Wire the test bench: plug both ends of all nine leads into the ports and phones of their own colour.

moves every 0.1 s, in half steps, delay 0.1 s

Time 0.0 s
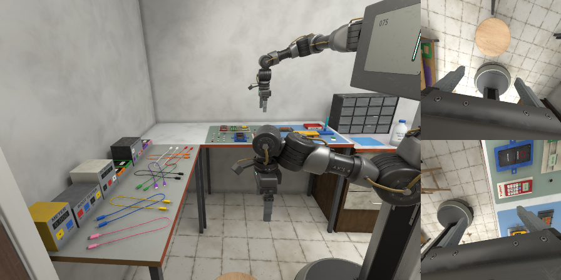C521 R583582583500600500504500600110e637489569 L536609380500600500505500600110e608573357

hold
R499498478
R493496445
R489496413
R488494391
R485494381
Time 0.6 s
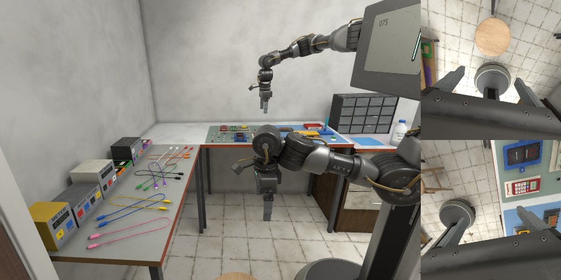C521 R582582571500600500505500600110e638489569 L536609380500600500504500600110e608573357

R484494379
R485494381
R486494385
R487496397e447498490
R488496411
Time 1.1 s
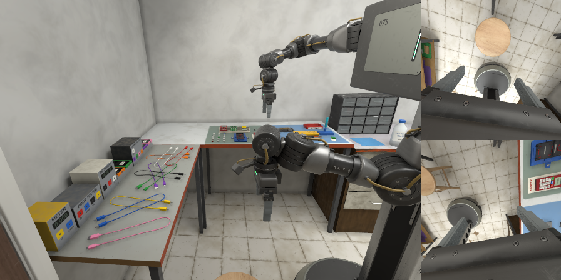C521 R579580539500600500504500600110e627490567 L536609380500600500504500600110e608573357

R491496439
hold
R501500494
hold
hold
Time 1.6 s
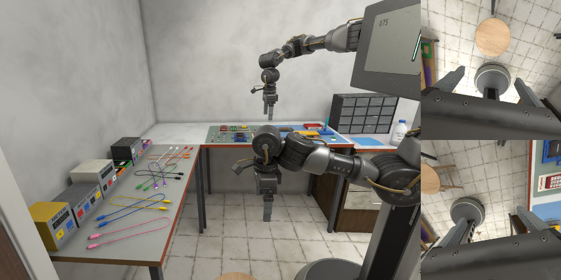C521 R578580531500600500505500600110e622490565 L536609380500600500504500600110e608573357

hold
L498500494498500501500
L493500488498498504500
L487498480494496509500
L480498470491494512500
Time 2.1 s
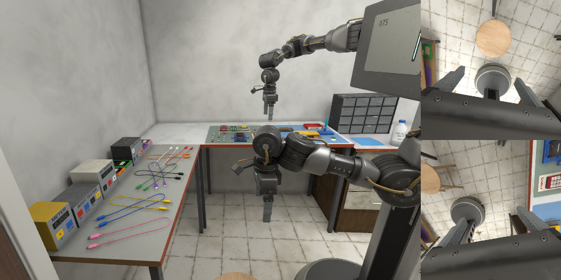C521 R578580531500600500504500600110e622490565 L535609378497600498503502600110e608573355

L474498459489492516500
L467496450488490521500
L464494442486490525500
L462490436485490529500
L464488432486490531500
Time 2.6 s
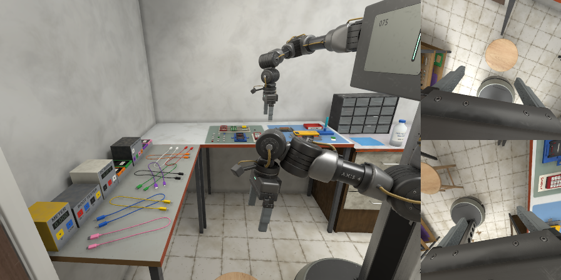C521 R578580531500600500504500600110e622490565 L527608364479597485493514599110e607573340

L464486429487490532500
L467486427488492534500
L472486426489496536500
L480490427493498533500
L490492427496500531500
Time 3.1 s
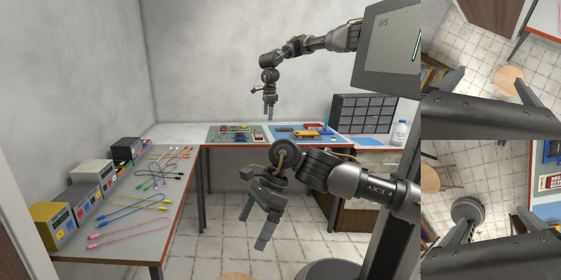C521 R578580531500600500504500600110e622490565 L519604346453584473482521596110e607567313

L503496428496502528500e510448384
L515500424500504523500e511436379
L527506419503504518500e518426381
L541512419507506512500e528424391
L556516418510504507500e532416396
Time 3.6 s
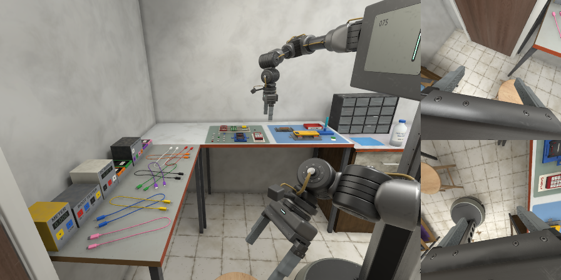C521 R578580531500600500504500600110e622490565 L524605326437573475481517597110e611550284

L570518414511502502500e534408402
L586520408512500493500e538402411
L599520402513496488500e541396419
L611516401514492485500e543392427
L619510402515486484500e544392439
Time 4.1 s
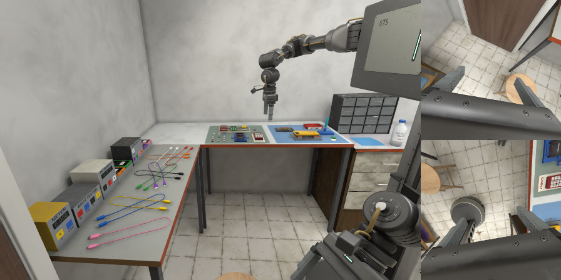C521 R578580531500600500504500600110e622490565 L545609305440578482480508598110e619530265

L625504403516482481500e547394449
L628498408515480476500e546394458
L630490414515476476500e544400469
L627484422513474478500
L621480431510474480500
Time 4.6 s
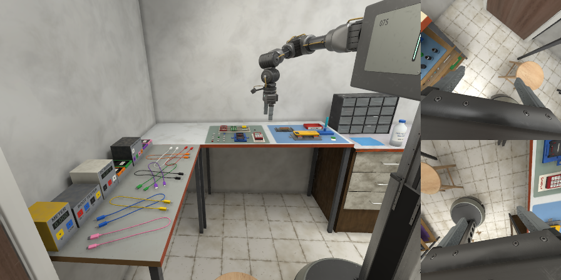C521 R578580531500600500504500600110e622490565 L578609282458589484463499593110e632503253

L614476442508474481500
L603474450510474483500
L591476458508474484500e533438497
L579478468506478488500e533452500
L563480477506482491500
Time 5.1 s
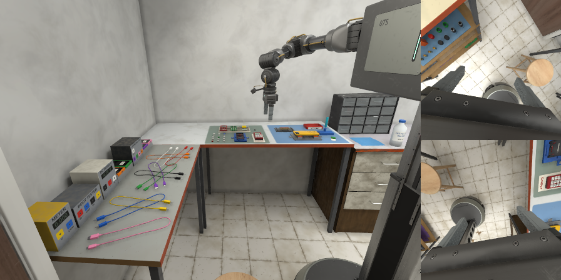C521 R578580531500600500504500600110e622490565 L607602268476596484441499581110e643480250

L550482483504486492500
L532488489502490493500
L516494495
hold
hold
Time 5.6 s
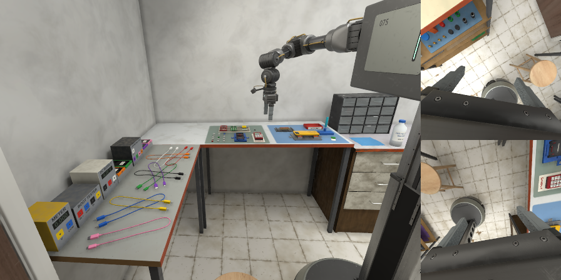C521 R578580531500600500504500600110e622490565 L614599266482597485435500576110e645475251

hold
B500500499
B500500495
L500500500 B500500487
B500500479
R501500502 B500500472
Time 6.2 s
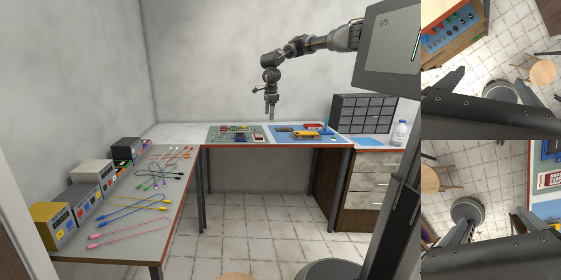C521 R582580533500600500508500600110e627490567 L609599267481597485438500579110e640475252

R502500503 B500500465
L498500501 B500500458
B500500452
B500500447
B500500441
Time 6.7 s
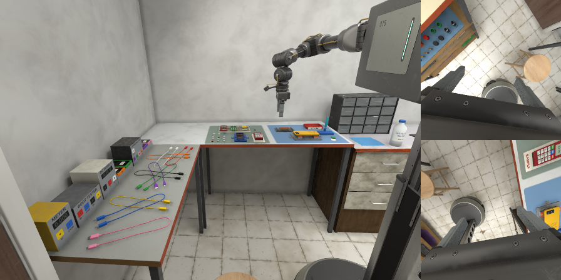C521 R604580546500600500524500597110e654490571 L587599279479597489452500588110e614475258

R501500502 B500500435
L498498501 B500500431
B500500427
B500500424
R502500499 B500500421
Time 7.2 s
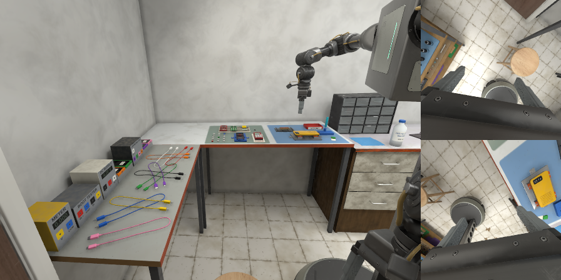C521 R642580557500600500549500587110e697490568 L555599304477597495477500597110e576475277

R502500499 B500500418
B500500416
B500500416
B500500418
B500500417
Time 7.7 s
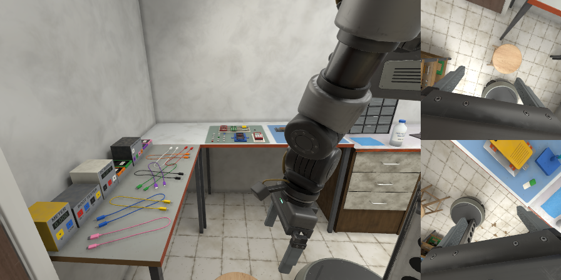C521 R689580557500600500574500568110e745490550 L527599344476597502508500600110e539475311

B500500419
B500500420
B500500422
B500500427
B500500431
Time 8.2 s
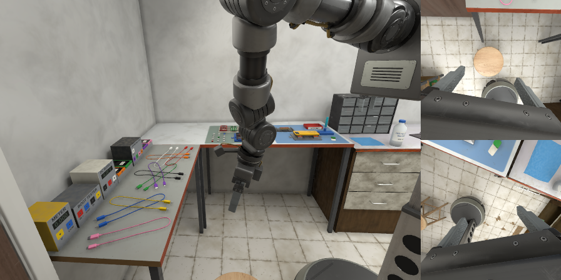C521 R728580545500600500589500545110e777490526 L515599383478597508535500594110e519475344

B500500435
B500500440
B500500445
R498500501 B500500452
L500500497 B500500458
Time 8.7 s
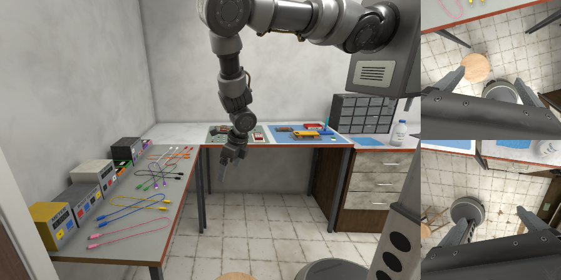C521 R759580525500600500598500522110e805490491 L513599421480597514557500582110e507475386

B500500465
B500500471
B500500479
R498500501 B500500487
L499500498
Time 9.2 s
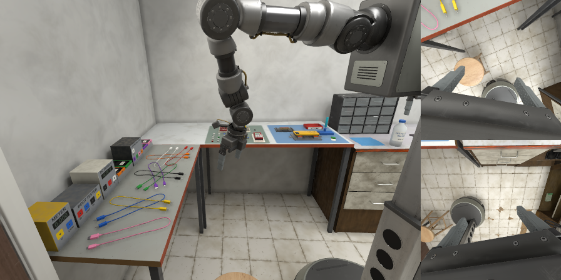C521 R770580515500600500599500513110e811490478 L515599435482597515564500577110e505475401

B503500502
B508500510
R498500501 B515500519
B522501528
R496502508 L498502504 B528501536
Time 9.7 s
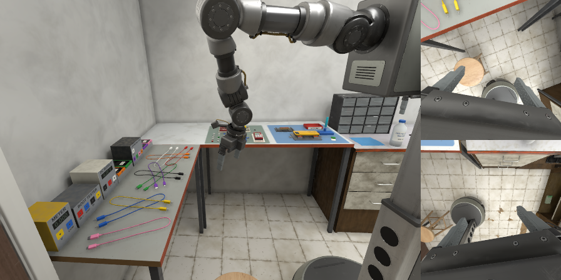C521 R764580526500600500599500517110e807490491 L513599433481597515561500580110e505475400

L498502501 B534501542
B540502548
L499500498500498500500 B546502557
B550503563
R497500502 B555503567
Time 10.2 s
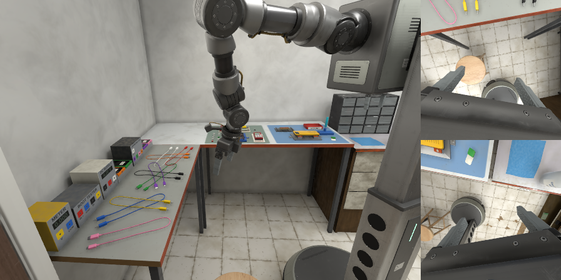C521 R738580561500600500594500534110e790490528 L507599426478597511546500589110e505475393

R495500504 B559504572
B560504574
L499502498 B563505579
B565505579
B567505581
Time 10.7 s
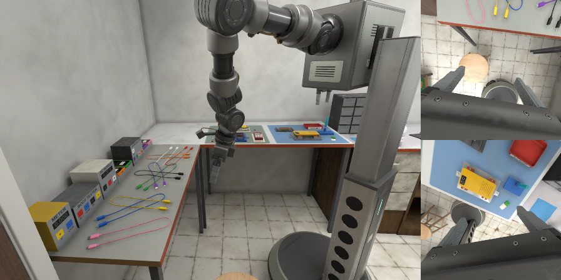C521 R677580612500600500579500562110e732490601 L500599411476597504515500599110e508475378

R497498500 B567505581
B566505581
B564505578
B563505578
B560505574
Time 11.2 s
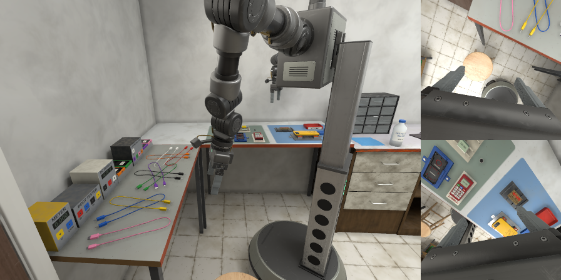C521 R612580639500600500559500581110e675490640 L497599397476597497487500599110e514475369

B556505568
B553504563
B549504557
B544503552
B538503545
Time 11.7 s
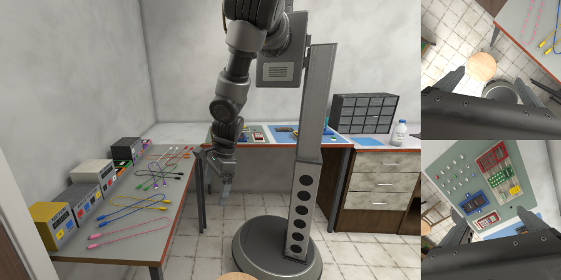C521 R548580646500600500536500593110e607490664 L499599383478597491463500593110e522475360

R506498498 L502500499 B532502537
B526502530
B519502521
L503498500 B512501513
R507500502 L501498502 B506501505
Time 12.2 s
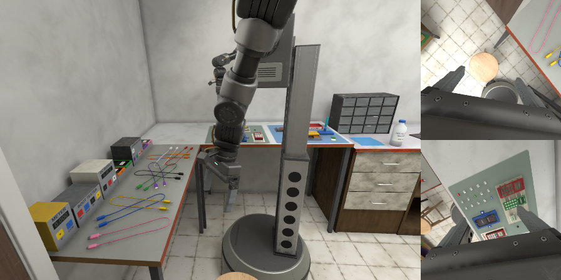C521 R516580644500600500524500597110e566490670 L500600377479597488451500587110e527475356

B503501497
B505501485
B509501469
R498500501 L494500502500502500500 B514501453
B518500439
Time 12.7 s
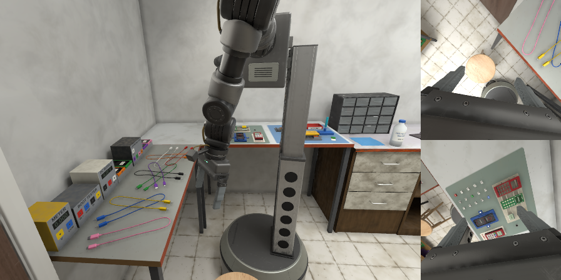C521 R524579649500600500531500595110e575490671 L487599384478597490458499591110e512475362

L494500505 B521500429
R501502504 B523499422
L501498502 B523499418
B522499419
B521499426
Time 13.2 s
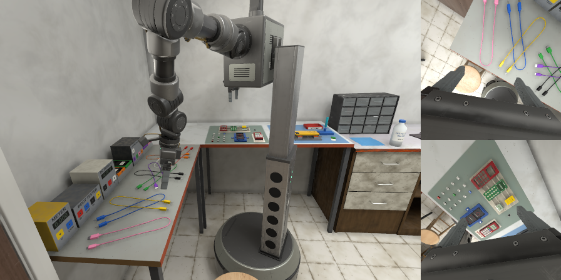C521 R550580663500600500554500584110e605490670 L447599416476597496483500598110e467475387

B519499435
B515499447
L503500498 B510500463
R500498497 B505500481
L505500494
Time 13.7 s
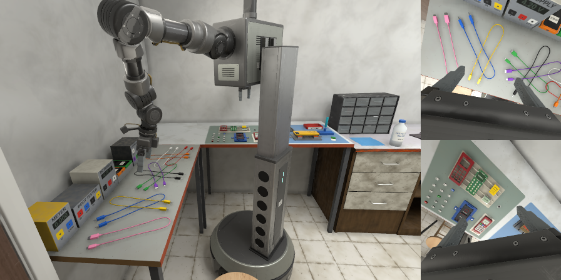C521 R568580668500600500567500574110e625490666 L427599440476597500499500600110e442475408

R499498496 L502500493
hold
hold
hold
hold
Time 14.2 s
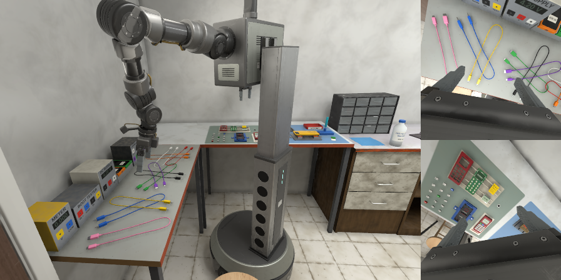C521 R568580667500600500567500574110e624490666 L428599439476597500499500600110e442475408

hold
hold
hold
hold
L483508488500498500496
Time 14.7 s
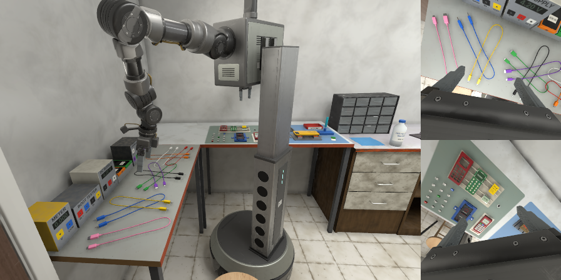C521 R568580667500600500567500574110e624490666 L428599439476597500499500600110e442475408

L464518472500492500476
L441530455500480503500
L425538441499468506463
L414546432499458508500
L411550432497456510468
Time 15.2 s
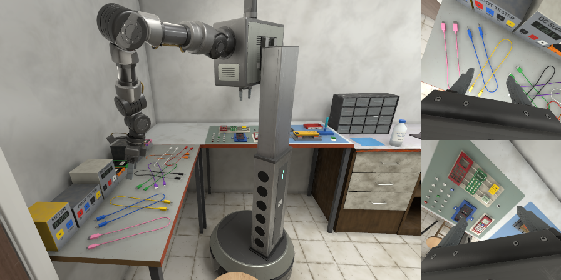C521 R568580667500600500567500574110e624490666 L415606428474596495482500598065e441479409

L412554434496454508500
L417558437496456508478
L431558445496462505500
L447558457496470505500
L467552473498482504500
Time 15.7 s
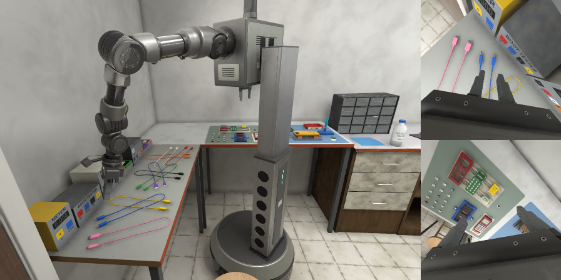C521 R568580667500600500567500574110e624490666 L394622412472594482445500584027e435498415

L484542485
L494524495498498501500
hold
hold
hold
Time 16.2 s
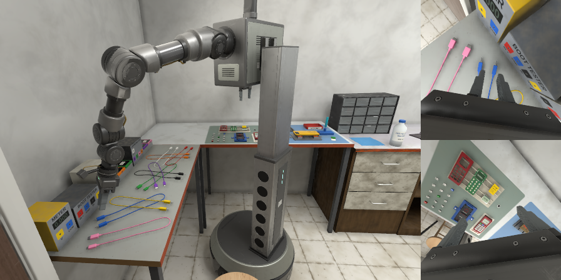C521 R568580667500600500567500574110e624490666 L391628410472594480442500582027e434504417

L502514509
L503532518
L504548522
L504552519
L504548512500502500500
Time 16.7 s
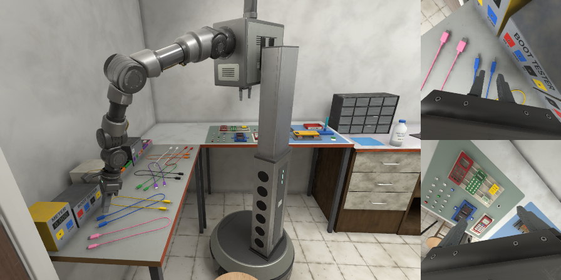C521 R568580667500600500567500574110e624490666 L392636413472594480442500582027e433512421

L502538503
L500522500500500500500
L500510500
hold
hold
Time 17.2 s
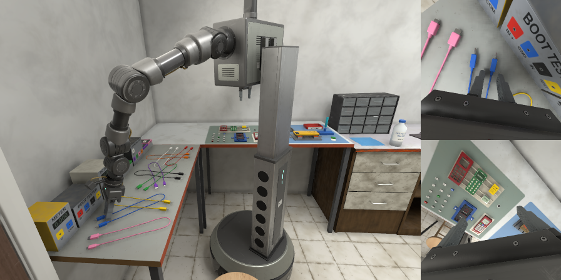C521 R568580667500600500567500574110e624490666 L392642414472594480443500582027e433517423

L500500500500500500473
hold
hold
hold
hold
hold
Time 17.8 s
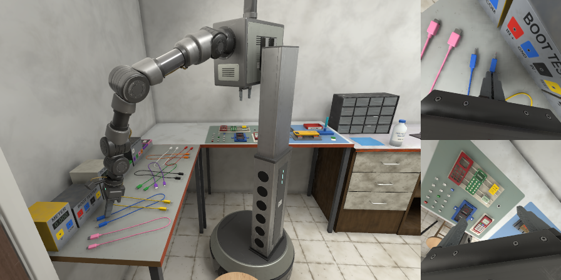C521 R568580667500600500567500574110e624490666 L392642414472594480443500582002e433517423

hold
hold
L500498500500500500524
hold
hold
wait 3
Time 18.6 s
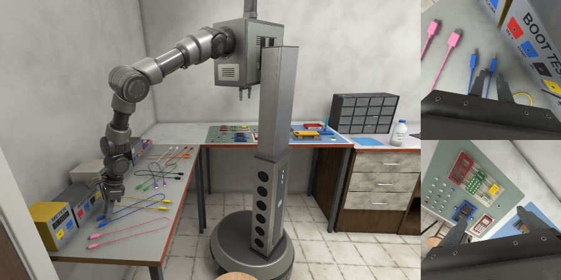C521 R568580667500600500567500574110e624490666 L392642414472594480443500582026e433517423

L495502496
L486502491
L480502487
L476500485500502500500
L480502487
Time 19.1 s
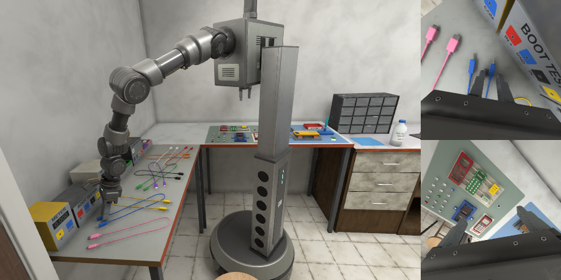C521 R568580667500600500567500574110e624490666 L388642412472594481443500582026e433519424

L490504493
hold
L500502500
hold
L500502500500500500474
hold
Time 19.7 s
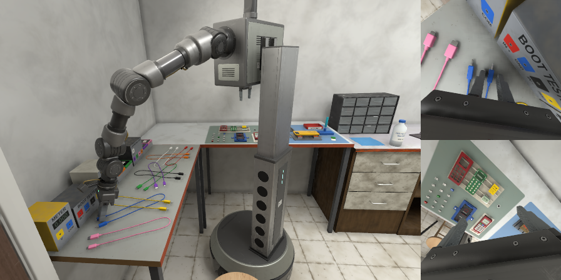C521 R568580667500600500567500574110e624490666 L387643411472594481443500583026e433520425

hold
hold
hold
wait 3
L503478500
L506450501500506500500
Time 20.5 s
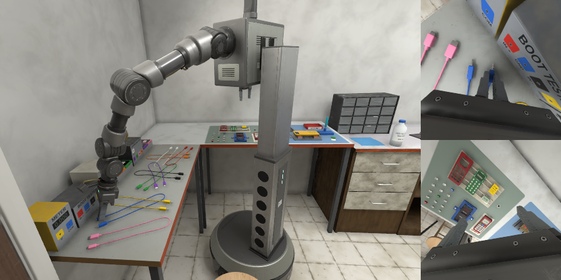C521 R568580667500600500567500574110e624490666 L387642411472594481444500583010e433519424

L516422501500532500500
L529418505500562500500
L537442512502582499500
L533478520502584499500
L497514520500564500500
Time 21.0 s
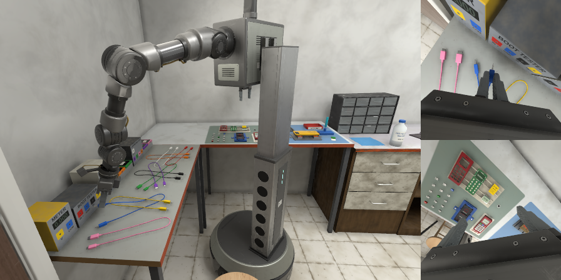C521 R568580667500600500567500574110e624490666 L392627412467594492477500597010e435502415

L458532517500538500500
L444532512e488544527
L455518507500504500500
L475504504
hold
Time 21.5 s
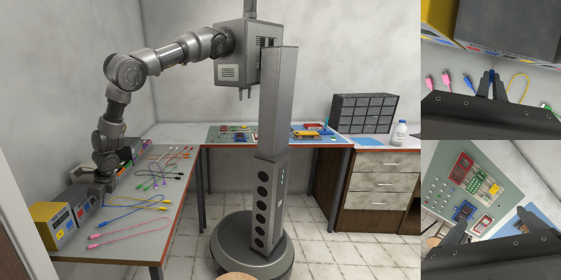C521 R567580667500600500567500574110e624490666 L384632416466594503509500600010e434509419

L502498499
hold
hold
hold
hold
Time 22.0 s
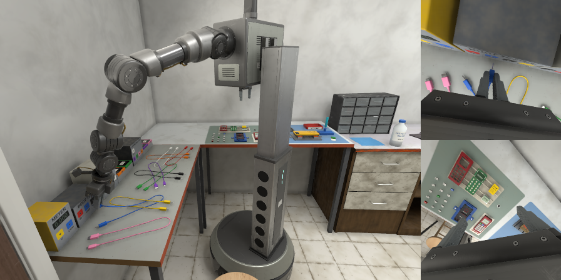C521 R568580667500600500567500574110e624490666 L384632416466594503509500600010e434509419

L499498496
L494496492
L493498490
L491500492
L491500494
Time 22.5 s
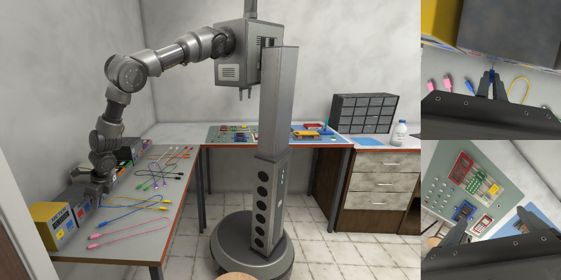C521 R568580667500600500567500574110e624490666 L383632414466594503509500600010e434510419

L489500498
L488498501
L487498502
L487500502
L487500502
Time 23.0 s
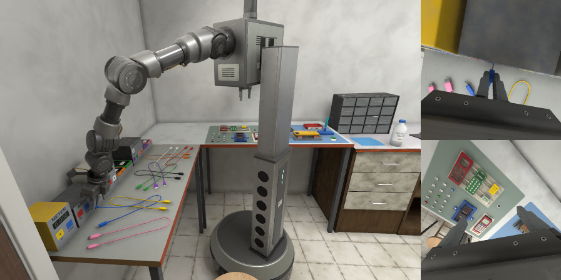C521 R568580667500600500567500574110e624490666 L380631414466594503509500600010e433511420

L486500501
L484500502501500502500
L484500502501500504500
L481500502500500507500
L478500501502500509500
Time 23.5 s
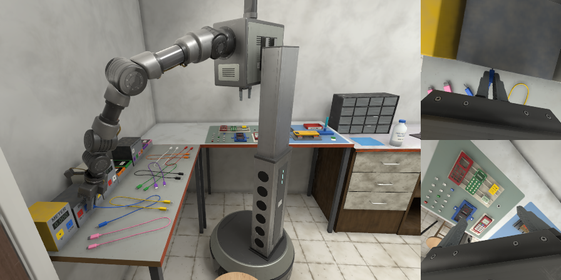C521 R568580667500600500567500574110e624490666 L378631414466594503509500600010e433512421

L478500501502500509500
L477500502500498510500
L471500502501498512500
L467498503501500512500
L462498503502500513500
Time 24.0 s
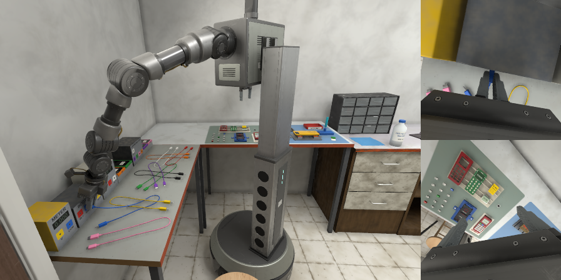C521 R568580667500600500567500574110e624490666 L377632414463593504509500600010e433513421

R494498499 L456498505502500516500
L451498505500500517500
R492500499 L494506499500500497500 B500500500
hold
L494506499500500500500
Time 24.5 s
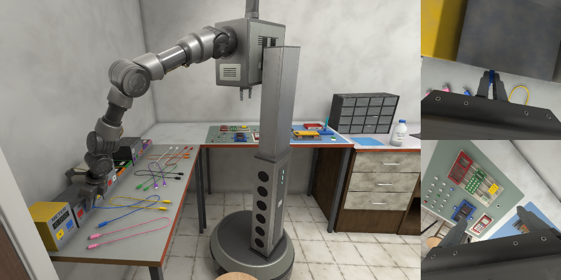C521 R568580667500600500567500574110e624490666 L377632414463593504509499600010e433512421

hold
R500498500
hold
L497502500500500500500
hold
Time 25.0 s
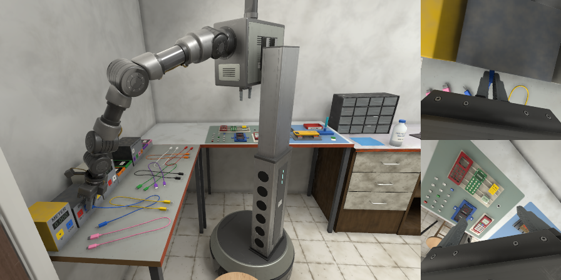C521 R568580667500600500567500574110e624490666 L377632414463593504509500600010e434512420

hold
hold
L499504498500500500513
hold
hold
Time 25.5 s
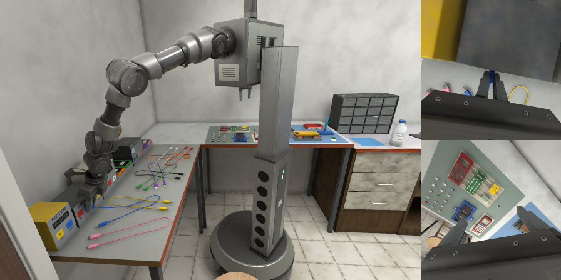C521 R568580667500600500567500574110e624490666 L377632414463593504509500600010e434512420

L499502498
L502494499
L510476500
R503502500 L520458500501494502500
L537444489500472503500
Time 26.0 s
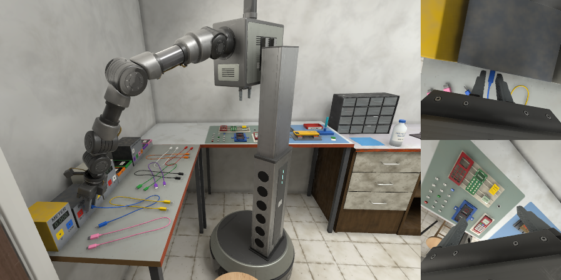C521 R567580667500600500567500574110e624490666 L378630414463593504509500600023e434510419

R502500499 L553442477499450506503
L555460456500434507500
L550486440499426506500
L532520443498432507500
L515544461496444505500
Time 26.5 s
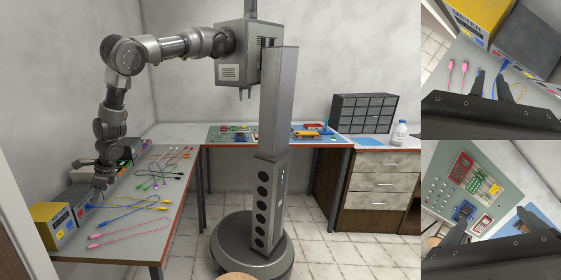C521 R568580667500600500567500574110e624490666 L391620404461591483460500592026e436497413

L507552480498466501500
L501542492500484500500
L500524497
hold
hold
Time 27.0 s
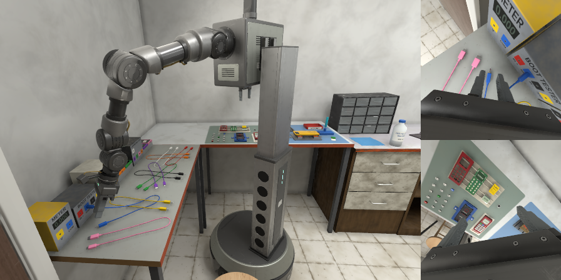C521 R568580667500600500567500574110e624490666 L392630400464590475441499581026e435506416

hold
hold
L500500500
L501502502
L504516502498498501500
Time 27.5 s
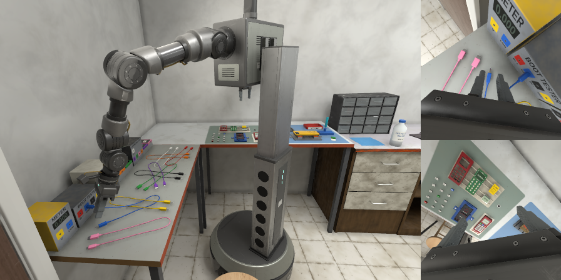C521 R568580667500600500567500574110e624490666 L392630400464590475441499581026e435506416

L506532505
L508544507499498498500
L504548505
L504544505
L504532502
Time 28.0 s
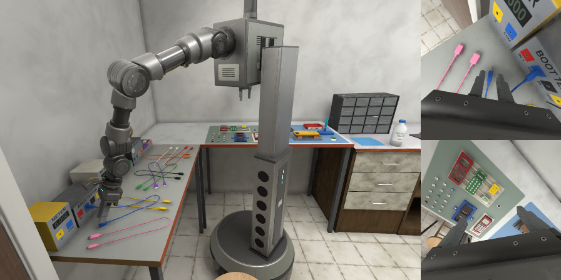C521 R568580667500600500567500575110e624490666 L393638401465590473440500580026e435514419

L503518500
hold
L501502502
L500500500500498500474
hold
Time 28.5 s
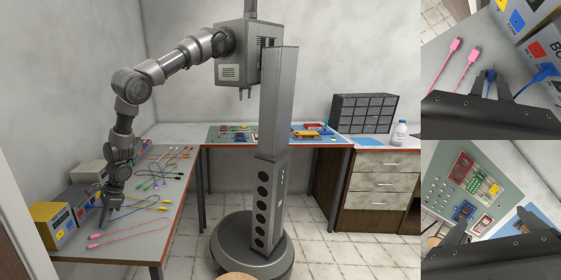C521 R568580667500600500567500574110e624490666 L393642402465590473440500580026e436519421

L500500500500500500500
hold
hold
hold
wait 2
L500480500497508500500
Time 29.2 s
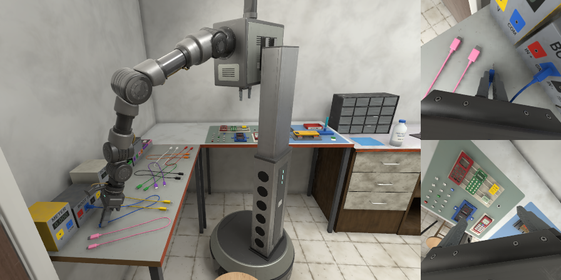C521 R568580667500600500567500574110e624490666 L393642402465590473440500580010e436519421

L499460498496518498500
L499450496488546494500
L502454496481574492500
L504454495477590492500
L504456485476588495500
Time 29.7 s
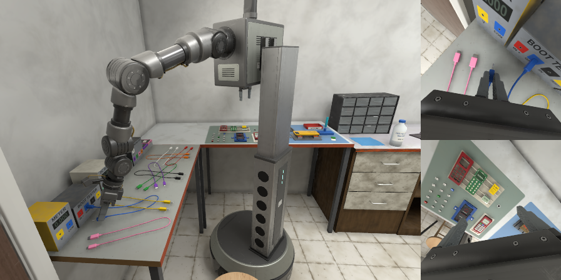C521 R568580667500600500567500575110e624490666 L394633401460589479475511596010e436507416

L500468460484558499500
L491484442493524500500
L465508454498506501500e495526514
L444526479e491550524
L440526503
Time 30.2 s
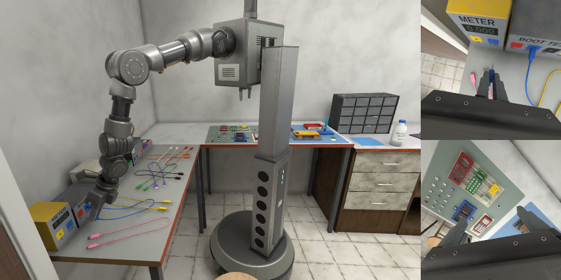C521 R568580667500600500567500575110e624490666 L390629392454588486509521597010e437509416

L457516503
L475504504
R503500500
hold
hold
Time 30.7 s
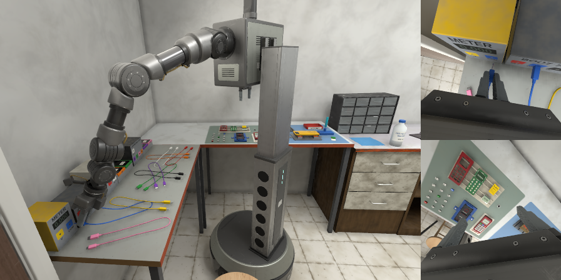C521 R568580667500600500567500575110e624490666 L382631392454588485509521597010e436513418

hold
L499502498
L496500495
L492498493
L491496492
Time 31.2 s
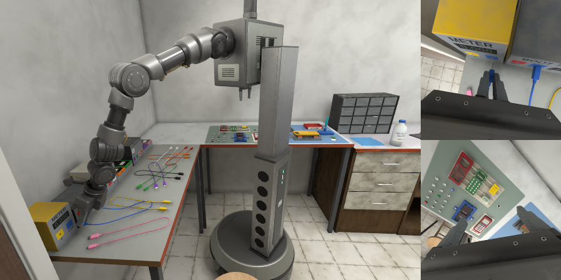C521 R568580667500600500567500575110e624490666 L382632392454588485509521597010e436514418

L491498494499500498500
L489500498
L486500501
L488500501
L488500501
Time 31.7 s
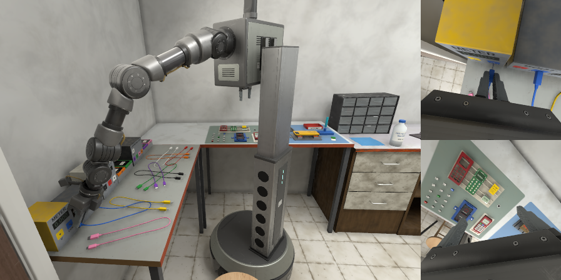C521 R568580667500600500567500575110e624490666 L378631391455588485509521597010e436515420

L488500501
L486500501501500502500
L484500502
L481500502501500504500
L481500502500502507500
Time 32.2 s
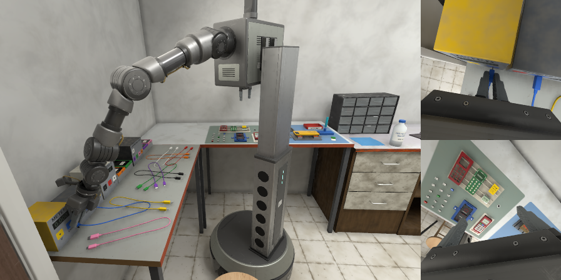C521 R568580667500600500567500575110e624490666 L377631391455588485509521597010e436517420

L478500501
L474500502502502509500
L474500502500500510500
R497500500 L472500503501502512500
L467498503501502512500
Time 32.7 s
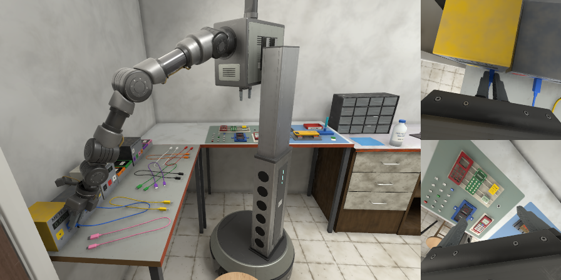C521 R568580667500600500567500575110e624490666 L375631391452587485509521597010e436519421

L461498505502502513500
L456498505501502514500
L494506499499500498500 B500500500
hold
hold
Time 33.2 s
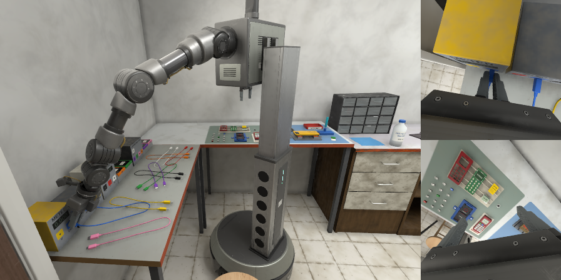C521 R569580667500600500567500575110e624490666 L375631391452586486509521597010e436519421

L493506500501500502500
hold
R496498498 L493506500
L494506499500500500510
L497506500500500500508
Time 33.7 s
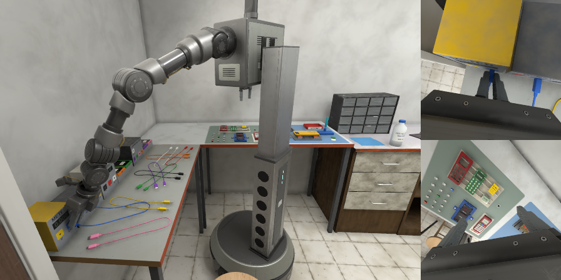C521 R568580667500600500567500575110e624490666 L375631391452587486509521597010e436518420

L499506498500500500513
L502506499
R502498499 L501502502
L501500502
L501496502
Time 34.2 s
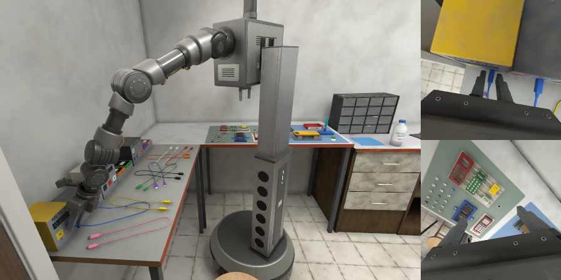C521 R567580667500600500567500575110e624490666 L375632391452587486509521597023e436519420

L509480506
L518458511500504500500
R499500498 L538446524502520499500
L558446537502542499500
L565460546503568498500
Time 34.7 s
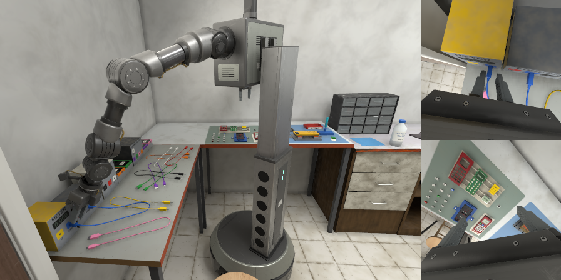C521 R567580667500600500567500575110e624490666 L381624394451587490518521596023e437504414

L559476551505586496500
L551488554504596495500
L549492555501602494500
L549496558501602494500
L549496558501600494500
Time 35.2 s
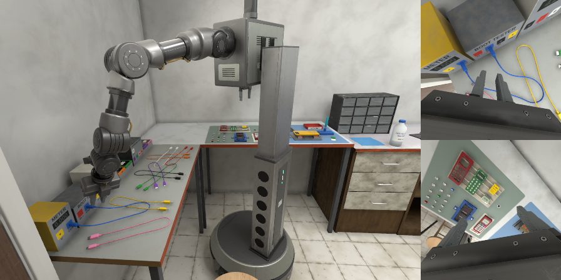C521 R567580667500600500567500575110e624490666 L394619408462588527581517556023e439501412

L550496560499600496500
L547496559498600494503
L546498558496598495500
L545498559496600495500
L546498558495598496500
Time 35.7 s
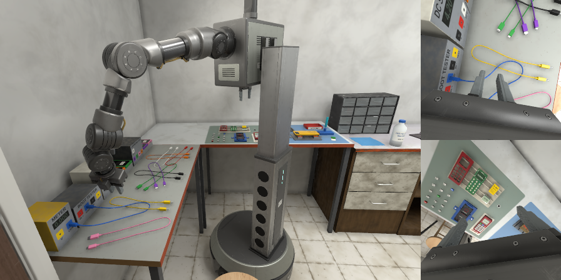C521 R568580667500600500567500575110e624490666 L405618422496590543597514481026e437499413

L547498559495600496500
L548498557493598498500
L546498558492600499500e469510536
L547498555492600499500
L543498557493600500500
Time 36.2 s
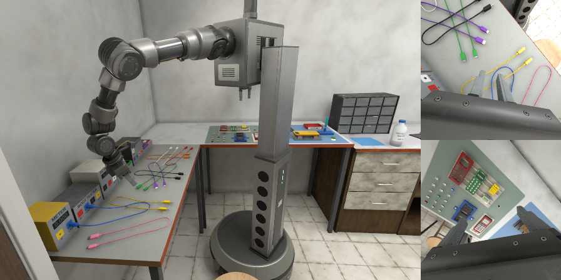C521 R568580667500600500567500575110e624490666 L417618436529592527548510413026e432499418

L545502553494600502500
L544504555494600505500
L544506555494598505500
L542508556495598504503e467524560
L541512554496598505500e466530571
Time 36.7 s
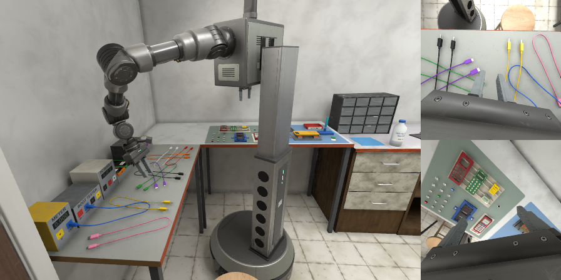C521 R568580667500600500567500575110e624490666 L429619452534593487454504411026e423505432

L537518552498594507500e470534573
L533526547499584506500
L529534538500570503500
L522540526500548503500
L512540516501524502500
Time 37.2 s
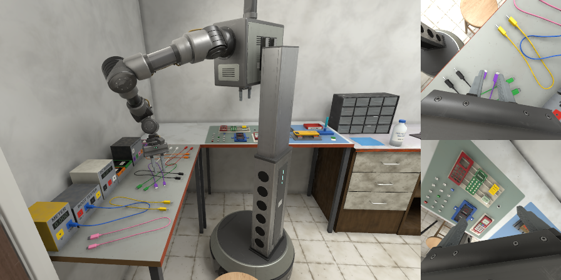C521 R568580667500600500567500575110e624490666 L437624464513594469408500462029e417513446

L505528506
L501512502500502500500
hold
hold
L500514503
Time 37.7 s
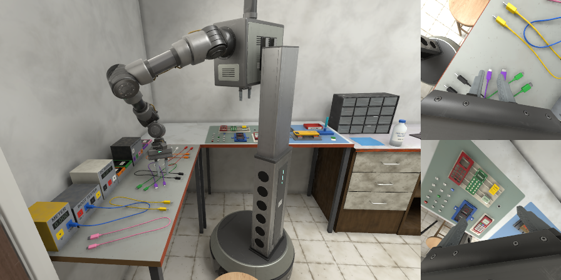C521 R567580667500600500567500575110e624490666 L438630466509594467404500473029e417518451

L499530506
L498544507
L498548507
L498544507
L500534503
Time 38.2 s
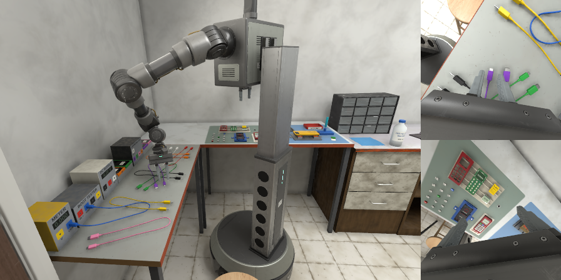C521 R567580667500600500567500575110e624490666 L438639467509594467404500473029e419525456

L500520503
L500510500
hold
hold
hold
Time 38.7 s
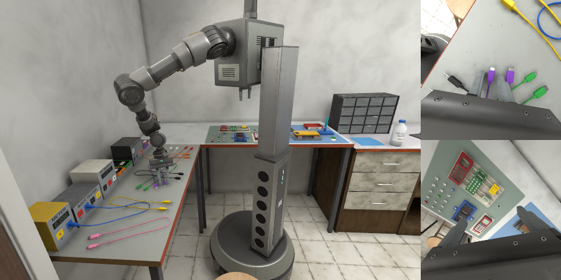C521 R568580667500600500567500575110e624490666 L438643468509594467404500473029e419526457

L500502500500500500471
hold
hold
hold
hold
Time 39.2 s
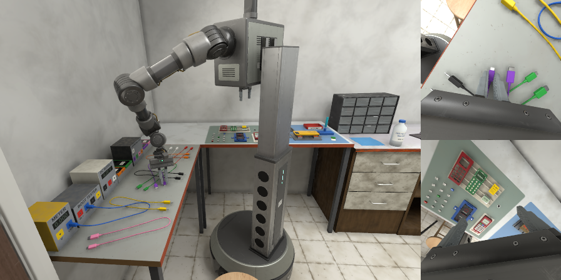C521 R568580667500600500567500575110e624490666 L438643468509594467404500473012e419526457

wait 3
L497478502
L496454511500496500500
L495438529500472500500e484460495
L492434546500446500500e484460499
L489442561499424498500
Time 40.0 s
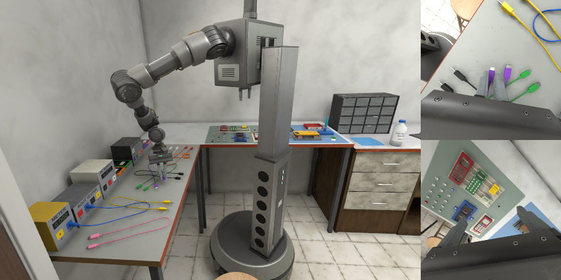C521 R567580667500600500567500575110e624490666 L437633472513594469408500460012e416519456

L486454568499412498500
L485466574499408498500
L485474574500408500500
L485478576500406500500
L486482578500408500500
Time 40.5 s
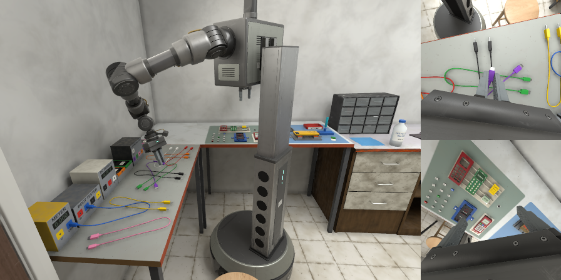C521 R567580667500600500567500575110e624490666 L433623490532594487463500407012e416516454

L485486579500408500500
L484490582501406502500e503502490
L483492580501408502500
L482494582500406500500
L483496580502406499500
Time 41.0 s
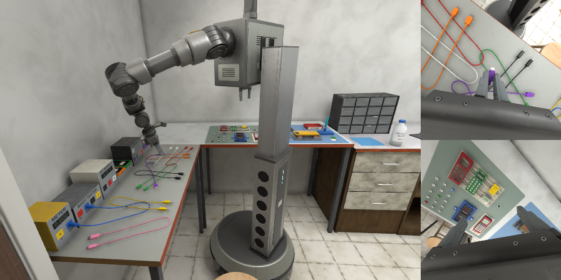C521 R568580667500600500567500575110e624490666 L429620509531594512536500407012e416517453

L483500580500406500500
L483502580500406500500
L484504582501408502500
L482508579501408502500e506532531
L482510579500406500500
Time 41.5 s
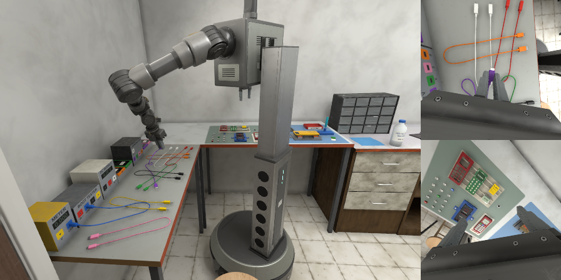C521 R568580667500600500567500575110e624490666 L424620532510594532596500471012e419525456

L482512579500406500500
L481514577500406500500
L478518577500406500500
L474520572500408500500
L467524570501406502500e526546604
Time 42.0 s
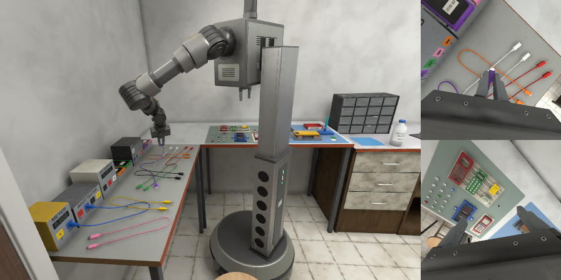C521 R568580667500600500567500575110e624490666 L418624551483594529586499551012e422537475

L460526563500406503500
L450526553498408501500
L443526541500414500500
L439524529500434500500
L439520519500456500500
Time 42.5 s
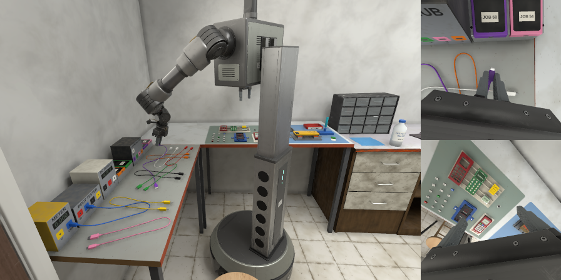C521 R568580667500600500567500575110e624490666 L406631565467594508524500597012e430545500

L444512509500478500500
L458506504
L477504500
L493500500501500502500
hold
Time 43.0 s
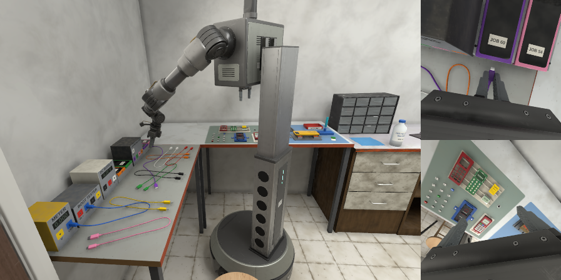C521 R567580667500600500567500575110e624490666 L396634567467594503509500600012e431544506

hold
hold
L497500500
L493500498
L490500497499500498500
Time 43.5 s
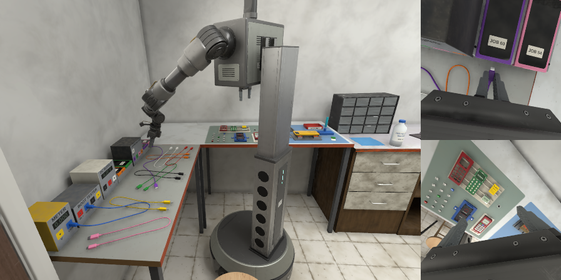C521 R568580667500600500567500575110e624490666 L395634567466594503509500600012e431544506

L488498497
L488498501
L488500501
L488500501
L487500500500500503500
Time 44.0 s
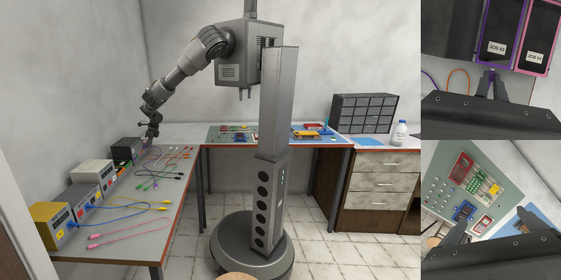C521 R568580667500600500567500575110e624490666 L392633567466594503509500600012e430543507

L486502501501500504500
L483502500500500507500
L478500501500498507500e497494502
L474500502502498509500e495492504
L471500502502498509500
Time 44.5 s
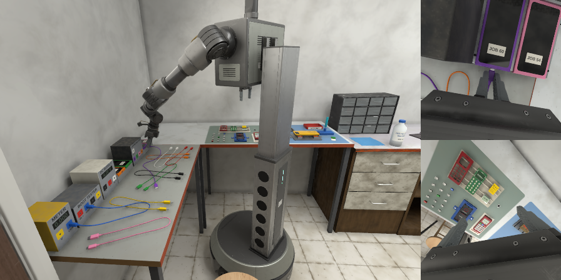C521 R568580667500600500567500575110e624490666 L392633567464593503510501600012e430543508

L468500504503500510500
L470500503503500510500
L465500504503498510500
L460498503501498512500
L454498505502498513500
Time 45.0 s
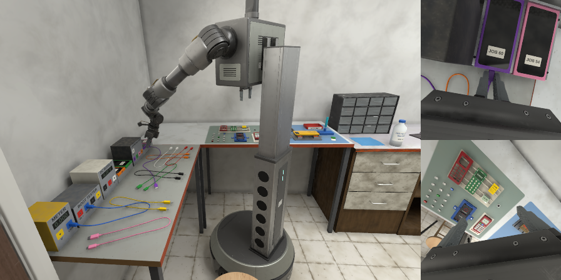C521 R569580667500600500567500575110e624490666 L391634567461592503510501600012e431543508

L494506502500500497500
hold
hold
L493506500
hold
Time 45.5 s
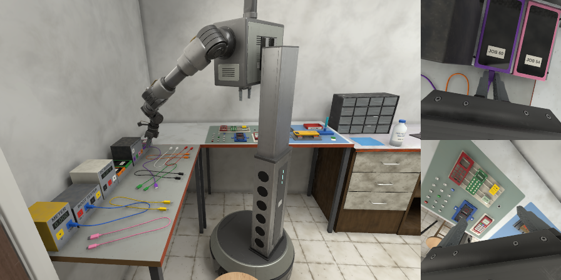C521 R568580667500600500566500575110e624490666 L391634567462592503510501600012e430543508

hold
L496506501501500502510
L498506501501500502513
L500506500
hold
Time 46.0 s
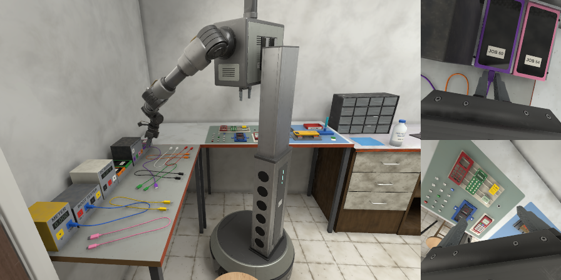C521 R567580667500600500567500575110e624490666 L390634567461592503509501600025e431543508

hold
L502494499
L508476497
L518456491500504500500
L535446471499522498500
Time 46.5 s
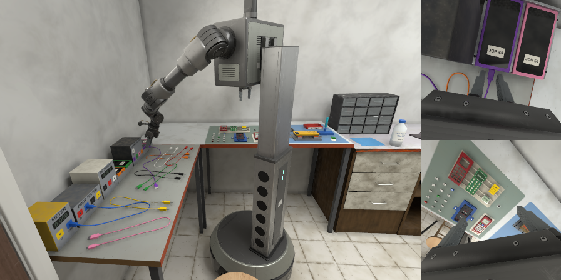C521 R568580667500600500567500575110e624490666 L392631567461592503510501600025e430543506

L545448446499542498500e462482401
L544460429499566498500e458470374
L539476423499586498500e462458363
L535490421499596498500e470452365
L531494419499598498503
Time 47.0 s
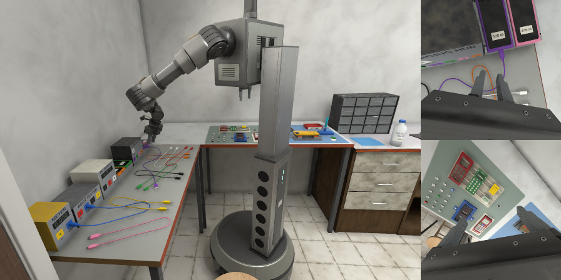C521 R568580667500600500567500575110e624490666 L403621551470592524565501576025e421535474

L528494418499598498500
L527494419499598498500
L527496419499600498500
L524496419499598498500
L523496418499596498500
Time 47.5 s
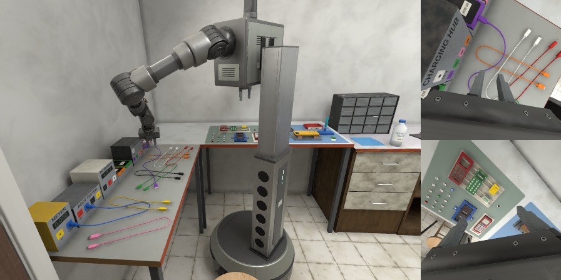C521 R568580667500600500567500575110e624490666 L410620530499593537600501500028e419523452

L522498416500596500500e492460473
L522498416498598501500
L523498418498598501500
L523498418497598500500
L523498418497596500500
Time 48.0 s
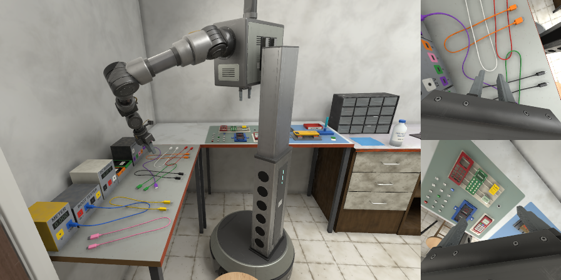C521 R568580667500600500567500575110e624490666 L416619508526593524564501423028e418515448

L523498418498596501500
L522500416498596501503
L522500416498598501500
L522502416498598501500e493486510
L520504417498598501500e493484508
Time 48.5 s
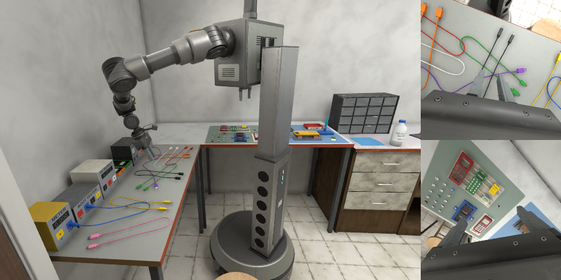C521 R567580667500600500567500575110e624490666 L423619487534594495484501401031e416511449

L518508418498596501500e499494498
L518512418498596501500e501498494
L521518422498594501500
L517526430500584500500
L513534445500566500500
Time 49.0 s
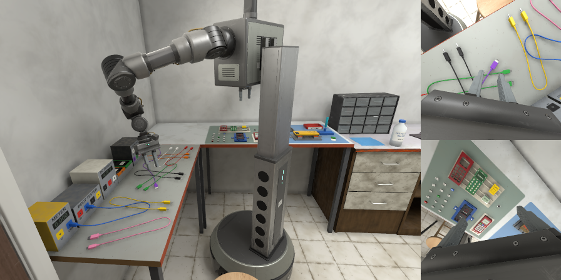C521 R568580667500600500567500575110e624490666 L428623467518594471417500445031e416511448

L508538461500542500500
L506538478501522502500
L501526492501508502500
L500510497500502500500
hold
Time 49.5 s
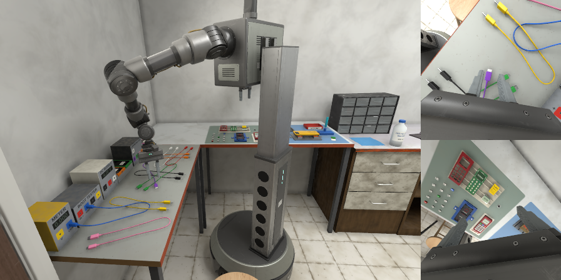C521 R567580667500600500567500575110e624490666 L429630461512594469407499464031e417514448

hold
hold
L499526508
L498552514500502500500
L498560514
L499550508499502498500
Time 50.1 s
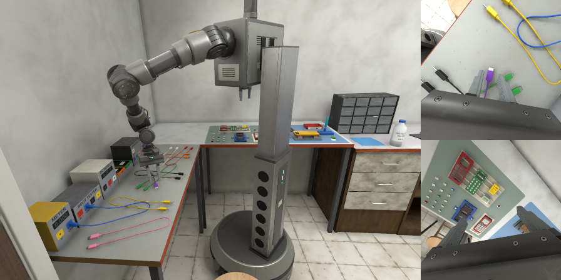C521 R568580667500600500567500575110e624490666 L429638463512594468407500464031e418520453

L500532503
L500516500
hold
L501502502501500502469
hold
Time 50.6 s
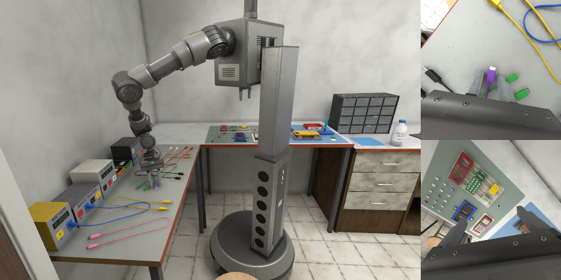C521 R568580667500600500567500575110e624490666 L429643463512594468406500465031e418524456

hold
hold
hold
hold
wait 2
L486480498
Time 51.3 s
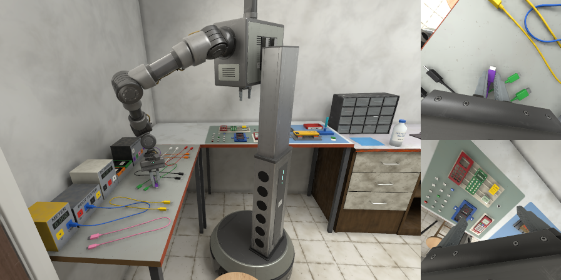C521 R568580667500600500567500575110e624490666 L429643464512594468406500465015e418524455

L470454497
L445434497
L422424496
L404418495499500506500
L395412497497500512500e486436488
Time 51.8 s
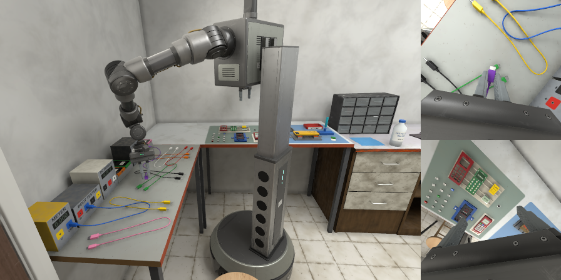C521 R568580667500600500567500575110e624490666 L416629463511594468406499465015e416515451

L399406496496500521500
L406400498495500526500
L420394500495500529500
L428388504496496531500
L444394509504470532500
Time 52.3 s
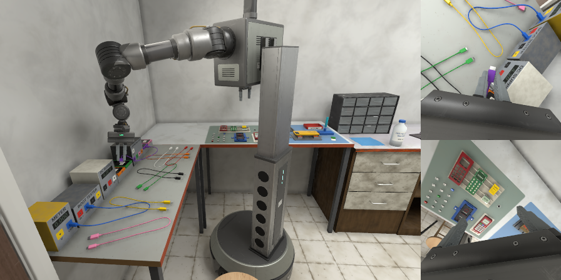C521 R568580667500600500567500575110e624490666 L390600462490593465410477464015e415497444

L461402515516440531500e508454471
L484416525528420527500e511458469
L503430538537412522500e517466460
L529454548542410516500e522482456
L547478555546410508500
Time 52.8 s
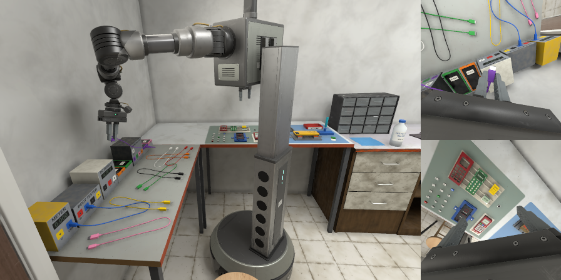C521 R567580667500600500567500575110e624490666 L387580470488597480459477412015e419488434

L556502558547410499500
L559518558549410495500
L559528558548410491500
L557534555547412489500
L553540553545410486500
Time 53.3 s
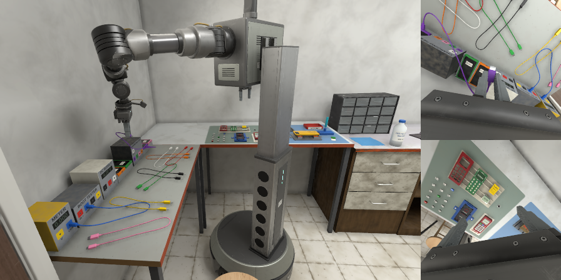C521 R567580667500600500567500575110e624490666 L402584485493599514535516408015e426490423

L551544554545408483500
L544548555541408481500
L537552555537406479500
L528558554533406477500
L520562553529404478500
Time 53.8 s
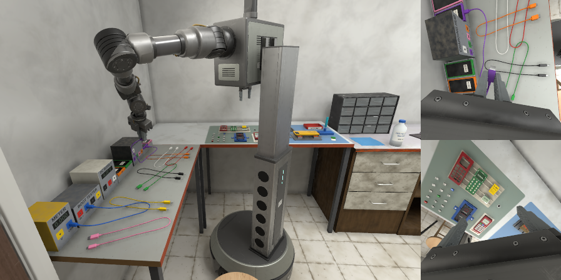C521 R568580667500600500567500575110e624490666 L412596499485591539592527472015e428495422

L510566553523402478500e466548558
L500568550520402477500e463554573
L489566548514402479500
L485568544509402478500
L477568542506402478500
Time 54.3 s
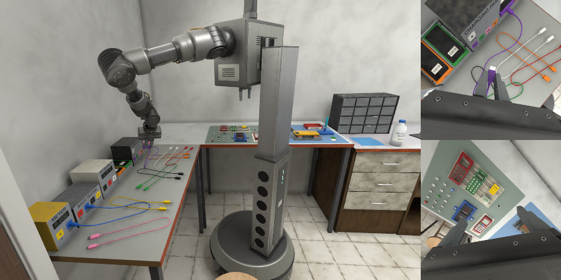C521 R568580667500600500567500575110e624490666 L411613512469589533582507557015e419509441

L472566539503402480500
L464562535499402486500
L459558531497408490500e492554616
L451552527499432496500
L447546523499458498500
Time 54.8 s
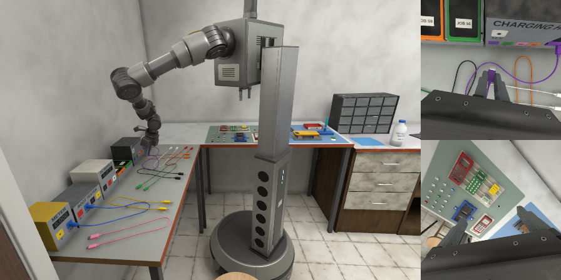C521 R567580667500600500567500575110e624490666 L402628520464593508522500598015e415521463

L452534513500480500500
L460518507
L478506501
L492500499
hold
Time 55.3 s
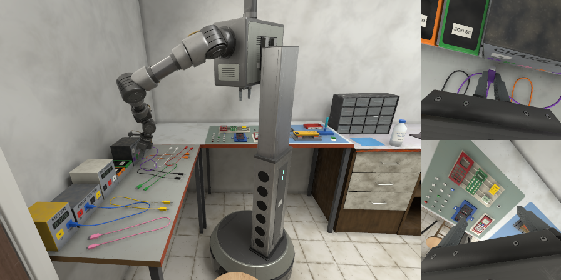C521 R567580667500600500567500575110e624490666 L393634523463593503509500600015e416526473

hold
hold
L497500500
L492498499
L490498500
L487498500
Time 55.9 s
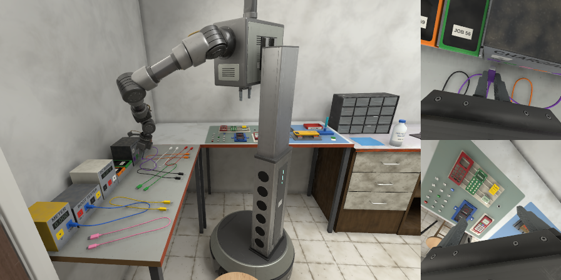C521 R568580667500600500567500575110e624490666 L392634522463593504509500600015e416526472

L488500501
L488500501
L488500501
L488498501
L486500501500500503500
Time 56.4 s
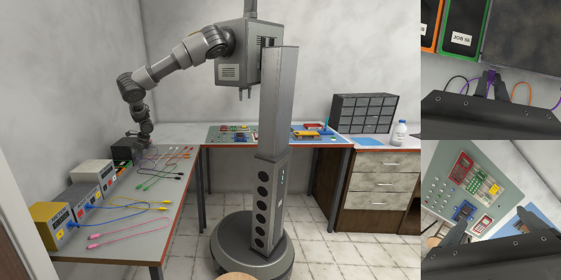C521 R568580667500600500567500575110e624490666 L389634523463593504509500600015e416526473

L481500502499500506500
L480500503500500507500
L475500504502498509500
L472500503503498510500
L468500504503500510500
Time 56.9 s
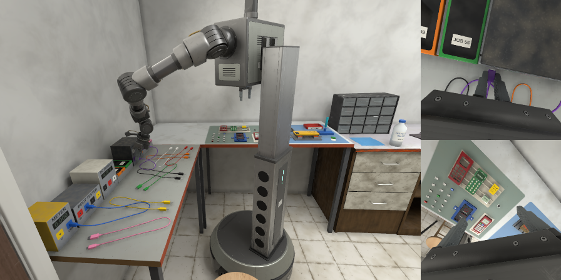C521 R568580667500600500567500575110e624490666 L388634523461592503509501600015e416526473

L465498504501500512500e498496507
L466498505501498512500
L464498505502498513500
L458498504502500513500
L496506501500500500500
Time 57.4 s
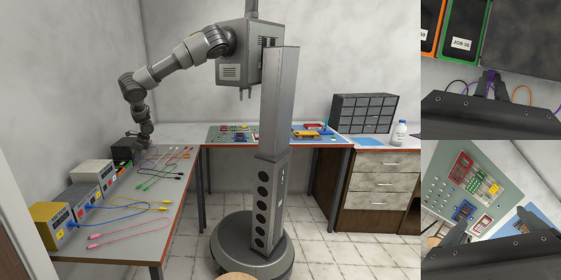C521 R569580667500600500567500575110e624490666 L387634523458591503510501600015e416526474

hold
L496506501500500500500
hold
hold
hold
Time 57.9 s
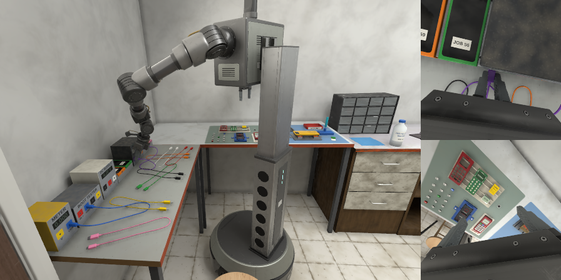C521 R568580667500600500567500575110e624490666 L387634523459591503509501600015e416526474

R496498501 L497502500
hold
hold
hold
hold
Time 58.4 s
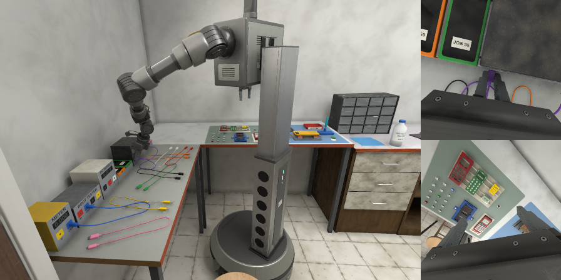C521 R568580667500600500567500575110e624490666 L387634523459591503509501600015e416526474

L500500500
hold
hold
hold
L500500500500500500513
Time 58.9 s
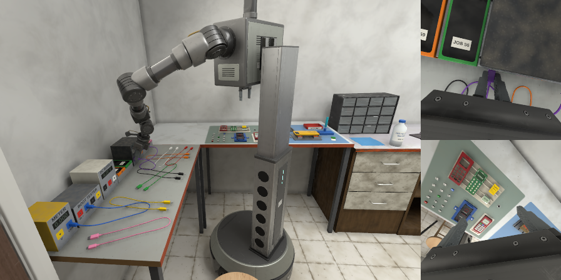C521 R567580667500600500567500575110e624490666 L387634523459591503509501600015e416526473

hold
hold
hold
L502492499
L509474498
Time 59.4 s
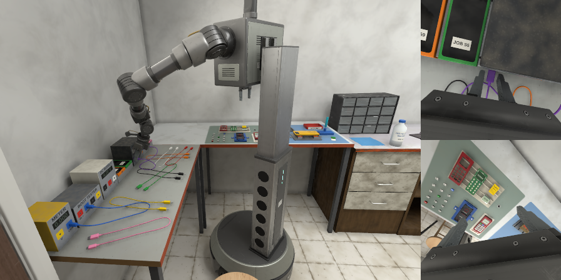C521 R567580667500600500567500575110e624490666 L387634523459591503509501600028e416526473

L524456495
L552442486500504500500
L572442476500518500500
L577454469499550498500e498460424
L575468466499576498500e504454406
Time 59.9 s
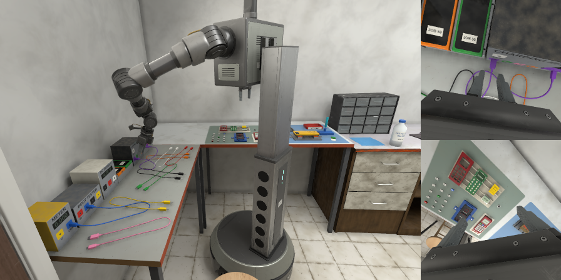C521 R567580667500600500567500575110e624490666 L398622520459591507518501598028e415519461

L569478465500592497500e514456402
L567482467500594497500
L566484465499596498500
L566484465499596498500
L565486466499596498500
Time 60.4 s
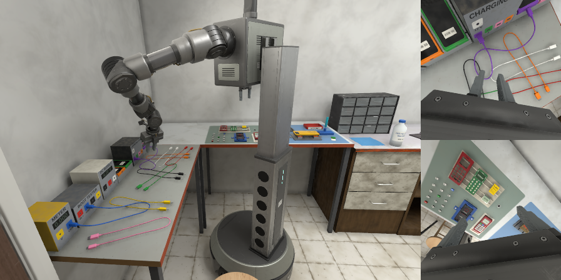C521 R567580667500600500567500575110e624490666 L416616511477592532583501556028e420509440

L565486466499596498500
L566486465499596498500
L566486465499594498500e502476486
L565486463497594500500
L563490465498594501500
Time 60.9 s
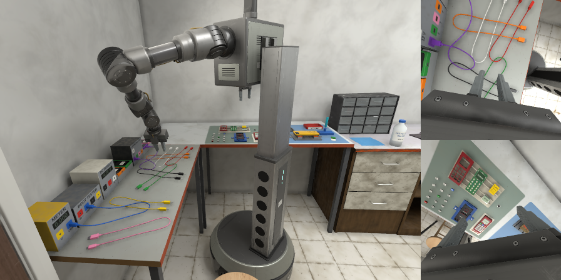C521 R567580667500600500567500575110e624490666 L433612503509593537597500474028e422503433

L565494463498594501500
L565500463498594501500
L563510465497594502500e478508544
L557524467497594502500
L548540471498594501500
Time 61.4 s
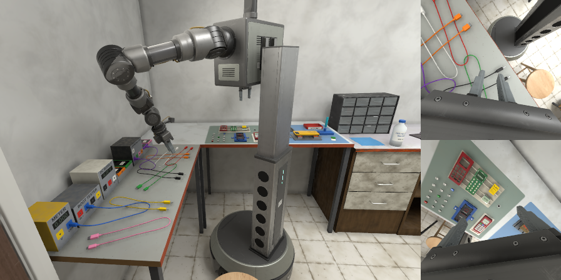C521 R568580667500600500567500575110e624490666 L450613493531593517546501411028e418504441

L538550477498588501500e485550569
L525554486498574501500
L516554491498558501500
L506548495501534502500
L503538498501516502500
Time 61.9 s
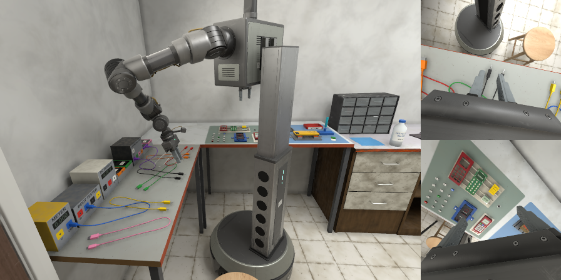C521 R567580667500600500567500575110e624490666 L457626489534594493482500402028e415516456

L500520497
L500506497
hold
hold
L497514502
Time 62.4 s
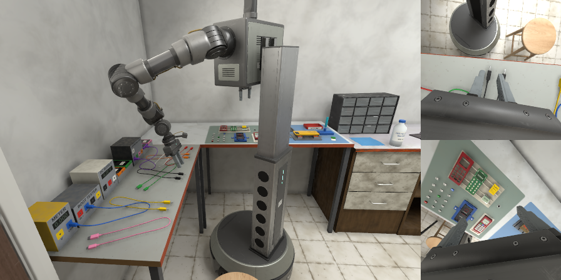C521 R567580667500600500567500575110e624490666 L457629489533594492478500403028e415518457

L494532502500498500500
L492546503500496500500
L494550502
L495544504500498500500
L498534501
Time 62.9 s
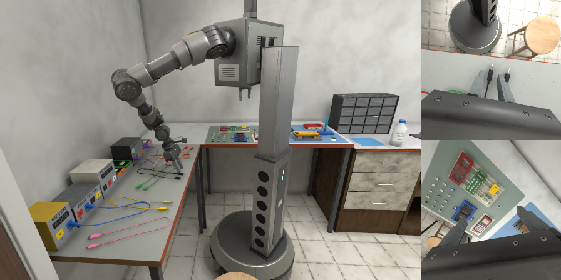C521 R567580667500600500567500575110e624490666 L456639489534594493480500402028e417524461

L498520501
L500510500
hold
hold
L500502497500500500472
hold
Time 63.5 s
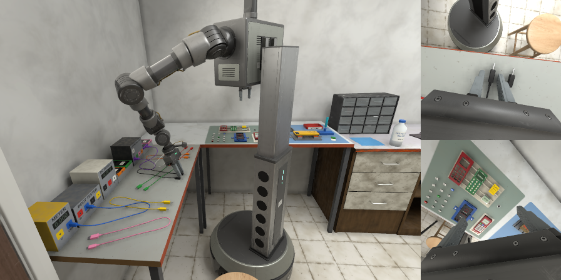C521 R568580667500600500567500575110e624490666 L456643490533594493480500402028e418526462

hold
hold
hold
hold
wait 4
L495480496
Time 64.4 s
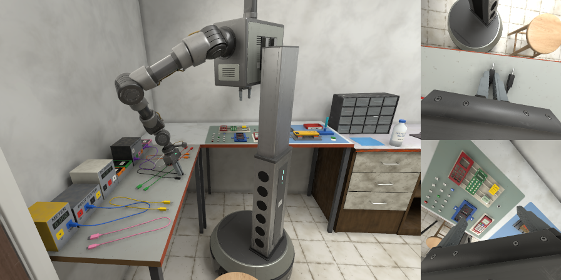C521 R568580667500600500567500575110e624490666 L456643490533594493480500402010e418526462

L486458495500494500500
L471438492500470500500e490444450
L459432486499444498500
L451436482500424500500
L450444480502412499500
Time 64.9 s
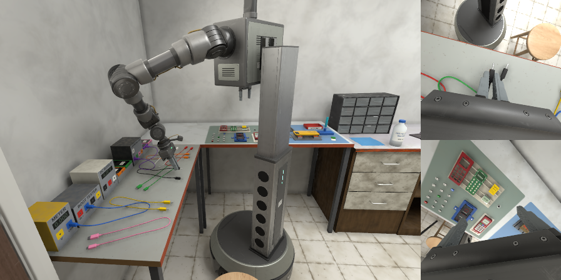C521 R567580667500600500567500575110e624490666 L449630487534594502506499400010e417513447

L448450477502408499500
L444452475500408500500
L441456472500408500500
L441464469500408500500
L438472464500406500500
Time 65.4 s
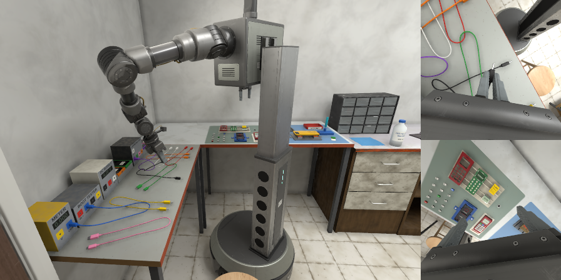C521 R567580667500600500567500575110e624490666 L436618482524594524572500430010e425503428

L437478460500406500500
L436488455500408500500
L438498451501408502500
R500500500 L441508449501408502500
L445516447500406500500
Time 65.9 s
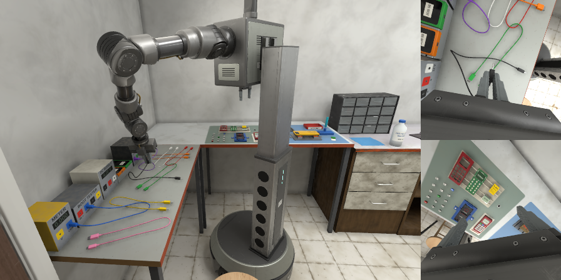C521 R567580667500600500567500575110e624490666 L419614469495594534599500515010e434495415

L446522448500408500500
L449528449498408501500
L450534450498408501500
L450538450500406500500e482526523
L449540456500410500500e477530532
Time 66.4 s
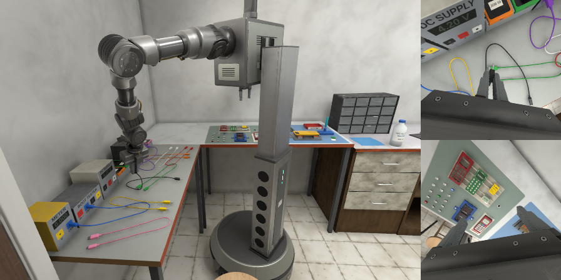C521 R568580667500600500567500575110e624490666 L406621456472594519556500583010e433499417

L444538462498420501500
L443538471498444501500
L443534481500472500500
L450524490500490500500
L463514498
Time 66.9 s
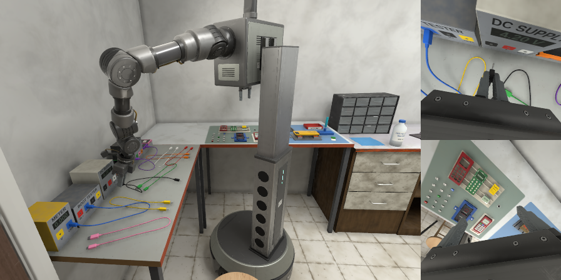C521 R567580667500600500567500575110e624490666 L391631447466594503509500600010e428507425

L480506500
L493500500
hold
hold
hold
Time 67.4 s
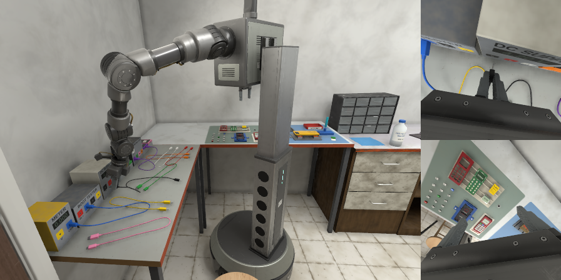C521 R568580667500600500567500575110e624490666 L387632447465594503509500600010e427508427

L499500498
L496500495
L492498493
L491498492
L489498496
L489498498
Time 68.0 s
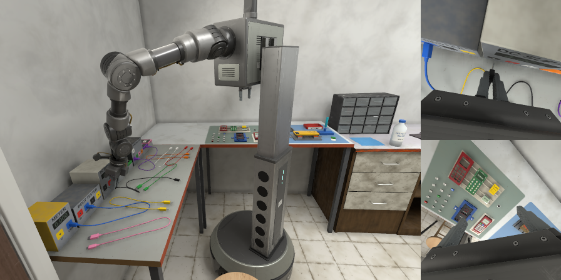C521 R568580667500600500567500575110e624490666 L386632446465594503509500600010e427508427

L488500501
L488500501
L487500502
L487498502
L484500502
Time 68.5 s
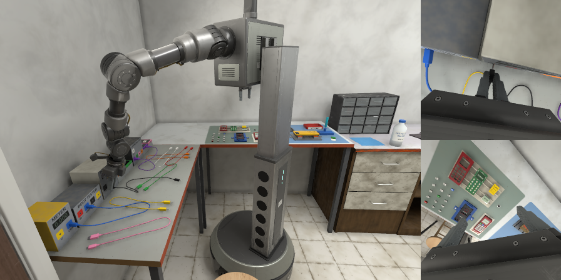C521 R568580667500600500567500575110e624490666 L383631446466594503509500600010e426508428

L484500502
L482500503501500504500
L482500503500500507500
L480500503
L474500502502498509500
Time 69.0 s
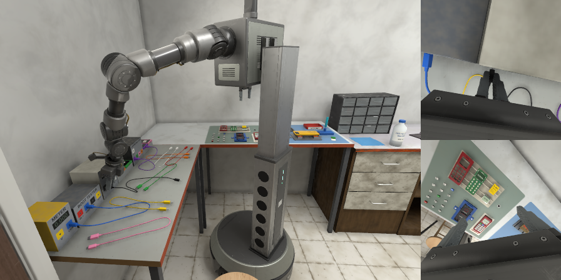C521 R568580667500600500567500575110e624490666 L382631446465594503509500600010e426509428

L470500503501498512500
L470500503501500512500
L470498503501500512500
L465498504
L460498503501498514500
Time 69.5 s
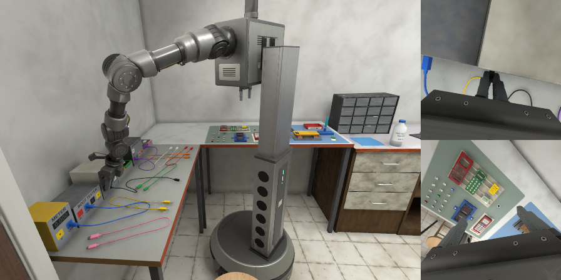C521 R568580667500600500567500575110e624490666 L380632446462592503509500600010e426510429

R494498499 L454498505502500516500
R493500500 L494506499500500497500
L494506499500500497500
hold
R497500500
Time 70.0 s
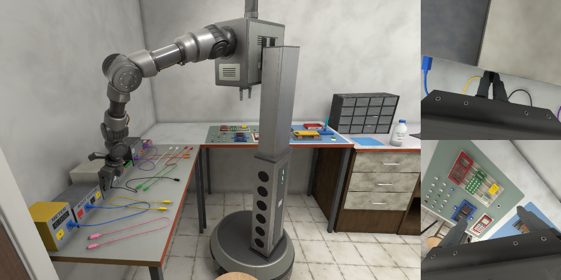C521 R568580667500600500567500575110e624490666 L380632446462593503509500600010e426509428

R497498500 L493506500
hold
L497502500
hold
hold
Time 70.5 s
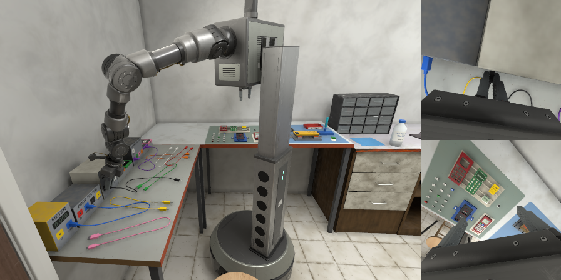C521 R568580667500600500567500575110e624490666 L380632446462592503510500600010e426509428

hold
L497504500500500500513
hold
hold
hold
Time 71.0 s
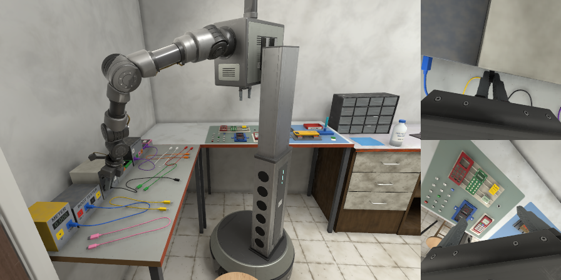C521 R567580667500600500567500575110e624490666 L380632446462592503509500600022e426510428

L502496499
L509478498
L517460500500498500500
L540444500498488504500
L560436503497474512503
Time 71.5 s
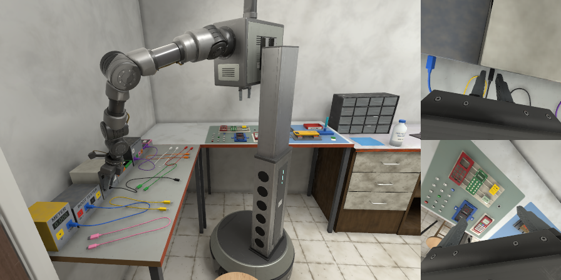C521 R567580667500600500567500575110e624490666 L382627446462592503508500600023e429504423

L573440507497450530500
L572452513499436541500
L551470511500452533500
L520488507499478516500e501518504
Le508512494
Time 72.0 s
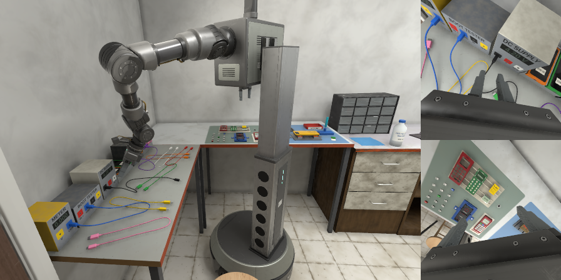C521 R568580667500600500567500575110e624490666 L397615448445582484471500596026e431502420

hold
Le513508488
hold
Le513508488
hold
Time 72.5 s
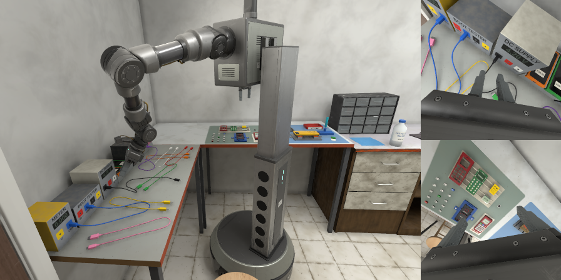C521 R567579667500600500567500575110e624490666 L398615448444581482469500595026e434505418

Le512506489
Le513510490
Le513510490
Le514510489
Le516512488
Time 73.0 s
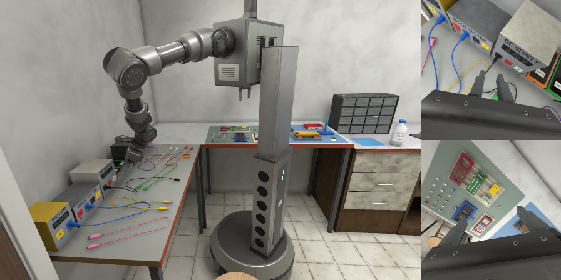C521 R567579667500600500567500575110e624490666 L397615448444581482469500595026e437507415

Le516512488
Le516512488
Le519514488
Le520516487
Le524516485
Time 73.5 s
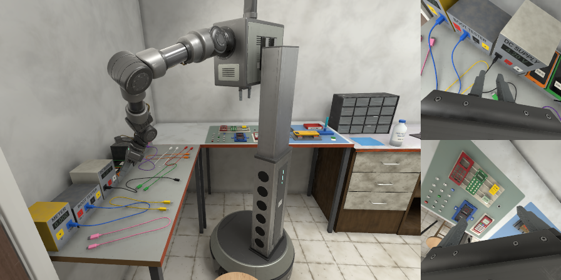C521 R567580667500600500567500575110e624490666 L397615448444581482469500595026e440509413

Le528522484
Le534526482
Le538530481
Le546534481
Le551540481
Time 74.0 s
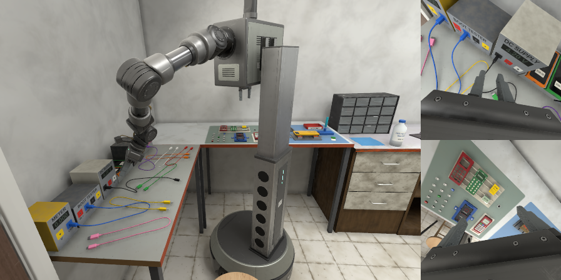C521 R567580667500600500567500575110e624490666 L398615448444581482469500595026e448515408

L500500500e558548484
Le563554487
L514498505502488503500e569564495
L544496515510460507500e582584508
L562496526516440505500e597612529
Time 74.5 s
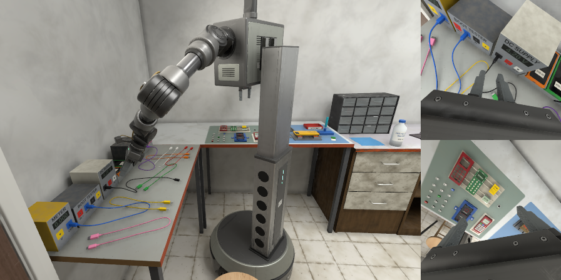C521 R567579667500600500567500575110e624490666 L399615449444580479463498593026e468532406

L552500523516448498500e615638566
L535508516512462489500e622658608
L529516508511468484500
L530518510511470482500
L531522511511468482503
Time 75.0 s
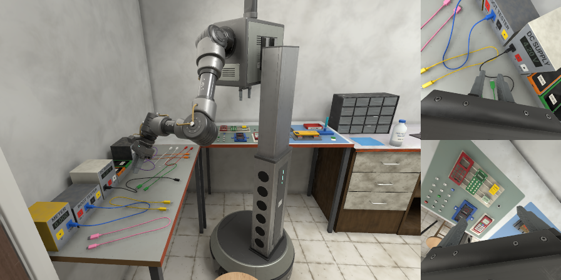C521 R567579667500600500567500575110e624490666 L410616453458586470431491572026e492562426

L531542514510462477500
L525556514509460476500
L516556511507470482500
L505544504504484492500
L500522497
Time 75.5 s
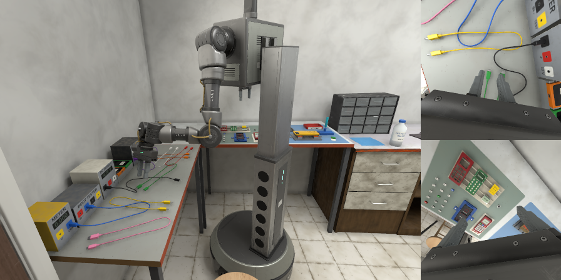C521 R567580667500600500567500575110e624490666 L417628456484594470412500547029e496577455

hold
hold
hold
hold
hold
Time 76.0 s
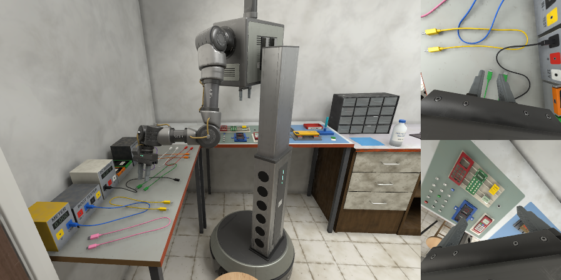C521 R567580667500600500567500575110e624490666 L417629456485594470411500546029e496576454

L499502498
hold
hold
L498502501
L501516504498502501500
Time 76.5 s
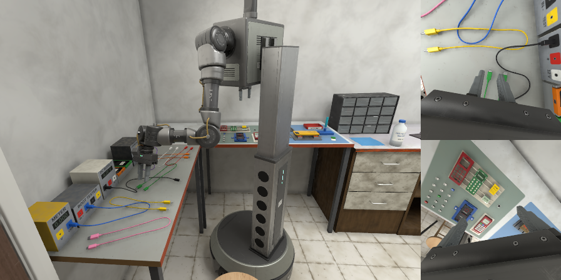C521 R567580667500600500567500575110e624490666 L417629456485594470411500546029e495576454

L503532508
L504544509500502500500
L503548508
L502544506500502500500e470478457
L504534505e475482466
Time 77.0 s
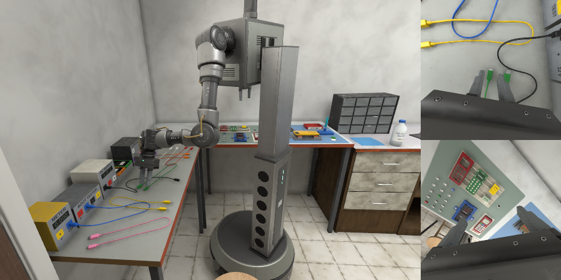C521 R567579667500600500567500575110e624490666 L418639458484594469412500547029e490571442

L502522503
L501510502
hold
L500502500501500502471
hold
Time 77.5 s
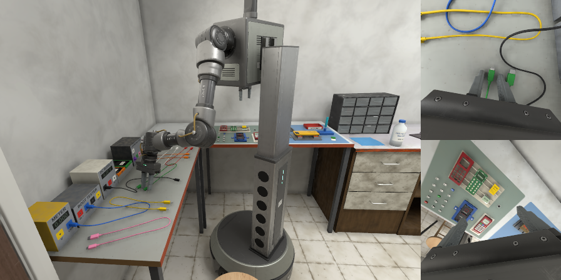C521 R567580667500600500567500575110e624490666 L418643458483594469412500548029e488570439

hold
hold
hold
hold
hold
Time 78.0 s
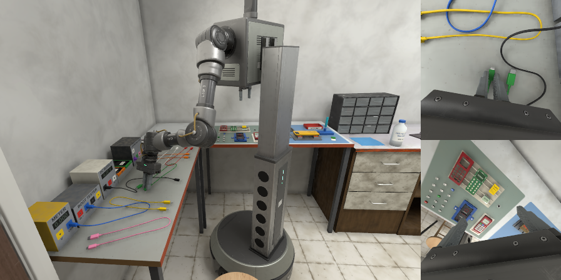C521 R567580667500600500567500575110e624490666 L418643458483594469412500548012e488570439

hold
L495480504502502499500
L493456510502504499500
L488434527500520500500
L482424546498542501500
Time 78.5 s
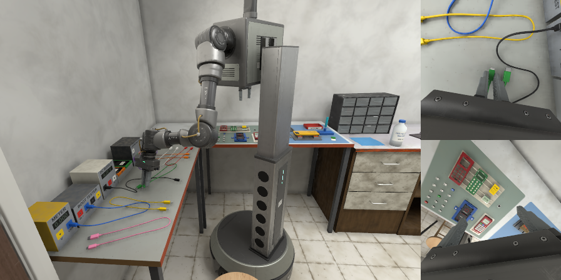C521 R567579667500600500567500575110e624490666 L417635461482594472415499553012e492573446

L473426568498560501500
L467440583499568498500
L461458595499574498500
L458472600500574500500
L457484603500576500500
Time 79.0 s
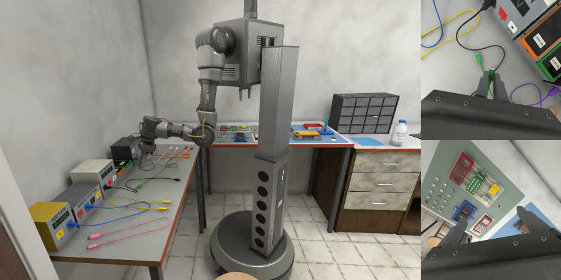C521 R567580667500600500567500575110e624490666 L408621482469594486460500592012e488578465

L456498601502572499500e448494514
L452516596502564499500e430480470
L450532586502552499500e413468445
L452546559500532500500e419464446
L458554534e439470463
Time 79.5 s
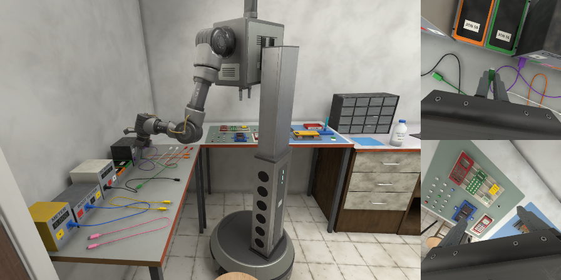C521 R567580667500600500567500575110e624490666 L395626505467594502509501600012e470573460

L470546513
L480534503
L492518499
L497506500501498502500
hold
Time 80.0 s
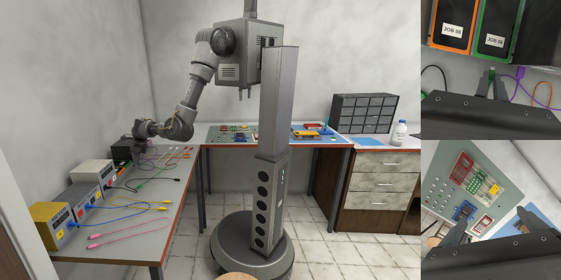C521 R567580667500600500567500575110e624490666 L390633506466594503510500600012e464570457

hold
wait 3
L501500502
hold
hold
hold
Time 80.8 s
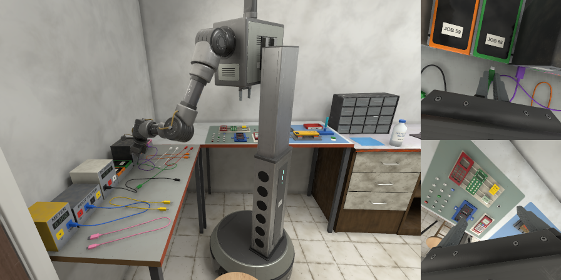C521 R567580667500600500567500575110e624490666 L390634507466594503509500600012e464570457

L499498498
L496498495
L494498492
L490498490
L490498493
L489500498
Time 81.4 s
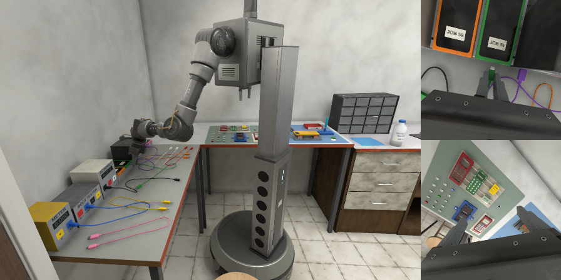C521 R567580667500600500567500575110e624490666 L389633505466594503509500600012e464569457

L488500501
L488500501
L488500501
L488500501500500503500
L484500502501498504500
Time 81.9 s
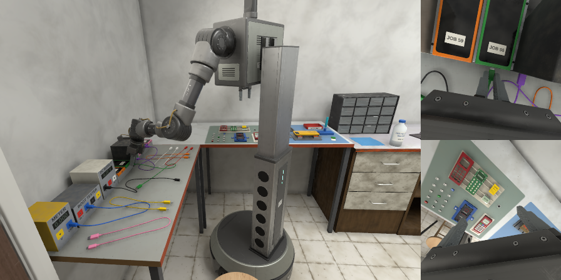C521 R568580667500600500567500575110e624490666 L387633505466594503510500600012e462568458

L481500502502498506500
L477500502502500509500
L474500502503500510500
L471498502503500510500
L471498502502498509500
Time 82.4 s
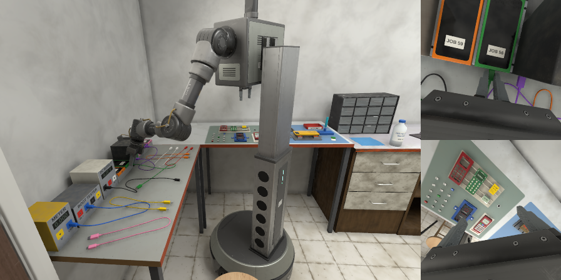C521 R568580667500600500567500575110e624490666 L385633505463593504510500600012e461568456

L464498502501498512500
L460498503502498513500
L493506500500500497500
hold
hold
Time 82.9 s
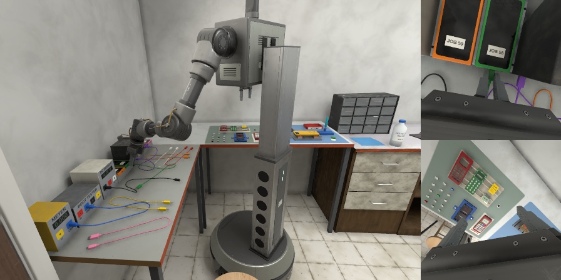C521 R568580667500600500567500575110e624490666 L385633505464593503509500600012e461568456

hold
hold
hold
L496504501501500502510
L498504501501500502513
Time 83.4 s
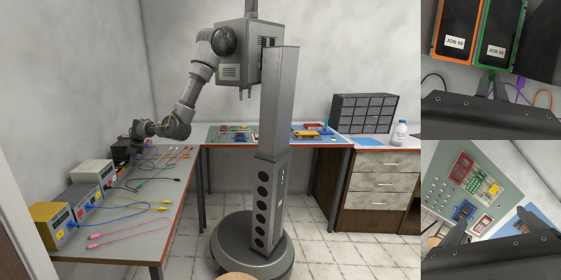C521 R568580667500600500567500575110e624490666 L385633505463593503509500600012e461568456

L500504500
hold
hold
L503494500
L509476498500502500500
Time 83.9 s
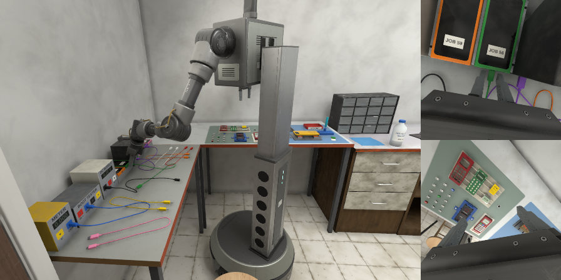C521 R567580667500600500567500575110e624490666 L385634505463593503509500600025e462568456

L520456497500508500500
L537448492500534500500
L554452485499562498500e521498464
L564464479497584500500
L566476475497596500500
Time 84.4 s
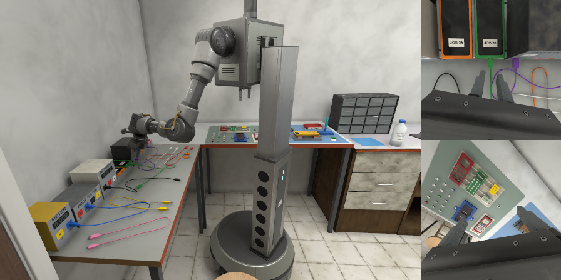C521 R567580667500600500567500575110e624490666 L396622503466593516546501589025e467568449

L564488472499600498500e478444404
L563492470500600497500e459420396
L567496469498602497500e458420411
L569498468498602497500e454420432
L569498468499602498500e455428451
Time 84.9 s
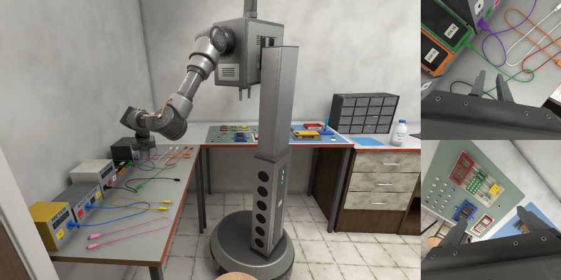C521 R567579667500600500567500575110e624490666 L411620497488593534596502529025e461554430

L565498466499600498500e447426463
L565500466499602498500e449436479
L563500465499602498500e444438492
L565500466499600498500e444442502
L563500465499600498500e447450510
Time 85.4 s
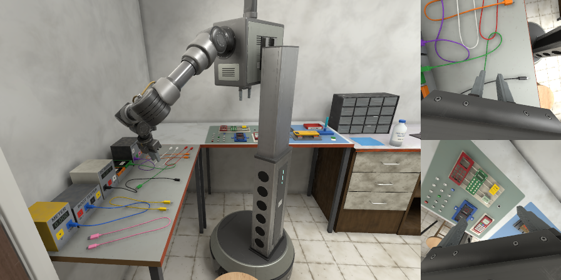C521 R567579667500600500567500575110e624490666 L430620488521594527577501436025e446534422

L563500465500598500500e453462518
L563502465498598501500e458472524
L563508465498600501500e459480531
L559514465498596501500e462488536
L553520467497586500500e474502535
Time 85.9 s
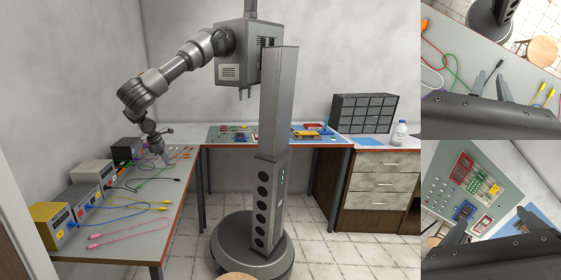C521 R567580667500600500567500575110e624490666 L444621480533594503508501400025e437528426

L545528473499570498500e487514532
L532536483499546498500e494518525
L519538488500524500500
L508526494
hold
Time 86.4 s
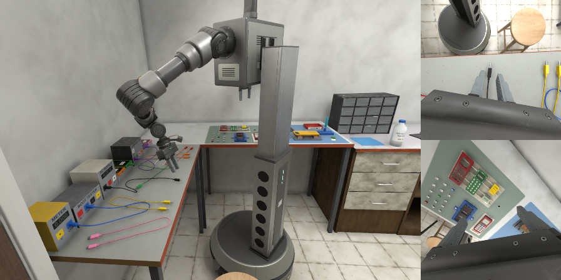C521 R567580667500600500567500575110e624490666 L453630475531594488463500407025e434531433

hold
hold
L498526501500492500500
L498552501500484500500
L498562501500482500500
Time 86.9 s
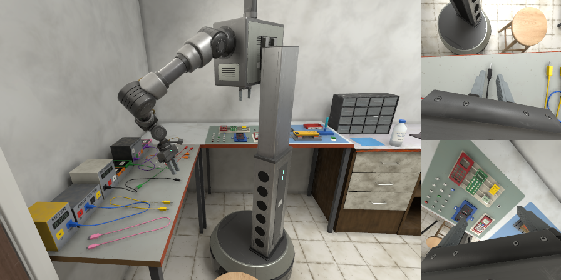C521 R567580667500600500567500575110e624490666 L453633475532594489467500406025e434532433

L498552501500488500500
L498534501500494500500
L500514500
L500504500
hold
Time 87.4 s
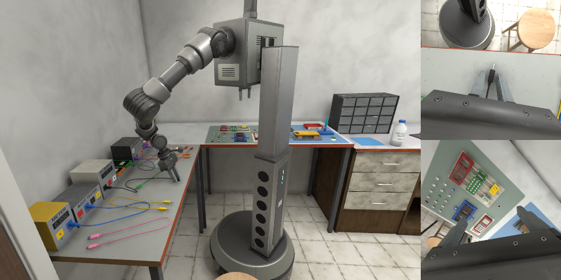C521 R567580667500600500567500575110e624490666 L453643475533594491474500403025e437538436

L500500500500500500475
hold
hold
hold
hold
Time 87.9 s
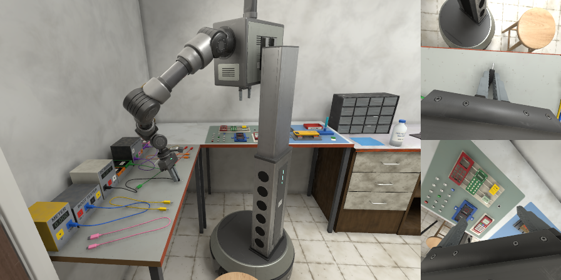C521 R567580667500600500567500575110e624490666 L453643475533594491474500403010e437538436

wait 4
L500502497
hold
hold
L498478494
L498452491500496500500
L493422488500478500500
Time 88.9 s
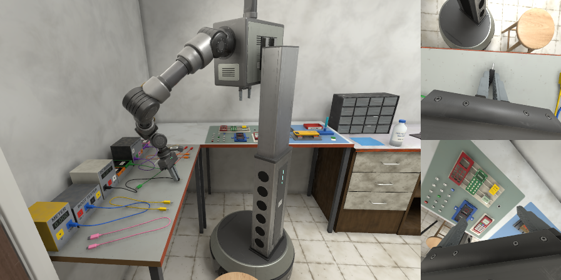C521 R567580667500600500567500575110e624490666 L452638474533594492475500403010e436535433

L490406480500456500500
L486396468500436500500
L481398459502424499500
L476402448502420499500
L474410439502422499500
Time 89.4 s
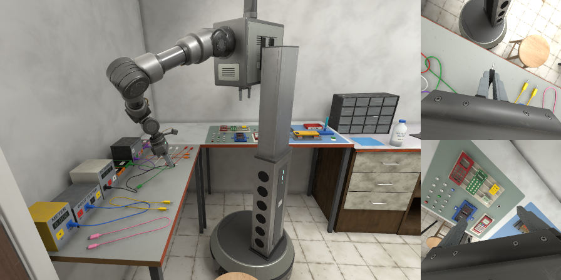C521 R567580667500600500567500575110e624490666 L448613465532594509529499404010e435505416

L470420430502420499500
L468430421502420499500
L464440412503420500500e511370502
L462448403501420502500
L458460399501420502500
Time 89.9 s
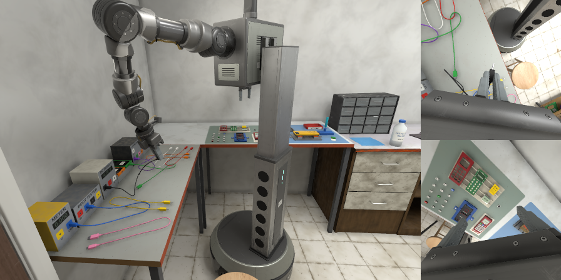C521 R567580667500600500567500575110e624490666 L440596445518594528584500446010e437469414

L457468397500420500500
L454478399500422500500
L450488400500422500500
L443504405501420502500
L434520417501420502500
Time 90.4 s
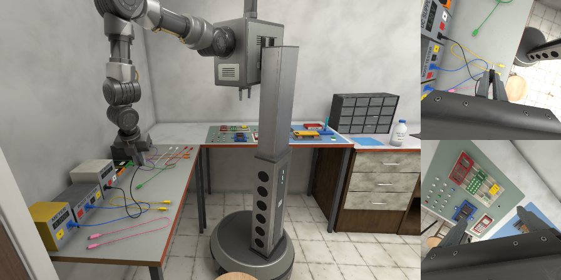C521 R567580667500600500567500575110e624490666 L430591421498594534600499507010e441463412

L425544441498420501500
L420566470498420501500
L424580502498420501500
L428586524498420501500
L433584541498422501500
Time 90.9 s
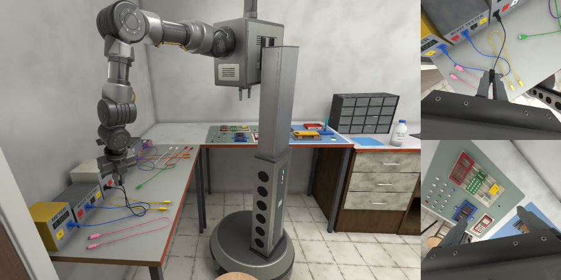C521 R567579667500600500567500575110e624490666 L412605411476594525571500570010e441477408

L438584547500420500500
L438582547500424500500
L437576545500432500500
L436564538497454500500
L442550529497478500500
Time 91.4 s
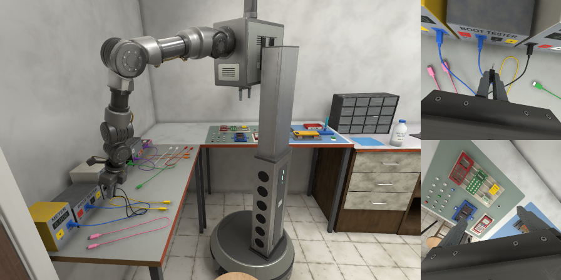C521 R567580667500600500567500575110e624490666 L395626421466594506515499599010e437498413

L452530516
L464516509500498500500
L480506503
hold
hold
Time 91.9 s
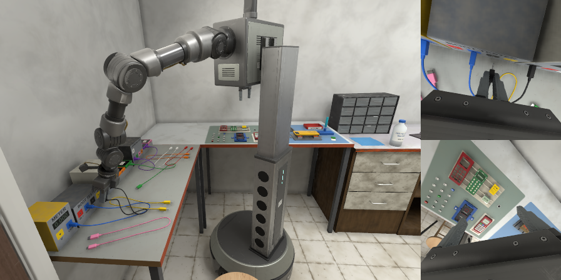C521 R567580667500600500567500575110e624490666 L385632425466594503509500600010e434508419

hold
L499498498
L495498496
L491498494
L489498496
L489498498
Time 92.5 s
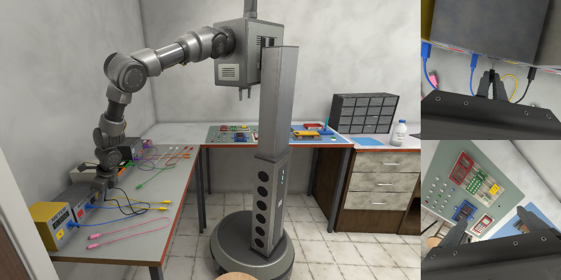C521 R567580667500600500567500575110e624490666 L384631424466594503509500600010e434509419

L490500500
L488500501
L488500501
L488500501
L487500502
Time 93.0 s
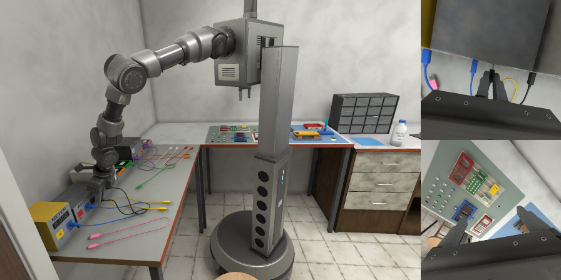C521 R567580667500600500567500575110e624490666 L381631424466594503509500600010e433510420

L487498502501500502500
L484498502501500504500
L482498503500500507500
L480498503500500507500
L477498502502500509500
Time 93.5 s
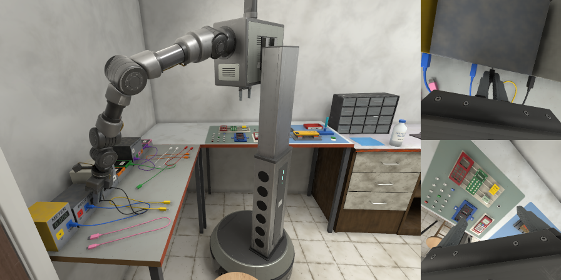C521 R567580667500600500567500575110e624490666 L379631424465594503509500600010e433510420

L475498504503500510500
L475498504501500512500
L471496505501500512500
L465496504501500512500
L461496505501500514500
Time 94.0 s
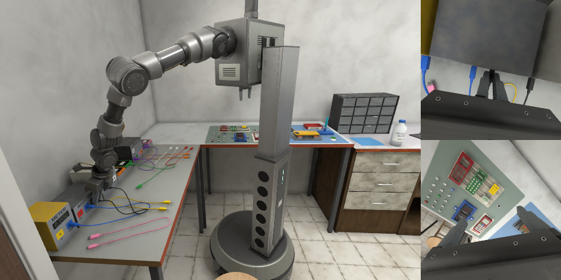C521 R568580667500600500566500575110e623490666 L378632424463593503509500600010e433512421

L456496505502500516500
L451496505503500518500
L494506499499500498500 B500500500
hold
hold
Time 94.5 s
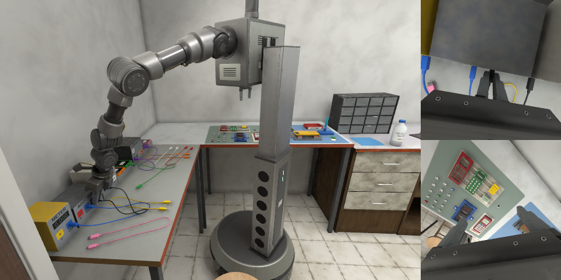C521 R568580667500600500567500575110e623490666 L378632424463593503509501600010e433512421

hold
hold
hold
L499502498500500500500
hold
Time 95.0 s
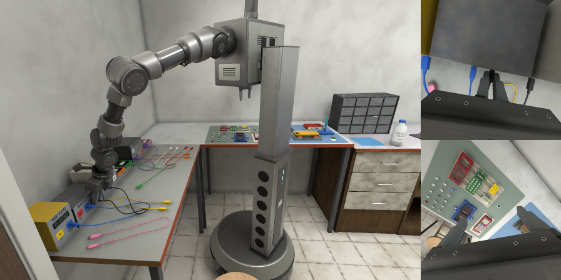C521 R568580667500600500567500575110e624490666 L378632424462593503509501600010e433512420

R497498500
hold
L500500500
R500498500
hold
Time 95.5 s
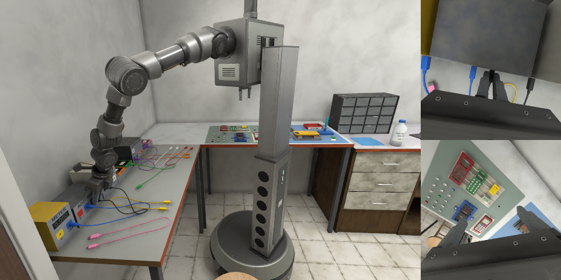C521 R567579667500600500566500575110e623490666 L378632424462593502509501600010e434511420

hold
R500498500
hold
hold
hold
L500500500500500500513
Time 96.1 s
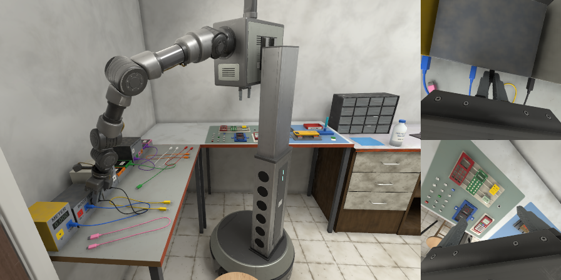C521 R567579667500600500566500575110e623490666 L378632424462593503509501600010e434511420

hold
hold
hold
L500498500
L506482501
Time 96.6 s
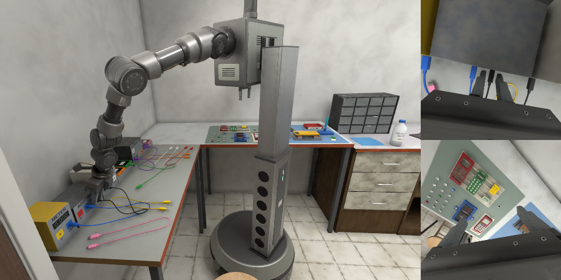C521 R567579667500600500566500575110e623490666 L378632424463593503509501600023e434511420

L514464499
L540446507500506500500
L569438515502518499500
L570450520502546499500
L556468521500578500500
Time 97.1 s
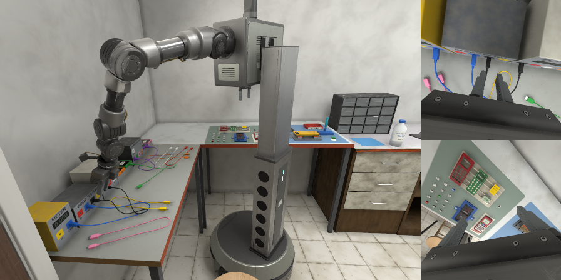C521 R567579667500600500566500575110e623490666 L388620426463593506518501598023e435499414

L540484523500596500500
L533490520502600499503
L530492520502602499500
R500500500 L531492521500602500500
L531490524500602500500
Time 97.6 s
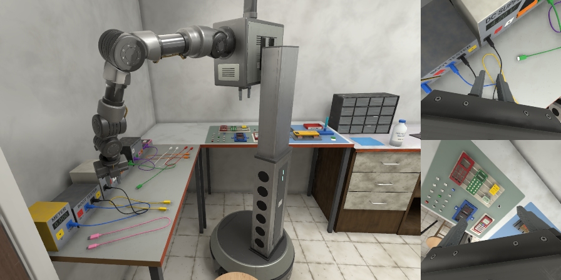C521 R567579667500600500566500575110e623490666 L399616432483593533590501544026e437493412

L532490526500602500500
L528490527498604501500
L525490526498604501500
L522490529498602501500
L521490532500602500500
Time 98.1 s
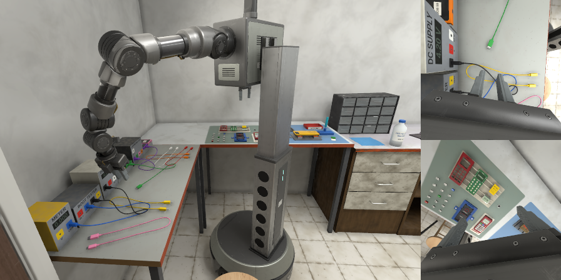C521 R567579667500600500566500575110e623490666 L406614439515593533590502456026e435496415

L520490533500602500500
L517490532497602500503
L513492533496602501500e469526549
L508492534498602501500e466520551
L504492535498602501500
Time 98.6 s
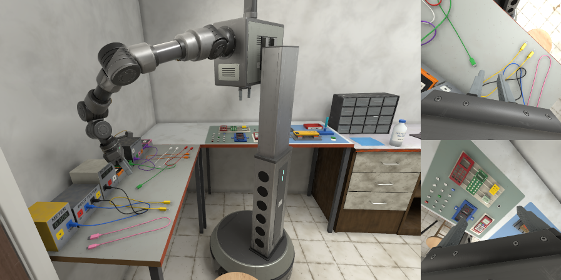C521 R567579667500600500566500575110e623490666 L409611447534593509521502402029e427503425

L503496533498602501500
L501502534498604501500
L498508534498602501500
L496514531500600500500
L496520528500602500500
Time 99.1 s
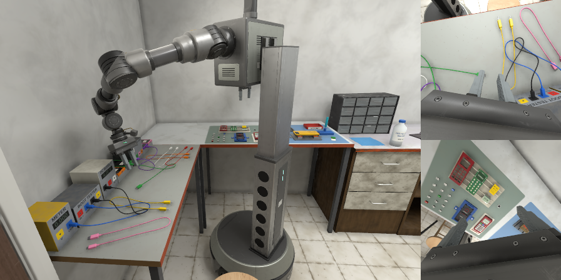C521 R567579667500600500566500575110e623490666 L409612455529594481443501418029e422507435

L494526522501600502500
L494532519501602502500
L497536512501600502500
L497536510501598502500e500510507
L498536507501590502500
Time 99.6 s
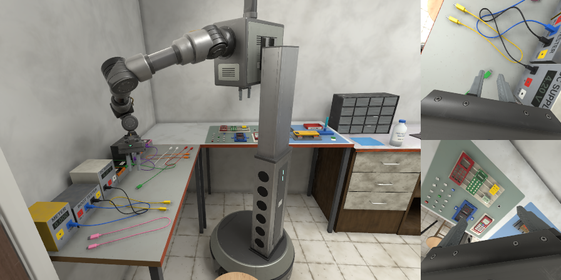C521 R567579667500600500566500575110e623490666 L408620460499594466400500503029e420513442

L498534507501576502500
L500536503500556500500
L498538504500534500500
L498528501500516500500
hold
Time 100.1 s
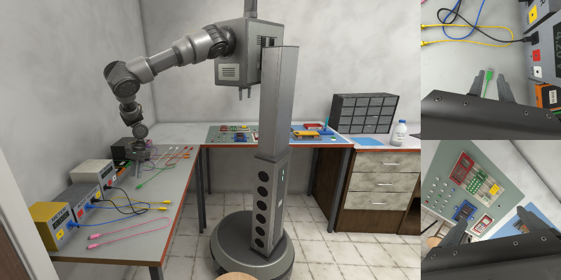C521 R567579667500600500566500575110e623490666 L407629462484594470411500546029e421516442

hold
hold
hold
hold
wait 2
L501514504
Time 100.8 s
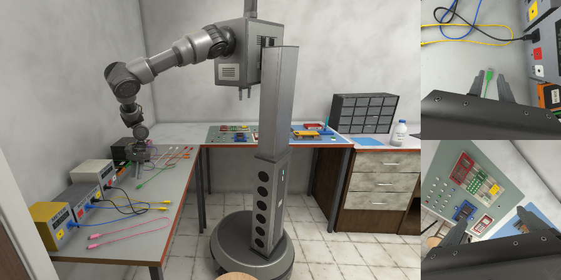C521 R567579667500600500566500575110e623490666 L407629461484594470411500546029e421516442

L503532508
L506546511
L504550509
L505546506
L502534503
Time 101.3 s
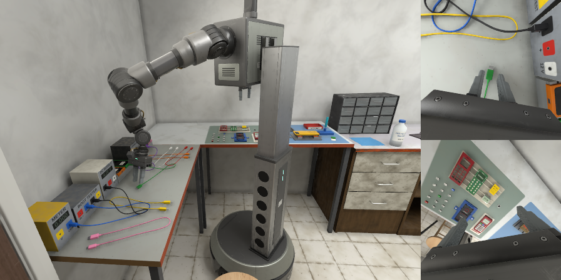C521 R567579667500600500566500575110e623490666 L408639463484594470411500546029e421523448

L503520500
L500510500
hold
hold
hold
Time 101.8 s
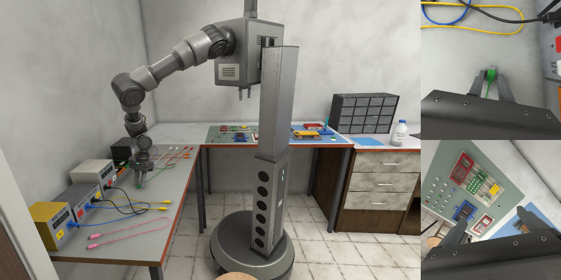C521 R567579667500600500566500575110e623490666 L408643464484594470411500546029e422525449

L500500500500500500471
hold
hold
hold
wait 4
L501476504
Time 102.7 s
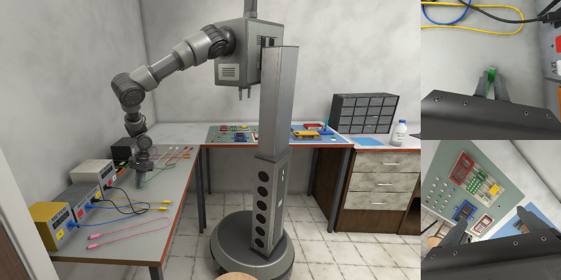C521 R567579667500600500566500575110e623490666 L408643464484594470411500546015e422525449

L501452512500492500500
L501442522500462500500
L503450530500428500500
L502460536500408500500
L502468536499398498500
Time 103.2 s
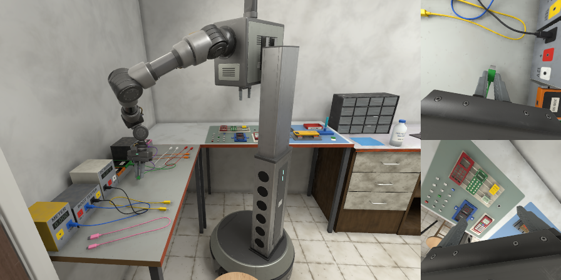C521 R567579667500600500566500575110e623490666 L409631469498594467400499505015e419521451

L502474539499398498500
L503478538499398498500
L503480540500396500500
L503482540500398500500e493490510
L503484543500398500500e491480504
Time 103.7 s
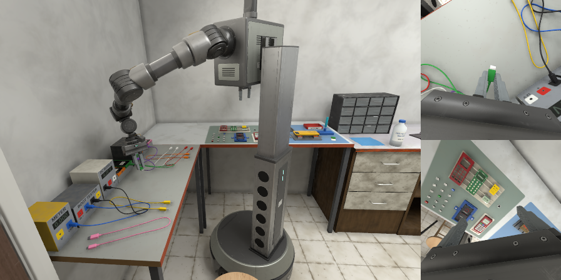C521 R567579667500600500566500575110e623490666 L409625480526594478435500424015e417522457

L498486544500398500500e494482492
L498488544500398500500e505490474
L498488544500396500500
L498490544500396500500
L497492542500398500500
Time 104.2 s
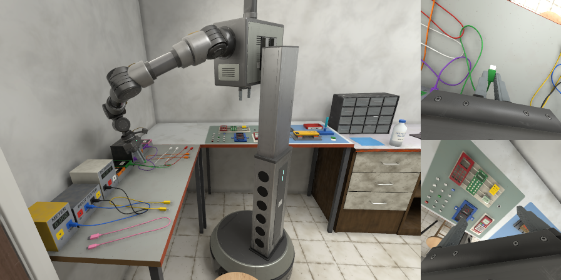C521 R567579667500600500566500575110e623490666 L408622491533594507521500402015e418520451

L497492545501398502500
L495492546501396502500
L495494546503396500500
L494496545502396499500
L493498543502396499500
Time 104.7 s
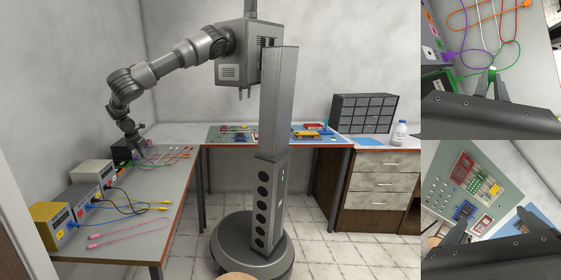C521 R567579667500600500566500575110e623490666 L407620503514594531591500457015e425521438

L491498544500398500500
L491500544500398500500
L492500546501396502500
L493504543501396502500
L491504542500396500500
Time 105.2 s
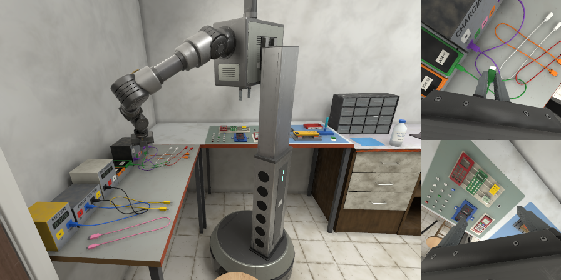C521 R567579667500600500566500575110e623490666 L405620514484594530589501546015e429528438

L490506543500396500500
L487508545500396500500
L482516546500400500500
L479522548500410500500
L472538546500442500500
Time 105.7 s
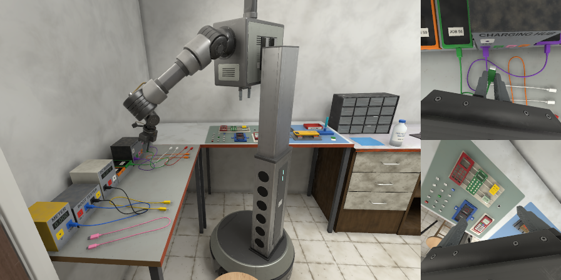C521 R567579667500600500566500575110e623490666 L400623526467594508521500598015e430544458

L466550541498474501500e503524570
L466550525
L476538511
L488522501
hold
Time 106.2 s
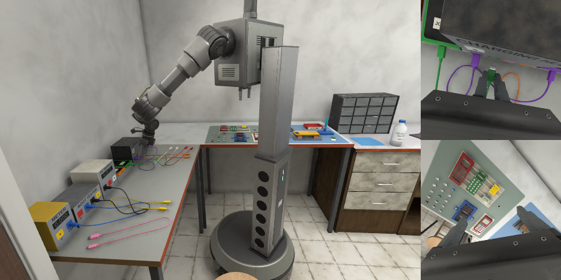C521 R567579667500600500566500575110e623490666 L394634532465594503509500600015e431548469

L500500500
hold
hold
L497500500
L493500498502498499500
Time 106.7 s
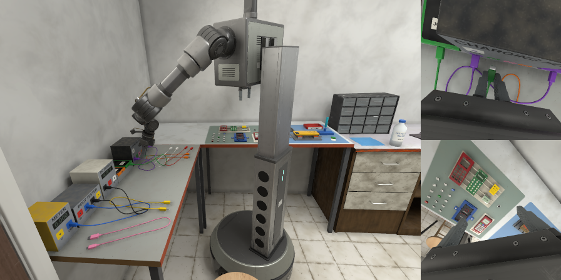C521 R567579667500600500566500575110e623490666 L394634532465594503510500600015e431548469

L490500497
L488500497
L489500498
L488500501
L488500501
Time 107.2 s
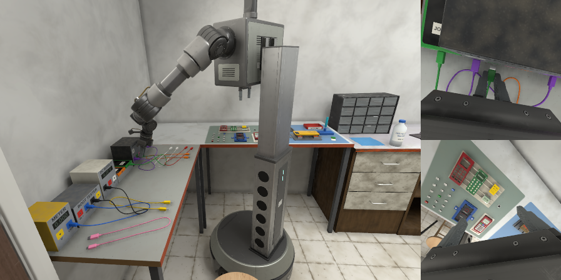C521 R567579667500600500566500575110e623490666 L391634531466594503509500600015e430547470

L488500501
L488500501
L486500501
L484500502501500504500
L480500503500498507500
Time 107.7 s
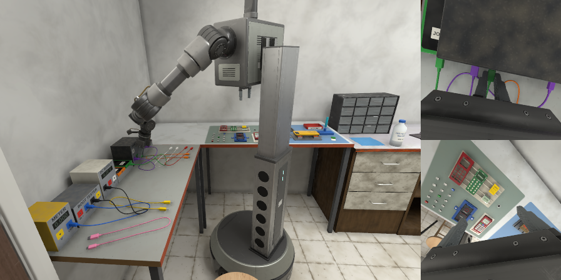C521 R567579667500600500566500575110e623490666 L389634531466594503509500600015e430547471

R497500500 L477498502502498509500
L477498502502500509500
L474498502500500510500
L470498503501500512500
L465498504501498512500
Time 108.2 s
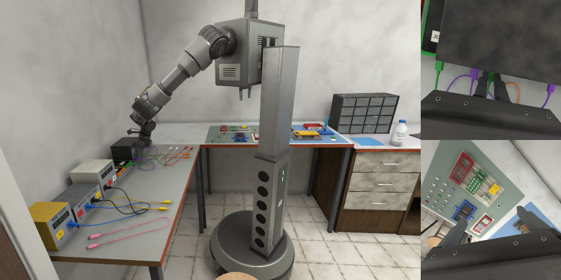C521 R568579667500600500566500575110e623490666 L388634532463593503509500600015e430547471

L460498503502498513500
L493506500500500500500
L493506500500500497500
hold
hold
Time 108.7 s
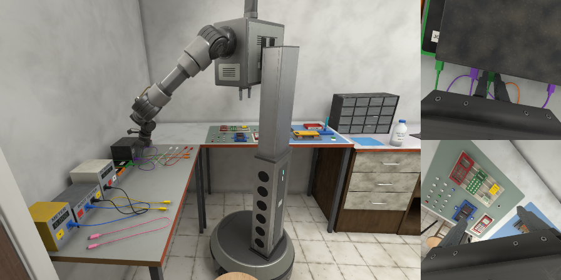C521 R567579667500600500566500575110e623490666 L388634532463593503509501600015e430547470

hold
hold
L496506501500500500510
L498506501500500500513
L500506500
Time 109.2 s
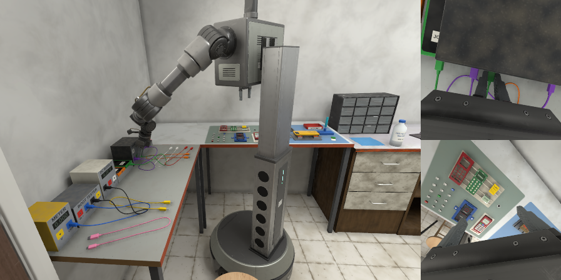C521 R567579667500600500566500575110e623490666 L388634532463593503509501600016e430547470

hold
hold
L503494500
L510474500
L520454503500506500500
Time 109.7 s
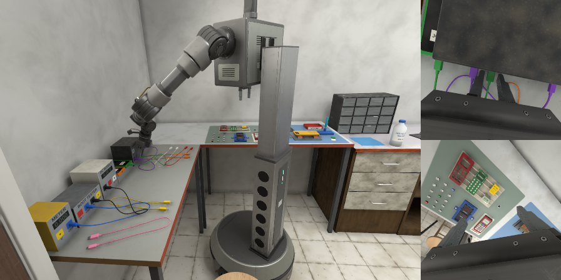C521 R567579667500600500566500575110e624490666 L389633532463593503509501600028e430547470

L541442514500528500500
L562444529500554500500e485476471
L573458553499576498500
L571476571499588498500
L567490585499592498500
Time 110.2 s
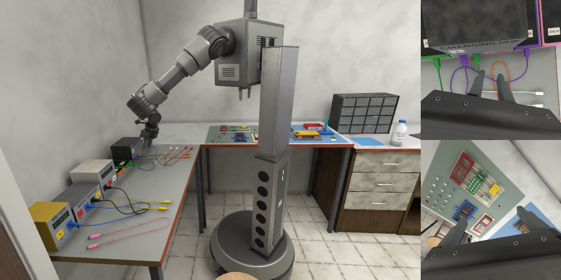C521 R567579667500600500566500575110e623490666 L403621542469593520556501583028e427543466

L564494587499590498500
L562496591498592497500
L561498587498590497500
L561502587499590498500e489488578
L558508584499588498500
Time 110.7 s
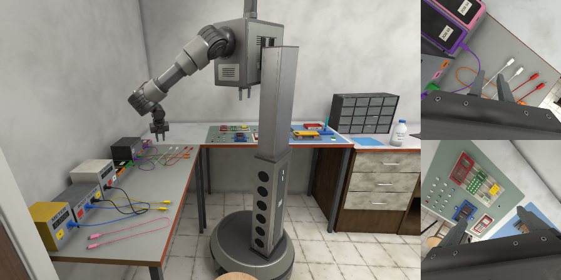C521 R567579667500600500566500575110e623490666 L419621565494594534599500517028e425541480

L550520573500578500500
L540532560500564500500
L526540538500540500500
L513538520500520500500
L505526504
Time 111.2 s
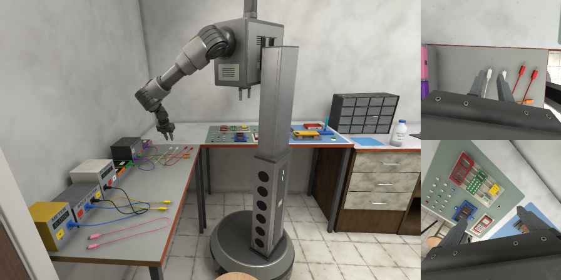C521 R567579667500600500566500575110e623490666 L427628578511594533595500469028e427542498

L502510499
hold
hold
hold
L499514498500498500500
L496532495
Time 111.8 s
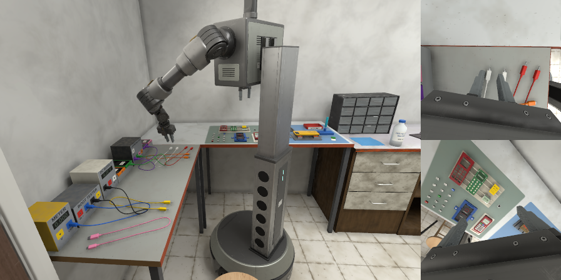C521 R567579667500600500566500575110e623490666 L428630578510594533595500469028e428542499

L497544492498496501500
L495548494
L498544494
L499534498500498500500
L499520498
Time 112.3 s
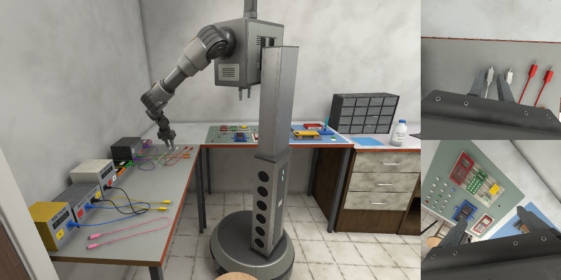C521 R567579667500600500566500575110e623490666 L427641577510594532596500471028e432547501

L500510500
hold
hold
hold
L500502500500500500472
hold
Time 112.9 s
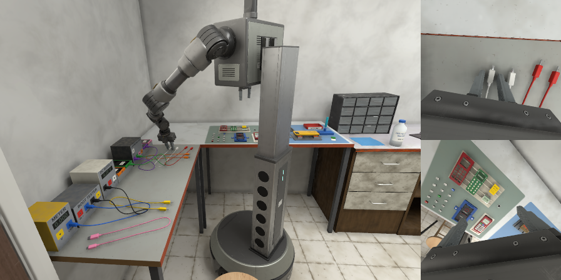C521 R567579667500600500566500575110e623490666 L427643577509594532596500472028e432547502

hold
hold
hold
hold
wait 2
L498478497
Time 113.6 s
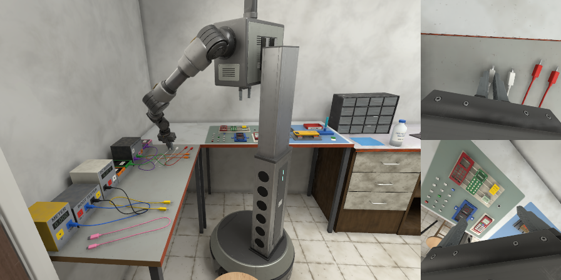C521 R567579667500600500566500575110e623490666 L427643577509594532596500472011e432547502

L495452486500496500500
L491430462500484500500
L485422434502470499500e464474402
L478426408502456499500e469474383
L475436394502448499500e480474377
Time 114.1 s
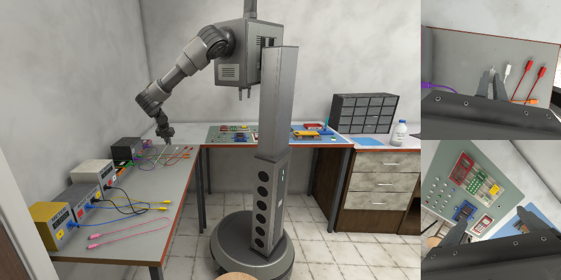C521 R567579667500600500566500575110e623490666 L425630570505594533599501483011e427543488

L473452385500444500500
L470462380500442500500
L470472377500444497500
L468480374500442497500
L469488373500442500500
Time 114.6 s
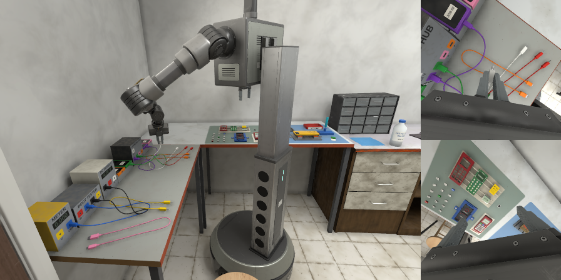C521 R567579667500600500566500575110e623490666 L418618541489594533595500531011e425536457

L469494376500444500500
L469502373500444500500
L470508377500444500500e517450422
L470514377500444500500
L469518376500444500500
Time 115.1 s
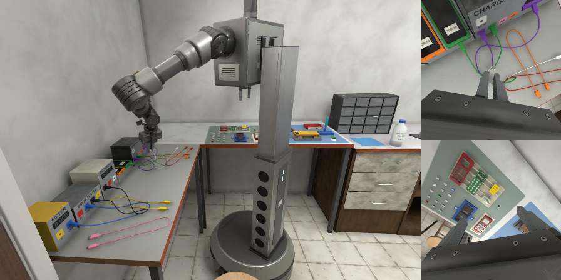C521 R567579667500600500566500575110e623490666 L411617508475594524568499573011e430525433

L467526377498444501500
L464532379498444501500
L457540390500446500500
L450544405500452500500
L442542433500468500500
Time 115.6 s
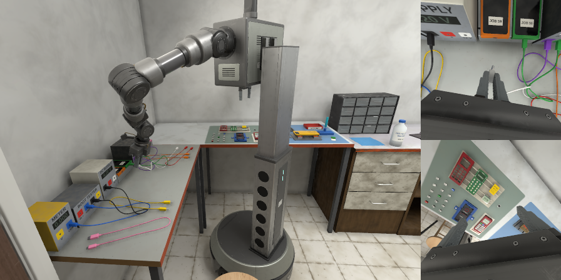C521 R567579667500600500566500575110e624490666 L401625475467594507520499598011e435517422

L438536461500484500500
L445524484
L459514499
L477504502
hold
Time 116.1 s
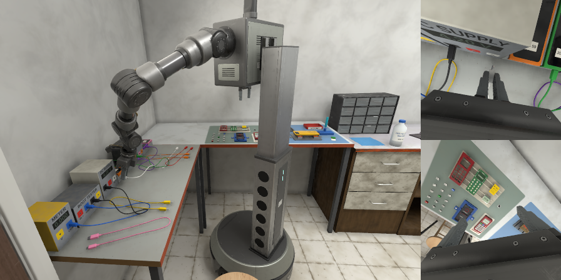C521 R567579667500600500566500575110e623490666 L388632467466594504509499600011e434522425

L500498500500500503500
hold
L502500499500500500500
hold
L500500500
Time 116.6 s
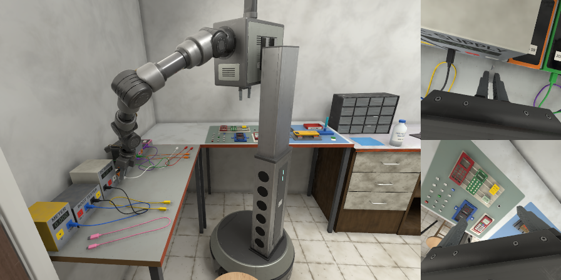C521 R567579667500600500566500575110e623490666 L388632467466594503509500600011e434522425

L496498498
L494498495
L491496492
L490498493499500498500
L488498497
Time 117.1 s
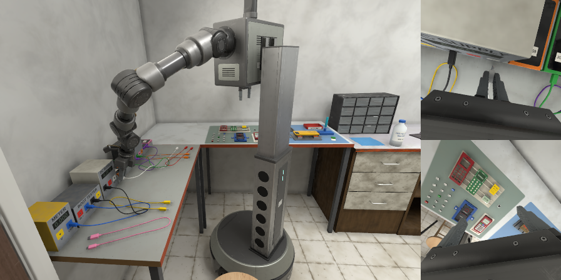C521 R567579667500600500566500575110e623490666 L387632466466594503509500600011e434522425

L488500501
L490500503
L488500501
L488500501
L486498501500500503500
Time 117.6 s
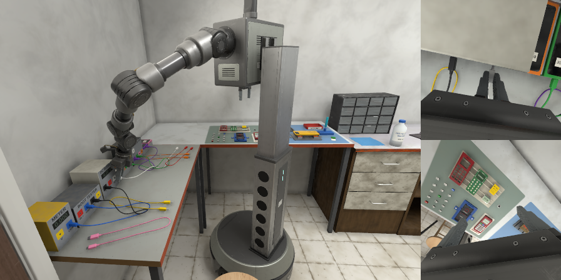C521 R567579667500600500566500575110e623490666 L384632466467594503509500600011e433523426

L481498502502500506500
L477498502502500509500
L477500502502500509500
L472500503500498510500
L470498503500498510500
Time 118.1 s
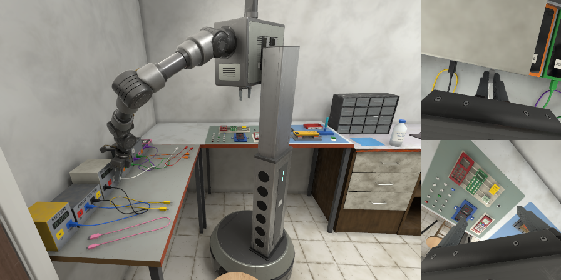C521 R568579667500600500566500575110e623490666 L383632466464593503510500600011e434523426

L465498504501498512500
L461498505504500512500
L462498503504500512500e495498504
L458498504502498513500
L452498503502498516500
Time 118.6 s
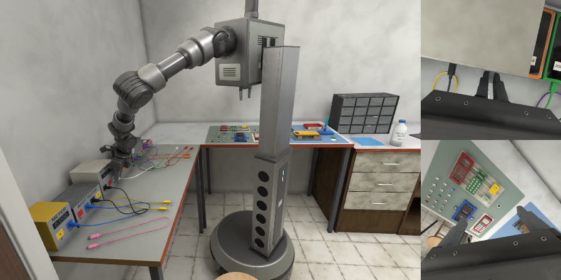C521 R568579667500600500566500575110e623490666 L382632466462592504510500600011e433523427

L493506500500500497500
L493506500500500497500
hold
hold
hold
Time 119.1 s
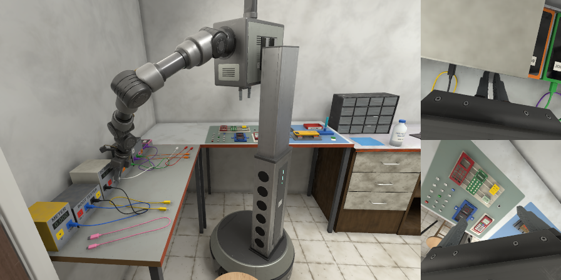C521 R567579667500600500566500575110e623490666 L382632466463593503509500600011e433522426

L493506500
L497504500500500500500
hold
R497500500
hold
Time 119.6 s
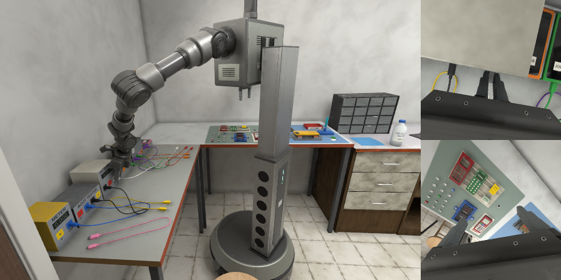C521 R567579667500600500567500575110e624490666 L382632466462593503509500600011e433522426

L500500500
hold
hold
hold
L500500500500500500513
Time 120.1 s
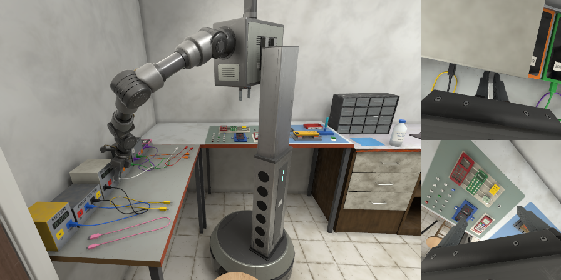C521 R567579667500600500566500575110e623490666 L382632466462593503509500600011e433522426

hold
hold
hold
hold
L504488499
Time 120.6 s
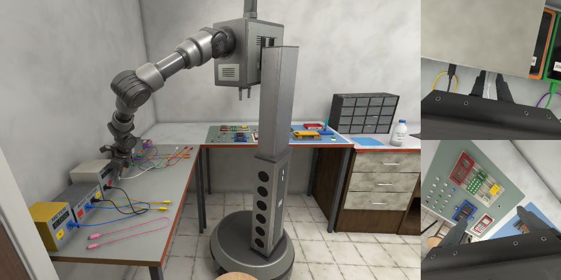C521 R567579667500600500566500575110e623490666 L382632466462593503509500600024e433522426

L512472499
L529456508501516502500
L555450523500538500500
L573456543500560500500
L577470559500574497500
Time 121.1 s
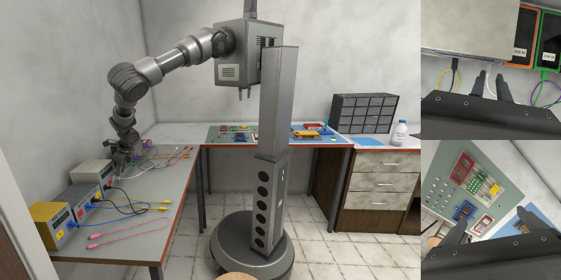C521 R567579667500600500566500575110e623490666 L388624468463592508521500598024e434515422

L576484571500584497500
R498500501 L572492576500586500500
L572496579500586500500
L572498581499584498500
L570498583499584498500
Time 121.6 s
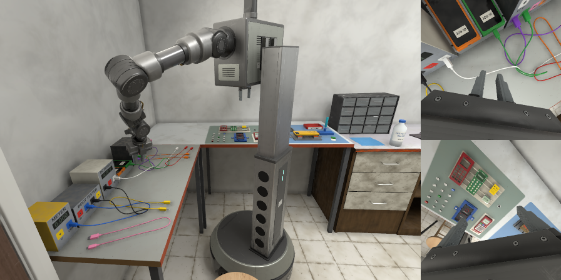C521 R567579667500600500566500575110e623490666 L409619488480593531584500554024e433513421

L569498581500586500503
L567500579500584500500
L569500581499584498500e476540558
L569502581497584500500
L566500581498584501500
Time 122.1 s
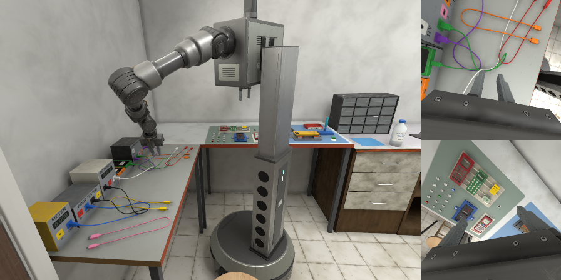C521 R567579667500600500566500575110e623490666 L426619509506593536598500481027e428523434

L567502579498584501500
L567502579498584501500
L567504579498586501500
L567504579498586501500
L566508578498584501500
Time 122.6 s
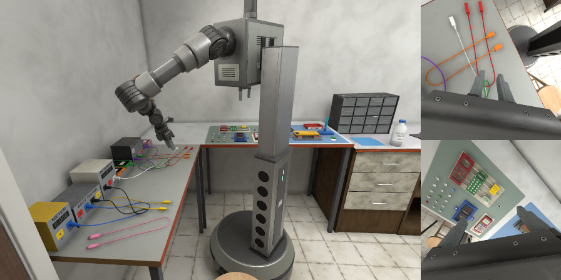C521 R567579667500600500566500575110e623490666 L443620530528594521558501419027e422535462

L563514577498582501500
L559520568498572501500e503508643
L550526560498560501500e508496630
L534530542500542500500e514502595
L522536526500522500500e519512556
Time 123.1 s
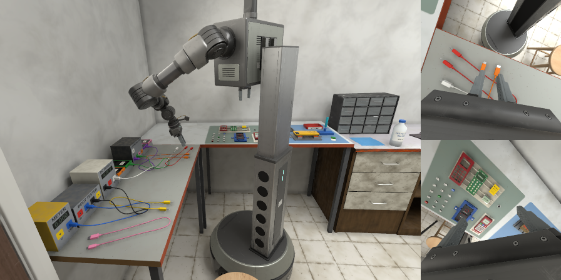C521 R567579667500600500566500575110e623490666 L458625548534594500498500400027e423537495

L510528510500508500500
L504514502
hold
L500500500
hold
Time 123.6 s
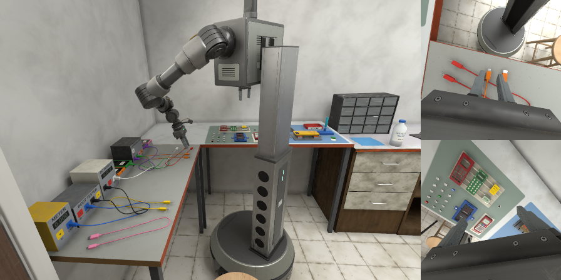C521 R567579667500600500566500575110e623490666 L460630550534594497491500400027e425539499

hold
L500504500
L494524499500498500500
L490548503
L490556503500498500500
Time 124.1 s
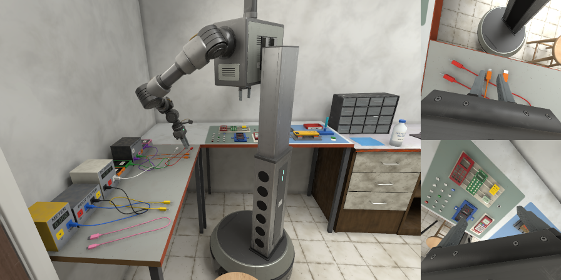C521 R567579667500600500566500575110e623490666 L459633551534594497492500400027e427541500

L494552502
L496532501501498502500
L500514500
hold
hold
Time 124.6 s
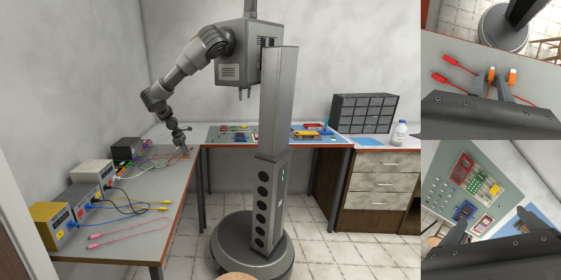C521 R567579667500600500566500575110e623490666 L458642551534594498493501400027e430544501

hold
L498500501500500500473
hold
L500500500
hold
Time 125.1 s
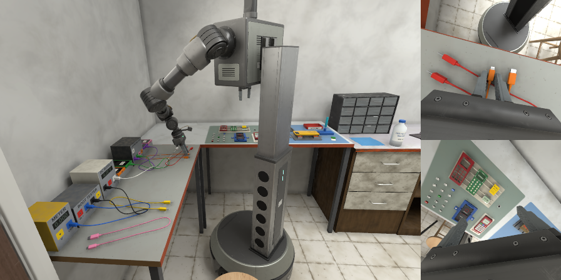C521 R567579667500600500566500575110e623490666 L458642551534594498493501400012e430544501

hold
hold
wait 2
L495476494
L489452486500494500500
L474436472500468500500
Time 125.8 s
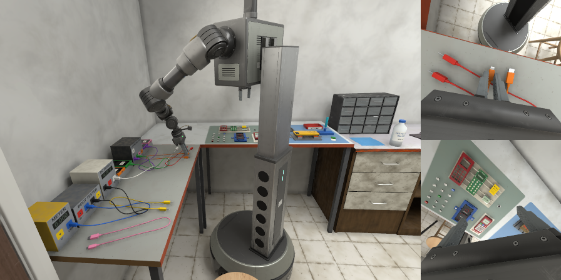C521 R567579667500600500566500575110e623490666 L457637550534594499495501400012e427542498

L461436455499438498500
L450446440500416497500
L445460434500406497500
L443470431502402499500
L441476432502402499500
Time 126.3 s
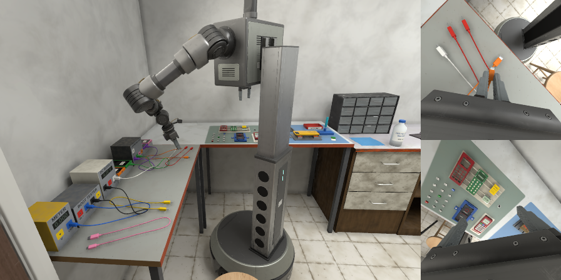C521 R567579667500600500566500575110e623490666 L446625537529594518554500416012e423537472

L440484430502402499500
L438488431502404499500e518462391
L437494430502404499500
L437498430501404502500
L439502429501404502500
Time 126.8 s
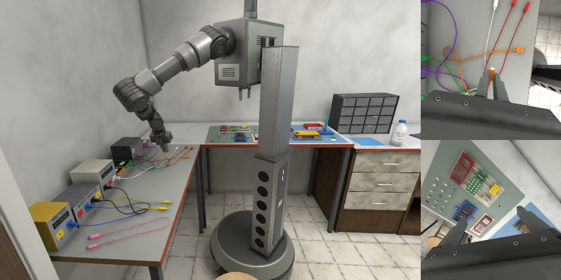C521 R567579667500600500566500575110e623490666 L429622517501594535600500496012e429527437

L439506429501404502500
L436510428503402500500
L435512431501402502500
L434516432501402502500
L433518435501404502500e502504499
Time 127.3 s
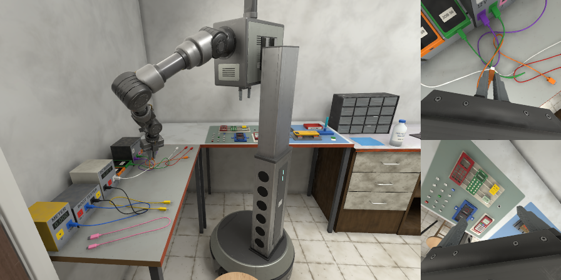C521 R567579667500600500566500575110e623490666 L414624501475593527574500567012e433524428

L431522439501406502500
L429524446498412501500
L429526459500436500500
L429526473500464500500
L439520486
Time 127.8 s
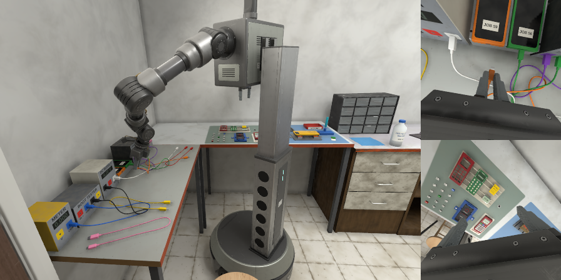C521 R567579667500600500566500575110e623490666 L395631486463593504511500599012e433529431

L456512498
L476502501
hold
hold
hold
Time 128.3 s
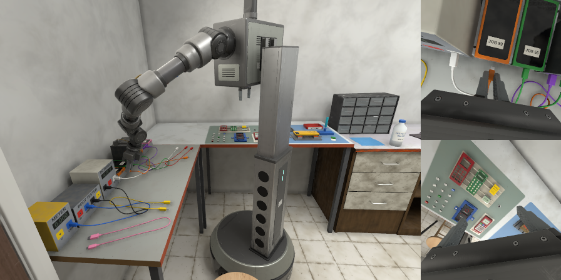C521 R567579667500600500566500575110e623490666 L388632486463593503509500600012e432530434

hold
L499502498
L495502496501498502500
L491502494
L491502494
L488502497
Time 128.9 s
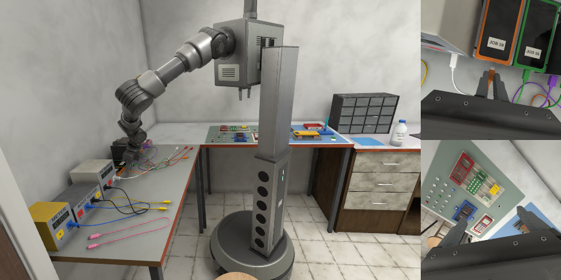C521 R567579667500600500566500575110e623490666 L387633485462593503509500600012e432530434

L487500500
L488500501
L488500501
L488500501500500503500
L484500502499500506500
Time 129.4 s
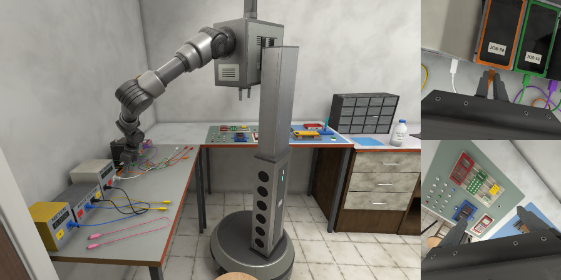C521 R567579667500600500566500575110e623490666 L385633485462593503509500600012e432530434

L481500502500500507500
L499502498500500500500
hold
L500502500
hold
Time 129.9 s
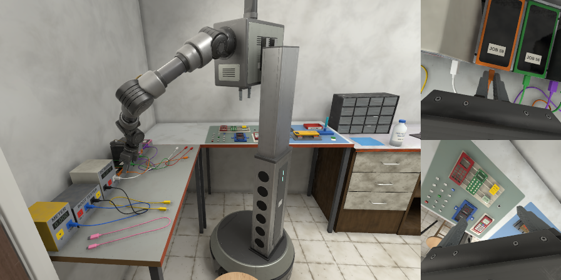C521 R567579667500600500566500575110e623490666 L385633485462592503509500600012e432530434

hold
hold
hold
L498502501500500497500
L497500500
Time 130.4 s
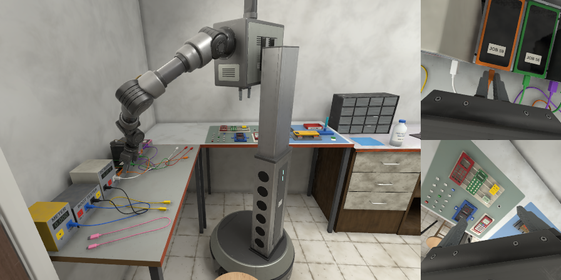C521 R567579667500600500566500575110e623490666 L385633485462592503509500600012e432531435

L493500500500500500500
L490502500500500503500
L486502501501500504500
L481500502502500506500
L478500501500500507500
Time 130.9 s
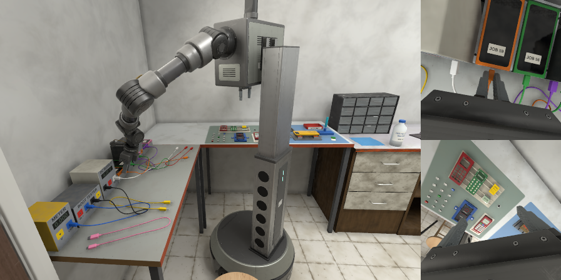C521 R567579667500600500566500575110e623490666 L385633485462592503509500600012e432531435

L474500502502498509500
L471500502502498509500
L468500501503498510500
L468500501501498512500
L467500503
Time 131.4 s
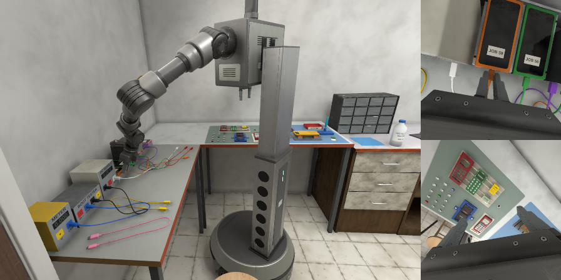C521 R568579667500600500566500575110e623490666 L384633485458591504509500600012e432531434

L462500503501498512500
L460500503
L493506500499500498500
L494506499500500497500
hold
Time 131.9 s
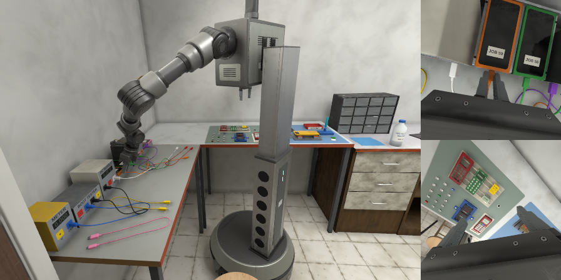C521 R567579667500600500566500575110e623490666 L383633485459591503509501600012e432531435

L494506502
hold
hold
L497504500500500500500
hold
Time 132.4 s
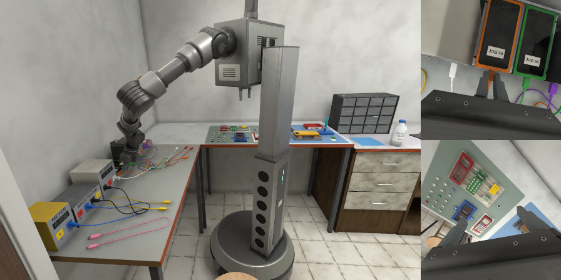C521 R567579667500600500566500575110e623490666 L383633485458591503509501600012e432531435

hold
hold
hold
L500500500
hold
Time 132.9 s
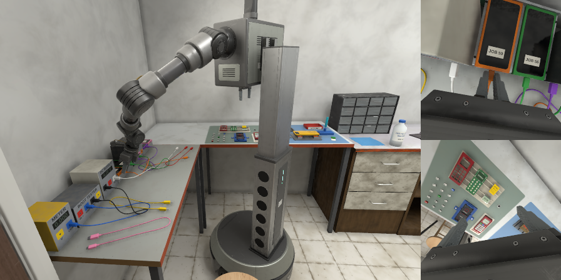C521 R567579667500600500566500575110e623490666 L383633485458591503509501600012e432531434

hold
hold
hold
hold
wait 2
L500500500500500500513
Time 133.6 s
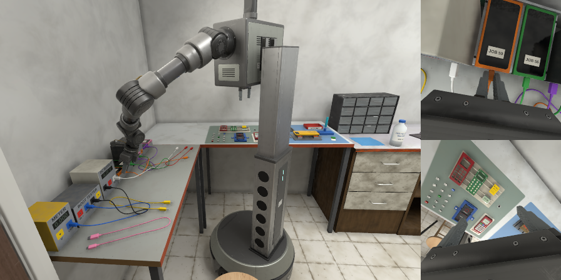C521 R567579667500600500566500575110e623490666 L383633485459591503509501600012e432531434

hold
hold
hold
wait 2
L503494500
L508478501
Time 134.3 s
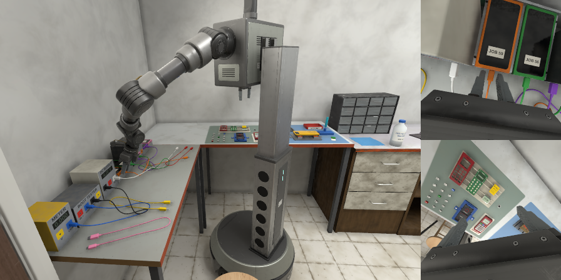C521 R567579667500600500566500575110e623490666 L383633485459591503509501600025e432531434

L520460503500508500500
L544448512500532500500
L567448522499558498500
L582460536500578497500
L585474549500588497503
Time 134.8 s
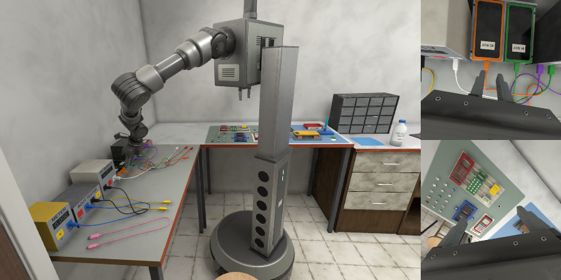C521 R567579667500600500566500575110e623490666 L394622488461591514536501593025e433520426

L585482559499594498500
L581488561498594497500
L578492564498594497500
L579492565498594497500
L581494564497594500500
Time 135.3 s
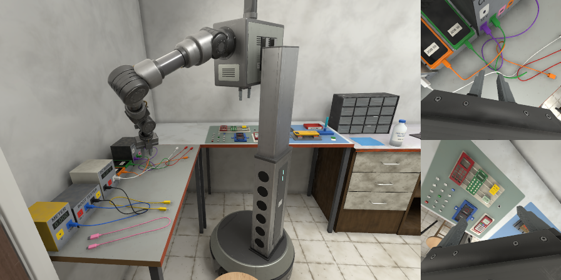C521 R567579667500600500566500575110e623490666 L412618502482592535590501544028e432519426

L580494563497592500500e479524548
L580494563497592500500e474528562
L578494564497594500503
L578496564497592500500
L577498562497592500500
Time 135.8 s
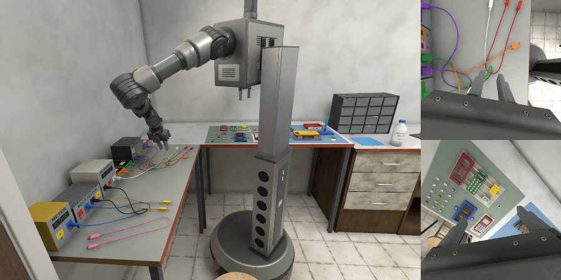C521 R567579667500600500566500575110e623490666 L435617520516593533590501455028e425528443

L577502562497592502500
L575508559497588502500
L568518554498578501500
L555526543498562501500
L537534529498538501500
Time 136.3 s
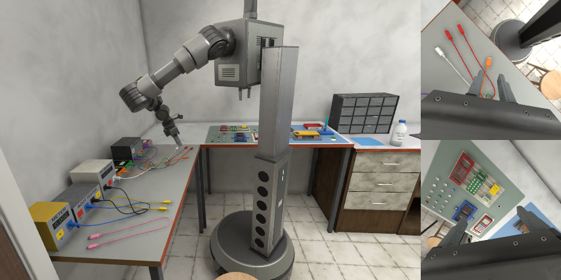C521 R567579667500600500566500575110e623490666 L453619536533594512534500406031e422537472

L519534516498516501500
L508524504500506500500
hold
hold
hold
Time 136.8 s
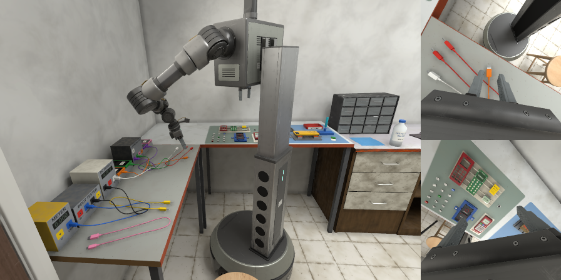C521 R567579667500600500566500575110e623490666 L457625539533594507522500402031e424540477

L501500502
hold
L500504500500498500500
L499524498500490500500
L497544500500482500500
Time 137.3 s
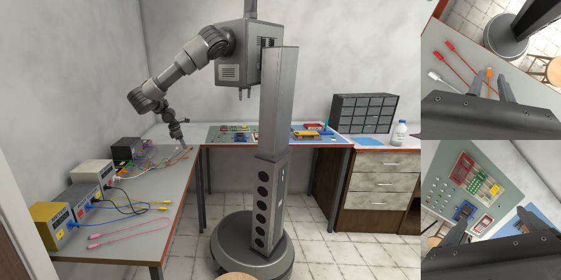C521 R567579667500600500566500575110e623490666 L457625539533594508522500403031e424540477

L499562498500478500500
L497568500501478502500
L499562498501484502500
L499544498501490502500
L499524498500494500500
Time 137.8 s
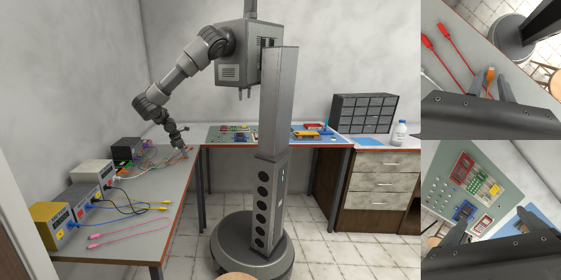C521 R567579667500600500566500575110e623490666 L457640539531594513538500407031e429547475

L498510501
hold
L500502500
L500502500500500500470
hold
hold
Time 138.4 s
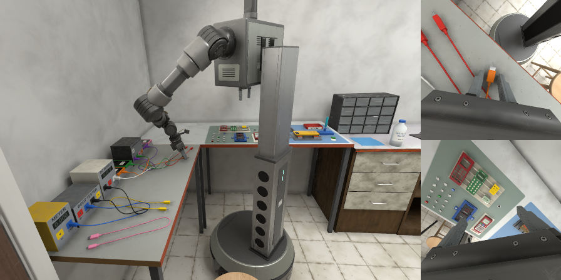C521 R567579667500600500566500575110e623490666 L456643539531594514541500409029e431549475

hold
hold
hold
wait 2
L498478501e488484497
L491452502500494500500
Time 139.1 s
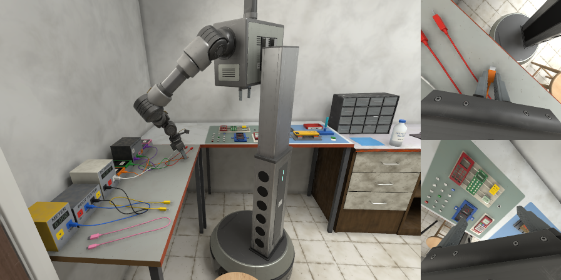C521 R567579667500600500566500575110e623490666 L456641539531594514541500409015e430548475

L473434508500466500500
L458436511502434499500
L445446514502412499500
L438464514502404499500
L430478517502400499500
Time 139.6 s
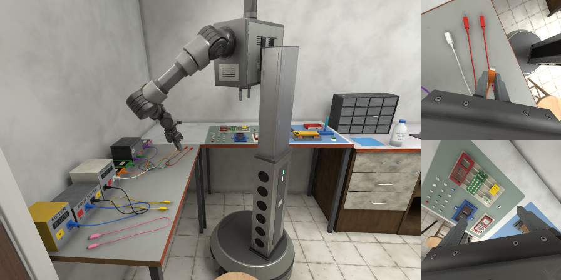C521 R567579667500600500566500575110e623490666 L445627541519594529584500446015e428542463

L427488520502400499500
L424496519500398500500
L426504518500398500500
L428510517500398500500e515522516
L428514514501398502500e515526529
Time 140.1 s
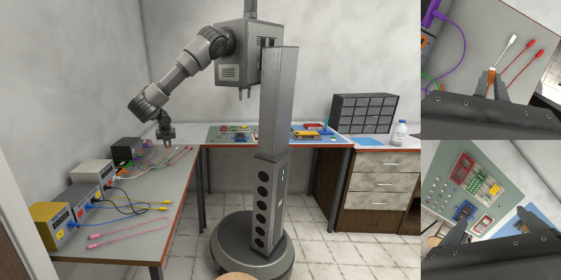C521 R567579667500600500566500575110e623490666 L426627546490594533595499532015e431546461

L426514515501398502500
L427518513500398500500
L430518510500402500500
L432520509498404501500
L434520509498422501500
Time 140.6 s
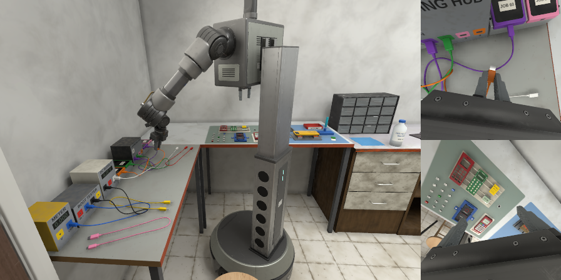C521 R567579667500600500566500575110e623490666 L407631548467594513535499594015e436555475

L438518507498444501500
L445512507501470502500
L459506506501490502500
L477502502
L491500502500500500500
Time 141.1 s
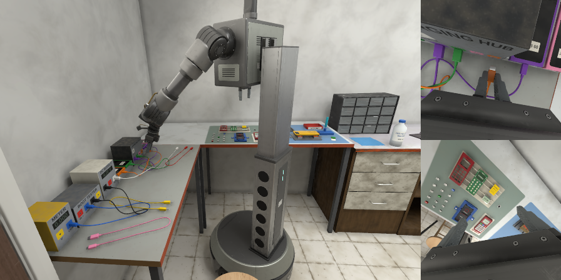C521 R567579667500600500566500575110e623490666 L395634550464593504509500600015e436555484

hold
hold
hold
L499500498
L493498498
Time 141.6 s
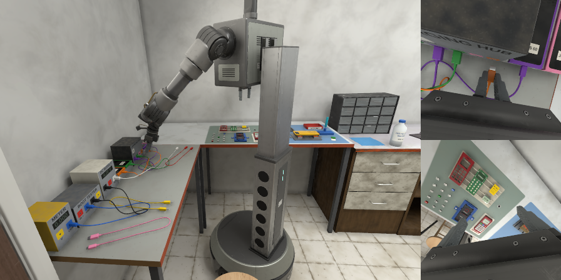C521 R567579667500600500566500575110e623490666 L395634550465593504509500600015e436555484

L489498496
L488498497
L487500500
L488500501
L488500501
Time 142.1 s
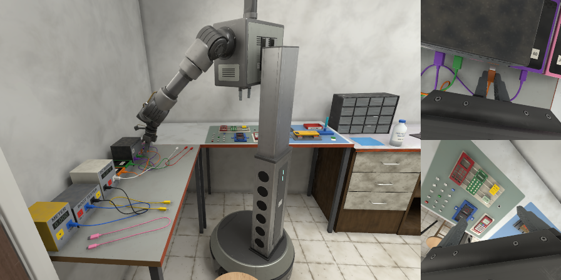C521 R567579667500600500566500575110e623490666 L392634549465593504509500600015e435554485

L488498501
L488498501
L486500501500500503500e492490506
L482500503500500507500
L480500503500500507500
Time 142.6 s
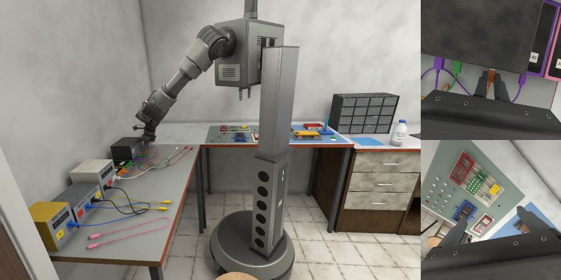C521 R567579667500600500566500575110e623490666 L390634549464593503510500600015e434552486

L477500502502500509500
L472500503502498509500
L475498504502498509500
L471498505502500509500
L465498504503500510500
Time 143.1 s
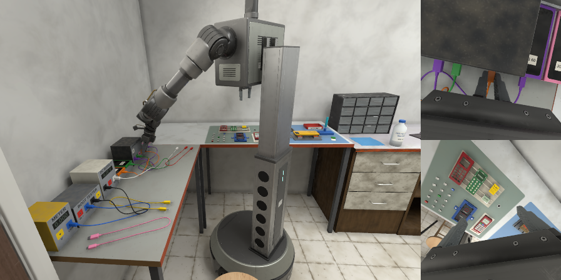C521 R568579667500600500566500575110e623490666 L389634550461592503510501600015e434552486

L461498505502500513500
L494506502499500498500
hold
hold
hold
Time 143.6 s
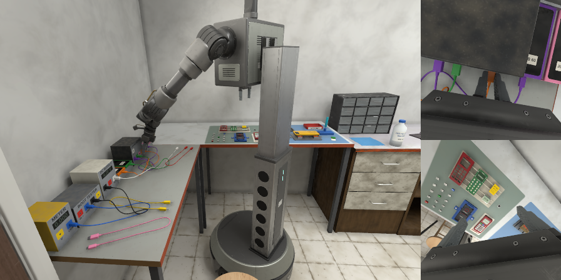C521 R567579667500600500566500575110e623490666 L389634550461592502509502600015e434553486

hold
hold
L496504501
hold
hold
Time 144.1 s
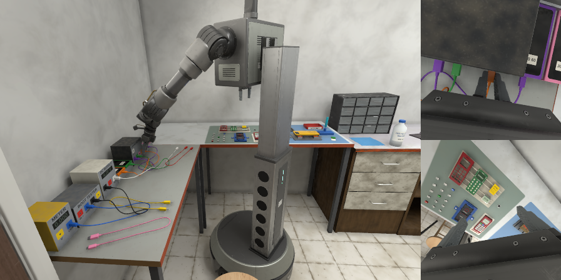C521 R567579667500600500566500575110e623490666 L389634550461592502510501600015e434553486

hold
L497504502500500500513
hold
hold
hold
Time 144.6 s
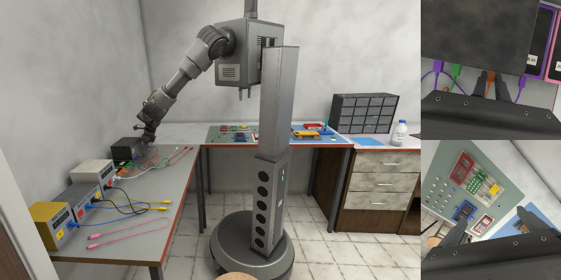C521 R567579667500600500566500575110e623490666 L389634550461592502509501600026e434553486

L500498500
L509482498
L519462498500502500500
L537450502502522499500
L556446508502546499500
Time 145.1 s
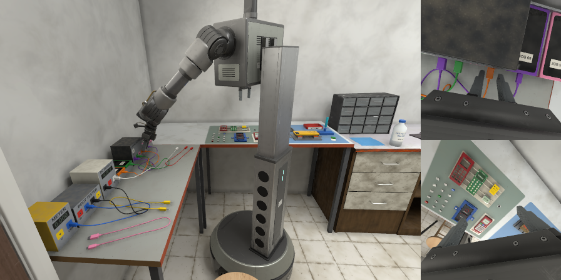C521 R567579667500600500566500575110e623490666 L393628550461592505515501599028e434553483

L574454522499568498500
L584468534499580498500e484484472
L588484544498588497500
L586492550498590497500
L584496554498590497500
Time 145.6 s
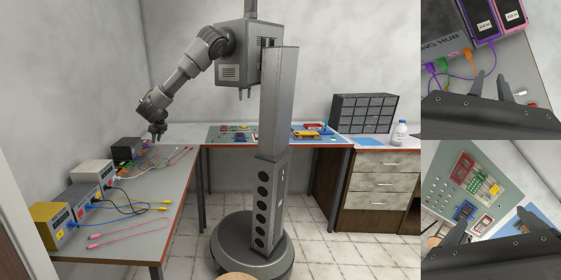C521 R567579667500600500566500575110e623490666 L413620559474593527574501567028e431550476

L585498556498590497500
L584500554498588497500
L581506551499586498500
L569518545499576498500
L557530535497562500500
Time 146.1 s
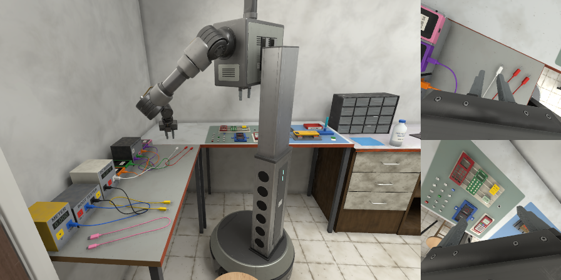C521 R567579667500600500566500575110e623490666 L432621572498593536600501503028e430548484

L535538523497540500500
L520540513500522500500
L508528504
L502512499
hold
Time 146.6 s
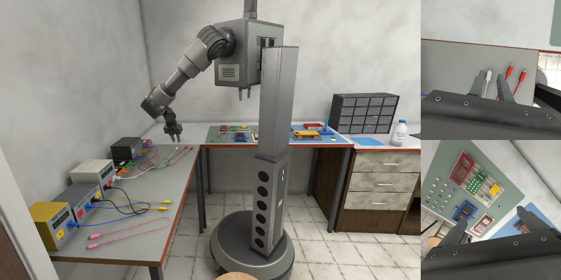C521 R567579667500600500566500575110e623490666 L438630576508594534597500477028e433550492

hold
hold
L500516497
L500532493
L498546491
L498548491
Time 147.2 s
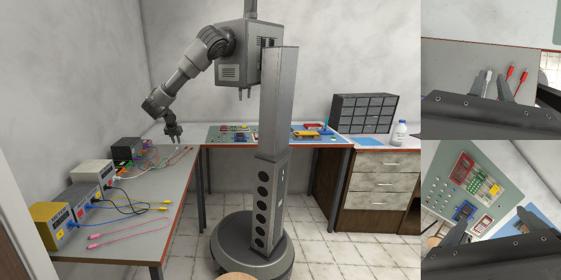C521 R567579667500600500566500575110e623490666 L438633576508594534597500477028e433551492

L498544494e509506508
L499534496e507504510
L499520498
L500510497
hold
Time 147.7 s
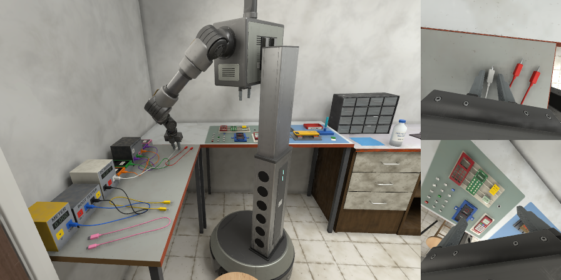C521 R567579667500600500566500575110e623490666 L438643575508594534597500477028e436553493

L499502498499500498472
hold
hold
hold
hold
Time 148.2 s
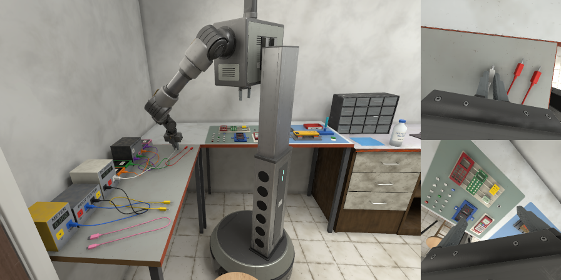C521 R567579667500600500566500575110e623490666 L437643575508594534597500477011e436553494

hold
L500478497
L496452491500496500500
L480428477500474500500
L469420459500448500500
L458422441500428500500
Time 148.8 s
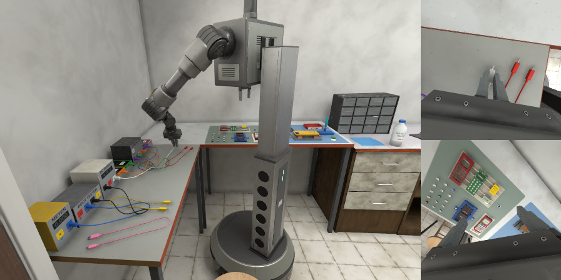C521 R567579667500600500566500575110e623490666 L435632571504594534599500489011e433551485

L450430430500418500500
L443442425500414500500
L439450423500414500500
L438460421498414501500e489484463
L436466415498412501500e478472474
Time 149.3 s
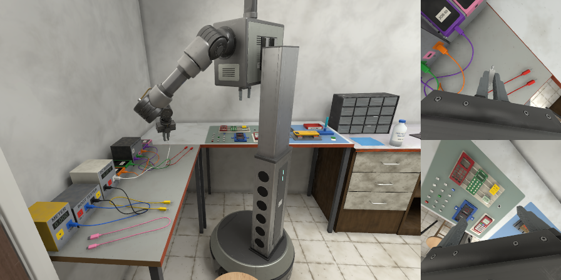C521 R567579667500600500566500575110e623490666 L424617555483594530586500551011e431549472

L434474417500412500500e464452485
L430482415500414500500e456440491
L426496415498420501500e469452489
L425512421498432501500e487476482
L433530445500458500500e503498478
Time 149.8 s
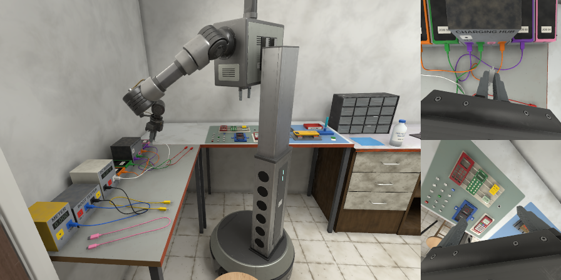C521 R567579667500600500566500575110e623490666 L407612533466594509528500596011e424538466

L443544465e512510476
L460544483
L474534495501500502500
L488518501
L497508502
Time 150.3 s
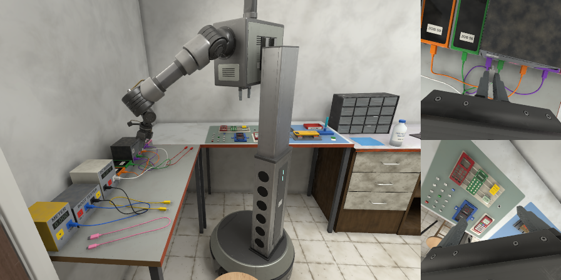C521 R567579667500600500566500575110e623490666 L394621524465594503509500600011e425539462

hold
hold
hold
L499500498
L495500496
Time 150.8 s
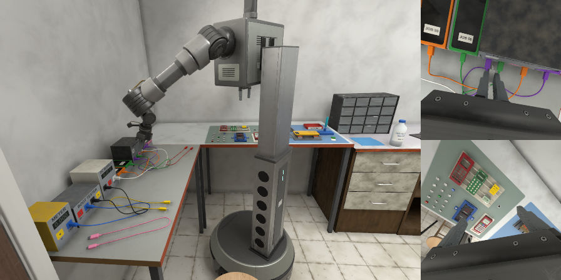C521 R567579667500600500566500575110e623490666 L394622525465594503509500600011e425539462

L492498493
L490498493
L489500496
L489500498
L487500500
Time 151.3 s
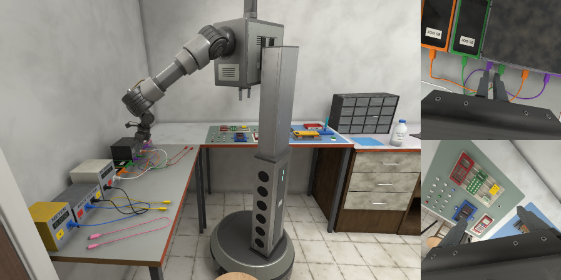C521 R567579667500600500566500575110e623490666 L391622523465594503509500600011e425538461

L488500501
L488500501
L488498501
L486498501
L484498502501500504500
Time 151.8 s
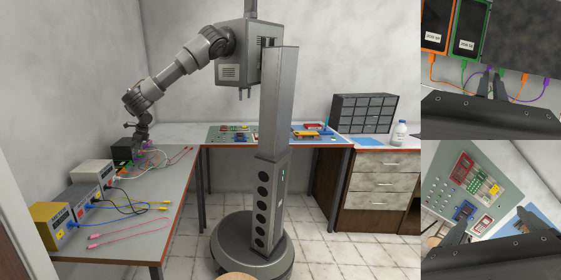C521 R567579667500600500566500575110e623490666 L389622523466594503509500600011e425538462

L480498503502500506500
L477500502502500509500
L472498503502498509500
L470498503501498512500
L467498503
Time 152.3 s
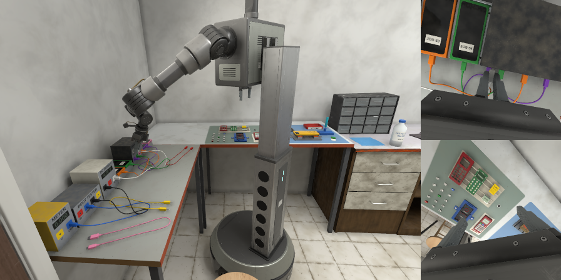C521 R568579667500600500566500575110e623490666 L388622524463593503509500600011e425538462

L468498504501500512500
L462498503502500513500
L458498504504498515500
L493506500499500498500
hold
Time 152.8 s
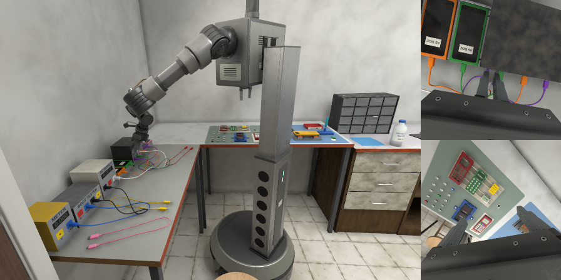C521 R568579667500600500566500575110e623490666 L387622524461592503510501600011e425539462

hold
hold
hold
hold
L496504501500500500500
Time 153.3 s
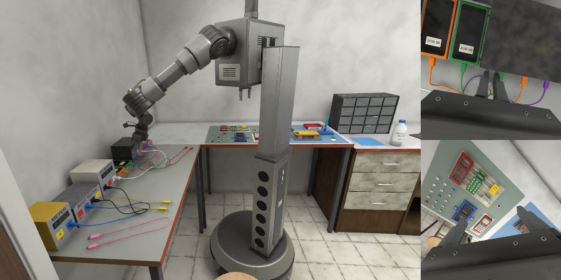C521 R568579667500600500566500575110e623490666 L387622524462592503510501600011e425539462

hold
hold
hold
L496504501502500503513
L496502501503500508500
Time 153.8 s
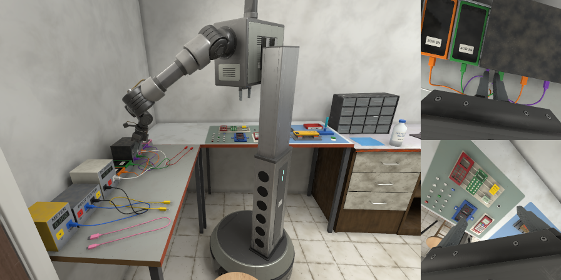C521 R567579667500600500566500575110e623490666 L387622524461592503510501600011e425539461

L503484500506500511500
L518460504505502514500
L552444516506504515500
L581440531506510515500
L593456550504532512500
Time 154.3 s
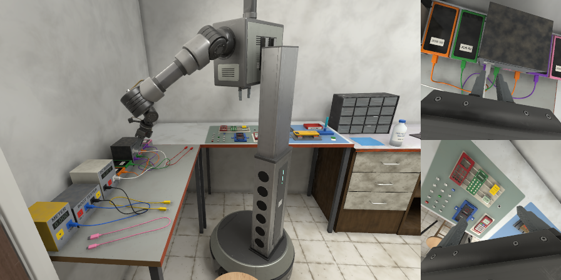C521 R567579667500600500566500575110e623490666 L394614526452588508512498599024e426538457

L593474567499558508500e498500501
L593490577496572505500e494494505
L590494580495576504500
L590496582492580503500
L590496582494580505500
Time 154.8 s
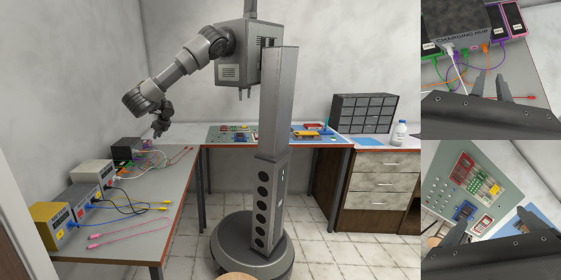C521 R567579667500600500566500575110e623490666 L419608546460585534567502574024e426539460

L591496584495578504500
L590500582492578503500e495506556
L588508584492578503500e495506574
L586518580491578502503e498508584
L580538573486576498500e504510595
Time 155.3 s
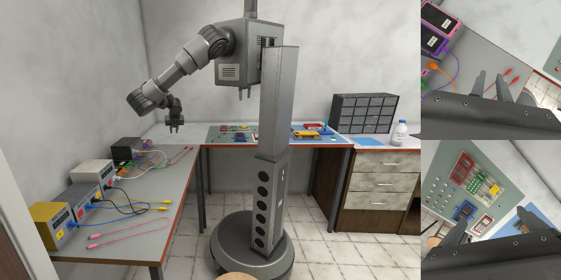C521 R567579667500600500566500575110e623490666 L442610568486587547599508514027e425542476

L571554564480574497500e510508606
L552570546478566494500e515506599
L532574529480554493500e518504584
L514564512486534495500
L506548501493516498500
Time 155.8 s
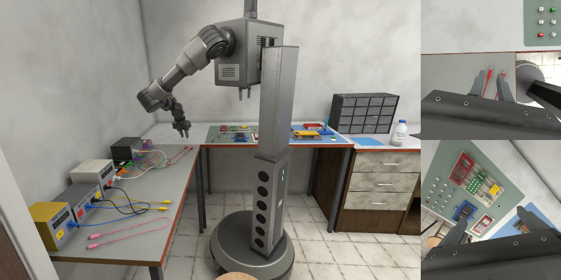C521 R567579667500600500566500575110e623490666 L453625579512593534593502463027e428543496

L502528499
hold
hold
hold
L500500500
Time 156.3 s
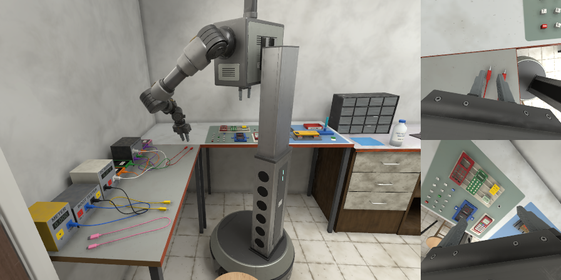C521 R567579667500600500566500575110e623490666 L454630579513594532592501460027e430545500

L499508498
L498524494
L497538492
L497546492499500498500
L496546495
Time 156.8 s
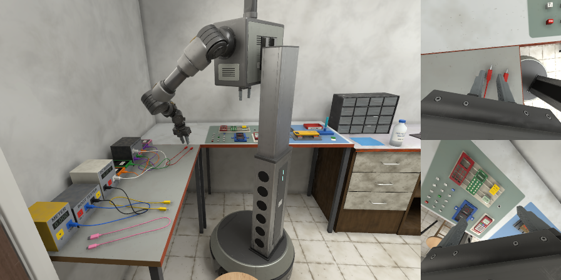C521 R567579667500600500566500575110e623490666 L453636578514594531592500460027e432548500

L499540498
L499528498
L500514500
hold
L502502499
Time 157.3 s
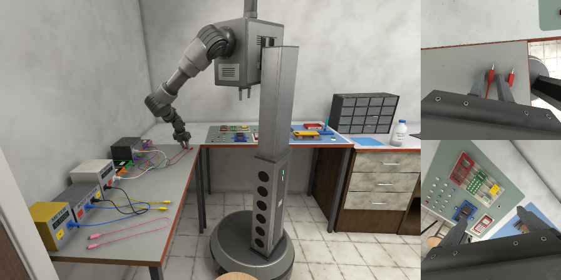C521 R567579667500600500566500575110e623490666 L453643578514594531592500460027e435550500

L500502500500500500473
hold
hold
L502502499
hold
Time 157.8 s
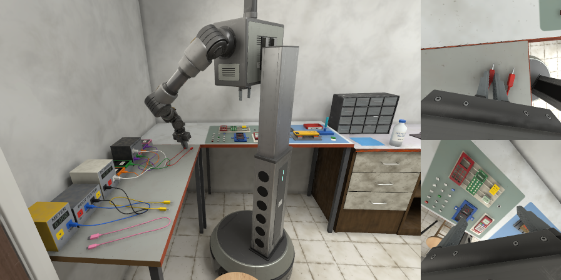C521 R567579667500600500566500575110e623490666 L453643578514594531592500460010e434550500

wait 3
L502480489
L498456474500498500500
L486434445500492500500
L480428414500484500500e454466407
L476432388503478500500e459462376
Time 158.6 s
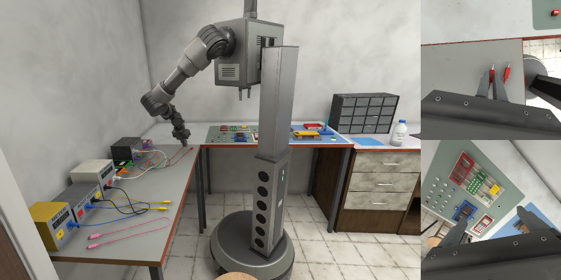C521 R567579667500600500566500575110e623490666 L451633570512594532593500463010e428545488

L474438372504474502500e470458357
L473446365506472505500e484454346
L472450363508472507500
L473454362509472508500
L472456363507472510500
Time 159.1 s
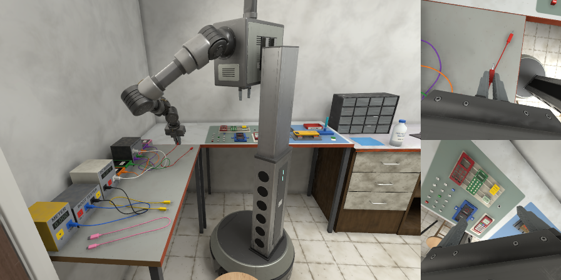C521 R567579667500600500566500575110e623490666 L445618537500593538599505486010e425533449

L472460361506470511500
L471462359504470512500
L472462361501472512500
L471462362498472511500
L472462363497472512500
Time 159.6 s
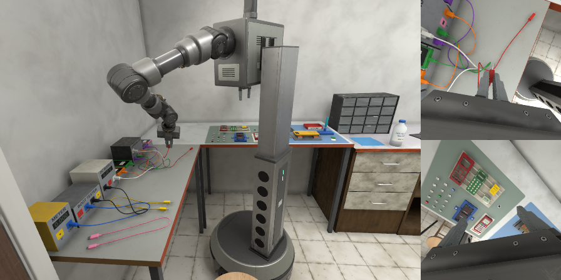C521 R567579667500600500566500575110e623490666 L439608501482591538598515512010e434509419

L473464362497470512500
L474464359494470512500
L473462358493470510500
L473462362492472509500
L475462361490470510500
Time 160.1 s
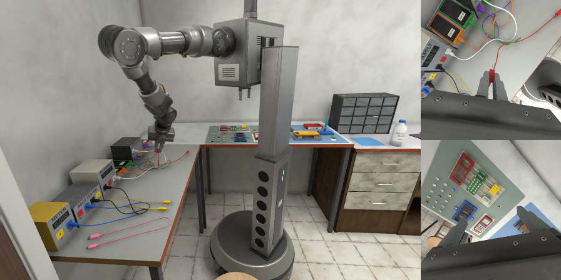C521 R567579667500600500566500575110e623490666 L433598465465590526590525535010e438483410

L476462362490470510500e512432496
L475460361492470509500e516440498
L475460361492472509500
L479460360492472509500
L479460360492472509500
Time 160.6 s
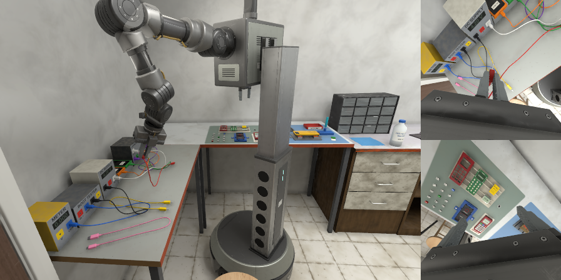C521 R567579667500600500566500575110e623490666 L427588429453588509576535554010e441467411

L479460360493472510500
L479460360493472510500
L481460359493472510500
L479458360493472510500
L479464366496472511500
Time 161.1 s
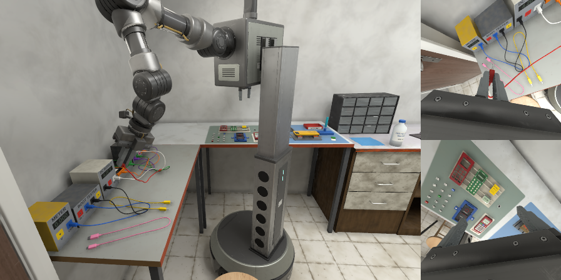C521 R567579667500600500566500575110e623490666 L423578393446584491558544569010e443461411

L472496403503472508500
L463536448512474503500
L456576505523474498500
L454604552532474493500
L452616576533474490500
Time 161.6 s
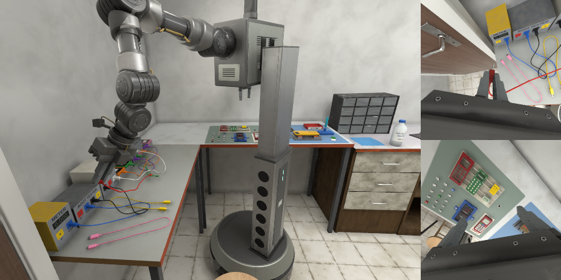C521 R567579667500600500566500575110e623490666 L414585378446584488538537585010e442471409

L452616579532474486500
L449614576530474483500
L447614573527472482500
L442608566523472480500
L437600560520476480500
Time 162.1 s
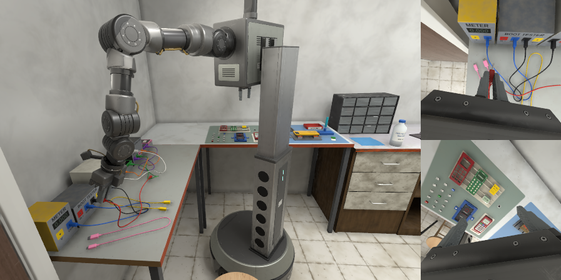C521 R567579667500600500566500575110e623490666 L402612395458591499521511597010e440488409

L435580544510484487500
L440560530504492495500
L450534517
L462518509
L478506504
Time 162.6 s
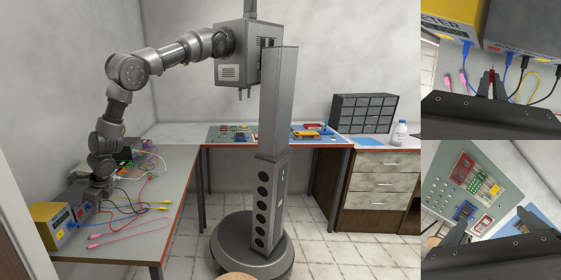C521 R567579667500600500566500575110e623490666 L386631406467594503509500600010e436510417

hold
hold
hold
hold
hold
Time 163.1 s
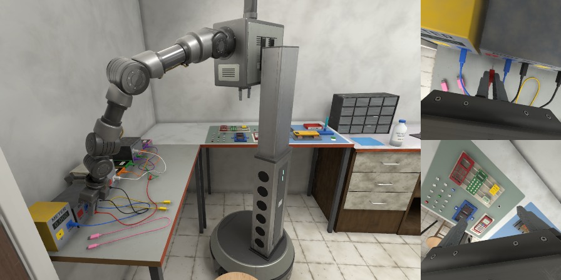C521 R567579667500600500566500575110e623490666 L384632406466594503509500600010e436511417

hold
L498500497
L494498492
L491498492
L491498492
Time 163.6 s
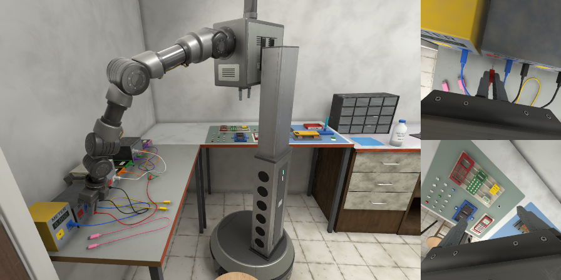C521 R567579667500600500566500575110e623490666 L383631405466594503509500600010e436511417

L491500494500500503500
L489500498
L488500501
L488498501
L488500501
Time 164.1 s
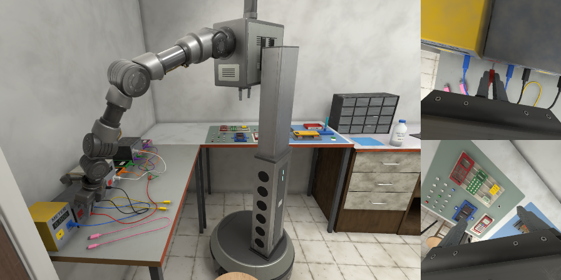C521 R567579667500600500566500575110e623490666 L380631404465594503509500600010e436513418

L488500501
L487500502
L486498501
L481498502
L478498501502500506500
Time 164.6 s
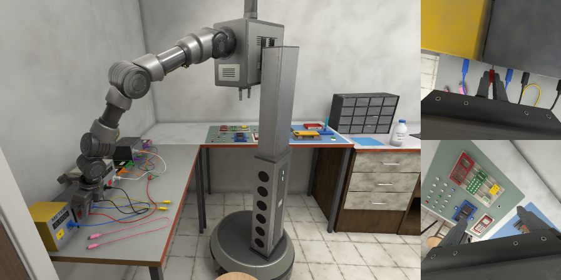C521 R567579667500600500566500575110e623490666 L379631405466594503509500600010e436515419

L478498501502498509500
L476498501500498510500
L473498501500500510500
L468498501501500512500
L464498502500498513500
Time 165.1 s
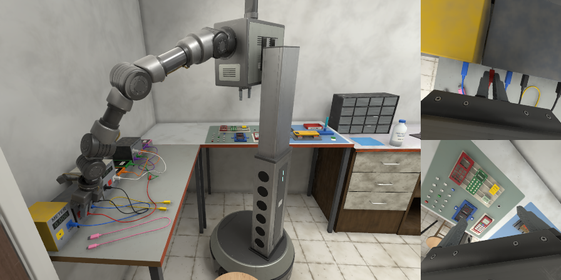C521 R567579667500600500566500575110e623490666 L378632405464593503509500600010e436516419

L461496502500498513500
L458496501501498514500
L455496504502500516500
L494506499500500500500
hold
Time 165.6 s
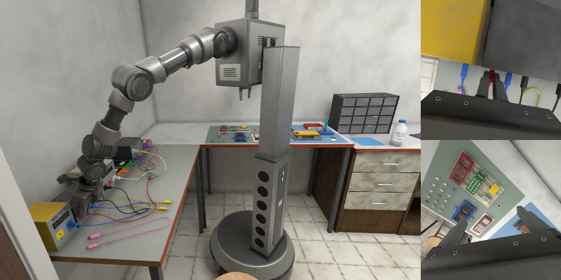C521 R568579667500600500566500575110e623490666 L377632405462592503510500600010e436516420

hold
hold
R497500500 L493506500
hold
L494506499500500500510
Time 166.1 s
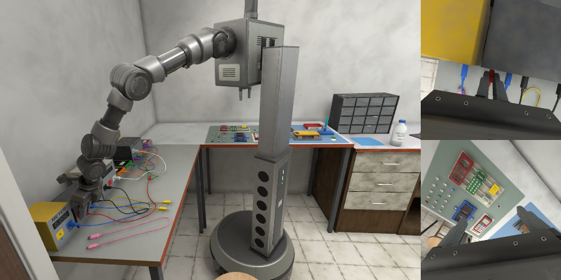C521 R567579667500600500567500575110e623490666 L377632405463593503510500600010e436516419

L497506500500500500508
L500506500500500500513
hold
L504498499
L510478500
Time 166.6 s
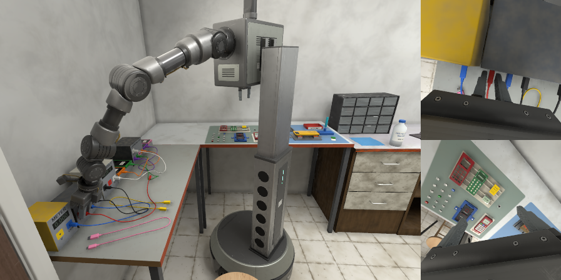C521 R566579667500600500567500575110e623490666 L377633405463593503510500600023e436516419

L518456501
L538438514500516500500
L564434535502538499500
L576440561502556499500
L577452585500568497500
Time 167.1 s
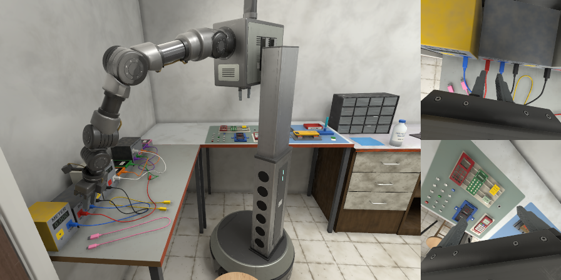C521 R567579667500600500566500575110e623490666 L386620409464593509526500597023e437496412

L574466602499572498500
L569472608499572498503
L568476609500574497500
L565476609500574497500
L568480609500574497500
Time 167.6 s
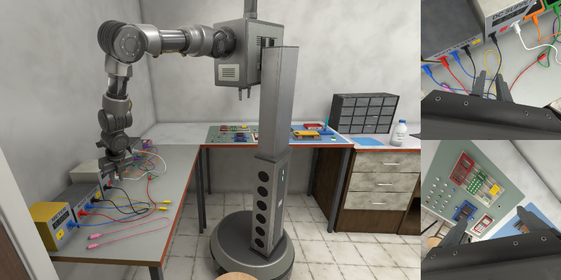C521 R567579667500600500566500575110e623490666 L404612435477593527578500563026e438486410

L568484607500570500500
L562498599500564500500
L551512584499552498500
L535528559499536498500
L519538531
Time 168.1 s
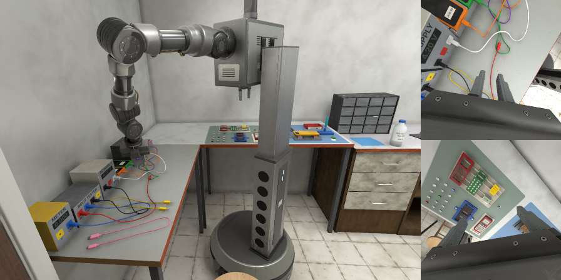C521 R567579667500600500566500575110e623490666 L419611460495594534599500513026e437490412

L508530511502506499500
hold
L500500500500500500500
L500498500
hold
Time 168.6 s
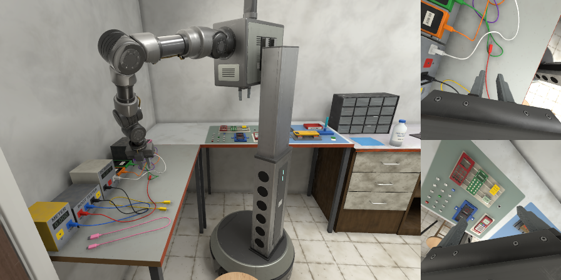C521 R567579667500600500566500575110e623490666 L421616462497594535600500508026e436494413

L499504506
L496514521
L491524542
L488536564
L487542572
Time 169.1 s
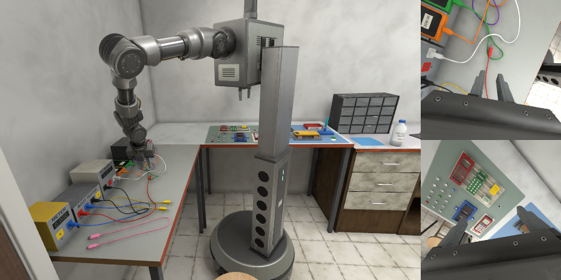C521 R567579667500600500566500575110e623490666 L419619468497594535600500509026e435501416

L487542572
L489536561498502501500e483552538
L492526546
L493516530
L498508514
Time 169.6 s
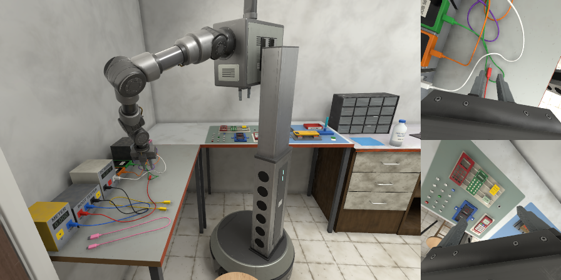C521 R567579667500600500566500575110e623490666 L416628484497594534600500508026e431514423

hold
L500500500
hold
hold
L502512496
L501528492
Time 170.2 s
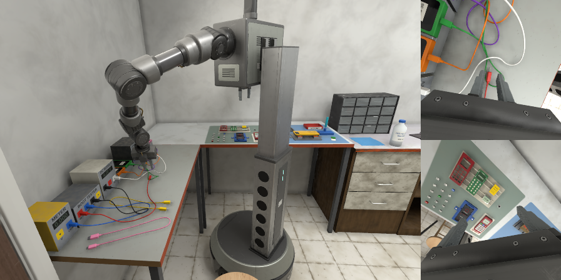C521 R567579667500600500566500575110e623490666 L416629485497594534600501508026e431515424

L503542488499500498500
L502548486
L503544490
L501536494
L500524497
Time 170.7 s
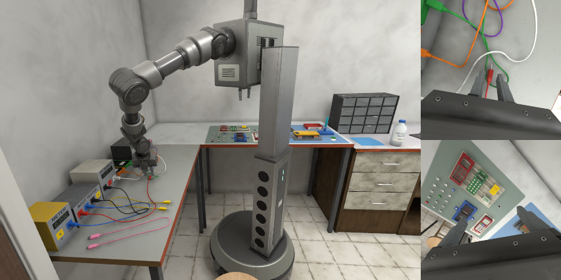C521 R567579667500600500566500575110e623490666 L416639482498594534600500508026e432522427

L502512499
hold
hold
L499500498500500500474
hold
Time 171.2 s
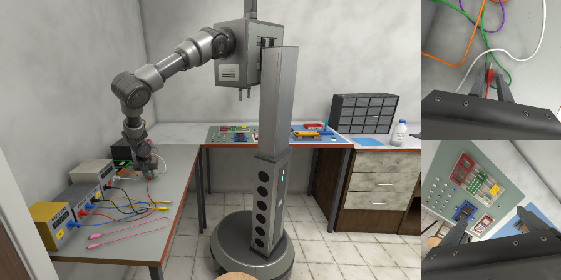C521 R567579667500600500566500575110e623490666 L417642482498594534600500508026e433523428

hold
hold
hold
hold
L499474498
L496448495502492499500
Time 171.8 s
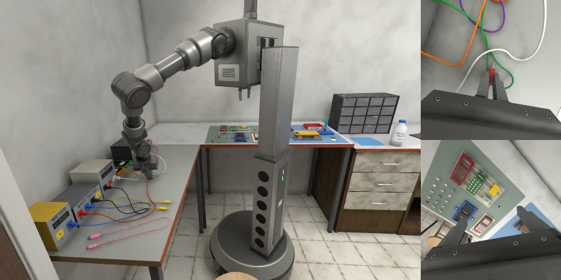C521 R567579667500600500566500575110e623490666 L417642482498594534600500508010e433523427

L490430483503466500500
L484428469506436501500
L473438455507416502500
L464454442507406502500
L458478434506402505500
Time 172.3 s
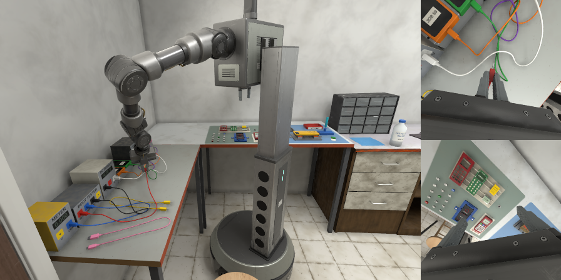C521 R567579667500600500566500575110e623490666 L412625474481593532585500553010e435507417

L454498432505402506500
L449516439505406506500
L443526448502412506500
L437532467501436504500
L432532483500462503500
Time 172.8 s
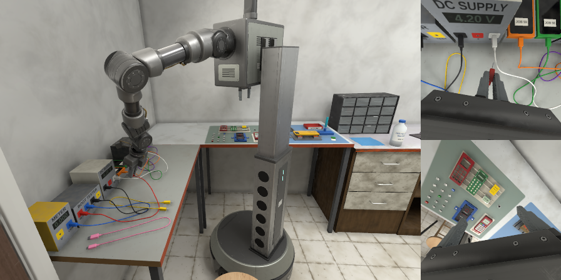C521 R567579667500600500566500575110e623490666 L401626460460591511526499597010e436509417

L444524495e489528526
L458512501500496500500
L477504502
R502500499
hold
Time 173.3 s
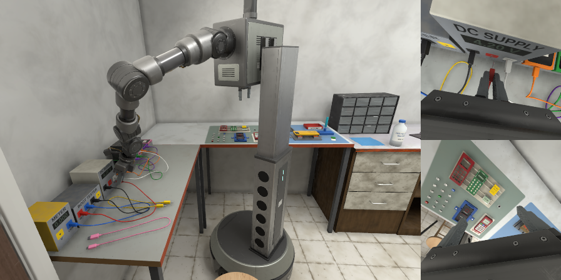C521 R567579667500600500566500575110e623490666 L388632458457590504509499600010e434516422

hold
hold
hold
L499500498
L495498494
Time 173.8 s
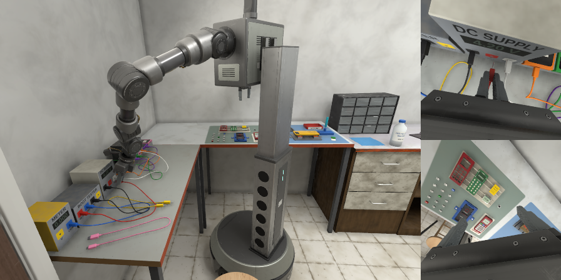C521 R567579667500600500566500575110e623490666 L388632458457590504509499600010e434516422

L493498490
L491500492
L491500494
L489500498
L488500501497500500500
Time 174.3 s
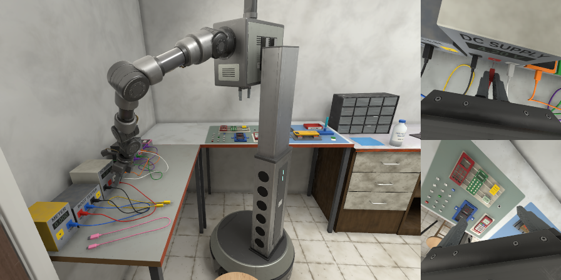C521 R567579667500600500566500575110e623490666 L386631456457590504509499600010e434515422

L487500502
L487498502
L488498501
L487500502501500502500
L484500502
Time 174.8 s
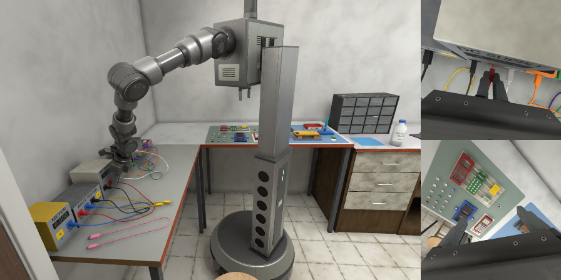C521 R567579667500600500566500575110e623490666 L384631456458591503509501600010e433516423

L484500502501500504500
L482500503
L480500503500500507500
R500500500 L478500504502500509500
R497500500 L497502500500500500500
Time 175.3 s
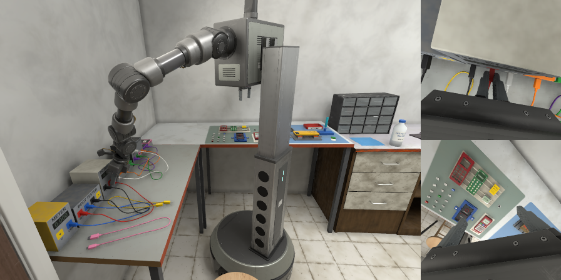C521 R567579667500600500566500575110e623490666 L382632456455589504509501600010e433517423

hold
hold
hold
hold
hold
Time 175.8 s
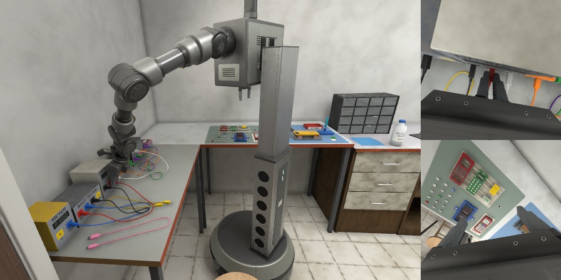C521 R567579667500600500566500575110e623490666 L382632456456590503509501600010e433517423

L498502501500500500513
hold
hold
hold
hold
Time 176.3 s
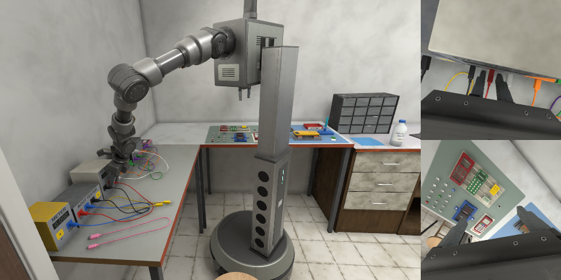C521 R567579667500600500566500575110e623490666 L381632456456590503509501600023e433517423

L506486498
L513466498
L526448481501496502500
L539440455500492503500
L542450423501488504500
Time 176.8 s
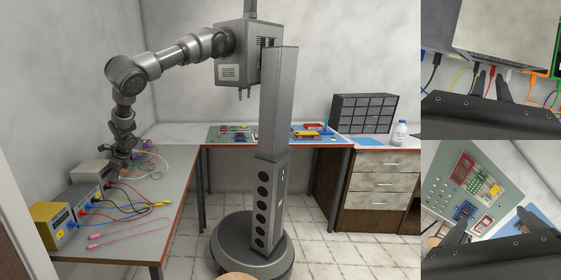C521 R566579667500600500566500575110e623490666 L386623452455589502506501600023e434507418

L534470396501484504503
L521486379502482506500
L510494374500480507500
L505498374499480506500
L503500375499482506500
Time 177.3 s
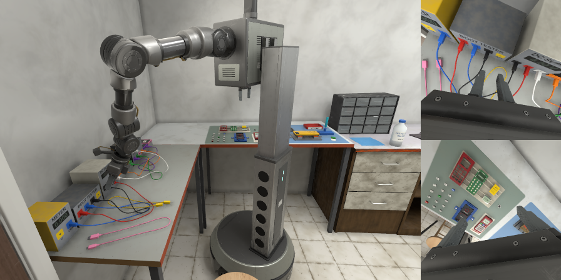C521 R567579667500600500566500575110e623490666 L392618423451587495490500600026e437496412

L505502374500482507500
L506502375500480507500
L507506377498480507500
L506512378498482507500
L503522395499484506500
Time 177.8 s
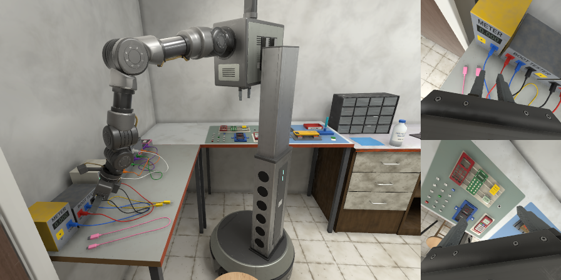C521 R567579667500600500566500575110e623490666 L394619394448585487475500597026e439497411

L502532410498486504503
L503538438497490502500
L502538466
L502528486
L500514497
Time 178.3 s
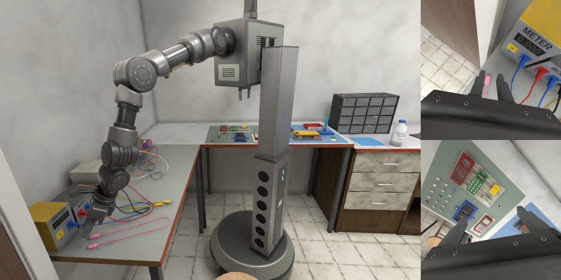C521 R567579667500600500566500575110e623490666 L395628376447583482467500595026e444512410

hold
hold
hold
hold
hold
L504516502
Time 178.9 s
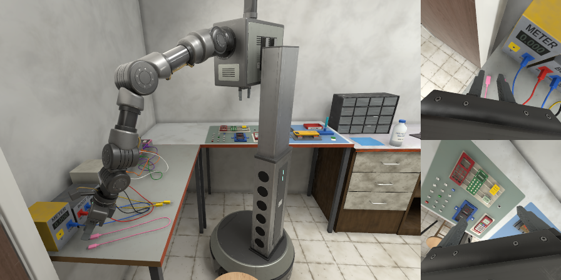C521 R567579667500600500566500575110e623490666 L395629376447583481467500594029e444513410

L507534502501498502500
L508548504
L507550502
L505546504e514550519
L504534502
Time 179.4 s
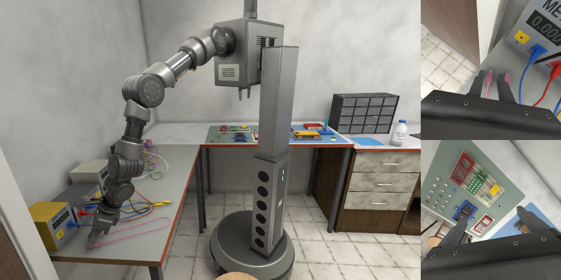C521 R567579667500600500566500575110e623490666 L396640377447583482466499594029e448525413

L501520502
L502510499
hold
L500502500500500500471
hold
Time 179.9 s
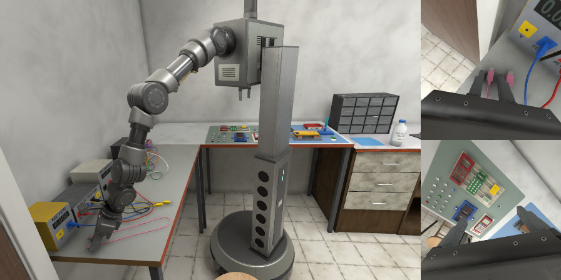C521 R567579667500600500566500575110e623490666 L396642377447583481466500594029e449529415

hold
hold
hold
hold
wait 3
Le508502494
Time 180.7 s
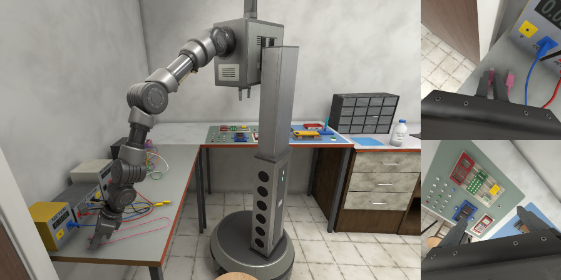C521 R567579667500600500566500575110e623490666 L397642377447583481466500594012e449529414

Le514502489
Le518502487
hold
Le517502490
hold
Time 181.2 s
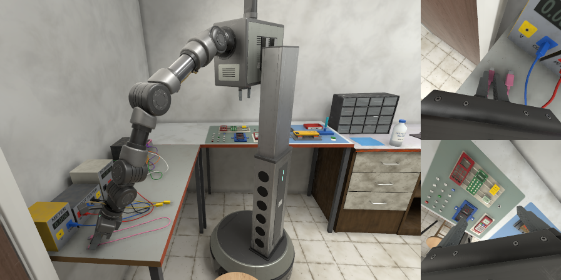C521 R567579667500600500566500575110e623490666 L397642377447583481466500594012e453528412

Le520504487
Le520506487
Le522504489
L502484506
L506462515
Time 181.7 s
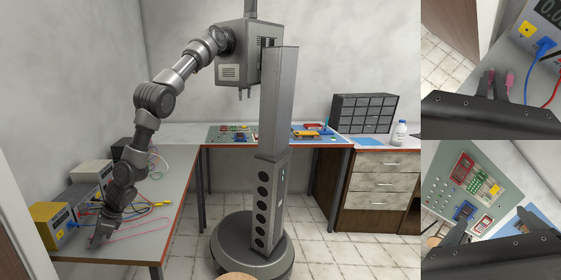C521 R567579667500600500566500575110e623490666 L396642378447583481466500594012e457529410

L512436536
L523422560
L533418583
L538420597
L540428603
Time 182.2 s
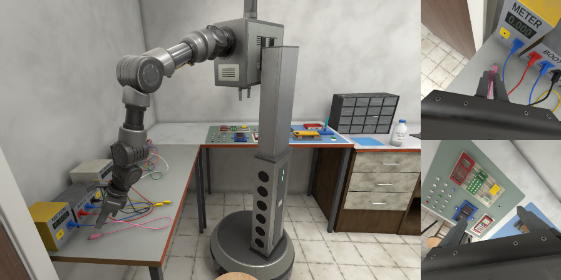C521 R567579667500600500566500575110e623490666 L402625392447583481466500594012e444501407

L541436607
L543444610
L544450612
L542458616
L543464620
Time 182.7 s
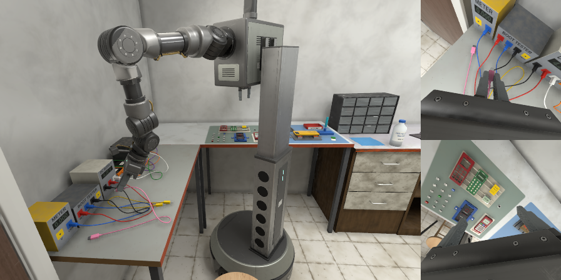C521 R567579667500600500566500575110e623490666 L411611417447583481466500594012e436490413

L543472620
L542480621502504499500
L539486618502506499500
L539492611502508499500
L534500607503510500500e562610476
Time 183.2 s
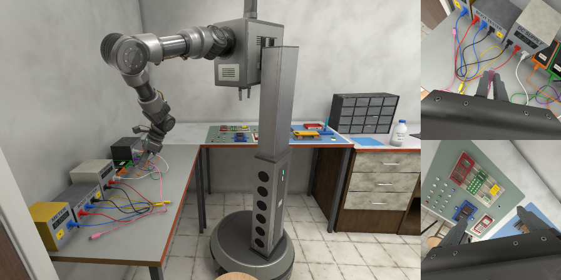C521 R567579667500600500566500575110e623490666 L423603451447583483469500595012e441502410

L521502574e610620457
L511498527498502501500e610588460
L503492508498500501500e554540482
L502496519e506522505
L506502528500502500500e497524512
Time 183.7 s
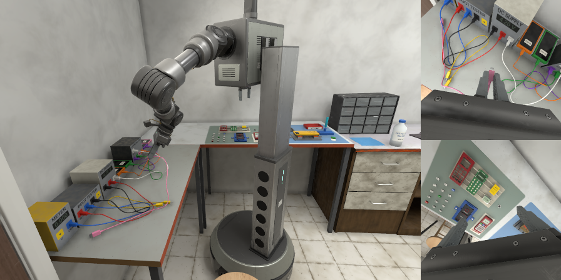C521 R567579667500600500566500575110e623490666 L427603464446583485473499596012e458521404

L506500531e500526513
L509500528500502500500e504528512
L512502526e507530512
L515502544500504500500e511550522
L526504581500506500500e521590547
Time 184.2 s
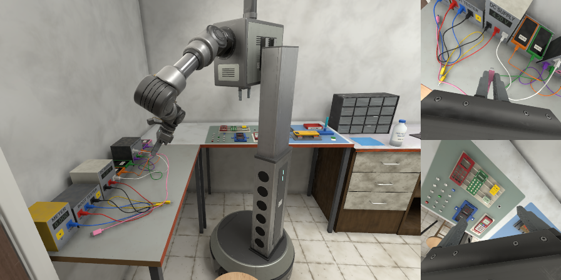C521 R567579667500600500566500575110e623490666 L428603471446583486474499597012e459527407

L534508615500508500500e524618575
L535510629502510499500e520620596
L535514629500510497500
L534514627502510499500
L531516627500510500500
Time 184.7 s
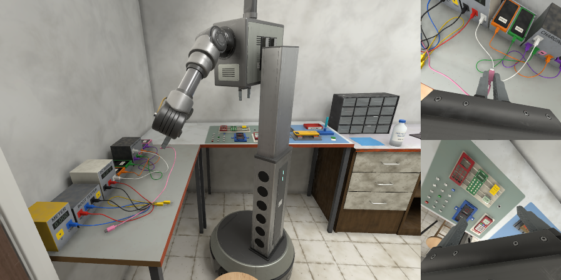C521 R567579667500600500566500575110e623490666 L436605498445583490481500598012e463554427

L526518628500510500500
L522522626502510499500
L520524626502510499500
L514524628502510499500
L505526629500510500500
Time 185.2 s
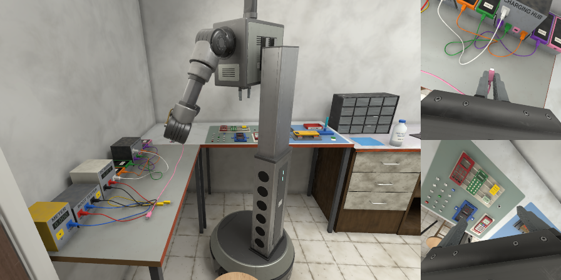C521 R567579667500600500566500575110e623490666 L442610531444583495490499599012e463570458

L494528628500510500500
L481528624502510499500
L464530618502510499500
L445530609502510499500
L426530598502510499500
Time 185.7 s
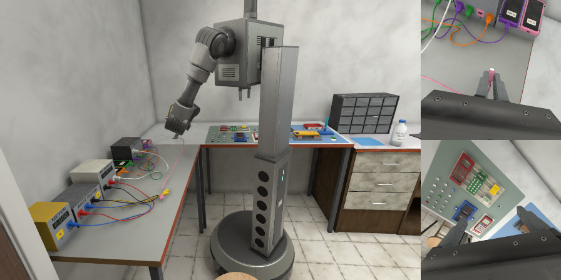C521 R567579667500600500566500575110e623490666 L437619566444583500499500600012e455567494

L408532584502510499500
L396534568502510499500
L393534554502510499500e454442562
L397532540502508499500e466448558
L411530528
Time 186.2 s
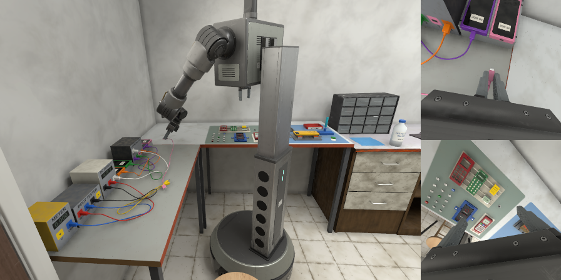C521 R567579667500600500566500575110e623490666 L415626584444583504507500600012e445556510

L428524517502502499500
L449516509
L466508501
L484504499
hold
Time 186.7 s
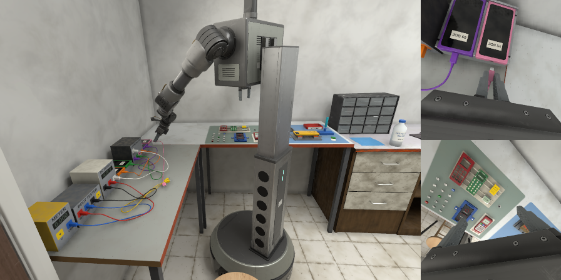C521 R567579667500600500566500575110e623490666 L398631588445583505509500600012e442549520

hold
hold
L500502497
L496504495
L494506495
L491506494498500501500
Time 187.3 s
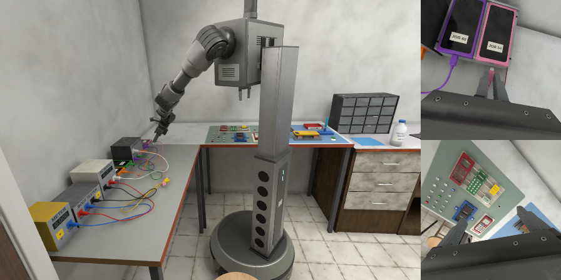C521 R567579667500600500566500575110e623490666 L396632587445583505509499600012e442549520

L490504497
L490502500
L488500501
L488500501
L487500500501500502500
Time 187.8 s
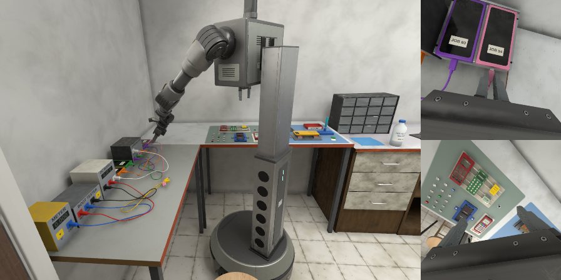C521 R567579667500600500566500575110e623490666 L394633587444583505509500600012e443548521

L486500501501500504500
L481500502500500507500
L478500501502500509500
L474500502502500509500
L476498501502500509500
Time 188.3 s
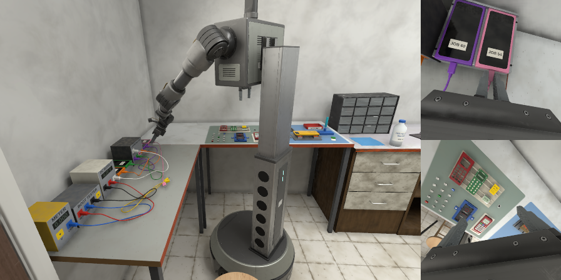C521 R567579667500600500566500575110e623490666 L392633587441581505509501600012e443548522

L471498502502500509500
L467498503503498510500
L461498505504498512500
L455498504504498512500
L496506501500500497500
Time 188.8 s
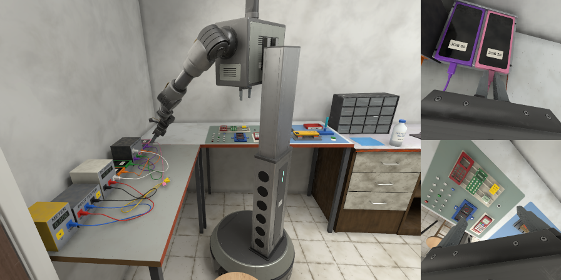C521 R568579667500600500566500575110e623490666 L392633588439579505510501600012e444548523

L498508501499500496500
hold
L497506500
hold
hold
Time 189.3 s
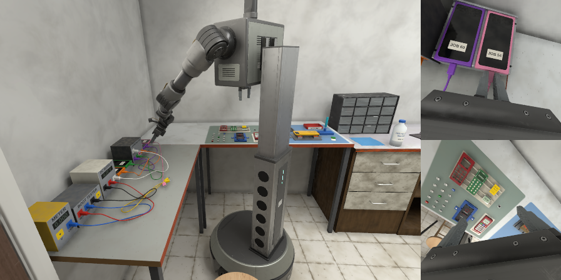C521 R567579667500600500566500575110e623490666 L392633588440580505509501600012e443548523

hold
hold
L497502500500500500500
hold
hold
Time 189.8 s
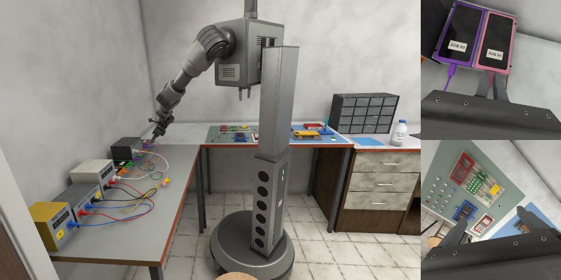C521 R567579667500600500566500575110e623490666 L392633588440580505509501600012e443548522

hold
L500500500
hold
hold
hold
L500500500500500500513
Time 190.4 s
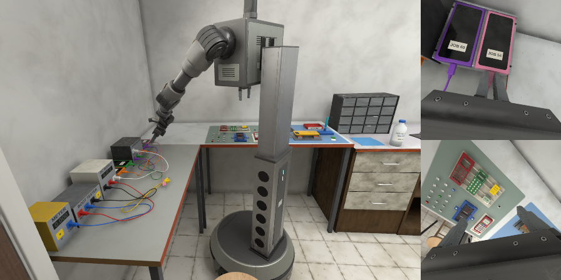C521 R567579667500600500566500575110e623490666 L392633588440580505509501600012e443548522

hold
hold
hold
hold
L508484497
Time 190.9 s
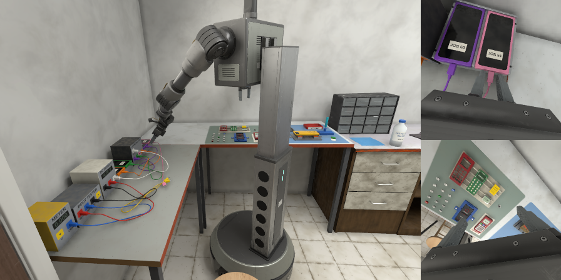C521 R567579667500600500566500575110e623490666 L392633588440580505509501600025e443548522

L517464492
L534448469500504497500
L549442443500510497500
L550450420500536497500
L544466412499566496500e437480344
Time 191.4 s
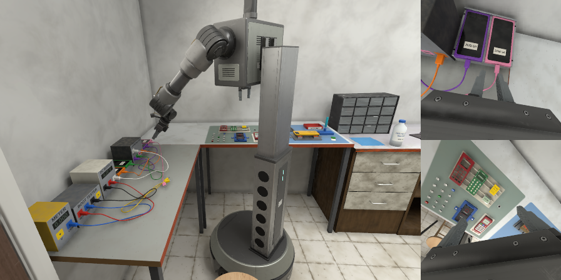C521 R567579667500600500566500575110e623490666 L401621578442581512520500598025e436552500

L537480407496586495500
L536486408495592494500
L534488409495594494500
L535488411495592494503
L534490409495592494500
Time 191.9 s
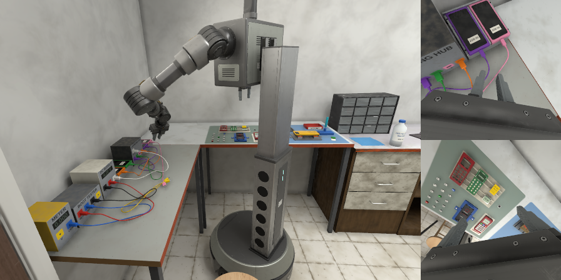C521 R567579667500600500566500575110e623490666 L411617555469584545583501555028e423536463

L533490407495594496500e484426412
L530490407495594496500
L527490407493594498500
L527490407494594499500
L528490404496596501500
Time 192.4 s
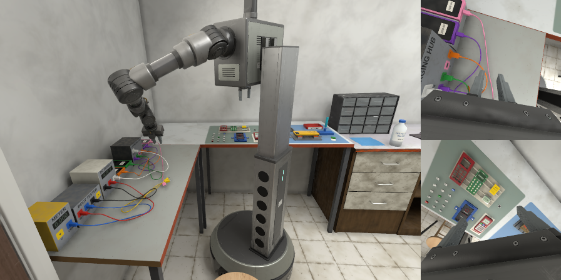C521 R567579667500600500566500575110e623490666 L419614532511587548597501476028e420520446

L528490404494594502500
L526490405494592502500
L526490405495594504500
L525492404495594504500e485472516
L525494404496594505500e486474515
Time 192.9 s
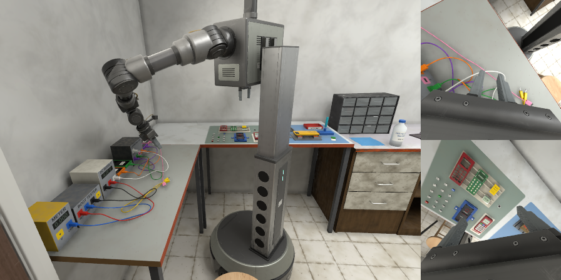C521 R567579667500600500566500575110e623490666 L426612510538589526555501417028e418513445

L525494404496594505503e488478514
L525498404498594507500
L522502403499594506500
L524508402499594506500
L523516405501594504500
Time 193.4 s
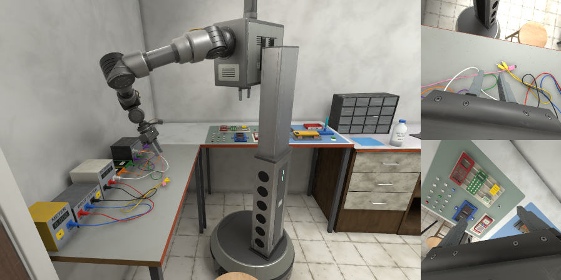C521 R567579667500600500566500575110e623490666 L433611483538592488468500405031e416508447

L521528412504592505500
L518540421504588505500
L516552438504578505500
L510558457504564502500e504528512
L506556475503542500500
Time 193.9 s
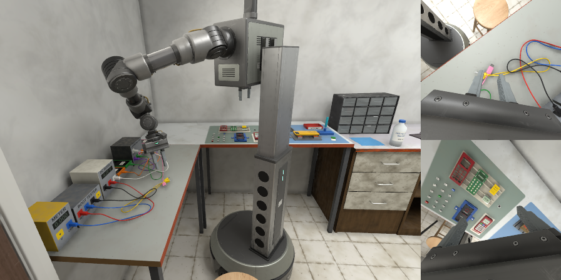C521 R567579667500600500566500575110e623490666 L438621466519593470416500446031e418511445

L502548489501522502500
L500528497
L502510499
hold
hold
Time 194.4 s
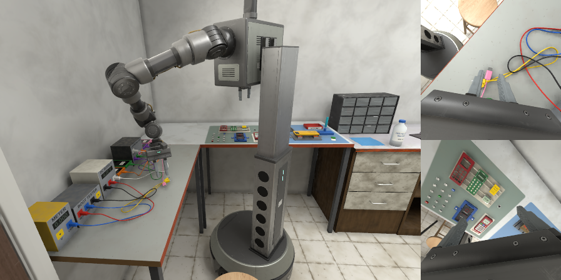C521 R567579667500600500566500575110e623490666 L439629464514594468409500459031e418517448

hold
L500516500500504500494
L500532500500506500500
L501544502500508500500
L500548500501508502500
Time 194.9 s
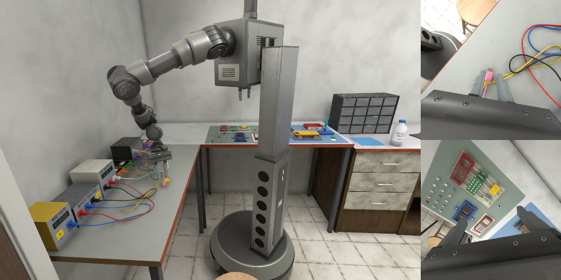C521 R567579667500600500566500575110e623490666 L439633463513594468408500462025e418519449

L502544499
L500534500501504502500
L498518507502502499500
L497506512
L496502511
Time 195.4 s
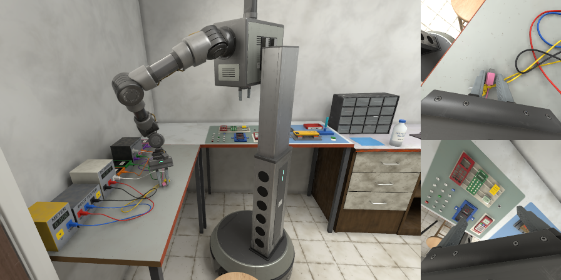C521 R567579667500600500566500575110e623490666 L438642464512594468406500465025e420525453

hold
hold
L500500500500500500475
hold
hold
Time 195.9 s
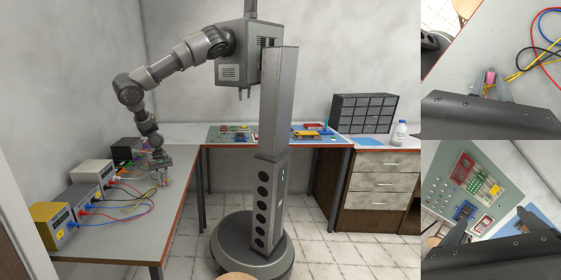C521 R567579667500600500566500575110e623490666 L438642465512594468406501465025e420525454

hold
hold
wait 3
L500500500500500500510
L500498500500500500503
L500498503
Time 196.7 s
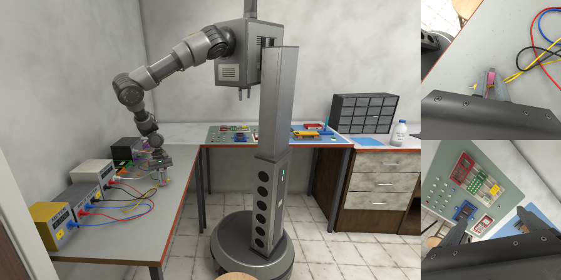C521 R567579667500600500566500575110e623490666 L438642465512594468406501465017e420525454

L499498506
L499500506
L500502503
hold
hold
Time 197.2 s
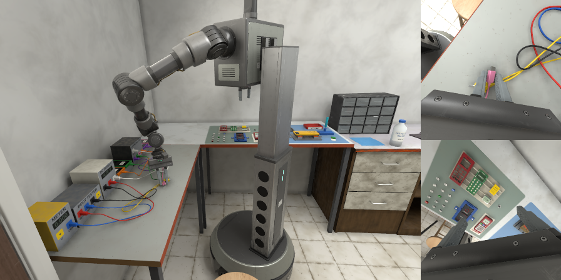C521 R567579667500600500566500575110e623490666 L438642466512594468406501465020e419525455

L500500500500500500480
hold
hold
hold
hold
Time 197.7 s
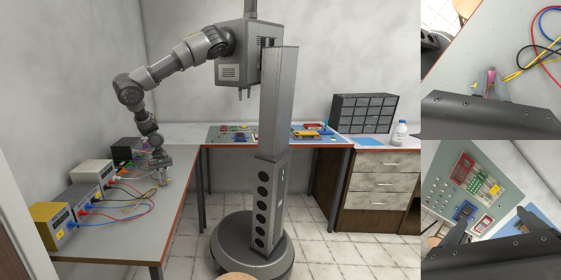C521 R567579667500600500566500575110e623490666 L438642466512594468406501465016e419526455

hold
L504482502
L511466504500500503500
L532460516495494514500
L552470523489488526500
L558494527486486531500
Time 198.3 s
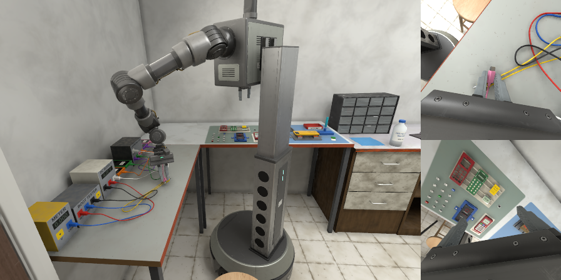C521 R567579667500600500566500575110e623490666 L442636468507594467407494462016e419525457

L549518525486488531500e516566594
L532532519490492523500
L516532511496496511510
L507522502498498504508
hold
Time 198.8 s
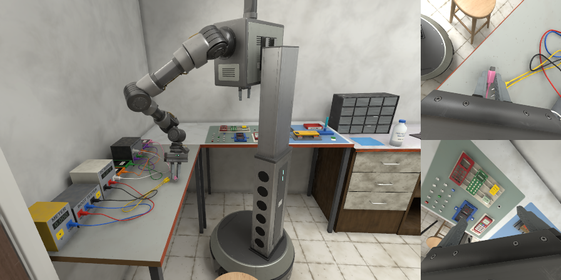C521 R567579667500600500566500575110e623490666 L451641473493591458414474457020e422537471

hold
L500502497500500497500
L502502499506500485500
L503504500512500473500
L502506499516500468500
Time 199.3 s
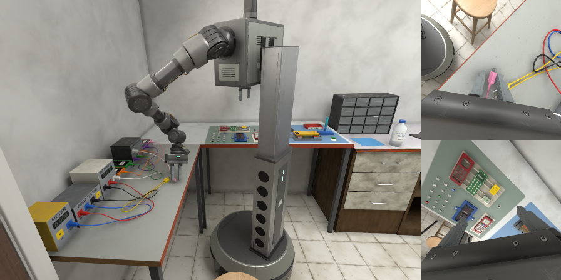C521 R567579667500600500566500575110e623490666 L451641473496591460413477457024e422536469

L503506500515500471500
L501504502510500480500
hold
L501500502502500499500
hold
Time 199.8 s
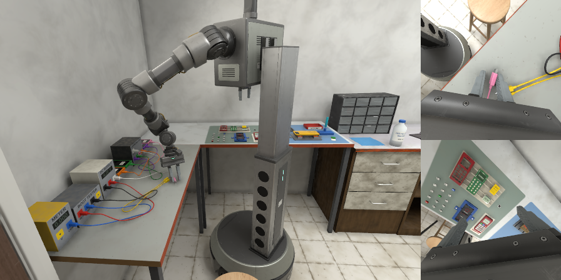C521 R567579667500600500566500575110e623490666 L452642473515594469410499456024e421531460

hold
hold
L499500498
hold
hold
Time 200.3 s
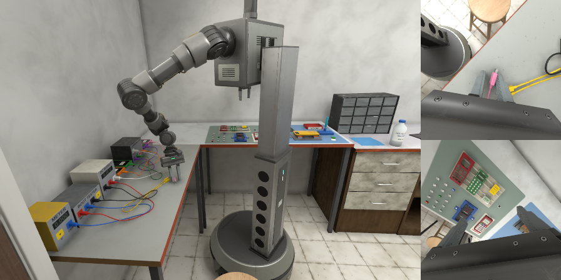C521 R567579667500600500566500575110e623490666 L452642473514594469410499456024e421531460

hold
hold
hold
L500490500
L500480500
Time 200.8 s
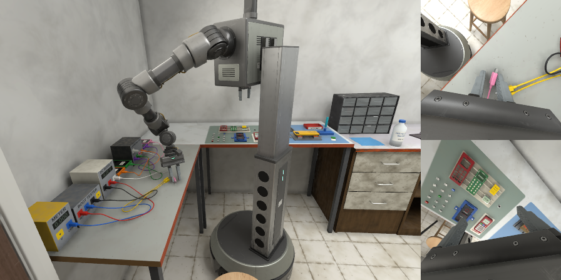C521 R567579667500600500566500575110e623490666 L452642473514594469410499456024e420530460

L500474500
L500476500503500498493
L494484499516502488500
L490494497532504476500
L486502495545502466500
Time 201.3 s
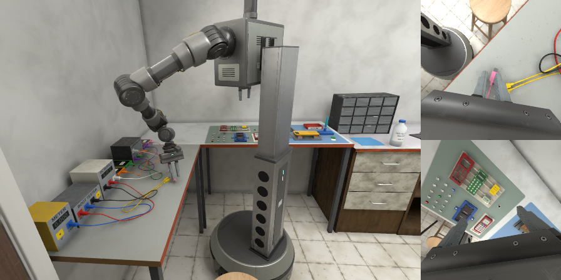C521 R567579667500600500566500575110e623490666 L451637474519595476410507457017e420524451

L483506498551502461500
L483510500545500466500
L487514500534500475500
L493514500519498486500
L497508502
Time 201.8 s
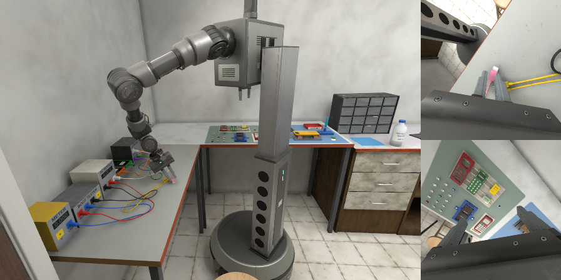C521 R567579667500600500566500575110e623490666 L448640473544589509417544467017e423521440

L504504502
L508500501
L510500503
L509500506
L509502506
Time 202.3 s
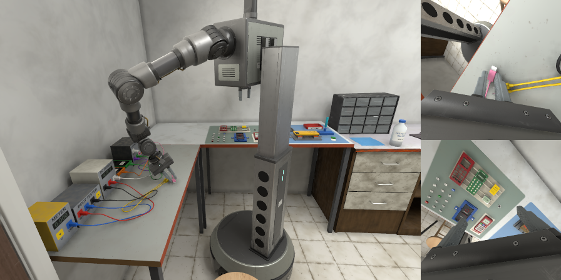C521 R567579667500600500566500575110e623490666 L449640473545589511417546467017e424522440

L510502503
L508502501
L507504502500500503500
L505504504497500510500
L507504502495500516500
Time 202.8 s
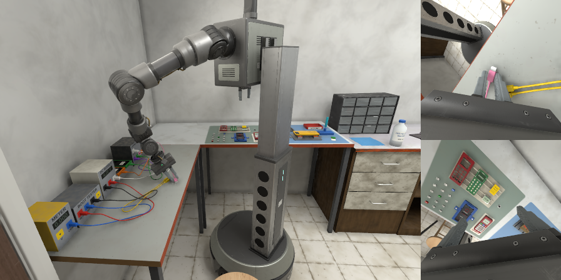C521 R567579667500600500566500575110e623490666 L451641474544589510417544467017e424522440

L506504501491500522500
L506504501488500527500
L506504501485502529500e495506516
L506504501479502528500
L503504500471502525500
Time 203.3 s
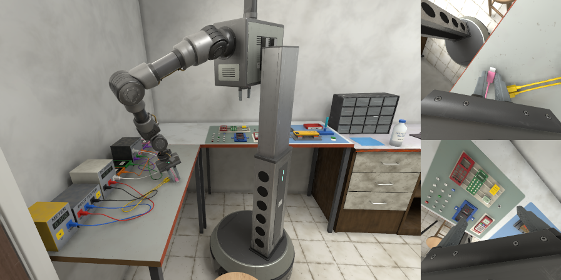C521 R567579667500600500566500575110e623490666 L453642475523597500409522464017e423523442

L503504500463504521500
L500502503460504510500
L496500505462502503483
L498500504476500501500
L500500500490500500500
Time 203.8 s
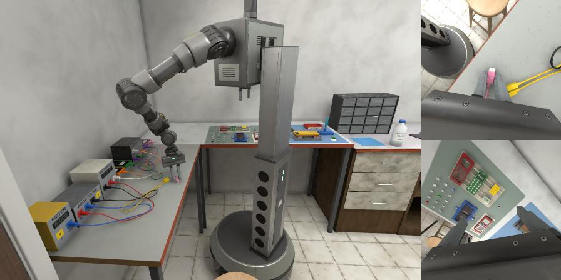C521 R567579667500600500566500575110e623490666 L453643475512595470407501463017e421532461

hold
hold
hold
hold
hold
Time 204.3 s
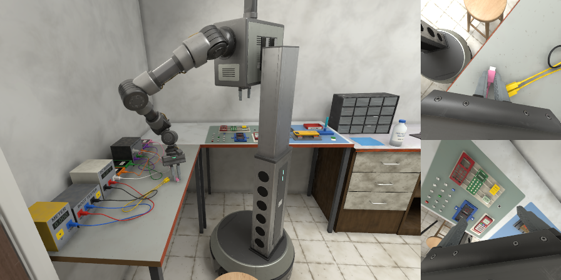C521 R567579667500600500566500575110e623490666 L453643475512594469407500463015e421532462

L498478511
L501458524500494500500
L502448546500466500500
L503452563499436498500
L499460571499416498500
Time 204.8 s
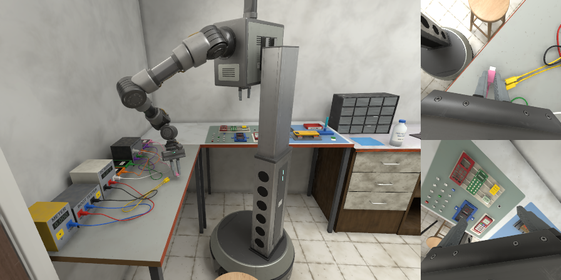C521 R567579667500600500566500575110e623490666 L453634482517594471414500449015e418528462

L497468572500406500500
L497474570500402500500
L497478572500400500500e500488477
L493480573500400500500e502490476
L488482574501402502500e504494475
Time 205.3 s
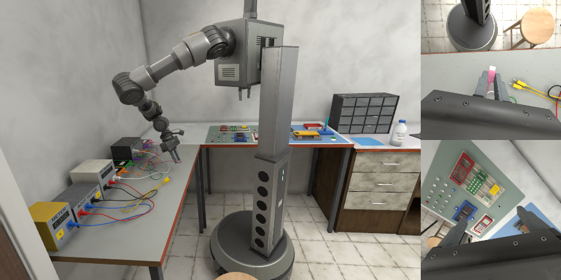C521 R567579667500600500566500575110e623490666 L452627499533594490473499404015e418525459

L485484574500402500500
L481486574500400500500
L477488572500400500500
L472490569501400502500
L466492568501402502500
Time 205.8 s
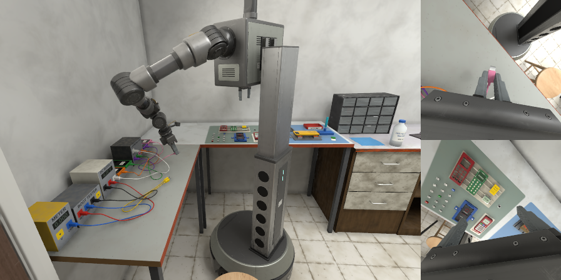C521 R567579667500600500566500575110e623490666 L447623520526594521564499424015e420526453

L462496566501402502500
L457498563500400500500e506520515
L449500556500400500500e504520525
L442504549500400500500e505524529
L435510539500400500500e507528532
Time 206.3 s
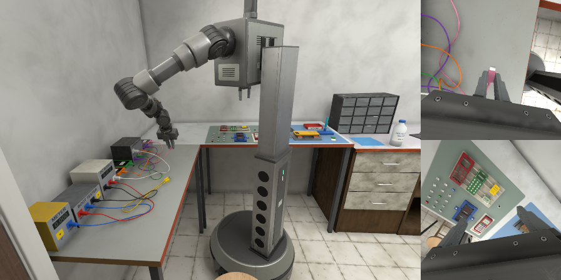C521 R567579667500600500566500575110e623490666 L437622534503594533600500492015e422530455

L429512529501400502500e508528537
L428514517500402503500
L427516510500402500500
L427518503500400500500
L427522500500402500500
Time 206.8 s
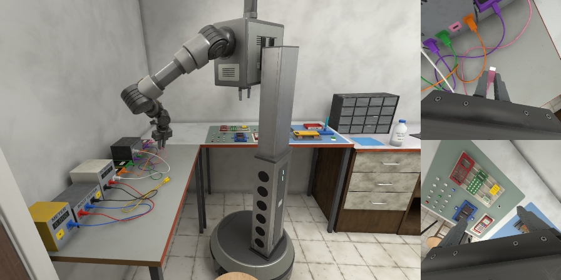C521 R567579667500600500566500575110e623490666 L419626541476594523569500572015e424537465

L429524499498410501500e513526563
L427528500498436501500e507514555
L427528503498464501500e500504540
L440520503500486500500
L457510503
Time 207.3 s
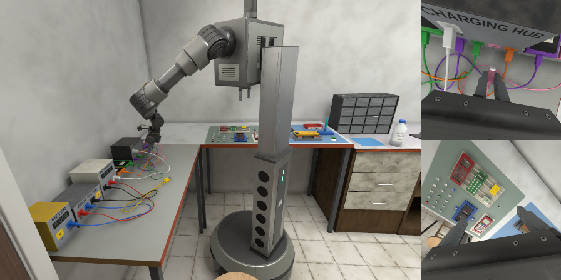C521 R567579667500600500566500575110e623490666 L398633540467594502510501600015e426543480

L477504500501500502500
hold
L500500500
hold
hold
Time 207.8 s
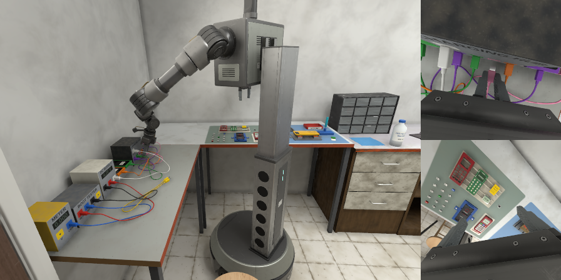C521 R567579667500600500566500575110e623490666 L394634541466594503509500600015e425543480

hold
hold
L496498498
L492496496
L489498498
L487500500
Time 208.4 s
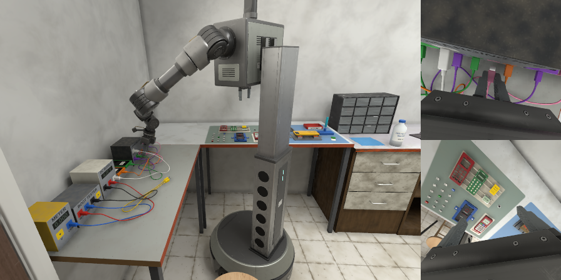C521 R567579667500600500566500575110e623490666 L393634540466594503509500600015e425542480

L488500501
L488500501
L488500501
L488498501
L486498501502500503500
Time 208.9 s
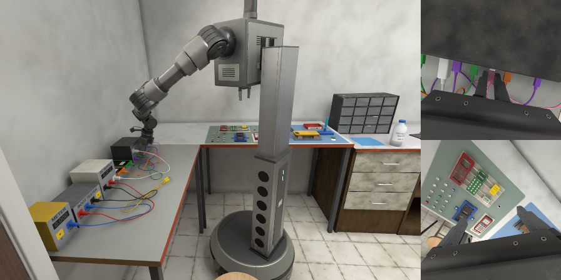C521 R567579667500600500566500575110e623490666 L390634540467594503509500600015e425542482

L481500502502498506500
L480498503502498509500
L500500500500500500500
L504500499500500500500
hold
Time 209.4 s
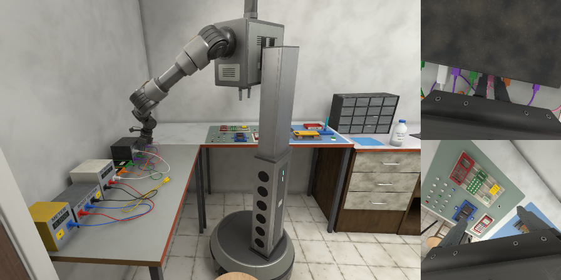C521 R567579667500600500566500575110e623490666 L388634541465594503509500600015e425542481

hold
hold
hold
L506498501
L503498500
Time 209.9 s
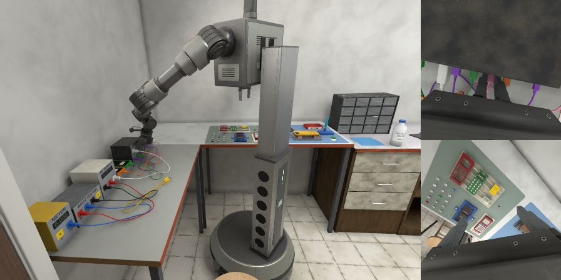C521 R567579667500600500566500575110e623490666 L388634541464593503509500600015e425542481

hold
L498498501
L494498502501500502500
L491498502501500504500
L487498502500500507500
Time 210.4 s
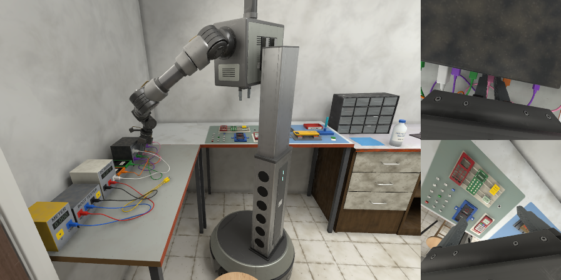C521 R567579667500600500566500575110e623490666 L388634541465593503509500600015e425542481

L482498503500500507500
L480498503502500506500
L475496504502500509500
L471496505503500510500
L468496504503498510500
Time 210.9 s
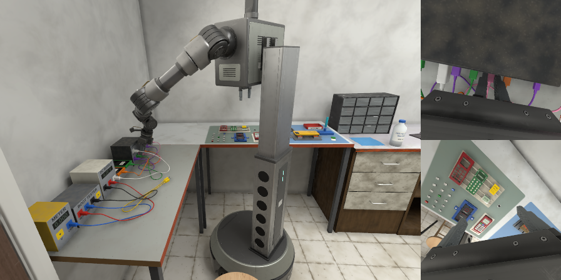C521 R567579667500600500566500575110e623490666 L388634541463593503510501600015e425542481

L496504501499500498500
hold
hold
L496504501
hold
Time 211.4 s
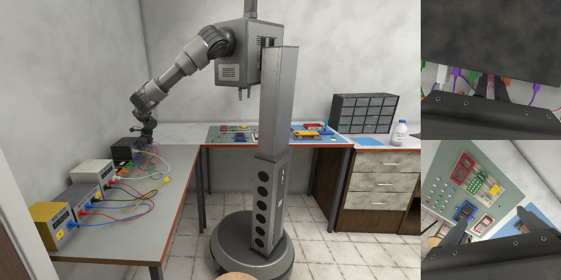C521 R567579667500600500566500575110e623490666 L388634541464593503509501600015e425542482

hold
L498502501500500500500
hold
hold
hold
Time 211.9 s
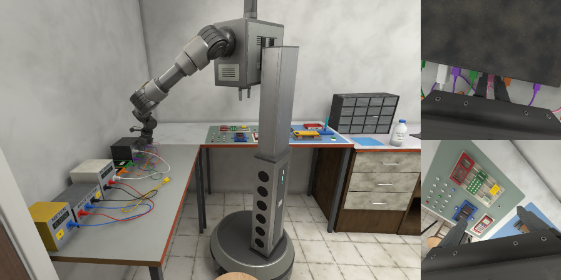C521 R567579667500600500566500575110e623490666 L388634541464593502509501600015e425542481

L498502501500500500513
hold
hold
hold
hold
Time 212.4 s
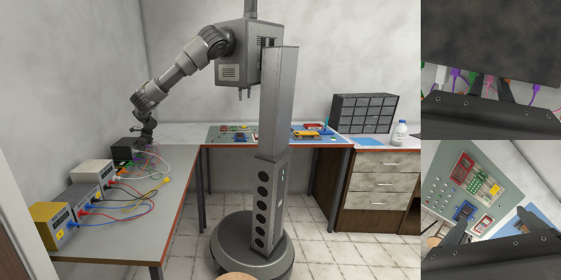C521 R567579667500600500566500575110e623490666 L388634541464593502509501600028e425542482

hold
L503492498
L510472497
L524452489501502502500
L550440470501506502500
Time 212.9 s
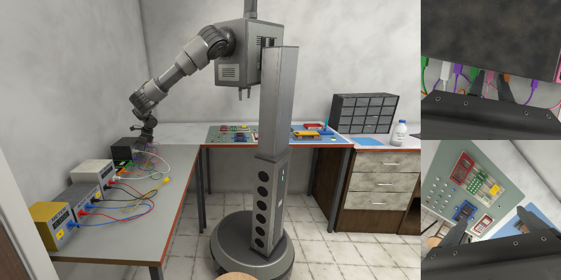C521 R567579667500600500566500575110e623490666 L390631541463593503509501600028e425542481

L572438446501516502500
L575448426501544502500
L572464413501570504500e499444356
L570476407501584504500e506426345
L570478404502586503500
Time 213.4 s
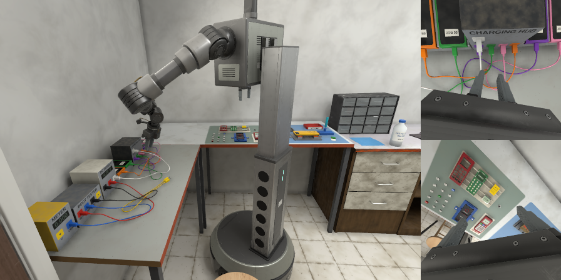C521 R567579667500600500566500575110e623490666 L409617522465592519550501586028e425531448

L566478405505588504500
L565478403508588504500
L563478405508588504500
L562480403507588502500
L562488403506588501500
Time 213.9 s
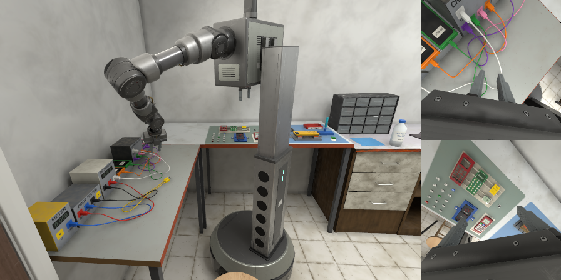C521 R567579667500600500566500575110e623490666 L426612498487590543596501527028e432508420

L562502403507588500500
L557522409507586500500
L550544420506580498500
L537562442505572496500
L523570465503558498500
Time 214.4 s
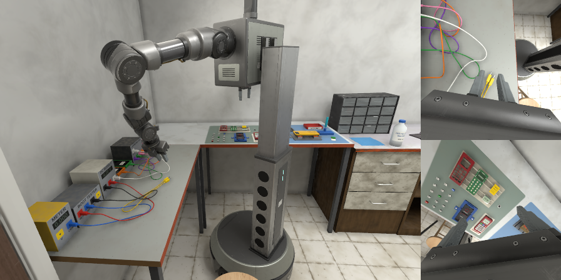C521 R567579667500600500566500575110e623490666 L440619477521587545590500456028e435504416

L511562484502534499500
L505546494500516500500
L503526498
hold
hold
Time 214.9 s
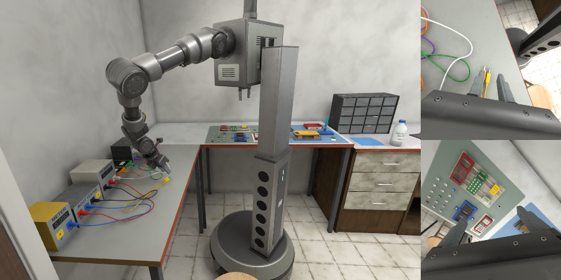C521 R567579667500600500566500575110e623490666 L441629475529586541581501442028e434513420

hold
hold
L498500501
L498500501
L498500501
hold
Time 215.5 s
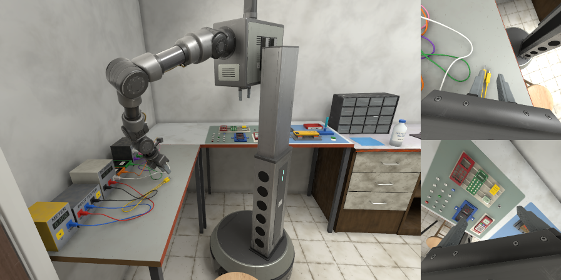C521 R567579667500600500566500575110e623490666 L441629475529587541582501442028e434513420

hold
L513510510
L527524519500498500500
L535540526
L534548525499498498500
L522546516e502542523
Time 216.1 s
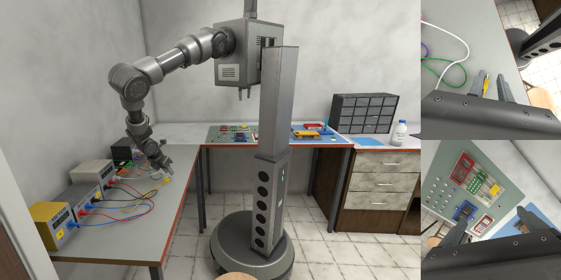C521 R567579667500600500566500575110e623490666 L446635479528586541582500443028e435520423

L510538507e500530520
L498522504
L492508506
L486500508
L486500508500500500487
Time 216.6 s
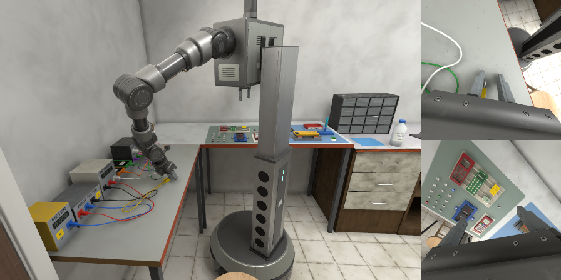C521 R567579667500600500566500575110e623490666 L447642481529586541582500443028e435525426

L491500504
L496500498
L493500488
L486498478
L482498473
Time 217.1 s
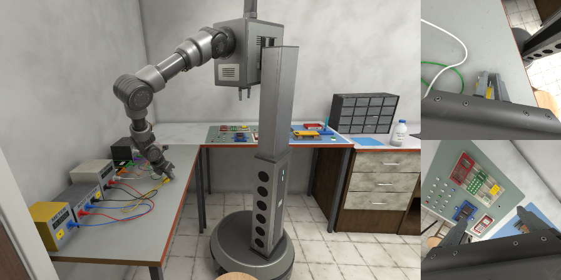C521 R567579667500600500566500575110e623490666 L445642481529586541582500443015e434525426

L482500473
L482502473
L483500478
L489502486
hold
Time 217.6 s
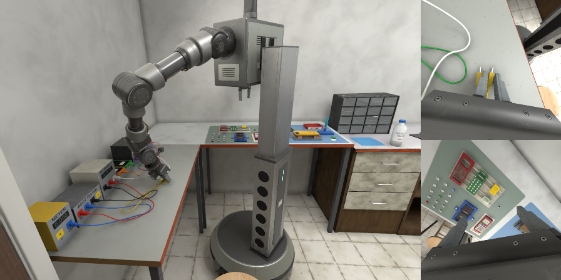C521 R567579667500600500566500575110e623490666 L440642474529586541582500443015e435523425

L502502499
hold
L500500500500500500485
hold
hold
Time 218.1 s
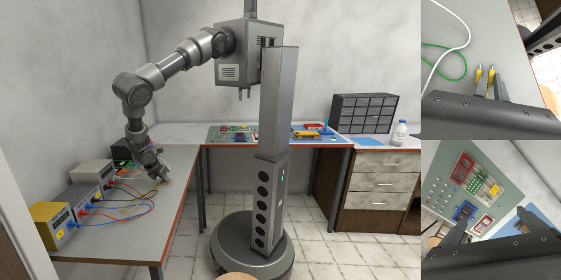C521 R567579667500600500566500575110e623490666 L440642474529586541582500443010e435523425

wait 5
L502500499
hold
hold
hold
L504480489
L509460473501496502500
L514450442502480506500
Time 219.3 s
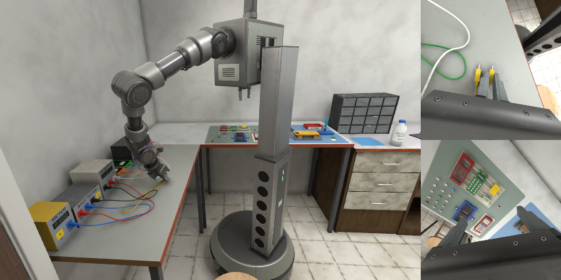C521 R566579667500600500566500575110e623490666 L441638472528587541583500444010e435519422

L519450416504462509500
L519454396507448512500
L512460386508438514500
L500466380505432516500
L487472380503432518500
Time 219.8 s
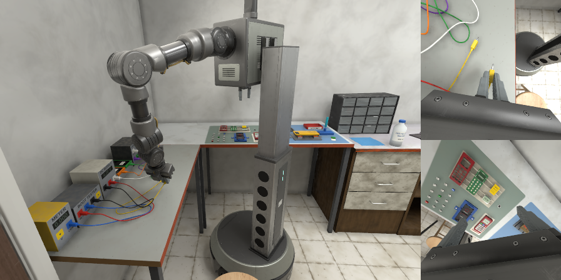C521 R567579667500600500566500575110e623490666 L445628449502586550598510480010e440505411

L472480381502432519500
L459484383499432518500
L444490389496432518500
L432496393493432518500
L422502401490432517500
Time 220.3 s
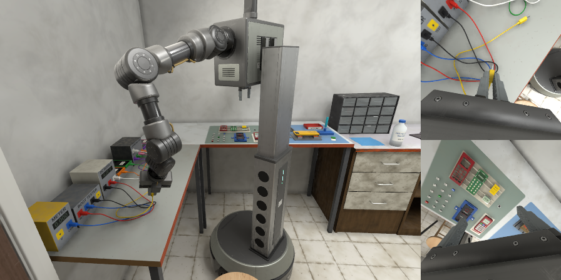C521 R567579667500600500566500575110e623490666 L434624417458584535587526542010e448508406

L414504407489432516500
L408506412488430514500
L402510416487430512500
L398512422486430511500
L397516427483432508500
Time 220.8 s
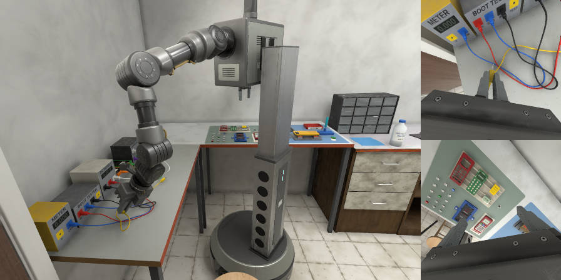C521 R567579667500600500566500575110e623490666 L413625396439580499550539577010e447508407

L396518436482434506500e474516525
L397518443484440505500
L407518457490458503500
L422520473494478499500
L440516487497492500500
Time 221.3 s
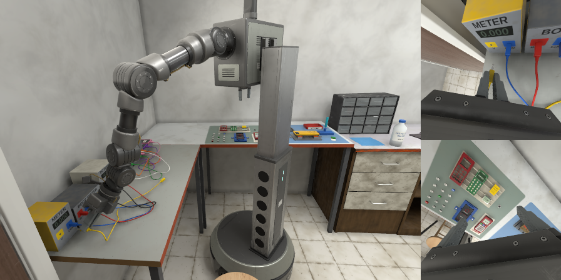C521 R566579667500600500566500575110e623490666 L387630381445575462509550586010e443516413

L458510497
L478504501
L492502503
hold
hold
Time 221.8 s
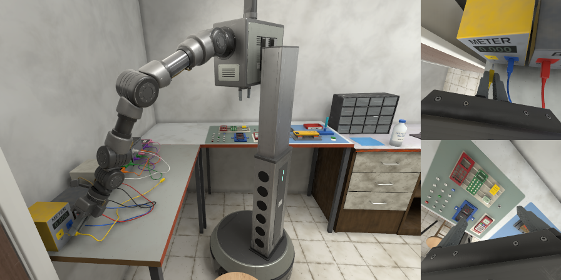C521 R567579667500600500566500575110e623490666 L381631381446575461508550586010e442520415

hold
L498500497
L495498494
L492498493502498499500
L492496493
L489498496
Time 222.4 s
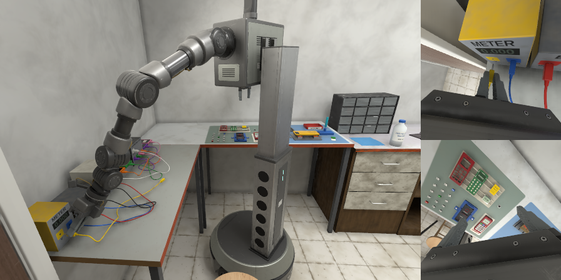C521 R567579667500600500566500575110e623490666 L380631380446575462507550587010e442521416

L489500498
L488500501
L488500501
L488500501
L488500501
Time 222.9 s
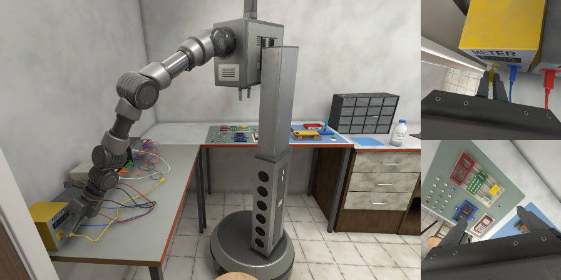C521 R567579667500600500566500575110e623490666 L377631380446575462507550587010e442522417

L487500500
L486500501
L483500500500502503500
L483500500499502506500
L481500502499504506500
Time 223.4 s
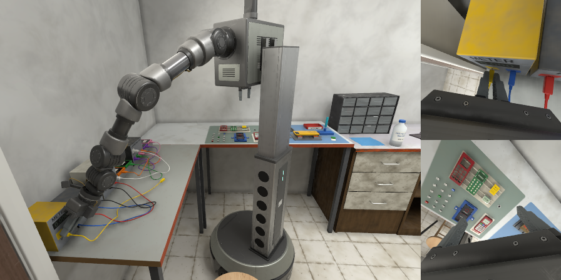C521 R567579667500600500566500575110e623490666 L375631380446575462508550586010e442524418

L478500501500504507500
L478500501500504507500
L476498501502504509500
L471498502502504509500
L466498501501504512500
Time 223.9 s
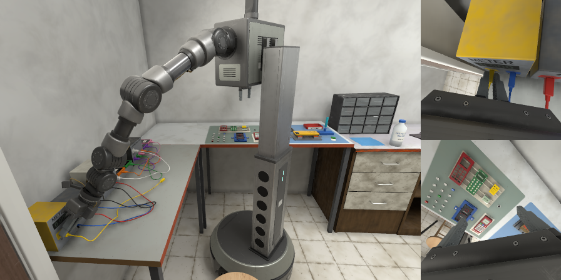C521 R567579667500600500566500575110e623490666 L374631380443574463508550586010e443526418

R494498499 L460498503501506512500
L455498504502506513500
L494508499500500500500 B500500500
hold
R490500500 L494508499
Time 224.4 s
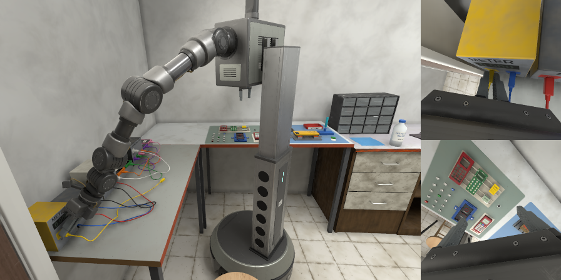C521 R567579667500600500566500575110e623490666 L374631380443573463508551586010e443525418

hold
R499500498 L493508500
hold
L494508499502500499510
L496508498502500499508
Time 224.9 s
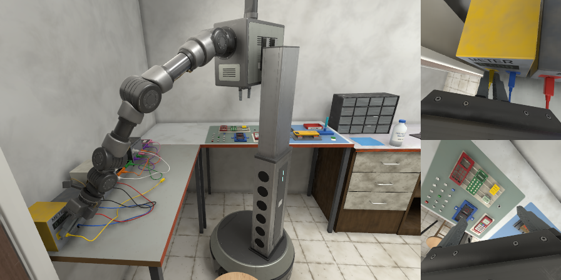C521 R567579667500600500566500575110e623490666 L374631380443573463508550586010e443525418

L499508498502500499513
L502504499
L503498500
L510480510
L519462526500504500500
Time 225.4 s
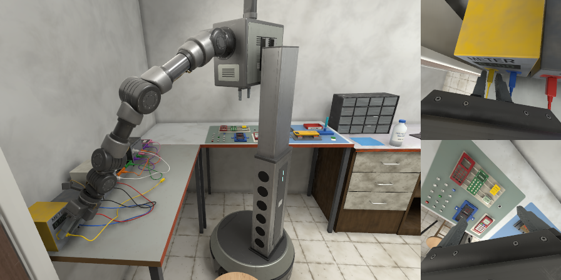C521 R566579667500600500566500575110e623490666 L375631380443574463508550586023e443524417

L539452545503518498500
L559452565509534496500
L573460580513550490500
L578472594514560489500
L574484602515566486500
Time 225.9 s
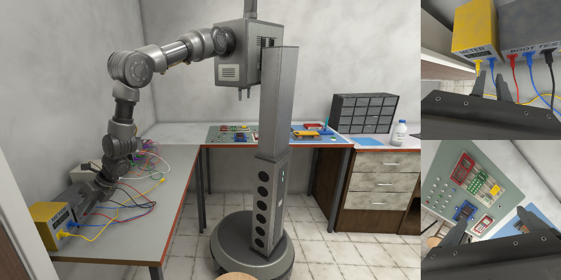C521 R566579667500600500566500575110e623490667 L389620397439578487538543582023e441503410

L571488607514568485500
R500500500 L566492611511568484500
L568494609507568482500
L568494609506568481500
L567492612504570482503
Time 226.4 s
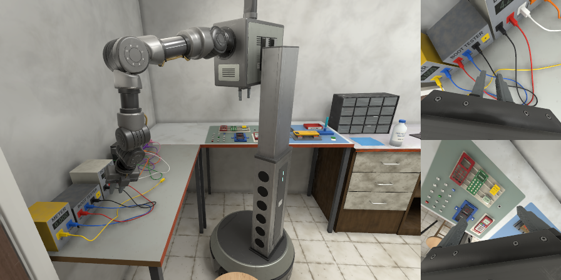C521 R566579667500600500566500575110e623490666 L406618425456586526583528548023e440496410

L568494609503568480500
L566494608500568480500
L568496609496568481500
L566498611494570482500
L568502609491570482500
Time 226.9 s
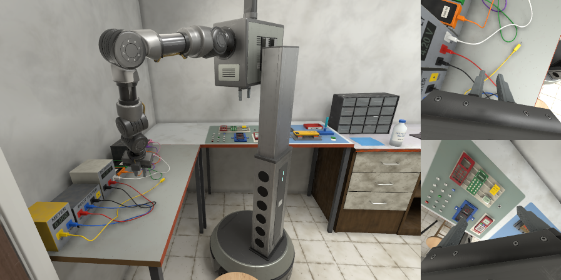C521 R566579667500600500566500575110e623490666 L421617450487591540599515499026e438492411

L566508603490566483500
L558516594490558487500
L546524578491548492500
L533532553494532495500
L520536533496516495500e494554525
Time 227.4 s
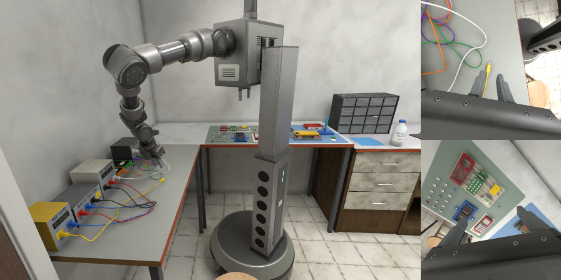C521 R566579667500600500566500575110e623490666 L435622475517594531586502448026e436508416

L508526514
hold
L502502499500500500500
hold
hold
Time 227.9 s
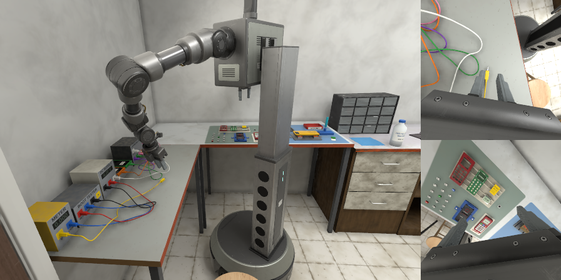C521 R566579667500600500566500575110e623490666 L436625476519594530585500447026e436512418

L496520498500496500500
L494542495498492501500
L492562493498488501500
L490568493498486501500
L492560496500490500500
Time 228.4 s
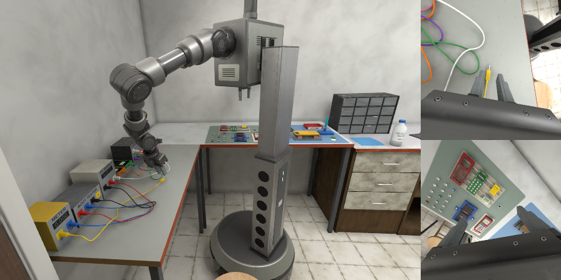C521 R566579667500600500566500575110e623490666 L435636475516594530588500453026e437520420

L495546496500494500500
L497526500
L500512500
L500502500498500501500
L500502500498500501474
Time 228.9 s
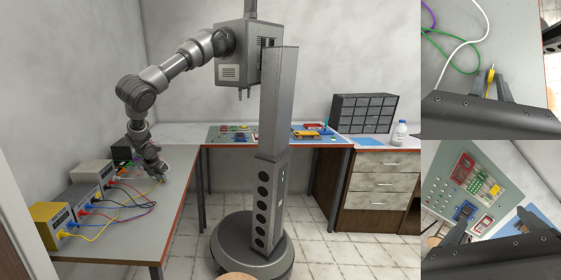C521 R566579667500600500566500575110e623490666 L434643475515594531590500456026e438525422

hold
hold
hold
hold
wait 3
L498478497
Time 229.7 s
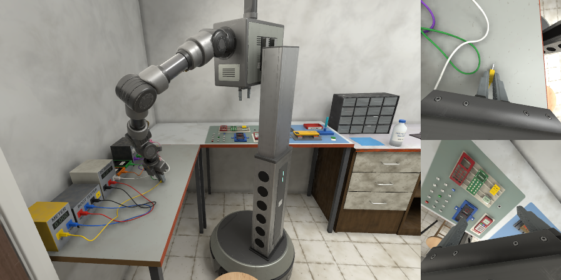C521 R566579667500600500566500575110e623490666 L434643475515594530590500456010e438525422

L493452490500494500500
L479434476500470500500
L467430463502444499500
L456440448502424499500
L449454439500412500500
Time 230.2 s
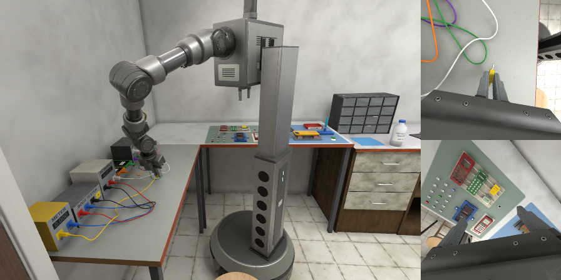C521 R566579667500600500566500575110e623490666 L429629469507594533598500481010e438509414

L443470435501408502500
L439480433501408502500
L437492430500408500500
L439500429500408500500
L437508430500408500500
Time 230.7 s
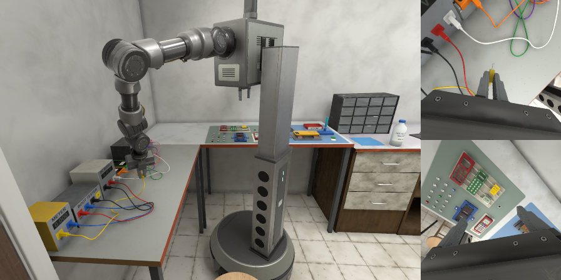C521 R566579667500600500566500575110e623490666 L416623454483594529585500552010e438499412

L435512434500406500500
L433520441500408500500
L430524450500418500500
L428528464500442500500
L429526479498468501500
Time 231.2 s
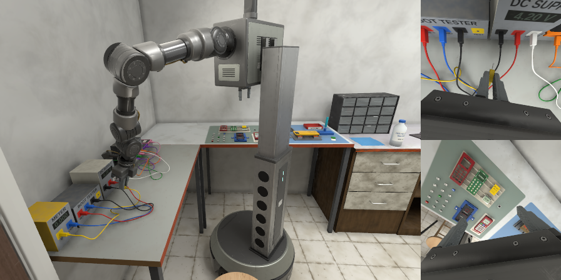C521 R566579667500600500566500575110e623490666 L397628436467594507517499598010e439506413

L442520493
L460510500
L478504501500500500500
hold
L500500500
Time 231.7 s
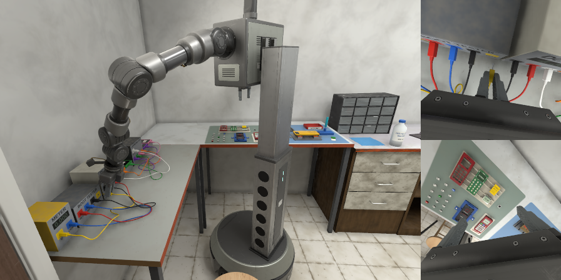C521 R566579667500600500566500575110e623490666 L386632434466594503509500600010e439513415

hold
hold
L499500498
L495498496
L492498493
L491498492
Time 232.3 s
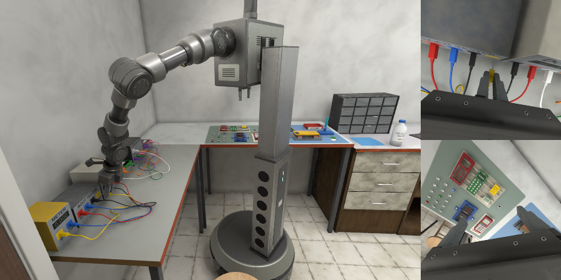C521 R566579667500600500566500575110e623490666 L385631434466594503509500600010e439513415

L491498494
L489500498
L488500501
L488500501
L487498500
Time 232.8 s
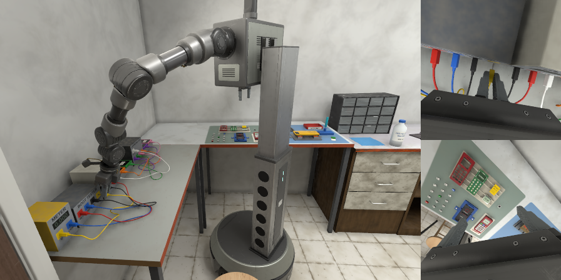C521 R566579667500600500566500575110e623490666 L383631433466594503509500600010e438514416

L488500501
L487500502
L484500502
L480500503501500504500
L477500502500500507500
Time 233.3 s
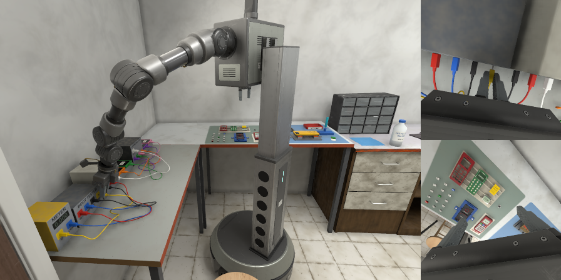C521 R567579667500600500566500575110e623490666 L381631433466594503509500600010e438515417

L477498502502500509500
L474498502502500509500
L470498503501500512500
L465498504501500512500
L462498503501500512500
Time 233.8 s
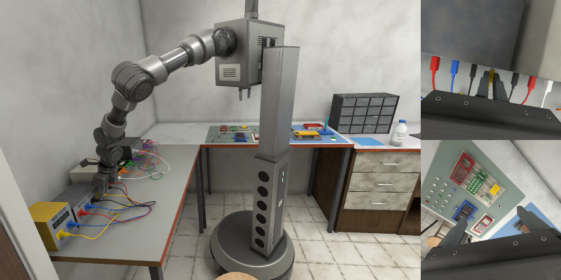C521 R567579667500600500566500575110e623490666 L380632433463593504510500600010e438516417

L458498504501498514500
L455496507502498516500
L450496507502498516500
L493506500500500500500
hold
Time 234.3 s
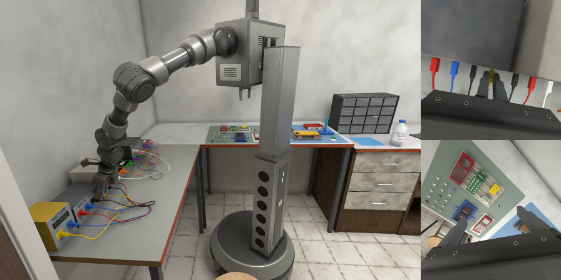C521 R567579667499600500566500575110e623490667 L380632433462592503510501599010e439517417

hold
hold
R497500500 L493506500
hold
hold
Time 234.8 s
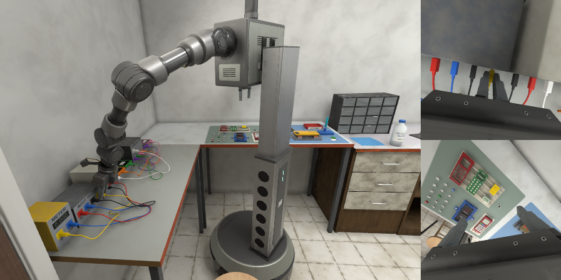C521 R567579667500600500566500575110e623490667 L380632433462593503510501599010e438516417

L486506501500498500500
L477504502
L473504501
L471506502501498504500
L471506502
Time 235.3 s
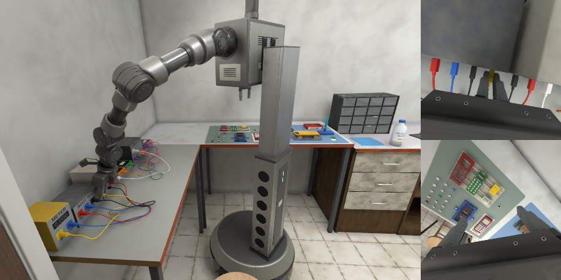C521 R567580667500600500566500575110e622490667 L379632433464593503510501600010e438517417

hold
R494498499
hold
hold
L486506501501500504510
L494506499501500504513
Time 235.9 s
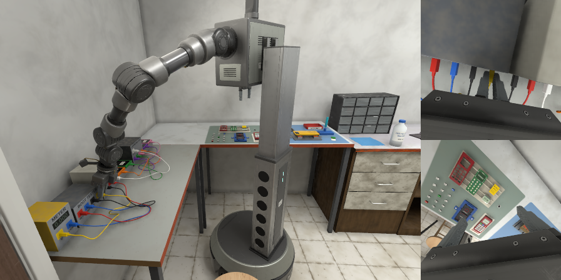C521 R567579667500600500566500575110e623490667 L379632433464593503509501600010e438517417

L497506500
hold
R500500500 L505500496
L508492497
L515474496
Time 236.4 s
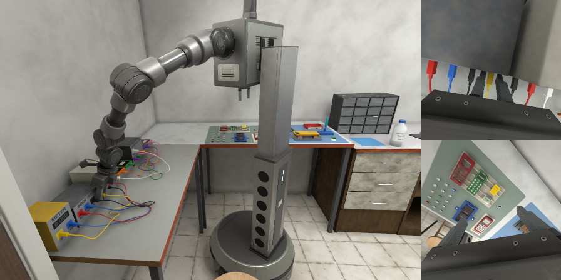C521 R566579667500600500566500575110e623490666 L378633433462592503509501600023e438516417

L525452496
L549430495
L574416495
L585418493503500500500
L581428494
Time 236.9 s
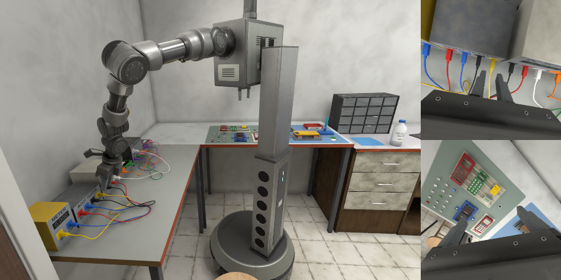C521 R566579667500600500566500575110e622490667 L391617432461592503509501600023e437492412

L564446495
R502500499 L545464496
R499500498 L522484496
L508496497
hold
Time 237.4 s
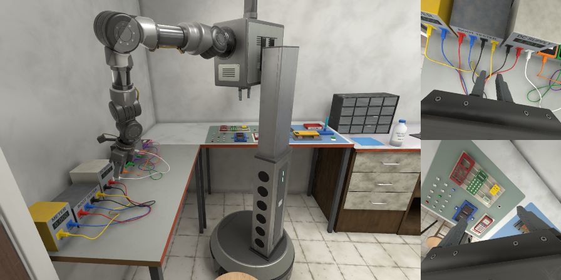C521 R566579667500600500566500575110e623490667 L403607431461592504509500600023e435480414

hold
hold
hold
hold
L500500500
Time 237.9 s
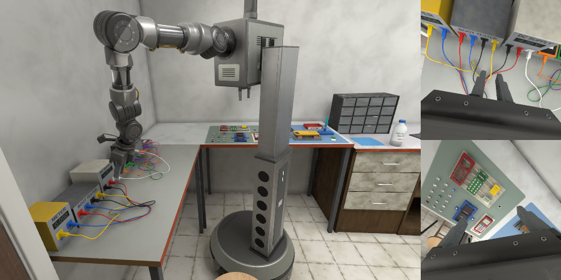C521 R566579667500600500566500575110e623490667 L403607431461592504509500600023e435480414

hold
hold
hold
hold
hold
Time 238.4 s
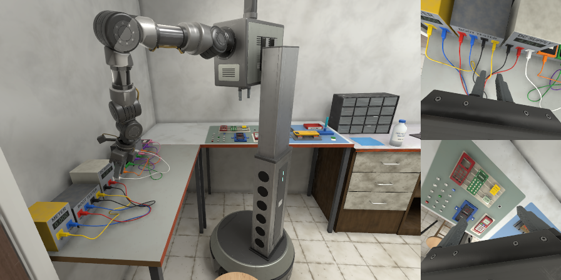C521 R566579667500600500566500575110e623490667 L403607431461592504509500600023e435480414

done
